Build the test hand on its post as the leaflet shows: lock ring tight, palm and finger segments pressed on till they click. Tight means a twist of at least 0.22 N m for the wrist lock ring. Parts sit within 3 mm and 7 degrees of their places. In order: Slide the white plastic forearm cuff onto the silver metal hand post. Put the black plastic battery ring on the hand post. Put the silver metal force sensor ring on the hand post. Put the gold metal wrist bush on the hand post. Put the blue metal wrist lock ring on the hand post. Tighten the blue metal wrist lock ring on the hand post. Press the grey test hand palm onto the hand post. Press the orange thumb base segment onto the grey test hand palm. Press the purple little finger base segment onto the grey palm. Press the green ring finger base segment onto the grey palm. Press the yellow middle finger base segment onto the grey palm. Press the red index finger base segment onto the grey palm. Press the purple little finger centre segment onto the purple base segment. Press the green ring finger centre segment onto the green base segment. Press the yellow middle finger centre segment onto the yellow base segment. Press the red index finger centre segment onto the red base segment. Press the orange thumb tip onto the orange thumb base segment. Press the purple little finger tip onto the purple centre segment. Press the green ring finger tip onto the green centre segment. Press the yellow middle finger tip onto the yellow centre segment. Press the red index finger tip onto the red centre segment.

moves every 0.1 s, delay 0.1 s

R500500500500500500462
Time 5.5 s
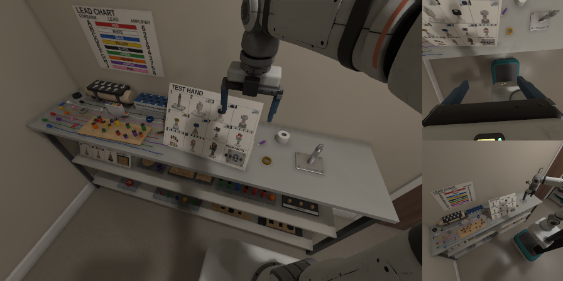C547 R523578343500600500596500472110e545515253 E516547

R502494501
R504485503
R512488511
R522500521
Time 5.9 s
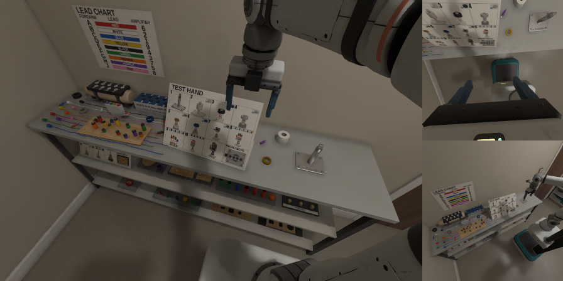C547 R525574344500600500596500472087e545515253 E516547

R531513529
R535520533
R536525533
R536528533
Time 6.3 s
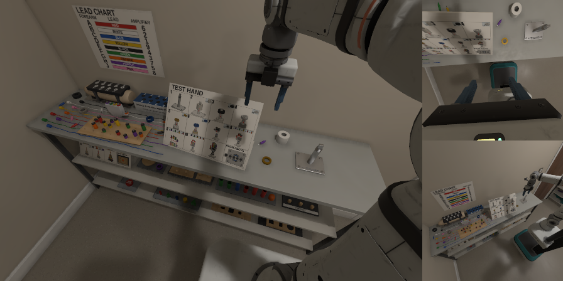C547 R539581358499600499596500472072e545516266 E516547

R535530532
R534531532
R534532532
R534533531
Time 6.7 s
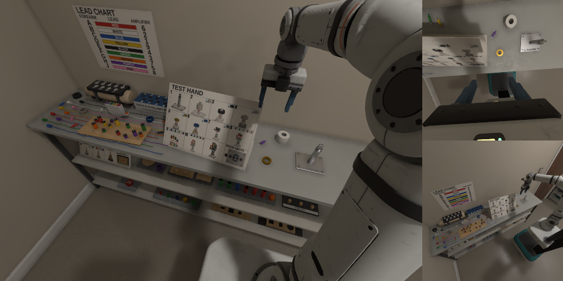C547 R552593369499600499596500472072e547518276 E516547

R533534530
R531536530
R531537530
R530538529
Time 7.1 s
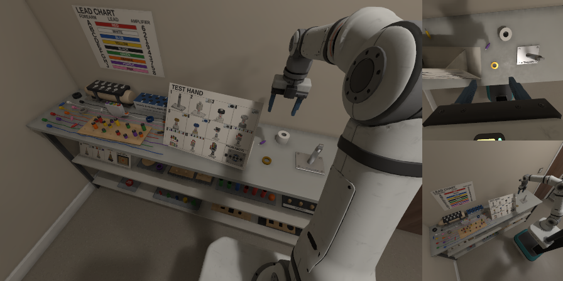C547 R567609384499600499596500472072e553525296 E516547

R529538527
R529540526
R527542526
R526544525
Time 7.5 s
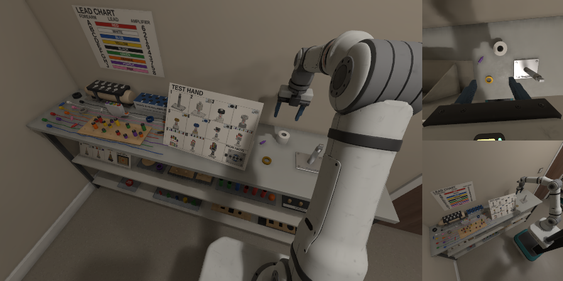C547 R579626395499600499596500472072e559535310 E516547

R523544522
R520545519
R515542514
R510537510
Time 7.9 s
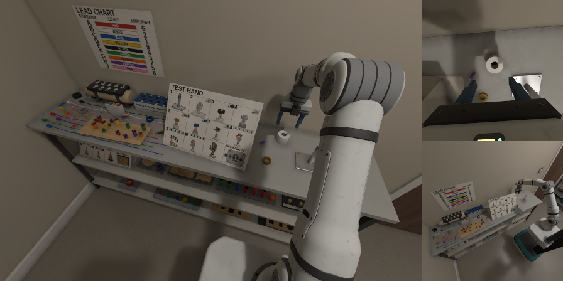C547 R587642402499600499596500472072e564543320 E516547

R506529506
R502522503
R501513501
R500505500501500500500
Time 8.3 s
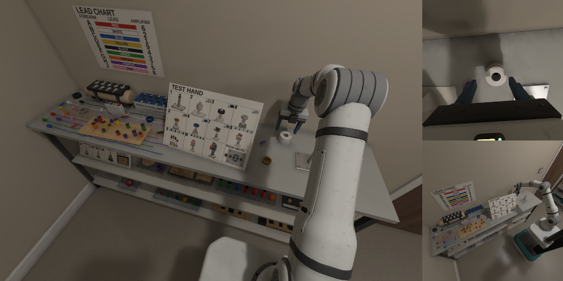C548 R590654404500600499596500472072e567551326 E516547

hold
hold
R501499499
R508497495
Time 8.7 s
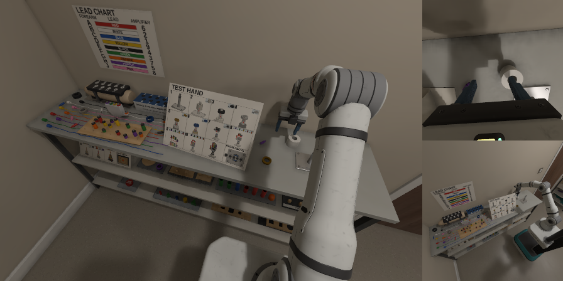C547 R590655404500600500596500472072e567551326 E516547

R517496491
R523498488
R524504488
R517511492
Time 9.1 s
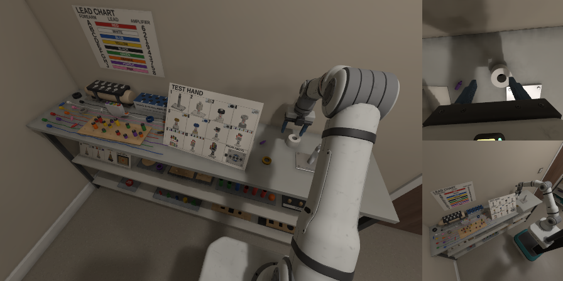C547 R597654401499600500596501472072e570550324 E516547

R510516495
R503516498
R501512499
R500506500
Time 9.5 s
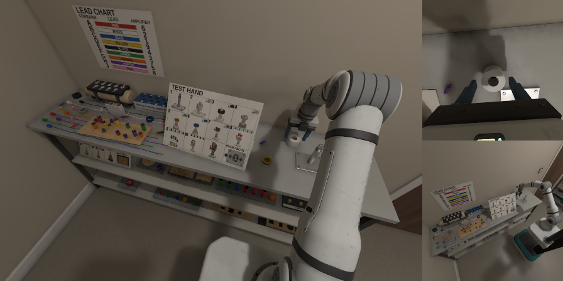C547 R601660399499600500596501472072e573551324 E516547

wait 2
R500500500500500500460
R500500500500500500460
R500500500500500500460
R500499500500500500460
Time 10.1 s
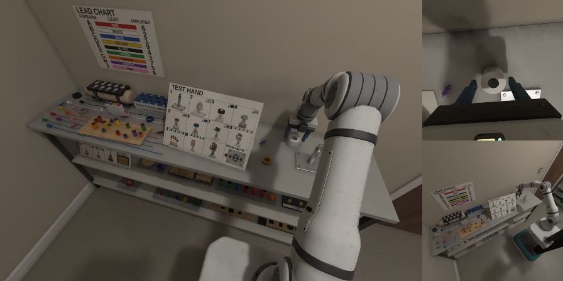C547 R601661399500600500596500472067e573552325 E516547

R500500500500500500460
R500500500500500500490
R500498499500500500490
R500489499500500500490
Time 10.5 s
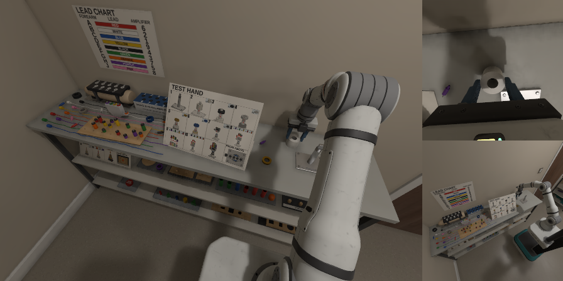C547 R601661399500600500596500472054e573552325 E516547

R501478498
R503468493
R506462488
R508457483
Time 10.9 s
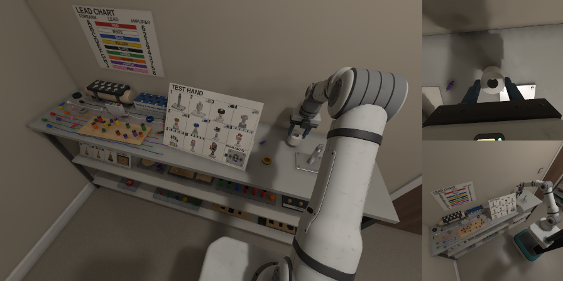C548 R601653398500600500596500472054e572548322 E516547

R510454480
R510455478499500500500
R510458479
R509464482
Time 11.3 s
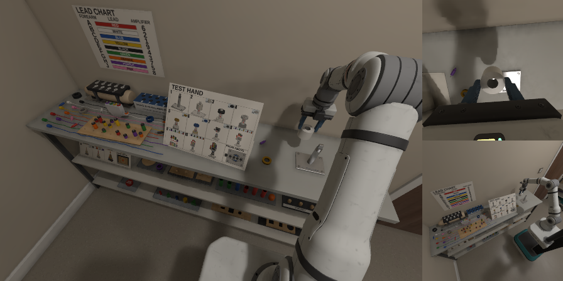C547 R606633389500600500596500472054e571537309 E516547

R508471485
R506480488
R504488490
hold
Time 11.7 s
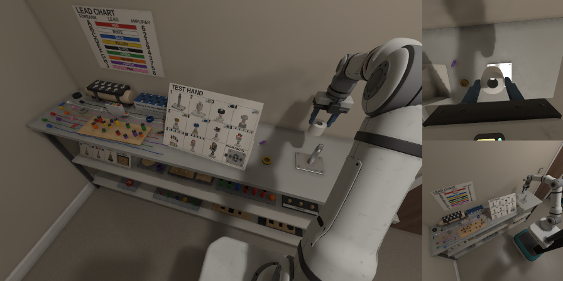C547 R608622383500600500596500472054e571533304 E516547

R501499498
hold
hold
R501500495
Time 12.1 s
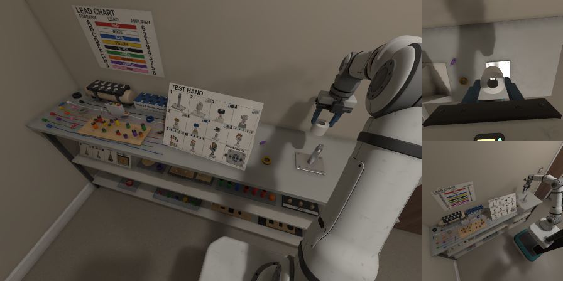C547 R609621382500600500596500472054e570532303 E516547

R502500490
R504500486
R504502484
R504504483
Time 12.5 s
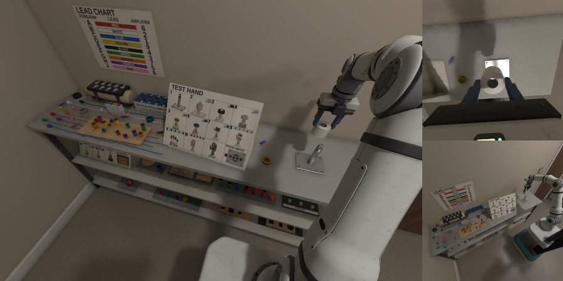C547 R610621378500600500596500472054e570531300 E516547

R504505484
R504506486
R503508489
R502508493
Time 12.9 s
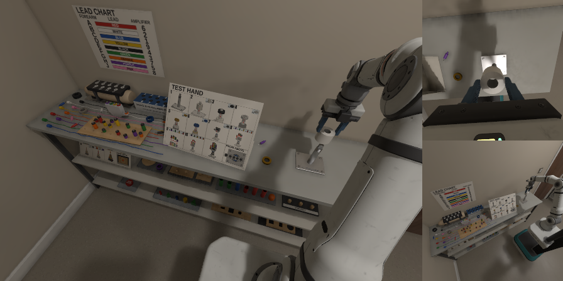C547 R612624372500600500596500472054e570529297 E516547

R501508496
R500509498
R500511499
R500512500
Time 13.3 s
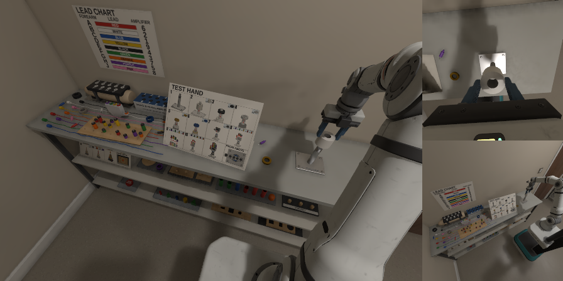C547 R612627370500600500596500472054e571529297 E516547

R500512500
R500510500
R500508500
R500507500
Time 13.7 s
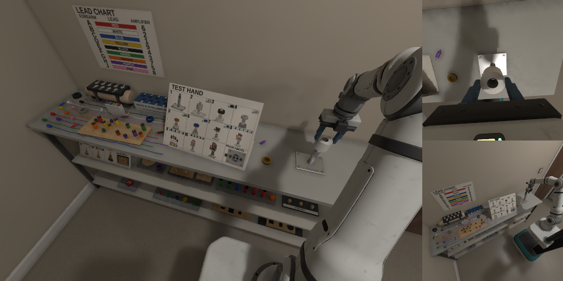C547 R612633370500600500596500472054e572530299 E516547

R500506500
R500504500
hold
hold
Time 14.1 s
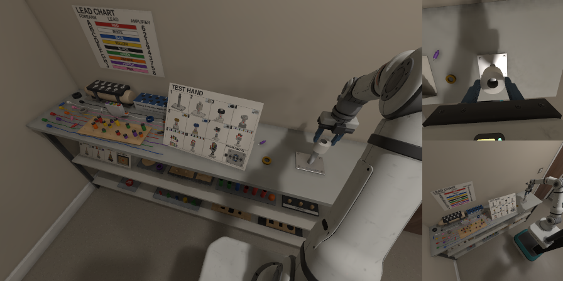C547 R612635370500600500596500472054e572531299 E516547

hold
R500514499
R500529500
R500538500
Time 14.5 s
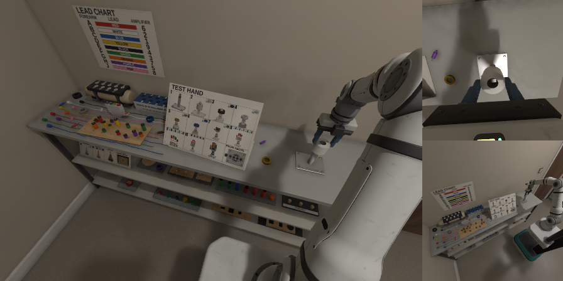C547 R612641370500600499596500472054e574532302 E516547

R500537501
R500535500
R500531500
R500521500
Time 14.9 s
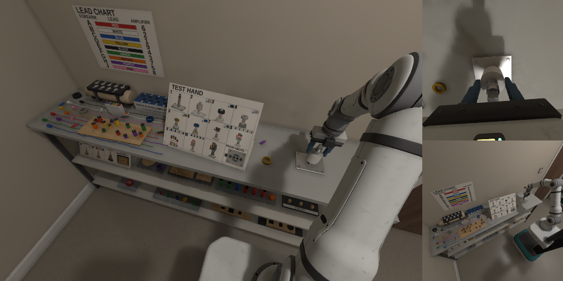C547 R612654370500600499596500472054e576536306 E516547

R500513500
R500506500
hold
hold
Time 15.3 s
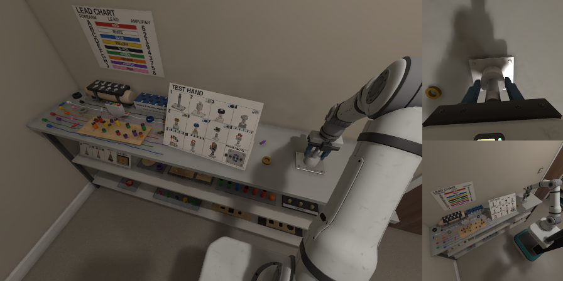C547 R612659370500600500596500472054e578539309 E516547

R500501500500500500514
hold
hold
hold
hold
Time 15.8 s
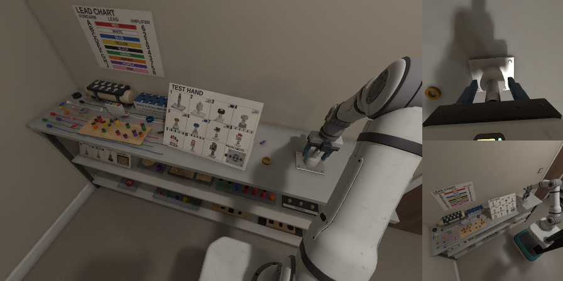C547 R612659370500600500596500472068e578539309 E516547

hold
R500494500
R500483500
R500471497
R501463491
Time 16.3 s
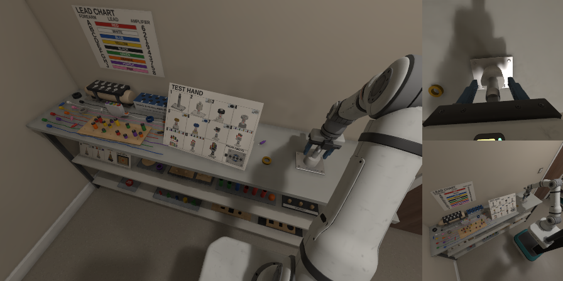C548 R612653369500600500596500472068e576536306 E516547

R504460481
R508462468
R510467458
R511471453
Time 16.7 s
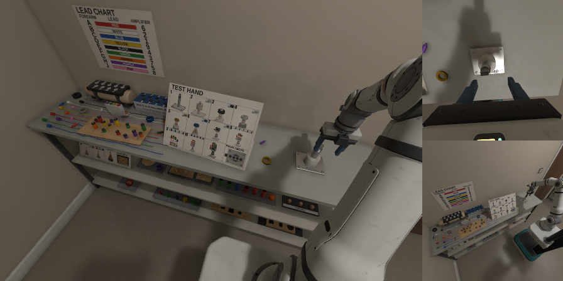C547 R615637358500600500596500472068e572527293 E516547

R511475451
R511477449
R511480448
R512484449
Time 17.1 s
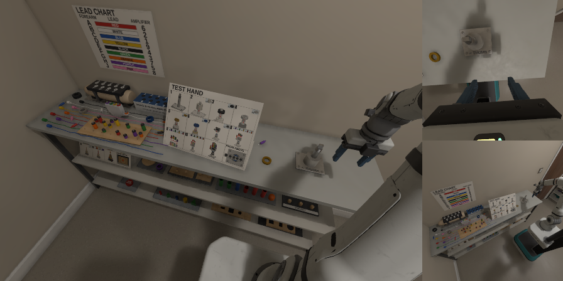C547 R620627337500600500596501472068e567520277 E516547

R511489454
R509493461
R507498470
R505504480
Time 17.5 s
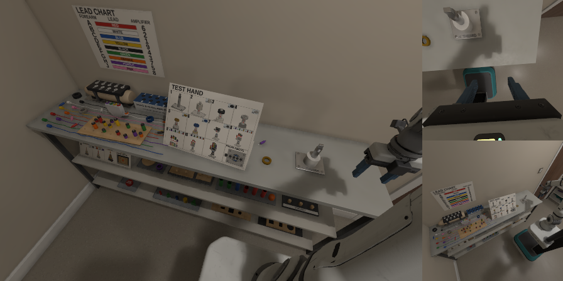C547 R623624321499600500596501472068e564518269 E516547

R503506489
hold
hold
hold
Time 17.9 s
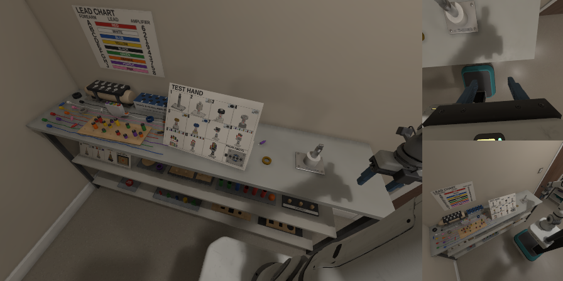C547 R624626317500600500596500472068e564517267 E516547

R500498500
R500493500e500493500
R500485500e500485500
R500478500e499479500
R500474500e498478498
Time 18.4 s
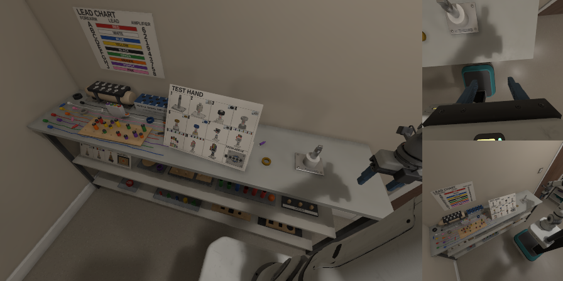C547 R624625317500600500596500472068e564517267 E516547

R500474500e498478498
R500477500e499479499
R500480500e500479500
R500480500e500479500
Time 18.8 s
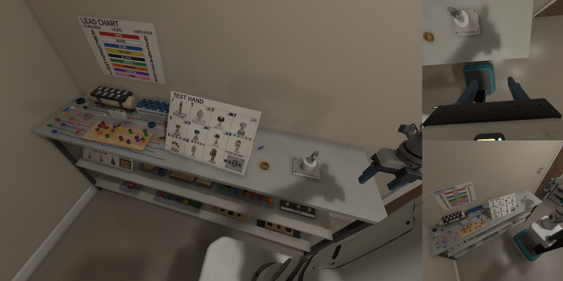C547 R624624317500600500596500472068e563517266 E516547

R500479500e500479500
R500479500e500479500
R500480500e500479500
R500481500e500479500
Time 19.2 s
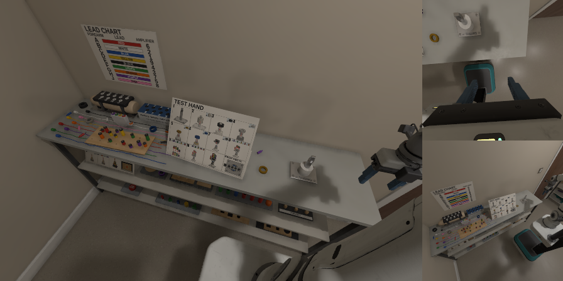C547 R624624317500600500596500472068e563517266 E516547

R500484500e502480501
R500490500e502484502
hold
hold
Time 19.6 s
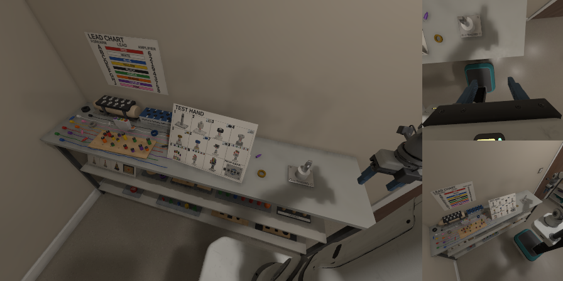C547 R624626317500600500596500472068e564517267 E516547

hold
hold
hold
B500500502
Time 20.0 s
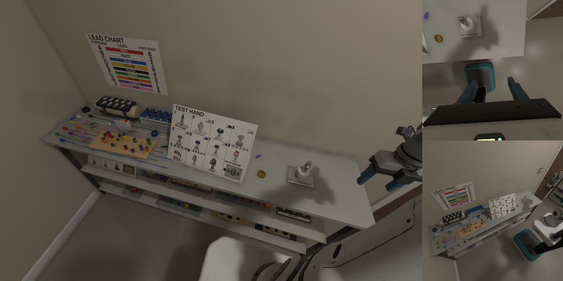C547 R624626317500600500596500472068e564517267 E516547

B500500507
B501500515
B502500527
B502500537
B502500548
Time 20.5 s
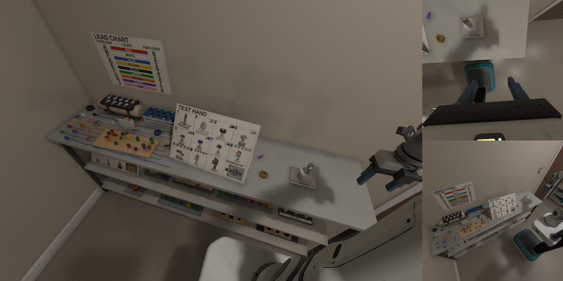C547 R624626317500600500596500472068e564517266 E516547

R499500500 B503501559
B503501567
B504501576
R500499500 B504502584
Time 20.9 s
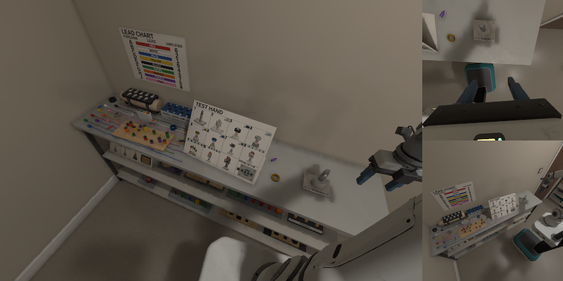C548 R624626317500600500596500472068e564517266 E516547

R500499501500499500500 B505502592
R499500501 B505502601
B506504609
B506504614
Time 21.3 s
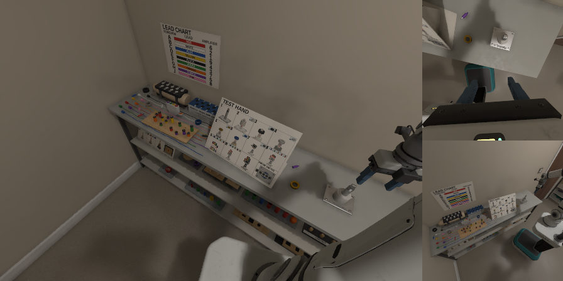C547 R624626318499600500596500473068e564517266 E516547

B505503618
B506506619
B507508618
B504505617
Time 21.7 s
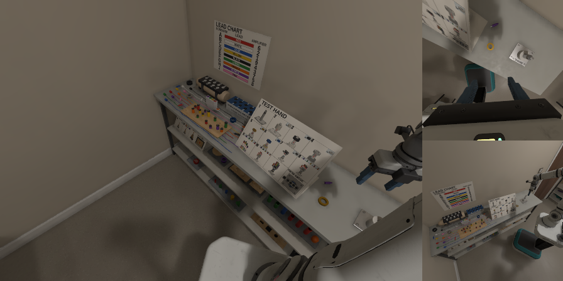C547 R624626318500600500596500473068e565517266 E516547

B503506617
B507513604
B507512600
B504508596
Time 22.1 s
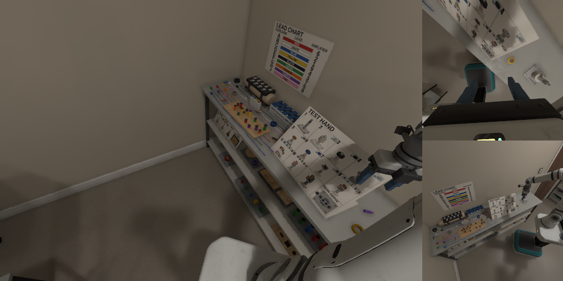C548 R624626317500600499596500473068e565517264 E516547

B506513592
B507517578
B503512570
R505499492 B503512572
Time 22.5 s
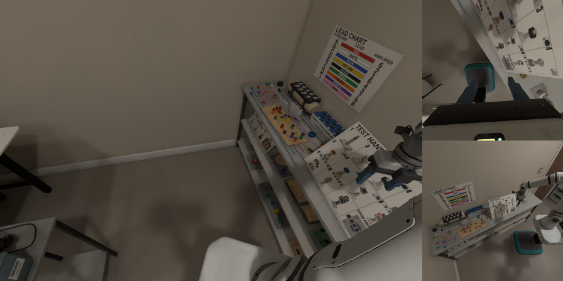C548 R624626317500600499596500473068e564517266 E516547

B504517561
B501516556
B500515553
R504499494 B501518545
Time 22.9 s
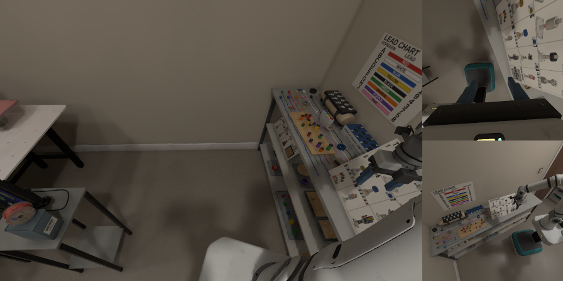C548 R624626317500600500596500473068e564517266 E516547

B500519534
B498517529
R503499495501501500500 B498519523
B498520512
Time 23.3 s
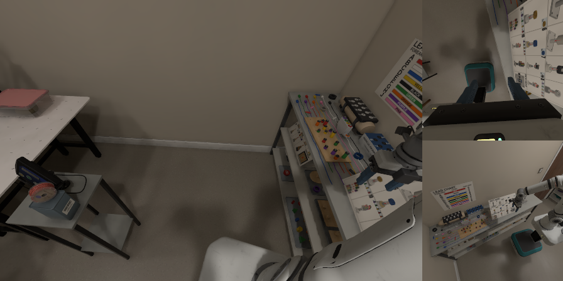C547 R624626318500600500596500473068e563517268 E516547

hold
hold
hold
hold
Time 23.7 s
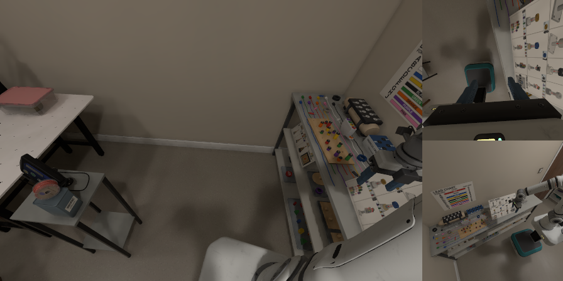C547 R624626317500600500596500472068e563517267 E516547

R500500500
hold
hold
hold
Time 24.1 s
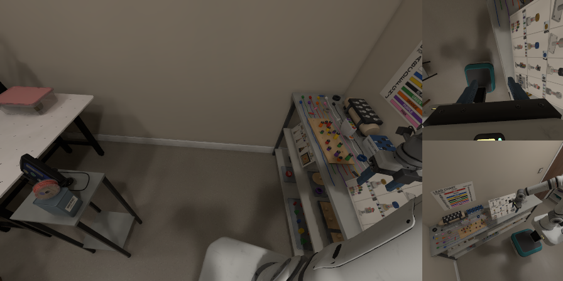C547 R624626317500600500596500472068e563517267 E516547

hold
hold
B500500500
B502500500
B503500501
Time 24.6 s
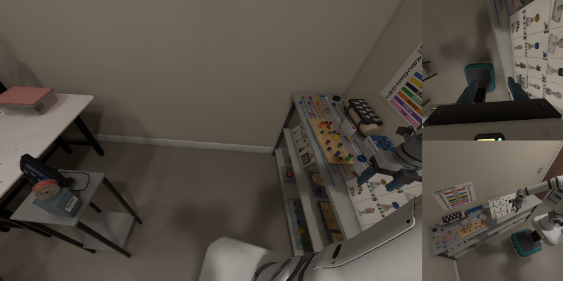C547 R624626317500600500596500472068e563517266 E516547

B505500501
B509500502
B514500502
B518500502
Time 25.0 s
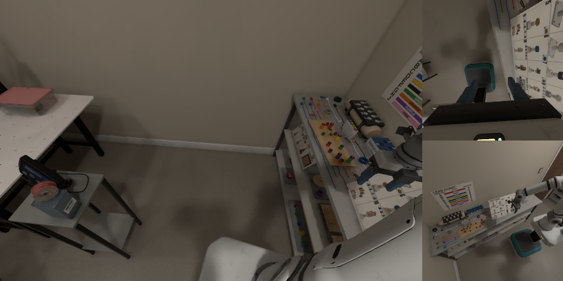C547 R624625317500600500596500472068e563517266 E516547

B522500502
B525499502
B528499501
B531499502
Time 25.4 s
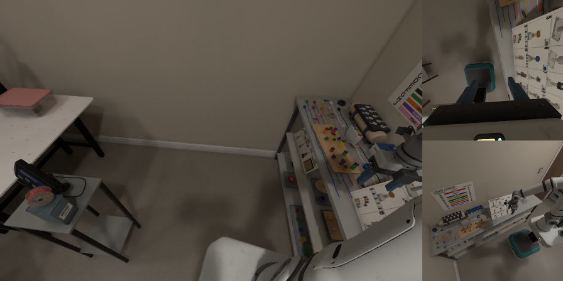C547 R624626317500600500596500472068e563517265 E516547

B535499504
B538499506
B540499508
B542499509
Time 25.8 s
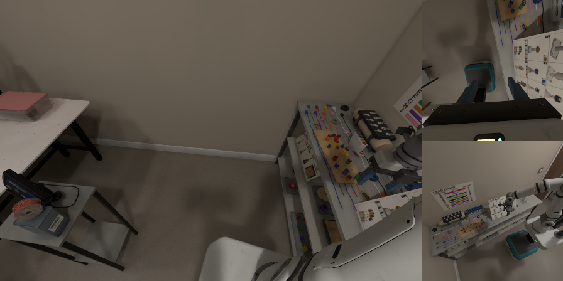C547 R624626317500600500596500472068e563517265 E516547

B544500510
B547500511
B549500511
B551500510
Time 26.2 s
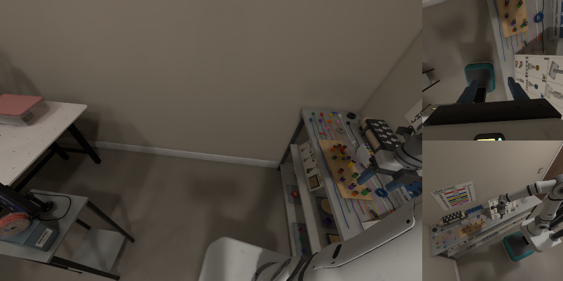C547 R624626317500600500596500472068e563517264 E516547

B552500511
B554500511
B555501512
B556501512
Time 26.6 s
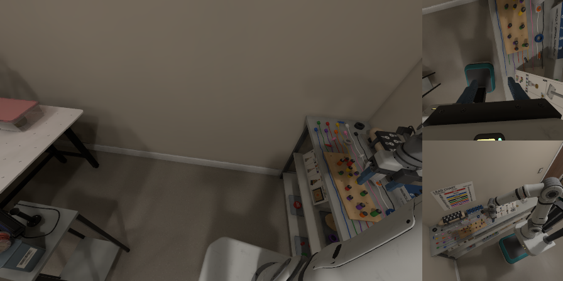C547 R624626317500600500596500472068e563517264 E516547

B557501512
B557501511
B558501511
B558502511
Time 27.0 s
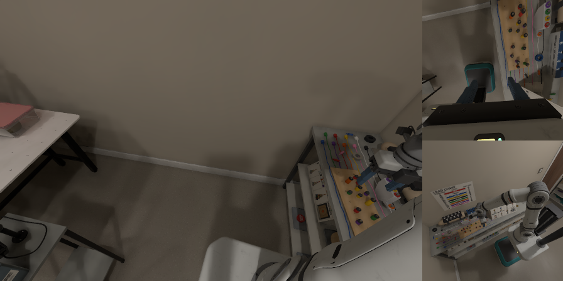C547 R624626317500600500596500472068e563517267 E516547

B558502510
B557502509
B557502508
B556502506
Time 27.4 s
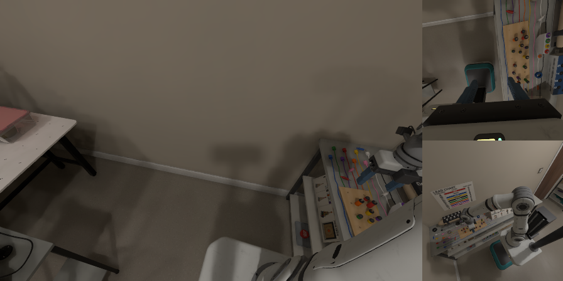C547 R624626317500600500596500472068e563517267 E516547

B555501505
B555502505
B553502506
B551502505
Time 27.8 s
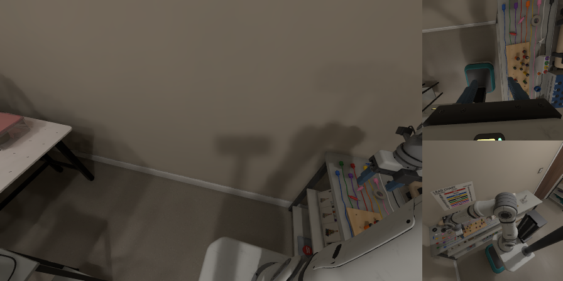C547 R624626317500600500596500472068e563517264 E516547

B550502504
B548502503
B546502503
B544502503
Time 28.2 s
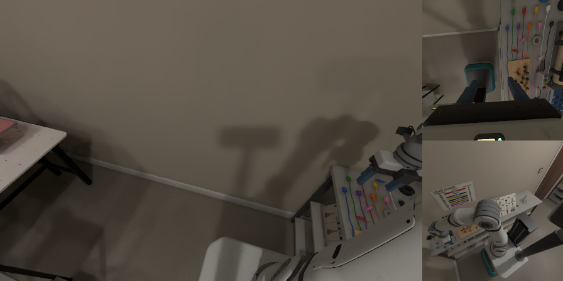C547 R624626317500600500596500472068e563517267 E516547

B541502502
B538502501
B536502501
B533502500
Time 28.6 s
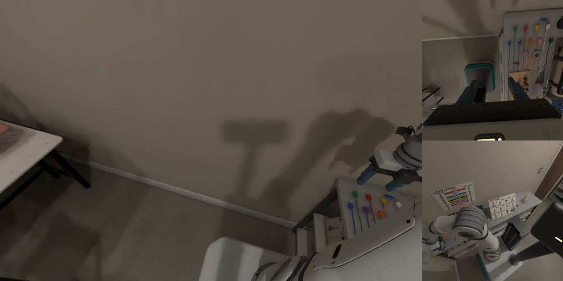C547 R624626317500600500596500472068e563517265 E516547

B530502499
B527502498
B524502498
B521502497
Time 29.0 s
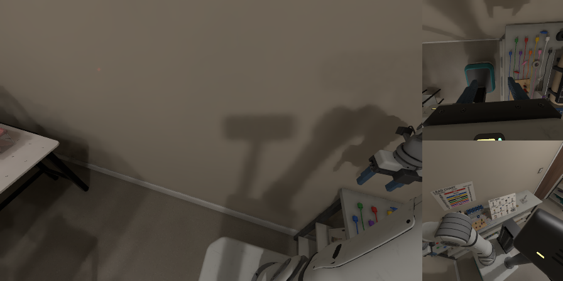C548 R624626317500600500596500472068e563517266 E516547

B517502498
B514502499
B511502499
B507502500
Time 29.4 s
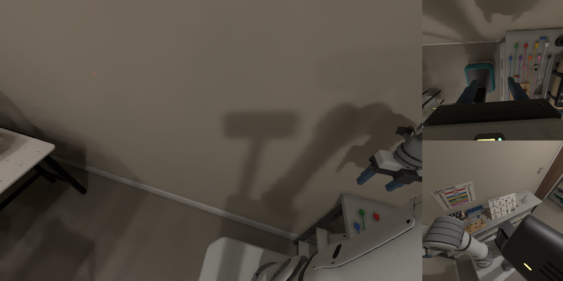C547 R624626317500600500596500472068e563517267 E516547

hold
hold
hold
hold
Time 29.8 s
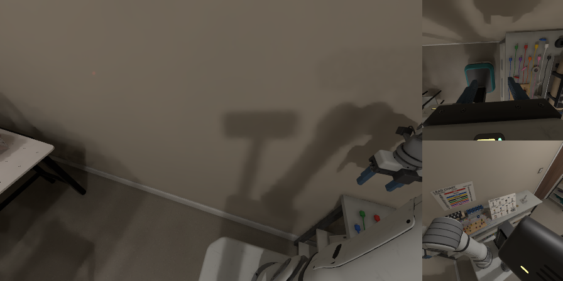C547 R624626317500600500596500472068e563517267 E516547

hold
hold
B500500500 E498500
E485500
E464500
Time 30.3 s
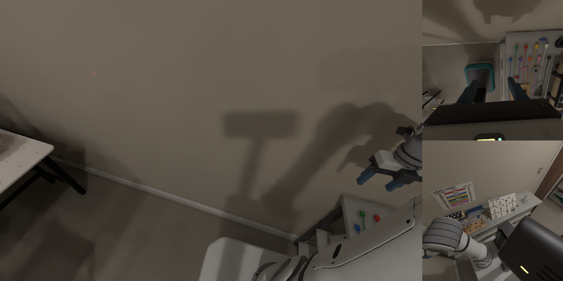C547 R624626317500600500596500472068e563517267 E516547

E437500
E409500
E383500
E360500
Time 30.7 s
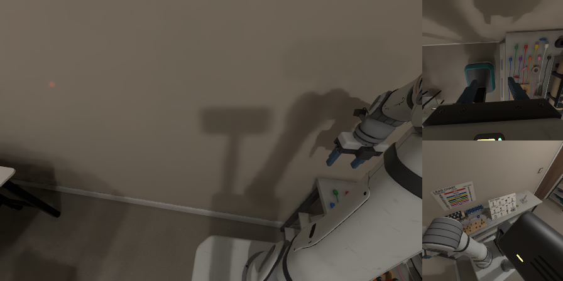C547 R602626342500600500600500493068e554517279 E504547

E342500
E330500
E323500
E322500
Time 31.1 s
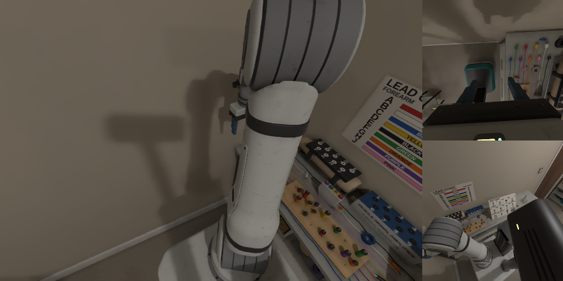C547 R517626380500600500585500553068e514517301 E468547

E326500
E336500
E352500
E372500
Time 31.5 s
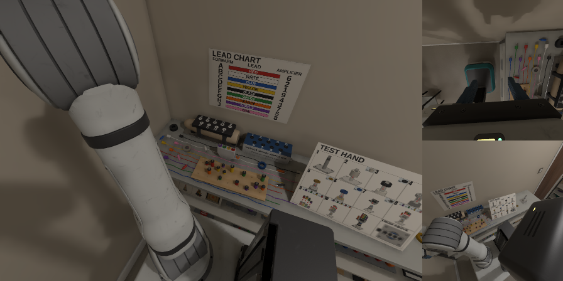C547 R410626352500600500526500597068e462517292 E425547

E397500
E425500
E455500
hold
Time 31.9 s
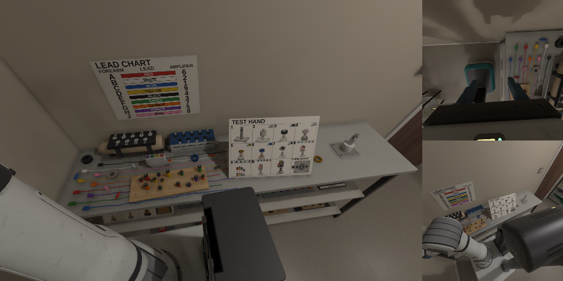C547 R363626296500600500478500598068e437517267 E397547

hold
hold
hold
hold
hold
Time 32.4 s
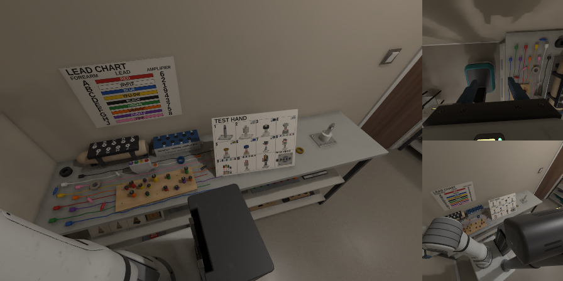C547 R359626285500600500471500596068e434517262 E393547

R499490503500501500500
R496483507500502501500
R490489519500503502500
R484502532499503502500
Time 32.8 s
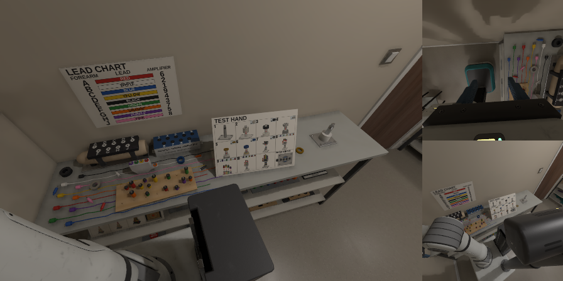C547 R357621287499600500472500596068e435517262 E393547

R480515542499503502500
R478521545500503502500
R479524544500503501500
R478526544500502501500
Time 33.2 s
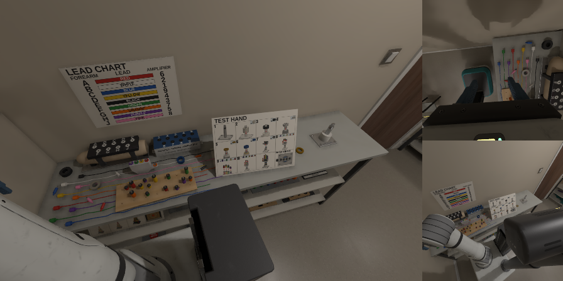C547 R349627304496600499477501597068e425520269 E393547

R479528544500502501500
R479529543501502502500
R479529543501502502500
R479530542500502501500
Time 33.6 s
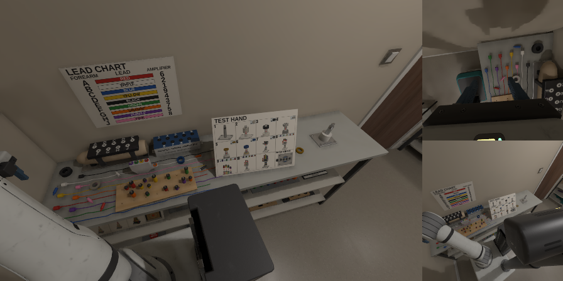C547 R339641324495600498480501598068e409532285 E393547

R480531542500502501500
R480531541501502502500
R480532541501502502500
R480533541500502502500
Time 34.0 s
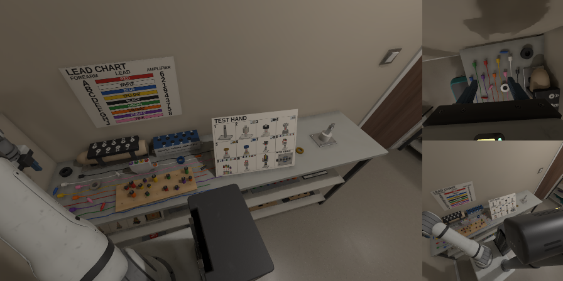C547 R331654342493600498483501599068e398545297 E393547

R480534540500502502500
R480534539
R481535538501502501500
R481536537501503502500
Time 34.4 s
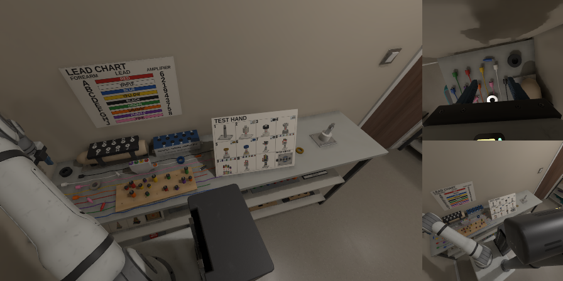C547 R324666356492600498485501599068e392558306 E393547

R482537535
R484536531500502502500
R487533525500503502500
R490528518
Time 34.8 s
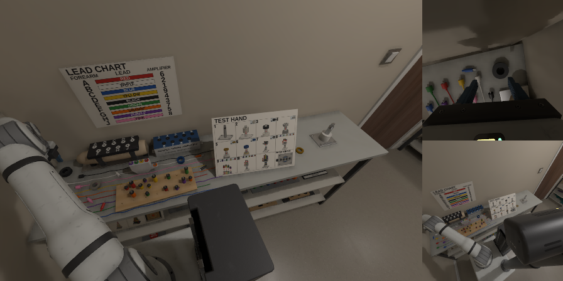C548 R316684371490599498489501599068e385583318 E393547

R494522511501502502500
R497517506
R499509503500501501500
hold
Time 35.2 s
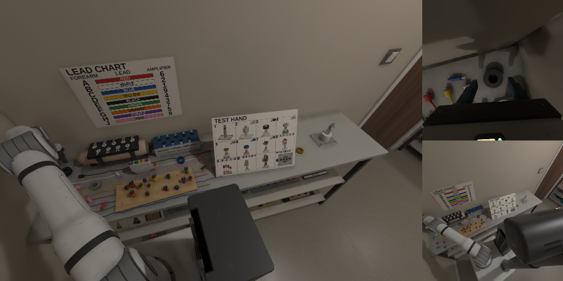C547 R315691375488599499491500600068e384590320 E393547

hold
hold
R499509499
R498517499
R499520500
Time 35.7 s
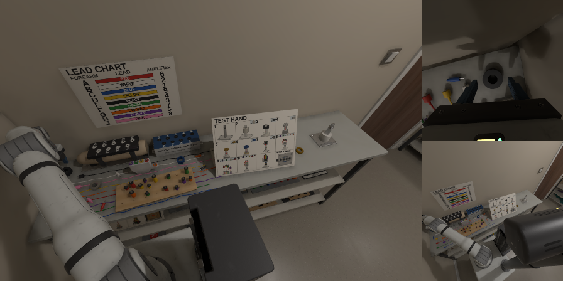C547 R314693375488599499491500600068e383593320 E393547

R500514500
R501508500
R500502500
hold
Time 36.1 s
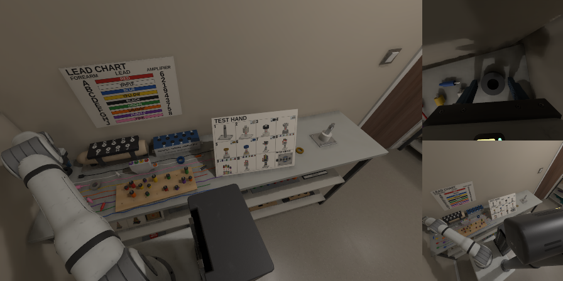C547 R314698375488599499491500600068e383596321 E393547

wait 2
R500500500
R500500500500500500460
R500500500500500500460
R500500500500500500460
R500500500500500500460
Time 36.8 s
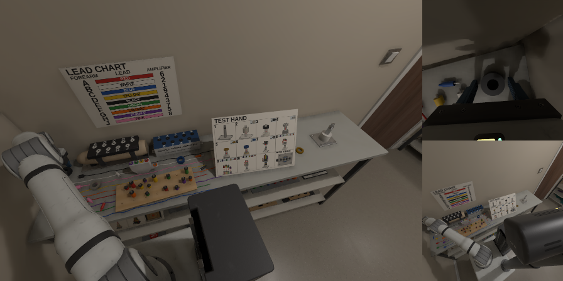C547 R314698375488599499491500600063e383596321 E393547

R500500500500500500460
R500500500500500500490
R500494500500500500490
R500484500500500500490
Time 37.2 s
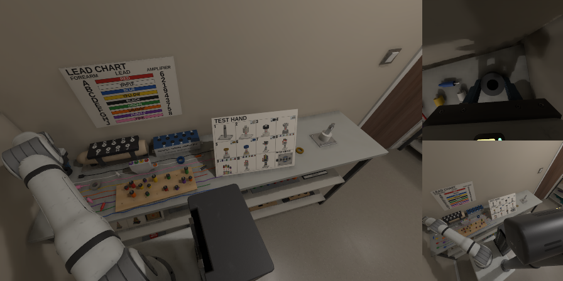C547 R314698375488599499491500600050e383596321 E393547

R503472498
R508464495
R514459490
R520457485
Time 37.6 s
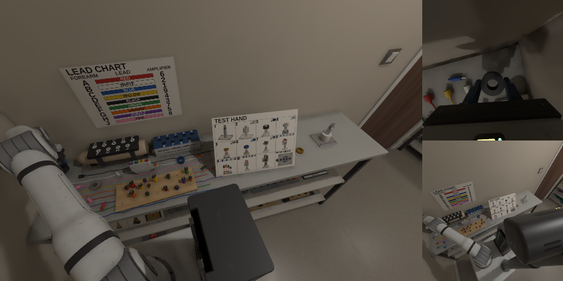C547 R316686373488599499491500600050e386582318 E393547

R525457481
R528457480
R529459479
R530460478
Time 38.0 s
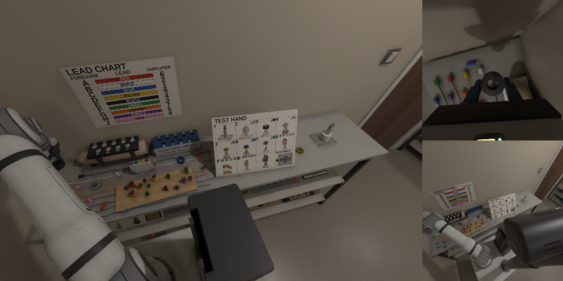C547 R325671367487599499491500600050e392565313 E393547

R531461477
R531461476
R532461476
R532462476
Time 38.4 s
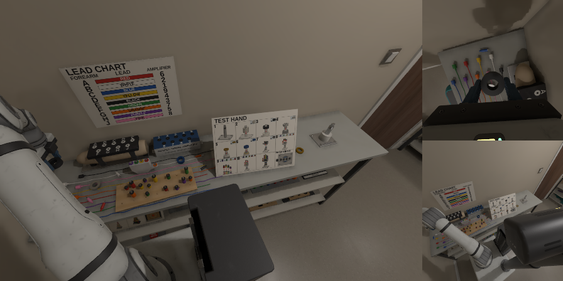C547 R338654357487599499491500600050e403546305 E393547

R533463476
R533464476
R533464475
R534465475
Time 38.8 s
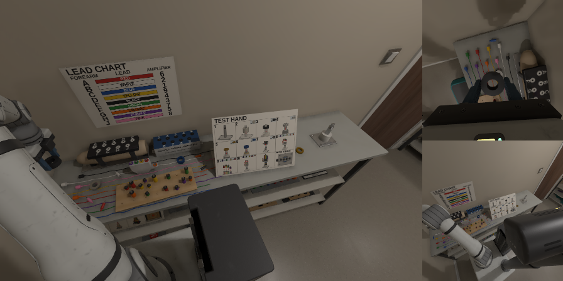C547 R352639347487599499491500600050e416531293 E393547

R534467475
R533469476
R530474478
R526480480
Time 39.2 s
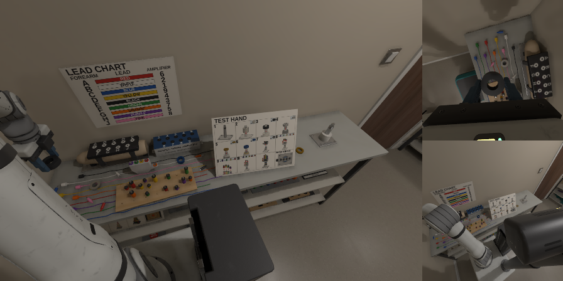C547 R366625337487599499491500600050e431521280 E393547

R520489485
R514497489
R508502494
R503501498
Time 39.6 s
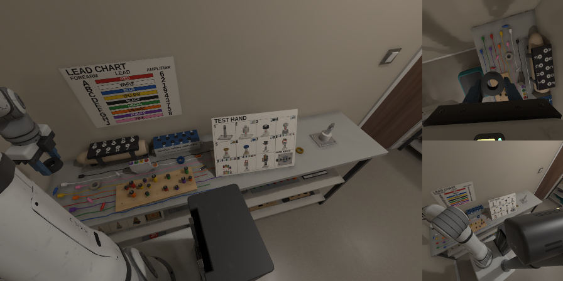C547 R375620330488599499491500600050e440517272 E393547

hold
hold
R500500500 B498500499
B494500496
B487500491
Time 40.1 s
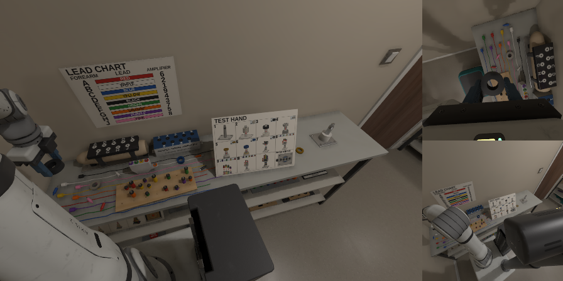C547 R375620330488599499491500600050e441517272 E393547

B479500484
B472500477
B466500472
B460501465
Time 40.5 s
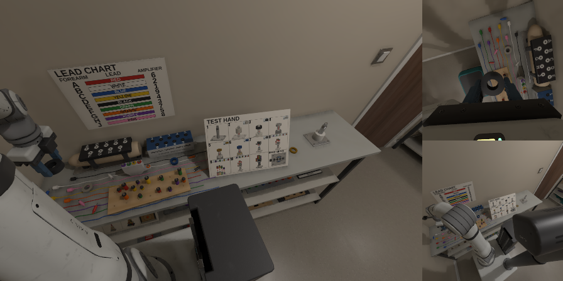C547 R375620330488599499491500600050e442517273 E393547

R501500501 B455501460
B450501458
B447502453
B446503448
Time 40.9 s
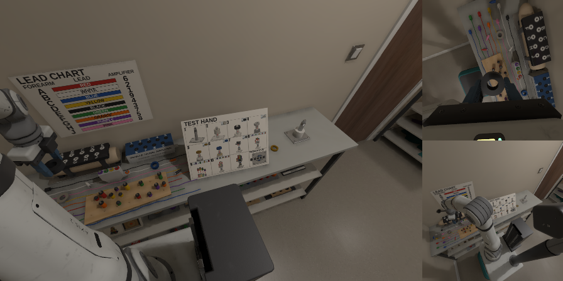C547 R376620330488599499491500600050e443517273 E393547

B445503448
B445504448
B445505447
B448505450
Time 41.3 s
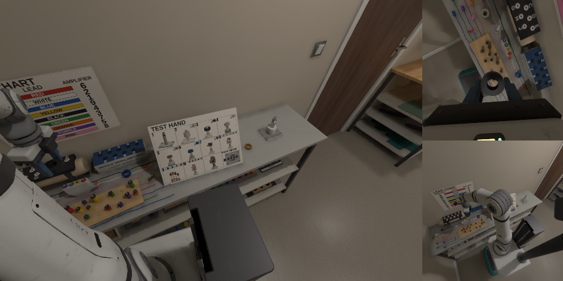C547 R376620330488599499491500600050e443517273 E393547

B451505455
B456506461
B460507469
B466507477
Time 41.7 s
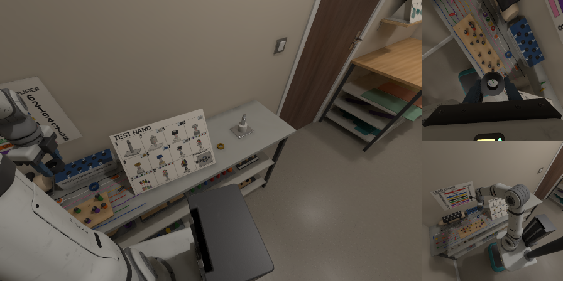C547 R375620330488599498491500600050e442517273 E393547

R499500499 B472507488
B479507497
B486508503
hold
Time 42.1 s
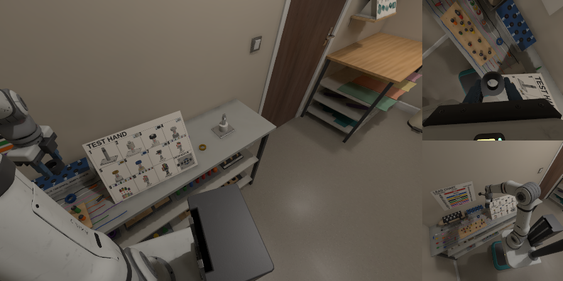C547 R375620330488599498491500600050e440517272 E393547

hold
hold
hold
hold
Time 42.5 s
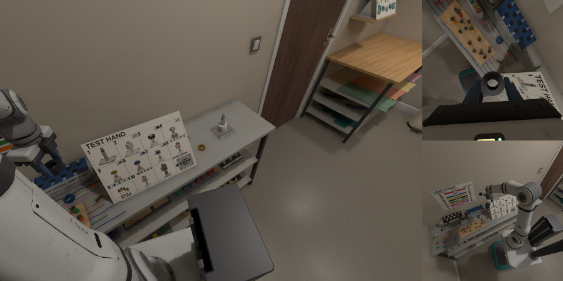C547 R375620330488599499491500600050e440517272 E393547

B499500498
B497500489
B491500475
B486500457
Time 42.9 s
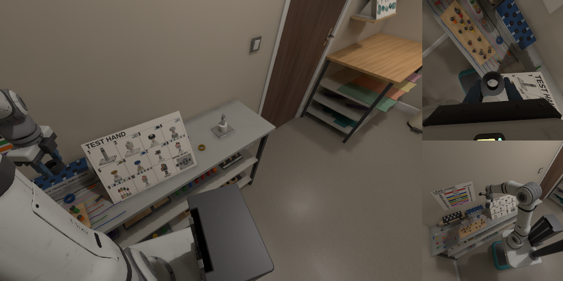C547 R376620330488599499491500600050e441517272 E393547

R503499501 B483500442
B481500427
R500500501 B479501415
R502499501 B477501408
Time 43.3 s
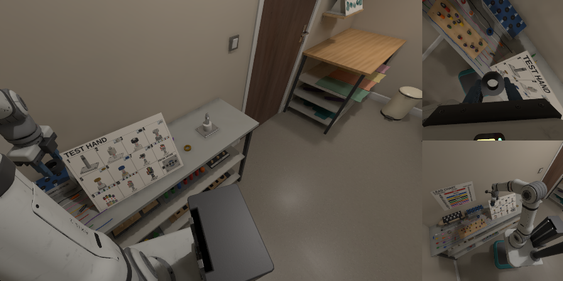C548 R376620330488599498491501600050e442517273 E393547

B477500401
B477501394
B476503396
B480501399
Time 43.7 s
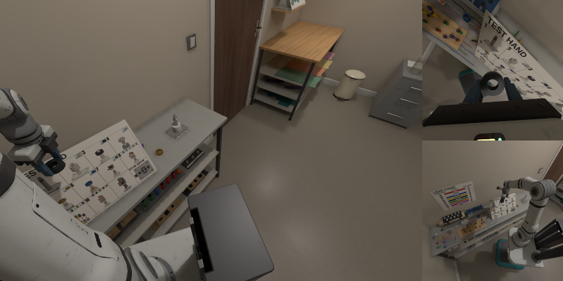C548 R376621330488599498491501600050e441518272 E393547

B483501405
B482506423
B485506441
R502498497 B491502459
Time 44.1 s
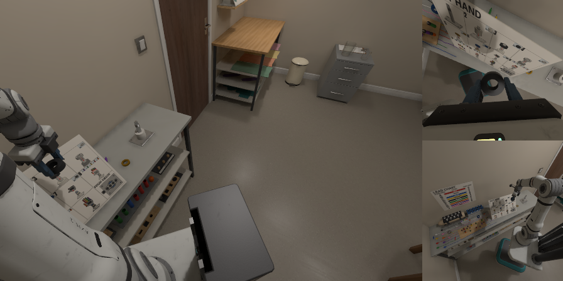C547 R375620330488599498491501600050e440517273 E393547

B495504473
hold
R502497497
hold
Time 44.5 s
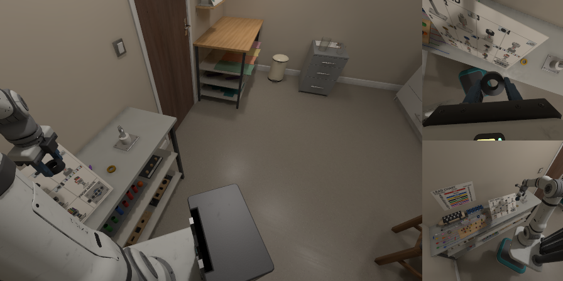C547 R375620330488599498491500600050e439517272 E393547

hold
hold
hold
hold
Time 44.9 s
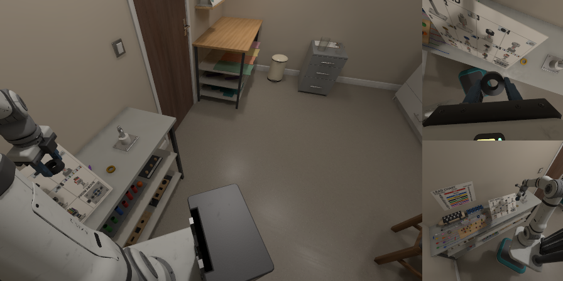C547 R375620330488599499491500600050e440517272 E393547

hold
hold
B500500500
B502500494
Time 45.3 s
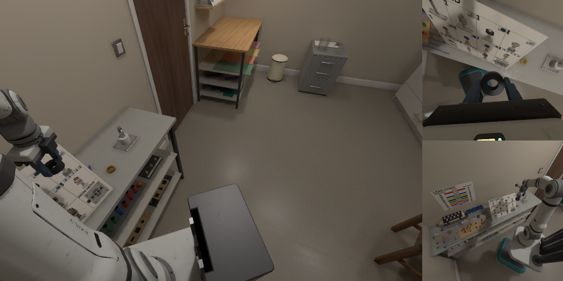C547 R375620330488599499491500600050e440517272 E393547

B507500483
B512500466
B515500447
R501500501 B519499428
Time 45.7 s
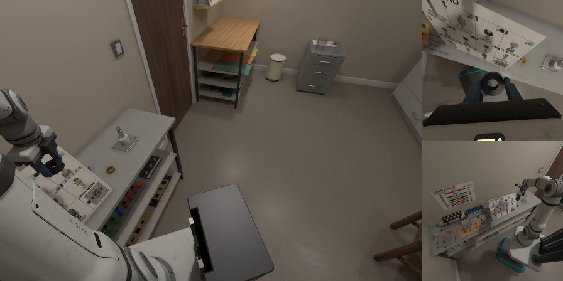C547 R375620330488599499491500600050e440517272 E393547

B522498411
R500500501 B526497397
B527497385
R501500501 B527497378
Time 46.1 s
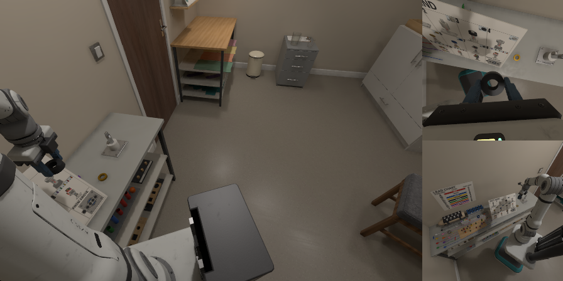C547 R376620330488599498491500600050e439517272 E393547

R501499501500501500500 B527495376
B526494382
B523495392
B520494405
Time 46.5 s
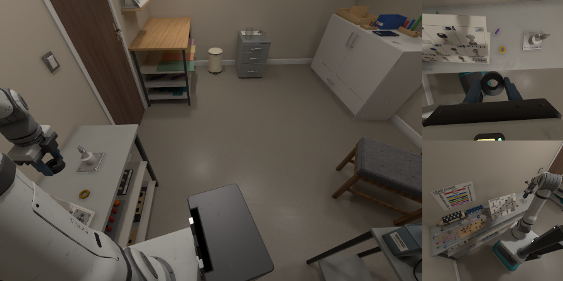C548 R376620330488599498492501600050e441518272 E393547

B519491425
R496502501 B514492445
R499501498500499500500 B508493464
B504492481
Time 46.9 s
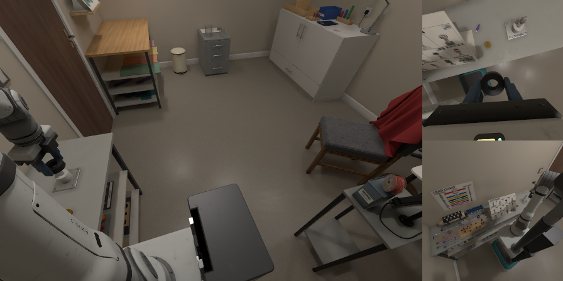C548 R376621330489599498492501600050e441518272 E393547

hold
R498501500
hold
hold
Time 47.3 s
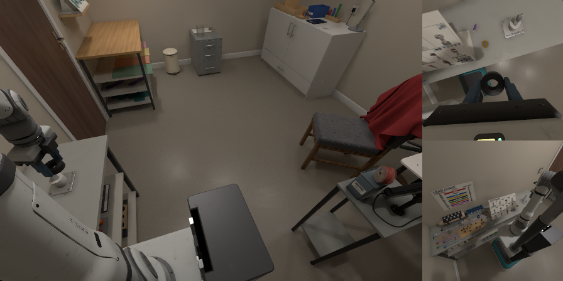C547 R376620330488599498491501600050e440517272 E393547

hold
hold
R500499500
hold
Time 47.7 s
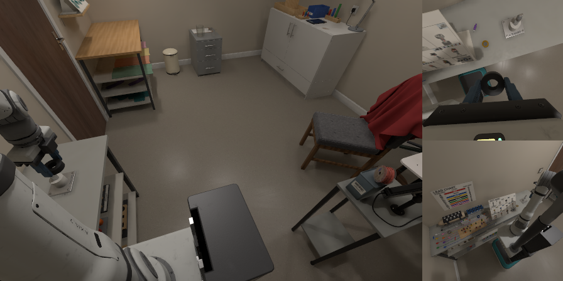C547 R375620330488599499491500600050e440517272 E393547

hold
hold
B500500500 E506500
E522500
E548500
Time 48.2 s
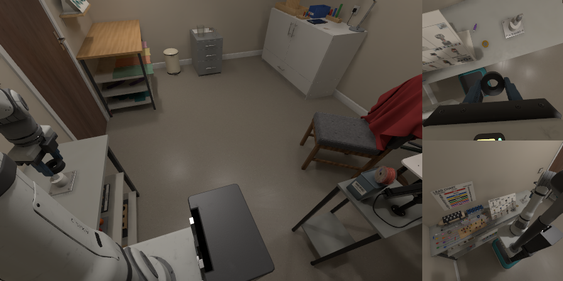C547 R376620331488599499492500600050e440517273 E394547

E578500
E607500
E632500
E652500
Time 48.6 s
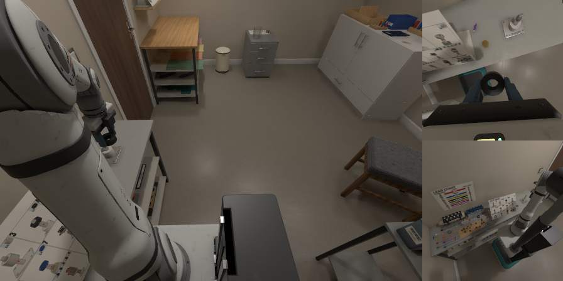C547 R416620366488599503525500597050e458517290 E413547

E665500
E672500
E671500
E663500
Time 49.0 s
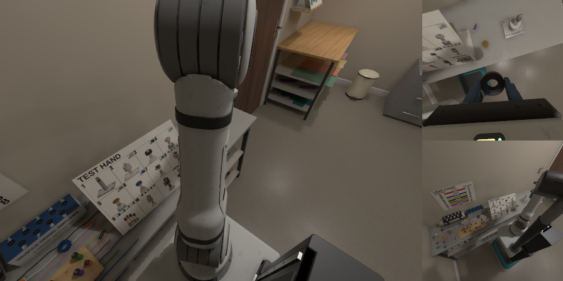C547 R522620388492599510581500559050e506517303 E452547

E647500
E626500
E599500
E568500
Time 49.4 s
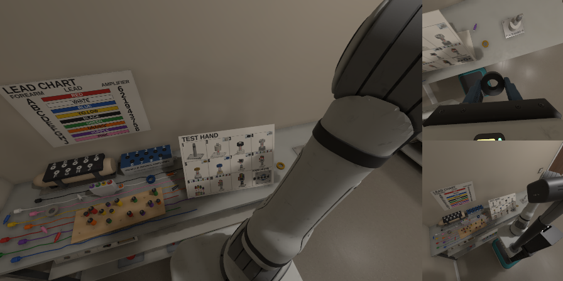C547 R615620340500599512600500496050e550517283 E490547

hold
hold
hold
hold
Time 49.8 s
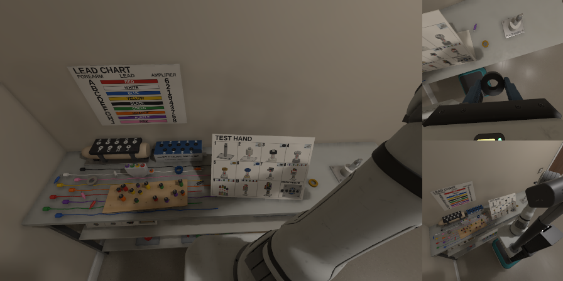C547 R629620325502599512599500483050e557517277 E498547

hold
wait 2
R501490501
R502482504500501500500
R509487515500502500500
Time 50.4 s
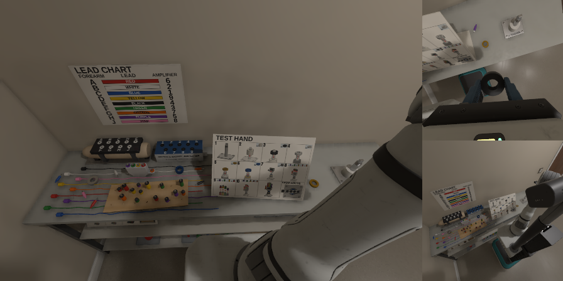C547 R629617325502599512598500482050e556517276 E498547

R517499527500502500500
R524511537500502500500
R525518540500502500500
R524522539500502500500
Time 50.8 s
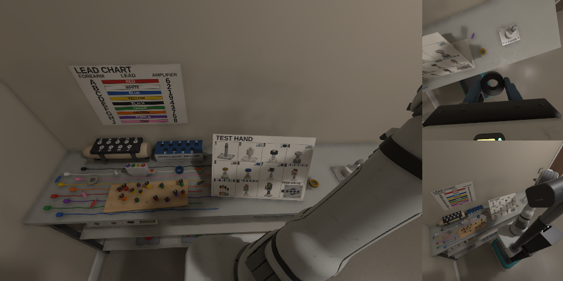C547 R636618336502599512598501480050e563520282 E498547

R525524539501502499500
R525526539501502499500
R524527539
R524528538500502500500
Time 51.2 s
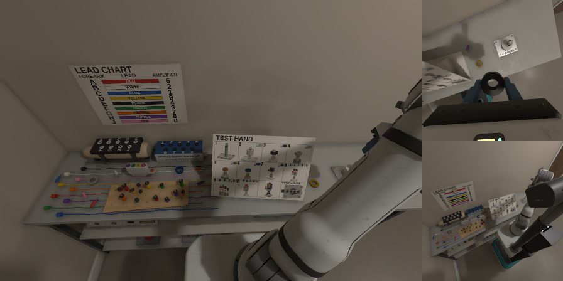C547 R648630355502599512597500477050e580531298 E498547

R524529538
R523530537501502499500
R522531535
R521531532501502500500
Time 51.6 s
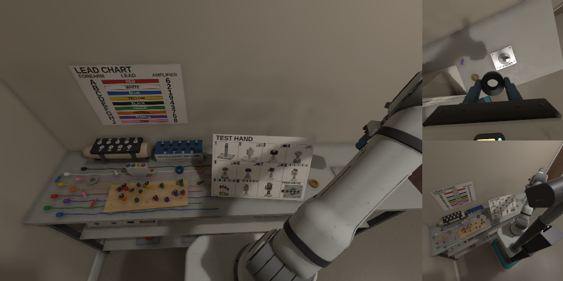C547 R656641368503599511597500475050e589541307 E498547

R519531529500502500500
R515528524
R511524518501501499500
R507519510501502499500
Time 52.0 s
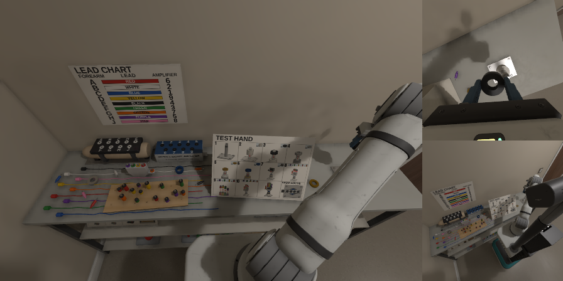C548 R664655380503599511596500472050e598557318 E498547

R504515505
hold
R500502501
hold
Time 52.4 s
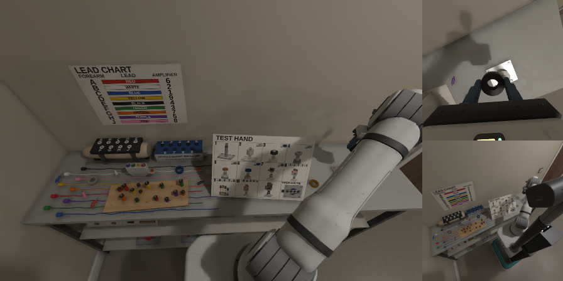C547 R665659382503599512596500471050e600560320 E498547

hold
R504500496
R507500491
R509501488
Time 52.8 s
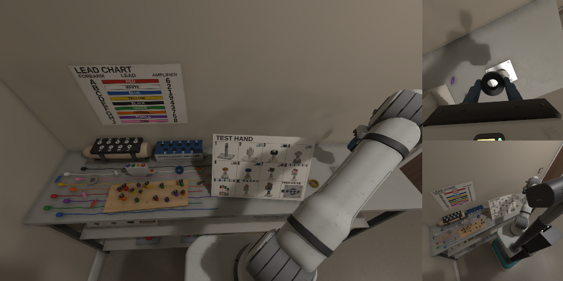C547 R666659380503599512596500471050e600560319 E498547

R510502488
R510504488
R510505488
R508506489
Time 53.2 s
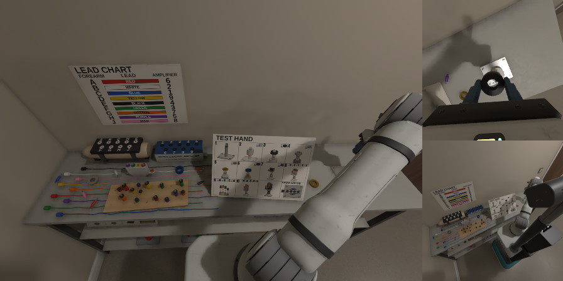C547 R671661375503599512596500471050e603561317 E498547

R506507491
R504507494
R503508497
R501510499
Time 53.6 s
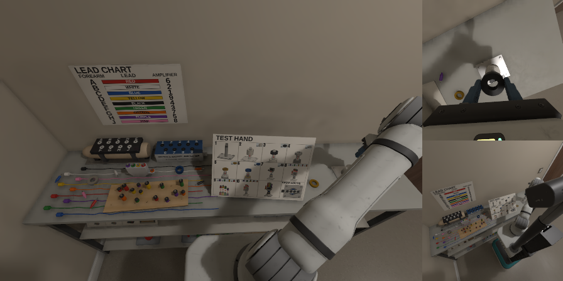C547 R673664373503599512596500471050e605562316 E498547

R500513500
R500513500
R500512499
R500511499
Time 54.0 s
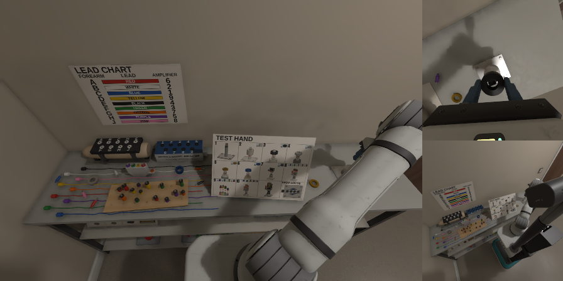C547 R673669373503599512596500471050e606564317 E498547

R500511500
R500515500
R500522500
R500527500
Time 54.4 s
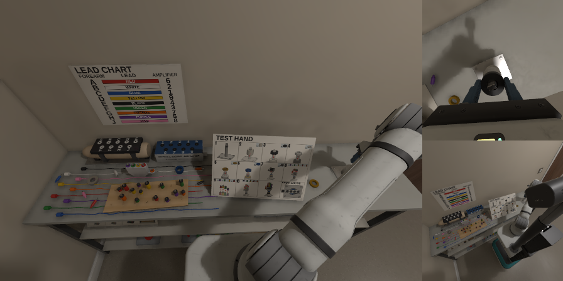C547 R673676372503599512596500471050e607568318 E498547

R500528500
R501521500
R500513500
R500505500
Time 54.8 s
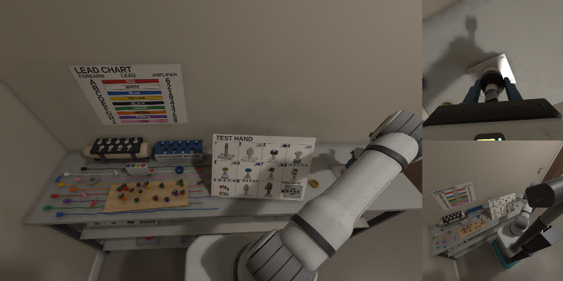C547 R673685372503599511596500471050e609573320 E498547

hold
hold
R500503500500500500515
R500503500500500500514
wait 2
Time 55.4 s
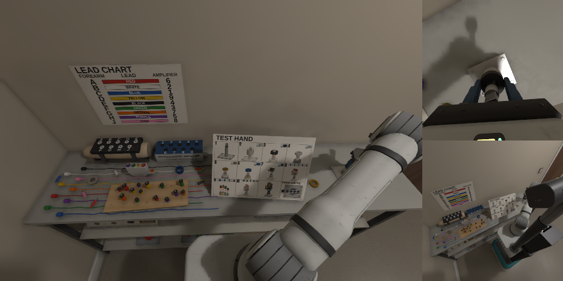C547 R673685373503599512596500471054e610574320 E498547

hold
hold
R500492500
R500480500
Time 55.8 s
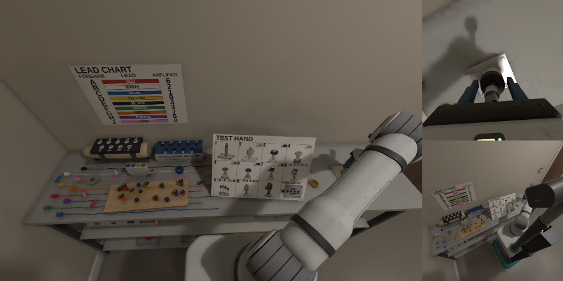C547 R672686372503599512596500471064e609574320 E498547

R499464500500499500500
R497452501500497500500
R484446506501492500500
R463447515502488500500
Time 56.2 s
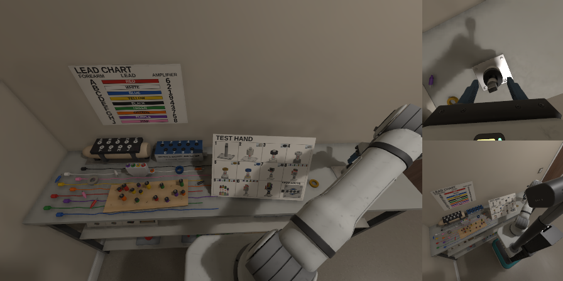C547 R672670373503599512597500474064e604562317 E498547

R443455521502486500500
R431465524502487500500
R425475524501488500500
R423481522501490500500
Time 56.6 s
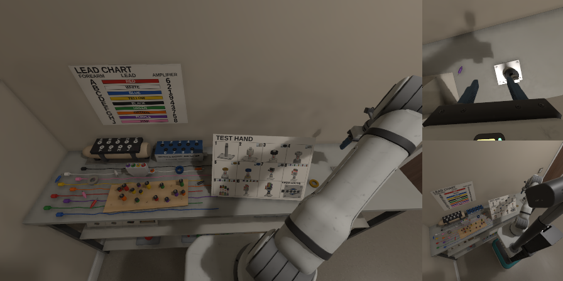C547 R647652382501599516600500493064e587545317 E498547

R421485520501491500500
R420488518502491501500
R419491517501491501500
R419493516501492501500
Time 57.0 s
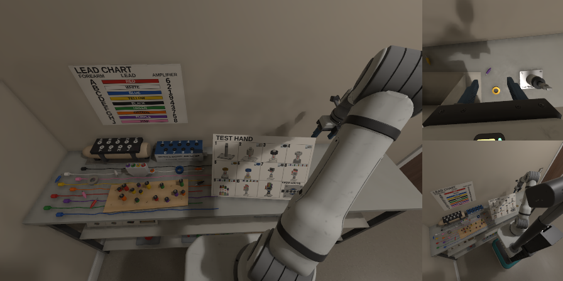C547 R614646390499598518600499506064e569535316 E498547

R418495514501493501500
R418496512501493501500
R418497510501493501500
R417499509501493501500
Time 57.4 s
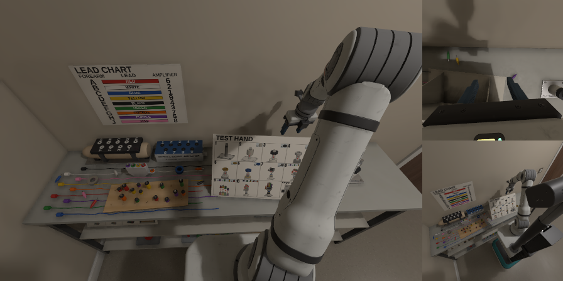C547 R580644395497598518599499517064e554530315 E498547

R417500508501493501500
R417501506501493501500
R417502504501493502500
R417504503502493502500
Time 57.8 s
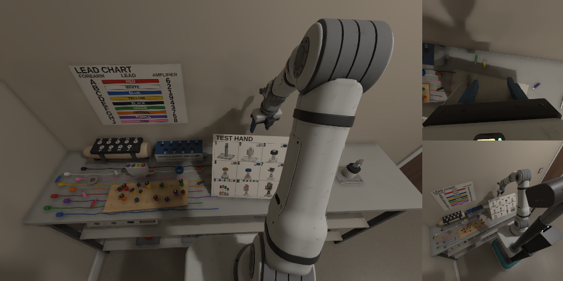C547 R546644398495598519596499527064e540528314 E498547

R417505502501493501500
R416505500501493501500
R416506499501494501500
R417507497501494501500
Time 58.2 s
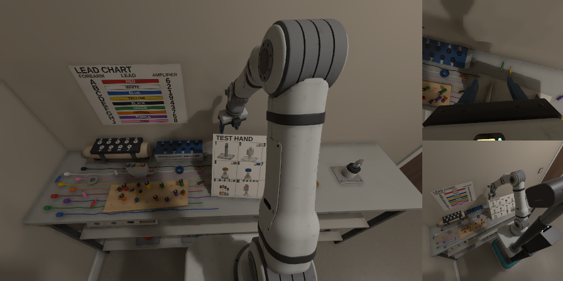C547 R512646398493598520593499536064e526529316 E498547

R417508495501493502500
R417508494501493502500
R417509492501493501500
R417511491501493501500
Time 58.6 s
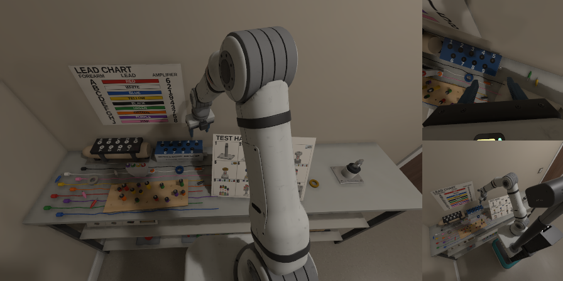C547 R477649396490597521589500545064e511534318 E498547

R417512489501493502500
R418513488501493502500
R419514486501493501500
R419515485501493501500
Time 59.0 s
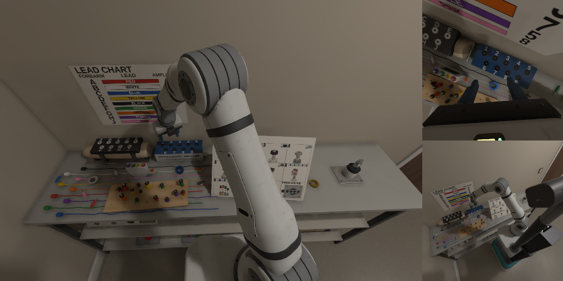C547 R443654391487597521584500554064e493542319 E498547

R419516483501493502500
R420518481501493502500
R421520480501492501500
R422521479501491501500
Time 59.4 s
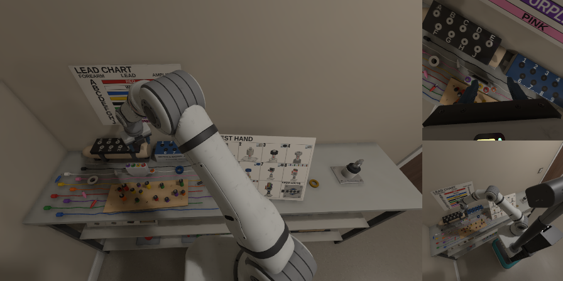C547 R414660384484596521579500561064e480551318 E498547

R423524477501491502500
R424526475501491502500
R428530475501490502500
R433534475501489502500
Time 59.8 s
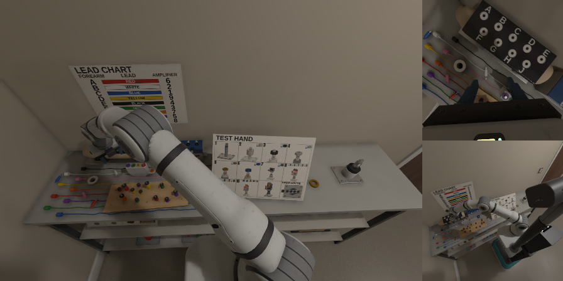C547 R382669375481596520571500571064e462570316 E498547

R443536477502489502500
R455536481502489503500
R470533487501490503500
R484529493500492502500
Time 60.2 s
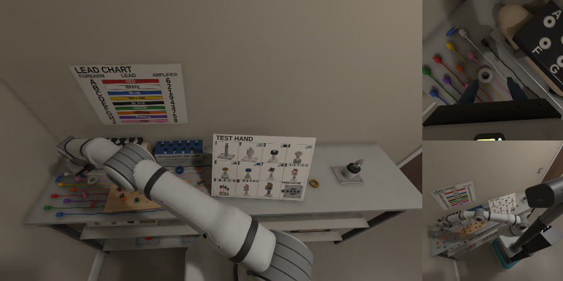C547 R359683365476595518559500581064e450596312 E498547

R493520497501494501500
R497509499
hold
R500500501
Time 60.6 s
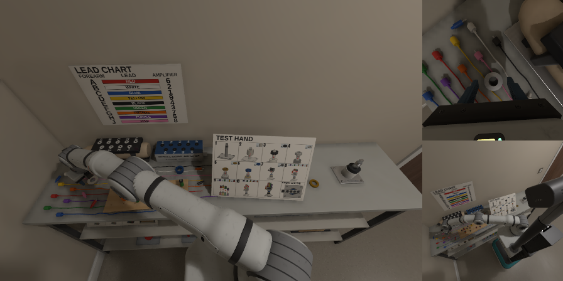C547 R354691363473595517551500586064e448606312 E498547

hold
R501505501
R501512501
R501516501
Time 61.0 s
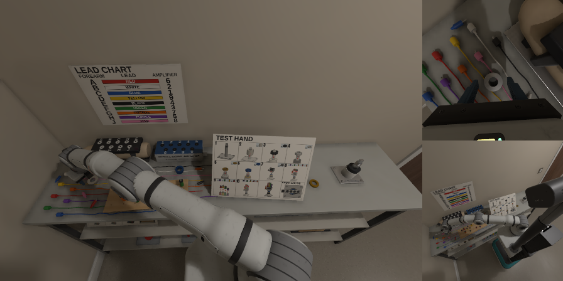C547 R354693363473595517551500586064e448608312 E498547

R501515500
R500509500
hold
hold
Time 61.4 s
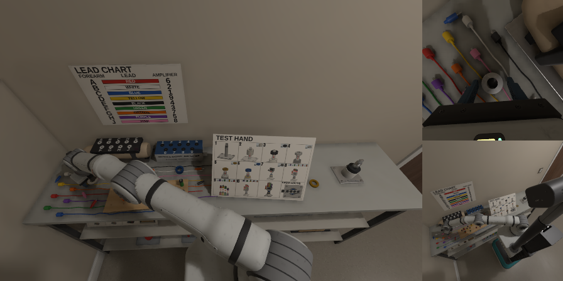C547 R354698363473595517552500586064e448611312 E498547

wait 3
R500500500500500500460
R500500500500500500460
R500500500500500500460
R500499500500500500460
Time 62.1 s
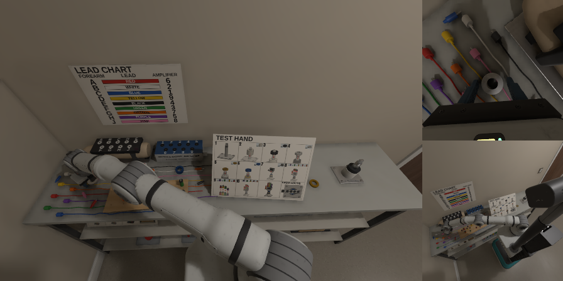C547 R354698363473595517552500586059e448611312 E498547

R500499500500500500460
R500499500500500500490
R501493500500501500490
R502481501500502500490
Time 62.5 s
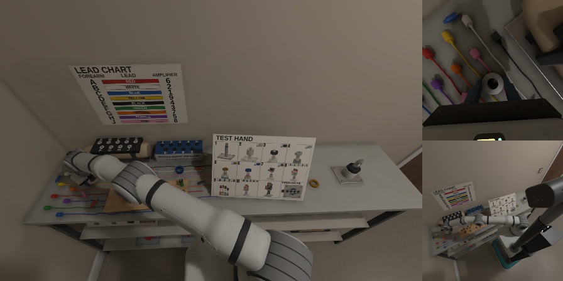C547 R354698363473595517552500586047e448610312 E498547

R508469504500505500500
R520461510500509500500
R536458517500511500500
R551459522499512500500
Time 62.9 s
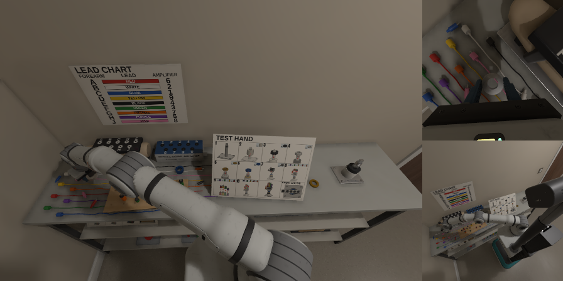C547 R360685366474595519559500580047e452590313 E498547

R562463525499512500500
R568468525500511500500
R571471525500509499500
R572474524500509499500
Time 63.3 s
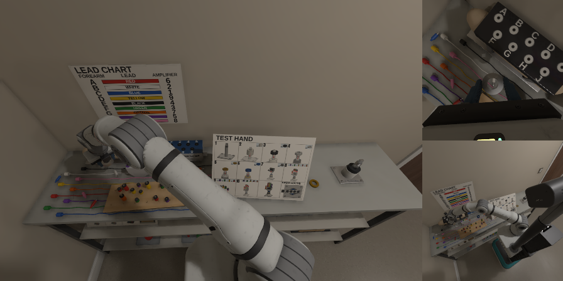C547 R382671375476594523570501571047e463570316 E498547

R574477522500508499500
R575480520500508499500
R576481519499508499500
R576482519499508499500
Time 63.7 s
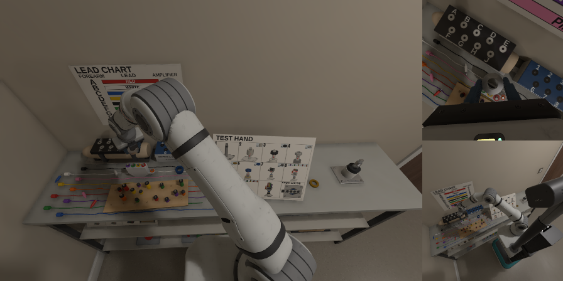C547 R413661384479594525578500562047e480551318 E498547

R577483518500507499500
R577485516500507500500
R578486514500507500500
R578486513500507499500
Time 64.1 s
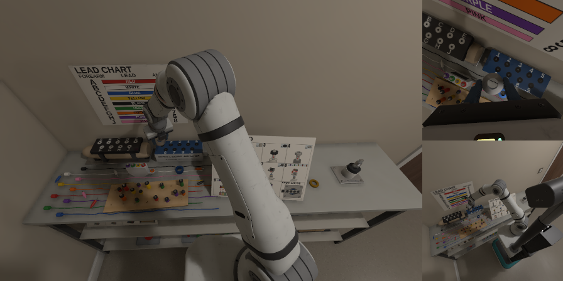C547 R445654391482595527585501553047e497539318 E498547

R579487511500506499500
R579488510500506499500
R579489509500507499500
R579490507500507499500
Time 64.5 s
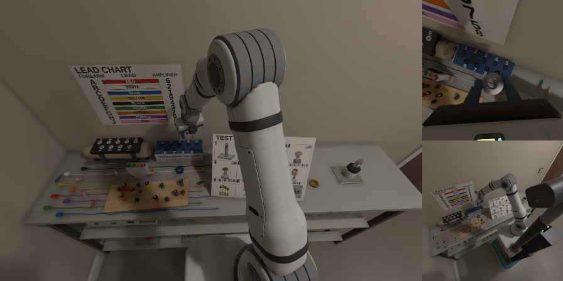C547 R482648396485595529590501544047e518530315 E498547

R580491506500506499500
R581492505500506499500
R581492503500507500500
R580492502500507500500
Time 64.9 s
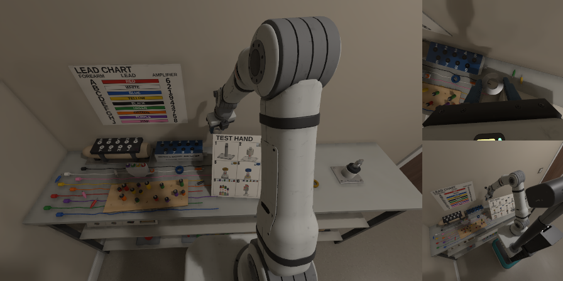C547 R515645398488595530593501536047e532526311 E498547

R580494500500506499500
R581495499499506499500
R581495498500507499500
R581496496500507499500
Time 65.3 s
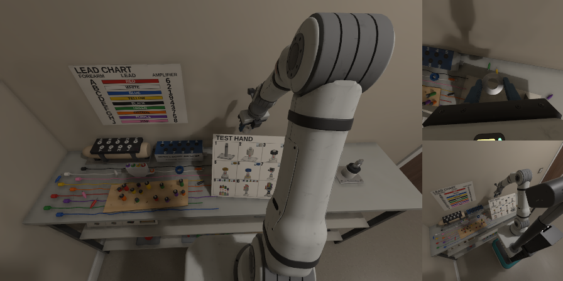C547 R548642398490595531596501527047e545525310 E498547

R581497494500507499500
R581499493500507499500
R581500492500507499500
R581501490500507500500
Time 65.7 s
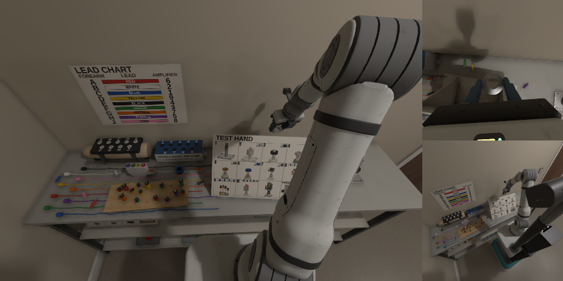C547 R581641395494595532599501517047e557528309 E498547

R581501489500507500500
R581503487500508499500
R580505485499508499500
R579507484500508499500
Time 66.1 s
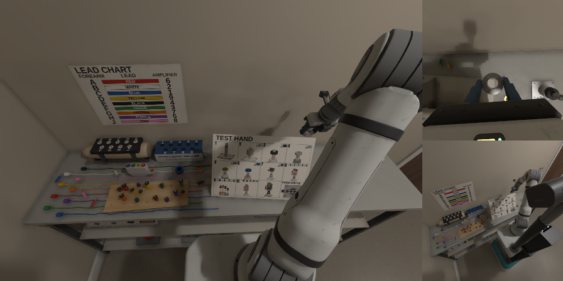C547 R610642390497595532600501508047e568531310 E498547

R579510482500509499500
R578513480500510499500
R575517479500510500500
R570521479500511500500
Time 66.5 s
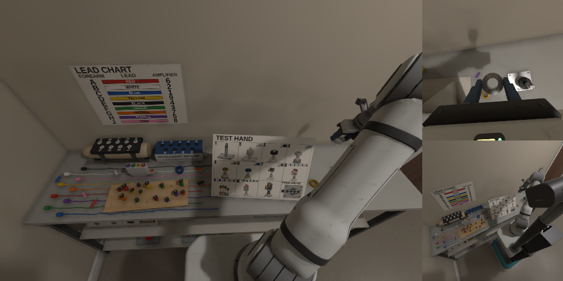C547 R647646382502595532600501493047e589543310 E498547

R559525480500511499500
R546527484500511499500
R531527489500510499500
R517525494500508499500
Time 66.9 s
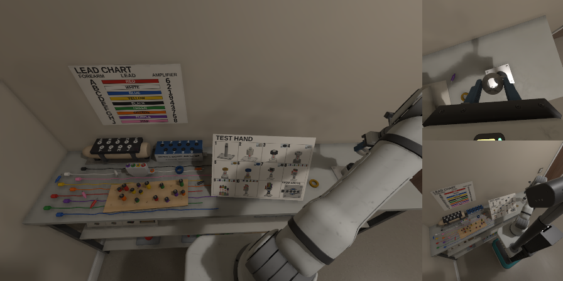C547 R668655374506595532598501480047e599551310 E498547

R507518497500505499500
R502508499500503500500
hold
hold
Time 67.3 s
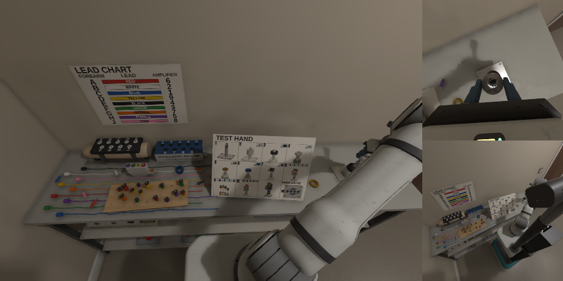C547 R673663372509595531596500471047e603556311 E498547

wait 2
R500504501
R500509500
R499513500
R499514500
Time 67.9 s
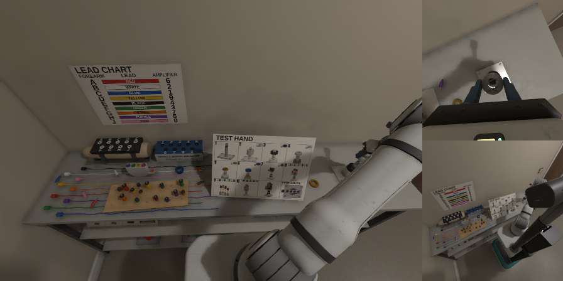C547 R673665373509595531596500471047e604557311 E498547

R500513500
R500510500
R500508500
R500508500
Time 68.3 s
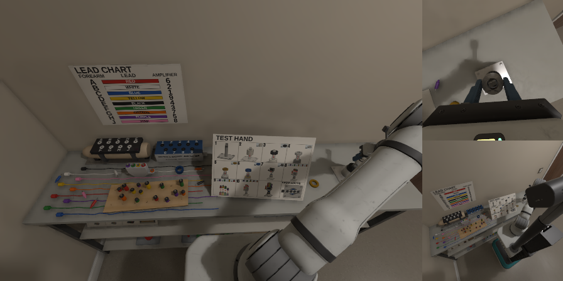C547 R672670373509595531596501471047e605560312 E498547

R500509500
R500509500
R500509500
R500509500
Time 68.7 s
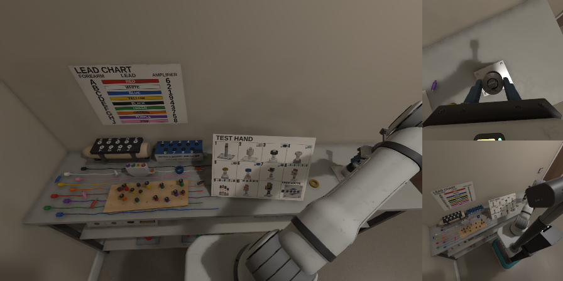C547 R672674373509595531596500471047e607562313 E498547

R500510500
R500509500
R500508500
R500507500
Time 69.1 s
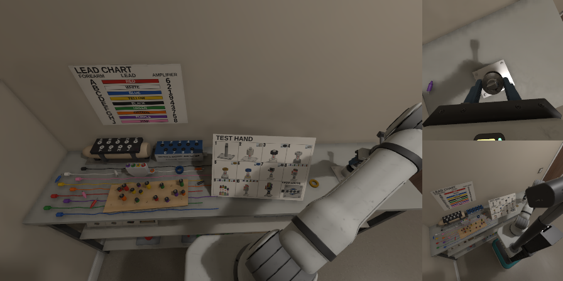C547 R672678373509595531596501471047e608564314 E498547

R500506499
R500505499
hold
hold
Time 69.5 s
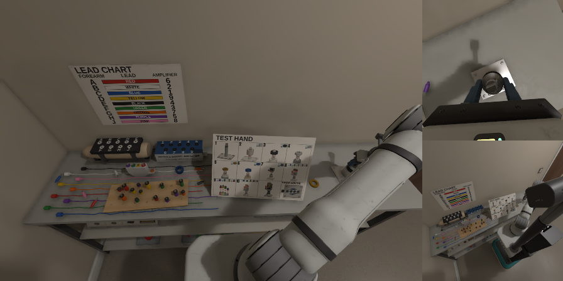C547 R673680373509595531596500471047e608565314 E498547

R499502500500500500514
R499502500500500500511
R500502500
hold
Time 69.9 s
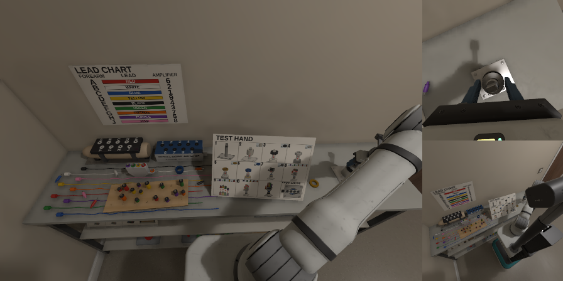C547 R672681373509595531596500471061e608565314 E498547

R500494500
R500484500
R499475500499498500500
R497470499498494501500
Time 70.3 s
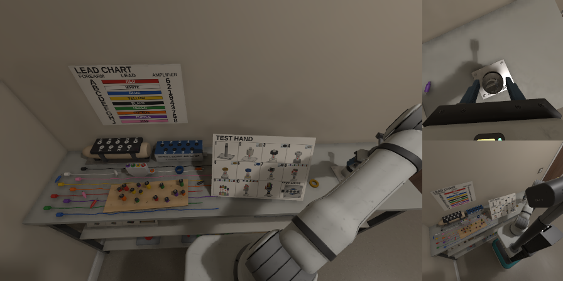C547 R672677373509595531596500471058e607562313 E498547

R494471498497490501500
R491475497497488501500
R486482496496486501500
R482487494496485500500
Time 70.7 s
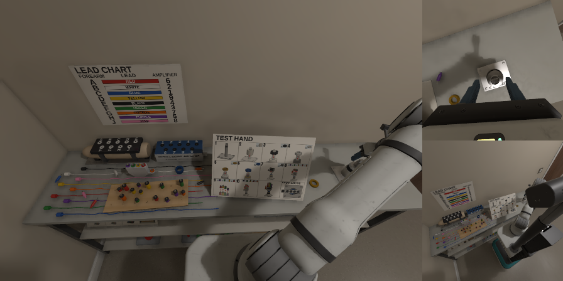C547 R670667372505596529599500483058e604558312 E498547

R478492493495486500500
R475495493495486500500
R473500492496486500500
R471503492496486500500
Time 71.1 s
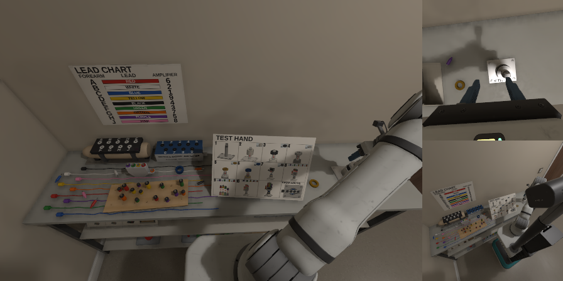C547 R661663369499597522600500504058e600553311 E498547

R469507491495486500500
R469509491495485500500
R469512491496485499500
R470513491496486499500
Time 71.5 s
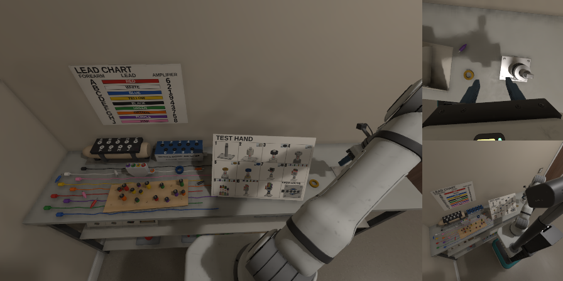C547 R649665366495599516597501525058e595548311 E498547

R470516491496486499500
R472517492496486498500
R474518492496486498500
R476517493496486498500
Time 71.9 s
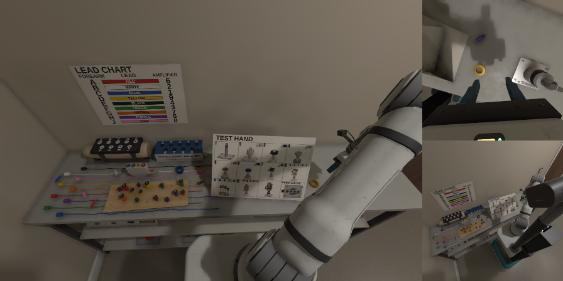C547 R636672362495599509590500544058e591546313 E498547

R480518494496486498500
R484518495497486498500
R489517495497486498500
R493515496497487498500
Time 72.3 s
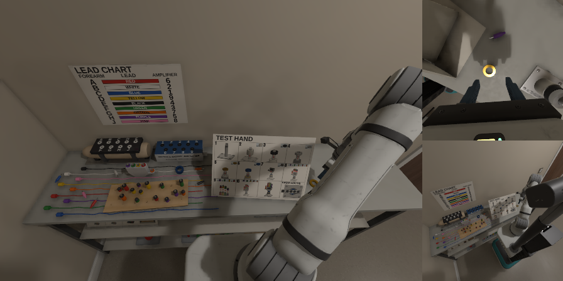C547 R628679359497600503578500562058e589547317 E498547

R496511499498490498500
hold
R500501499
hold
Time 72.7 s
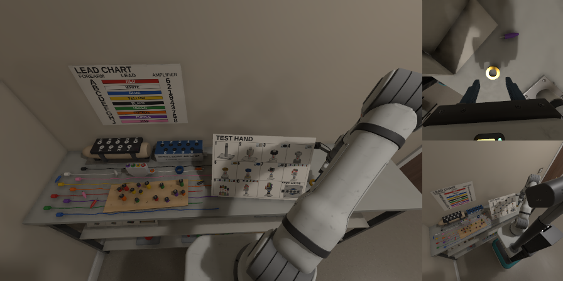C547 R626684359499600500569500572058e589549319 E498547

hold
R500510501
R499521502
R499529502
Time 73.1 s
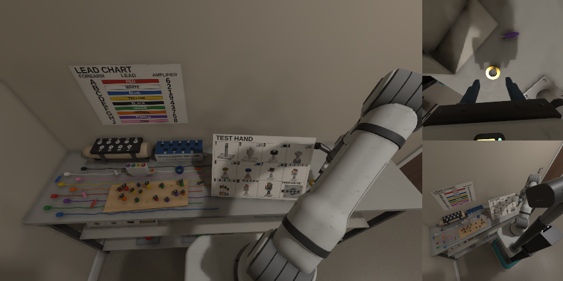C547 R626686359499600500569500572058e590552321 E498547

R500529501
R500524500
R500517500
R500508500
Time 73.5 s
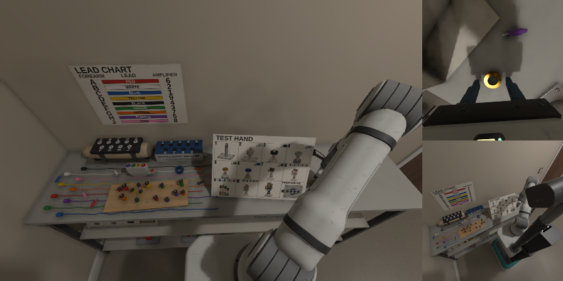C547 R625698359499600500569500572058e594559325 E498547

hold
R500500499
hold
hold
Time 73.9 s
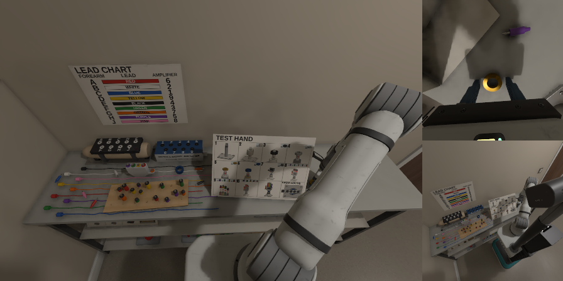C547 R626699359499600500569500572058e594559325 E498547

hold
R500499500500500500460
R500500500500500500460
R500500500500500500460
R500500500500500500460
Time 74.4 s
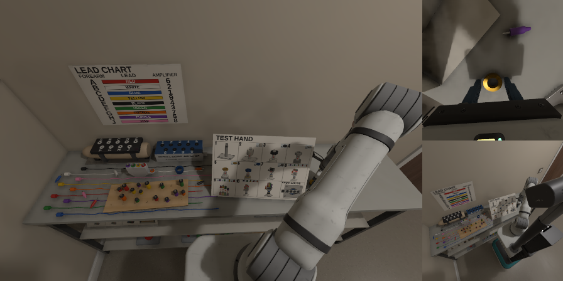C547 R626699359499600500569500572043e594559325 E498547

R500499500500500500460
R500499500500500500490
R500494500500501500490
R500485500500503500490
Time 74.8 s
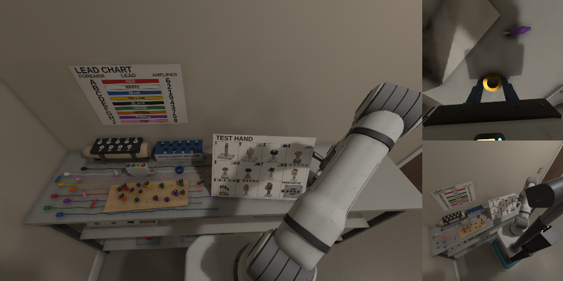C547 R625698359499600500570500572041e594559325 E498547

R503477501500507500500
R509473502500513500500
R517472504500518500500
R523470506500519500500
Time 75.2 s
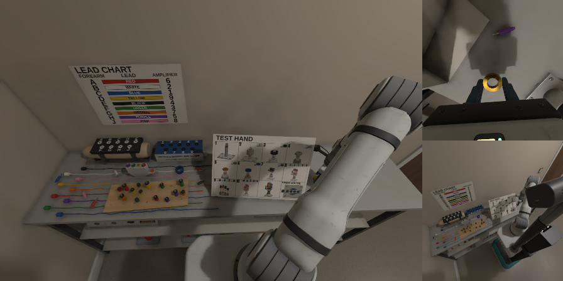C547 R628689360499600500579500562041e592554322 E498547

R529468508500519500500
R533468509500518500500
R537469510500518500500
R540470510500519500500
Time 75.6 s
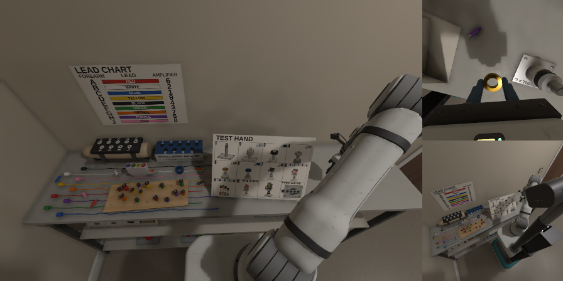C547 R643675364499600501594500535041e593552318 E498547

R540473510500519500500
R540476511500519500500
R538479511500518500500
R536483510500518500500
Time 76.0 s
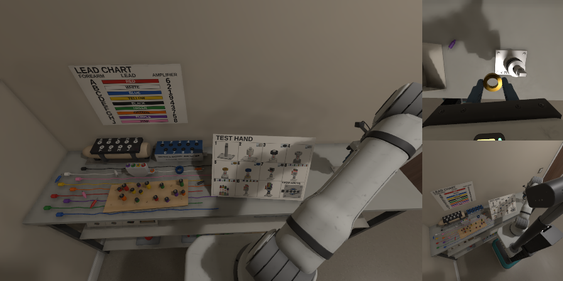C547 R657665368499600500599501511041e597555317 E498547

R531489508500519499500
R526496507500519499500
R519502505500518500500
R512507503500516500500
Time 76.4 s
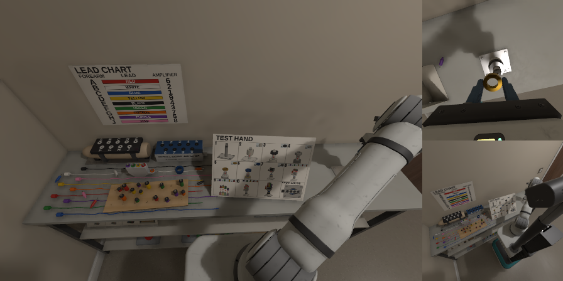C547 R670662371499600500598501481041e604564319 E498547

R506508502500511500500
R502504501500505500500
hold
hold
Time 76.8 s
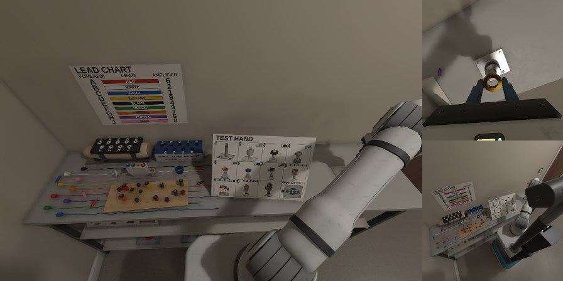C547 R672664372499600500596501471041e606567319 E498547

hold
R500505500
R500510500
R500513500
R500513500
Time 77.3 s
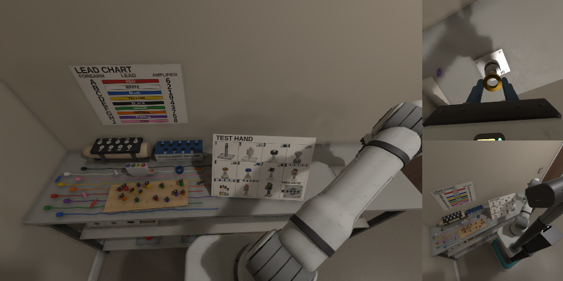C547 R672666372499600500596501471041e606568320 E498547

R500512499
R500510500
R500508500
R500508500
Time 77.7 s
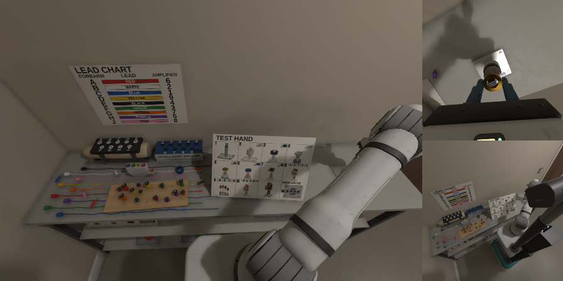C547 R672672372499600500596501471041e607571320 E498547

R500509499
R500509499
R500509499
R500508499
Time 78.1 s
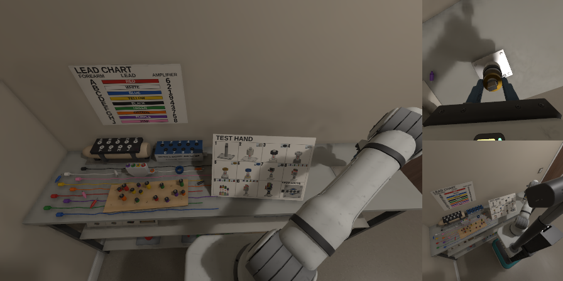C547 R672675372499600500596501471041e608572321 E498547

R500507500
R500506500
hold
hold
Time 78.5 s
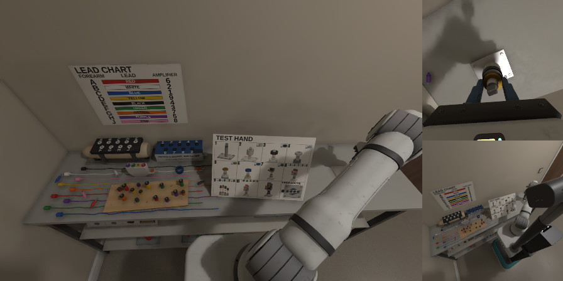C547 R672678372499600500596501471041e608574321 E498547

R500502499500500500519
hold
hold
hold
hold
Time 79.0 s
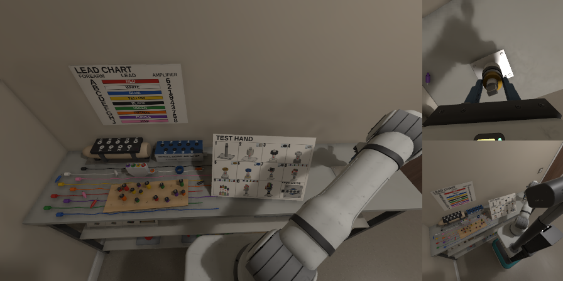C547 R672678371500600500596500471050e608574321 E498547

hold
R499493500
R499482500
R495471497
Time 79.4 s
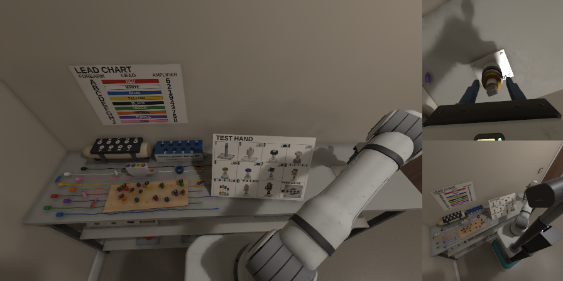C547 R672677371500600500596500471060e608572321 E498547

R487465491
R475464483
R463466477
R455470474
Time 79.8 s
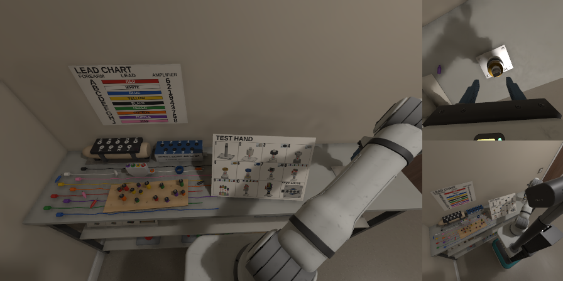C547 R665663367500600500596500471060e599555315 E498547

R450474474
R448478475
R446481477
R444484479
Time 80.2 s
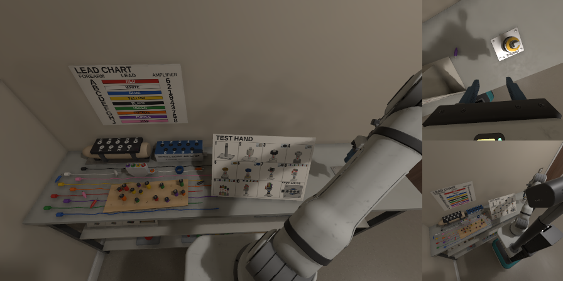C547 R644652356500600501596500471060e584537306 E498547

R443486480
R442487482
R441488484
R440490487
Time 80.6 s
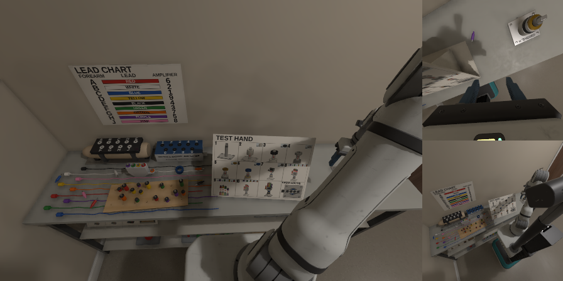C547 R620646348500600500596500471060e568525297 E498547

R440492489
R439493491
R439494493
R438495495
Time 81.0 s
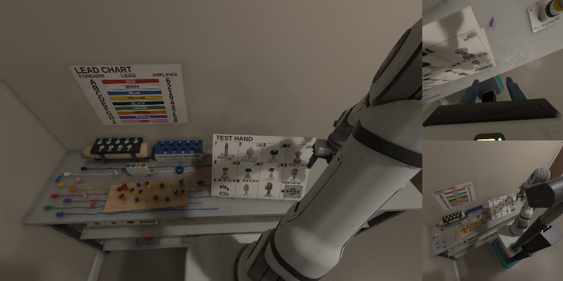C547 R598643344500600500596500471060e556520291 E498547

R438496497
R438498499
R438499502
R438500504
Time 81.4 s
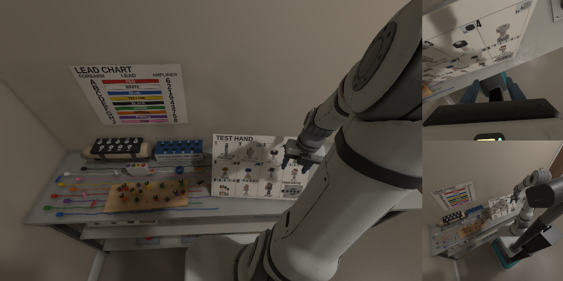C547 R572642342501600500596499471060e545517283 E498547

R438501506
R438503507
R438504510
R438506512
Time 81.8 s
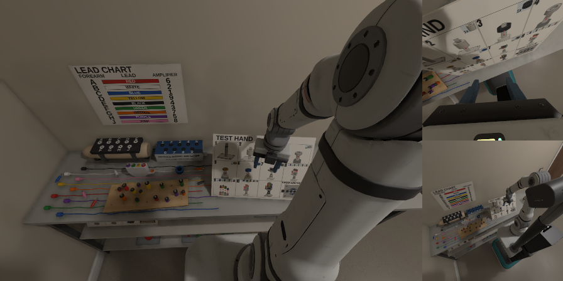C547 R547642344501600500596499471060e538516281 E498547

R438508514
R439510516
R440511517
R441513519500501502500
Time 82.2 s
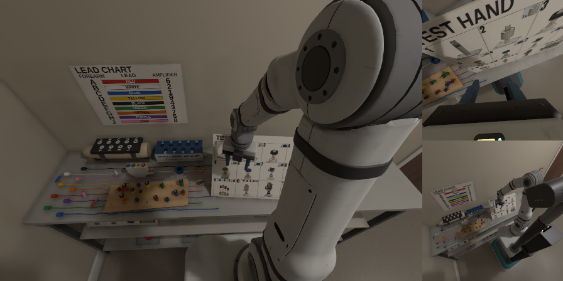C547 R519646350501600500596499471060e530518291 E498547

R442515521
R443517523500500501500
R444520524
R446524524
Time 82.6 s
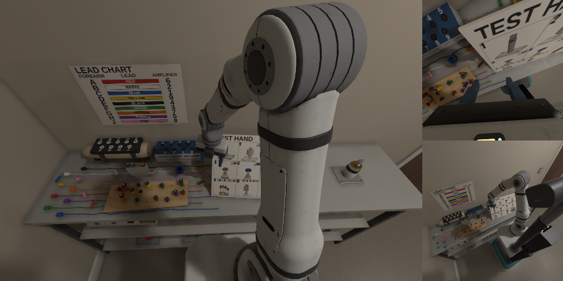C547 R498651357500600500596499470060e521522301 E498547

R449527525
R451531526
R454535526
R460540525
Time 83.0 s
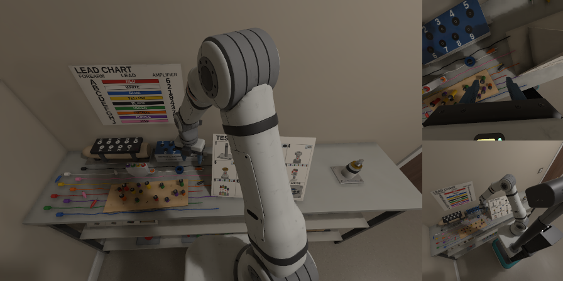C547 R475664368501600499596499471060e504536318 E498547

R466545522
R474546518
R482543513
R490536508
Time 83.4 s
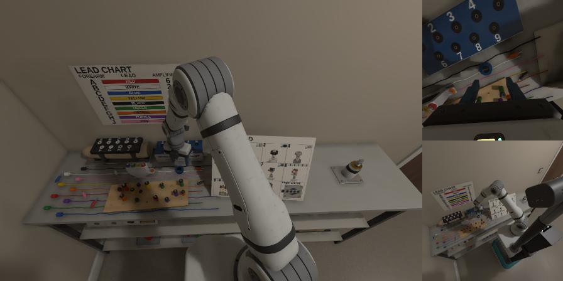C547 R463680375500600499596499471060e495548327 E498547

R495528504
R498518502
R499508500
R500502500
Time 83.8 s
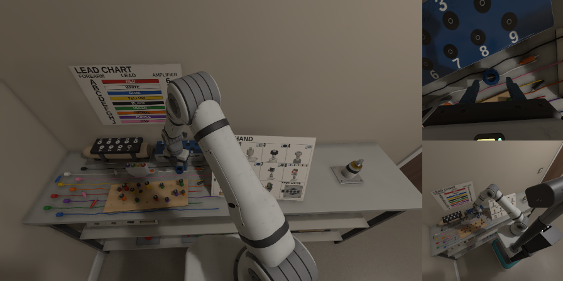C547 R460692378500600499596500471060e490557333 E498547

hold
hold
R499507501
R498514502
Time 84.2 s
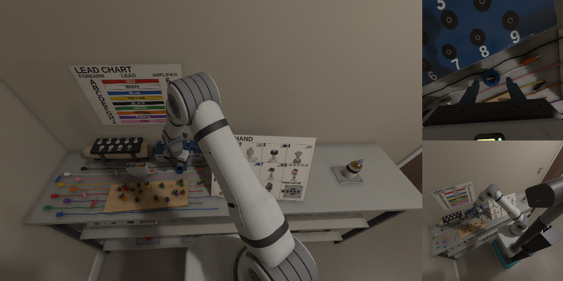C547 R460692378500600500596500471060e490558333 E498547

R498516502
R499512501
R500506499
hold
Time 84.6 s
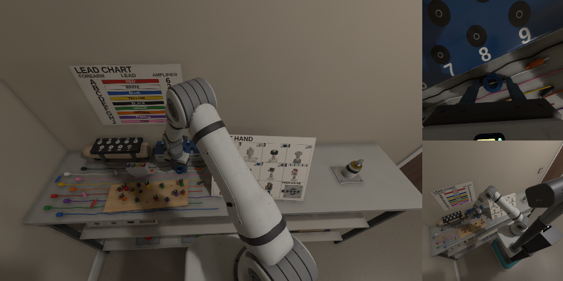C547 R459698378500600500596500471060e489562335 E498547

hold
R500500500
R500500500500500500460
R500500500500500500460
R500500500500500500460
hold
R500500500500500500460
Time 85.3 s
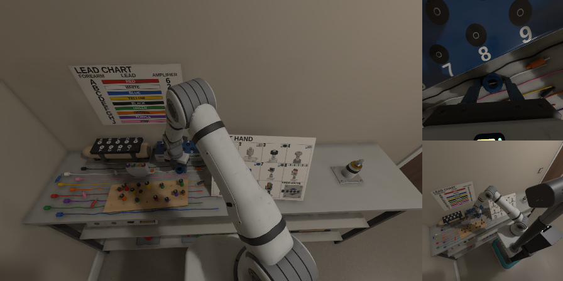C547 R459698378500600500596500471051e488562336 E498547

R500500500500500500460
R500498500500500500490
R500488500500500500490
R501475499500500500490
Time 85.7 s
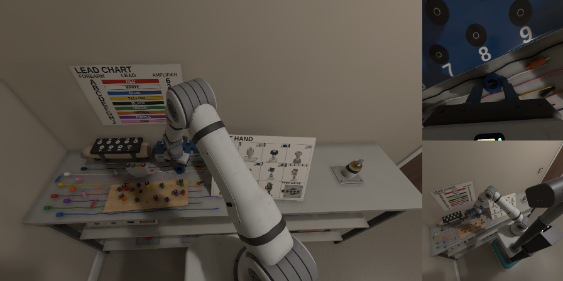C547 R459698378500600500596500471042e488562336 E498547

R503462498
R505454498
R508448497
R513444494
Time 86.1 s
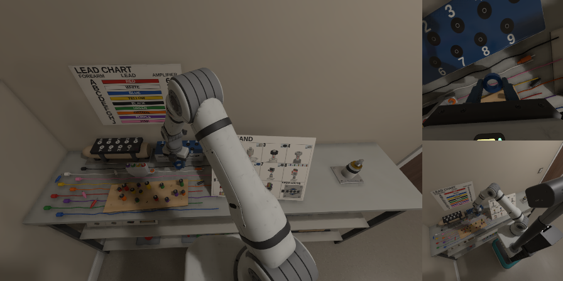C547 R460684378500600500596500471042e493552330 E498547

R520443491
R526445489
R531449487
R535452486
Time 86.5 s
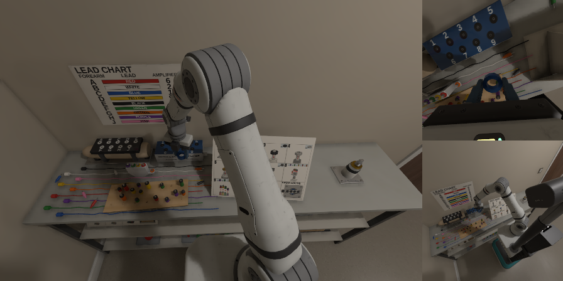C547 R469658374499600500596501471042e506533315 E498547

R541456486
R545460485
R549465485
R551469485
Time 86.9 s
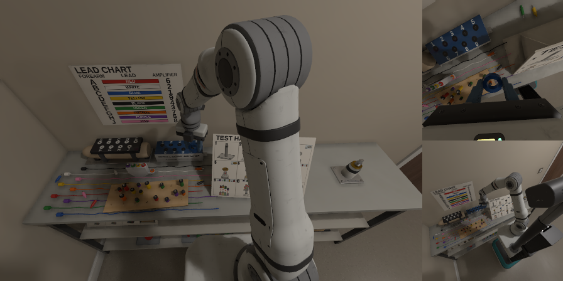C547 R487640368499600500596501471042e520522300 E498547

R554474486
R556477487
R558481488
R559484488
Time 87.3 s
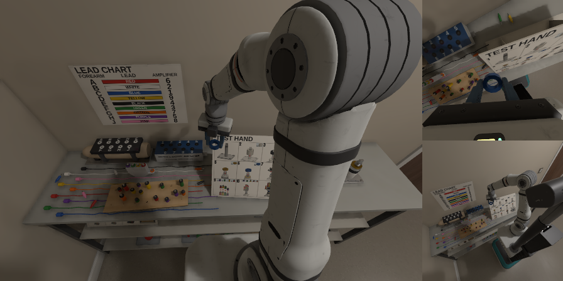C547 R506631363499600500596501471042e529518290 E498547

R560487489
R561489491
R562492492
R562494493
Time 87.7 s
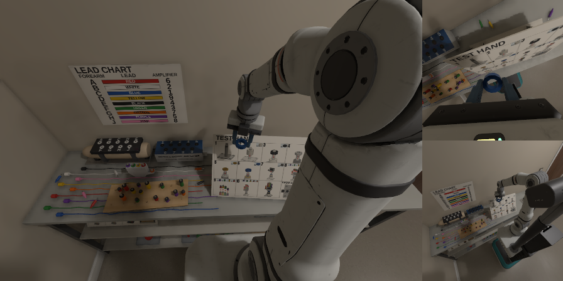C547 R531625358499600500596501471042e535516280 E498547

R562496494
R563498496
R563501498
R563503498
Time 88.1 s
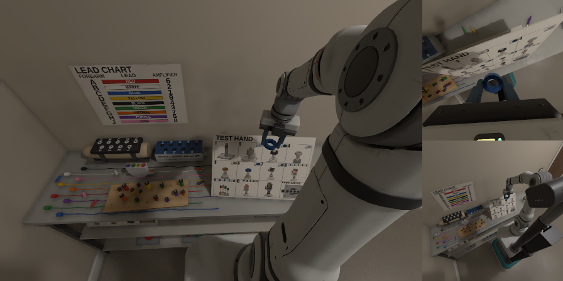C547 R560623355499600500596501471042e541516279 E498547

R563504500
R563506501
R563508502
R563509503
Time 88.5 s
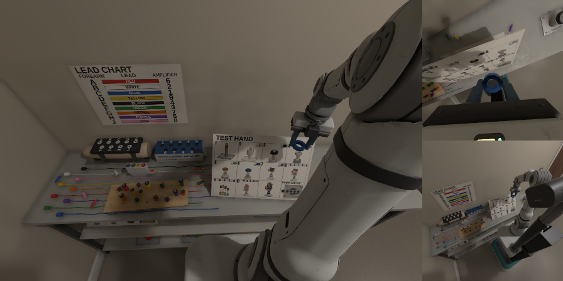C547 R585624355499600500596501471042e549518287 E498547

R563511504
R563513505
R562514507
R561515508
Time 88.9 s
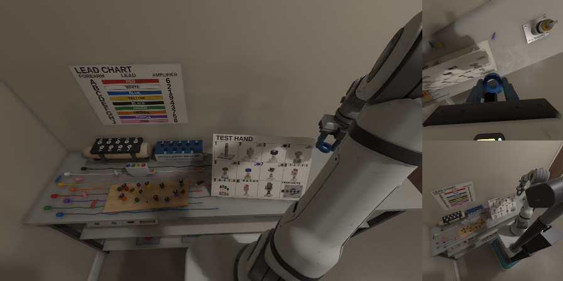C547 R611629357499600500596501471042e563523296 E498547

R560518510
R560520511
R559522512
R558523513
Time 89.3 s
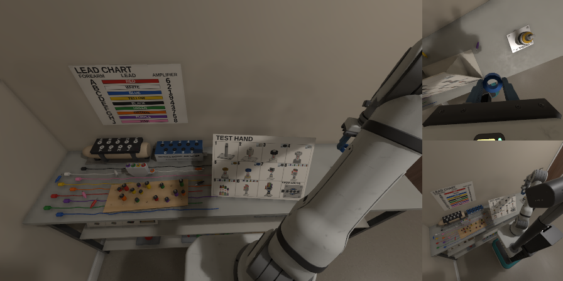C547 R632635360499600500596501471042e575531303 E498547

R556526514
R554529515
R550532516
R545534515
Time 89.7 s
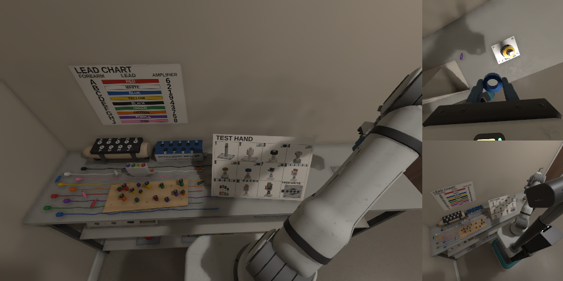C547 R658646367499600499596501471042e595550314 E498547

R536534513
R526532510
R516527506
R508521503
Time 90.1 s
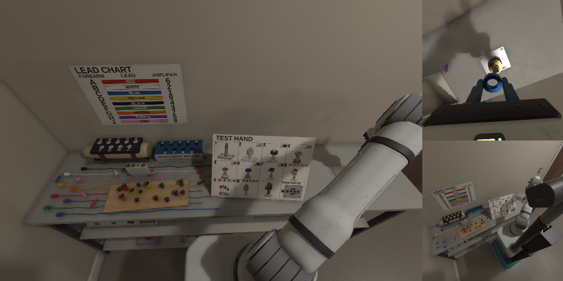C547 R670658371499600499596501471042e603563318 E498547

R503512501
hold
hold
hold
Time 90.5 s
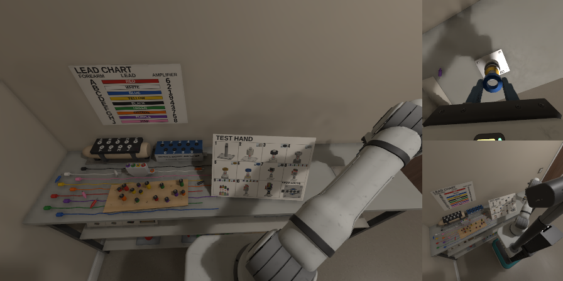C547 R672664372499600500596501471042e606567319 E498547

R500505501
R500509501
R500513500
R500513500
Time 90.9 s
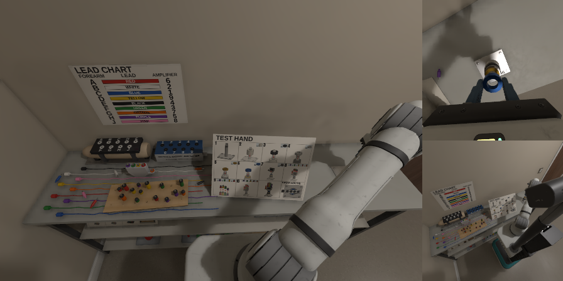C547 R672667372499600500596501471042e606569320 E498547

R500512500
R500510500
R500509500
R500508500
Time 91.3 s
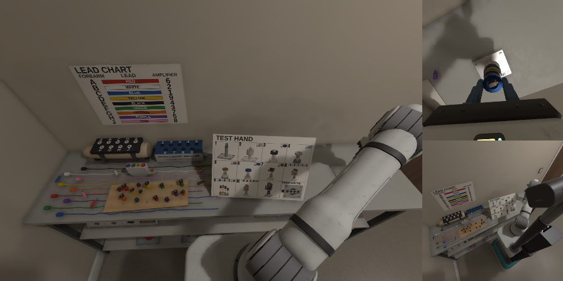C547 R672671372499600500596501471042e607571321 E498547

R500507500
R500507500
hold
R500503500
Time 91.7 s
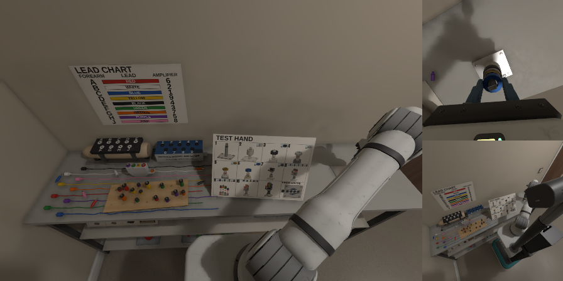C547 R673674372499600500596501471042e608572321 E498547

hold
hold
R500503500500522500500
R500503500500543500500
R500503500500553500500
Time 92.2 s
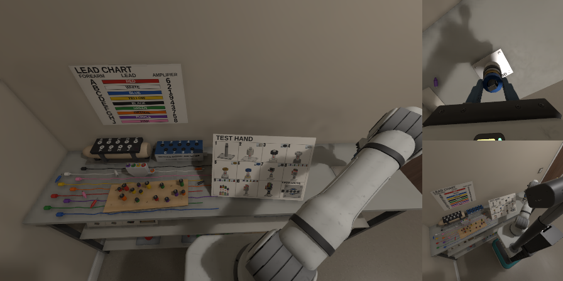C547 R672674372499600500588501452042e608572321 E498547

R500503500500554500500
R500502500500554500500
R500502500500554500500
R500502500500554500500
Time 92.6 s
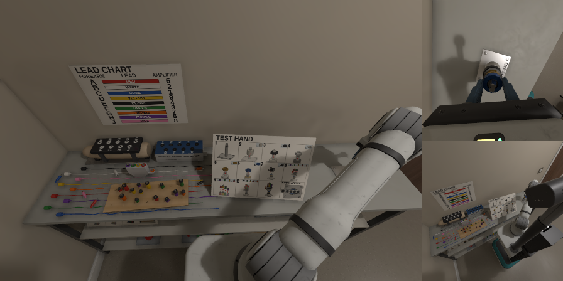C547 R672674372499600500530500405042e608572321 E498547

R500502500500554500500
R500502500500554500500
R500502500500554500500
R500501500500554500500
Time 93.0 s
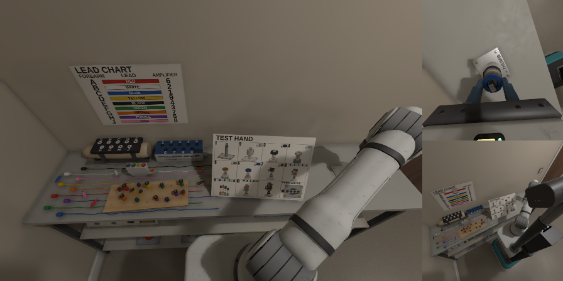C547 R672674372500600500454500411042e608572321 E498547

R500501500500554500500
R500501500500554500500
R500501500500554500500
R500501500500554500500
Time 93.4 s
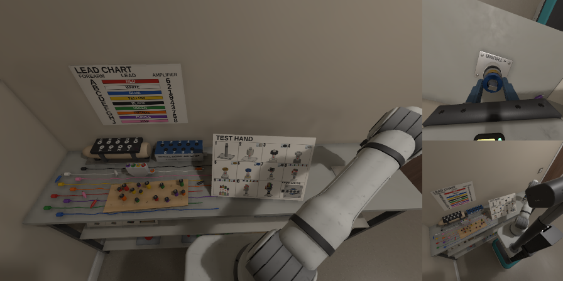C547 R672674372500600500405500468042e608572321 E498547

R500501500500554500500
R500500500500554500500
R500500500500550500500
R500500500500532500500
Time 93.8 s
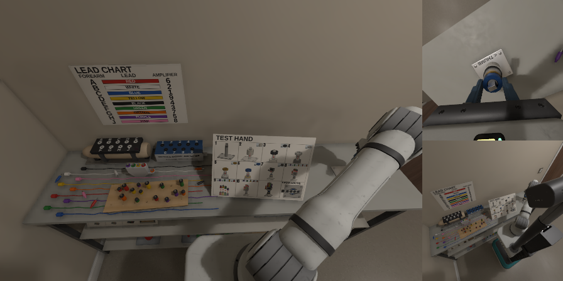C547 R672674372500600500414500551042e607572321 E498547

hold
hold
hold
R500500500500500500515
hold
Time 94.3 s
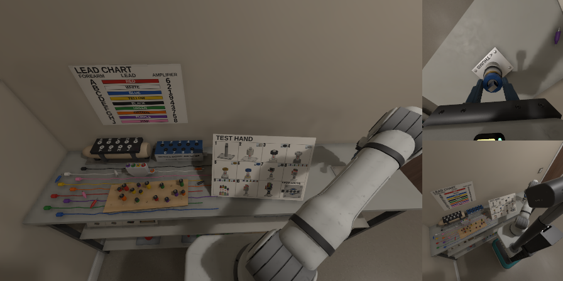C547 R672674372500600500420500560042e607572321 E498547

hold
hold
hold
hold
R500500500500488500500
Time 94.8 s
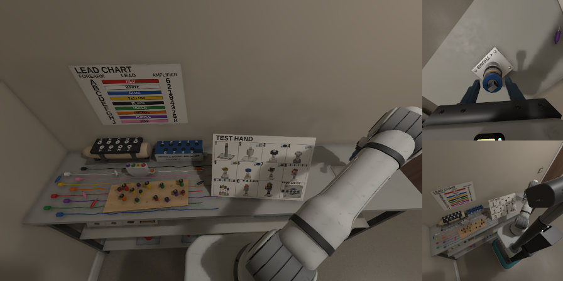C547 R672674372500600500420500560057e607572321 E498547

R500500499500466500500
R500500499500450500500
R500500500500444500500
R500500500500443500500
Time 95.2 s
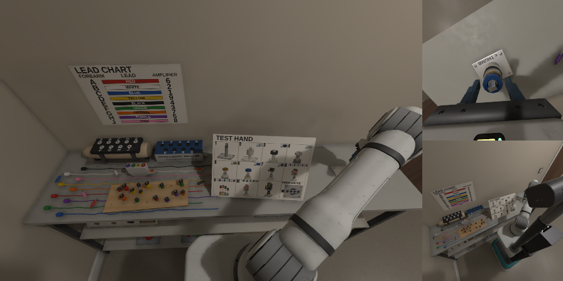C547 R672674372500600500401500513057e607572321 E498547

R500500500500443501500
R500499500500444501500
R500500500500444500500
R500500500500443500500
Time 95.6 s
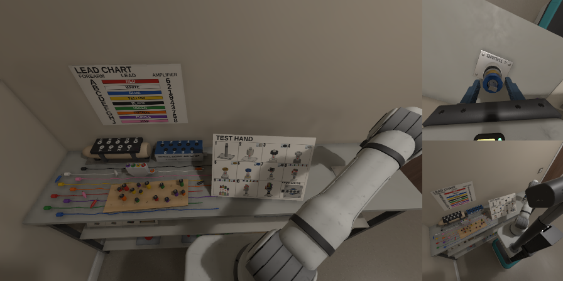C547 R672674372499600500417499444057e608572321 E498547

R500500500500443500500
R500500500500443500500
R500500500500444500500
R500499500500444500500
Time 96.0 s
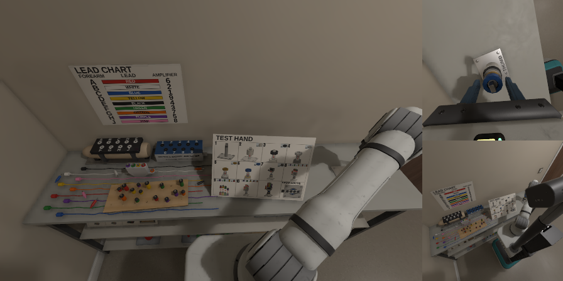C547 R672674372500600500495500400057e608572321 E498547

R500499500500443500500
R500500500500443500500
R499500500500443500500
R500500500500444500500
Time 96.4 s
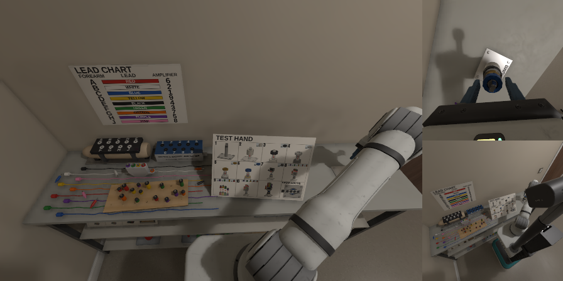C547 R672674372500600500570500429057e608572321 E498547

R500499500500444500500
R500500499500443500500
R500500499500443500500
R500500500500444500500
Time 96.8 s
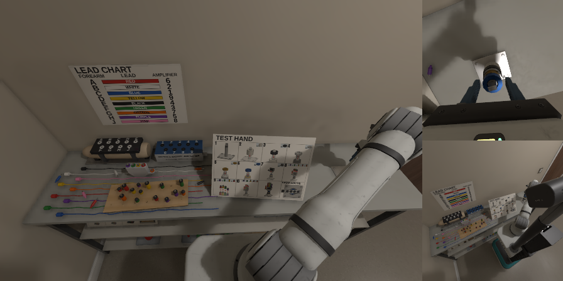C547 R672674372499600500600501503057e608572321 E498547

R500500500500444500500
R500500500500443500500
R500500500500443500500
R500500500500443500500
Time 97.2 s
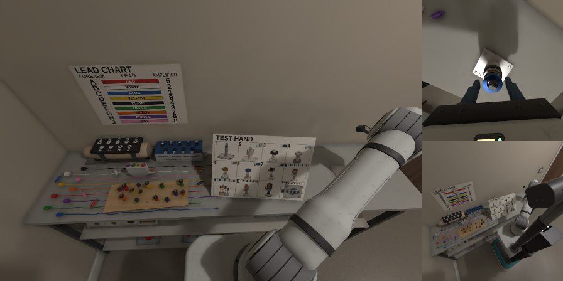C547 R672674372499600500574501568057e608572321 E498547

R500500500500443500500
R500499500501444500500
R500499500501444500500
R500500500500456500500
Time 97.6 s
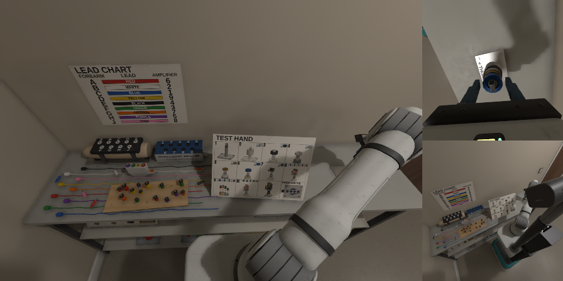C547 R672674372499600500500500600057e608573321 E498547

R500500500500477499500
hold
hold
hold
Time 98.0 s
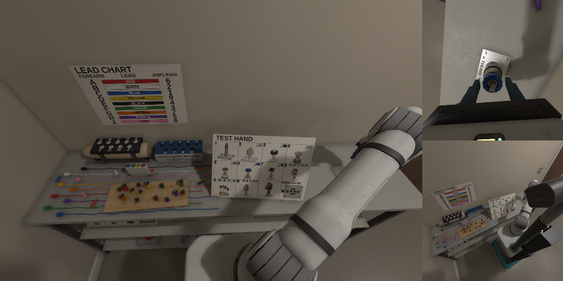C547 R672674372500600500461500592057e608572321 E498547

R500500500500500500460
R500500500500500500460
R500500500500500500460
R500500500500500500460
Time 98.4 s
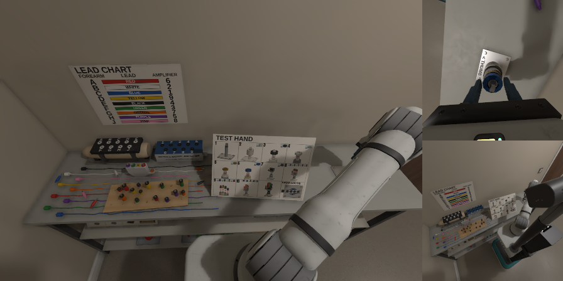C547 R672674372500600500461500592042e608572321 E498547

R500500500500500500490
R500500500500500500490
R500500500500513500490
R500500500500534501500
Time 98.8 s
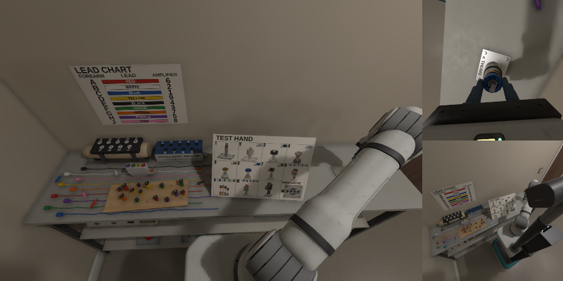C547 R672674372500600500462500592042e608572321 E498547

R500500500500550501500
R500500500500556500500
R500500500500557500500
R500500500500557500500
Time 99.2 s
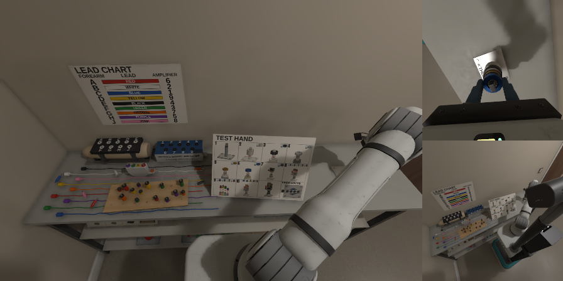C547 R672674372500600500541500591042e608572321 E498547

R500500500500557500500
R500500500500557500500
R500500500500557500500
R500500500500556500500
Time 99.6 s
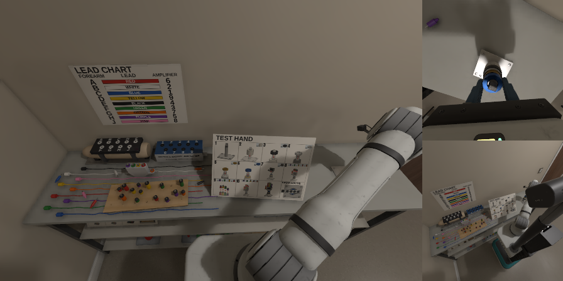C547 R672674372500600500595500531042e608572321 E498547

R500500500500556500500
R500500500500557500500
R500500500500557500500
R500500500500557500500
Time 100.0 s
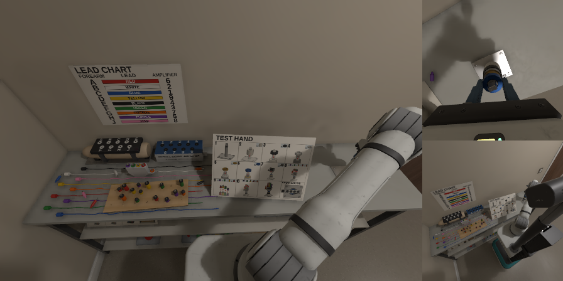C547 R672674372500600500588500452042e608572321 E498547

R500500500500557500500
R500500500500557500500
R500500500500556500500
R500500500500556500500
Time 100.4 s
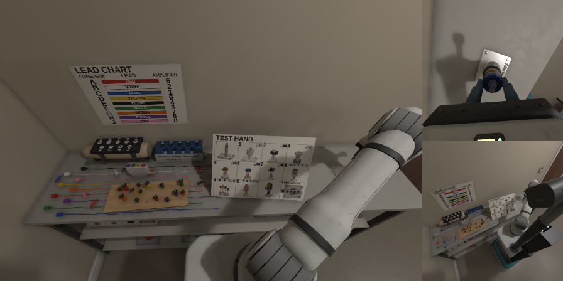C547 R672674372499600500524500403042e608572321 E498547

R500500500500557500500
R500500500500557500500
R500500500500557500500
R500500500500557500500
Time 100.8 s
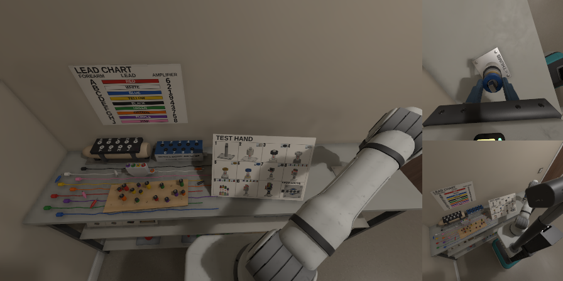C547 R672674372499600500454500411042e608573321 E498547

R500500500500557500500
R500499500500556500500
R500499500500556500500
R500499499500557500500
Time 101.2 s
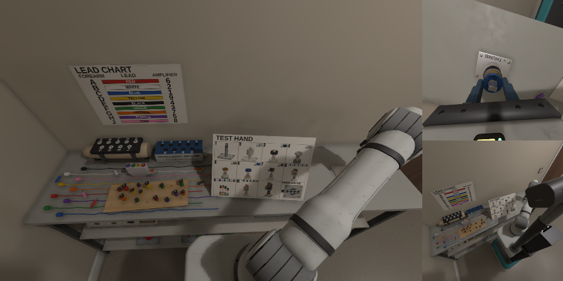C547 R672674372499600500402499483042e608572321 E498547

R500499499500557500500
R500499499500557500500
R500499499500544500500
R500499500500523500500
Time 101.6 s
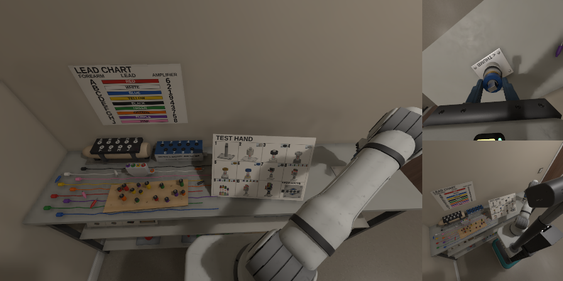C547 R672674372500600500414500551042e608572321 E498547

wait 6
R500498500
hold
hold
R500498500500500500515
hold
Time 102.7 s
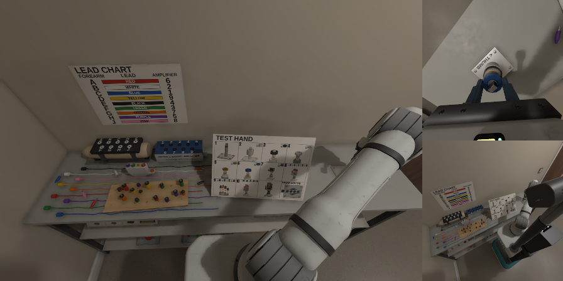C547 R672674372500600500420500560042e608572321 E498547

hold
hold
hold
hold
R500500499500487500500
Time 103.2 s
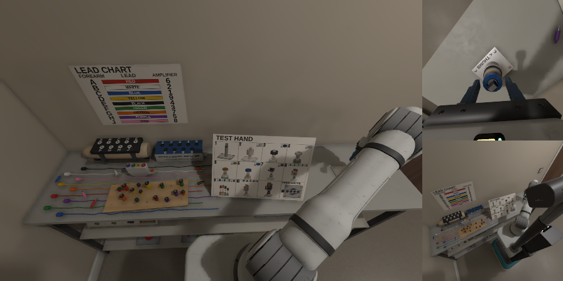C547 R672674372500600500420500560057e608572321 E498547

R500500499500466500500
R500500500500450500500
R500500500500444500500
R500500500500443500500
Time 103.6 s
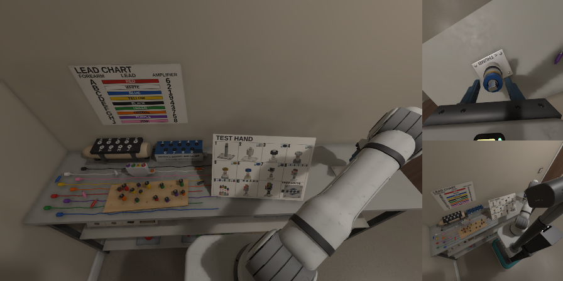C547 R672674372500600500401500513057e608572321 E498547

R500500500500443500500
R500500500500444500500
R499500500500444500500
R499500500500443500500
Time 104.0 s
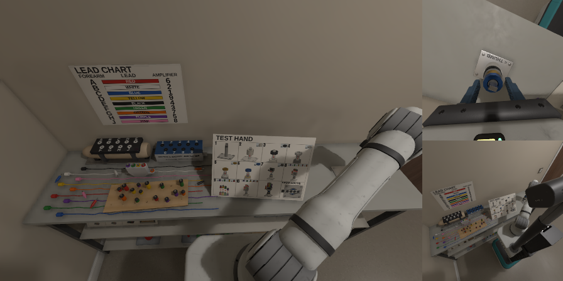C547 R672674372500600500423500436057e608572321 E498547

R500499500500443500500
R500499500500443500500
R500500499500444500500
R500500499500444500500
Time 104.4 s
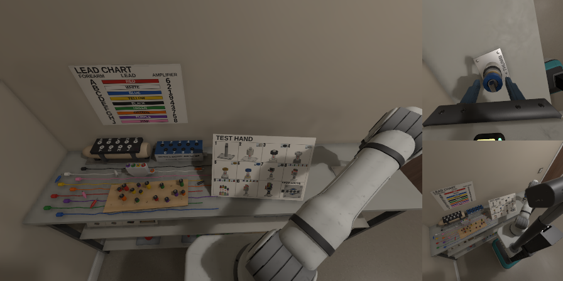C547 R672674372500600500495500400057e608572321 E498547

R500500500500443500500
R500500500500443500500
R500500500500443500500
R500499500500444500500
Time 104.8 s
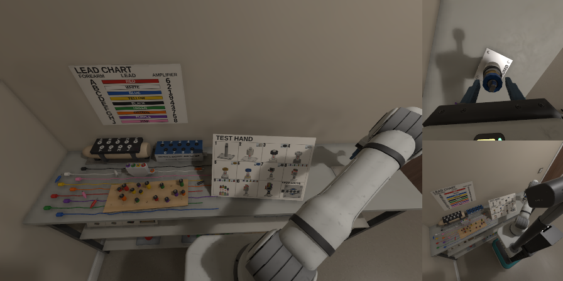C547 R672674372499600500562500422057e608572321 E498547

R500499500500444500500
R500500500500443500500
R500500500500443500500
R500500500500444500500
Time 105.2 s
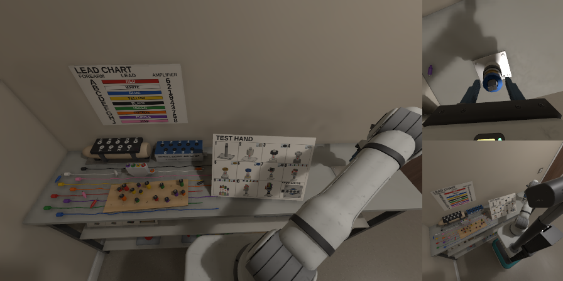C547 R672674372499600500600501503057e608572321 E498547

R500500500500444499500
R500500500500443499500
R500499500500443500500
R500499500500443500500
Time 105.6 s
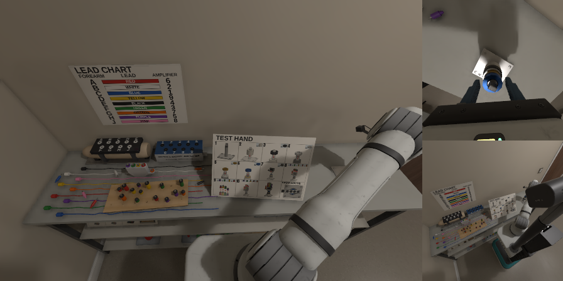C547 R672674372500600500566500575057e608572321 E498547

R500500499500444500500
R500500500500444500500
R500500500500443500500
R500500500500455500500
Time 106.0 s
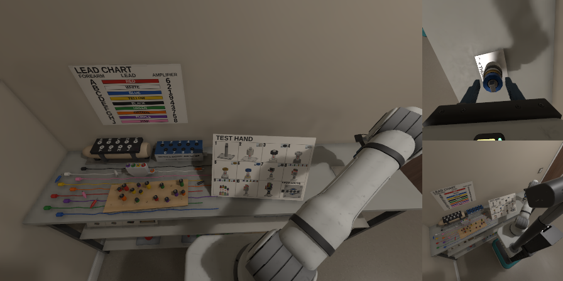C547 R672674372500600500501500600057e608572321 E498547

R500500500500478500500
R500499500500494500500
hold
hold
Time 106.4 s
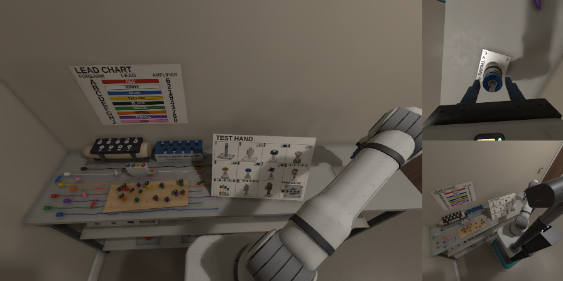C547 R672674372500600500461500592057e608572321 E498547

R500500500500501500460
R500500500500500500460
R500500500500500500460
R500500499500500500460
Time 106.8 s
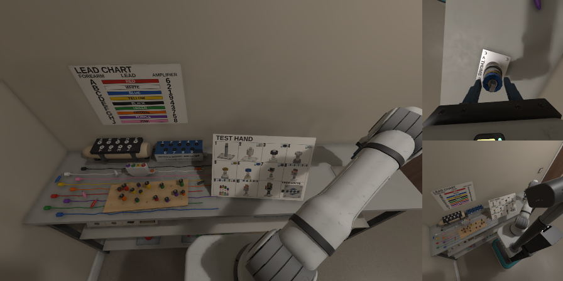C547 R672674372500600500461500592046e608572321 E498547

R500500500501500500460
R500500500500500500490
R500500500500513500490
R500500500500534500490
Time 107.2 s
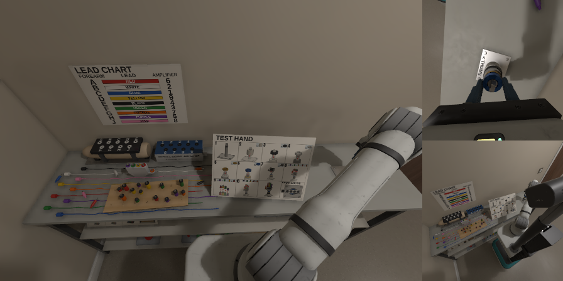C547 R672674372500600500462500593042e608572321 E498547

R500500500500550500500
R500500500500556500500
R500500500500557500500
R500500500500557500500
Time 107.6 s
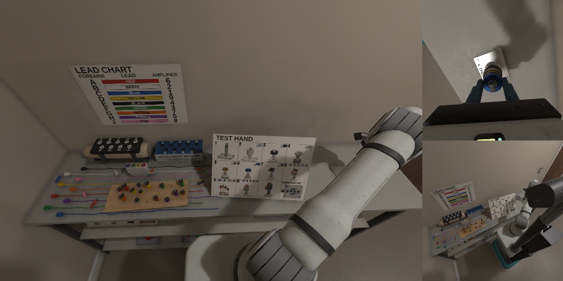C547 R672674372500600500542500591042e608572321 E498547

R500500500500556500500
R500500500500556500500
R500500500500557500500
R500500500500557500500
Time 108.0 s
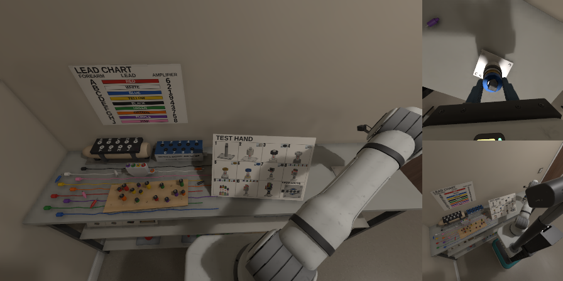C547 R672674372499600500595501531042e608572321 E498547

R500500500500557500500
R500500500500557500500
R500500500500557500500
R500500500500556500500
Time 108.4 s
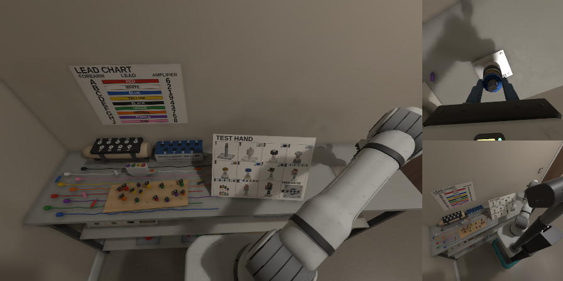C547 R672674372499600500587500451042e608572321 E498547

R500500500500556500500
R500500500500557500500
R500500500500557500500
R500500500500557500500
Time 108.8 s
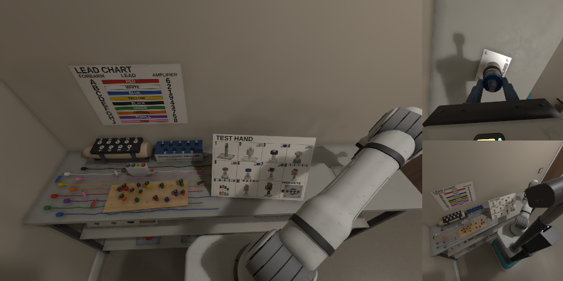C547 R672674372499600500534500406042e608572321 E498547

R500500500500556500500
R500500500500556500500
R500500500500557500500
R500500500500557500500
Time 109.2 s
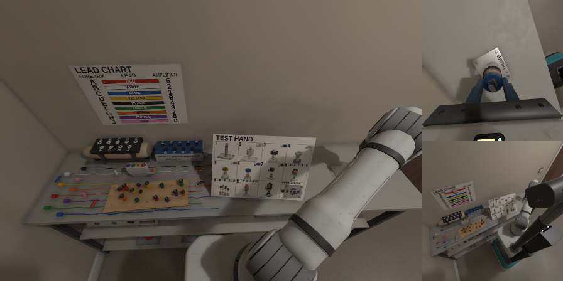C547 R672674372500600500455500411042e608572321 E498547

R500500500500557500500
R500500500500557500500
R500500499500557500500
R500500499500556500500
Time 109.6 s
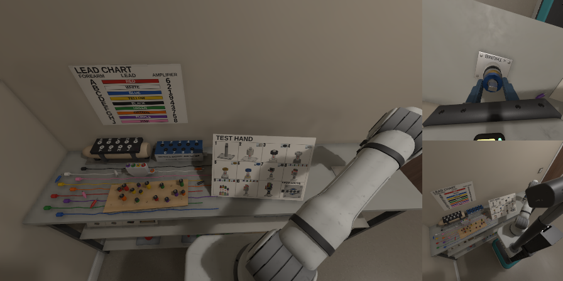C547 R672674372500600500404500473042e608572321 E498547

R500500499500556500500
R500500499500557500500
R500500499500545500500
R500499499500523500500
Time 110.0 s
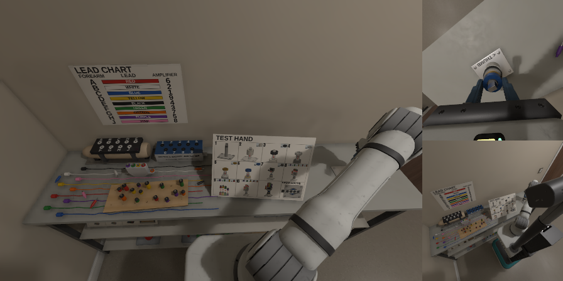C547 R672674372500600500417500556042e608572321 E498547

hold
hold
R500499499500500500515
hold
hold
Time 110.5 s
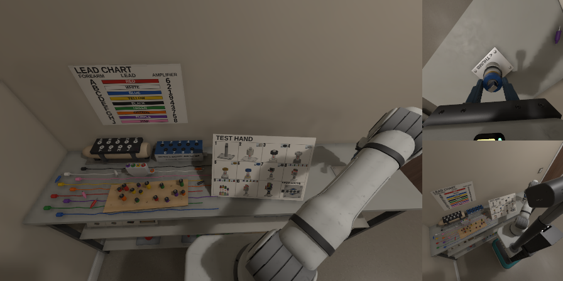C547 R672674372500600500420500561042e608572321 E498547

hold
R500500501
hold
R500500500500496500500
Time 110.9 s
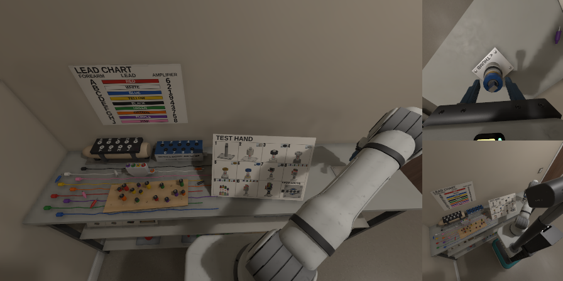C547 R672674372500600500420500561057e608572321 E498547

R500500500500477500500
R500500500500457500500
R500500500500447500500
R500500500500445500500
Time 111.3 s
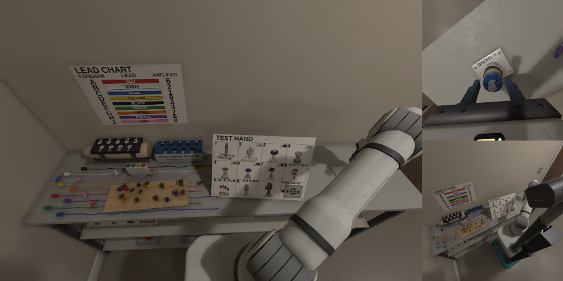C547 R672674372500600500403500523057e608573321 E498547

R500499500500444500500
R500499500500444500500
R499500499500445500500
R500500499500445500500
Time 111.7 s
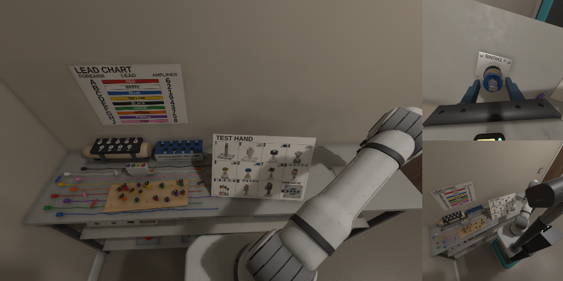C547 R672674372500600500416500446057e608572321 E498547

R500500500500445500500
R500499500500444500500
R500500500500444500500
R500500500500445500500
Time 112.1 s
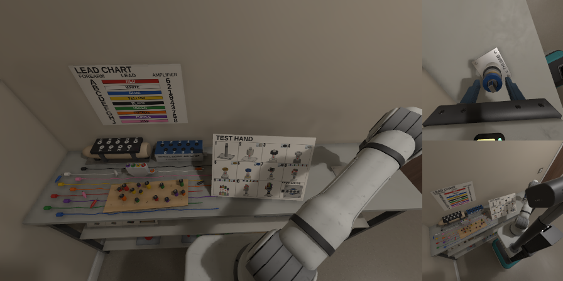C547 R672674372500600500471500404057e608572321 E498547

R500500500500445500500
R500499500500445500500
R500499500500444500500
R500500500500444500500
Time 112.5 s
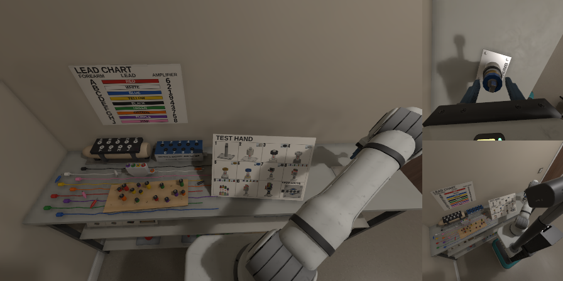C547 R672674372500600500549500413057e608572321 E498547

R500500500500445500500
R500500500500445500500
R500500500500445500500
R500500500500444499500
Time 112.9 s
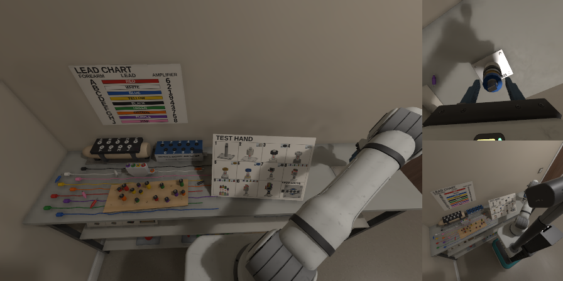C547 R672674372499600500599501484057e608573321 E498547

R500500500500444499500
R499500500500445500500
R500500500500445500500
R500500500500445500500
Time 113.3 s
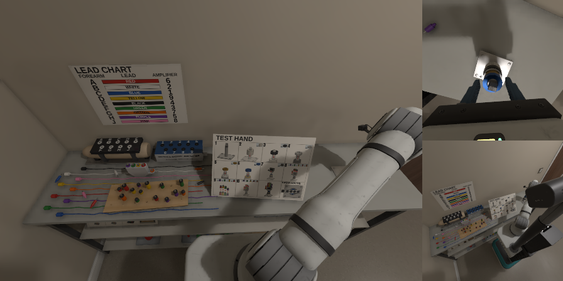C547 R672674372499600500585500552057e608573321 E498547

R500499499500444500500
R500499499500448500500
R500500500500467500500
hold
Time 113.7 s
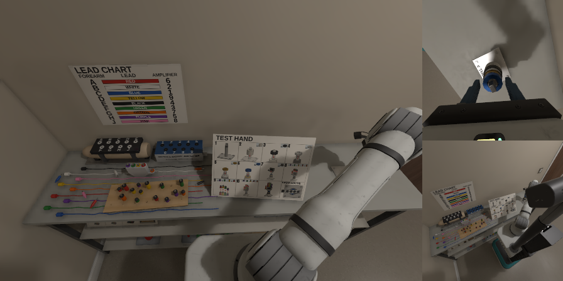C547 R672674372499600500523500597057e608573321 E498547

R500500500500498500500
hold
hold
hold
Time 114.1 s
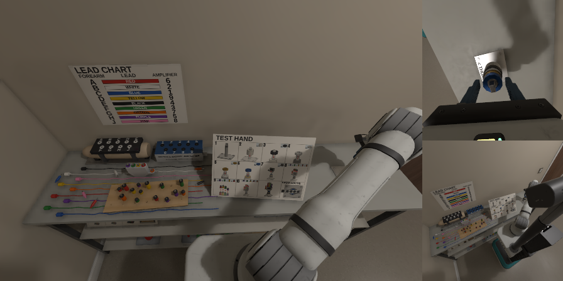C547 R672674372499600500512500599057e608573321 E498547

hold
hold
hold
R500501500
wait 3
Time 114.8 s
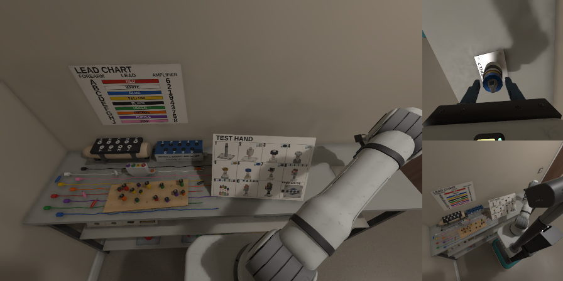C547 R672675372499600500512500599057e608573321 E498547

R499499500500500500460
R500499500500500500460
R500500500500500500460
R500500500500500500460
R500500500500500500460
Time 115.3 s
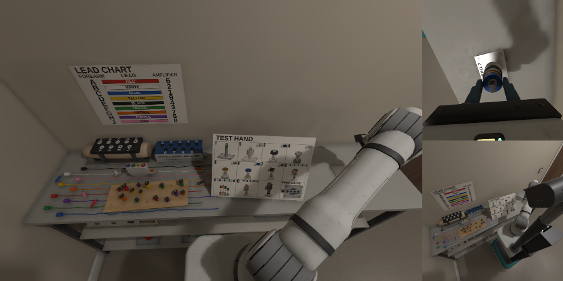C547 R672675372499600500512500599042e608573321 E498547

R500500500500500500490
R500500500500512500490
R500500500500532500490
R500500500500547500500
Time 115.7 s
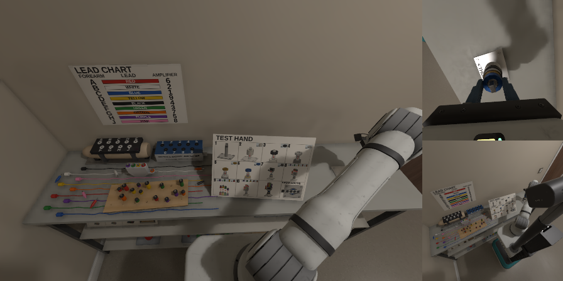C547 R672675372499600500532500595042e608573321 E498547

R500500500500553500500
R500500500500553500500
R500500500500553500500
R500500500500553500500
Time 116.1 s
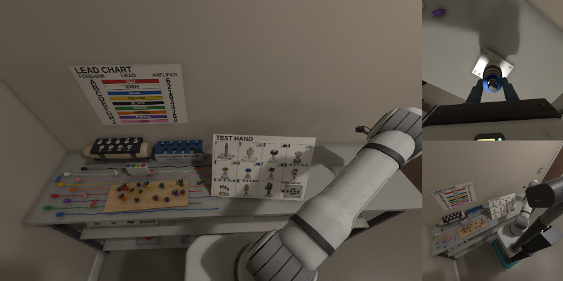C547 R672675372499600500584501554042e608573321 E498547

R500500500500554500500
R500500500500554500500
R500500500500553500500
R500500500500553500500
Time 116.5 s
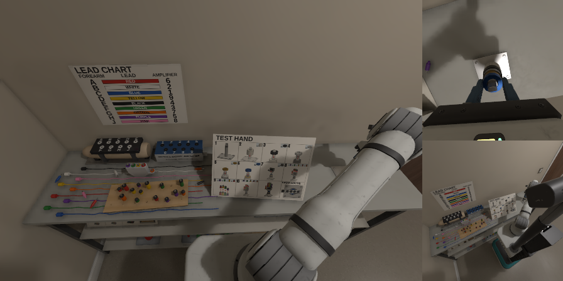C547 R672675372500600500596500471042e608572321 E498547

R500500500500553500500
R500500500500554500500
R500500500500554500500
R500500500500553500500
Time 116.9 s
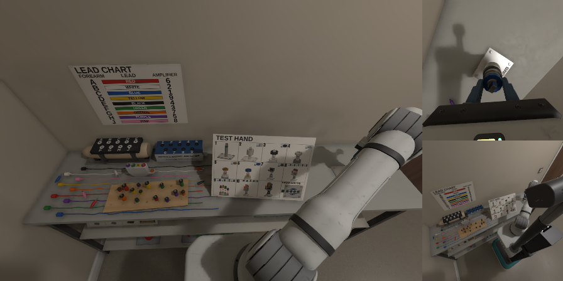C547 R672675372500600500556500417042e608572321 E498547

R500500500500553501500
R500500500500553501500
R500500500500553500500
R500500500500554500500
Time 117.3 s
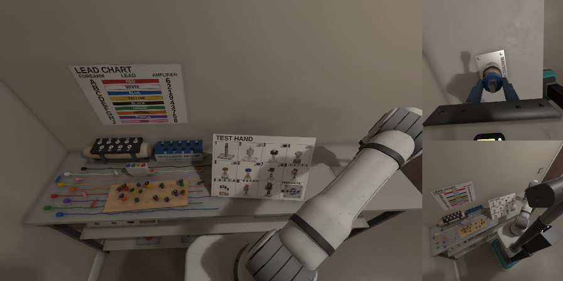C547 R672675372500600500473500404042e608573321 E498547

R500500500500554500500
R500500499500553500500
R500500499500553500500
R500500499500542500500
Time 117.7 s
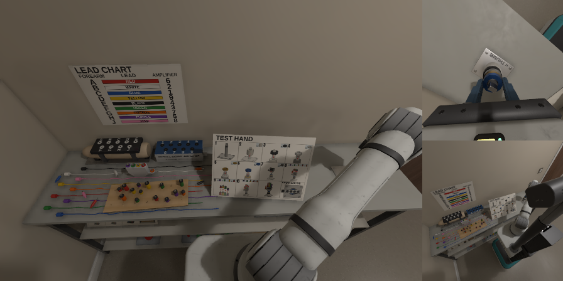C547 R672675372500600500414500450042e608573321 E498547

R500500499500522500500
R500500500500508500500
hold
hold
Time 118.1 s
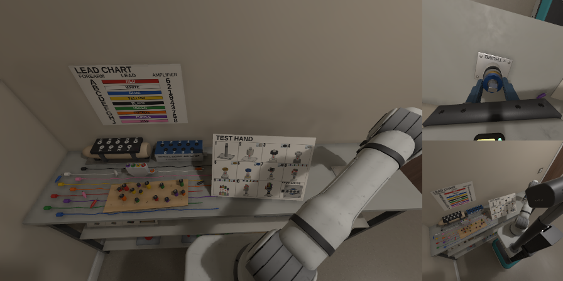C547 R672675372500600500406500466042e608573321 E498547

R500500500500503500514
R500500500500502500512
hold
hold
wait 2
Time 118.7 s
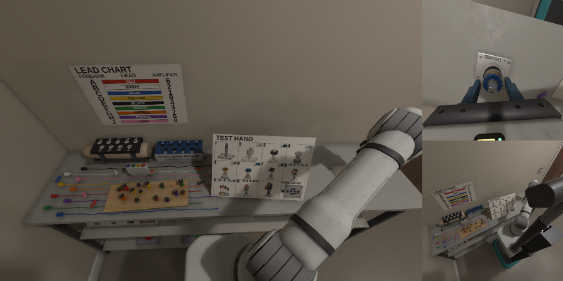C547 R672675372500600500406500467054e608573321 E498547

R499493500
R499481500500499500500
R494468498500495500500
R487460495500492500500
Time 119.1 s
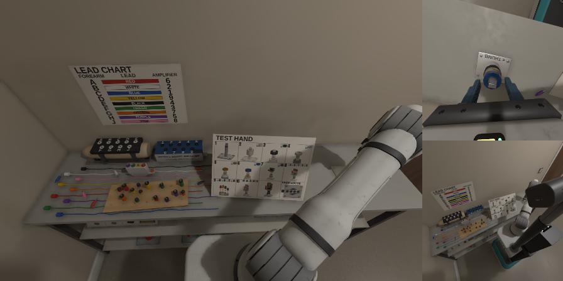C547 R671668372500600500407500464054e606568320 E498547

R475456491500490500500
R462456487500488500500
R451460485500488500500
R445466485500489501500
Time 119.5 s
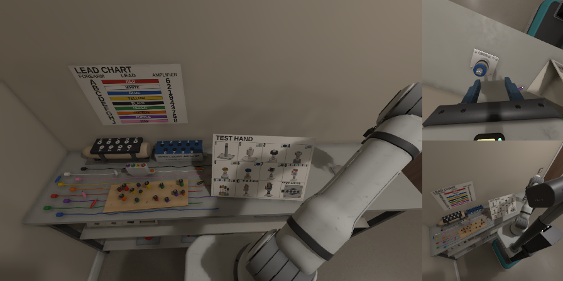C547 R657650367500600500413500450054e594549314 E498547

R441473485499490501500
R439478485499491501500
R436481486500491501500
R435484487500492501500
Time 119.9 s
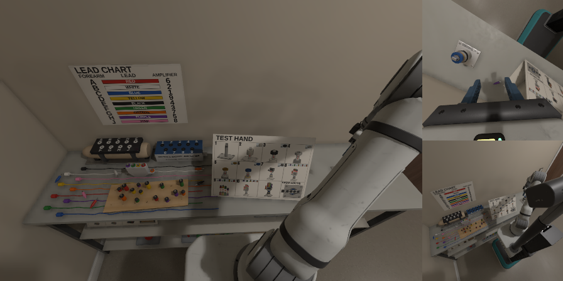C547 R632640361500600500421500438054e576532305 E498547

R435486488499492501500
R435488490499492501500
R434490491500493501500
R433492492500493501500
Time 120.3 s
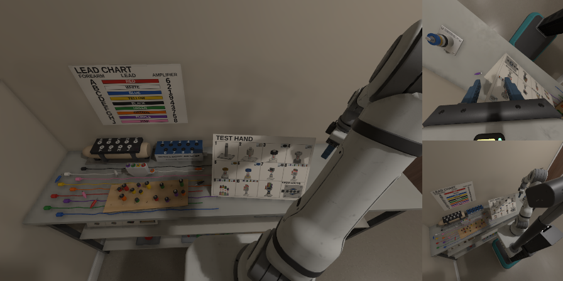C547 R605635356500600500428500430054e559522296 E498547

R433494493500493500500
R433495494500493501500
R433496495500493501500
R433497496500493501500
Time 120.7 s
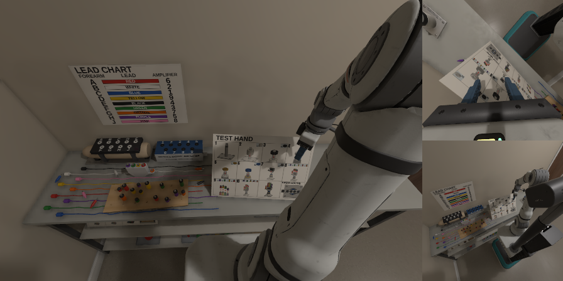C547 R577633354500600500436500423054e546517286 E498547

R432498497500494501500
R432499498500494501500
R432501499500494501500
R432502500499493501500
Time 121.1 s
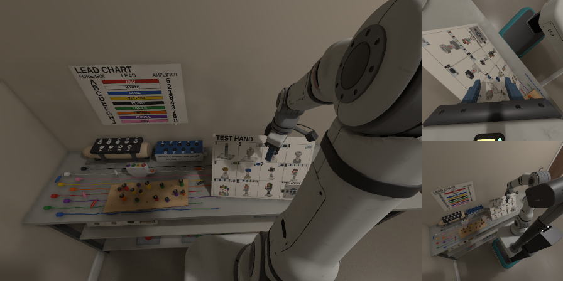C547 R552632352500600500442500418054e540516281 E498547

R432502501499493501500
R432503502500494501500
R432504503500494501500
R431505504500493502500
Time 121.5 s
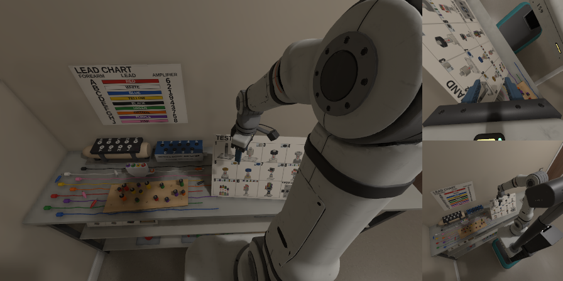C547 R521633353501600499451500413054e533516282 E498547

R431506505500493502500
R432507506500494501500
R432508507500494501500
R432510508500493501500
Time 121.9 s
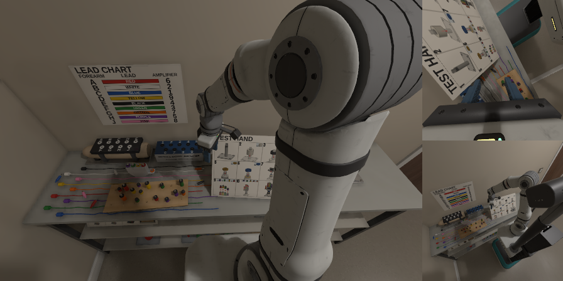C547 R497636354501600499459500409054e527518288 E498547

R432511509500493501500
R433512510500493501500
R433513511500493501500
R434515512500492501500
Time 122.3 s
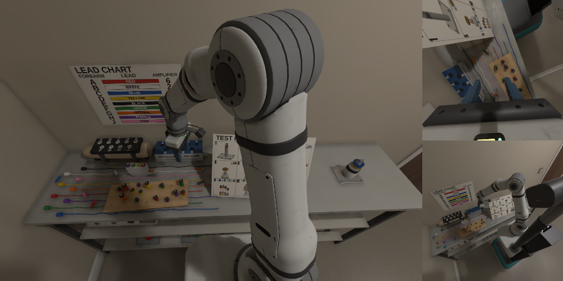C547 R469640358501600499469500405054e514523298 E498547

R434517513500492501500
R435519514500492501500
R436521514500491501500
R437524515500491501500
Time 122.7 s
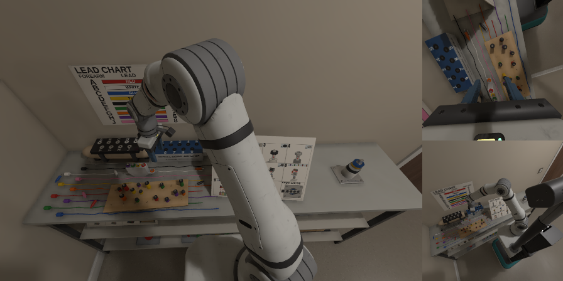C547 R439648364501600499482499402054e492536310 E498547

R440528516500490501500
R445532516501489501500
R454534514501489501500
R465534511500489501500
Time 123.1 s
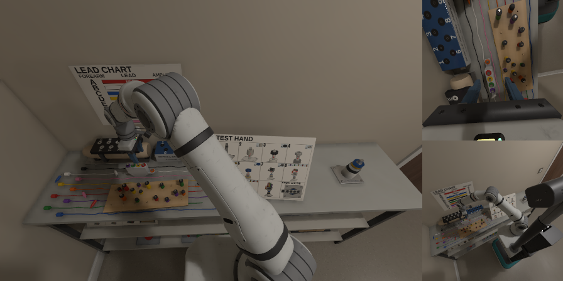C547 R417660370500600499497499400054e477554317 E498547

R477531508500491501500
R488527505500493501500
R495518502501495501500
R498508501
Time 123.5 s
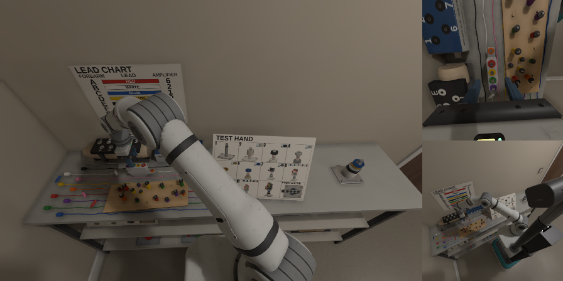C547 R411671372500600499507499400054e471563321 E498547

hold
R500500500500500500500
hold
R500506500500502500492
R500517500500504500500
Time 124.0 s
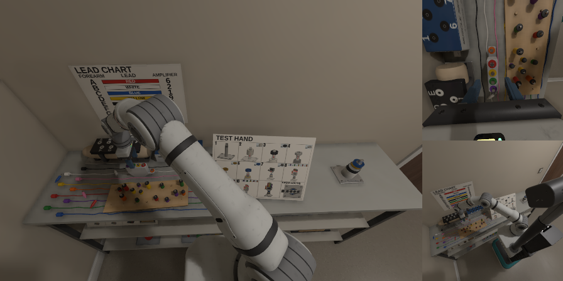C547 R410672372500600499508499400054e470564321 E498547

R500527500500505500500
R500532500
R500529500
R500523500
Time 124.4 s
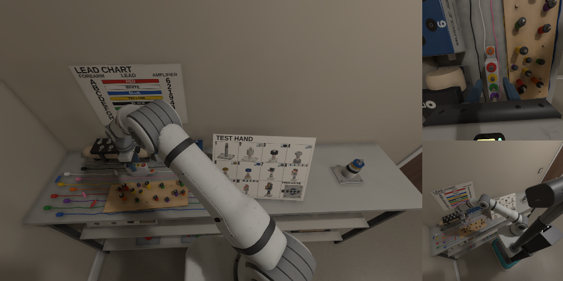C547 R410683372500600499503499400046e468571324 E498547

R500514500
hold
hold
hold
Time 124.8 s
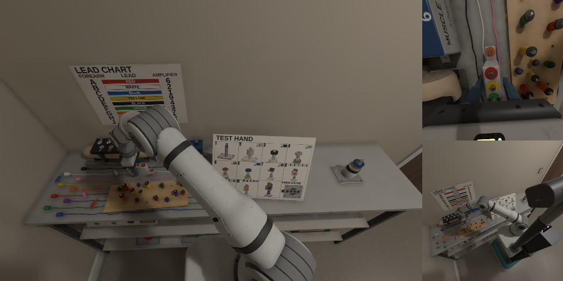C547 R410688372500600499503499400046e467573324 E498547

R500500500500500500460
R500500500500500500460
R500500500500500500460
R500500500500500500460
R500500500500500500467
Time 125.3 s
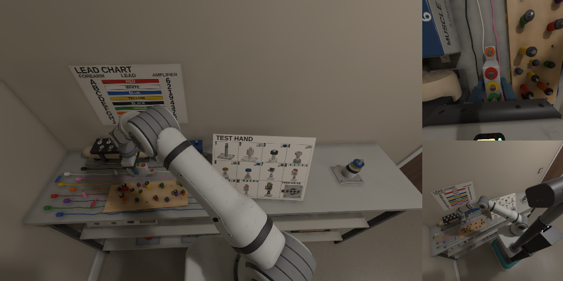C547 R410688372500600499503499400033e467573324 E498547

hold
R501493500500499500500
R501481499500497500500
R503466499500493500500
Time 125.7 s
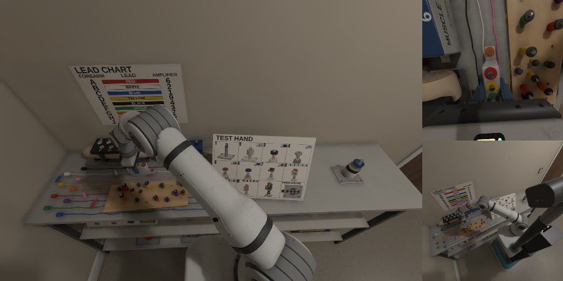C547 R411688372500600499503499400028e467573324 E498547

R507454497500486500500
R515447495500481500500
R525444491500478500500
R535444488500476499500
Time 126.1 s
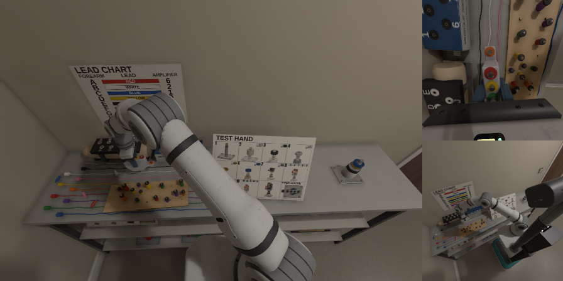C547 R415668371499600499525500403028e476555318 E498547

R544447486500476499500
R551453486500477499500
R557458485500478499500
R560463485499479499500
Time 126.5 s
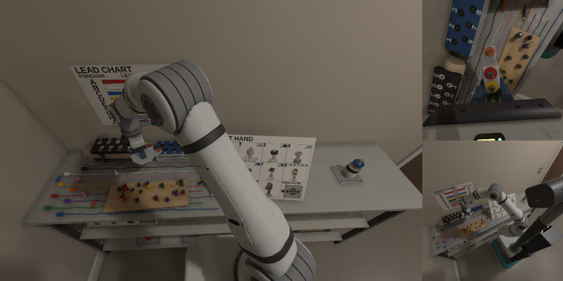C547 R431649366500600500553500415028e488540311 E498547

R562467486499479499500
R565471487500480499500
R566473488500481499500
R567476488500482499500
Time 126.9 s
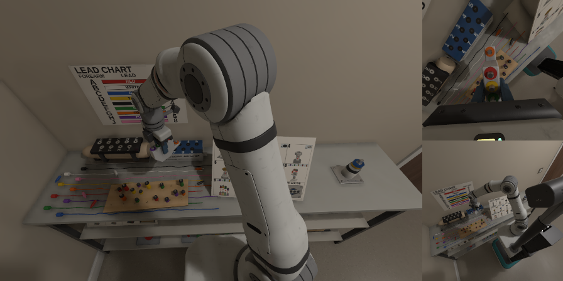C547 R456635360500600500576500435028e507526300 E498547

R568479490500482499500
R570482491499482499500
R570484491499483499500
R570486492500483499500
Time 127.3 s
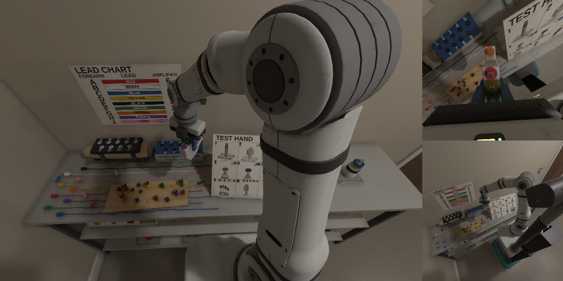C547 R488625355500600500592500460028e527517284 E498547

R571487494500483499500
R572488495500484499500
R572490497500484499500
R572492497500484499500
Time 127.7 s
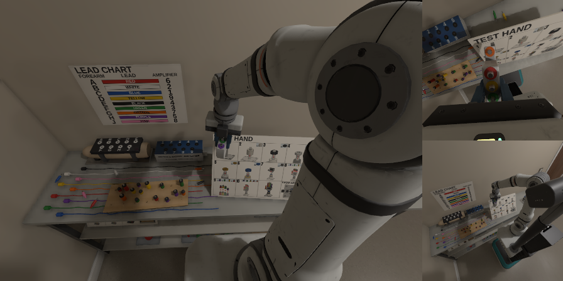C547 R514621353499600500598501481028e534515275 E498547

R572494498500483499500
R573496499500483498500
R573496501500484498500
R573497502500484499500
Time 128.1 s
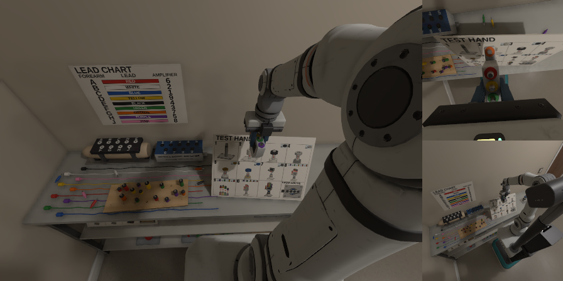C547 R547618352499600500600501508028e537515271 E498547

R573499503500484499500
R573501504500483499500
R573502506500483498500
R573504507500483498500
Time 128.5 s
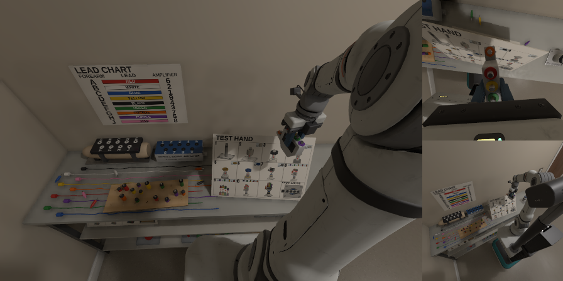C547 R577618353499600500595501532028e544516280 E498547

R572505507500483499500
R572507508500482499500
R572509510500482499500
R572511511500481499500
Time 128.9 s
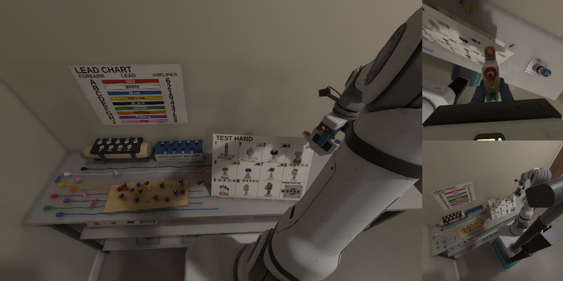C547 R603620356499600500586500552028e554519289 E498547

R571513512500481499500
R570515513500480499500
R569518515500479499500
R567521516500477500500
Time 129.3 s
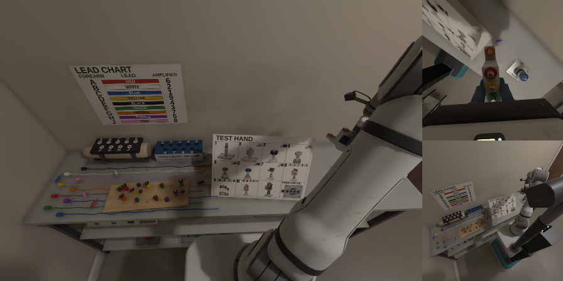C547 R635626362500600500565500576028e577532303 E498547

R564525516501476500500
R558528515501476499500
R550531514500476499500
R541533513500476499500
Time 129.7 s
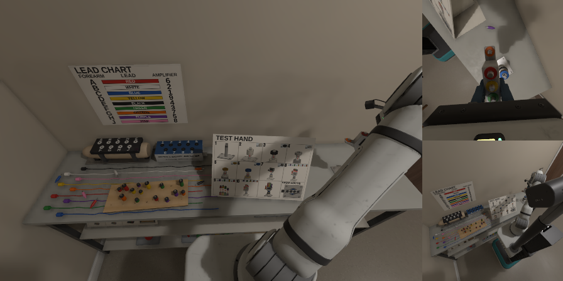C547 R658635367499600500539500592028e591544311 E498547

R531534511501476499500
R520532507501479500500
R511527503500483500500
R505518502500489500500
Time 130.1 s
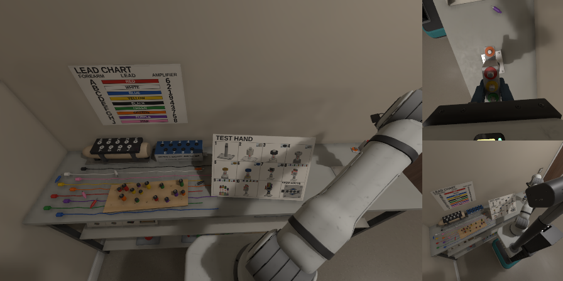C547 R671648371499600500507500600028e602560317 E498547

R502508501500495499500
hold
hold
hold
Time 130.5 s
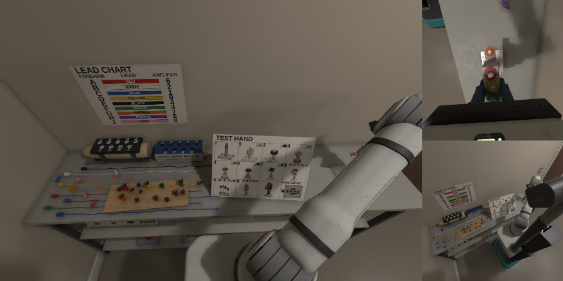C547 R672653372500600500497500600028e604563318 E498547

R499502500
R500504500
R500505500500499501500
R500505500
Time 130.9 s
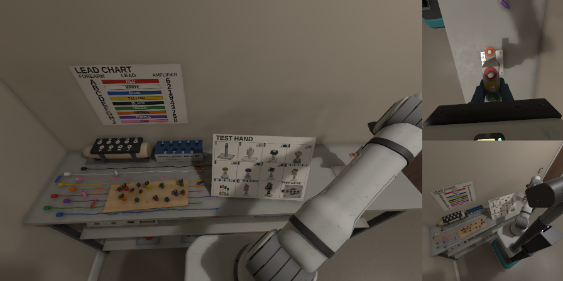C547 R672654372500600500496500600028e604563318 E498547

R500504500
R500504500
R500504500
R500504500
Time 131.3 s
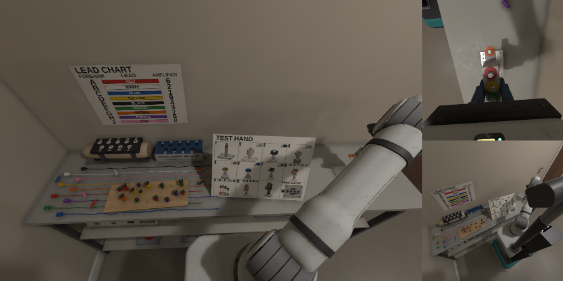C547 R673657372499600500496500600028e604564318 E498547

R499502500500500500500
hold
hold
hold
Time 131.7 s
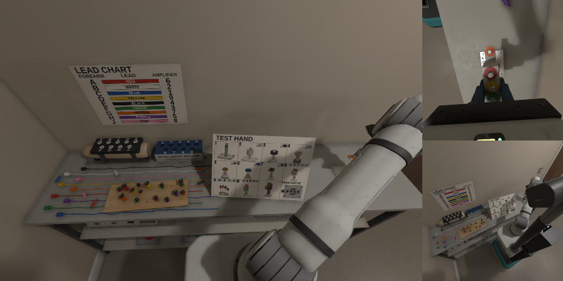C547 R672658372500600500496500600028e604565319 E498547

R499501500
R499503500
R499505500
R499505500
R499505499
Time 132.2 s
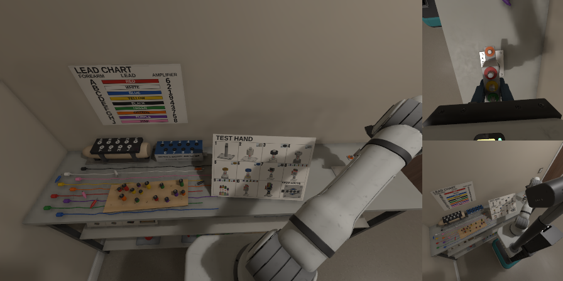C547 R672659372500600500496500600028e605565319 E498547

R499504499
R499504500
R499505500
R499506500
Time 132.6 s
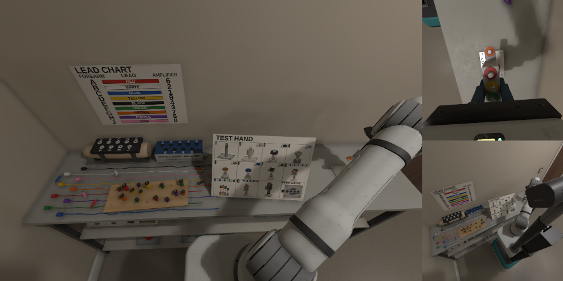C547 R673660372500600500496500600028e605566319 E498547

R499506500
hold
hold
R499502500
R499498500
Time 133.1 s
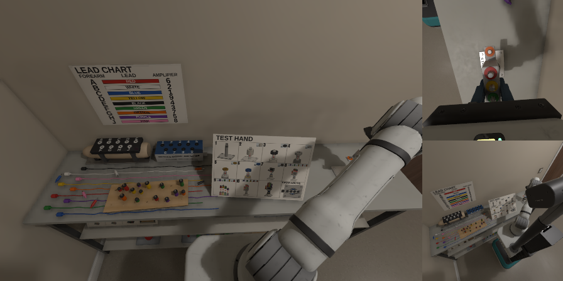C547 R673660372500600500496500600028e605566319 E498547

R499497500
hold
hold
R499498500
hold
R499499500
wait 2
R499499500500500501514
R499499500500500501510
hold
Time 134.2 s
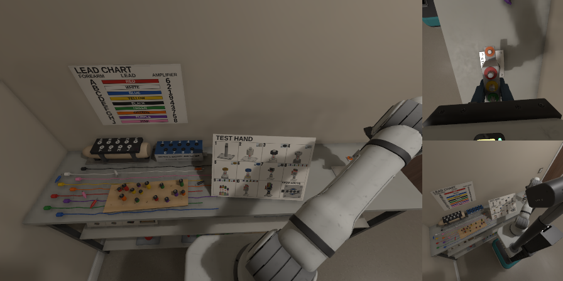C547 R672660372500600500496500600028e605566319 E498547

hold
hold
hold
R500494499
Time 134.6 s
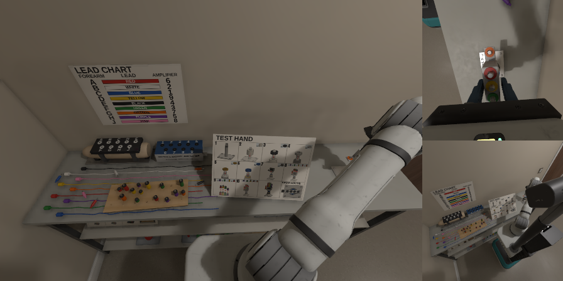C547 R672660372499600500496500600038e605566319 E498547

R500482499
R495469499500505500500
R487460498500513500500
R473458497500519500500
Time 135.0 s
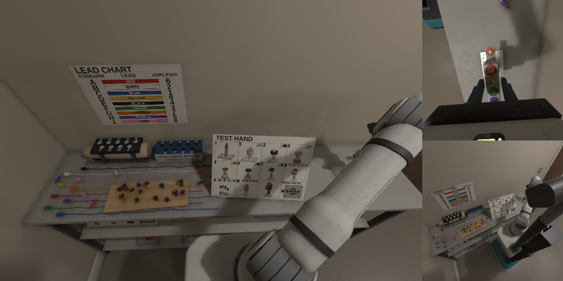C547 R672654372499600500498500600038e603563318 E498547

R458460495500522500500
R445466493500522500500
R437473492500519500500
R434481492500517500500
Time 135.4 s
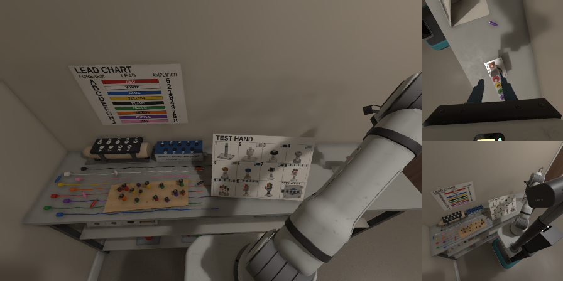C547 R653636370500600501531499595038e586540310 E498547

R433486492500516501500
R432489492500515501500
R431491492499513501500
R430493492499512501500
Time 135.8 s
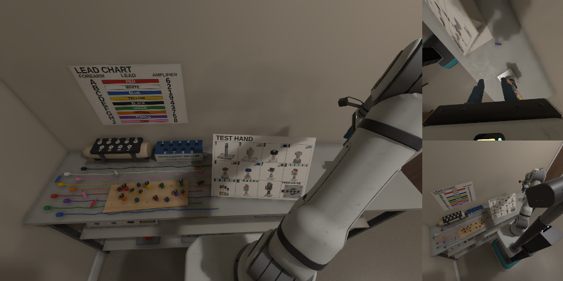C547 R628631367500600501550499587038e572530304 E498547

R431496492500512501500
R431497492500512501500
R430498492500512501500
R430500492500511500500
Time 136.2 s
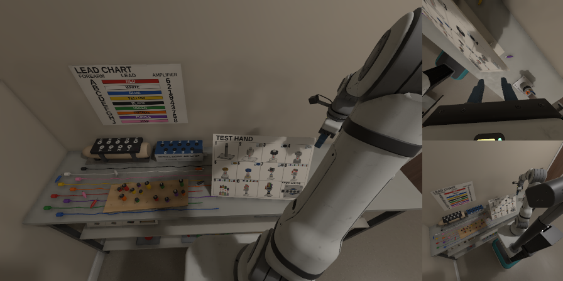C547 R599628363500600501564499577038e556521296 E498547

R430502492500511501500
R431502492500511501500
R431503492499511501500
R430504492500510501500
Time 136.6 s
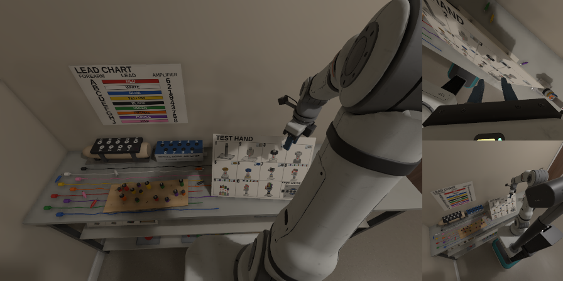C547 R567629359501600500578499563038e542517285 E498547

R430505492500510501500
R431506492500510501500
R431507493500510501500
R430508493500510501500
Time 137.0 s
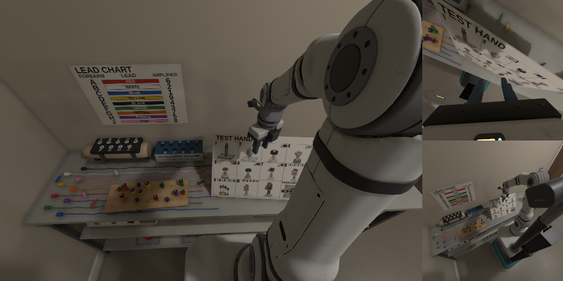C547 R542630356501600500585499552038e537516282 E498547

R430509492500510502500
R430510492500511502500
R430511492499511501500
R430512492499510501500
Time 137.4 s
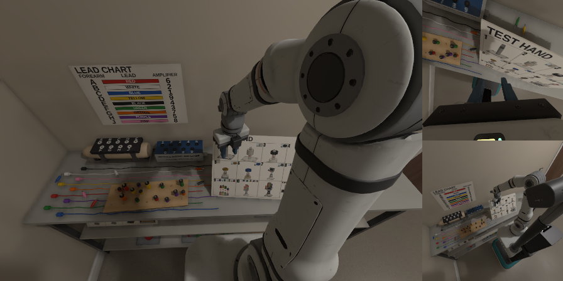C547 R513634353501600500592499538038e531516283 E498547

R430513493500510501500
R431514492500511501500
R431514492500511502500
R431516493500511502500
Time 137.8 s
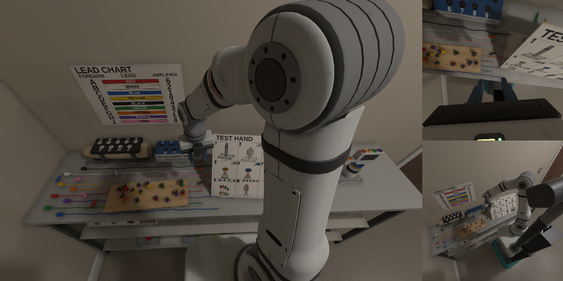C547 R485639349502600500597498523038e521519290 E498547

R431517493500511501500
R431519492500512501500
R432521492500512501500
R433523492499513501500
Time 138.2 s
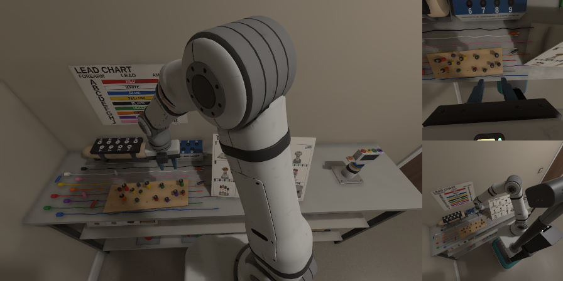C547 R456646346501600500600499507038e505525296 E498547

R433524493499513501500
R434527493500514501500
R436531492500515501500
R440535493500517501500
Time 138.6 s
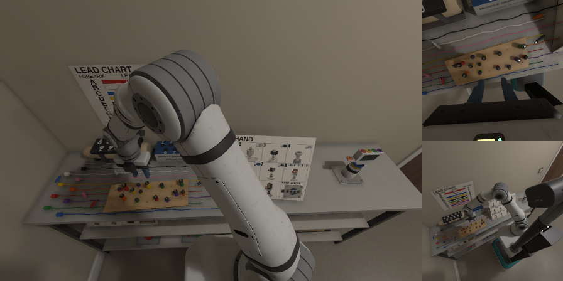C547 R426657342501600499599499484038e481540302 E498547

R445538494500518501500
R455539495500518501500
R467538496500516501500
R479534498500514501500
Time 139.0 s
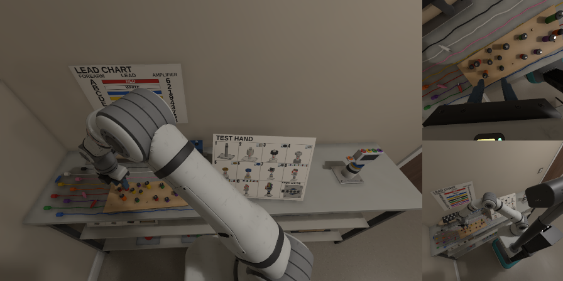C547 R407671340501600499593499463038e469552304 E498547

R489528499500511501500
R495519500500507501500
hold
hold
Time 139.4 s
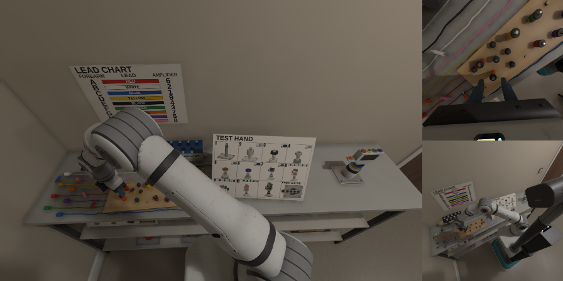C547 R401682339500600499585499448038e462561306 E498547

hold
hold
R501510499500501500493
R502520499
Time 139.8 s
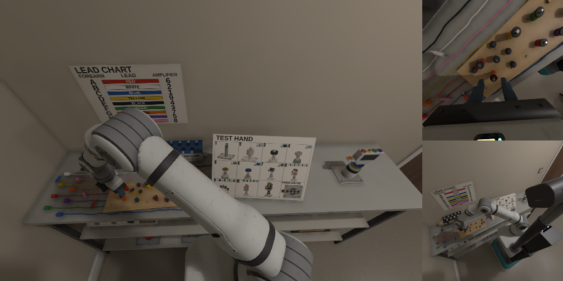C547 R401683339500600499585500447038e462562306 E498547

R501526499
R500526500
R500522499
R500515500
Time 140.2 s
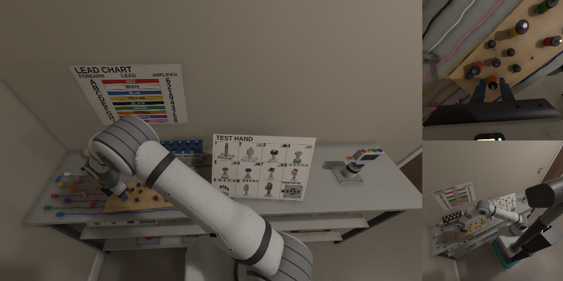C547 R402693339500600499585499447031e459567308 E498547

R500507500
hold
hold
R500500500500500500469
hold
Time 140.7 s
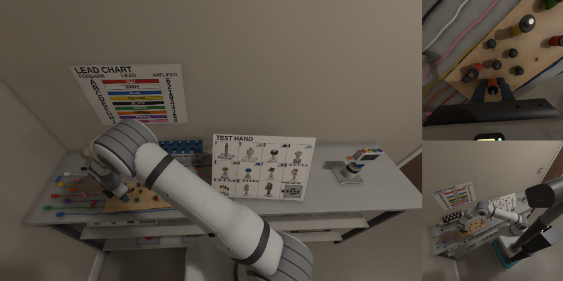C547 R402696339500600499585499447031e458570308 E498547

hold
hold
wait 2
R500498500
R500488500500501500500
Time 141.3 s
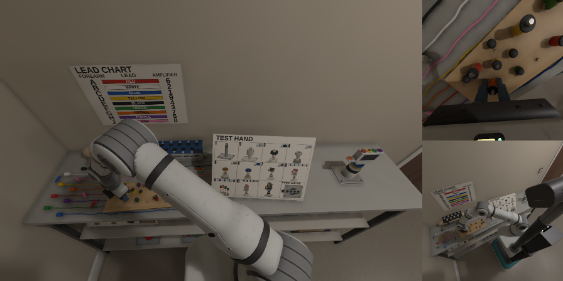C547 R402696339500600499585499447019e458570308 E498547

R503476500500502500500
R512465501500505500500
R523461503500508500500
R535459505500509500500
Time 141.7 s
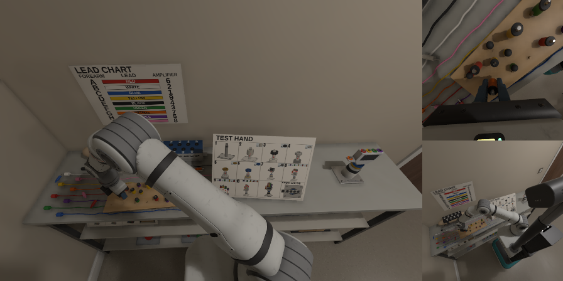C547 R404688339500600499583500444019e461563307 E498547

R546460506500509499500
R553463506500508499500
R556467507500507499500
R558470507500507499500
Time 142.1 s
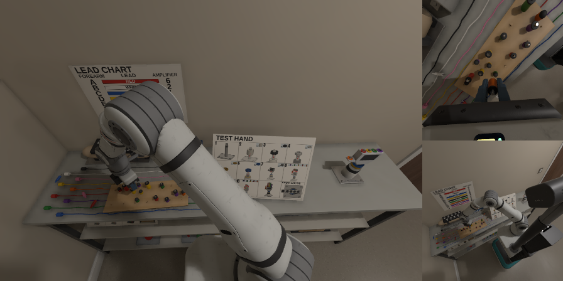C547 R424669342499600499574500433019e480542305 E498547

R559472508500506499500
R560474508500506500500
R561476508500506500500
R562477508500506499500
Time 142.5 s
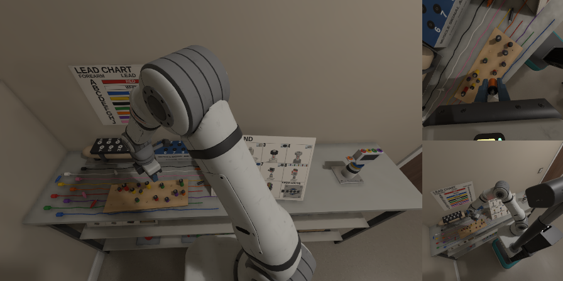C547 R449658345499600500568501426019e498530301 E498547

R562478508499505499500
R562479508500505499500
R563480508500505499500
R563481508500505499500
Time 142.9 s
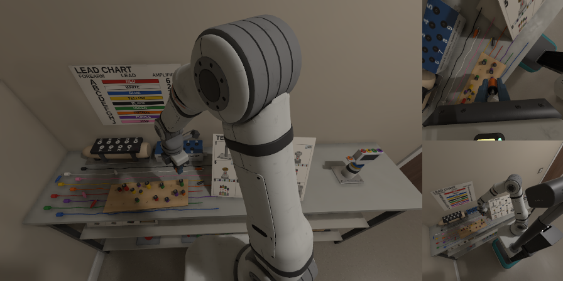C547 R474649348499600500562500421019e515522295 E498547

R563483509500504499500
R563484509500504499500
R564484508500505499500
R565484508500505499500
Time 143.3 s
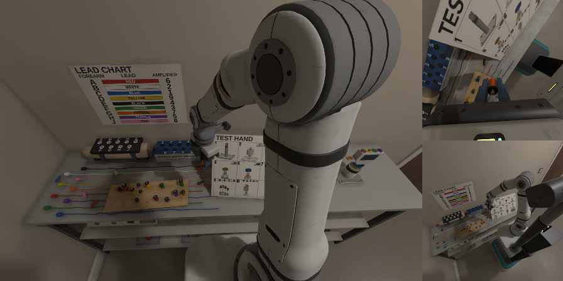C547 R497642351498600499557500418019e525519290 E498547

R565485509500505499500
R564486509500505498500
R564487509500504498500
R565488509500504499500
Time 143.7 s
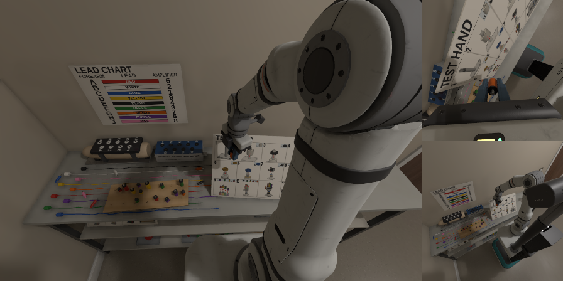C547 R527635355499600500550500413019e535516284 E498547

R566489509500505499500
R566490509500505499500
R566491509499505499500
R566491510499505499500
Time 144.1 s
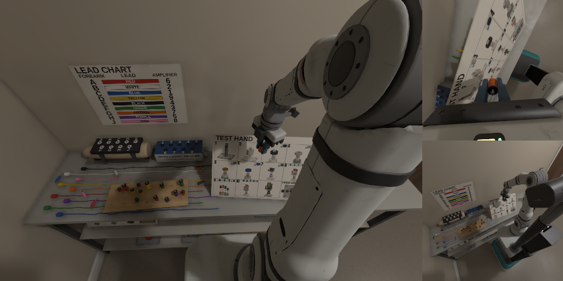C547 R554631358498600500544501410019e541517286 E498547

R566493509500504499500
R566494509500504499500
R566495509500505499500
R567497509500506499500
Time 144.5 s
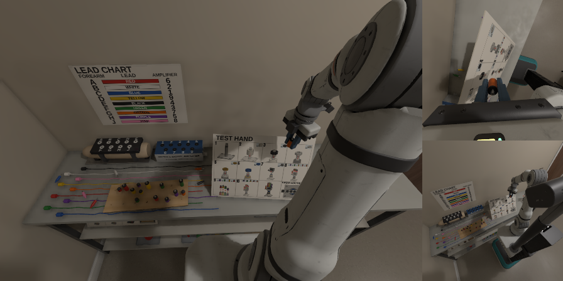C547 R577628361498600500539500408019e547518290 E498547

R567499509500506499500
R567501509500505499500
R567503509500505499500
R566506509500506499500
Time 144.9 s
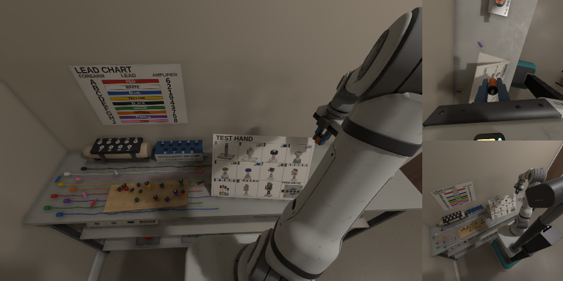C547 R608628365499600500530500405019e563525300 E498547

R566509509500507499500
R565513509500507499500
R564518509500508499500
R558526508500508499500
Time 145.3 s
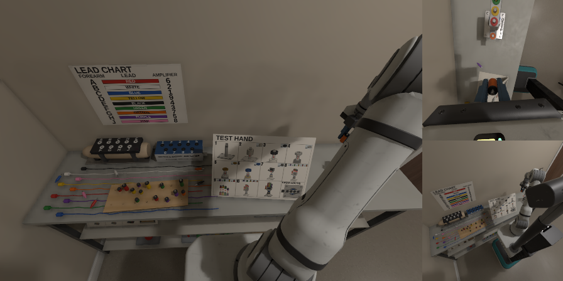C547 R635632369499600499520500402019e579536309 E498547

R551533507500508500500
R538536505501508500500
R525535504501508499500
R513530502500506499500
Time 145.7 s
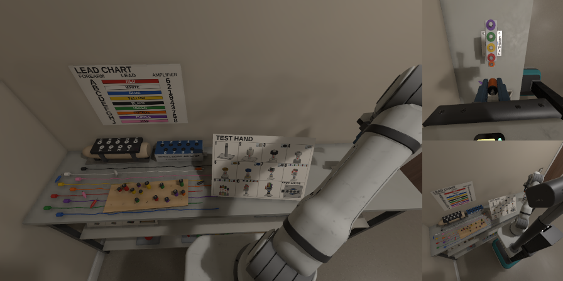C547 R653645371498600500509500400019e592548315 E498547

R506524501500504499500
R502513501
R500504500
hold
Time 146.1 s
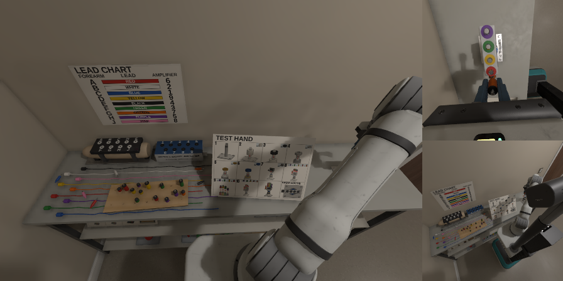C547 R656653371499600500504500400019e594551316 E498547

R500500500
hold
hold
R500507500
R500514500
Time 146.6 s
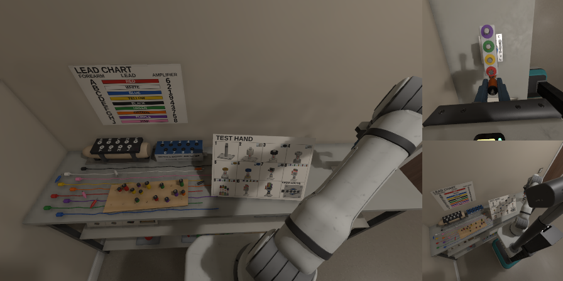C547 R656653372500600500504500400019e595552317 E498547

R500515500
R500511500
R500507500
R500506500
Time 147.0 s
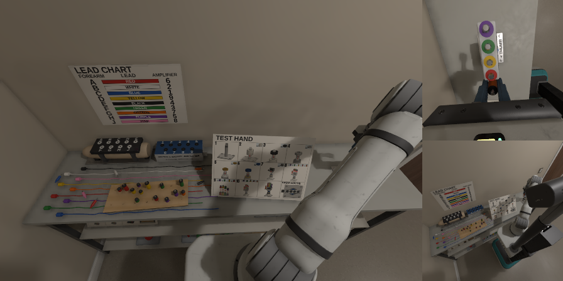C547 R656658371499600500504500400019e596554318 E498547

R500506500
R500505500
R500503500
hold
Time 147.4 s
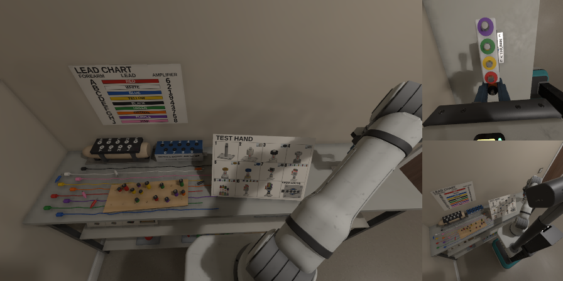C547 R656661371499600500504500400019e596555318 E498547

hold
hold
R500502500
R500504500
R500505500
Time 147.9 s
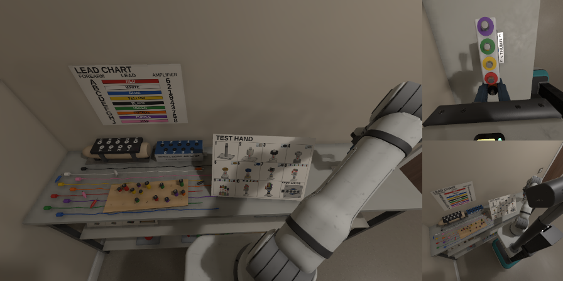C547 R656661372500600500504500400019e596555318 E498547

R500504500
hold
hold
R499501500
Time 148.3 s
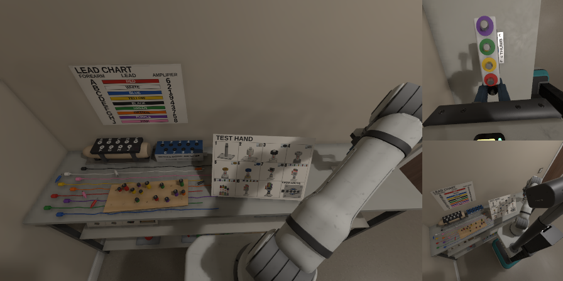C547 R656662372499600500504500400019e597556319 E498547

R499499500
R499498500
hold
R499499500
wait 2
R499499500500500500515
R499499500500500500512
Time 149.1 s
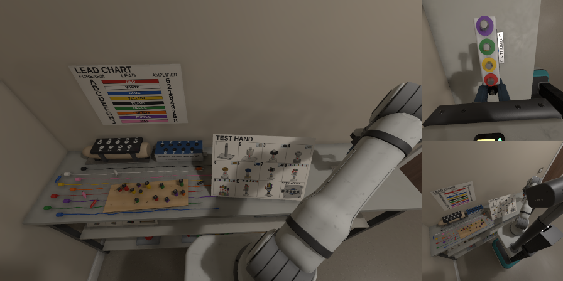C547 R656662371499600500504500400019e596555318 E498547

hold
R500500500
hold
hold
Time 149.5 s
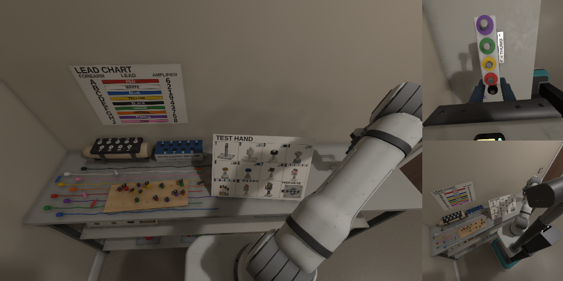C547 R656662371499600500504500400034e597555318 E498547

R500493500
R500482500
R496471498
R490465496
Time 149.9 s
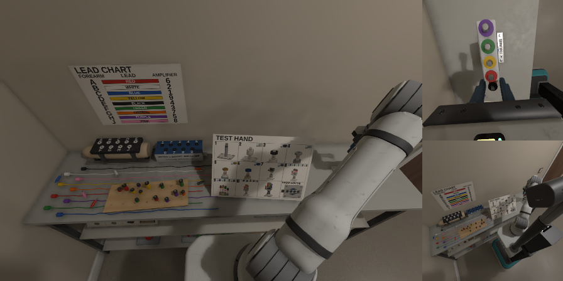C547 R656657371499600500504500400031e596554318 E498547

R479463492
R466466487
R456472483
R451479482
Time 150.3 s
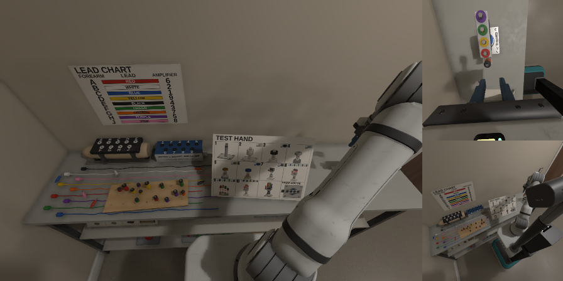C547 R643642366500600500504500400031e583539310 E498547

R449485484
R447490484
R446493484
R446495484
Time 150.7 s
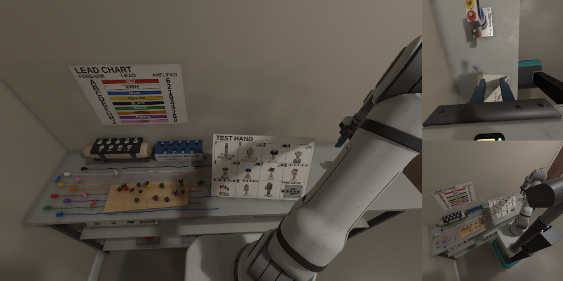C547 R624637360500600500504500400031e572530303 E498547

R445497486
R445499487
R445501487
R445502488
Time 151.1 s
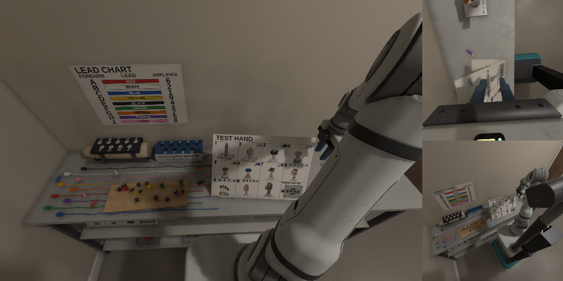C547 R598636354500600500504500400031e556521293 E498547

R445503489
R445504489
R444506490
R444507491
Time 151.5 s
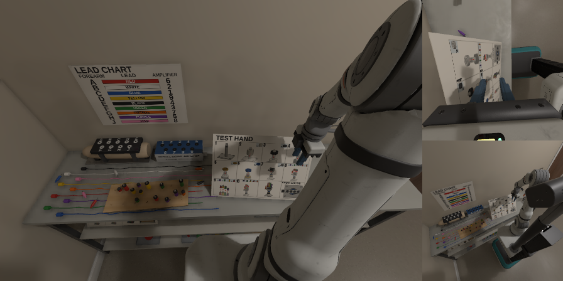C547 R574638349500600500504500400031e546517286 E498547

R444507492
R445508492
R445509493
R445510494
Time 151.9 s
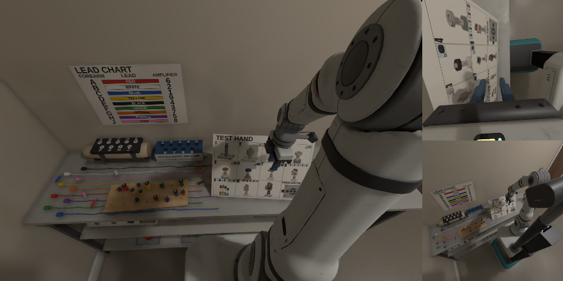C547 R551641345500600500504500400031e539516282 E498547

R444511495
R444512495
R444513496
R444514497
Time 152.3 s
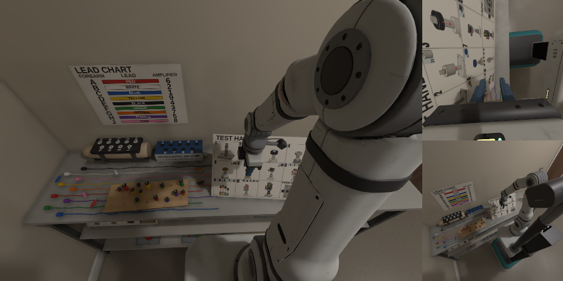C547 R531646343501600500504500400031e536516282 E498547

R444515498
R445515498
R445516499
R445518500
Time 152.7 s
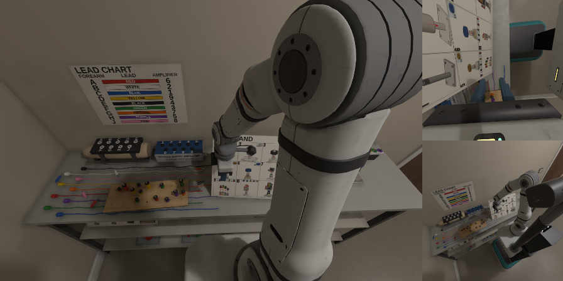C547 R509652342501600500504500400031e528518289 E498547

R445520501
R446521502
R447523502
R448526503
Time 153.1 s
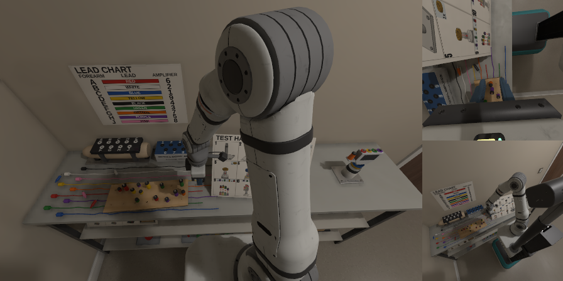C547 R486660341501600500504500400031e516522298 E498547

R451529504
R455531504499500501500
R462531504
R470530504
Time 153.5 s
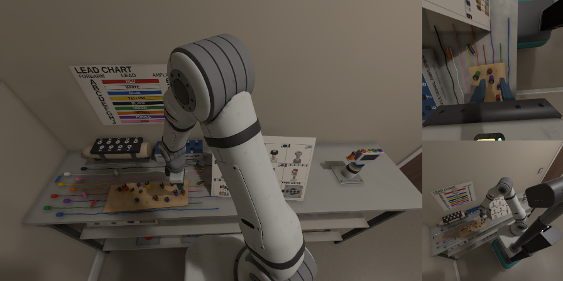C547 R465674343501600499504499400031e496534309 E498547

R481527503
R490522502
R496515501
hold
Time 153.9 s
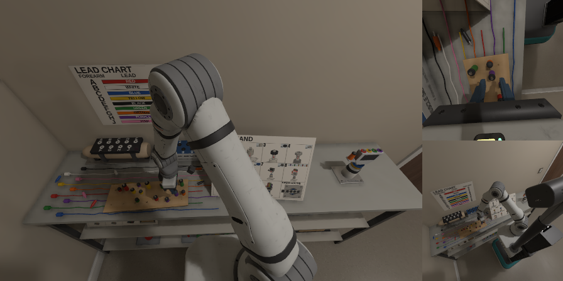C547 R460683343500600499504499400031e489541314 E498547

hold
hold
R500500500
R500505500
R500513501
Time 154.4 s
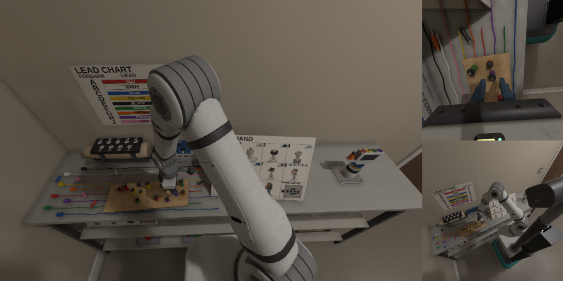C547 R460683344500600499504499400031e489541314 E498547

R500521501
R500525501
R501523500
R501517500
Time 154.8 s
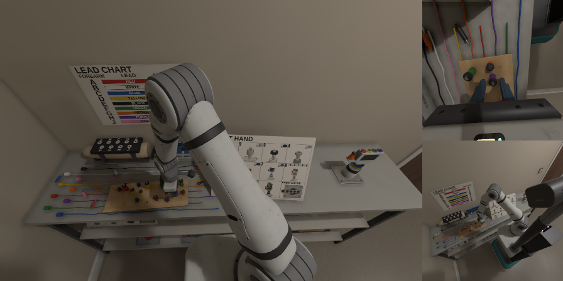C547 R460691344500600499504499400031e485547318 E498547

R500510500
hold
hold
hold
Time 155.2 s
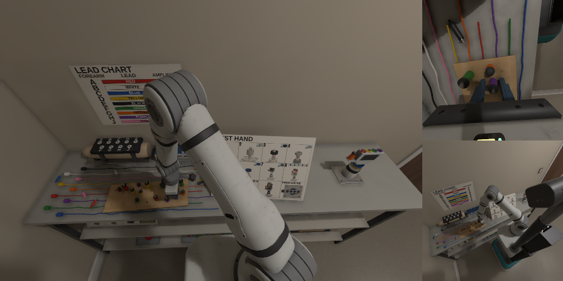C547 R460696344500600499504499400031e483550320 E498547

R500500499500501500469
hold
R500500500
hold
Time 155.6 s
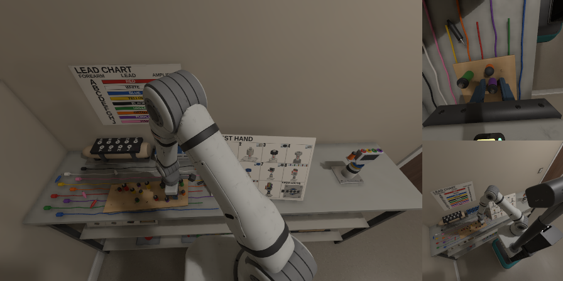C547 R460696344500600499503499400022e483550320 E498547

hold
hold
R500494500
R501483500
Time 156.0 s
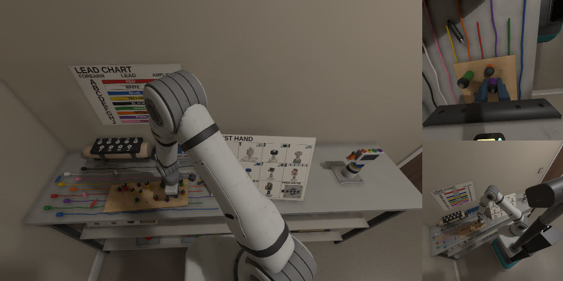C547 R460696344500600499503499400019e483550320 E498547

R506471500
R513464501
R524461503
R534461505
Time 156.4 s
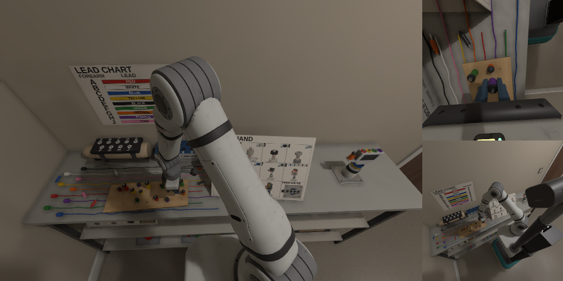C547 R464684344499600499503499400019e489542316 E498547

R542463506
R546466505
R547469506
R549472506
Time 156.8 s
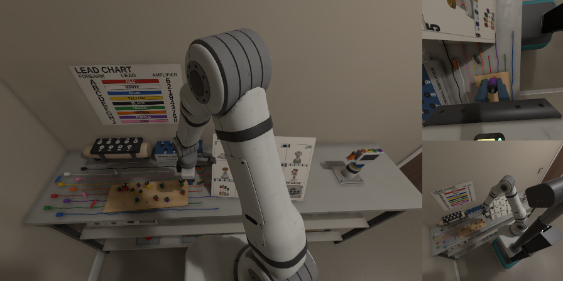C547 R483667347499600499503499400019e509528307 E498547

R551474506
R552475507
R552476507
R552477507500499499500
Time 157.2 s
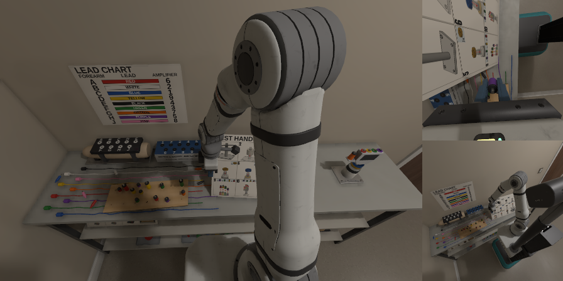C547 R505656350499600499503499400019e524522300 E498547

R553479507
R554480507
R554481507
R554481508
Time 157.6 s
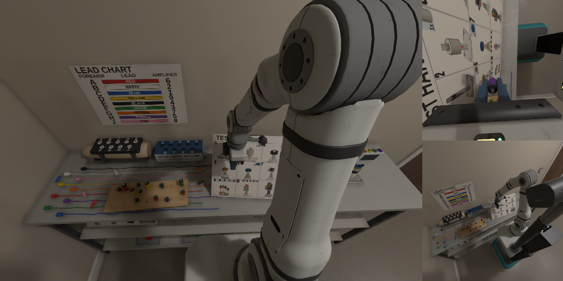C547 R527648352499600499504499400019e533518292 E498547

R555482508
R555483507
R555483508
R555484508
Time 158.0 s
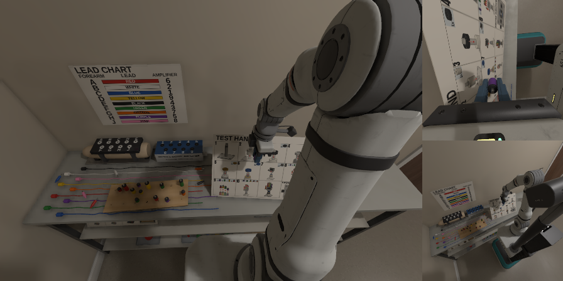C547 R549640355499600499503499400019e540518289 E498547

R556485508
R557486507
R557486508
R556487508
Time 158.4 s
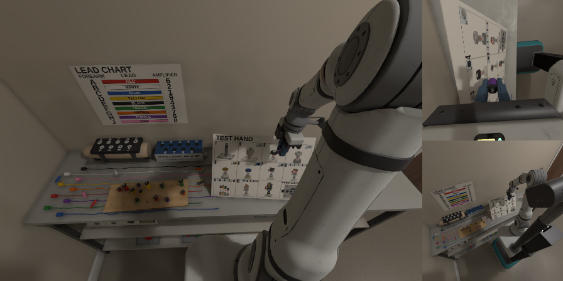C547 R572634358498600499504499400019e546518290 E498547

R556488508
R557489508
R557490507
R557491508
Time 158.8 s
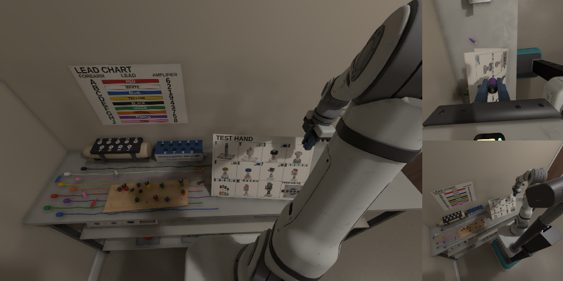C547 R596629361499600499504499400019e555521295 E498547

R557491508
R556492507
R556493507
R556494507
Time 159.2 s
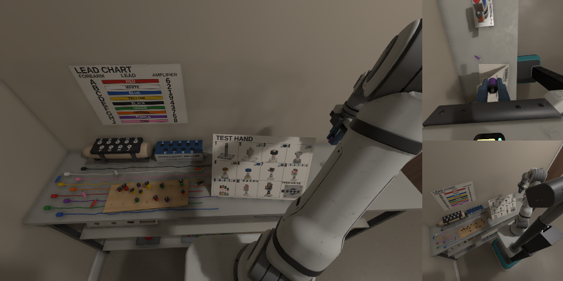C547 R616626364499600499504499400019e563525299 E498547

R557495507
R557497507
R556499507501500499500
R556500507
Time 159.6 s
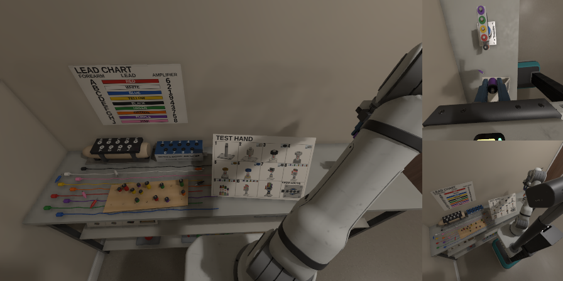C547 R640624367499600499504499400019e577533306 E498547

R556503507
R556507508
R554512507
R551517506
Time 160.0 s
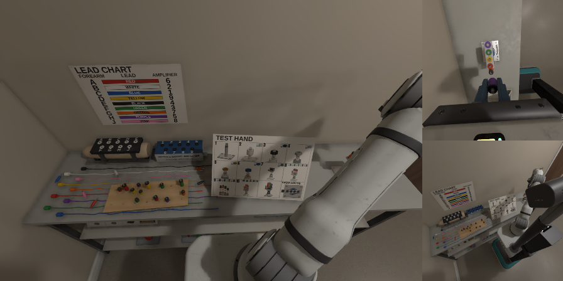C547 R664626370499600500504500400019e592546312 E498547

R542522505
R531526504
R519525503
R509521501
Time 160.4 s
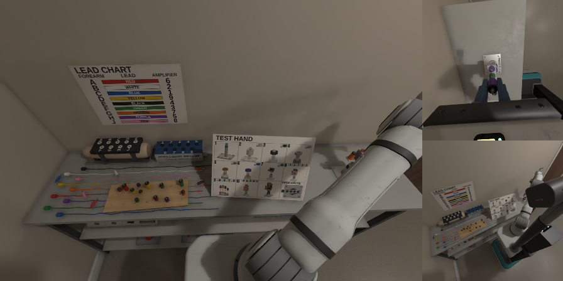C547 R680637372499600500504500400019e607566317 E498547

R503514500
R500506500
R500502500
hold
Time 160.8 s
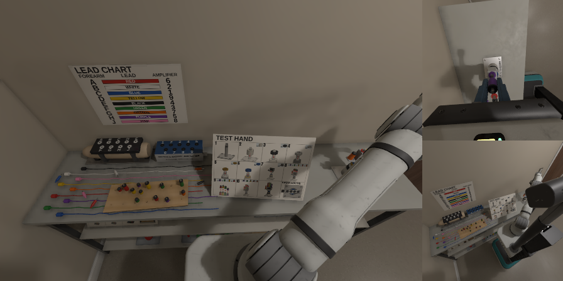C547 R681641372500600500504500400019e608568318 E498547

hold
R500507501
R499513501
R499515500
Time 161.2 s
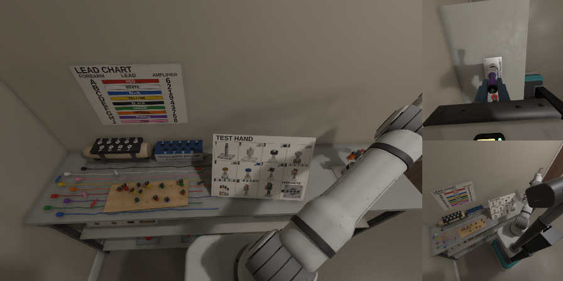C547 R681644373499600500504500400019e608569318 E498547

R500510500
R500507500
R500506500
R500506500
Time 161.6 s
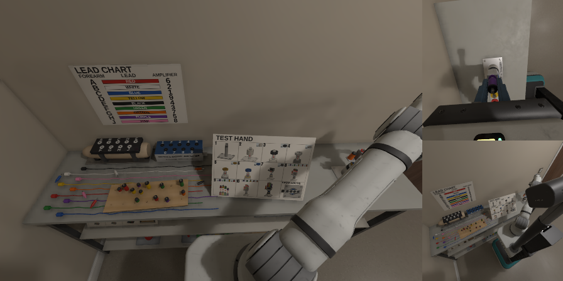C547 R681647373499600500504500400019e608570318 E498547

R500505500
hold
hold
hold
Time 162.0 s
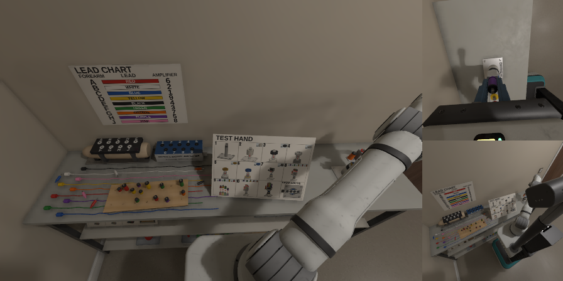C547 R681649373500600500504500400019e608570318 E498547

R499502500
R499504500
R499505500
R499505500
hold
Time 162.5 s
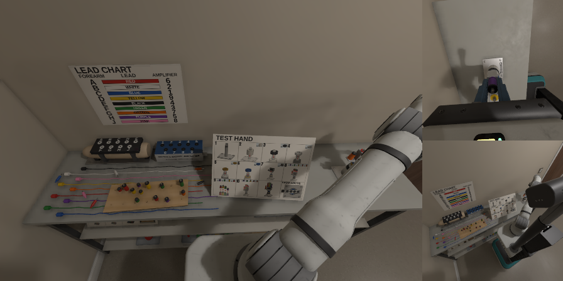C547 R681650373500600500504500400019e608571319 E498547

hold
R499501500
R499499500
hold
hold
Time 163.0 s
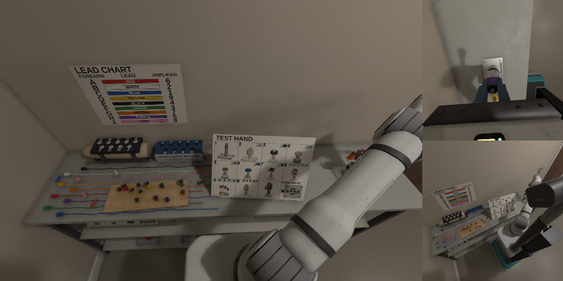C547 R681650373499600500504500400019e608571318 E498547

hold
R499500500
hold
hold
R499500500500500500515
R499500500500500500512
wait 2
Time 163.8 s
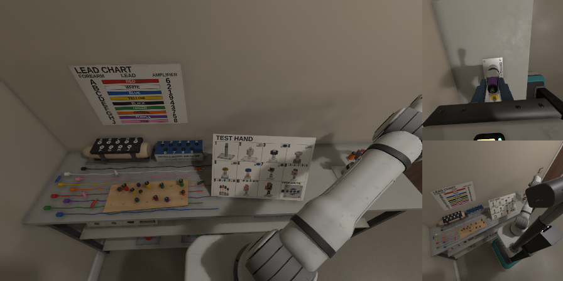C547 R681650373499600500504500400031e608570319 E498547

R500493500
R499483500
R493472499
R483466498
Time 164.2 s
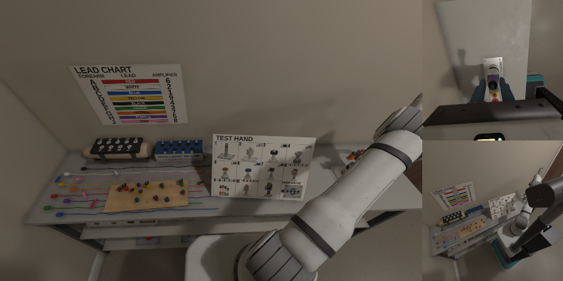C547 R680644373499600500504500400031e607567318 E498547

R470465498
R459469497500499500500
R451474496
R447479496
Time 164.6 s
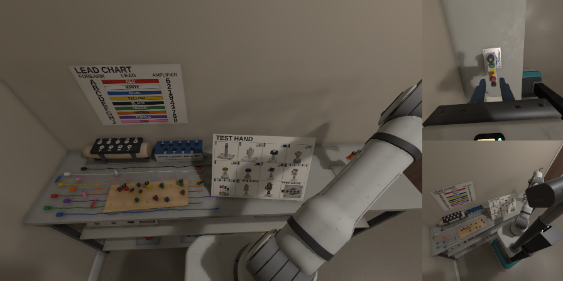C547 R667632372500600500504500400031e599554315 E498547

R445483496
R445487496
R444490496
R444492496
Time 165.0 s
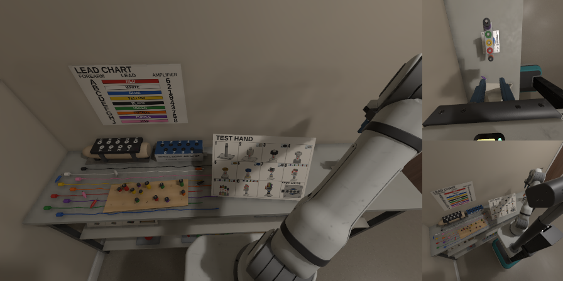C547 R641625370500600500505500400031e579535308 E498547

R444493496
R444494496500499501500
R443496496
R443497496
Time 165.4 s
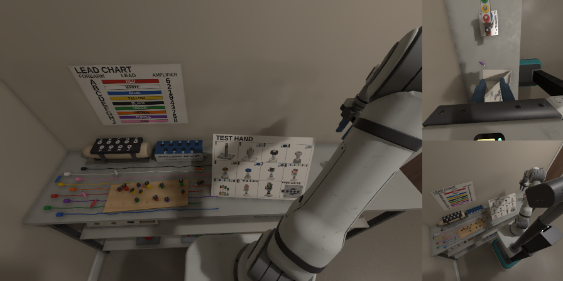C547 R617623368500600500505500400031e565526301 E498547

R443499496
R443500496
R444501496
R444502497
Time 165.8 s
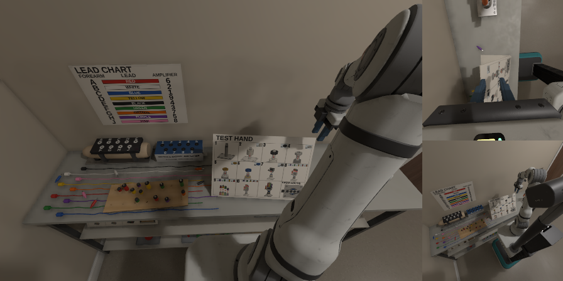C547 R596622366500600500505500400031e555521296 E498547

R443503497
R443504496
R443504496
R444505496500499501500
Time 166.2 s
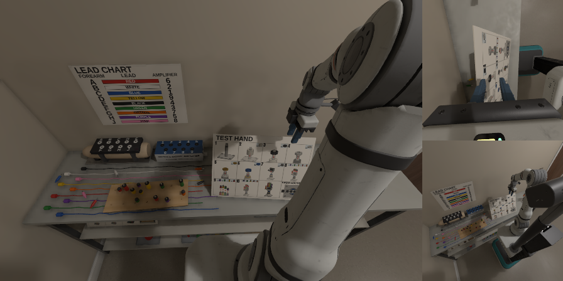C547 R570624365500600500505500400031e544518289 E498547

R444507496
R444508497
R443509497
R443510497
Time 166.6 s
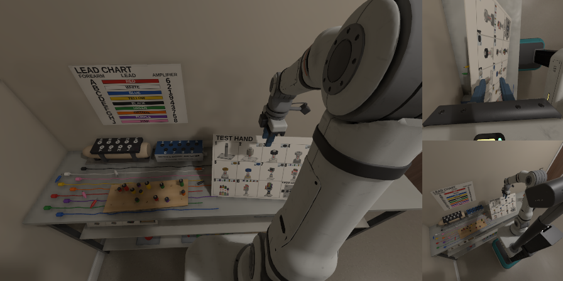C547 R549627363500600500506500400031e540517286 E498547

R444512497
R445513497
R445514497
R445516496
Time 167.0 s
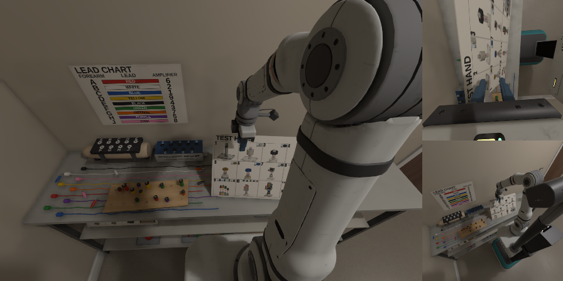C547 R526632361500600500506500400031e534517287 E498547

R445518497
R445519497500499501500
R446521497
R448524497
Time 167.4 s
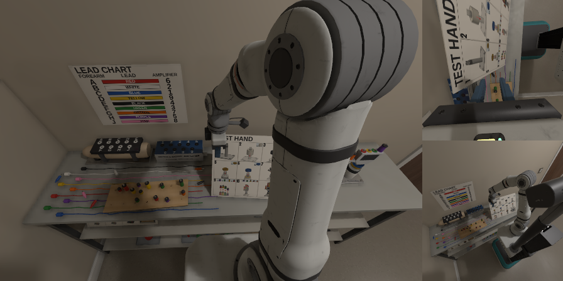C547 R500641359500600500507500400031e525520295 E498547

R449527498
R450530498
R453533498
R457537498
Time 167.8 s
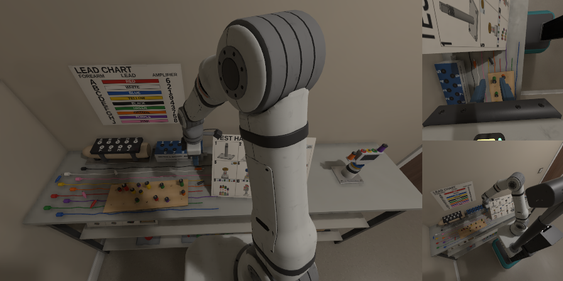C547 R480653358500600500507500400031e513526304 E498547

R462541499500499501500
R469545499
R478544499
R486539500
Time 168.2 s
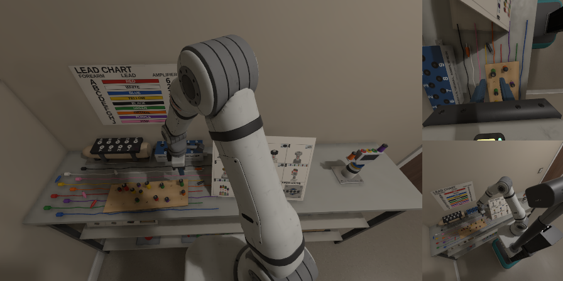C547 R467671357500600499508499400031e499536314 E498547

R493531501
R498524501
R500515500
R500507500
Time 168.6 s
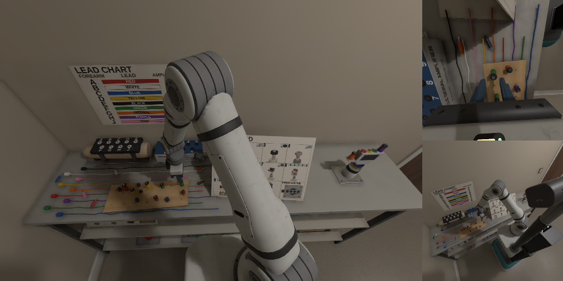C547 R465681357500600499508499400031e495541319 E498547

hold
hold
R500510499
R500520498
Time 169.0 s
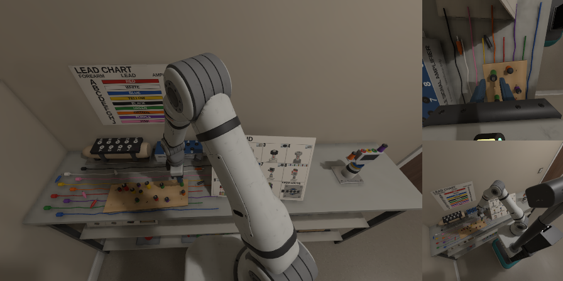C547 R465683357499600500508500400031e493543321 E498547

R500528499
R500528500
R500523500
R500516500
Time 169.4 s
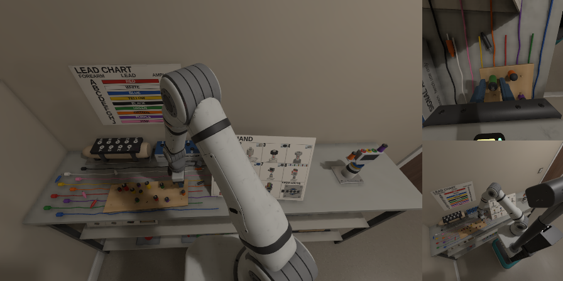C547 R465693356500600499508500400031e490549325 E498547

R500508500
hold
R500500500
R500500499
R500500499499500500469
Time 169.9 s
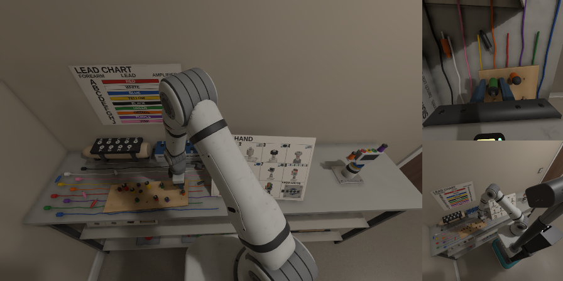C547 R465696356500600500508500400031e488552327 E498547

hold
hold
hold
hold
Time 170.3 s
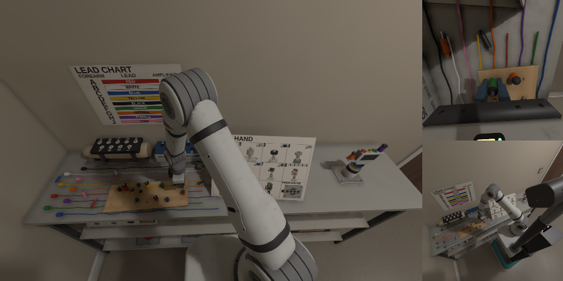C547 R465696356500600499508499400019e488552327 E498547

hold
R500498500
R500488500
R501476500
R504465500
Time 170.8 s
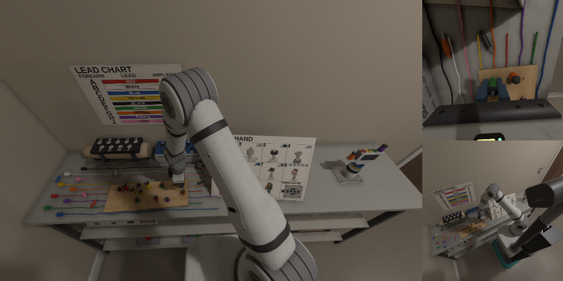C548 R465694356500600499508499400019e489551326 E498547

R507458500
R514452501
R521450501500501500500
R527451502
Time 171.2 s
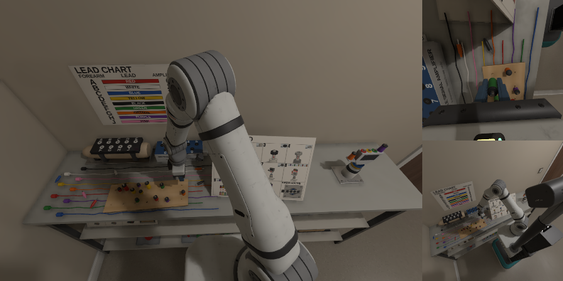C547 R469675357499600499508499400019e501536315 E498547

R533454502
R538458503500500499500
R541462503
R544465504
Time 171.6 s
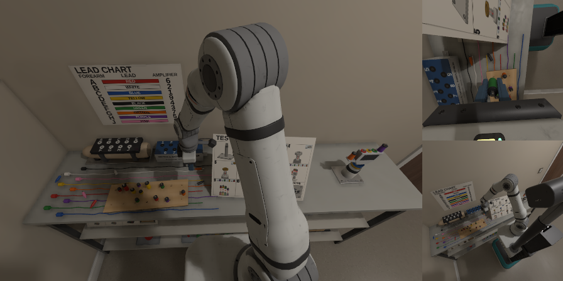C547 R481658358499600499507500400019e512527307 E498547

R547468504
R549471504
R550474504
R552476504
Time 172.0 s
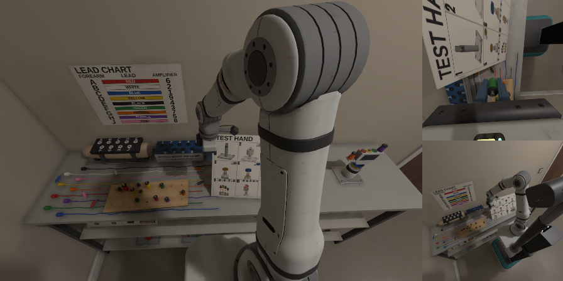C547 R503643359499600499507499400019e527520295 E498547

R553478504500501499500
R554480504
R554482505
R555483505
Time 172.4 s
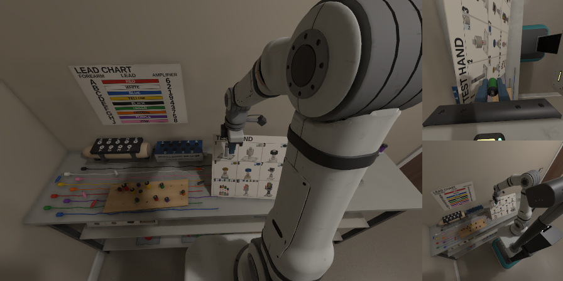C547 R522635361499600500506500400019e533518289 E498547

R555484505
R556486505
R556488505
R557489505
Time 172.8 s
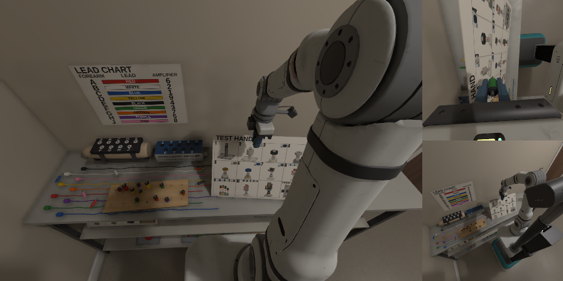C547 R548627363498600500506500400019e540517286 E498547

R557490505
R557492504
R557493505
R558494505
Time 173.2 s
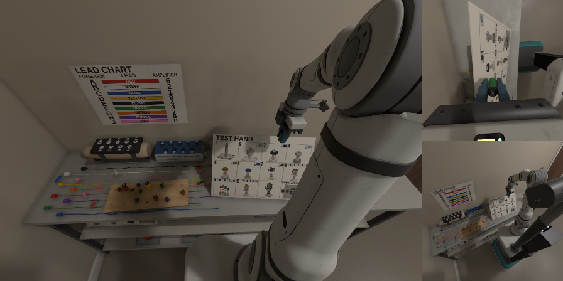C547 R571623364498600500506500400019e546518289 E498547

R558495505
R558496505500501499500
R558497505
R558499505
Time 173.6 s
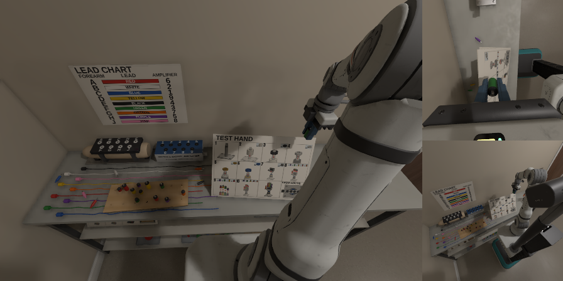C547 R592621366498600500505500400019e552520294 E498547

R558500505
R558501504
R557502504
R557503505
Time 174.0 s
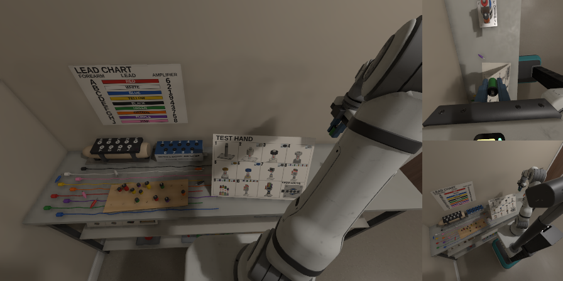C547 R619621368499600500505500400019e567527302 E498547

R557505505
R556507504
R556509504
R555511504500501499500
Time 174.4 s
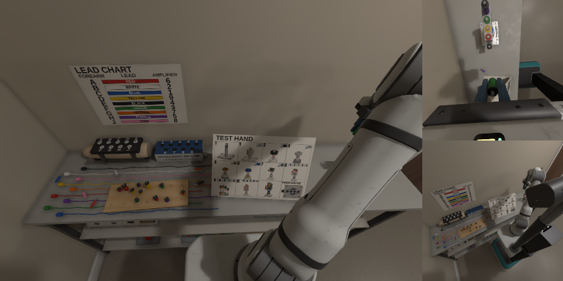C547 R640623370499600500505500400019e578534307 E498547

R555514504
R552518504
R547521504
R537524503
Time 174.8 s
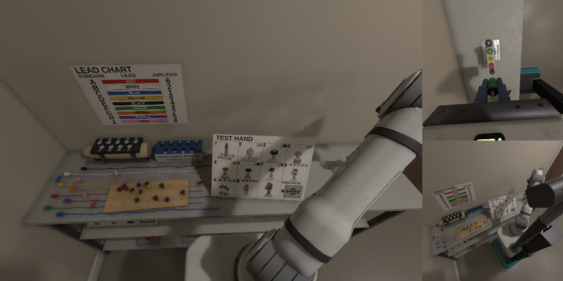C547 R662628371499600499504500400019e594548313 E498547

R526525502
R515522501
R507517501
R502510500
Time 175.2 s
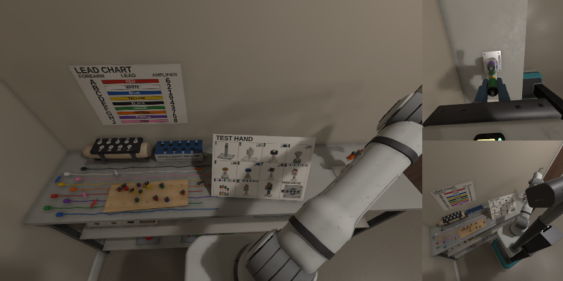C547 R675639372499600500504500400019e603562317 E498547

hold
R500500500
R500499500500501500500
hold
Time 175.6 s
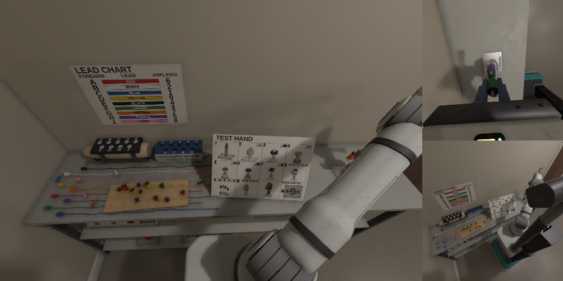C547 R675641372499600500504500400019e604562317 E498547

hold
R499507500
R499514501
R499515501
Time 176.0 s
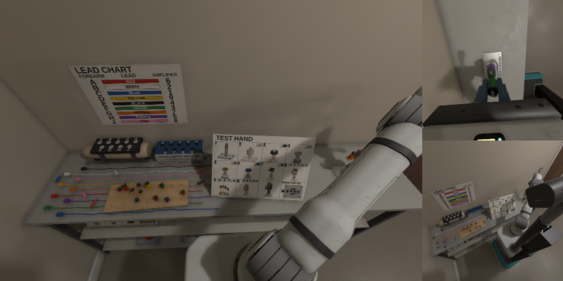C547 R675642372500600500503500400019e604562317 E498547

R500511500
R500508499
R500506500
R500505500
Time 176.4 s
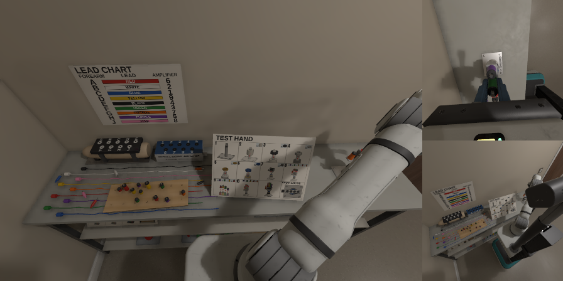C547 R675647372499600500503500400019e604564318 E498547

R500504500
R500503500
hold
hold
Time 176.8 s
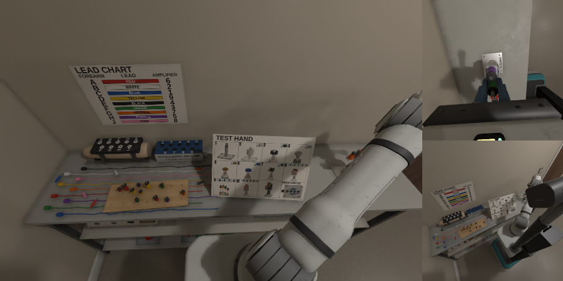C547 R675649372500600500503500400019e605564318 E498547

hold
R499502500
R499504500
R499505500
R499505500
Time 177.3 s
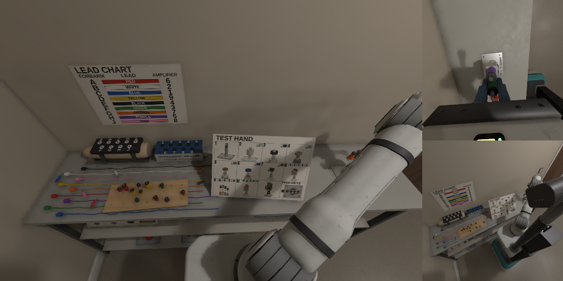C547 R675650372500600500503500400019e605564318 E498547

hold
hold
R499502500
R499499500
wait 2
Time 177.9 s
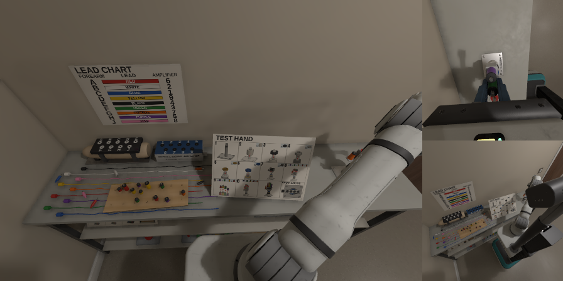C547 R675650372500600500503500400019e605564318 E498547

hold
R499500500
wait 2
R499500500500499500514
R499500500500500500512
R499500500500500500500
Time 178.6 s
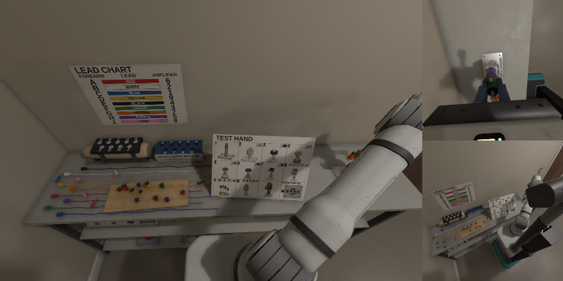C547 R675650372499600500504500400020e605565318 E498547

hold
R500493500
R500482500
R494470499
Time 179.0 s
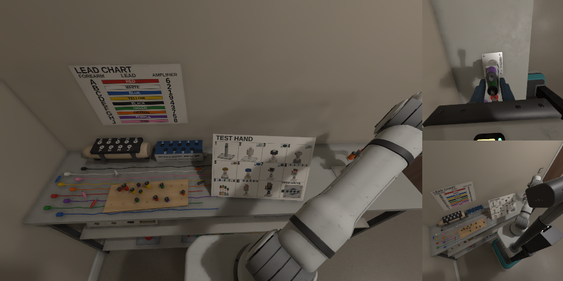C547 R675649372499600500504500400031e605564318 E498547

R485462498
R471462498
R456467497
R446474496
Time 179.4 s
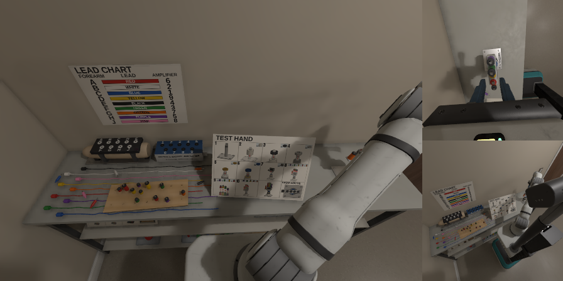C547 R666633372499600500504500400031e595550314 E498547

R441480495
R439486495
R438491495
R437493495
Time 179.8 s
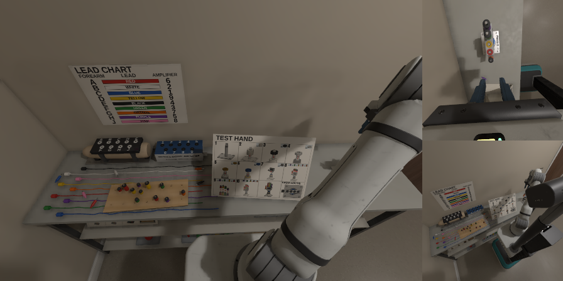C547 R642626370500600500504500400031e578534307 E498547

R437495495
R438497495
R438499496
R437501496
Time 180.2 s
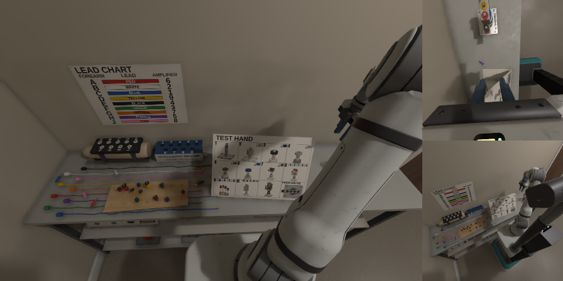C547 R619624368500600500504500400031e566526302 E498547

R437502496
R438502495
R438503495
R437505495
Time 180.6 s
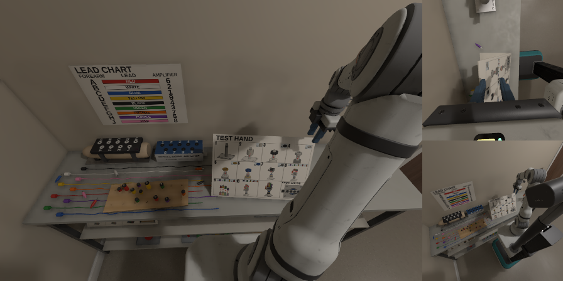C547 R589625366500600500504500400031e550520293 E498547

R437506496
R438506496
R438507496
R438508496
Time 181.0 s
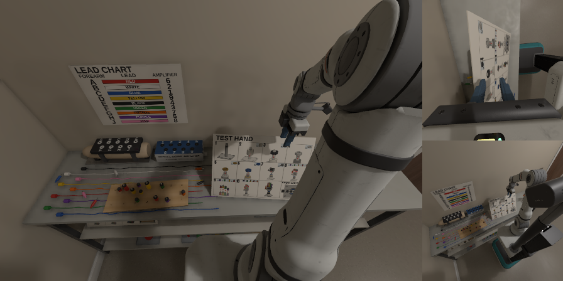C547 R563627363500600500504500400031e542517288 E498547

R438508497
R438509496
R437510496
R437511496
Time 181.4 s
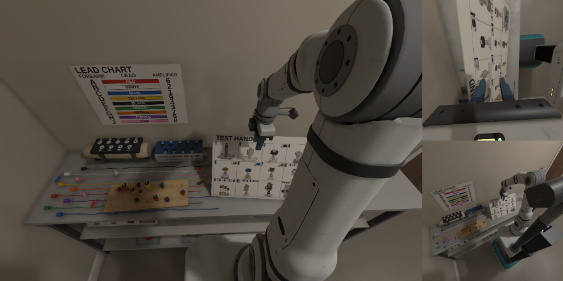C547 R537631361500600500504500400031e536517287 E498547

R438512497
R438513497
R438514496
R438514496
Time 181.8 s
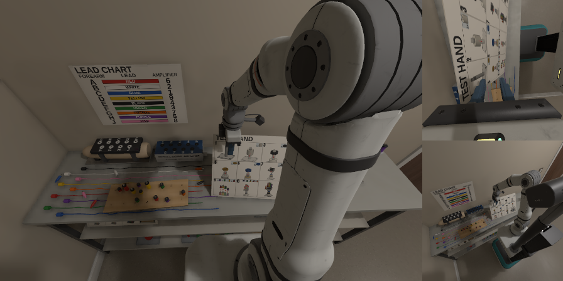C547 R515636360500600499504499400031e530518290 E498547

R438515497
R438516497
R438518497
R439519496
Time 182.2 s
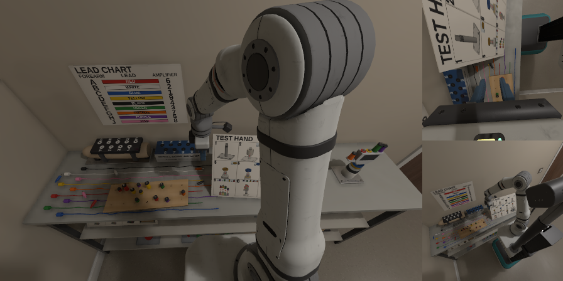C547 R486643357500600500504500400031e517522298 E498547

R439520497
R440522497
R441524497
R442526497
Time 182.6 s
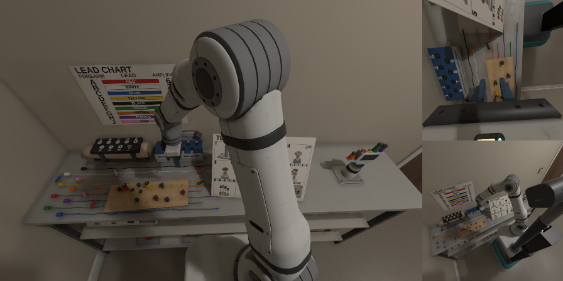C547 R461651355501600500504500400031e502529304 E498547

R442529497
R445532497
R449535497
R458536498
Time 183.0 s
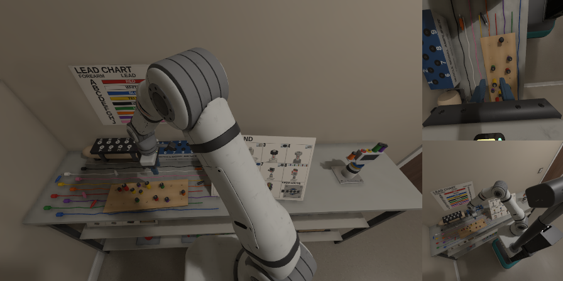C547 R441662354501600500504499400031e489538309 E498547

R469536499
R480532500
R489526500
R495517500500500501500
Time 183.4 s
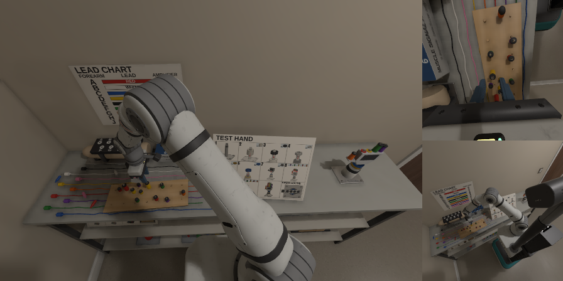C547 R428676353501600499503499400031e477550313 E498547

hold
hold
hold
hold
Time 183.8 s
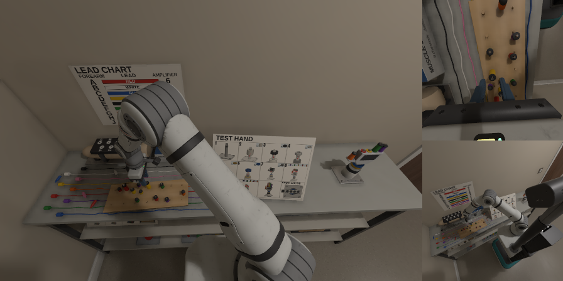C547 R426680353500600499503499400031e475552314 E498547

R500511501
R500523501
R500530501
R500529501
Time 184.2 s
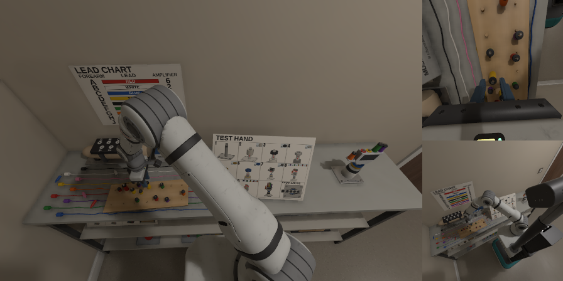C547 R426688353500600499503499400031e472557316 E498547

R501524500
R500518500
R500509500
hold
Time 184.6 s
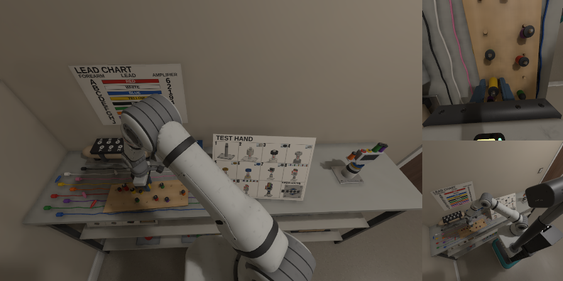C547 R426696353500600499503499400031e470563319 E498547

hold
R500500499500501500469
hold
hold
hold
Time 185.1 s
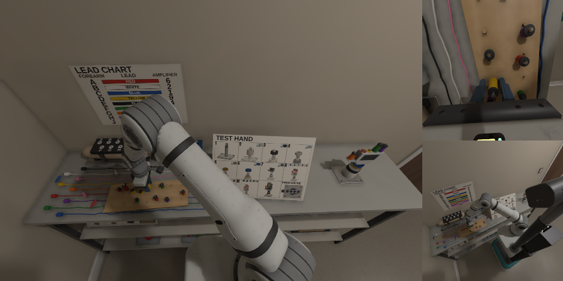C547 R426696353500600499503499400028e470562319 E498547

hold
hold
R500498500
R501488500
R502476500
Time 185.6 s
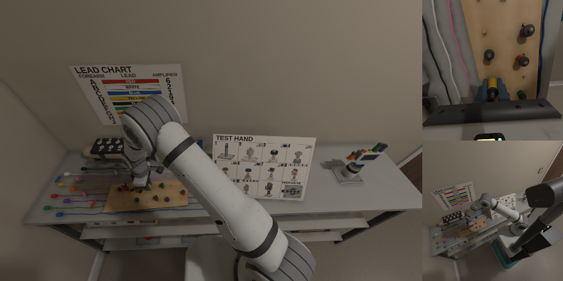C547 R426696353500600499503499400019e470562319 E498547

R509464501
R518457502
R530455503
R540456503
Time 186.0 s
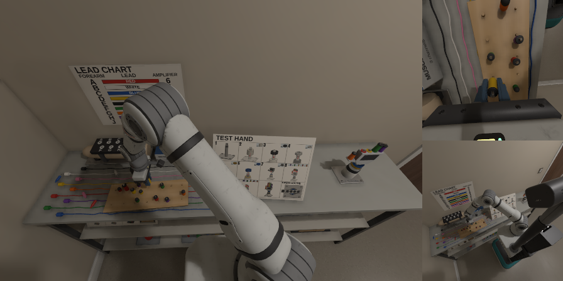C547 R431680354499600500503500400019e480548314 E498547

R547460503
R550463504
R553467504
R555470504
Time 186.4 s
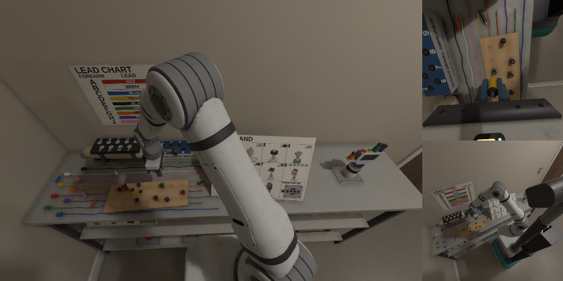C547 R448666355499600500503500400019e492537311 E498547

R557472504
R558473504
R558475505
R559477505500499499500
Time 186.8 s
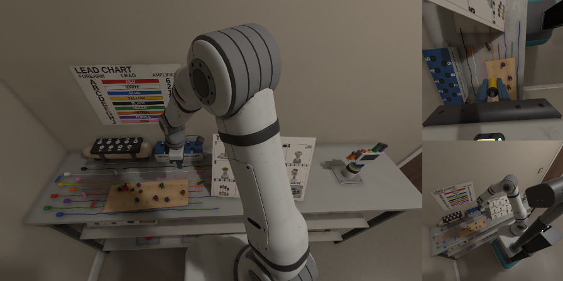C547 R475652357499600499503500400019e513525303 E498547

R559479505
R560480505
R560480505
R560481505
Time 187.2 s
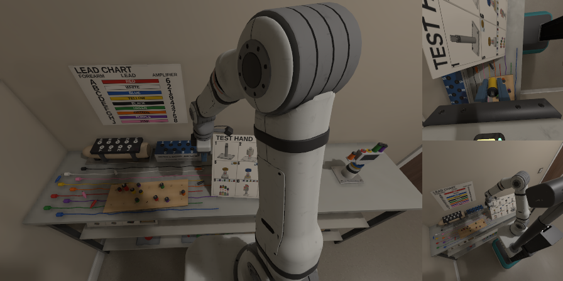C547 R496644359499600499503500400019e523521297 E498547

R561482505
R561483505
R562484505
R562485505
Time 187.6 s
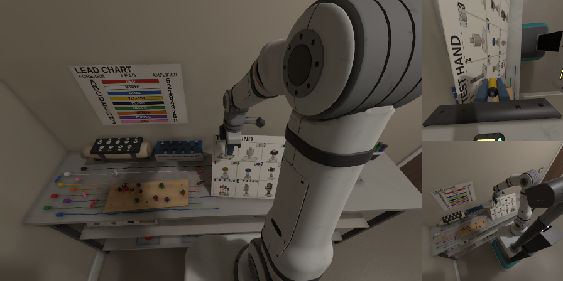C547 R524636361498600500503500400019e534518289 E498547

R562486505
R562487506
R562488506
R563488505
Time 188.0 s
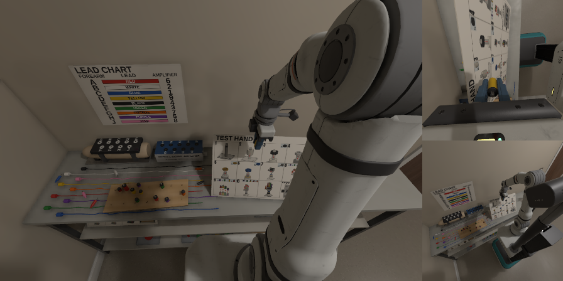C547 R547630362498600500503500400019e539517288 E498547

R563489505
R563490506
R563491506
R564492505
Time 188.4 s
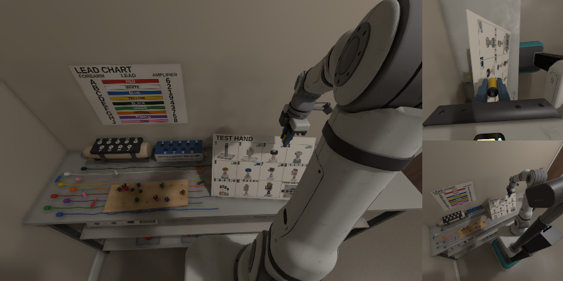C547 R572626364498600500503500400019e546518290 E498547

R564493505
R564494505
R564496506
R564497506
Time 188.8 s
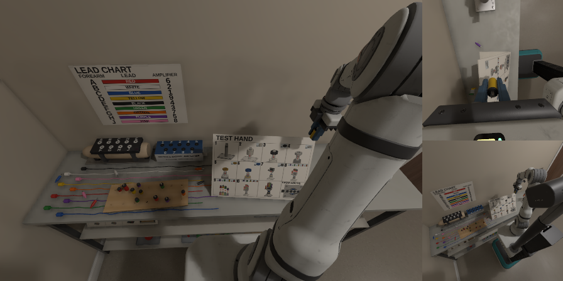C547 R602622366498600500504500400019e559523298 E498547

R564498505
R564500505
R564502505
R563504505
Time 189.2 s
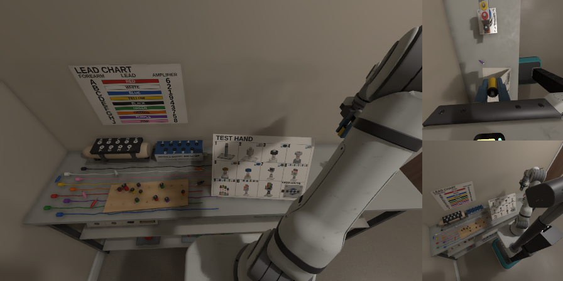C547 R625622368498600500504500400019e569528303 E498547

R562508505
R561512505
R558518505
R552524504
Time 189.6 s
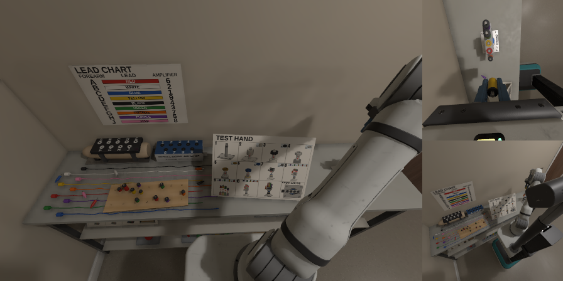C547 R651624370498600499504499400019e586540310 E498547

R539529503
R525530502
R512526502
R505519501
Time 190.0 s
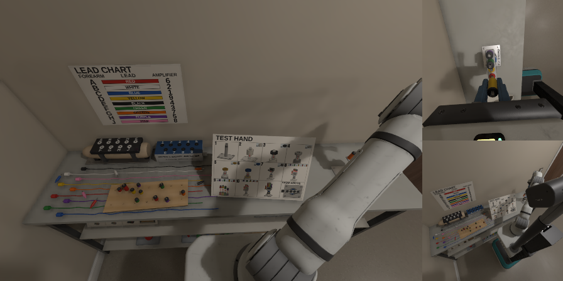C547 R668636372498600499504499400019e598554315 E498547

R501511500
hold
hold
hold
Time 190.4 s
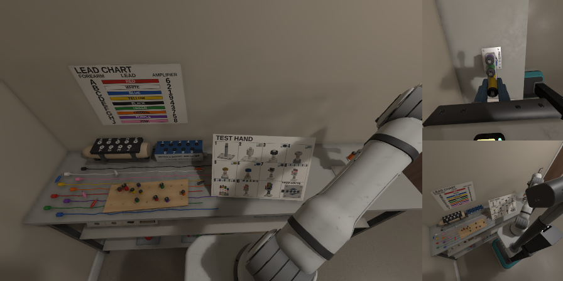C547 R669641372499600500504500400019e600557316 E498547

R500506501
R500513501
R499515501
R499511500
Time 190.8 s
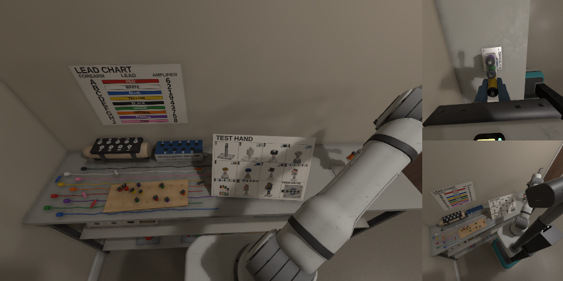C547 R669644372499600500504500400019e600557316 E498547

R500507499
R500506499
R500505500
R500504500
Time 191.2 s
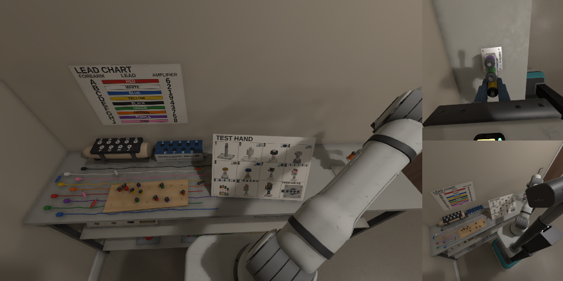C547 R669648372499600500504500400019e601559317 E498547

R500503500
hold
hold
hold
R500502500
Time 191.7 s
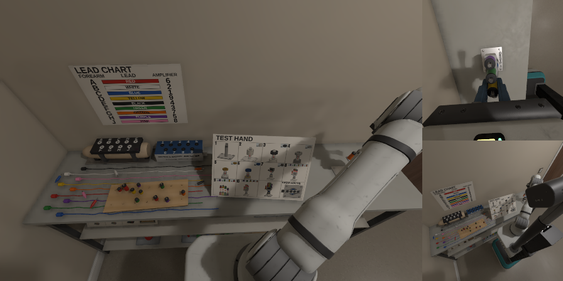C547 R669649372499600500504500400019e601559317 E498547

R500504500
R500505500
R499505500
hold
hold
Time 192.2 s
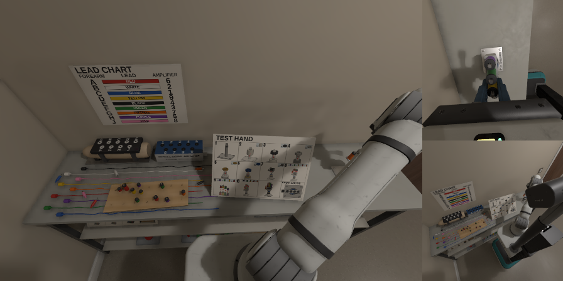C547 R669649372499600500503500400019e602560318 E498547

R499502500
R499499500
R499498500
hold
R499499500
hold
R499500500
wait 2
R499500500500500500514
R499500500500500500512
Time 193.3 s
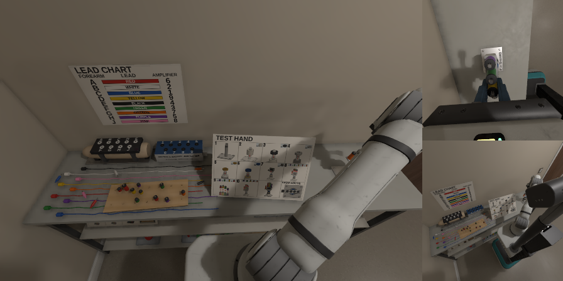C547 R669649372499600500503500400019e601559317 E498547

hold
hold
hold
hold
R500493499
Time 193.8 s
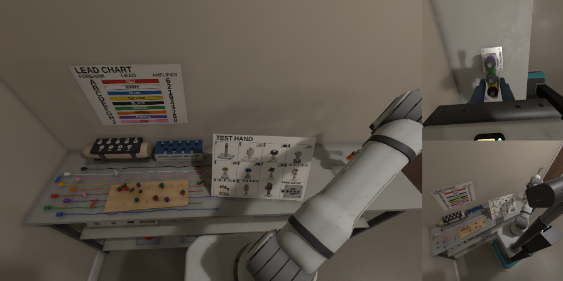C547 R669650372499600500503500400031e601559317 E498547

R500481499
R495468499
R485460499
R470460498
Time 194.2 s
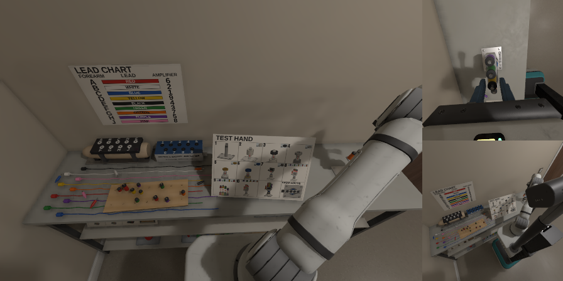C547 R668642372499600500503500400031e599556316 E498547

R453464497
R442472496
R436479495
R434486495
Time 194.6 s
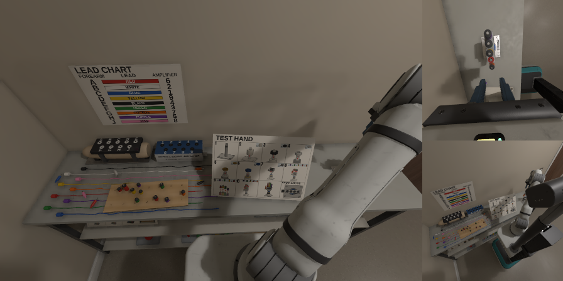C547 R648627370500600500503500400031e581537309 E498547

R433491495
R433494495
R433496495
R432498495
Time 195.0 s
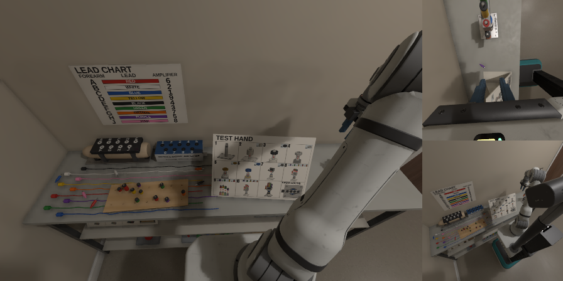C547 R623623369500600500503500400031e568528303 E498547

R432500495
R432502495
R432503495
R432504495
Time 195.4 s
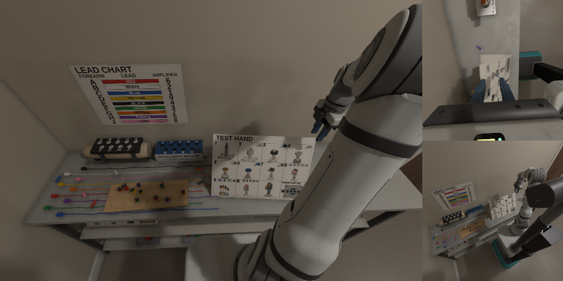C547 R591623366500600500503500400031e551520293 E498547

R432505495
R433506496
R433507496
R432508496
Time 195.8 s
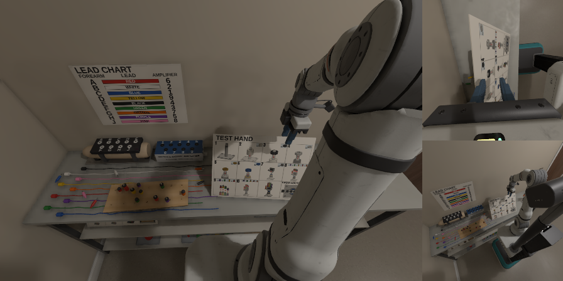C547 R567625364500600500503500400031e543518288 E498547

R432509495
R432509495
R433510496
R433511496
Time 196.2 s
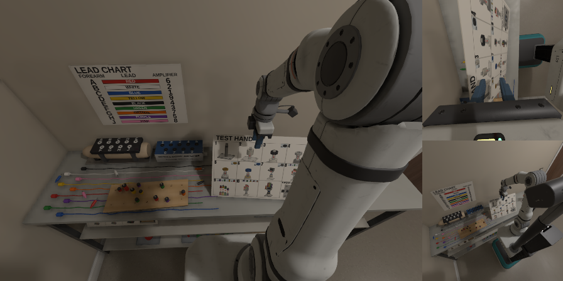C547 R535629361500600500503500400031e535517286 E498547

R432512496
R432513495
R432514496
R433515496
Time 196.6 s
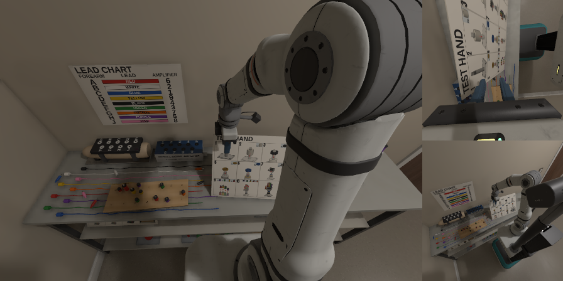C547 R511633360501600500503500400031e530518289 E498547

R433515496
R433515496
R432516496
R433518496
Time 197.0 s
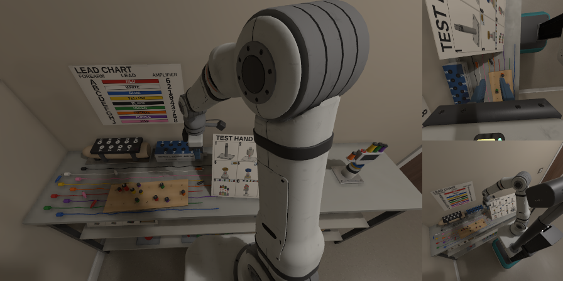C547 R484639358501600500503500400031e519521295 E498547

R433519496
R434520496
R434521495
R434523495
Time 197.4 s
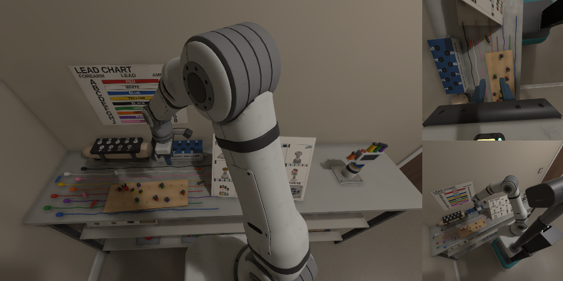C547 R456647356501600500503500400031e503528302 E498547

R435525496
R436527496
R437529496
R440531496
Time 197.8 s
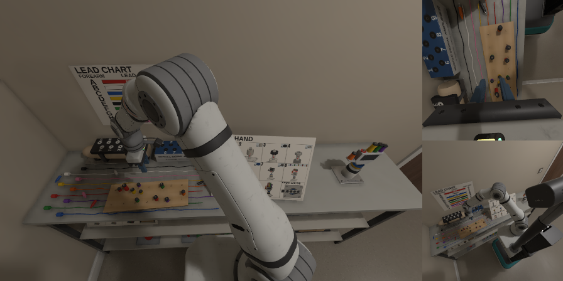C547 R430657353501600499503499400031e485539307 E498547

R444534496
R452536497
R462536498
R475532499
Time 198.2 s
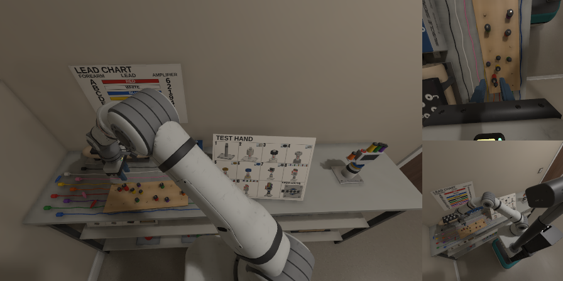C547 R407670352501600499503499400031e469556310 E498547

R487526500
R494518500
hold
hold
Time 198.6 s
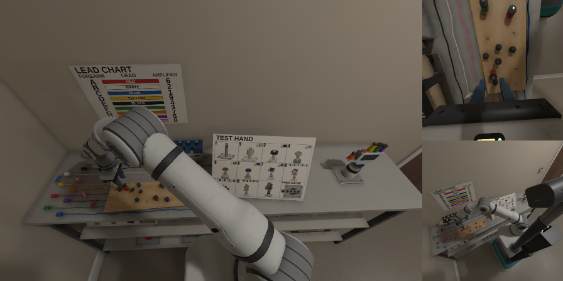C547 R400681351500600499503499400031e462565312 E498547

hold
hold
R501511499
R502521499
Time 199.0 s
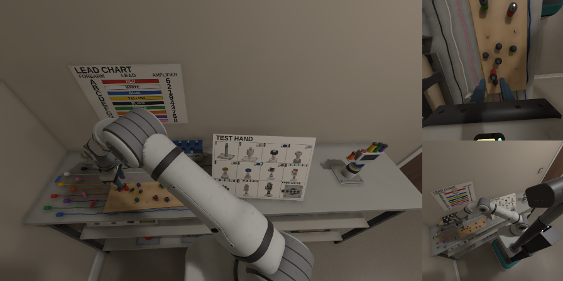C547 R400682351500600500503500400031e462566312 E498547

R501528499499501500500
R500528500
R500523500500500500500
R500516500
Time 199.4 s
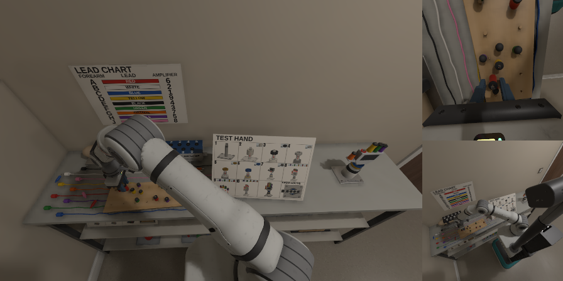C547 R400693351500600499502499400031e460572314 E498547

R500508500
hold
hold
hold
R500500500500500500469
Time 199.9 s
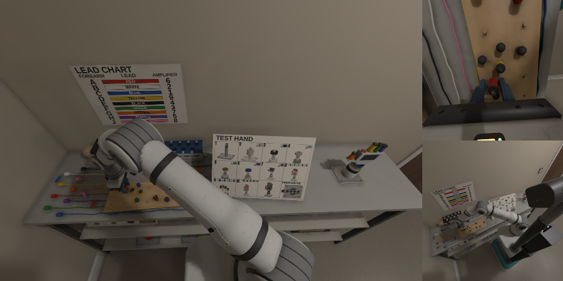C547 R400696351500600499503499400031e459575314 E498547

hold
hold
hold
hold
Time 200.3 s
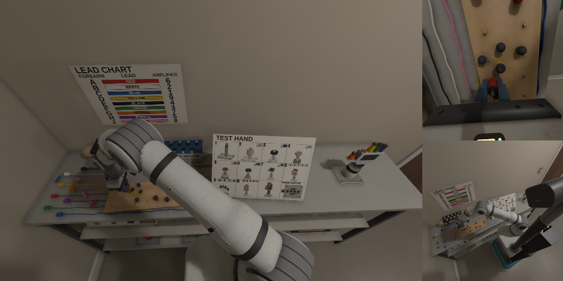C547 R400696351500600499503499400019e459575314 E498547

hold
R500493500
R501481500
R507469500
R517461501
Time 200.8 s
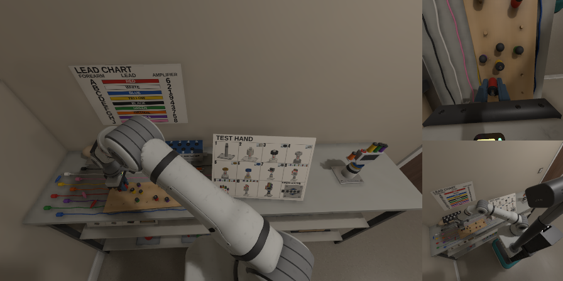C547 R401691351500600499503499400019e460572314 E498547

R529458502500500500500
R541457503
R550460504
R556464505
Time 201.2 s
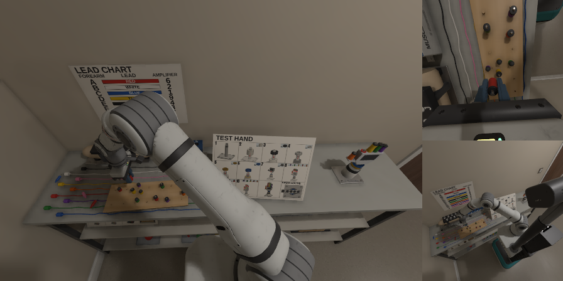C547 R414674352499600500503500400019e470556312 E498547

R559468504
R561471504
R562473505
R562475505
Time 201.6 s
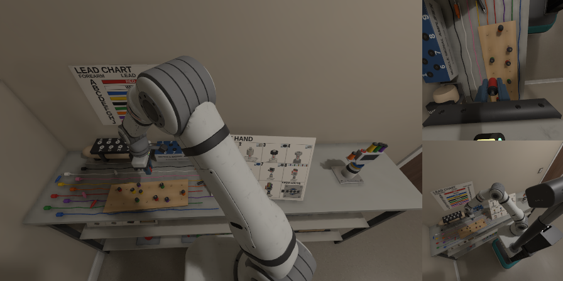C547 R439661354499600499503499400019e487539309 E498547

R563476505
R564477505
R564479505
R564480505
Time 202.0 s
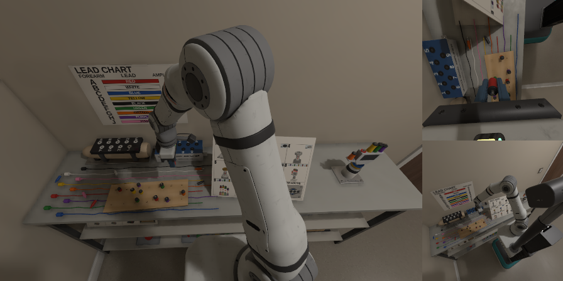C547 R465651356499600499503499400019e504528304 E498547

R564481506
R565482506
R566483505
R566484505
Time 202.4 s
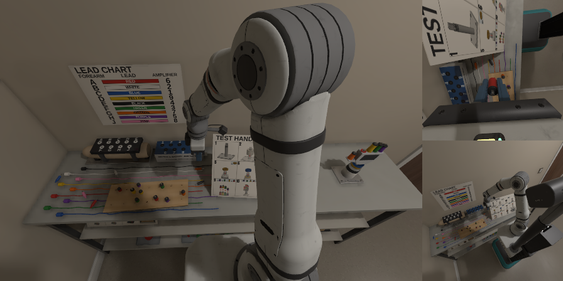C547 R491643358499600499503499400019e520521297 E498547

R566484505
R566485505
R566486506
R566487506
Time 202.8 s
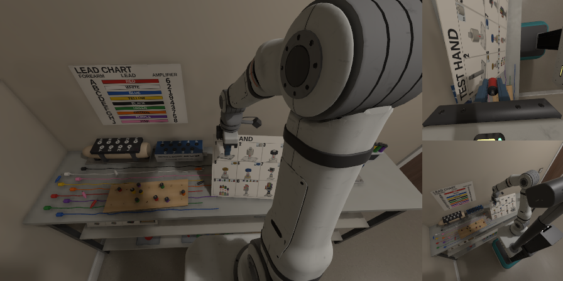C547 R522636360498600499503499400019e533518290 E498547

R566487506
R567487506
R567488506
R567490505
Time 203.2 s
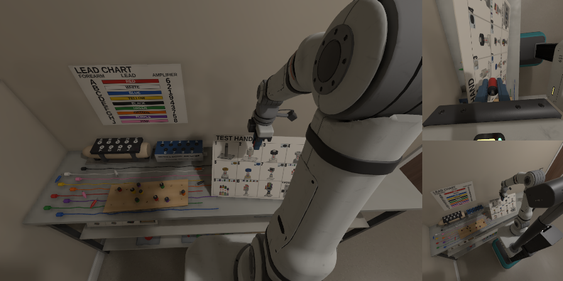C547 R546631362498600499503499400019e538517288 E498547

R568490506
R568491506
R568492506
R568493505
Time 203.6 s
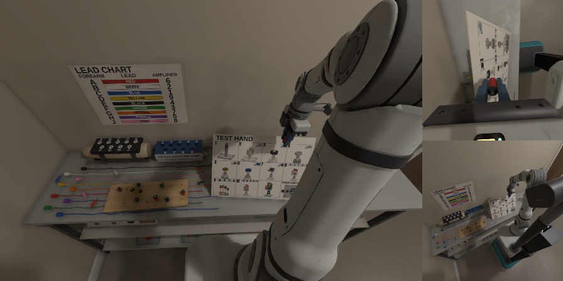C547 R573627364498600499503499400019e545518290 E498547

R568493505
R568495506
R568496506
R569498506
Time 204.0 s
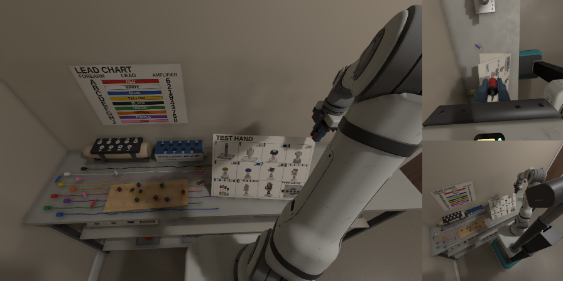C547 R601624367498600499503499400019e556522297 E498547

R569499505
R568501505
R568504505
R568507506501500499500
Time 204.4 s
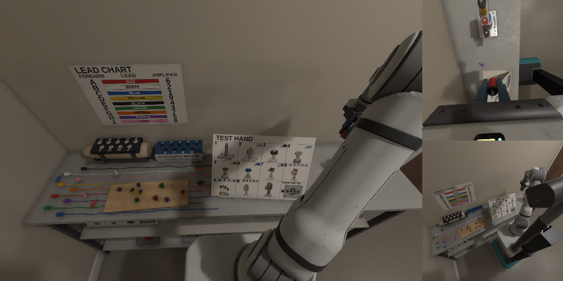C547 R629624369498600499503499400019e570529304 E498547

R565512506
R561517505
R551523504
R537529503
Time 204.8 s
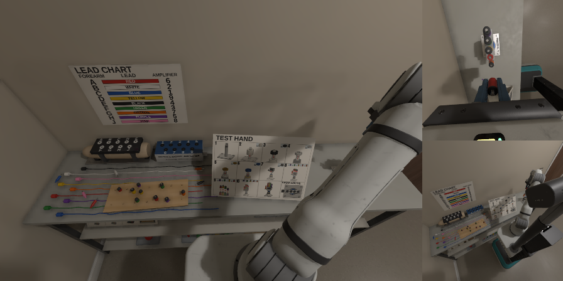C547 R655629371499600500503500400019e587542311 E498547

R521528502
R509523501
R503516500
hold
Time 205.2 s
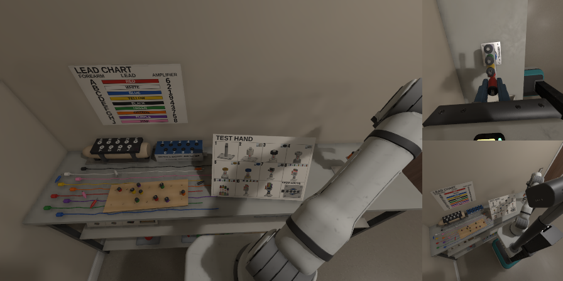C547 R663640371499600500503500400019e596552315 E498547

hold
hold
hold
R499507501
R499514501
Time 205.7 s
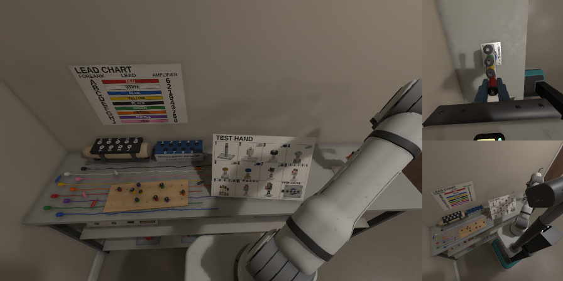C547 R663641371499600500503500400019e596552315 E498547

R500515501
R500510500
R500507500
R500506500
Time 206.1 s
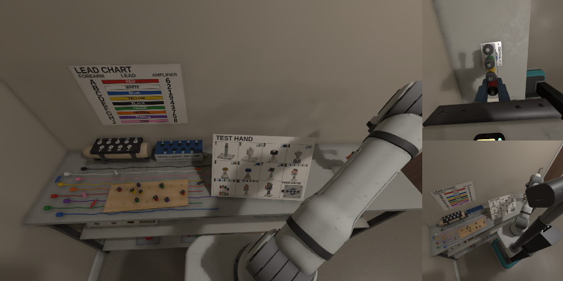C547 R663646372499600500503500400019e597554316 E498547

R500506500
R500505500
hold
hold
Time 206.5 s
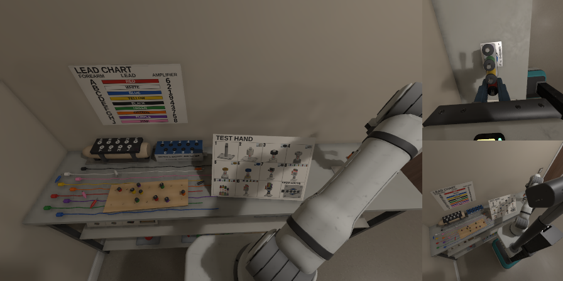C547 R663649372499600500503500400019e598554316 E498547

hold
R500502500
R500504500
R500505500
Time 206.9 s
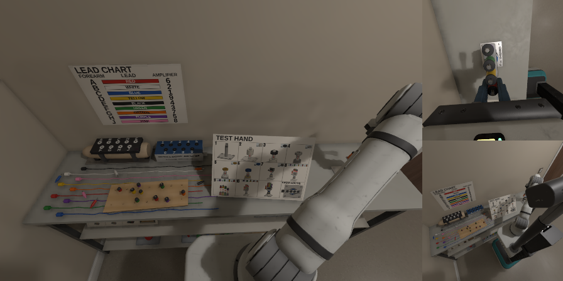C547 R663649372499600500503500400019e598555317 E498547

R499505499
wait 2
R500502499
R500499499
R499498499500499500500
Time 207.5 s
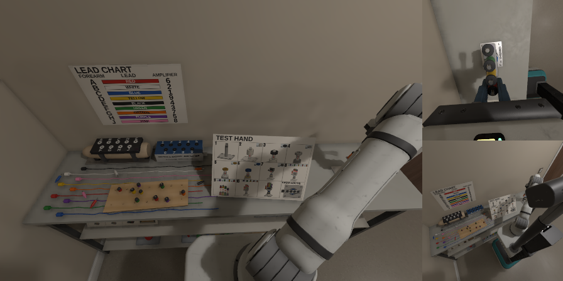C547 R663649372499600500503500400019e598555316 E498547

hold
R499499499
R499500499
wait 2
R500500499500499500514
R500500499500499500512
hold
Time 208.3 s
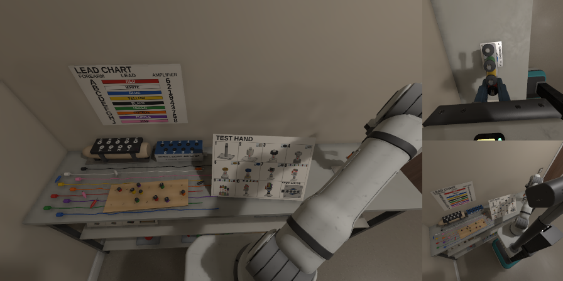C547 R663649372499600500503500400022e598555316 E498547

hold
R500499500500500500500
hold
R499494500
R499483500
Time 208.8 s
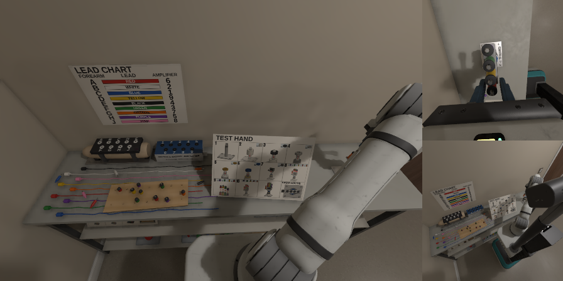C547 R663649372499600500503500400031e598555316 E498547

R495471499
R488463498
R475463496
R461468494
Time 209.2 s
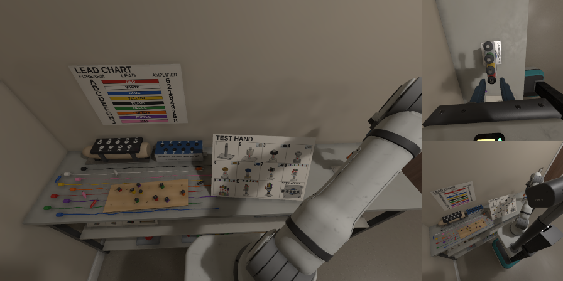C547 R661639371499600500504500400031e594550314 E498547

R451476492
R446483491
R444490491
R443494491
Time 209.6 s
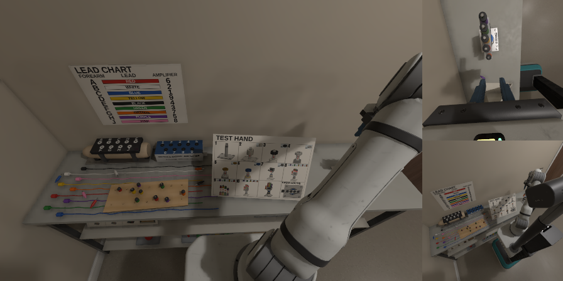C547 R642628368500600500503500400031e580535308 E498547

R443497491
R443499490
R444501491
R444503491
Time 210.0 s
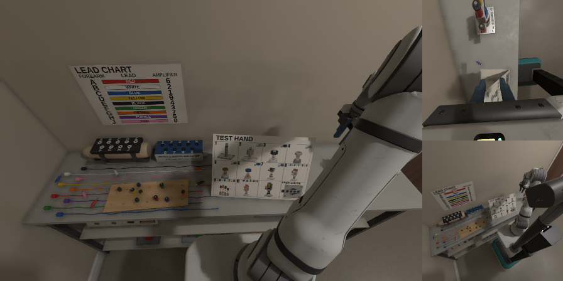C547 R618627364500600500504500400031e565526300 E498547

R443505491
R443506491
R444506491
R444507491
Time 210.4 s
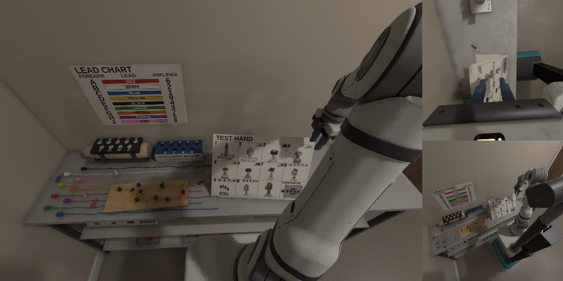C547 R591629360500600500503500400031e551519292 E498547

R444508491
R444509491
R444510491
R444511491
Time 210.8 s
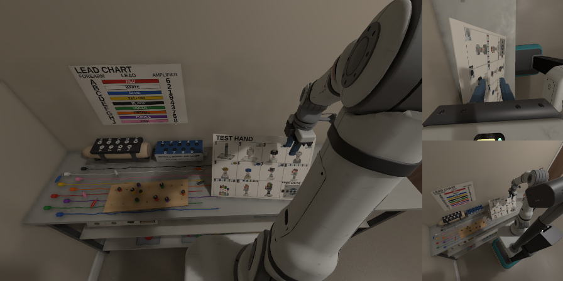C547 R568633356500600500503500400031e543517286 E498547

R444512491
R444513492
R444513492
R445513492
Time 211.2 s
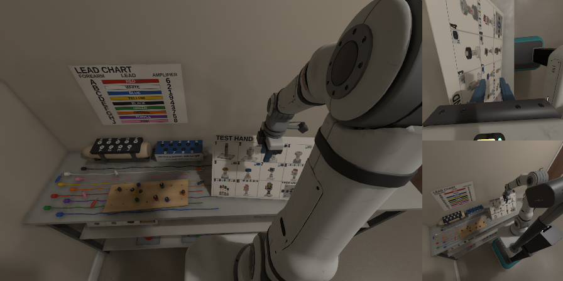C547 R547637353500600500503500400031e539516284 E498547

R445514492
R445516492
R444516492
R445517492
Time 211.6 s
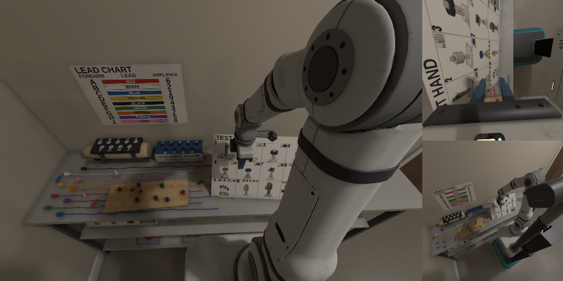C547 R522644348501600500503500400031e531517287 E498547

R445518492
R445519492
R445520493
R446521493
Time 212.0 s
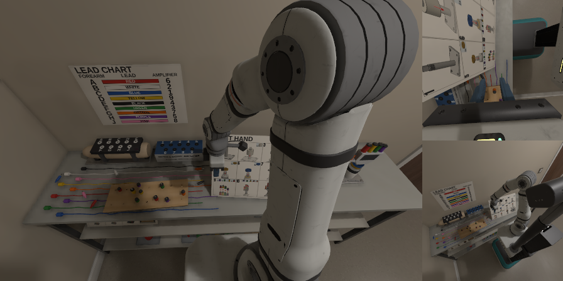C547 R499652344501600500503500400031e521520294 E498547

R446522492
R447523492
R448525493
R449528493
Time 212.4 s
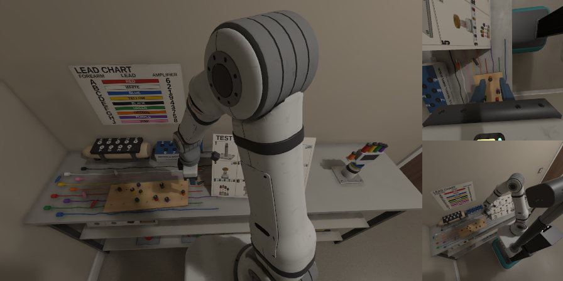C547 R480660341501600500503500400031e511524299 E498547

R451530493
R454532494
R461532495
R470532497
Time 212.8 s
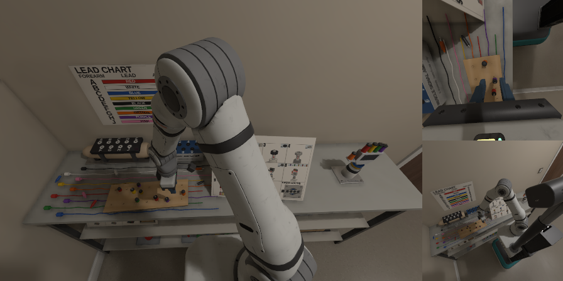C547 R460672338501600500503500400031e494533305 E498547

R480528498
R489523499
R495515500
hold
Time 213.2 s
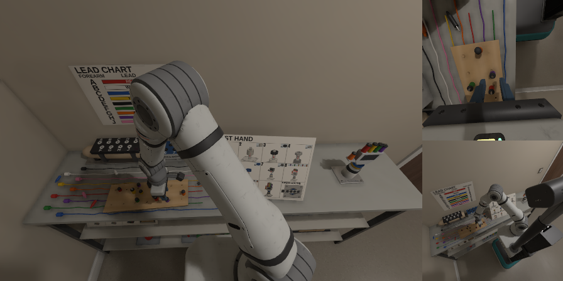C547 R451684337500600500503500400031e483543310 E498547

R500501500
hold
hold
R501511501
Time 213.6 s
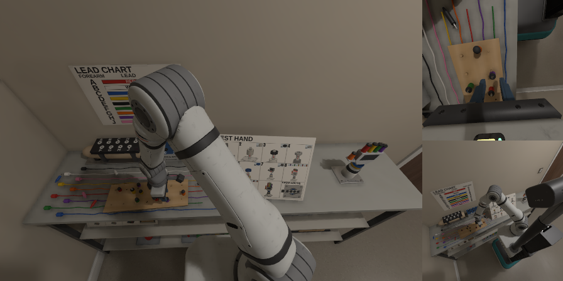C547 R450685337500600500503500400031e482543310 E498547

R501521501499501501500
R501523500
R501518500500500500500
R501510499
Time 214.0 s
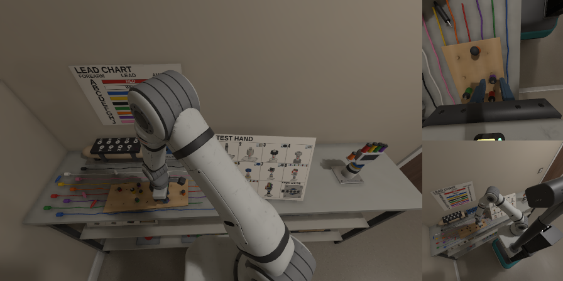C548 R451692337499600499502499400031e480548313 E498547

R500503500
hold
hold
R500500500500500500469
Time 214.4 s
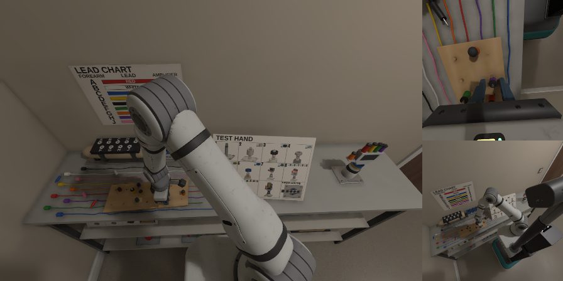C547 R451694337500600499503499400031e478550314 E498547

hold
hold
hold
hold
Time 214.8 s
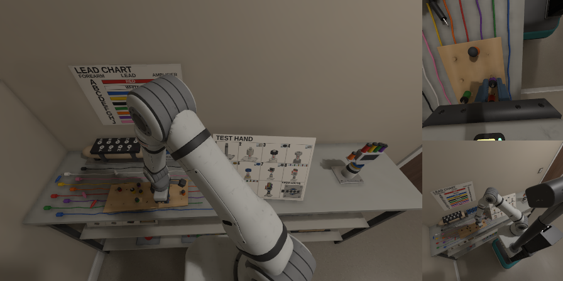C547 R451694337500600499503499400017e478550314 E498547

hold
R500493500
R501482500
R507472501
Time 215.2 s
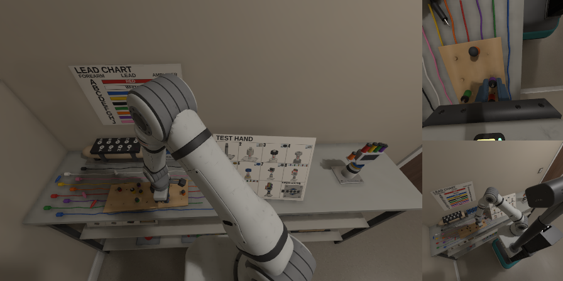C547 R451691337500600499503499400017e480547313 E498547

R517465502
R528463504
R538464506
R545467507
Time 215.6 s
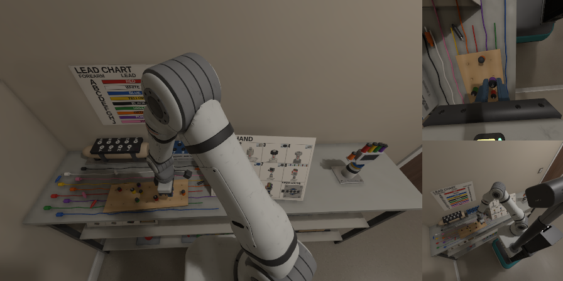C547 R459678338499600499503499400017e489538309 E498547

R548470507
R550472507
R552474508
R553476509
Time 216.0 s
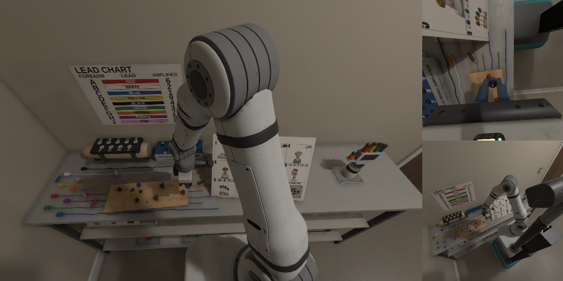C547 R480666341499600499503499400017e506528304 E498547

R553477508
R553478508
R554479508
R555480509
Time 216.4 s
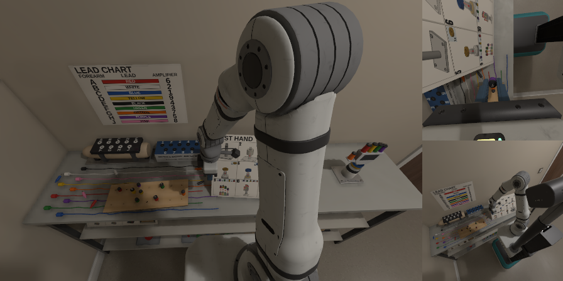C547 R502656345499600499503499400017e521521298 E498547

R555481509
R555482509
R555483509
R555483509
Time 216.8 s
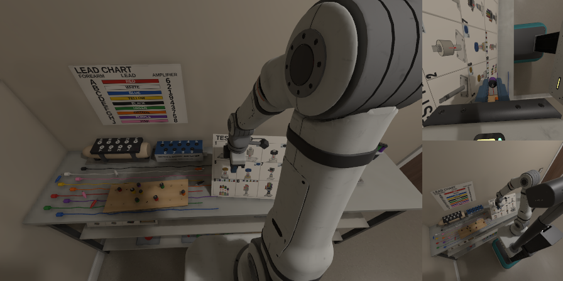C547 R524648348498600499503499400017e532518291 E498547

R556483509
R556484509
R556485509
R556485509
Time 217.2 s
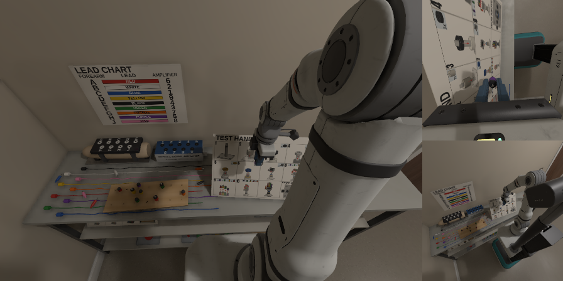C547 R547641352498600499503499400017e538517287 E498547

R557485509
R557486509
R557487509
R557487510
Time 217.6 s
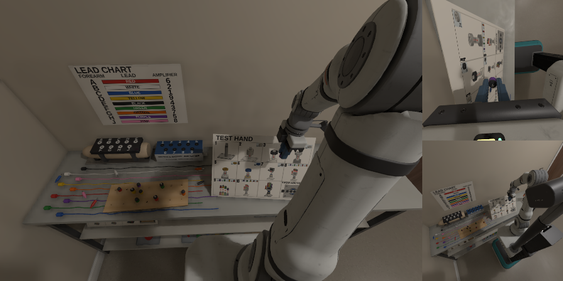C547 R570635355498600499503499400017e544518288 E498547

R557487510
R557488509
R558489509501500499500
R558490509
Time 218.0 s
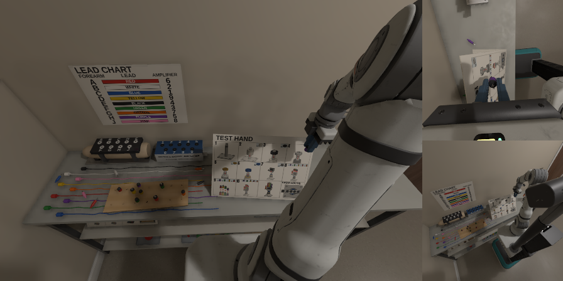C547 R597629359498600500503500400017e555521294 E498547

R557490509500500499500
R557491509
R557492509
R557492508
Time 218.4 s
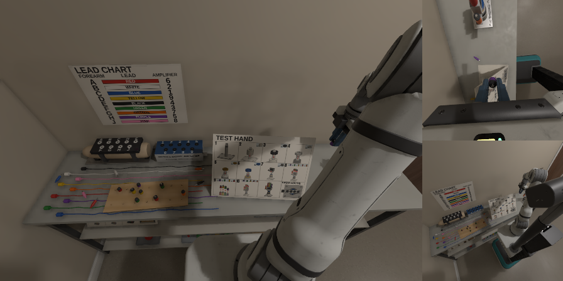C547 R621626363499600500503500400017e567526300 E498547

R557493508
R557494509
R557495509
R556497509
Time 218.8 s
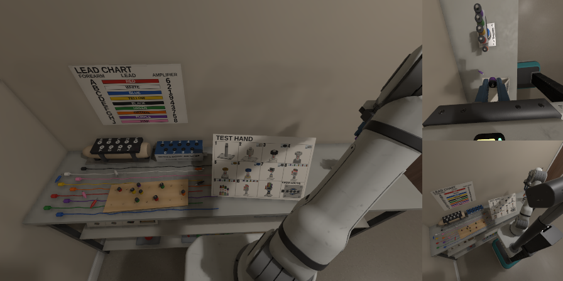C547 R645623367499600500503500400017e581535306 E498547

R556499508
R556502508
R555505508
R548509507
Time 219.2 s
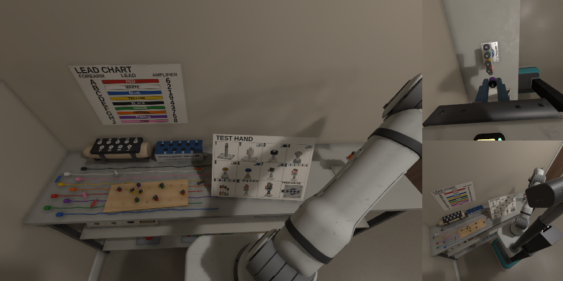C547 R665623370498600500503500400017e593546311 E498547

R539513506
R527516505
R516517503
R507513501
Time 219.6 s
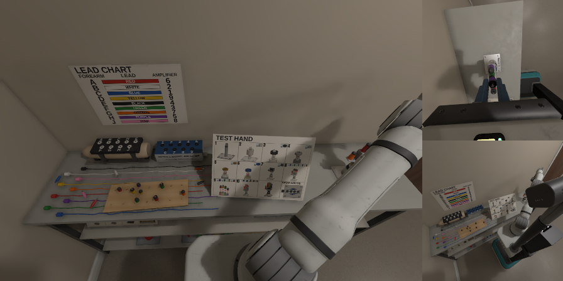C547 R681630372499600500503500400017e606566317 E498547

hold
hold
hold
R500507501
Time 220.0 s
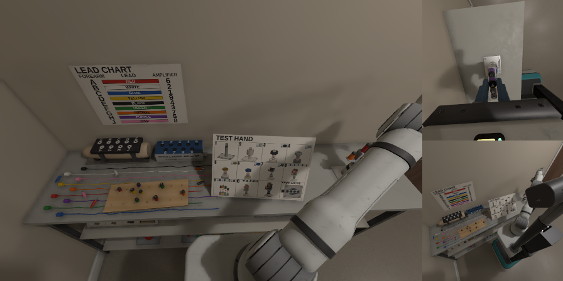C547 R681631372499600500503500400017e607567317 E498547

R500513501
R500514501
R500510500
R500508500
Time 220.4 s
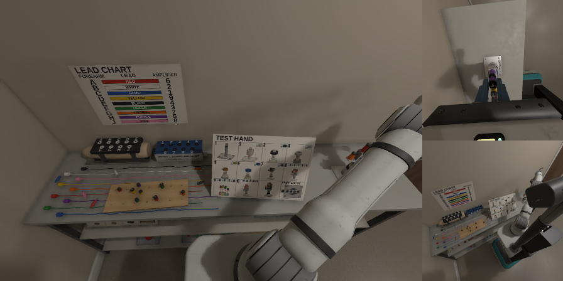C547 R681636372499600500503500400017e607568317 E498547

R500507500
R500506500
R500505500
hold
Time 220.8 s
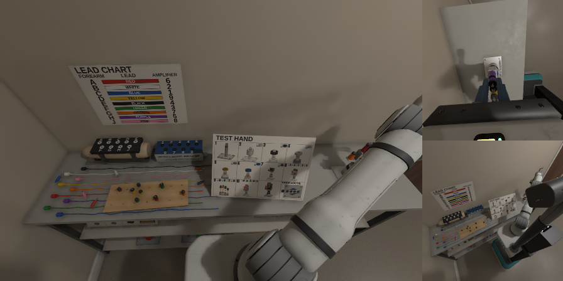C547 R681638373499600500503500400017e607568318 E498547

hold
hold
R499502499
R499504499
R499505499
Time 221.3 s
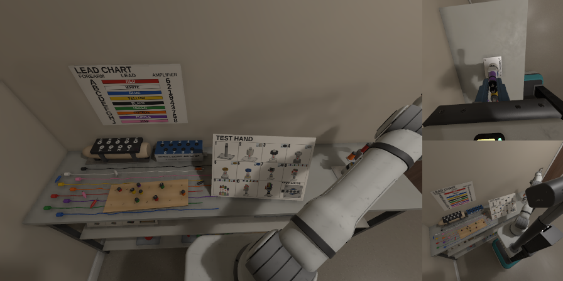C547 R681639372499600500503500400017e607568318 E498547

R499505500
R499505499
R499505499
hold
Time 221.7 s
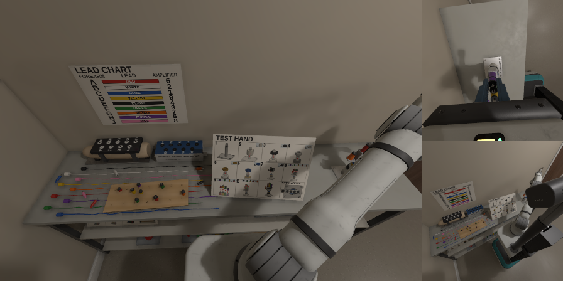C547 R682640373500600500503500400017e608568318 E498547

hold
R499502499
R499499499
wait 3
R499500499
hold
hold
R499500499500500500514
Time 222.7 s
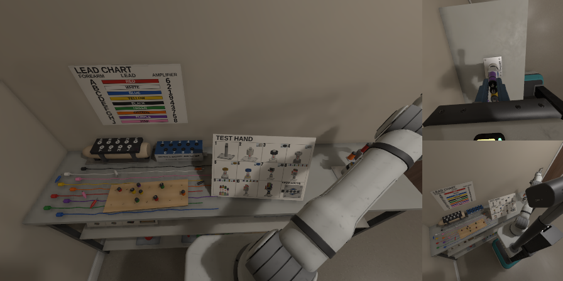C547 R681640373499600500503500400017e608568318 E498547

hold
hold
hold
R499494500
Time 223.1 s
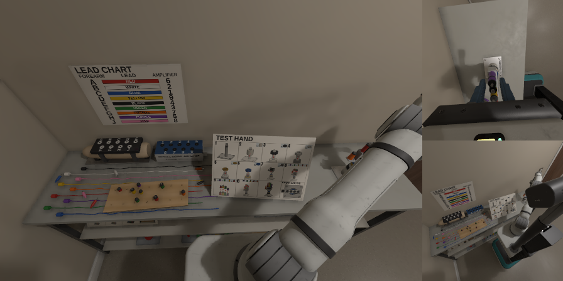C547 R681640372499600500503500400031e607568318 E498547

R498483500
R490473499
R478470498
R463472497
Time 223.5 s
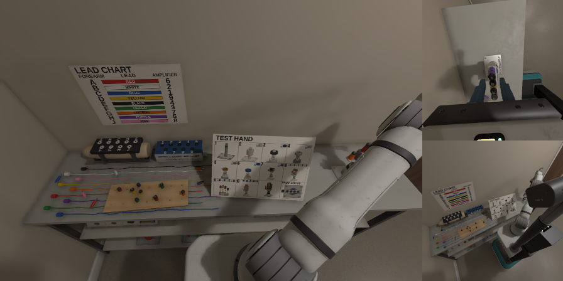C547 R678632372499600500503500400031e606565317 E498547

R451477496
R443483496
R440488496
R440492496
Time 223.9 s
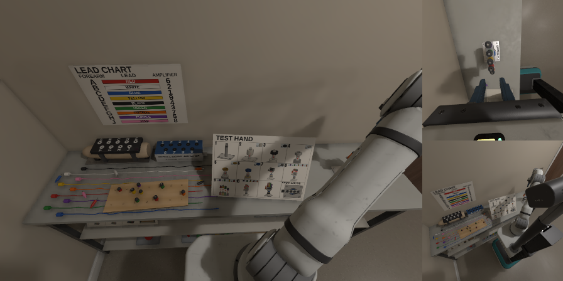C547 R654623370500600500503500400031e587541310 E498547

R440495495
R439497495
R439498495
R439499496
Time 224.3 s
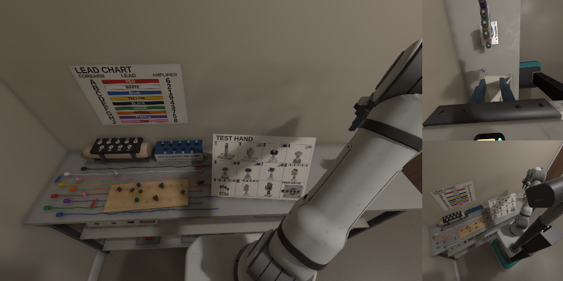C547 R629622368500600500503500400031e571529304 E498547

R440501496
R440502496
R440503496
R439504496
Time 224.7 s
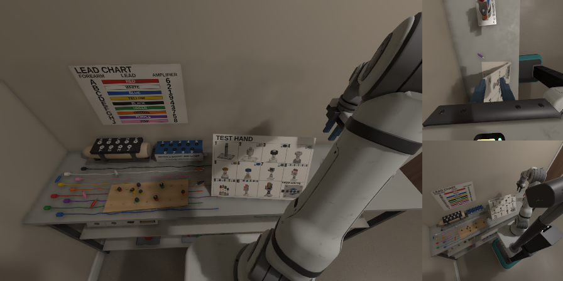C547 R607622367500600500503500400031e561524299 E498547

R439505496
R440506495
R440506495
R440507496
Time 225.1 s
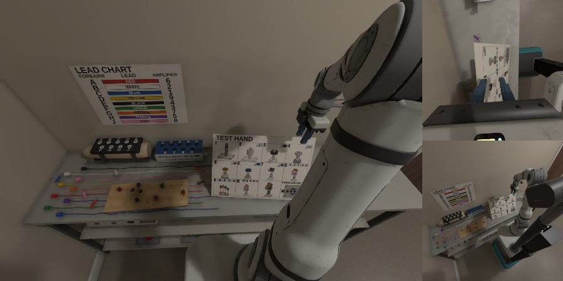C547 R578625364500600500503500400031e547519291 E498547

R440508496
R440509497
R440509496
R440510496
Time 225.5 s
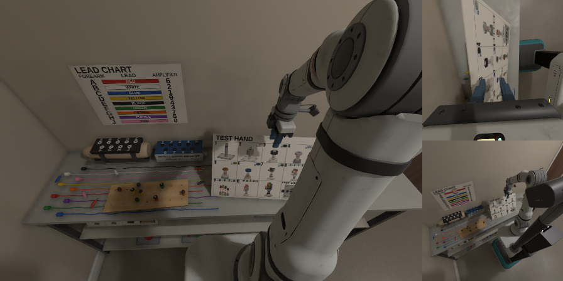C547 R556628363500600500503500400031e541517288 E498547

R440511496
R440512497
R440513497
R440514497
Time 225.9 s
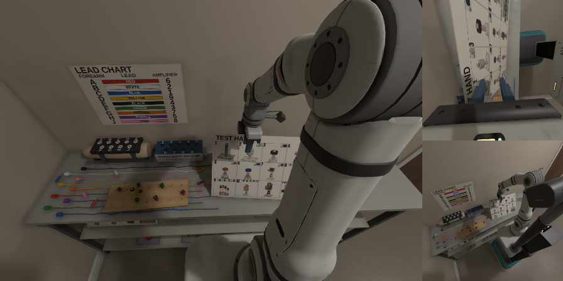C547 R528634361501600500503500400031e534517288 E498547

R440515497
R440515497
R441516497
R441518497
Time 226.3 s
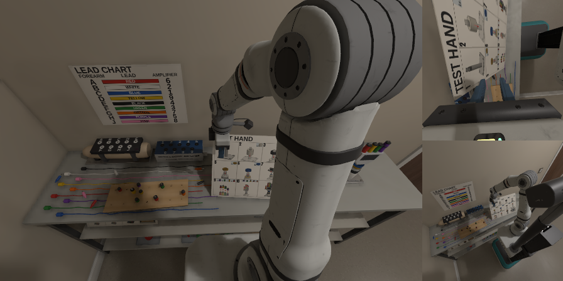C547 R503640359501600500503500400031e526519293 E498547

R441519497
R441520497
R442522497
R443524497
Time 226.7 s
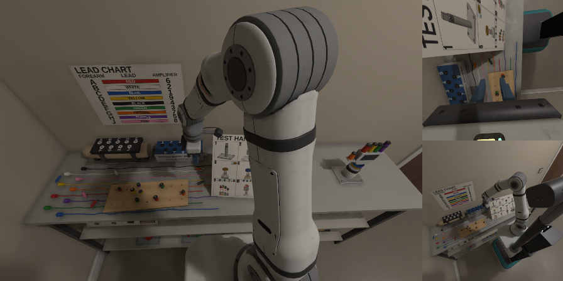C547 R482647357501600500503500400031e517522299 E498547

R444526497
R446529497
R447533498
R451536498
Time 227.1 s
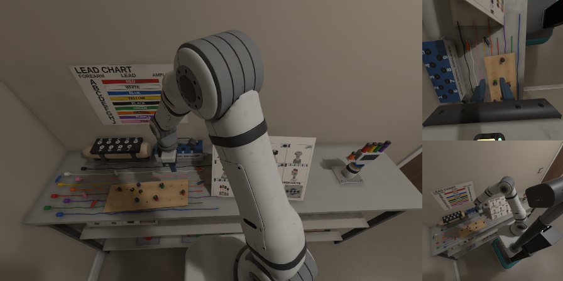C547 R460659355501600500503500400031e502530306 E498547

R457539498
R468540499
R479538500
R488532501
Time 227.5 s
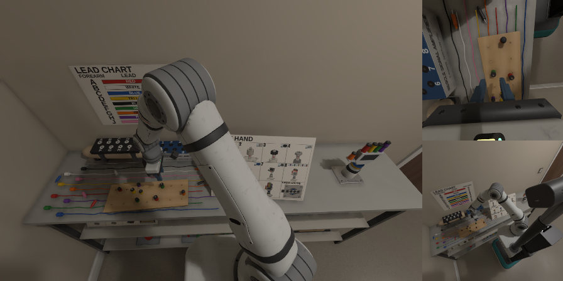C547 R443677354501600500503500400031e485545314 E498547

R495524501500500501500
R499515500
R500506500500500501500
hold
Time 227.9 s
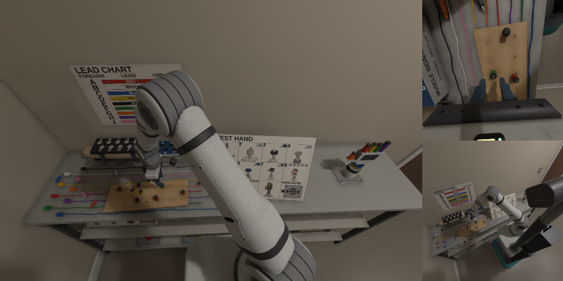C547 R442684354500600499503499400031e481549317 E498547

hold
hold
R501508499
R501516498
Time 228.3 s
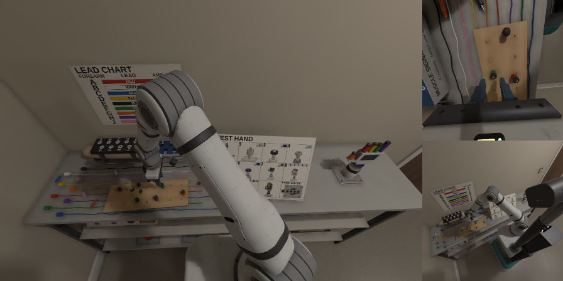C547 R442684354499600500503500400031e481549317 E498547

R501521499
R500521500
R500517500
R500512500
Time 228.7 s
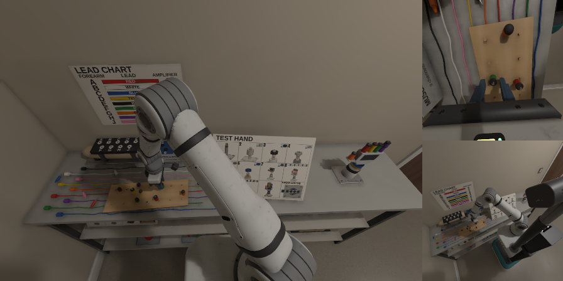C547 R442692354500600499503499400031e478554320 E498547

R500506500
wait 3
R500500500500500500469
hold
hold
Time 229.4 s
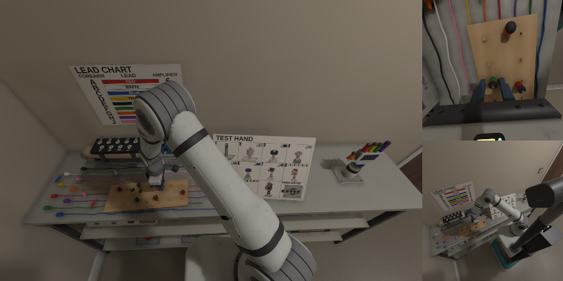C547 R442695354500600499503499400031e477556321 E498547

hold
hold
hold
R500493500
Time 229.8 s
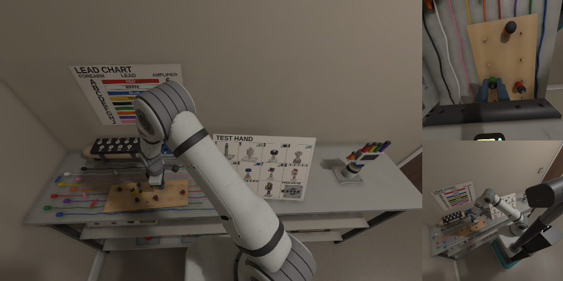C547 R442695354500600499503499400018e477556321 E498547

R501482500
R505469500
R513461500
R523456502
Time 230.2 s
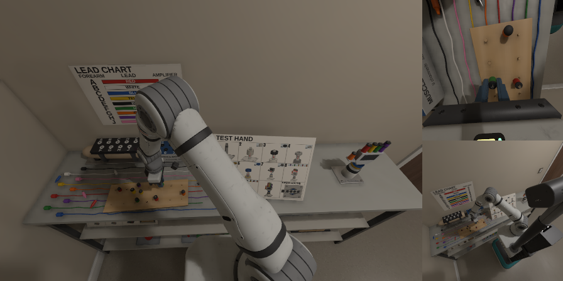C547 R443686354499600500503500400017e483548317 E498547

R535455503
R543457503
R548461503
R551465504
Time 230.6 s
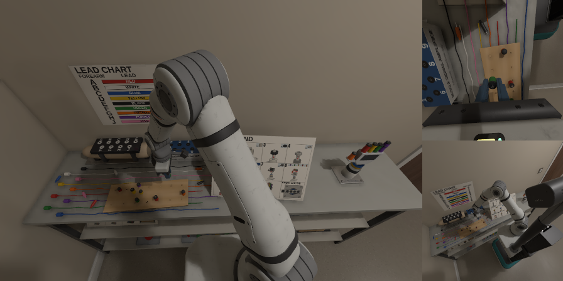C547 R458667355499600500503500400017e498534311 E498547

R554468504
R556470504
R557472504
R557474505
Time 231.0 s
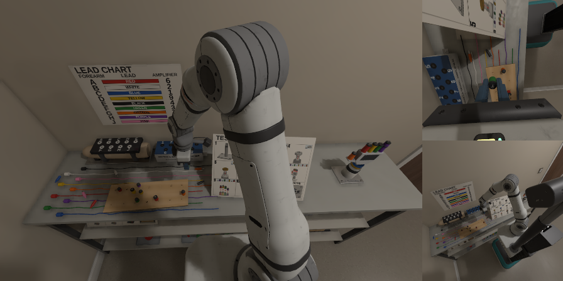C547 R481654357499600499503500400017e515525303 E498547

R558476505
R559477504
R559478504
R560480505
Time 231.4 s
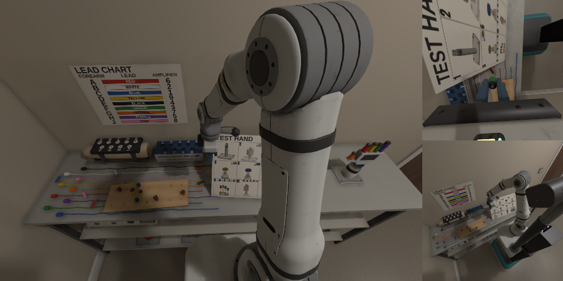C547 R502645358499600499503500400017e525520297 E498547

R560481505
R561481505
R561482505
R561483505
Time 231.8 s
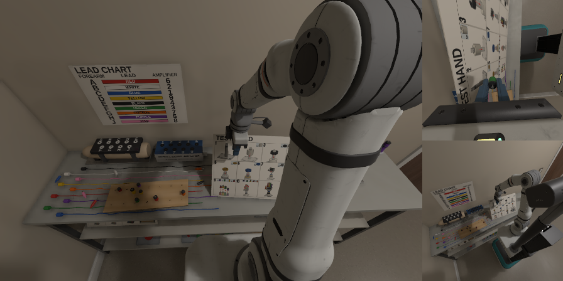C547 R527637360498600499503499400017e534518290 E498547

R561484505
R561484506
R562485506
R562486506
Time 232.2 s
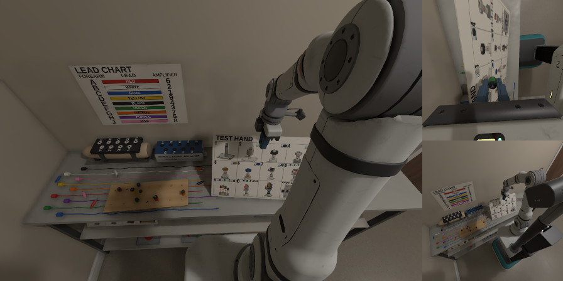C547 R555629363498600500503500400017e542517288 E498547

R563487505
R563488505
R563489505
R563490505
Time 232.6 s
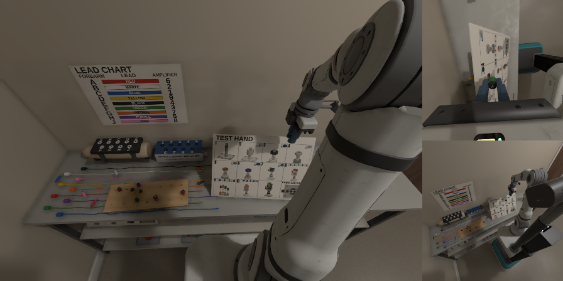C547 R577624364498600500503500400017e547518290 E498547

R563491505
R563492506
R563492506
R563493505
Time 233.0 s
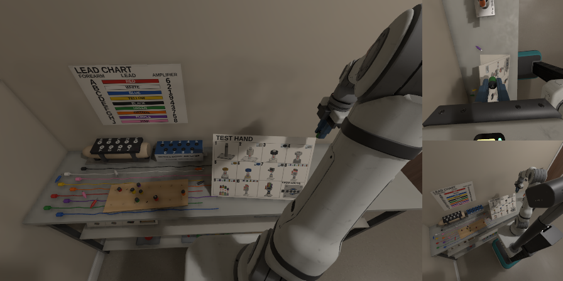C547 R603620366498600499503500400017e557522296 E498547

R563495505
R563497505
R563498505
R563500505
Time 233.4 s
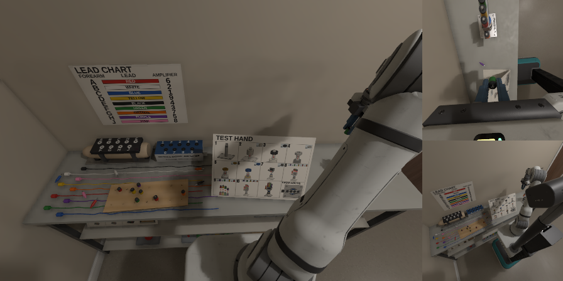C547 R633617369498600499503499400017e575532305 E498547

R562502505
R561506504
R559510504
R551515504
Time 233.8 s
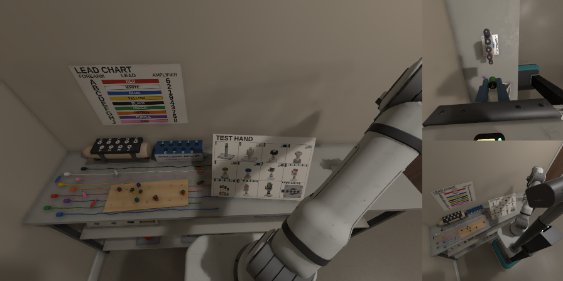C547 R656618370498600499503499400017e588542310 E498547

R540519504
R527521503
R515520501
R506514501
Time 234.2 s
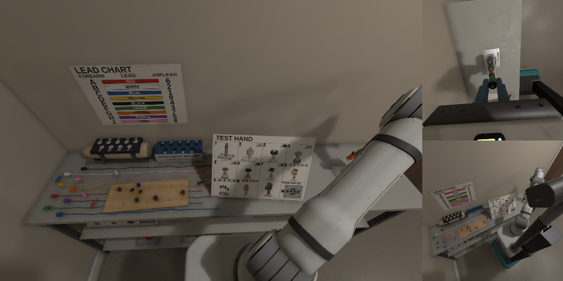C547 R673625372498600499503499400017e601557315 E498547

R501506500
hold
hold
hold
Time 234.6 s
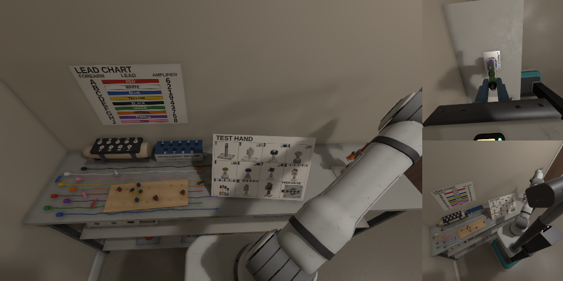C547 R675629372499600500503500400017e602559316 E498547

R500507501
R500513501
R500515501
R500511500
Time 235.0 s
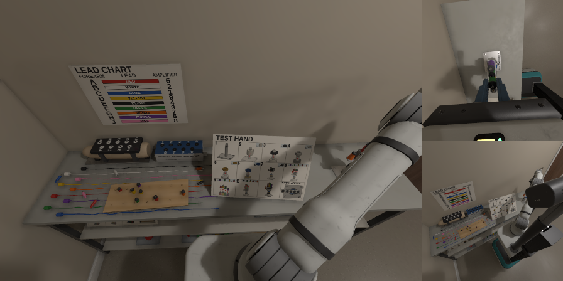C547 R675633372499600500503500400017e603560316 E498547

R500508500
R500506500
R500505500
R500504500
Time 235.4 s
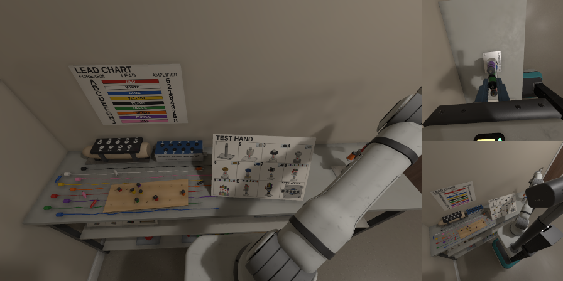C547 R675636372499600500503500400017e603561316 E498547

R500504500
R499502499500500500500
R499500499
hold
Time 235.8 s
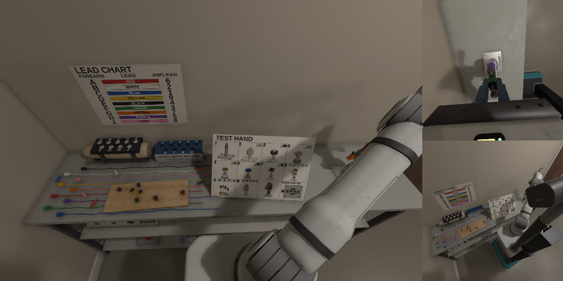C547 R675637372499600500503500400017e603561316 E498547

hold
R499501499
R499503499
R499505499
R499506499
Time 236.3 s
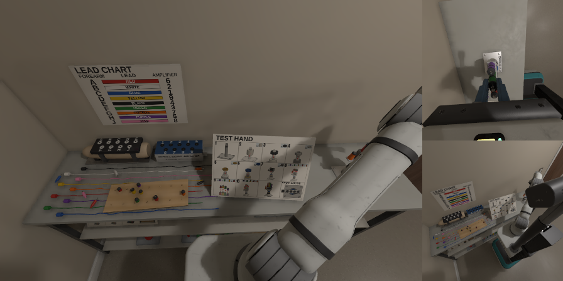C547 R675638372500600500503500400017e603560316 E498547

hold
R499505499
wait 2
R499502499
R499499499
R499498499
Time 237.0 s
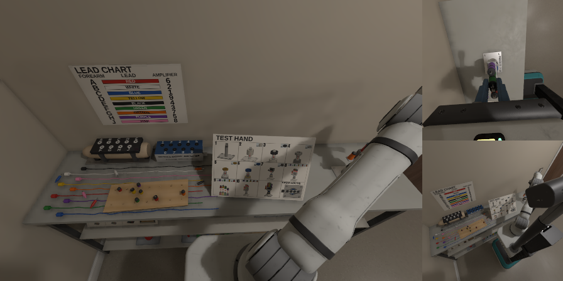C547 R675638372500600500503500400017e603561316 E498547

hold
R499499499
hold
R499500499
hold
hold
R499500499500500500514
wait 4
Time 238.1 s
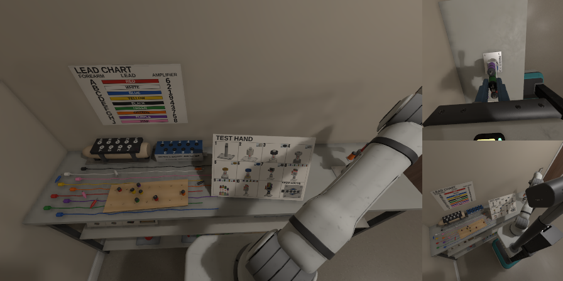C547 R675638372499600500503500400017e603561316 E498547

hold
hold
hold
R499493500500499500500
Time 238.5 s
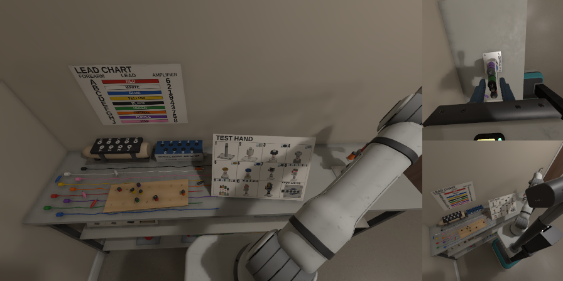C547 R675638372499600500503500400031e603560316 E498547

R498482500
R489473499500498500500
R474472497500497500500
R458475496500496500500
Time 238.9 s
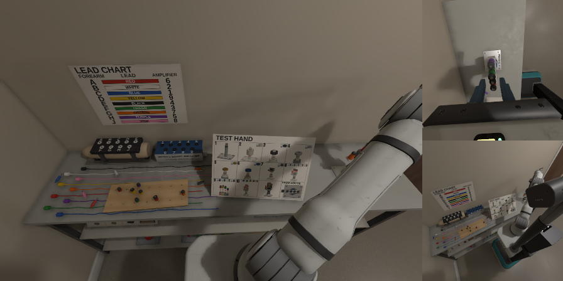C547 R670629372499600500506500400031e598554314 E498547

R445480495500496500500
R439487494500497500500
R436492494500497501500
R435495494499497501500
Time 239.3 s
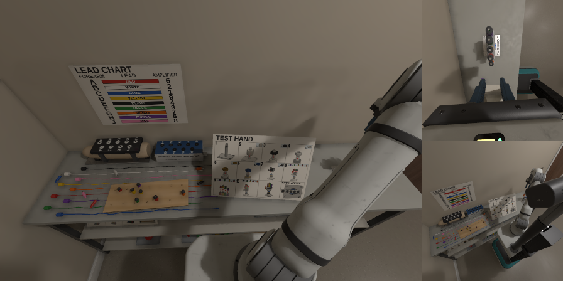C547 R645623369500600500511500401031e581536308 E498547

R434498495499497501500
R434500495
R434502494500498500500
R435503494500498500500
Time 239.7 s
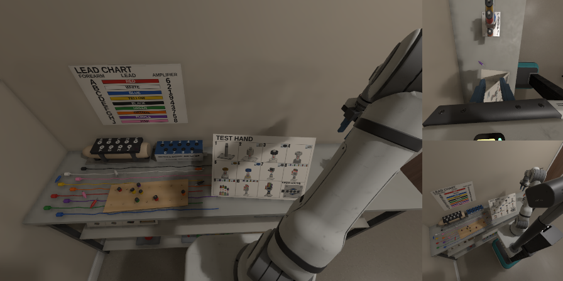C547 R621622367500600500514500401031e569528303 E498547

R435504494500498501500
R435505494500498501500
R435506494500498501500
R435506495500498501500
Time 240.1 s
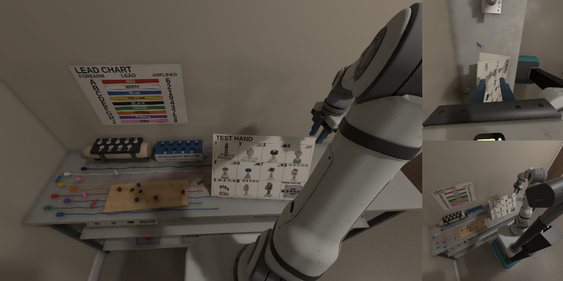C547 R594624365500600500517500401031e555521295 E498547

R435507495500498501500
R435508495500498501500
R435509495
R435509495500498501500
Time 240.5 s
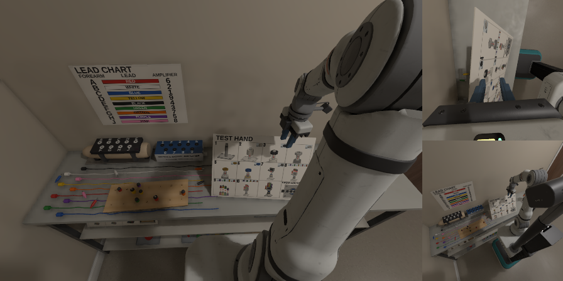C547 R563628362500600500520500402031e542517287 E498547

R435510495
R435511495500498501500
R435511495
R435512496500498501500
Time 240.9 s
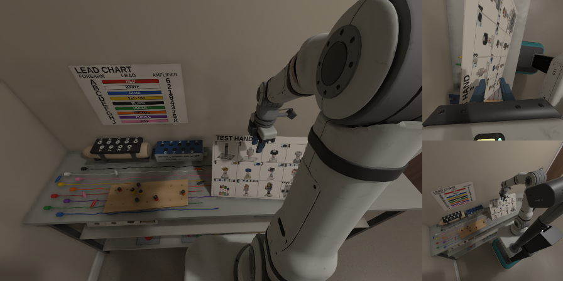C547 R540632359500600500522500403031e538517286 E498547

R435513496
R435513496500498501500
R435513495
R435514495500498501500
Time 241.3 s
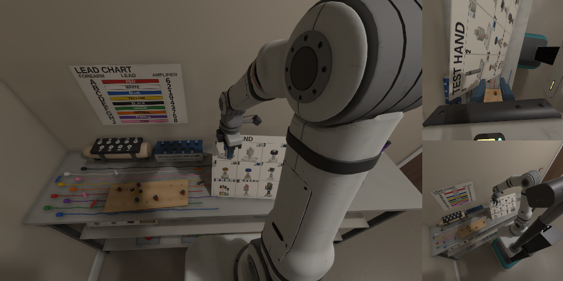C547 R510638357501600500525499403031e529518290 E498547

R435515496
R435516496500498501500
R435517496
R435518496500498501500
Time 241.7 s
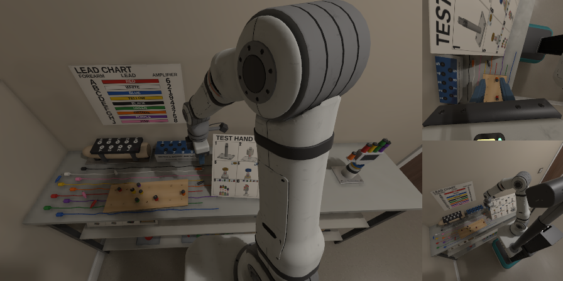C547 R483645354501600500527500404031e517522296 E498547

R435519496500498501500
R435520496500498501500
R436521495500498502500
R437522495500498501500
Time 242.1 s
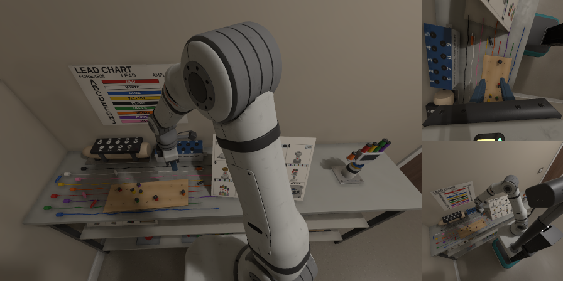C547 R457653352500600500530500405031e501529303 E498547

R437524496500498501500
R437526496500497501500
R439528496499497501500
R442531496500497501500
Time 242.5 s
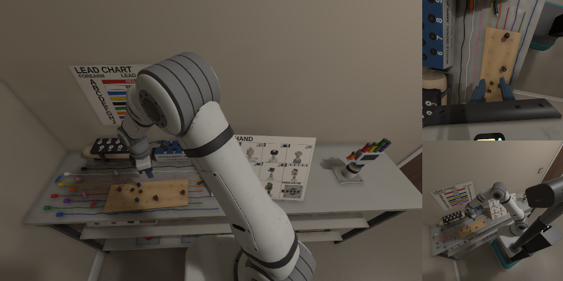C547 R434662350500600500534499406031e488537306 E498547

R446534496500497501500
R454535497500497501500
R465533498500497501500
R477530500500498501500
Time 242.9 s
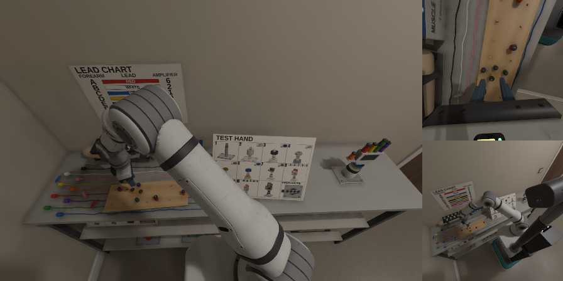C547 R413677348500600499538499408031e469555310 E498547

R487525500500498501500
R494517501
hold
hold
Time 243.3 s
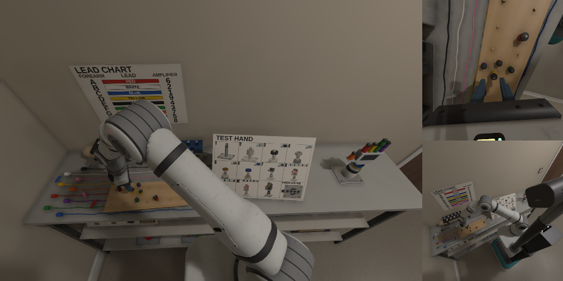C547 R409685348500600499540499408031e465561311 E498547

hold
R500500500
R501504499
R502512498
R502519498
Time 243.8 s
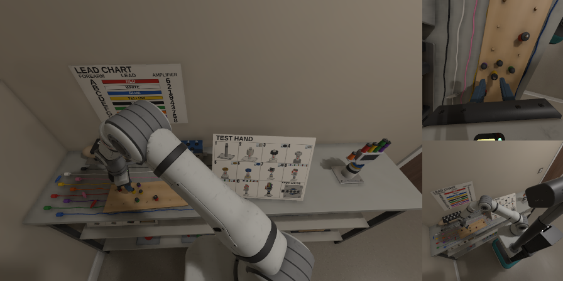C547 R409685348500600499540499408031e465561312 E498547

R501523499
R500521500
R500516500
R500510500
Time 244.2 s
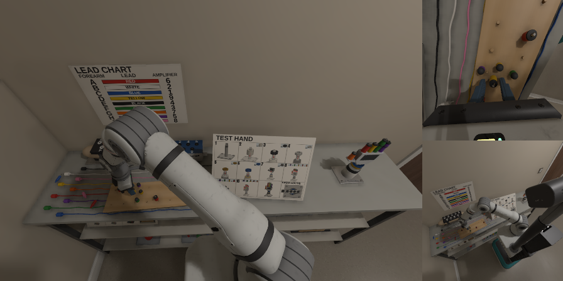C547 R410694347500600499540499408031e463566313 E498547

hold
hold
hold
R501500499500500500469
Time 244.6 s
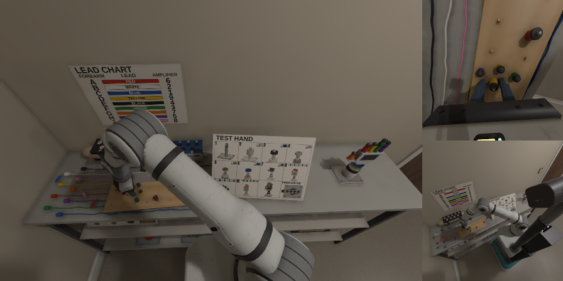C547 R410696347500600499540499408031e462568314 E498547

hold
hold
hold
hold
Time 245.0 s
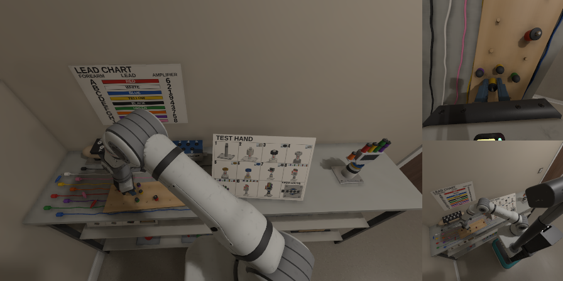C547 R410696347500600499540499408018e462568314 E498547

hold
R500493500
R501482500
R507471501500502500500
R516463502500503500500
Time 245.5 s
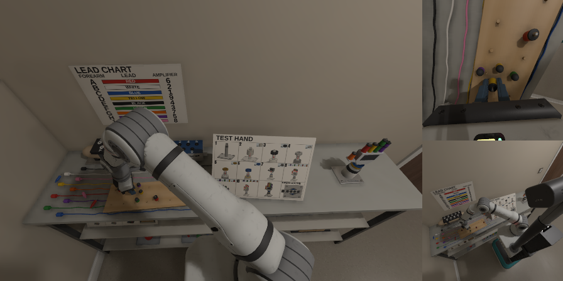C547 R410693347500600499540499408018e463566313 E498547

R529460503500503500500
R541459504500503499500
R550462504500503499500
R555465505500503499500
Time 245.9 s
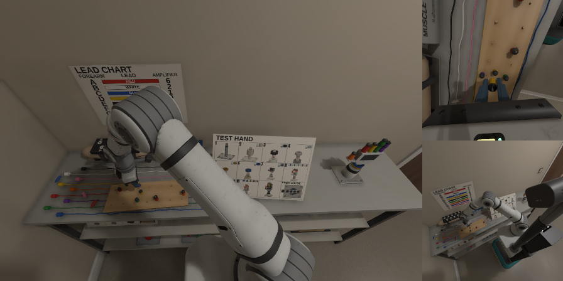C547 R421677348499600500536500407018e474551311 E498547

R557469505500503500500
R558471506500503500500
R559473506500502499500
R560475506499502499500
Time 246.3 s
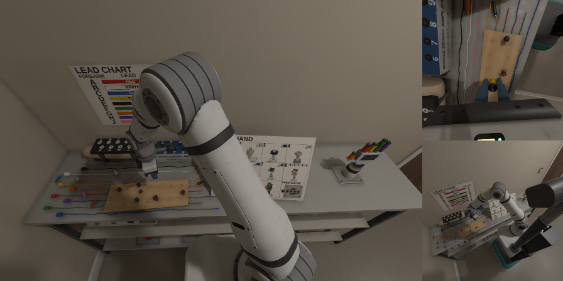C547 R447662351498600500531500405018e495533306 E498547

R561476505499502499500
R562477506500502499500
R562478506500502499500
R562479506500502499500
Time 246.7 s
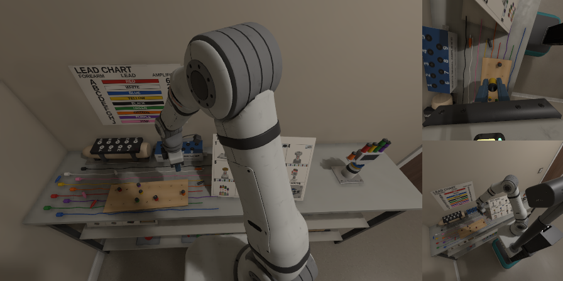C547 R470653353499600499529500404018e508526302 E498547

R562480506500502499500
R563480506500502499500
R563481506500502499500
R563482506500502499500
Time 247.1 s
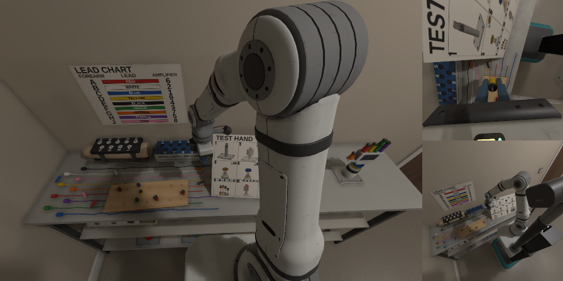C547 R499644355499600499526500403018e526519293 E498547

R563483507
R564483507500502499500
R564484507
R564484506500502499500
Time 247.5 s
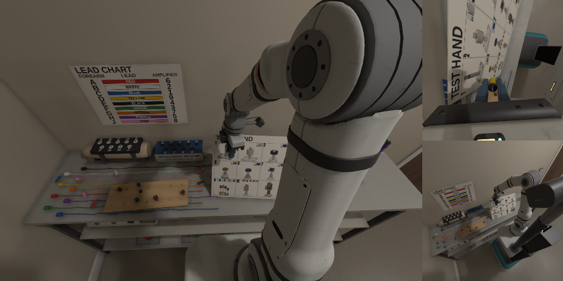C547 R525636358498600500523500403018e534517287 E498547

R564485506
R565485507500502499500
R565486507
R565487507500502499500
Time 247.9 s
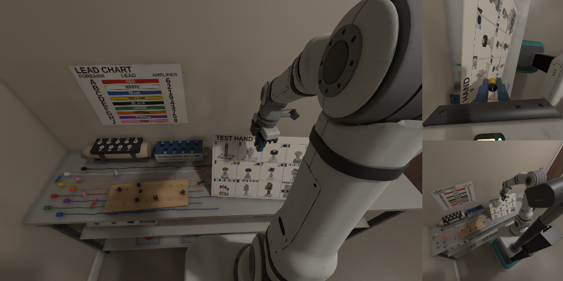C547 R551630360498600500521500402018e541517286 E498547

R565488507500502498500
R565488507500502499500
R565489507500502499500
R566490507500502499500
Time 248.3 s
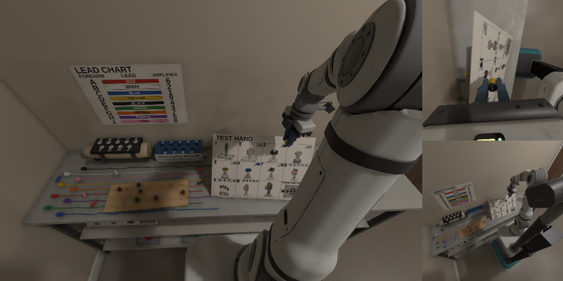C547 R578625363498600500518500402018e548519290 E498547

R566491506
R566491507500502499500
R566492507500502499500
R566494507500502499500
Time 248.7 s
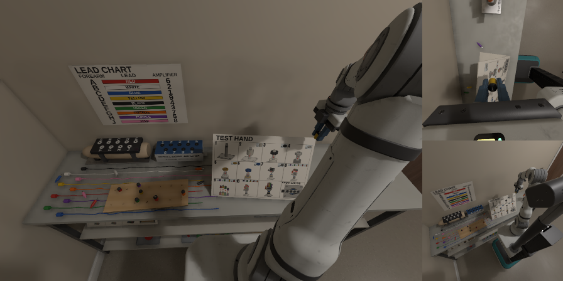C547 R605621365499600500515500401018e559523297 E498547

R566495507500502499500
R566496507500503499500
R566498506500503500500
R565501506500503500500
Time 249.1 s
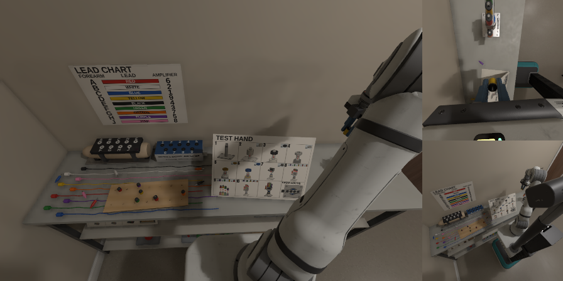C547 R632619368499600500512500401018e575531305 E498547

R564505506500503499500
R561508506500503499500
R553513505500503499500
R542518504500503499500
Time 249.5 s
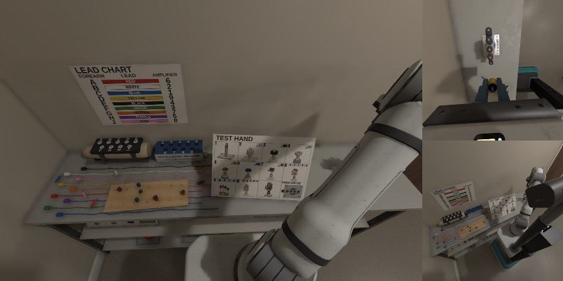C547 R655620370499600500508500400018e588542310 E498547

R528519503500503499500
R515518502
R507514501501502500500
hold
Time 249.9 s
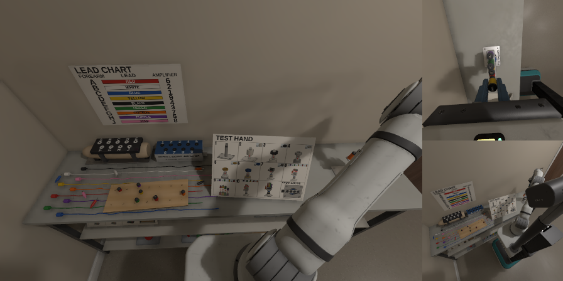C547 R669629372499600500504500400018e598553314 E498547

hold
hold
hold
R500507500
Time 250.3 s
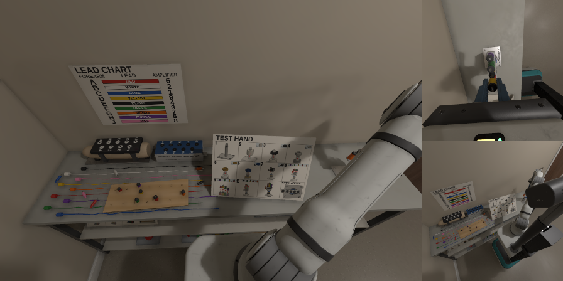C547 R669630372499600500503501400018e598553314 E498547

R500514501
R500515501
R501511500
R500507499
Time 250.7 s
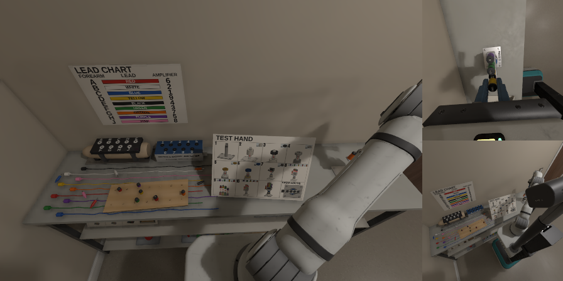C547 R669634372499600500503500400018e599555315 E498547

R500506500
R500506500
R500505500
R500503499
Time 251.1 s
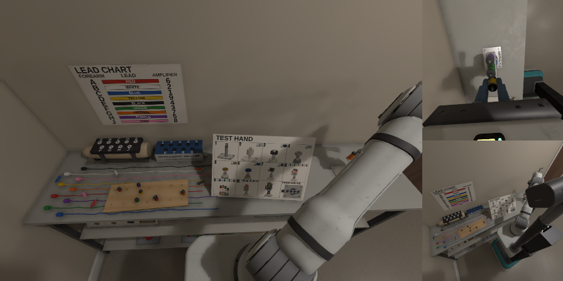C547 R669637372499600501503501400018e599555315 E498547

hold
hold
hold
R499502500
R499504500
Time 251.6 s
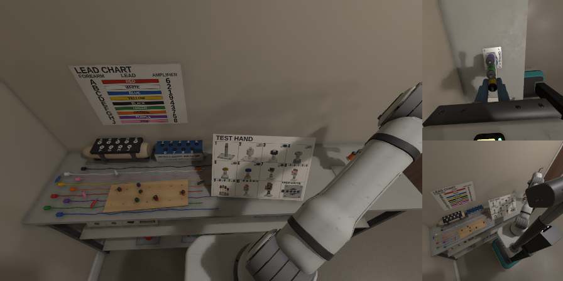C547 R669638372499600501503501400018e599555315 E498547

R499505499
R499505499
R499505499
hold
hold
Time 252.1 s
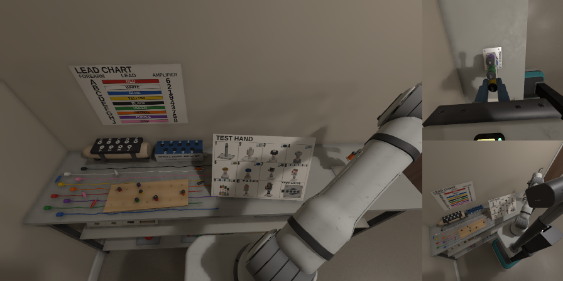C547 R669638372499600501503501400018e600556316 E498547

R499502499
R499499499
R499498499
hold
R499499499
hold
R499500499
hold
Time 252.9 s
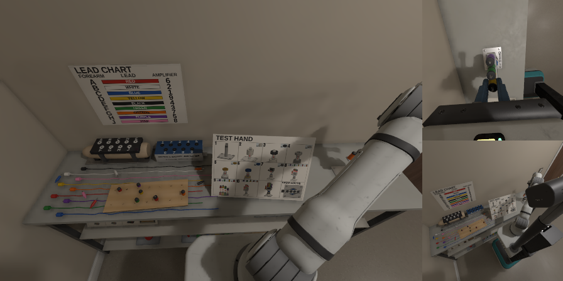C547 R669638372499600501503501400018e599556315 E498547

hold
R499500499499500500514
hold
hold
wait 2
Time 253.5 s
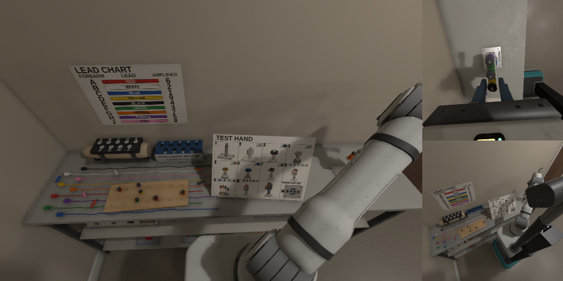C547 R669639372499600500503500400031e599556316 E498547

hold
R499493500
R498482500
R490474499
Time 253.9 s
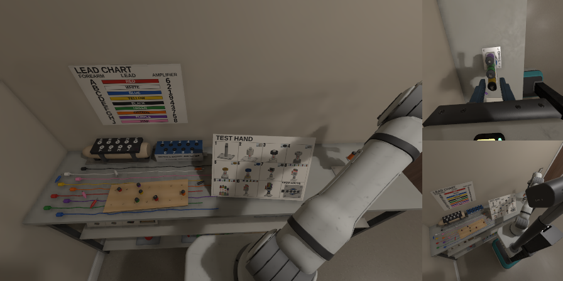C547 R669637372499600500503500400032e599555315 E498547

R477472496
R463475494
R452481493
R446488493
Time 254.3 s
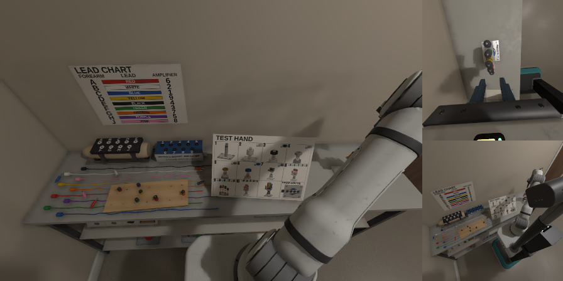C547 R655625370500600500503500400032e588542311 E498547

R443493492
R443496492
R443499492
R443501492
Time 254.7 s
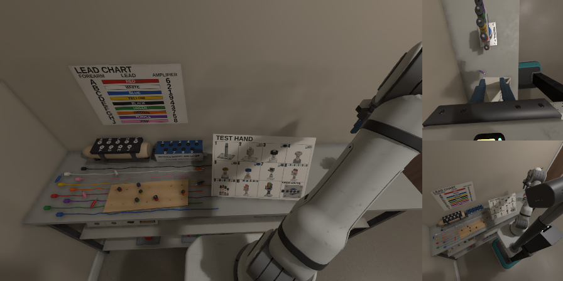C547 R634623367500600500503500400032e576532305 E498547

R443502492
R443503492
R443505492
R443506492
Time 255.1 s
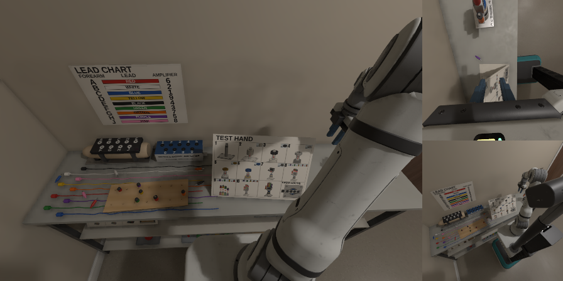C547 R610625363500600500503500400032e562524298 E498547

R443506492
R444507492
R444508492
R444508493
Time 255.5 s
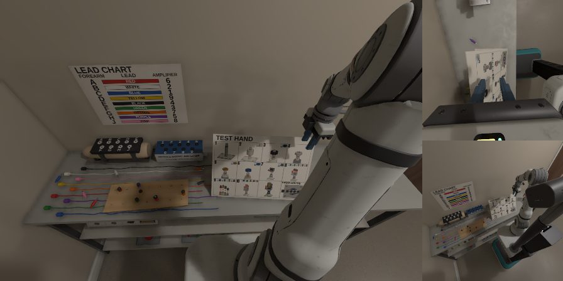C547 R583628360500600500503500400032e549519290 E498547

R443509493
R444510492
R444510492
R444511493
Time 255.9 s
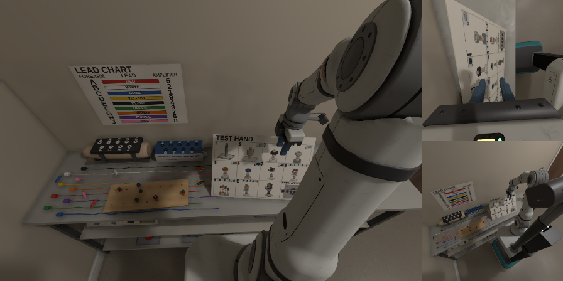C547 R563632356500600499503499400032e543517286 E498547

R444512493
R444512493
R444512493
R444513493
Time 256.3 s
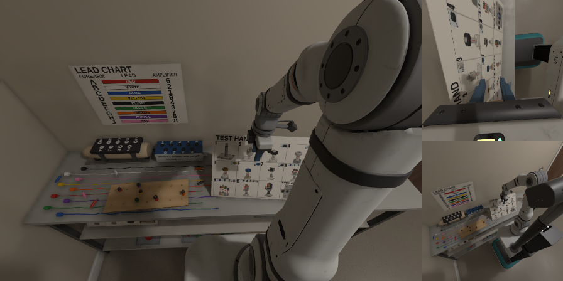C547 R539637353500600499503499400032e537516284 E498547

R444514493
R444514493
R444515493
R444516493
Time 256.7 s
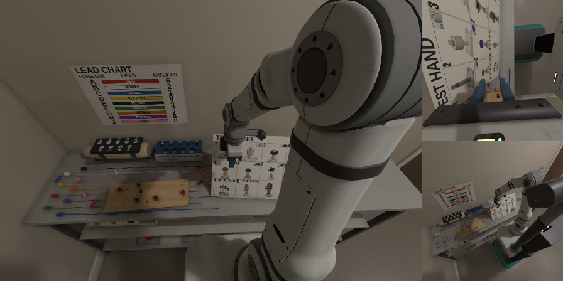C547 R516642350501600499503499400032e532517286 E498547

R444517493
R444517493
R444518494
R444519494
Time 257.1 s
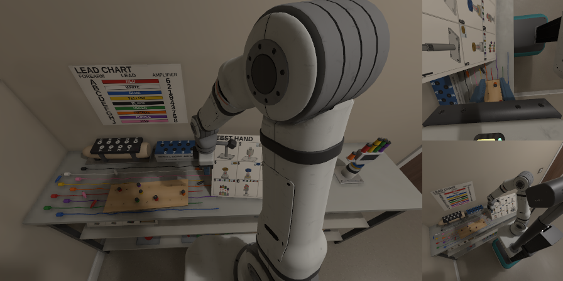C547 R493650346501600499503499400032e522519293 E498547

R445520493
R446521493
R446522494
R446524494
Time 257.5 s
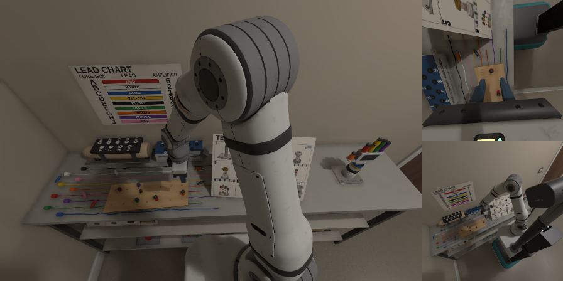C547 R468659343501600500503499400032e505527301 E498547

R447526494
R450529494
R453531495
R460531496
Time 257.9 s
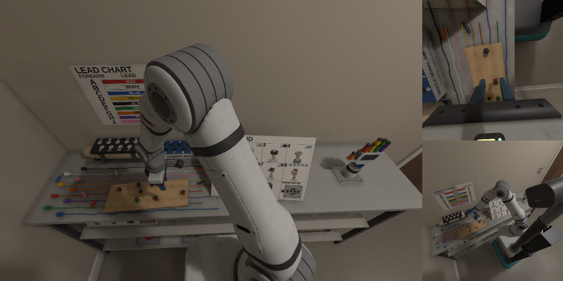C547 R447671340501600499503499400032e488536305 E498547

R469530497
R479527498
R488522499
R495515499
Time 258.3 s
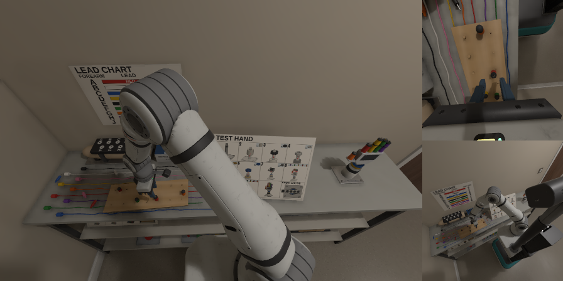C547 R438682339500600499503499400032e478545308 E498547

R499507500500500501500
hold
hold
hold
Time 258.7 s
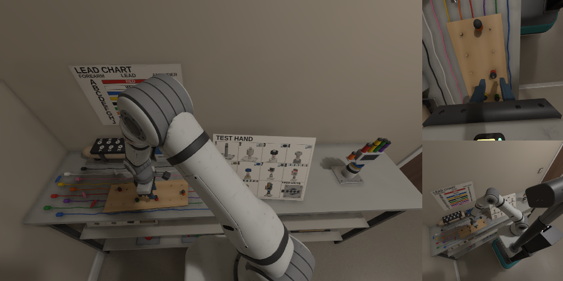C547 R437684339500600499503499400032e477547309 E498547

R501512499
R502524499
R502527499
R501520500
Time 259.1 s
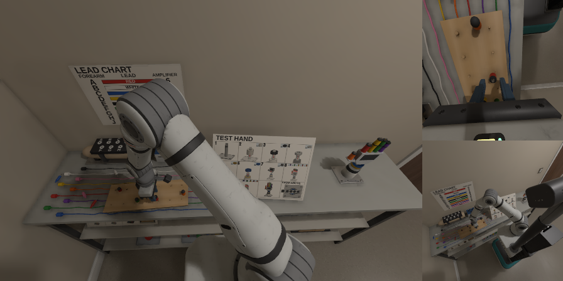C547 R438690338500600499503499400032e475550311 E498547

R500510500
R500504500
hold
hold
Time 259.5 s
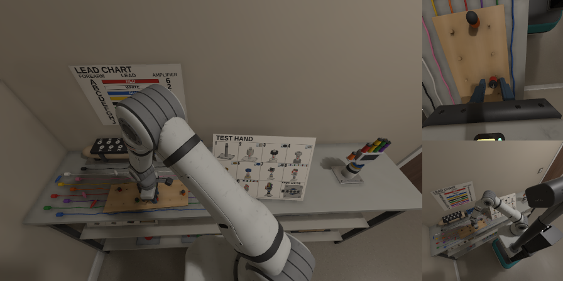C547 R438695338500600499503499400032e473553313 E498547

R500499500500500500469
hold
hold
hold
hold
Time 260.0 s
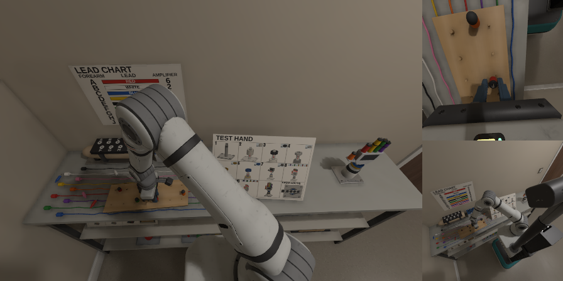C547 R438694338500600499503499400018e473553313 E498547

hold
R500498500
R501489500
R503478500
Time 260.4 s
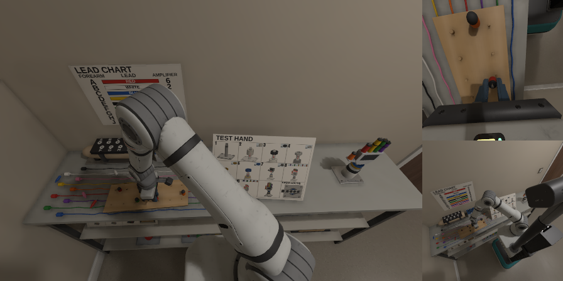C547 R438693338500600499503499400017e474552312 E498547

R511468501
R521464502
R532463505
R540465506
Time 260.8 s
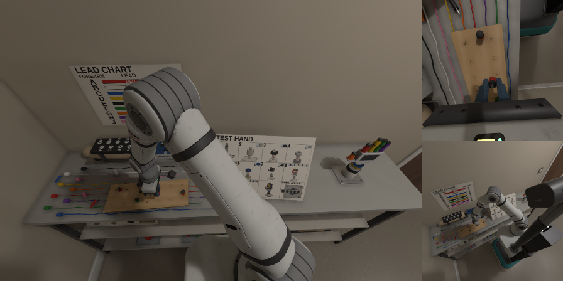C547 R446679340499600499503500400017e484541308 E498547

R545468507
R548470507
R550473507
R551475507
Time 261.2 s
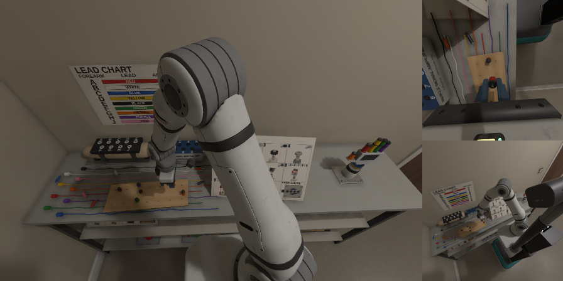C547 R466666343499600499503499400017e501530304 E498547

R552476507
R552477507
R552478508
R552479508
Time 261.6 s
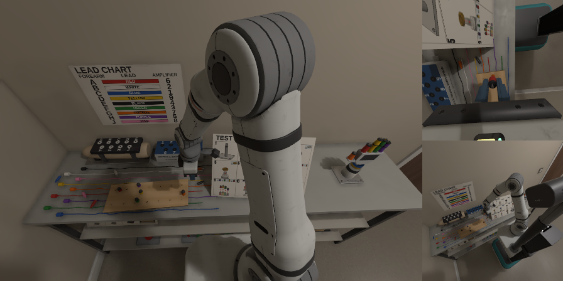C547 R487656346499600499503499400017e516522298 E498547

R553480508
R554481508
R554482508
R554482508
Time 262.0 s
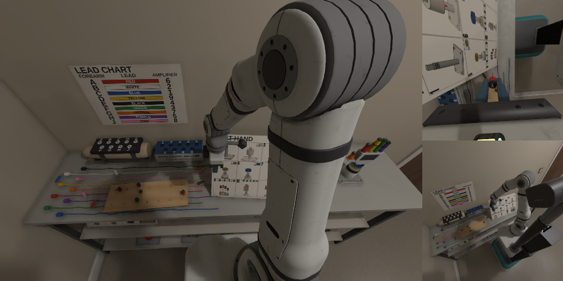C547 R507649348499600499503499400017e526519293 E498547

R554483509
R554483509
R555484509
R555484509
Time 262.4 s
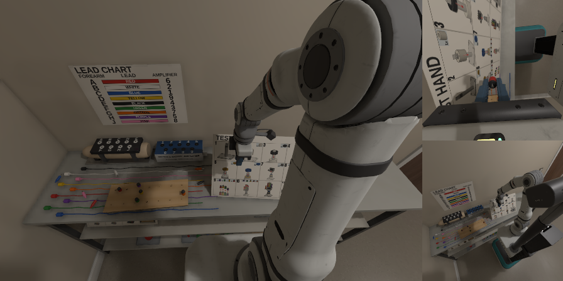C547 R529642352498600499503499400017e534517287 E498547

R555485508
R555485509
R555486509
R556486509
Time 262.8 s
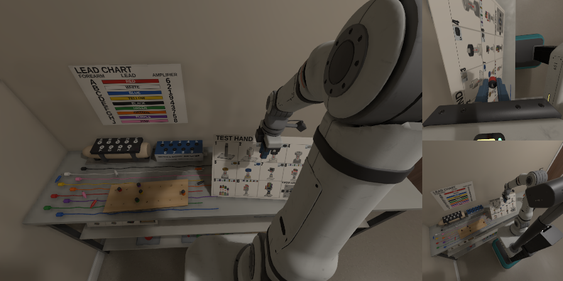C547 R552635355498600499503499400017e539517285 E498547

R556487509
R556487509
R556488509
R556489509
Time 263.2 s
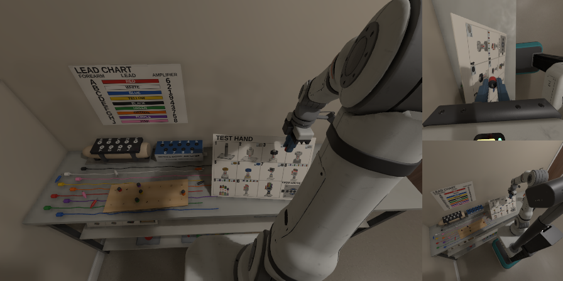C547 R575630358498600499503499400017e545518288 E498547

R556489509
R557490509
R557491509
R556491509
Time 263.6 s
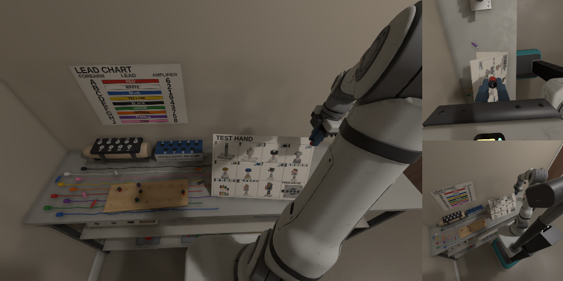C547 R598625362498600499503499400017e554520293 E498547

R556492508
R556493508
R556495508
R556496508
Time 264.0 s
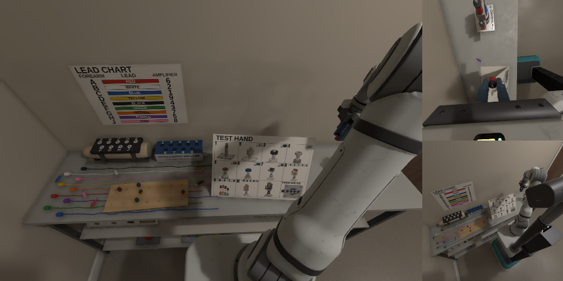C547 R621622365498600499503499400017e565525300 E498547

R556497508
R556499508
R554503508
R551507508501500499500
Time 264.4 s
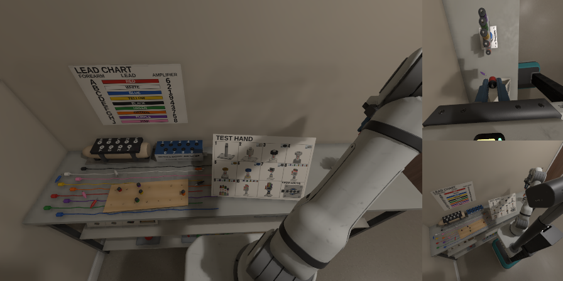C547 R645621369498600499503499400017e579535307 E498547

R542511506
R533514504
R520516503
R510515502
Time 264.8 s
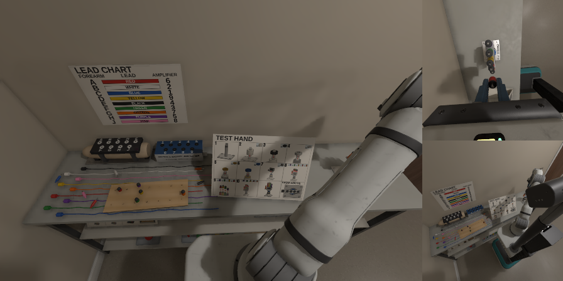C547 R662627371499600500503500400017e593548313 E498547

R503509501
hold
hold
hold
R500507500
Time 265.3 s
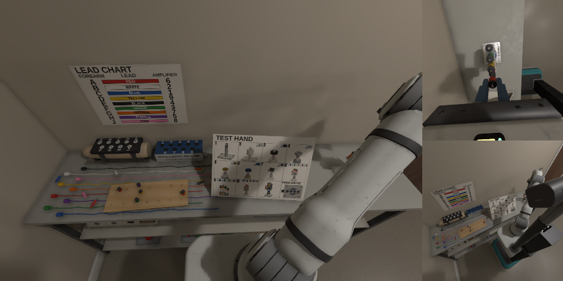C547 R663629372499600500503500400017e594549313 E498547

R501514500
R501515500
R501511500
R500507500
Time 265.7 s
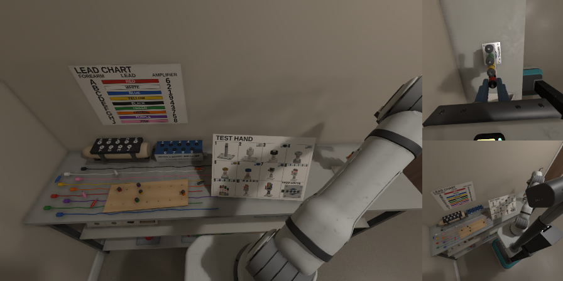C547 R663634372499600500503500400017e595550314 E498547

R500506500
R499506500
R499505500
hold
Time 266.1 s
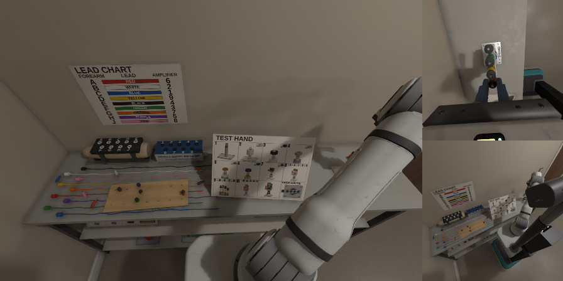C547 R663637372499600500503500400017e595551314 E498547

hold
R500500500
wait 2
R500502500
R500504500
R500505500
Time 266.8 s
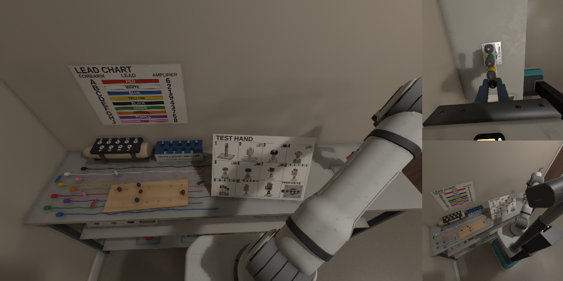C547 R663638372499600500503500400017e595551315 E498547

R499506500
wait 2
R499502500
R499499499
hold
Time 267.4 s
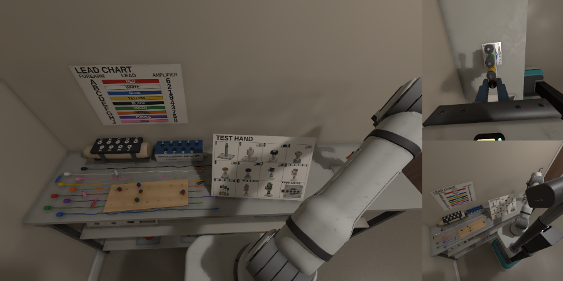C547 R663638372499600500503500400017e595551315 E498547

hold
hold
R499500500
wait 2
R499500499500500500514
hold
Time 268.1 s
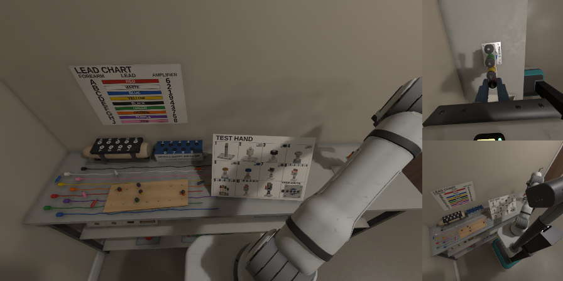C547 R663638372499600500503500400017e595551315 E498547

hold
hold
hold
hold
R500494500500499500500
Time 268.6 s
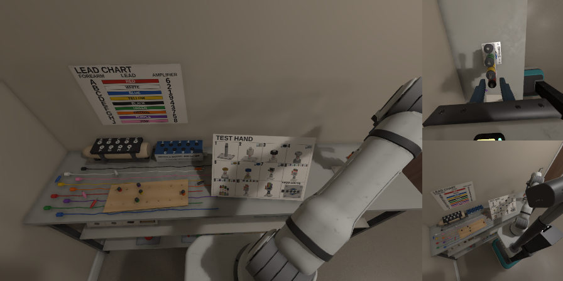C547 R663638372499600500503500400031e595551314 E498547

R499483500
R492474499500497500500
R480471497500495500500
R466474496500495500500
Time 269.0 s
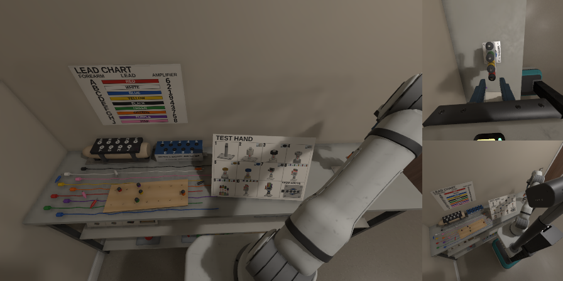C547 R661630371499600500506500400031e593548313 E498547

R455480494500495500500
R448487493500495500500
R445493492499495501500
R445497492499496501500
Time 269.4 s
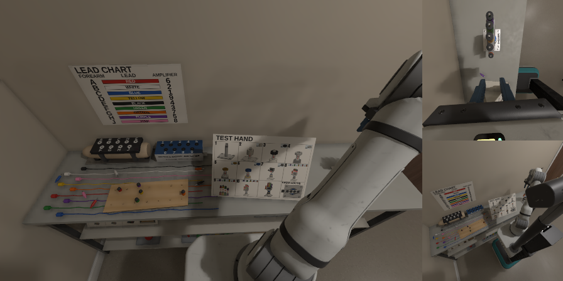C547 R639623368500600500514500401031e577533306 E498547

R445500493500497501500
R445502493500497500500
R445503493500496500500
R445505493500497501500
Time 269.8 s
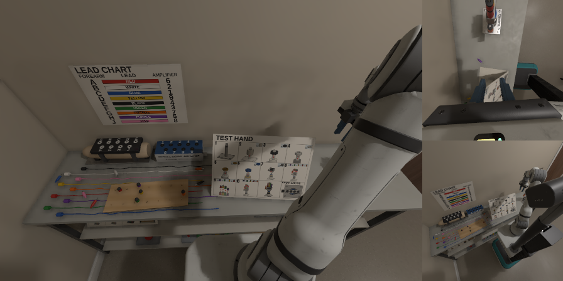C547 R618623366500600500519500402031e567526301 E498547

R445506492500497501500
R445508492500497501500
R445508493500497501500
R446509493500497501500
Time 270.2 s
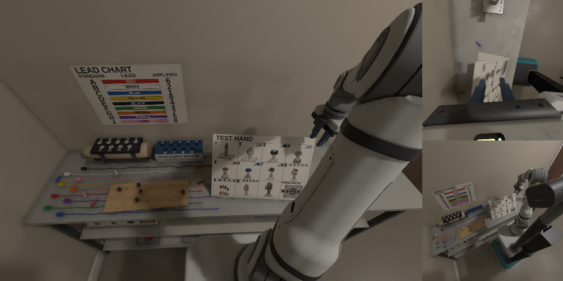C547 R595626363500600500523500403031e555521294 E498547

R446510493
R446511493500498500500
R446512493500497500500
R446513493500497501500
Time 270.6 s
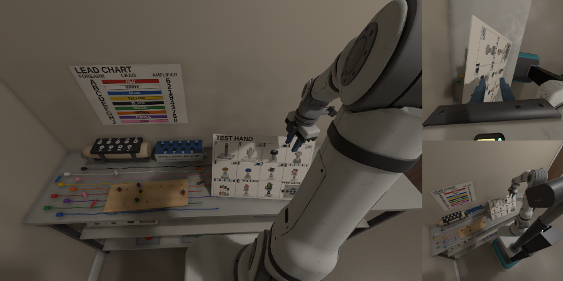C547 R570631359500600500527500404031e544518288 E498547

R447514493500497501500
R447515493500497501500
R446515494500497501500
R446515494500498501500
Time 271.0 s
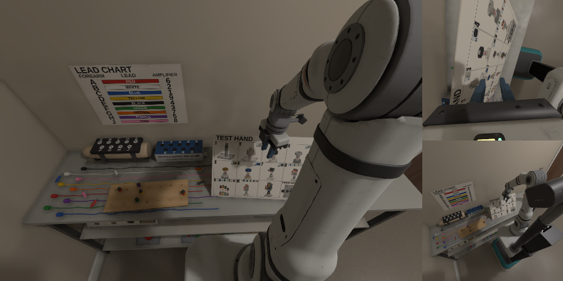C547 R550637356500600500531500405031e540517287 E498547

R447516494500498501500
R447518494500497501500
R447519493500497501500
R448519494500497501500
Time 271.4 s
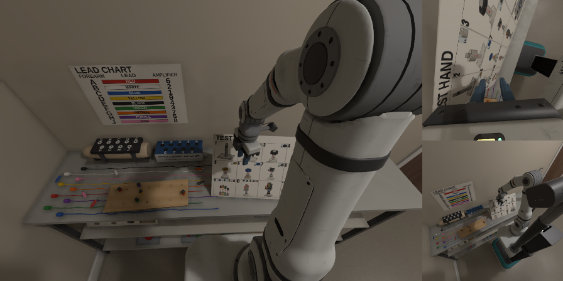C547 R525645353500600500535500406031e533518290 E498547

R448520494500497501500
R448522494500497501500
R448523494500497501500
R449524494500497501500
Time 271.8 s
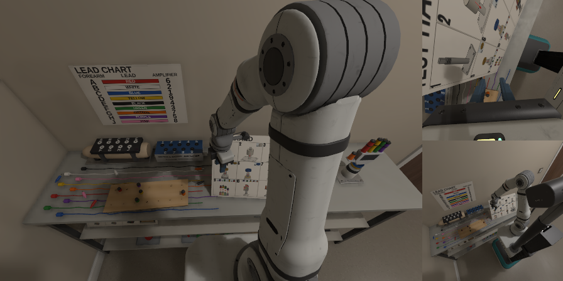C547 R504654350500600500539500408031e524521297 E498547

R450526494500497501500
R451528495500497501500
R453530495500496501500
R456533495500496501500
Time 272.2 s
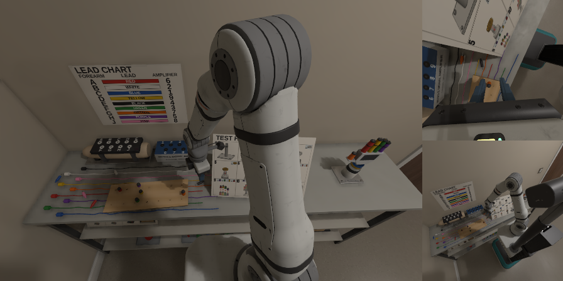C547 R486663348500600500543500410031e514525304 E498547

R460535496500496501500
R466535497500496501500
R475533498500496500500
R485528499500496500500
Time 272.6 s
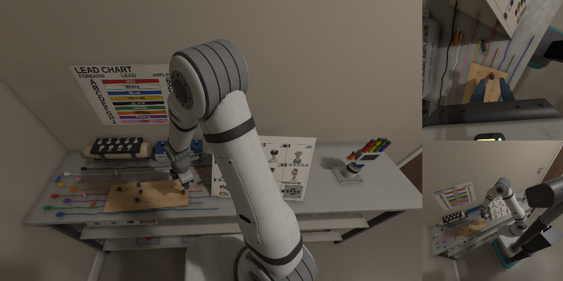C547 R471678346500600500548500412031e499535312 E498547

R492523500500497501500
R497515500
R499507500
hold
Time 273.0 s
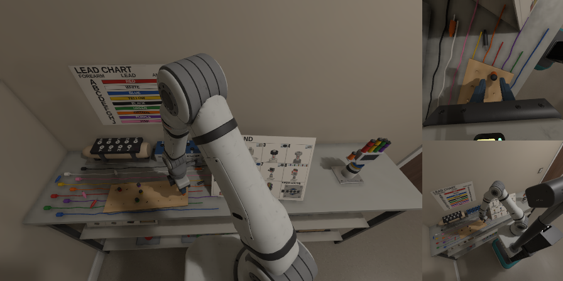C547 R468686345500600499551500414031e492542317 E498547

hold
R502510499
R503520499
R502523499
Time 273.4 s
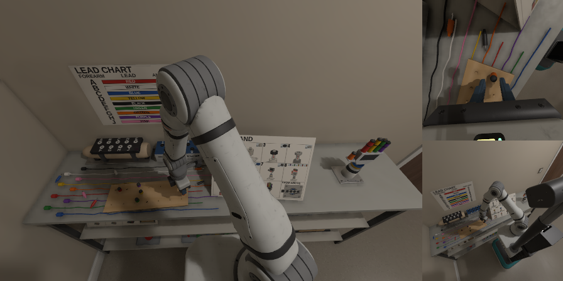C547 R468689345500600500551500414031e491543318 E498547

R500518500
R500509500
R500503500
R500500500500500500500
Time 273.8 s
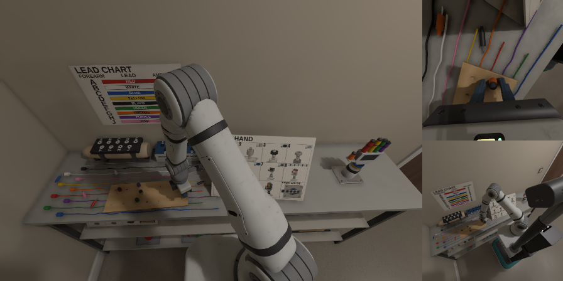C547 R468695345500600499551500414031e488548322 E498547

hold
R500499500500500500469
hold
R500500500
hold
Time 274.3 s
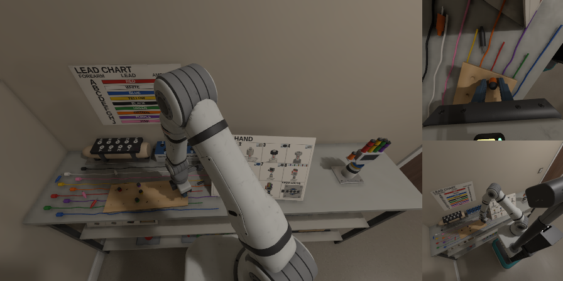C547 R468695345500600499551500414018e488548322 E498547

hold
hold
R500498500
R500489500
R501478500
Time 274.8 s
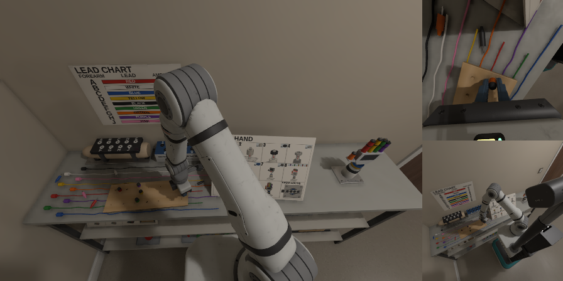C547 R468695345500600499551500414017e488548322 E498547

R506467500500502500500
R512461501500504500500
R522459503500505500500
R532459504500505500500
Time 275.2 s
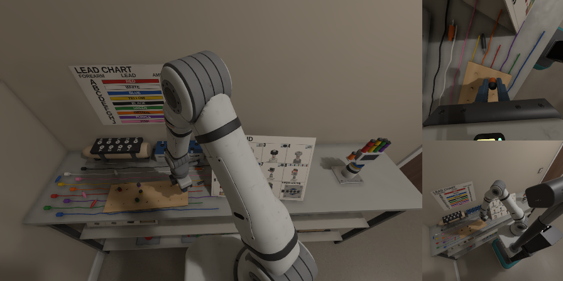C547 R472680345499600500548500412017e499536314 E498547

R539462505499504499500
R543465506499504499500
R545469507500504499500
R548471507500504499500
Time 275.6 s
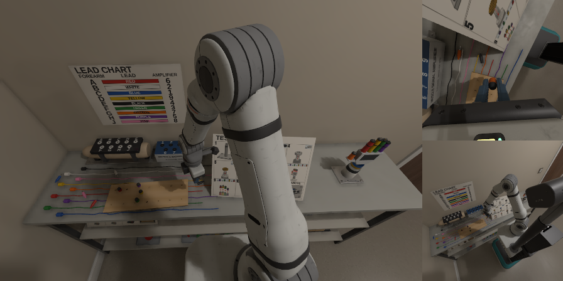C547 R486666348499600499543500410017e511528307 E498547

R549473506500503499500
R549474507500503499500
R550476507500503499500
R551478507500503499500
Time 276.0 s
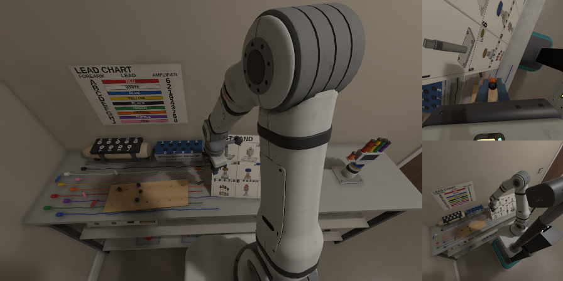C547 R508653351499600499538500407017e527520296 E498547

R552479507500503499500
R552479508500503499500
R553480508500503499500
R553482508500503499500
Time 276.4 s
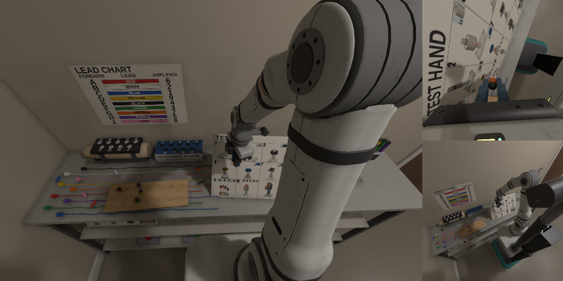C547 R527645353499600500534500406017e534518291 E498547

R553483508500502499500
R553484508500502499500
R554485508500503499500
R555485508500503499500
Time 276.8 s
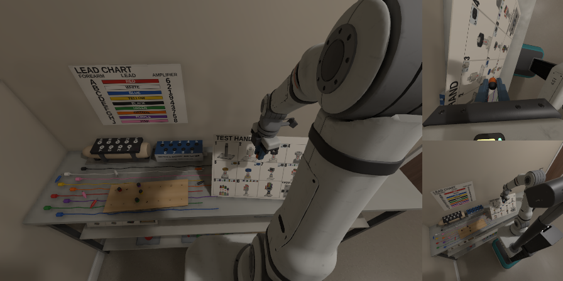C547 R551637357499600500530500405017e541517288 E498547

R555486508499503499500
R554487508499503499500
R555489508500502499500
R555490508500502499500
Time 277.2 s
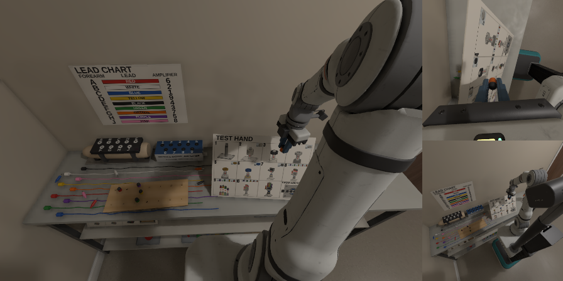C547 R574631360499600499526500403017e547518290 E498547

R555491508500503499500
R555491508500503499500
R556492508500503500500
R556494508500503500500
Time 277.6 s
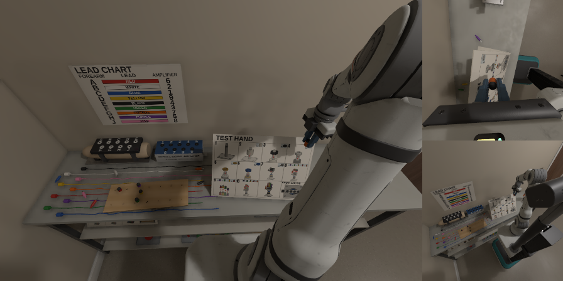C547 R594628362499600500522500403017e554521294 E498547

R556496508500503499500
R555498508500503499500
R555500508500504499500
R555502508500504499500
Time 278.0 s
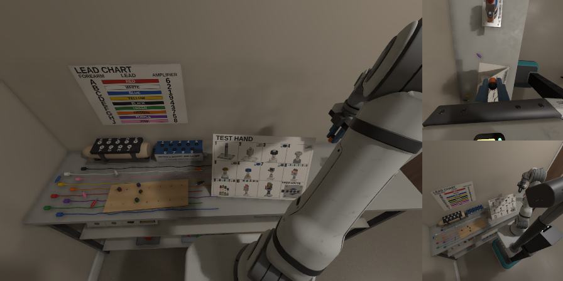C547 R617626366499600500518500402017e565526301 E498547

R554506507500504499500
R553510507500504500500
R550516507500505500500
R545522507500505499500
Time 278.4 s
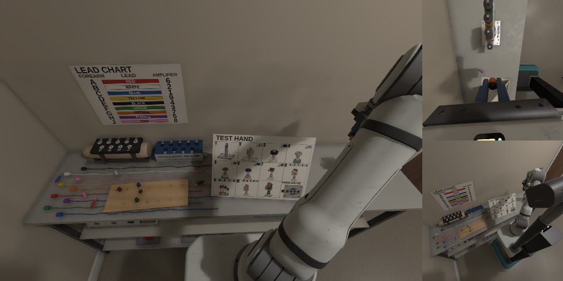C547 R642629369498600499511500401017e583538310 E498547

R533526505500504499500
R521527503501504499500
R511524501501503499500
R505518501500502500500
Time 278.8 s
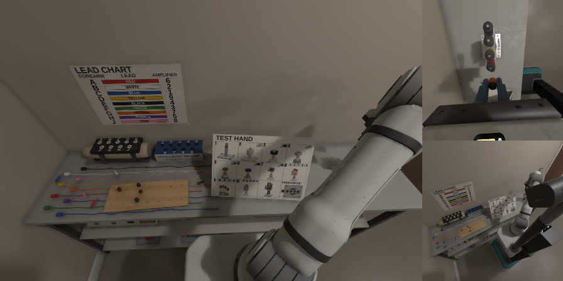C547 R654638371499600500505500400017e590546313 E498547

R501510501500501500500
hold
hold
hold
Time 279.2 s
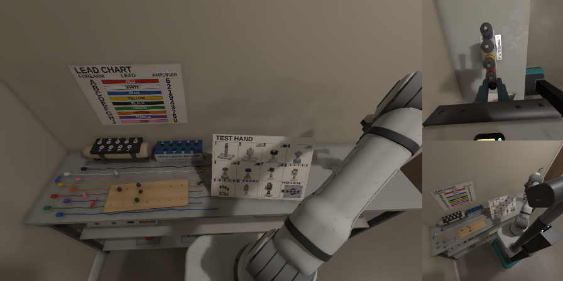C547 R656643371499600500504500400017e592548315 E498547

R500506500
R500512500
R500514499
R501511500
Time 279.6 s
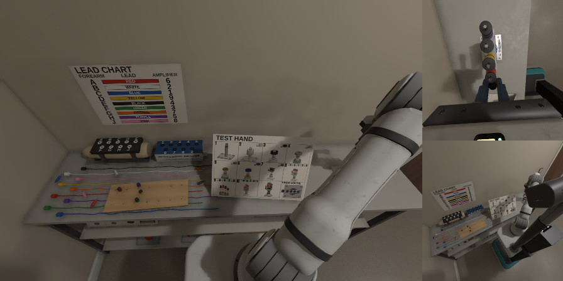C547 R656646371499600500504500400017e593549315 E498547

R501508500
R500506500
R499505500
R500504500
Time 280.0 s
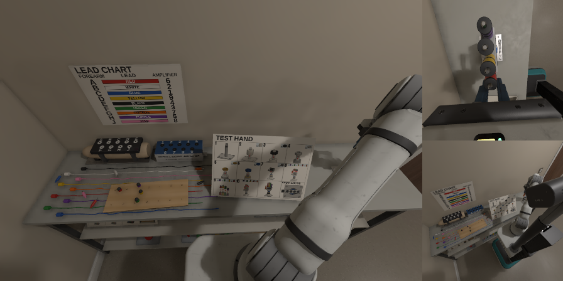C547 R656650371499600500504500400017e594550316 E498547

R500505499
R499505499
hold
hold
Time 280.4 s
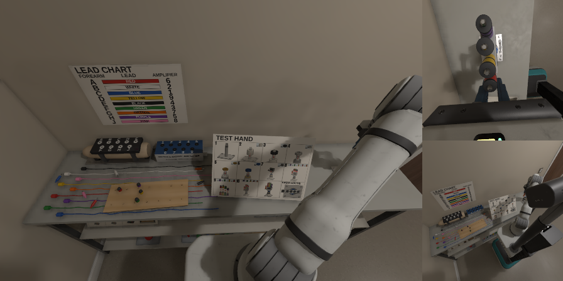C547 R656651372500600500504500400017e594551316 E498547

hold
R499505500
R499507500
R499507499
R499507499
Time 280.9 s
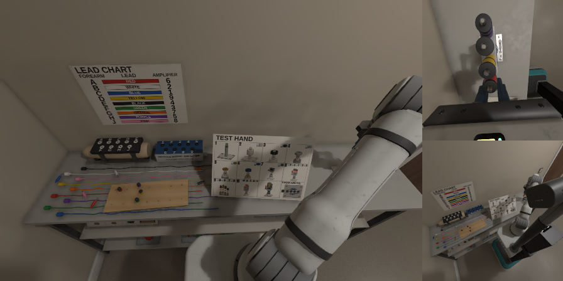C547 R656652372500600500504500400017e594551316 E498547

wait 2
R499502499
R499499499
R499498499
hold
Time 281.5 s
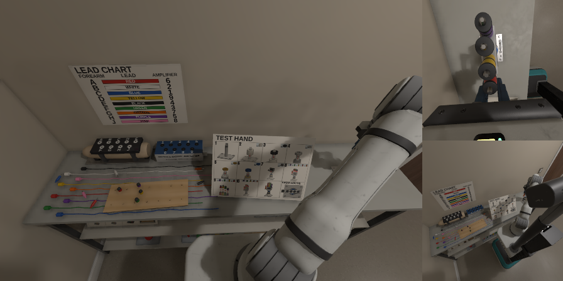C547 R656652371499600500504500400017e594551316 E498547

R499499499
hold
hold
R499500499500500500514
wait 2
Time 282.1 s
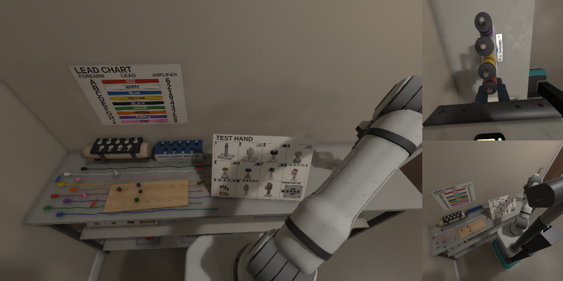C547 R656652371500600500504500400023e594551316 E498547

hold
R500493500
R499482500
R493470500500501500500
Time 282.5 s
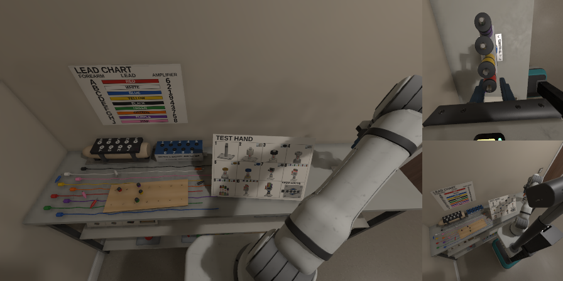C547 R656649371499600500504500400031e593550315 E498547

R484463499
R470462498
R457466497
R447472497
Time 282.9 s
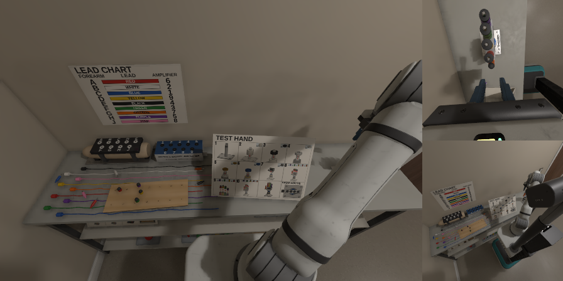C547 R644634371500600500503500400031e583539311 E498547

R442478497
R440483496499501501500
R439488496
R438492497
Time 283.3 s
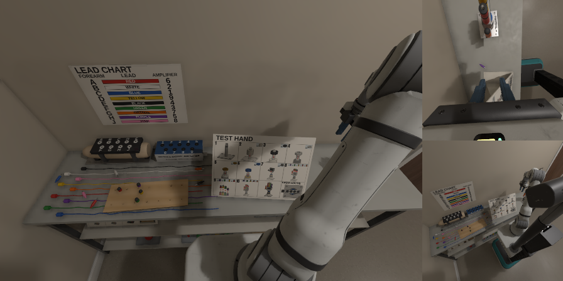C547 R623627369500600500502500400031e571530305 E498547

R438494497
R438496496
R438498496
R437499496
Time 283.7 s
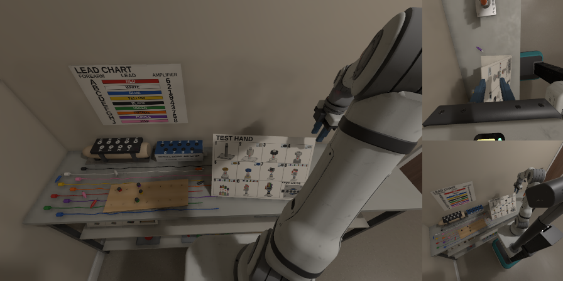C547 R593625367500600499502499400031e554521296 E498547

R437500497
R437502497
R438504497500501501500
R438505497
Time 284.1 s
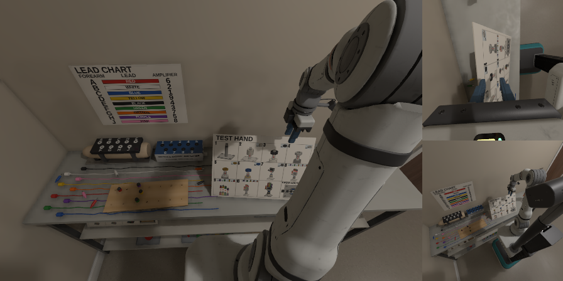C547 R571625366500600499502499400031e546519291 E498547

R437505497
R437506497
R437508496
R438509497
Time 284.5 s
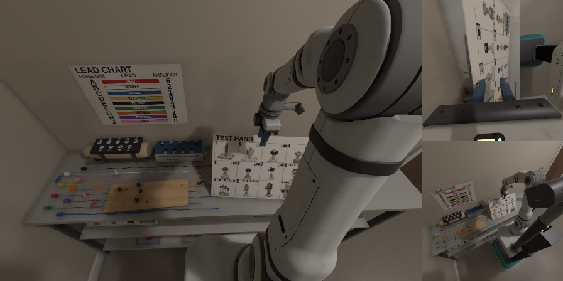C547 R541628364500600499501499400031e537517287 E498547

R438509497
R437510497
R437512497
R438513497
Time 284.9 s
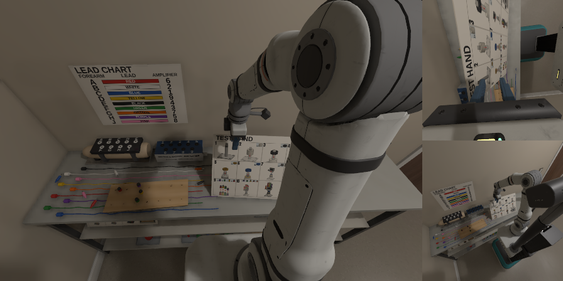C547 R516632363500600499501499400031e531518290 E498547

R438513497500501501500
R438514497
R438515498
R438517497
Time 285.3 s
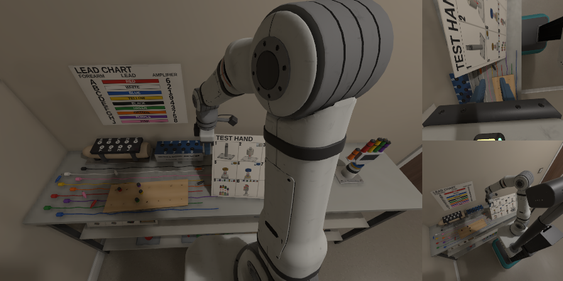C547 R493637361500600499500499400031e524520294 E498547

R439518497
R439519497
R439520497
R440522497
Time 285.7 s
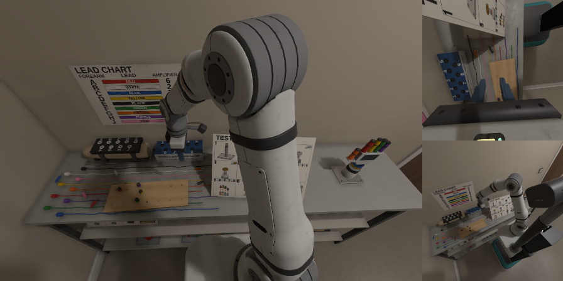C547 R468644360500600499500499400031e512525301 E498547

R441524497
R442526497500501501500
R442528498
R444531498
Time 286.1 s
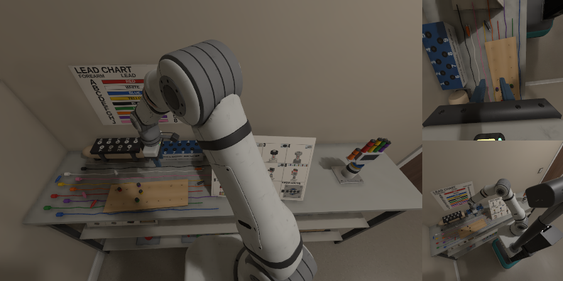C547 R444654358500600499499499400031e496533307 E498547

R446534498
R450538497
R455542498
R464542499500501501500
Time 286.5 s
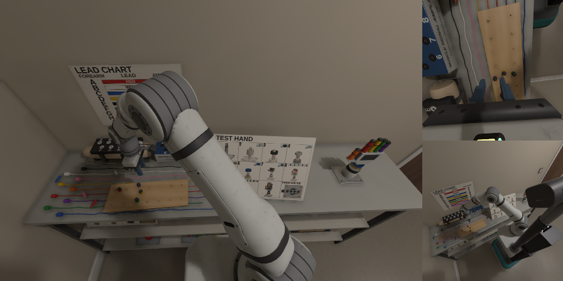C547 R423668357500600499499499400031e479547312 E498547

R474540499
R484534500
R492528500
R497518500
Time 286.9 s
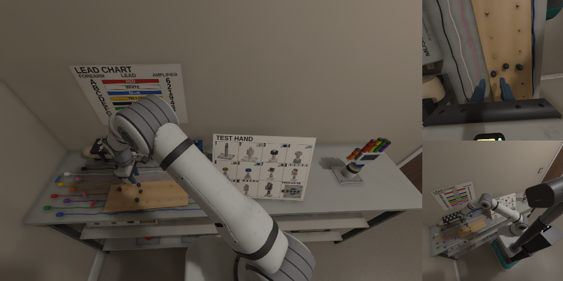C547 R413684356500600499498499400031e469561316 E498547

R499508500
hold
hold
R501509499
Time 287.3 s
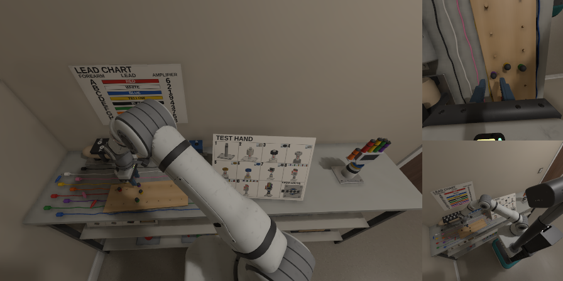C547 R413687356499600499498499400031e467564317 E498547

R502517498
R502519498
R501515500
R500508500
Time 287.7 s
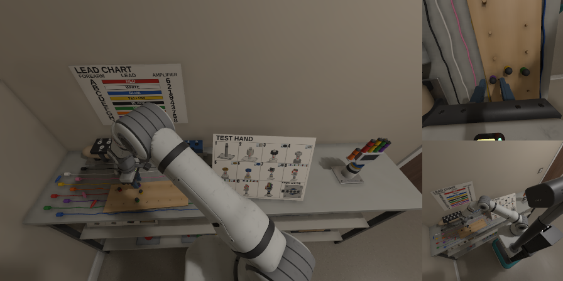C547 R414693356500600499498499400031e466567317 E498547

hold
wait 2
R500500500500500500469
hold
hold
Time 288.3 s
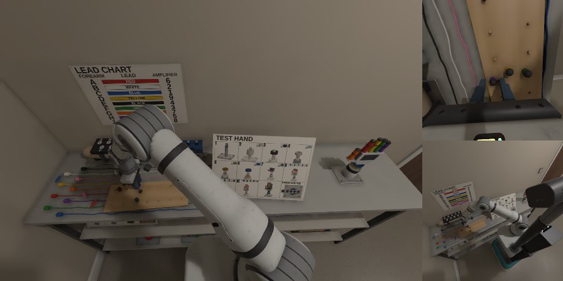C547 R413695356499600499498499400031e465568318 E498547

hold
hold
hold
R500497500
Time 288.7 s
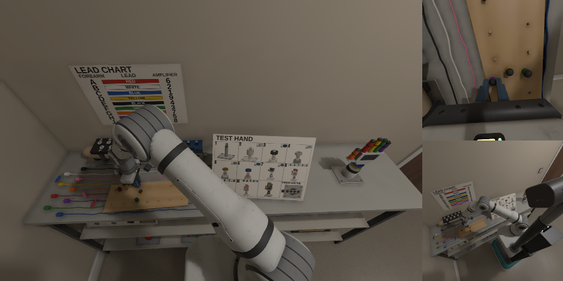C547 R413695356499600499498499400016e465568318 E498547

R501487500
R504476500
R513465501
R524460502
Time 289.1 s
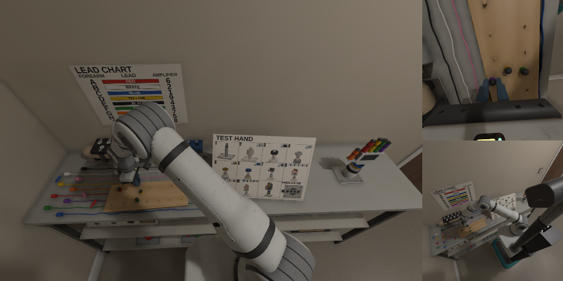C547 R415688356499600499498499400016e469561316 E498547

R537458503
R548460503
R555463503500499499500
R558466503
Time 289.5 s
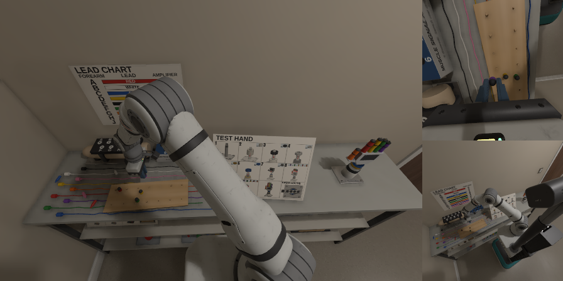C547 R431671357499600499498499400016e483544313 E498547

R560468503
R561471504
R562473504
R562474504
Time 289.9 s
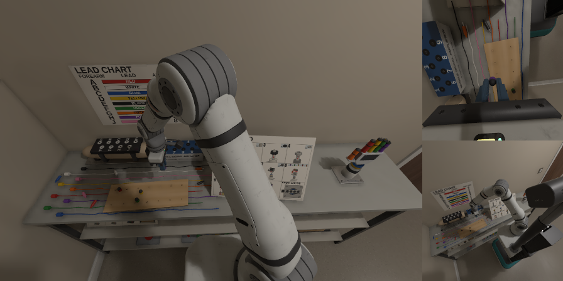C547 R453659358499600500499500400016e497534310 E498547

R563475504
R564476504
R564478504
R564478504500499499500
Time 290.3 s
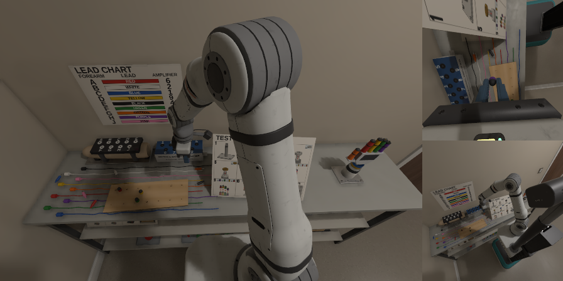C547 R482648360499600499499499400016e517523301 E498547

R564479504
R565480504
R565481505
R565481505
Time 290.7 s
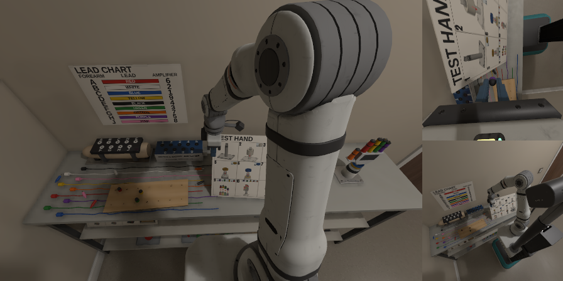C547 R505640361499600500500500400016e527520295 E498547

R565482504
R566482504
R566483505
R566484505
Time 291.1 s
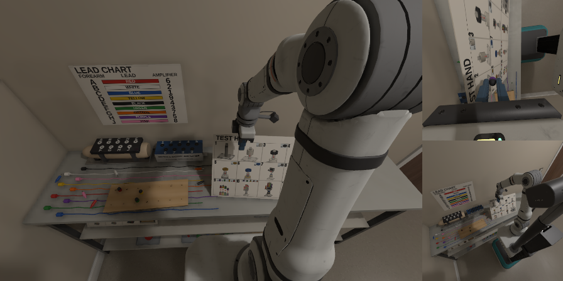C547 R536632363498600500500500400016e537517288 E498547

R566484505500499499500
R567485504
R567486504
R567487505
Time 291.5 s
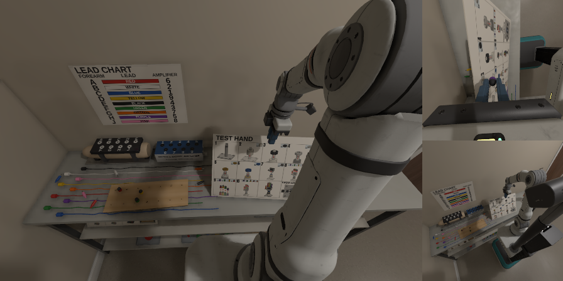C547 R559626365498600500501500400016e542517288 E498547

R567487505
R568488505
R568488505
R568489505
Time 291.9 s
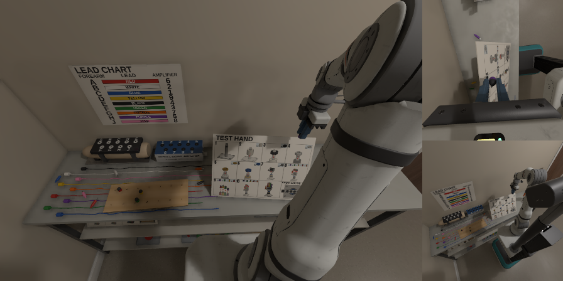C547 R590620367498600500501500400016e553520294 E498547

R568491504
R568492504500499499500
R568493505
R568494505
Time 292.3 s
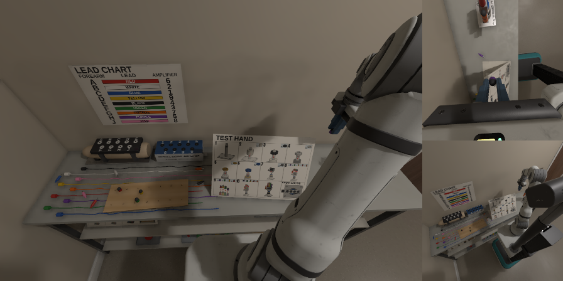C547 R618616368499600500502500400016e566526301 E498547

R568496505
R568497504
R567500504
R567503504
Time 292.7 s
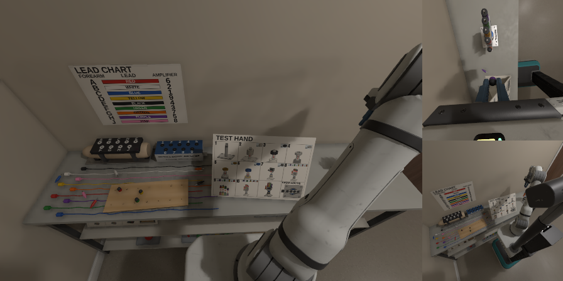C547 R643614370499600500502500400016e579534307 E498547

R564508504500499499500
R560513504
R549519503
R537523503
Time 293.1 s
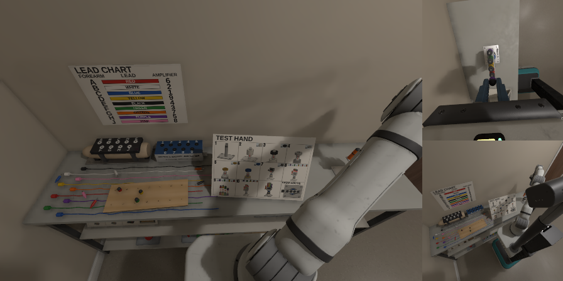C547 R670617372499600500503500400016e598553314 E498547

R522522502
R510519501
R503510500
R500504500
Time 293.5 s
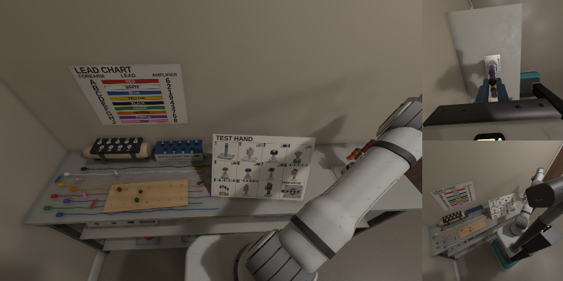C547 R681626372499600500503500400016e606566317 E498547

hold
hold
R500506501
R500512501
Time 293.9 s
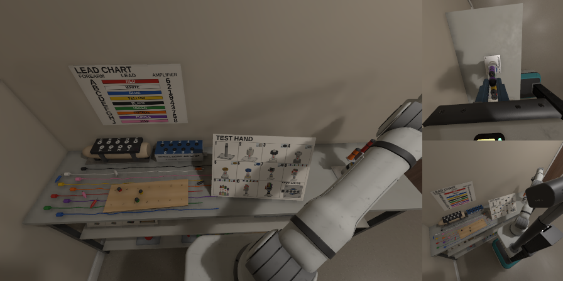C547 R681627372499600500503500400016e606566317 E498547

R500514501
R500510500
R500507500
R500506499
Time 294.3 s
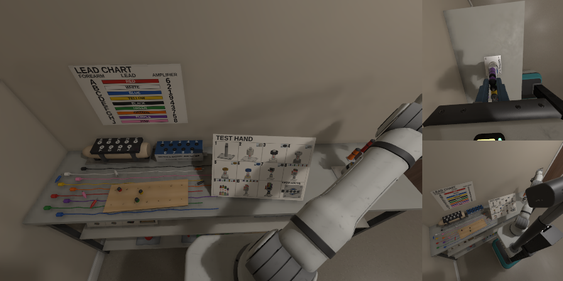C547 R681632373499600500503500400016e607566317 E498547

R500505500
R500504500
R499505499
R499506499
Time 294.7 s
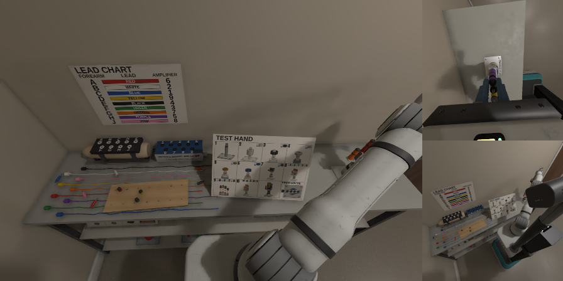C547 R681634373500600500503500400016e607567317 E498547

hold
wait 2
R499505499
R499507499
R499508499
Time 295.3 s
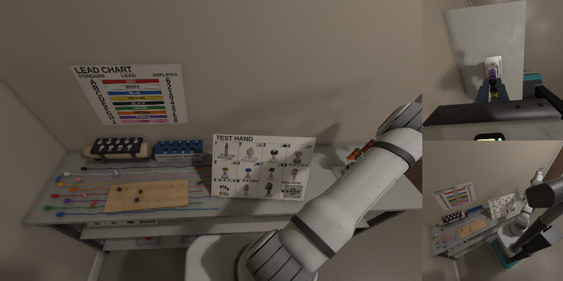C547 R681634373500600500503500400016e607566317 E498547

R499508500
R499506499
hold
hold
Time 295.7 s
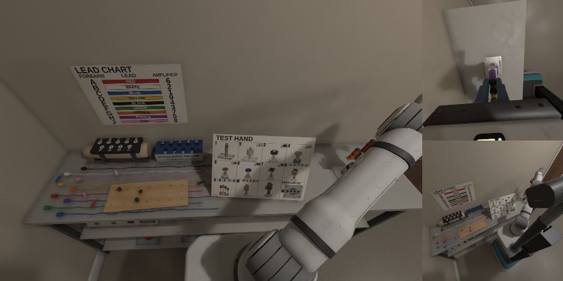C547 R681635373500600500503500400016e607567317 E498547

R499502499
R499500499
R499499499
hold
hold
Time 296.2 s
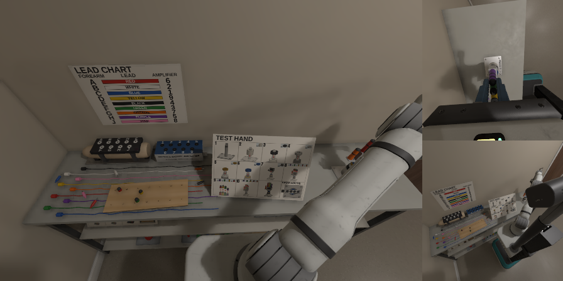C547 R681635373500600500503500400016e607567317 E498547

R499500499
hold
hold
R499500499500499501515
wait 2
R500500500
R499494500
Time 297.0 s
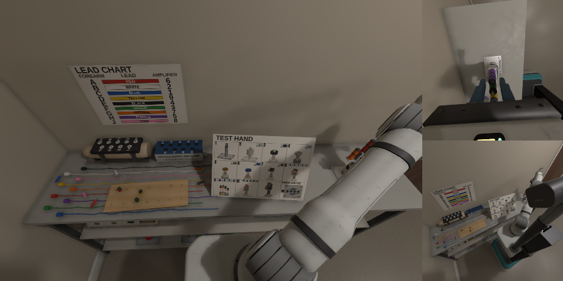C547 R681635372499600500504500400031e607567317 E498547

R498483500500499500500
R489473499500498500500
R474471496500496500500
R457475494500495500500
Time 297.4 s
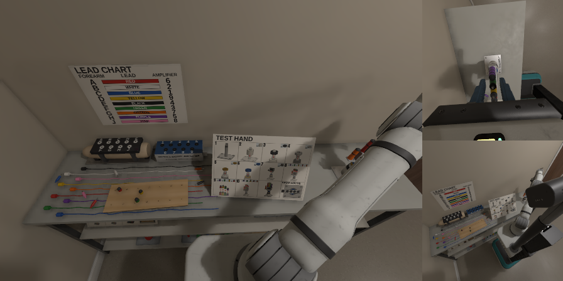C547 R678628372499600500506500400031e602559315 E498547

R445481493500495500500
R438488492500496500500
R436493491500497500500
R435497491500497500500
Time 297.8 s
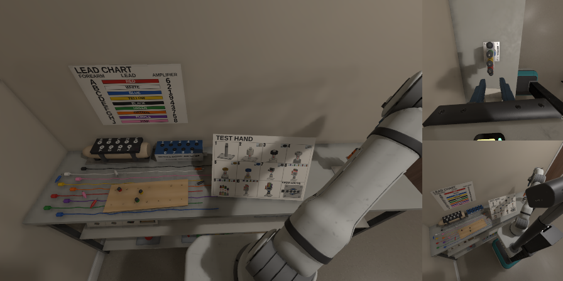C547 R658621370499600500512500401031e589543310 E498547

R435499492499497501500
R435501492499497501500
R435503492500497501500
R434504491500497500500
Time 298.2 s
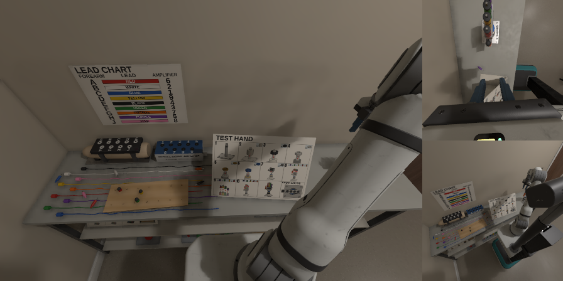C547 R627621365500600500517500401031e567526300 E498547

R435505491
R435506492500498501500
R435507492500497501500
R435508492
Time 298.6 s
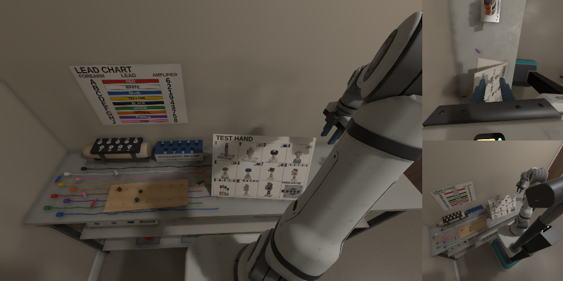C547 R603623362500600500520500402031e556521294 E498547

R435509492500498501500
R436510493500498501500
R436510493500498501500
R435510492500498501500
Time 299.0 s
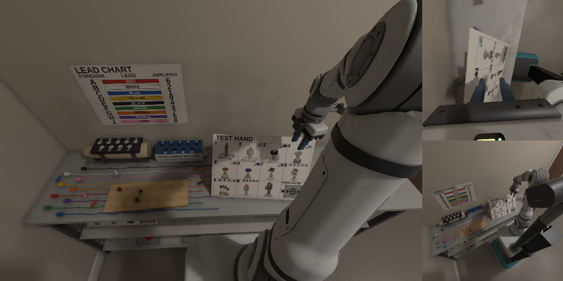C547 R576627358500600500523500403031e545517286 E498547

R435511492500498501500
R435512493500498501500
R436512493500497501500
R436513493
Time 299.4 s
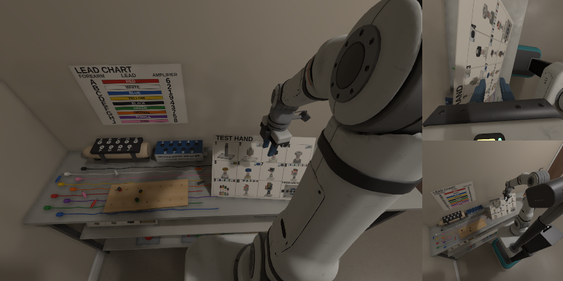C547 R549631355500600500526500403031e539516282 E498547

R435514493500498501500
R435514493500498501500
R435515493499498501500
R435516493499498502500
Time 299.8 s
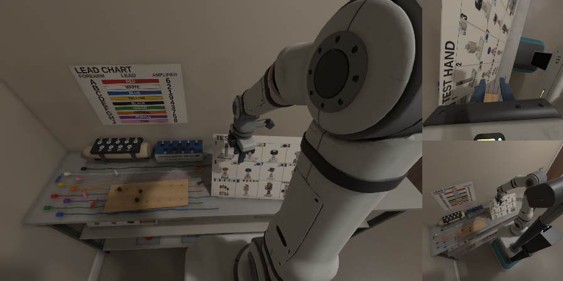C547 R522637351501600500529500404031e533516283 E498547

R435516494500498502500
R436517493500498501500
R436518492500497501500
R435519493500497501500
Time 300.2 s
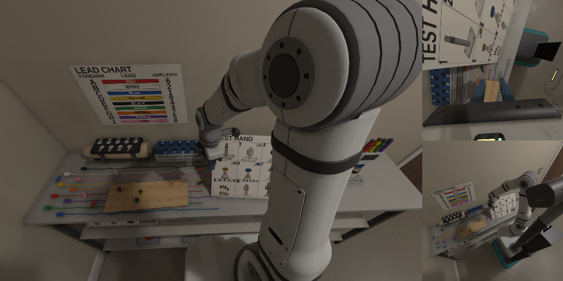C547 R496644348500600499532499405031e524518289 E498547

R435520493500498501500
R436521493500498501500
R436522493500497501500
R436523494500497501500
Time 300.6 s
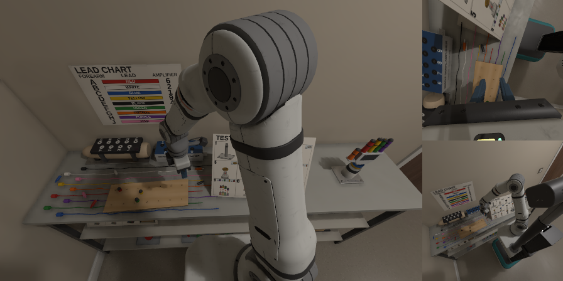C547 R467653344501600500536500407031e505526298 E498547

R437524494500497501500
R438527493499497501500
R439529493499497501500
R442532494500497501500
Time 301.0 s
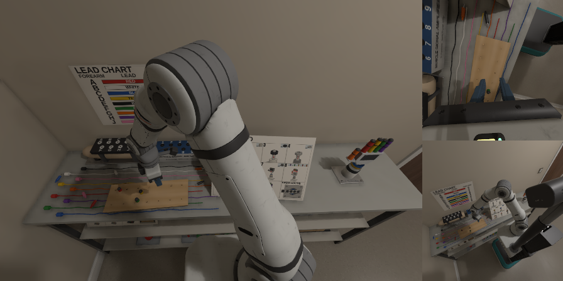C547 R441664340501600499540499408031e487536303 E498547

R446534494500497501500
R455535495500496501500
R465535497500496501500
R477531499500497501500
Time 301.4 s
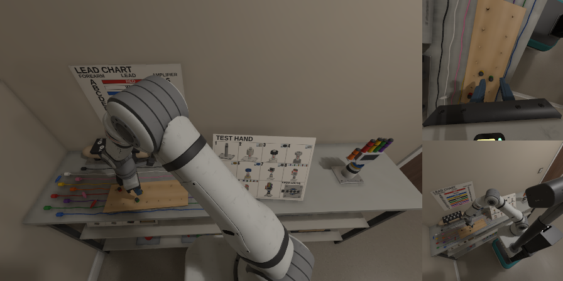C547 R421677338501600499545499411031e471550306 E498547

R487525499500498501500
R494516500500498501500
R498507501
hold
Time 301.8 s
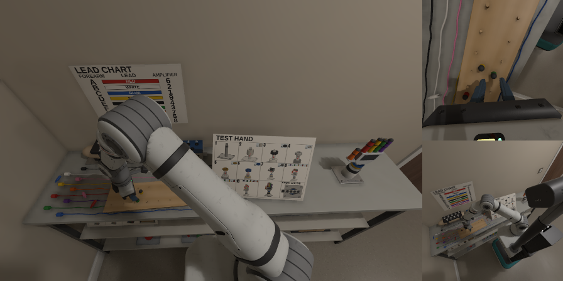C547 R416687337500600499548499412031e467556307 E498547

R500500500
hold
R501505499
R502514499
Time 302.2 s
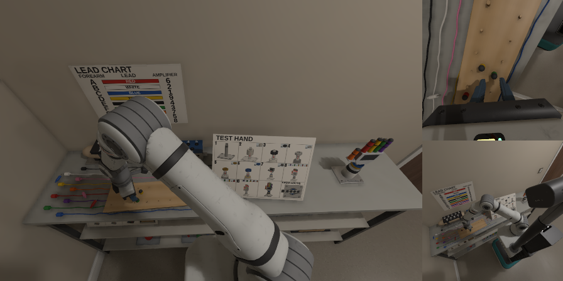C547 R416687337500600499548499412031e467556307 E498547

R502520498
R501519499
R501512500
R500505500
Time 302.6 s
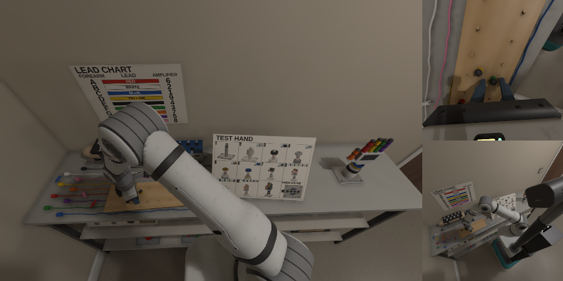C547 R417694337500600499548499412031e465560308 E498547

R500501500
hold
hold
R500500500500501500469
hold
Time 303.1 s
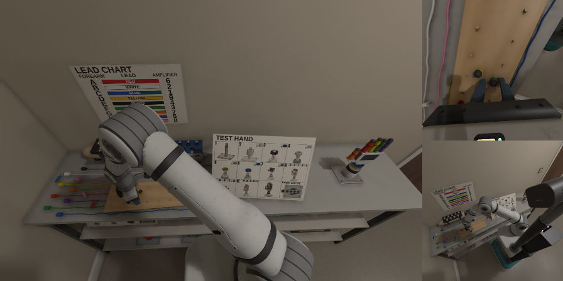C547 R417695337500600499548499412031e464561309 E498547

hold
hold
hold
hold
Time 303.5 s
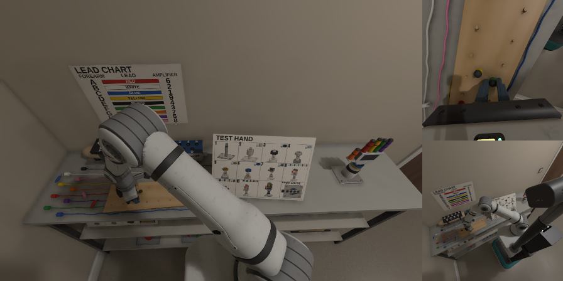C547 R417695337500600499547499412017e464561309 E498547

R501493500
R501482500
R507470501500501500500
R516463502500503500500
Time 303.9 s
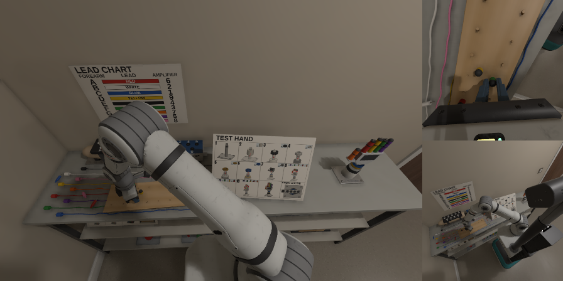C547 R417692337500600499547499412016e465559308 E498547

R529460504500504500500
R541459505500504500500
R549461507500504499500
R554464508500504499500
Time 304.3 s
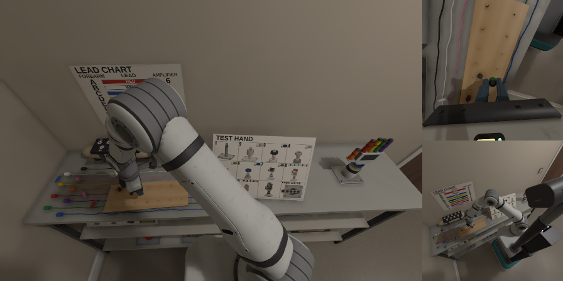C547 R431673339499600499542500409016e482541305 E498547

R556468508500504499500
R558470507500503499500
R559472508500503499500
R560473508
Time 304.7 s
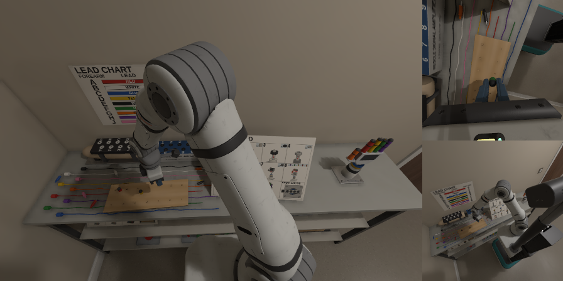C547 R451661341499600499538500407016e495531302 E498547

R561475508500502499500
R561476508500503499500
R562477509500503499500
R562478509500502499500
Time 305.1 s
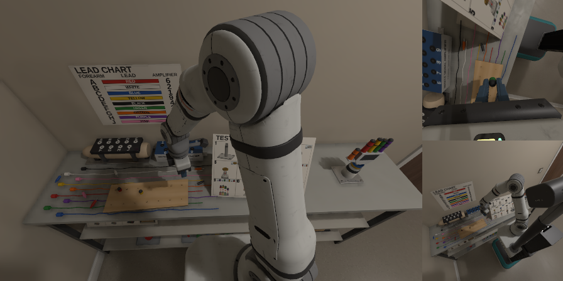C547 R479649345499600499534500406016e517521294 E498547

R562479509500502499500
R562479508500502499500
R563479509500502499500
R563480509500502499500
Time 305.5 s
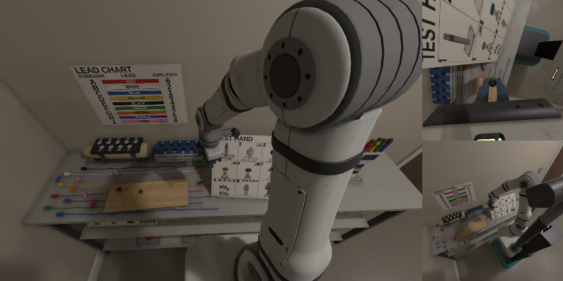C547 R505641349499600500531500405016e530517285 E498547

R563481509500502499500
R563482509500502499500
R564483509500503499500
R564483509
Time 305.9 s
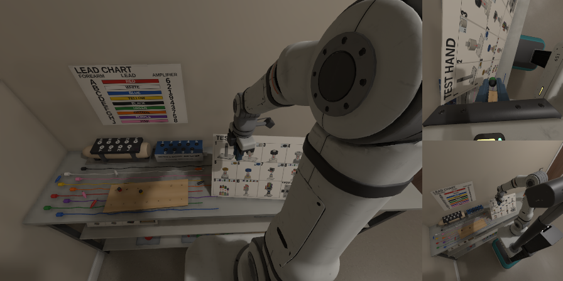C547 R528634352498600500528500404016e535516280 E498547

R564484510500502498500
R564484510500502498500
R564485510500502499500
R565485509500502499500
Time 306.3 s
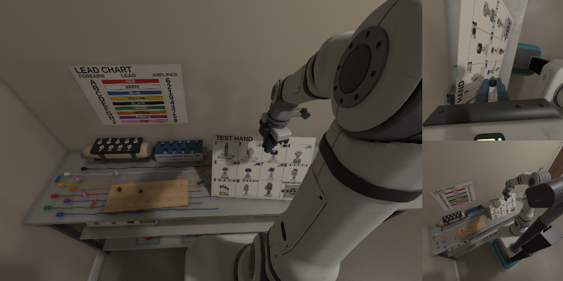C547 R557626356499600500525500403016e541516281 E498547

R565486509499502499500
R565487509499502499500
R566488510500502499500
R566488509500503499500
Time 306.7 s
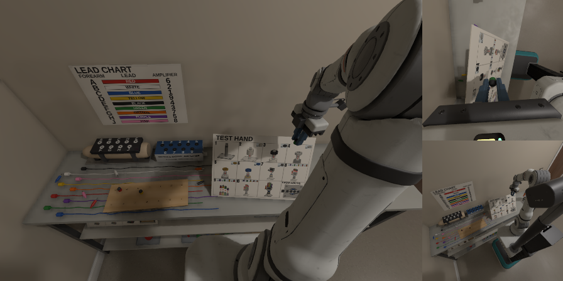C547 R580621359498600499522500402016e546517286 E498547

R566489509
R565490510500502499500
R566491510500503499500
R566492509500503499500
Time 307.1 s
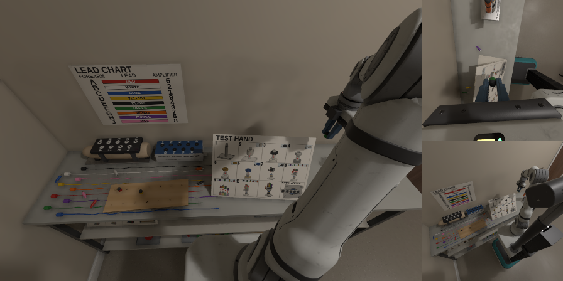C547 R607616363499600500519500402016e557521294 E498547

R566494509500502499500
R566495510500503499500
R566497510500503500500
R565499509500503500500
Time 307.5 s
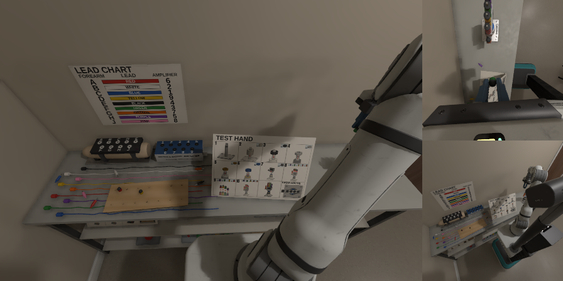C547 R638613367499600499514500401016e577532305 E498547

R564503508500504499500
R561507508501504499500
R553512508501504499500
R543517506500504499500
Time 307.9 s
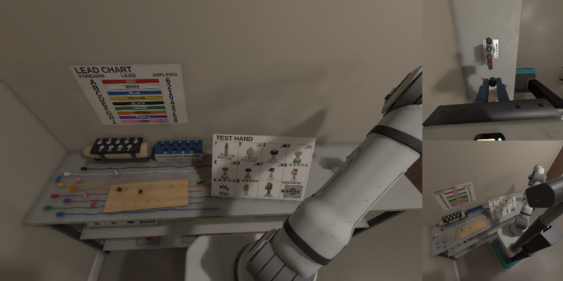C547 R661614370499600500509500400016e591544311 E498547

R529519505500504499500
R516519503500503500500
R507514501500502500500
R502507500
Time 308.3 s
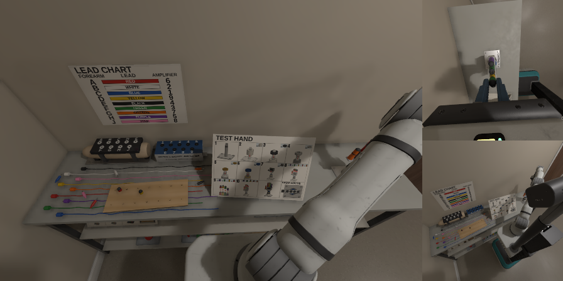C547 R675622372499600499504500400016e602559316 E498547

hold
hold
R500506500
R500512501
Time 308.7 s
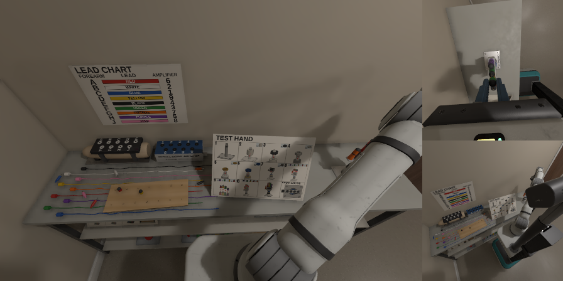C547 R675623372499600500503500400016e602559316 E498547

R500513500
R500510500
R500508500
R499507500
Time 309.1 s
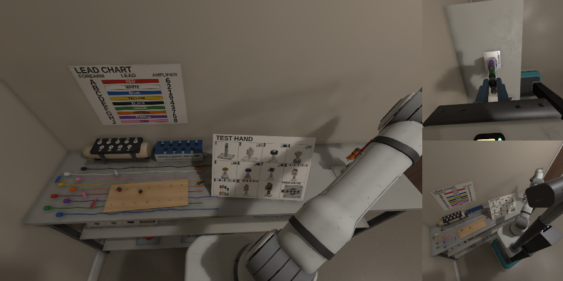C547 R675628372499600500503500400016e602559316 E498547

R499506500
R500504500
R499505499
R499505499
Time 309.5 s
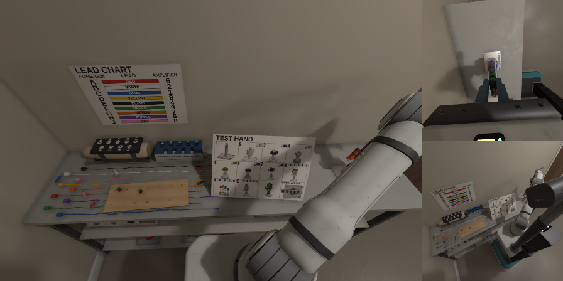C547 R675630372499600500503500400016e602559316 E498547

hold
hold
hold
R499505499
R499507499
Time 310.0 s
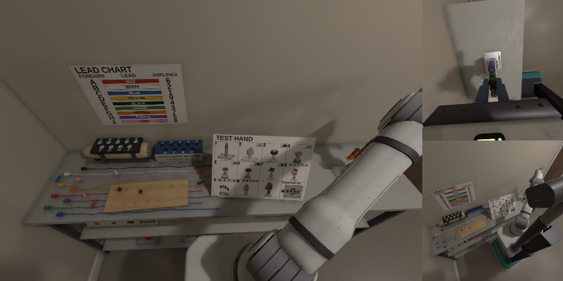C547 R675630372500600500503500400016e602559316 E498547

R499508499
R499508500
hold
hold
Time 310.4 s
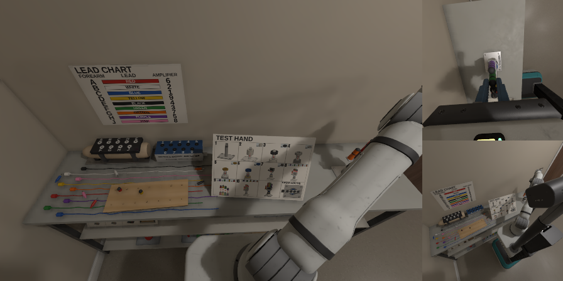C547 R675631372500600500503500400016e603560316 E498547

R499502499
R499499499
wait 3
R499500499
hold
hold
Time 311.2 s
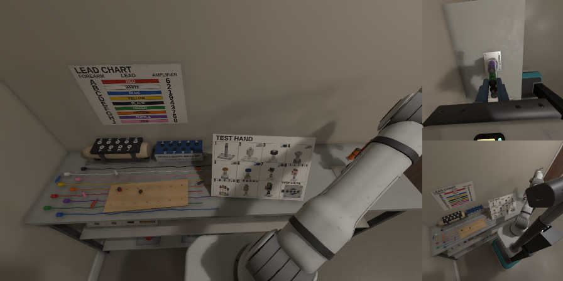C547 R675632372499600500503500400016e602560316 E498547

R499500499500500500515
hold
hold
hold
hold
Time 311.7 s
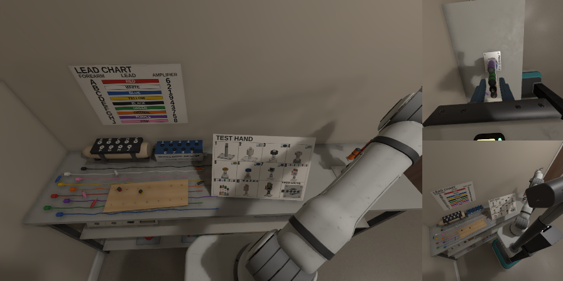C547 R675632372499600500503500400031e602559316 E498547

hold
R499493500
R498482500
R488473499
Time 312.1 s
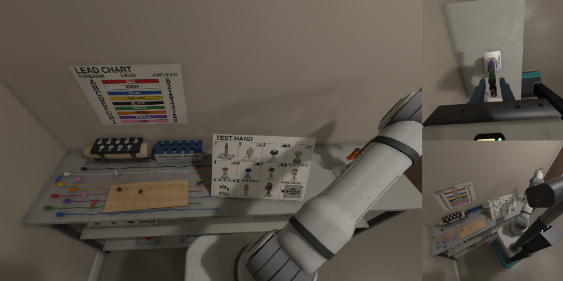C547 R675628372499600500503500400031e602558316 E498547

R472472497
R455476496
R443482495
R437489494
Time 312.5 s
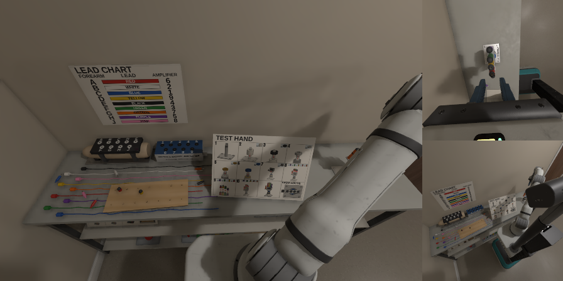C547 R658619371500600500503500400031e589543311 E498547

R434495493
R433499493
R433501494
R433503494
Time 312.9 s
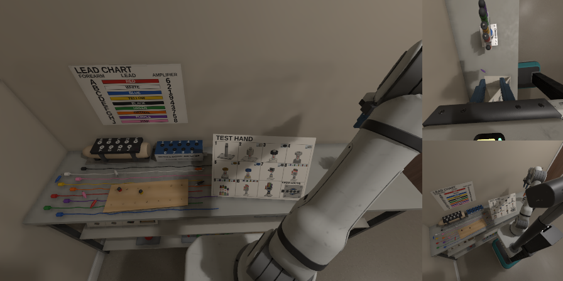C547 R630618368500600500503500400031e571529303 E498547

R433505494
R433506494
R434507494
R434509494
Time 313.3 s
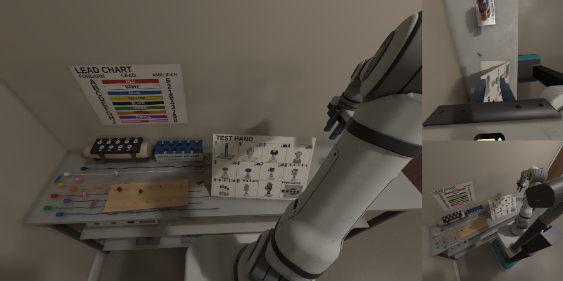C547 R605620366500600500503500400031e559523297 E498547

R434510494
R434510494
R434510494
R434511494
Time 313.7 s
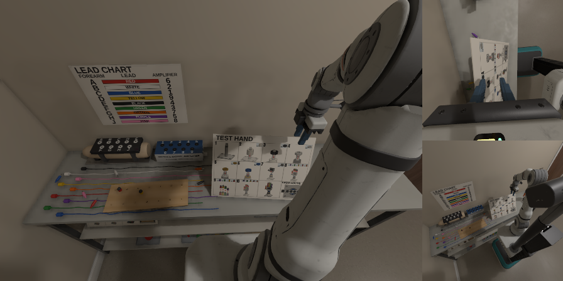C547 R578624363500600500503500400031e548518290 E498547

R434512494
R434513495
R434514495
R434515495
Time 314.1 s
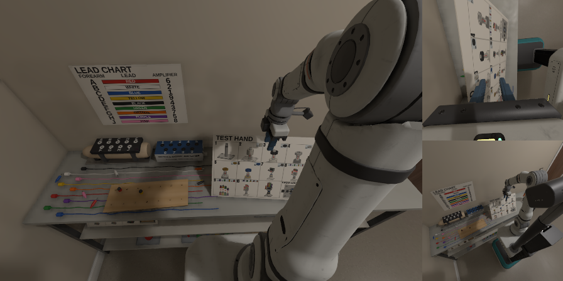C547 R550629360500600500503500400031e540517285 E498547

R434515495
R434516495
R434516495
R434517495
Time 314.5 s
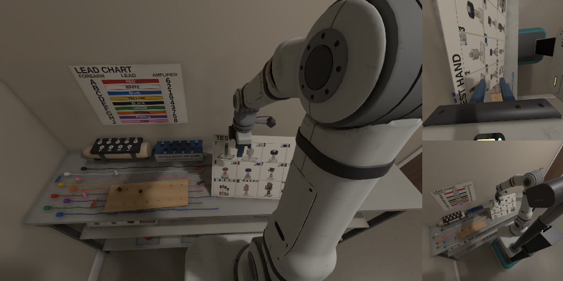C547 R523636357501600500503500400031e534517286 E498547

R434518495
R435519495
R435520495
R435520495
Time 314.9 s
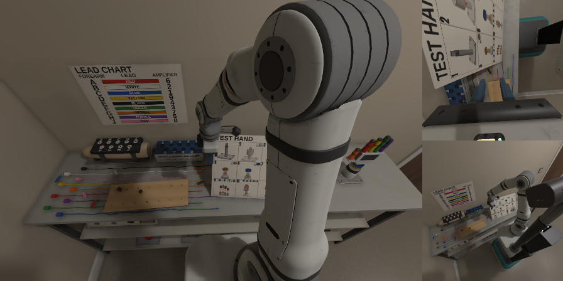C547 R493644354501600500503500400031e521520295 E498547

R434521495500500502500
R435522495
R436524496
R436525496
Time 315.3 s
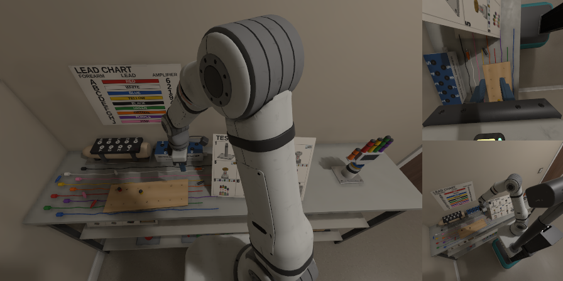C547 R466654352500600500503500400031e506527302 E498547

R436527495
R437528495
R438531495
R441534496
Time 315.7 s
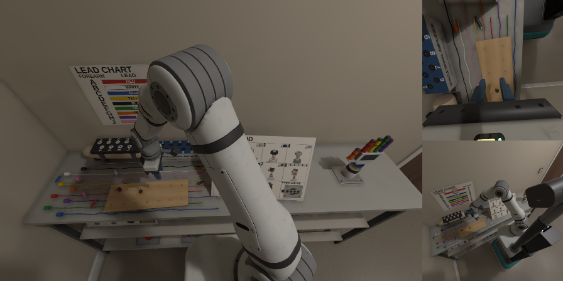C547 R444663349500600500503500400031e493535306 E498547

R445536496
R454537497
R465536498
R476532499
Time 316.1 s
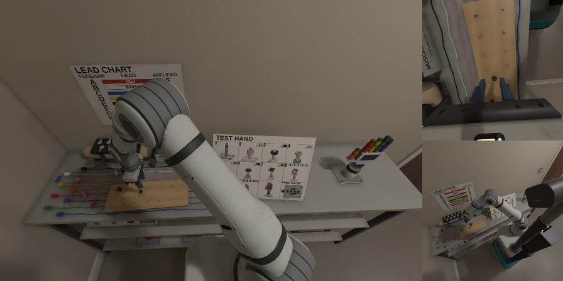C547 R422680347500600500503500400031e473552311 E498547

R486526500
R494517501
hold
hold
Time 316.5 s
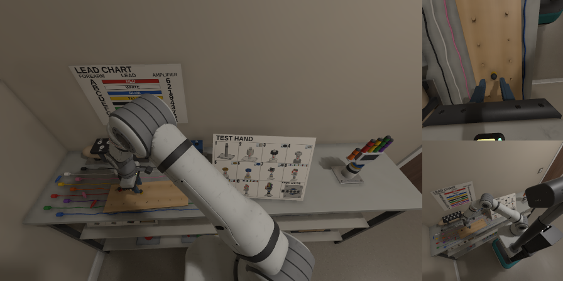C547 R418688347500600500503500400031e468558312 E498547

R500500500
hold
R501506499
R502515498499501500500
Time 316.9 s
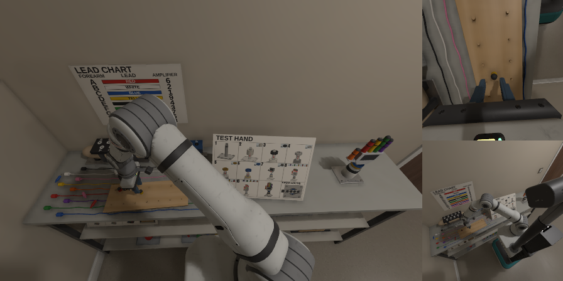C547 R418689347499600500503500400031e468559313 E498547

R502520498
R501519499
R500512499
R500506499
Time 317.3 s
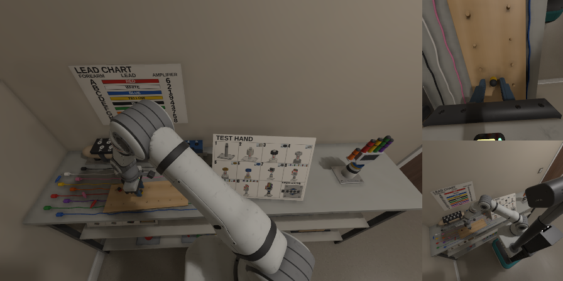C547 R419696346499600499502499400031e466563314 E498547

R500501500
hold
hold
R500500500500500500469
hold
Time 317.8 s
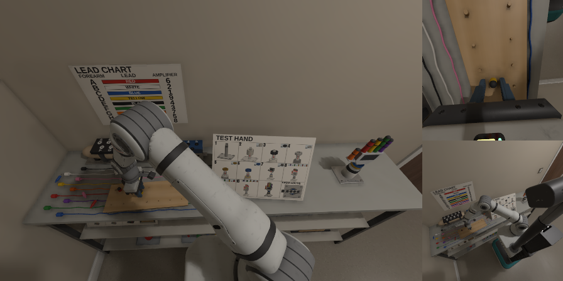C547 R419696346499600499502499400031e466564314 E498547

hold
hold
hold
hold
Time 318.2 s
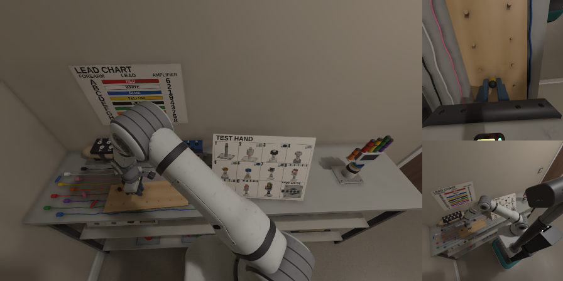C547 R419696346499600499502499400017e466564314 E498547

R501493500
R502481500
R507470501
R517462502
R530459503
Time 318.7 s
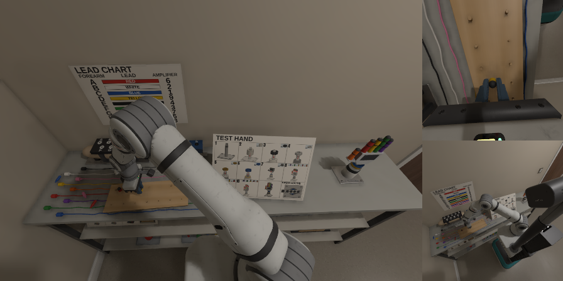C547 R421687347499600499502499400016e471555312 E498547

R542458504
R550460505
R554463505
R557466505500500499500
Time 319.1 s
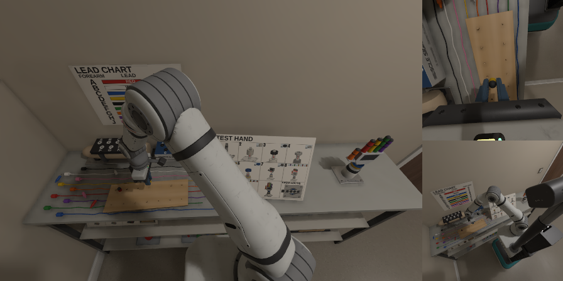C547 R439670349499600499502499400016e487539309 E498547

R559469506
R560471506
R561472506
R562474506
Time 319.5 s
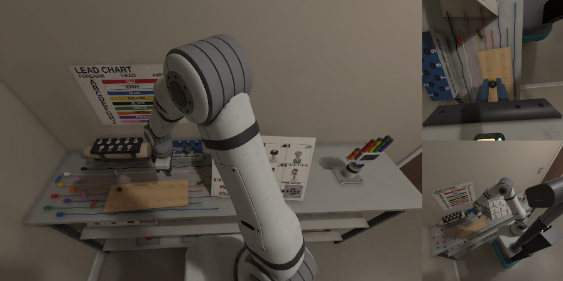C547 R463657351499600499502499400016e506527303 E498547

R562475507
R562476507
R563477507
R564478506
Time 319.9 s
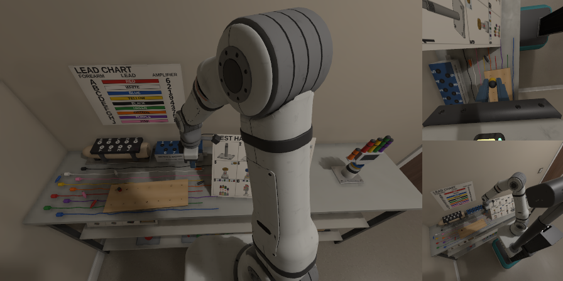C547 R489647353499600499502499400016e521521296 E498547

R564478507
R564479507501499499500
R564480507
R564481507
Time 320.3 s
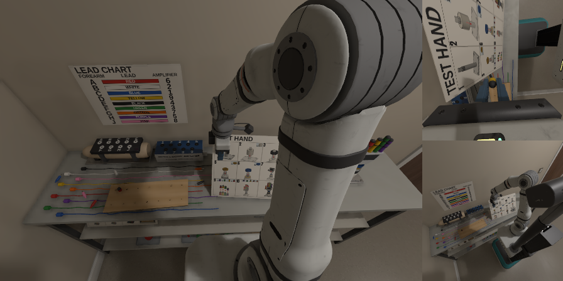C547 R512639356498600499503499400016e530518289 E498547

R565481507
R565482507
R565482507
R565483507
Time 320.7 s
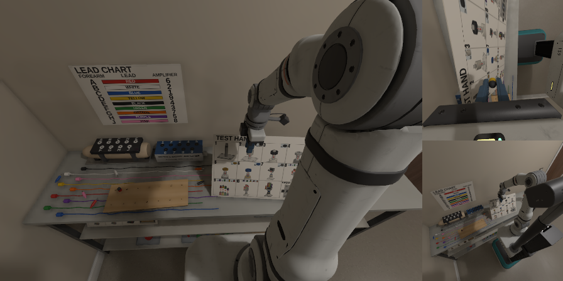C547 R542630359498600500503500400016e538516284 E498547

R566484507
R566484507
R566485508
R566486508
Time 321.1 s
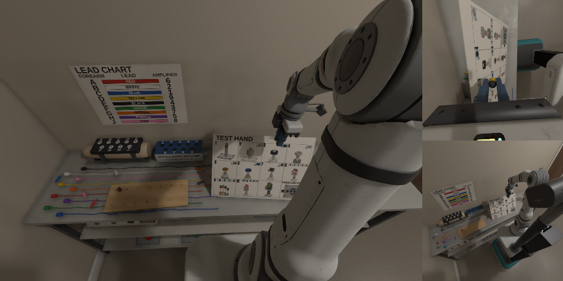C547 R565624361498600500503500400016e543517285 E498547

R567487507
R567488507
R567488507
R567489507
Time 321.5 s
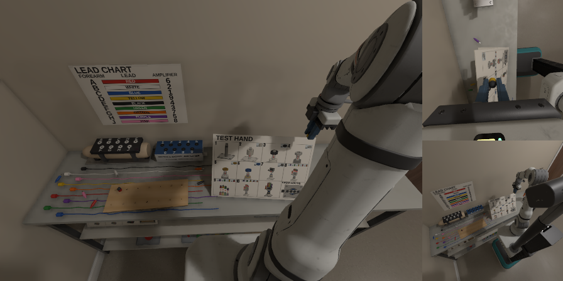C547 R592618364498600500503500400016e551519291 E498547

R567491507
R568493507
R568494508
R567496507
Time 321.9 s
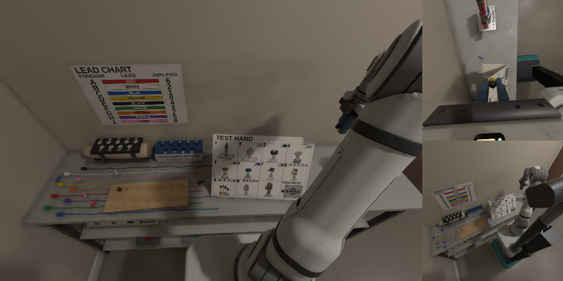C547 R624614367498600500503500400016e569527301 E498547

R567498507
R566501507
R563506507
R555511506
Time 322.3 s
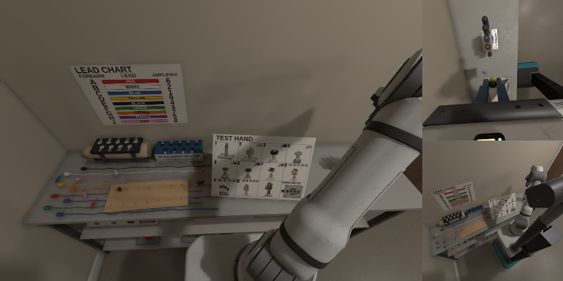C547 R651613370498600500503500400016e586540309 E498547

R544516504
R530519503
R517520502500500499500
R507515501
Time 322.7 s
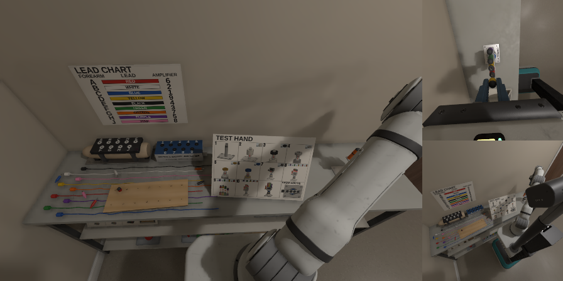C547 R668620372498600500503500400016e597552314 E498547

hold
R500501500
hold
hold
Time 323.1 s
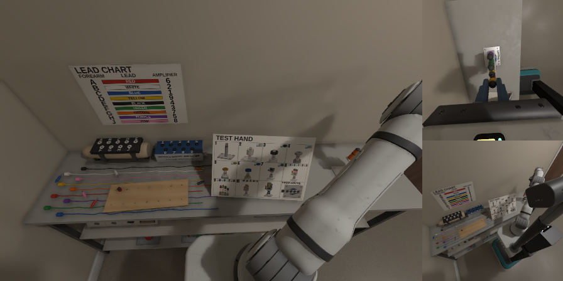C547 R669623372499600500503500400016e597552314 E498547

R500506500
R501512500
R501514500
R500511500
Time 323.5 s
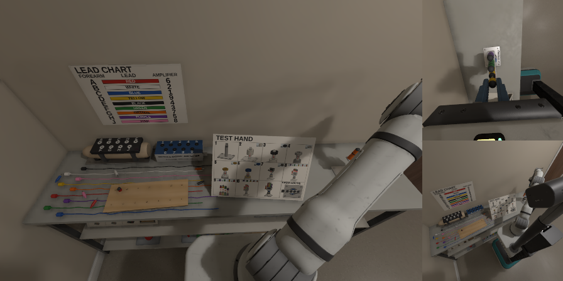C547 R669626372499600500503500400016e598553314 E498547

R499507500
R500506500
R500505500
R500505500
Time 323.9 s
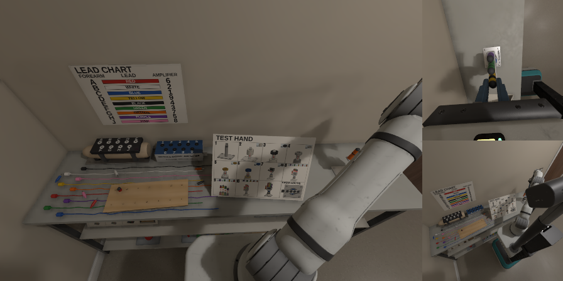C547 R669630372499600500503500400016e598554315 E498547

R500505500
R500505500
R500505499
hold
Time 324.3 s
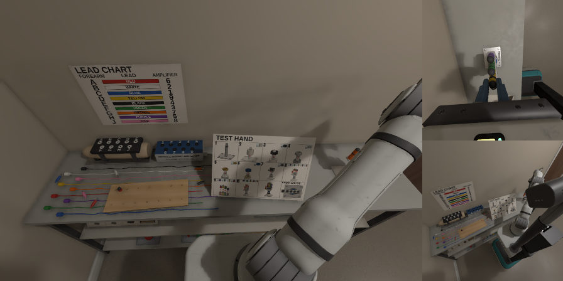C547 R669630372499600500503500400016e598554315 E498547

hold
R499505500
R499507500
R500508499
R500508499
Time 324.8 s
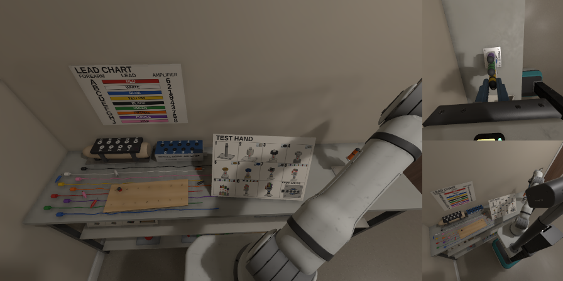C547 R669631372500600500503500400016e598554315 E498547

hold
hold
R499502500
R499499500
hold
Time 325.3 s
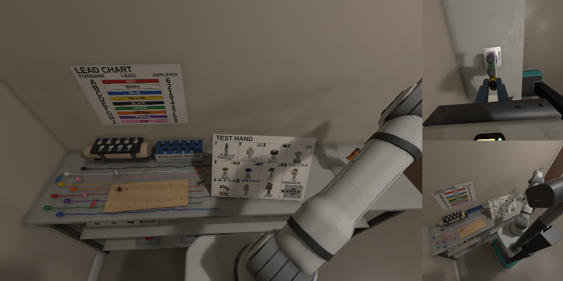C547 R669632372499600500503500400016e598554315 E498547

hold
hold
R500500499
hold
hold
R499500500500500500515
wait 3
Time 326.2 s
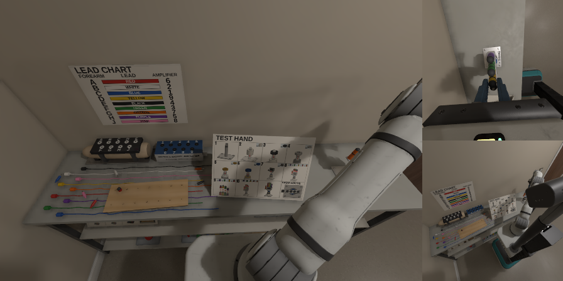C547 R669632372499600500503500400028e598554315 E498547

hold
hold
R499493499
R498482499
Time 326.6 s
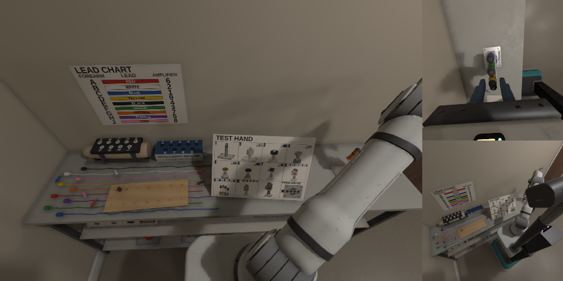C547 R669631372499600500503500400031e598554315 E498547

R487473499
R470472498
R452476496
R439482495
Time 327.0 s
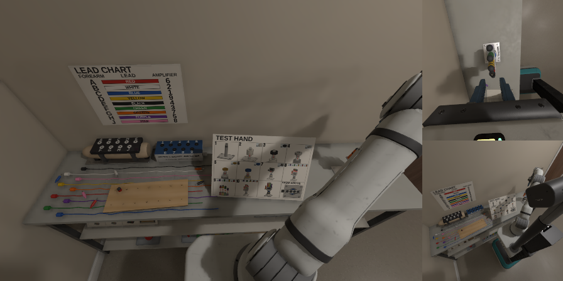C547 R660621371499600500503500400031e593547312 E498547

R432490495
R429495495
R428499495
R428501494
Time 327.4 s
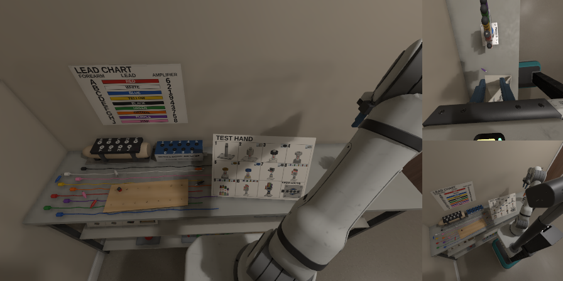C547 R628618369500600500503500400031e570528303 E498547

R428503494
R428505495
R428507495
R429508495
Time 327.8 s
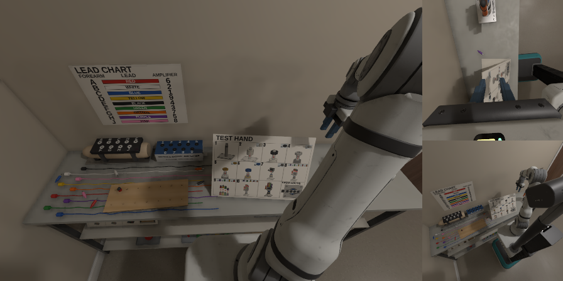C547 R598620366500600500503500400031e554521295 E498547

R429508495
R429509496
R428510496
R428511496
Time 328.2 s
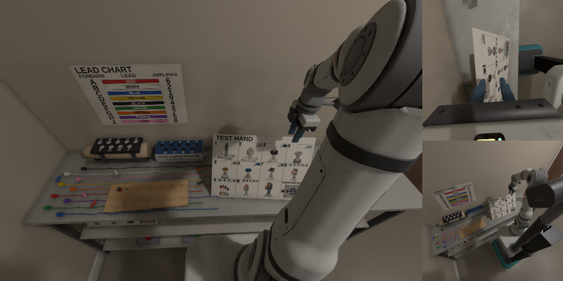C547 R572623364500600500503500400031e546518289 E498547

R429511495
R429512495
R429513496
R428514496
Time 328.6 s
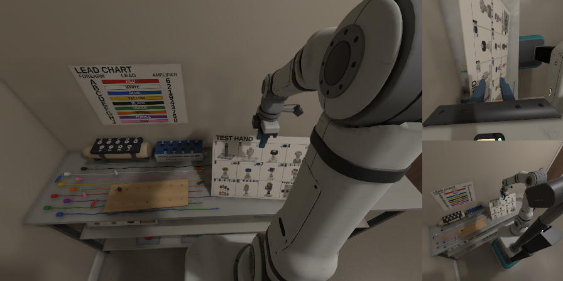C547 R543628362500600500503500400031e538517285 E498547

R428515496
R429515496
R429516496
R429517496
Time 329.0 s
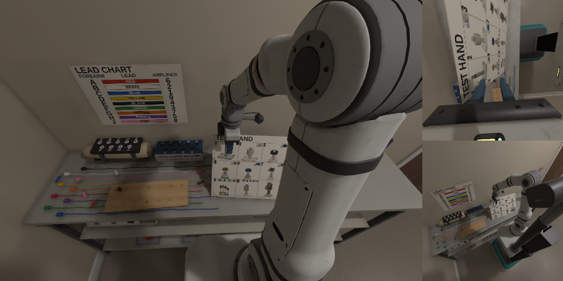C547 R513634360501600500503500400031e531517288 E498547

R428517496
R428518496
R429519496
R429520496
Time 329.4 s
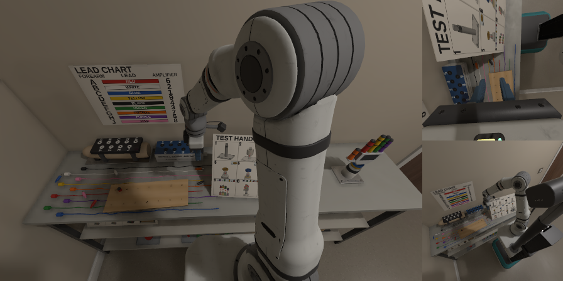C547 R484641357501600500503500400031e520521295 E498547

R429520496
R429521496
R430522496
R430524496
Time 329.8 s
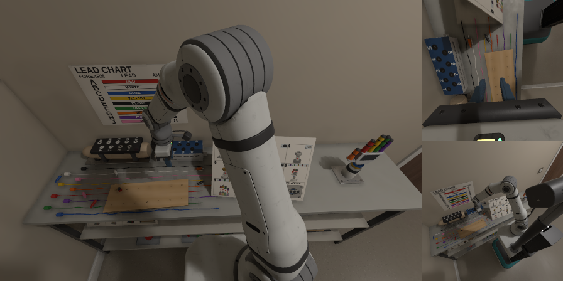C547 R452651355501600500503500400031e499530304 E498547

R431526496
R431527496
R432529496
R433531496
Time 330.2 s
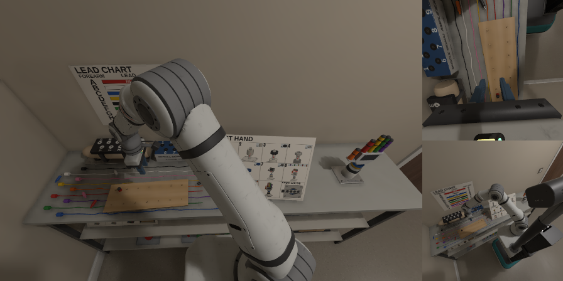C547 R427660353501600500503500400031e485540308 E498547

R436534496
R440537496
R449538497
R460537498
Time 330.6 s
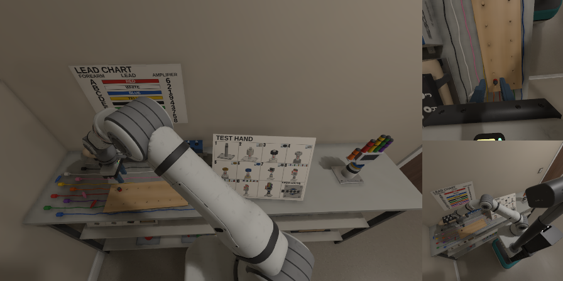C547 R400676351501600500503500400031e463563311 E498547

R473532499
R485527500499501501500
R494518501
R498509501500500501500
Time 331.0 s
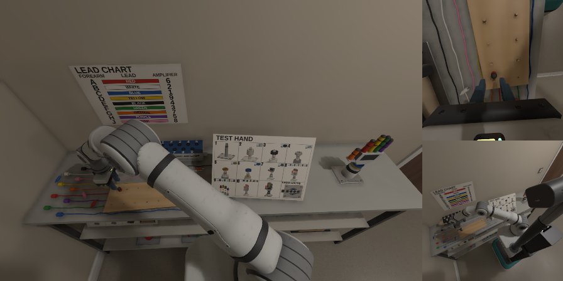C547 R392687351500600499502499400031e457575312 E498547

hold
hold
hold
R501509499
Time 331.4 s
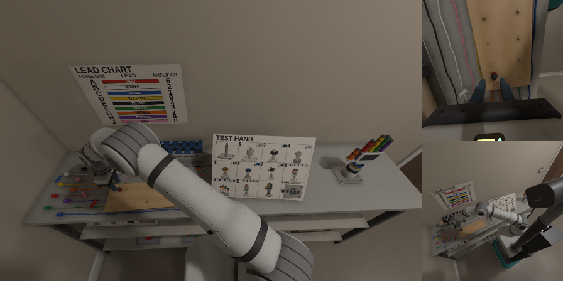C547 R392688351500600499503499400031e457575312 E498547

R502518497
R502521497
R501517499
R500509500
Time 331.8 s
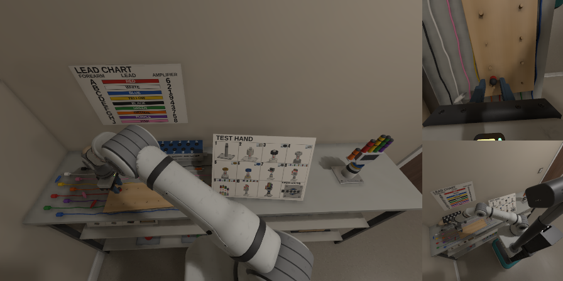C547 R392695350500600499503499400031e456578313 E498547

hold
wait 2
R500500500500500500469
hold
hold
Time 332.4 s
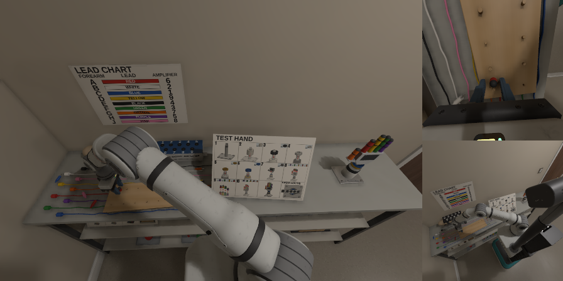C547 R392696350500600499503499400029e455580313 E498547

hold
hold
hold
R501493500
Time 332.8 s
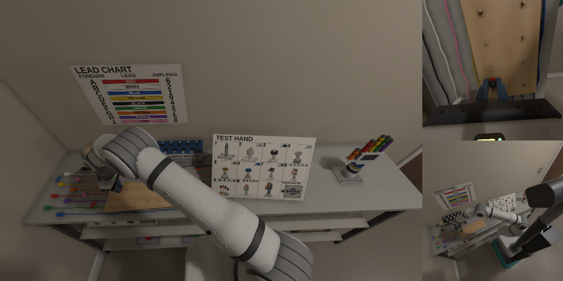C547 R392696350500600499503499400016e455580313 E498547

R502481500
R508469500
R519461501
R532459503
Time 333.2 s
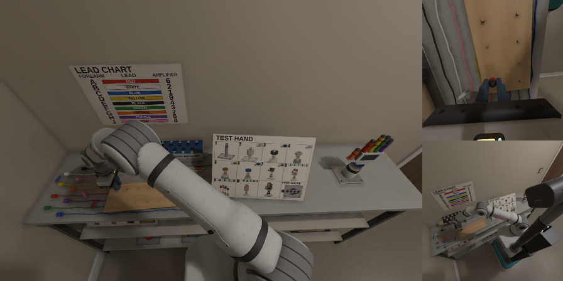C547 R396685350499600499503499400016e460570312 E498547

R544459504
R552461504
R557464504
R560468504
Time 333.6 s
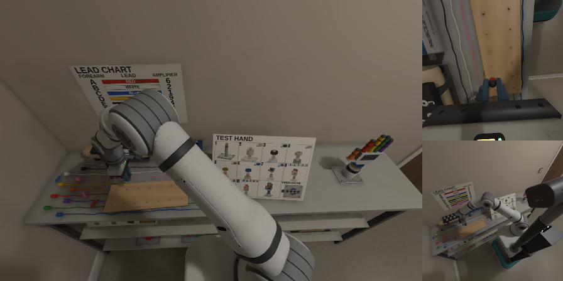C547 R413671352499600499503499400016e470555311 E498547

R561470505
R562472505
R563474505
R563475505
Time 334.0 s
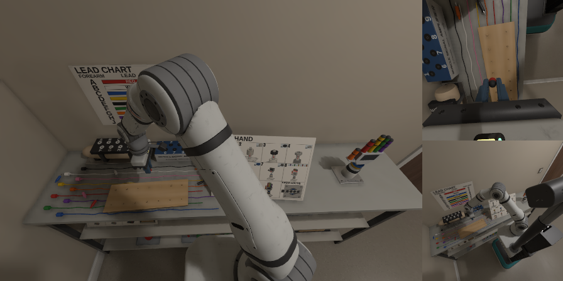C547 R439658353499600499503499400016e488538308 E498547

R564476506
R564477506
R565478505
R565479505
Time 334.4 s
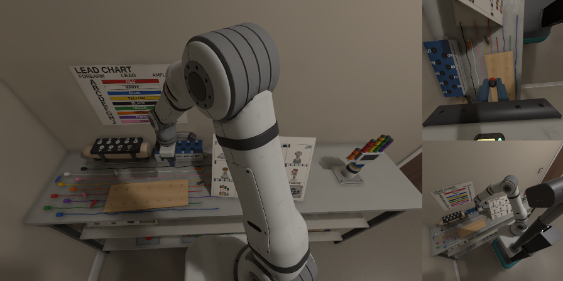C547 R469647356499600499503499400016e510525301 E498547

R565480505
R565480506
R565481506
R566481505
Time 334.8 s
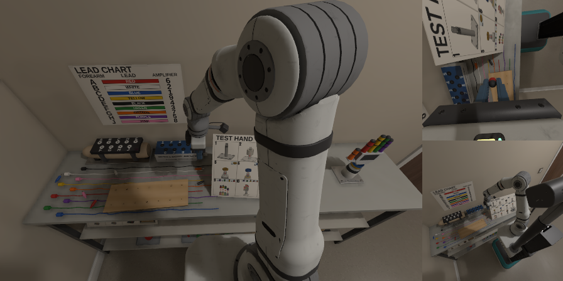C547 R495639358499600499503499400016e524520294 E498547

R566482505
R566483506
R566484506
R567484506
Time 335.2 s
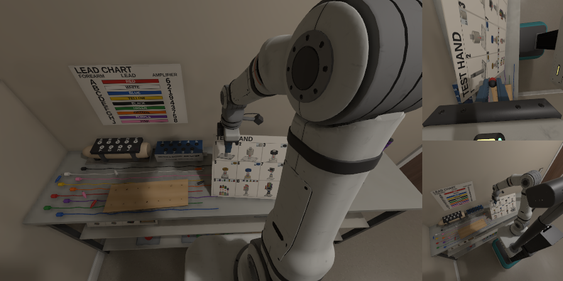C547 R519633360498600499503499400016e531517288 E498547

R567484506
R567485506
R567486506
R568486506
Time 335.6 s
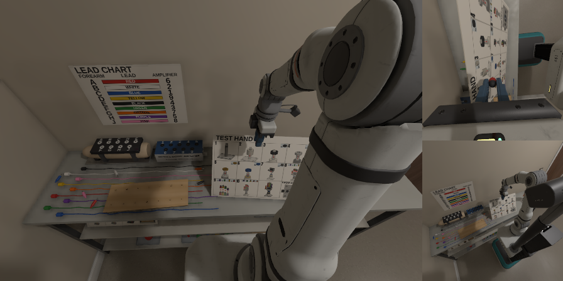C547 R550625362498600499503499400016e539517285 E498547

R568487506
R568488506
R568488506
R568489506
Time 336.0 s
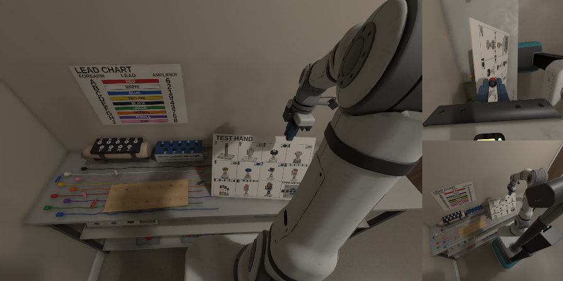C547 R578620365498600499503499400016e547518289 E498547

R568490506
R569491506
R569492506
R569493505501500499500
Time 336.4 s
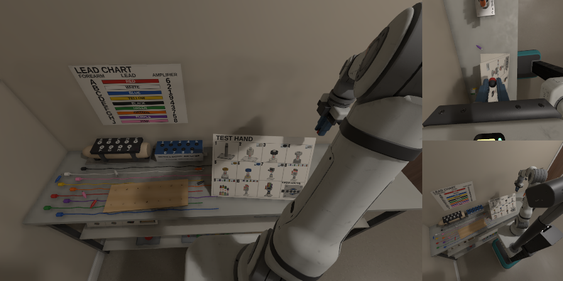C547 R602617367498600499503499400016e555521294 E498547

R568495506
R569497506500500499500
R569499506
R568503506
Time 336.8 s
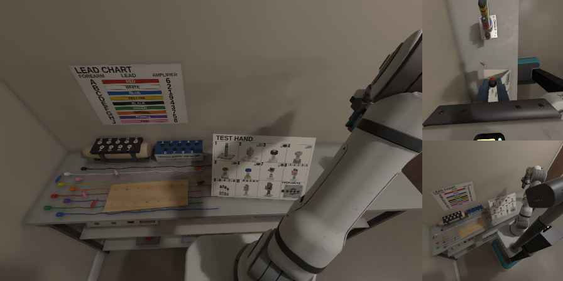C547 R631615369499600500503500400016e569528302 E498547

R565506505
R557512504
R546517504
R532519503
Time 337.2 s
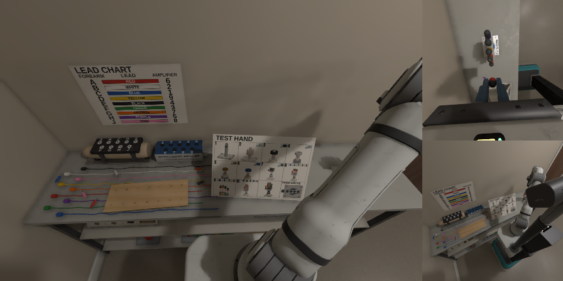C547 R658619371499600500503500400016e589543311 E498547

R518519502
R508515501
hold
hold
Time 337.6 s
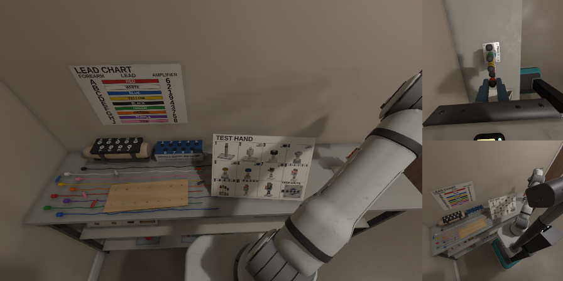C547 R663625372499600500503500400016e593548313 E498547

hold
R500506500
R500512500
R500514500
R500510500
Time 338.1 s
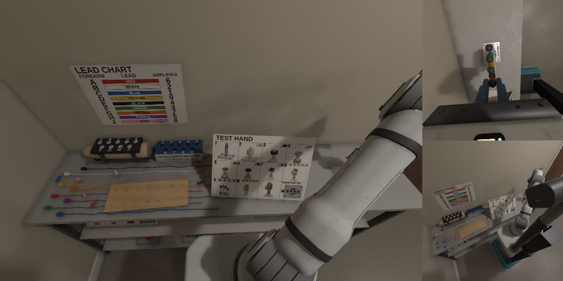C547 R663628372499600500503500400016e594549313 E498547

R500508500
R500506500
R500505500
R500505500
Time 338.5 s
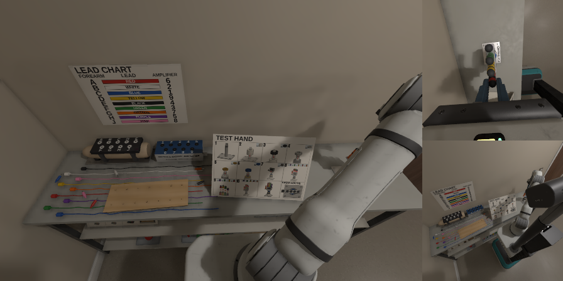C547 R663631372499600500503500400016e594549314 E498547

R499505499
R499505499
R499505499
hold
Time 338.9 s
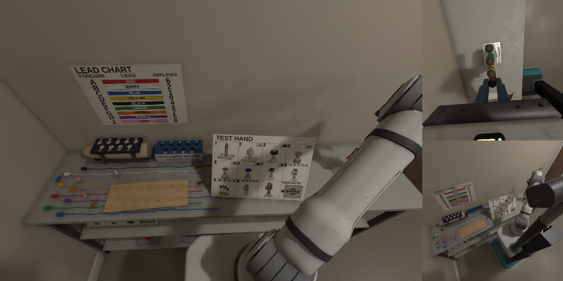C547 R663632372500600500503500400016e594549314 E498547

hold
R500505499
R500507499
R499508499
R499508499
R499506499
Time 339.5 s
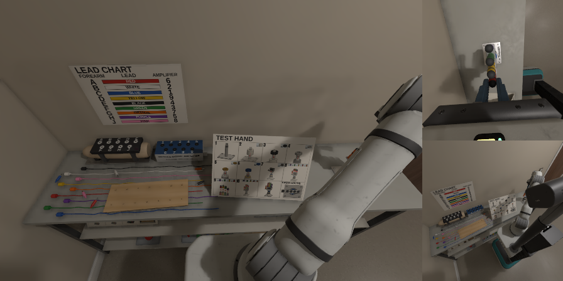C547 R663633372500600500503500400016e595550314 E498547

hold
hold
R500502499
R499499499
hold
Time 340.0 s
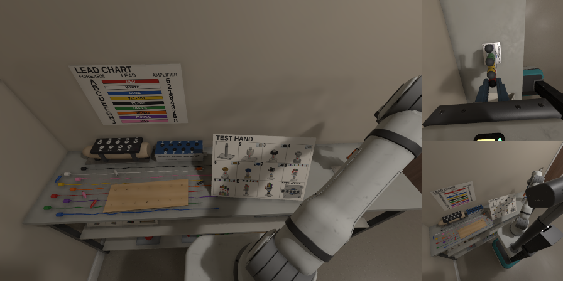C547 R663633372499600500503500400016e594550314 E498547

hold
hold
R500500499
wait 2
R499500499500500500524
hold
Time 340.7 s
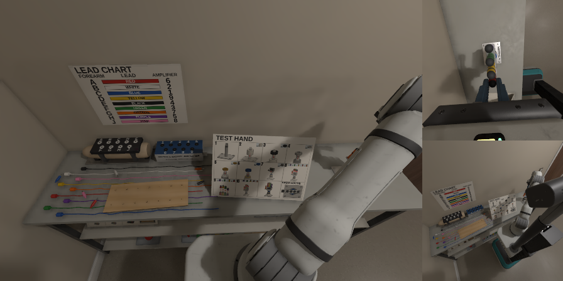C547 R663633372499600500503500400016e595550314 E498547

hold
hold
hold
hold
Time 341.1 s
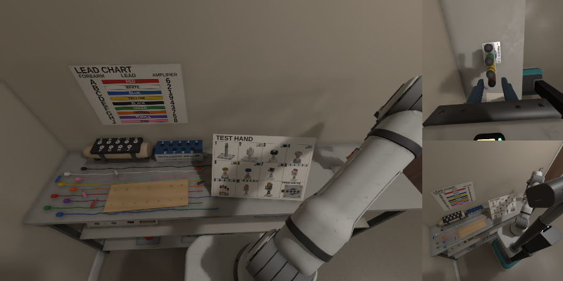C547 R663633372499600500503500400040e594550314 E498547

R500495500
R500486500
R502477496
R504472490
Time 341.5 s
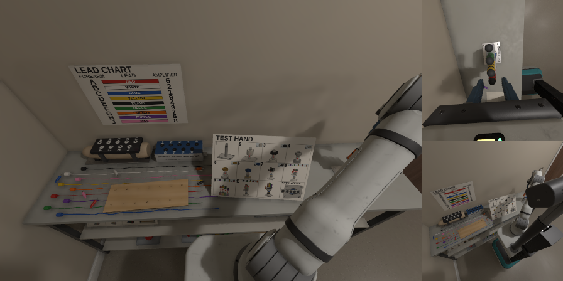C547 R663630371499600500503500400040e594549313 E498547

R508472480
R512477468
R516483460
R516488460
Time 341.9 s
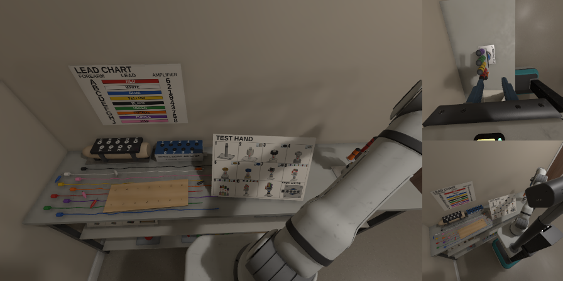C547 R667619361499600500503500400040e593545308 E498547

R514492465
R511497470
R509501477
R507505485500500501500
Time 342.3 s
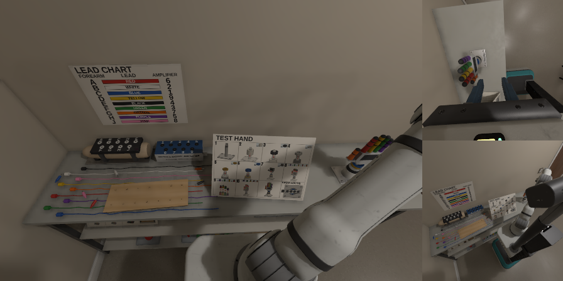C547 R673617347499600500503500400040e595541300 E498547

R503506492
hold
R500500499
hold
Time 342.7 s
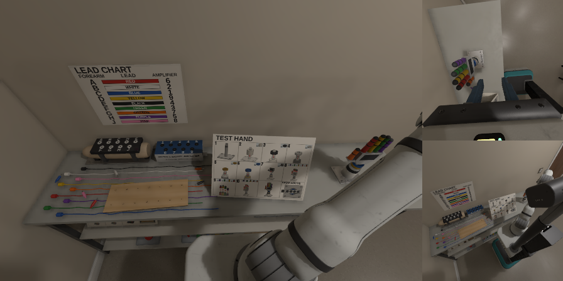C547 R674618344498600500503501400040e595541299 E498547

hold
hold
R500500500
hold
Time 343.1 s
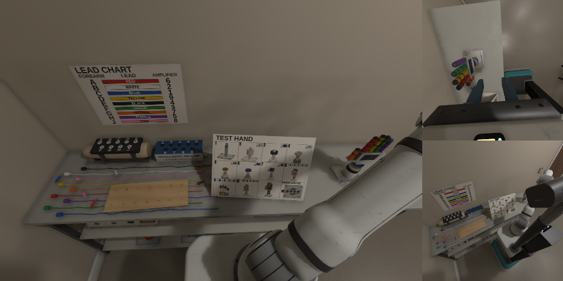C547 R674618344498600500503500400040e595541299 E498547

hold
hold
hold
hold
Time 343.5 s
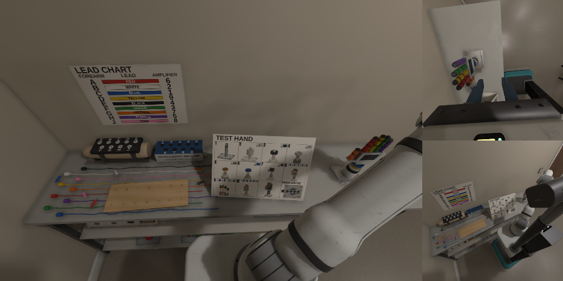C547 R674618344498600500503500400040e596541299 E498547

done
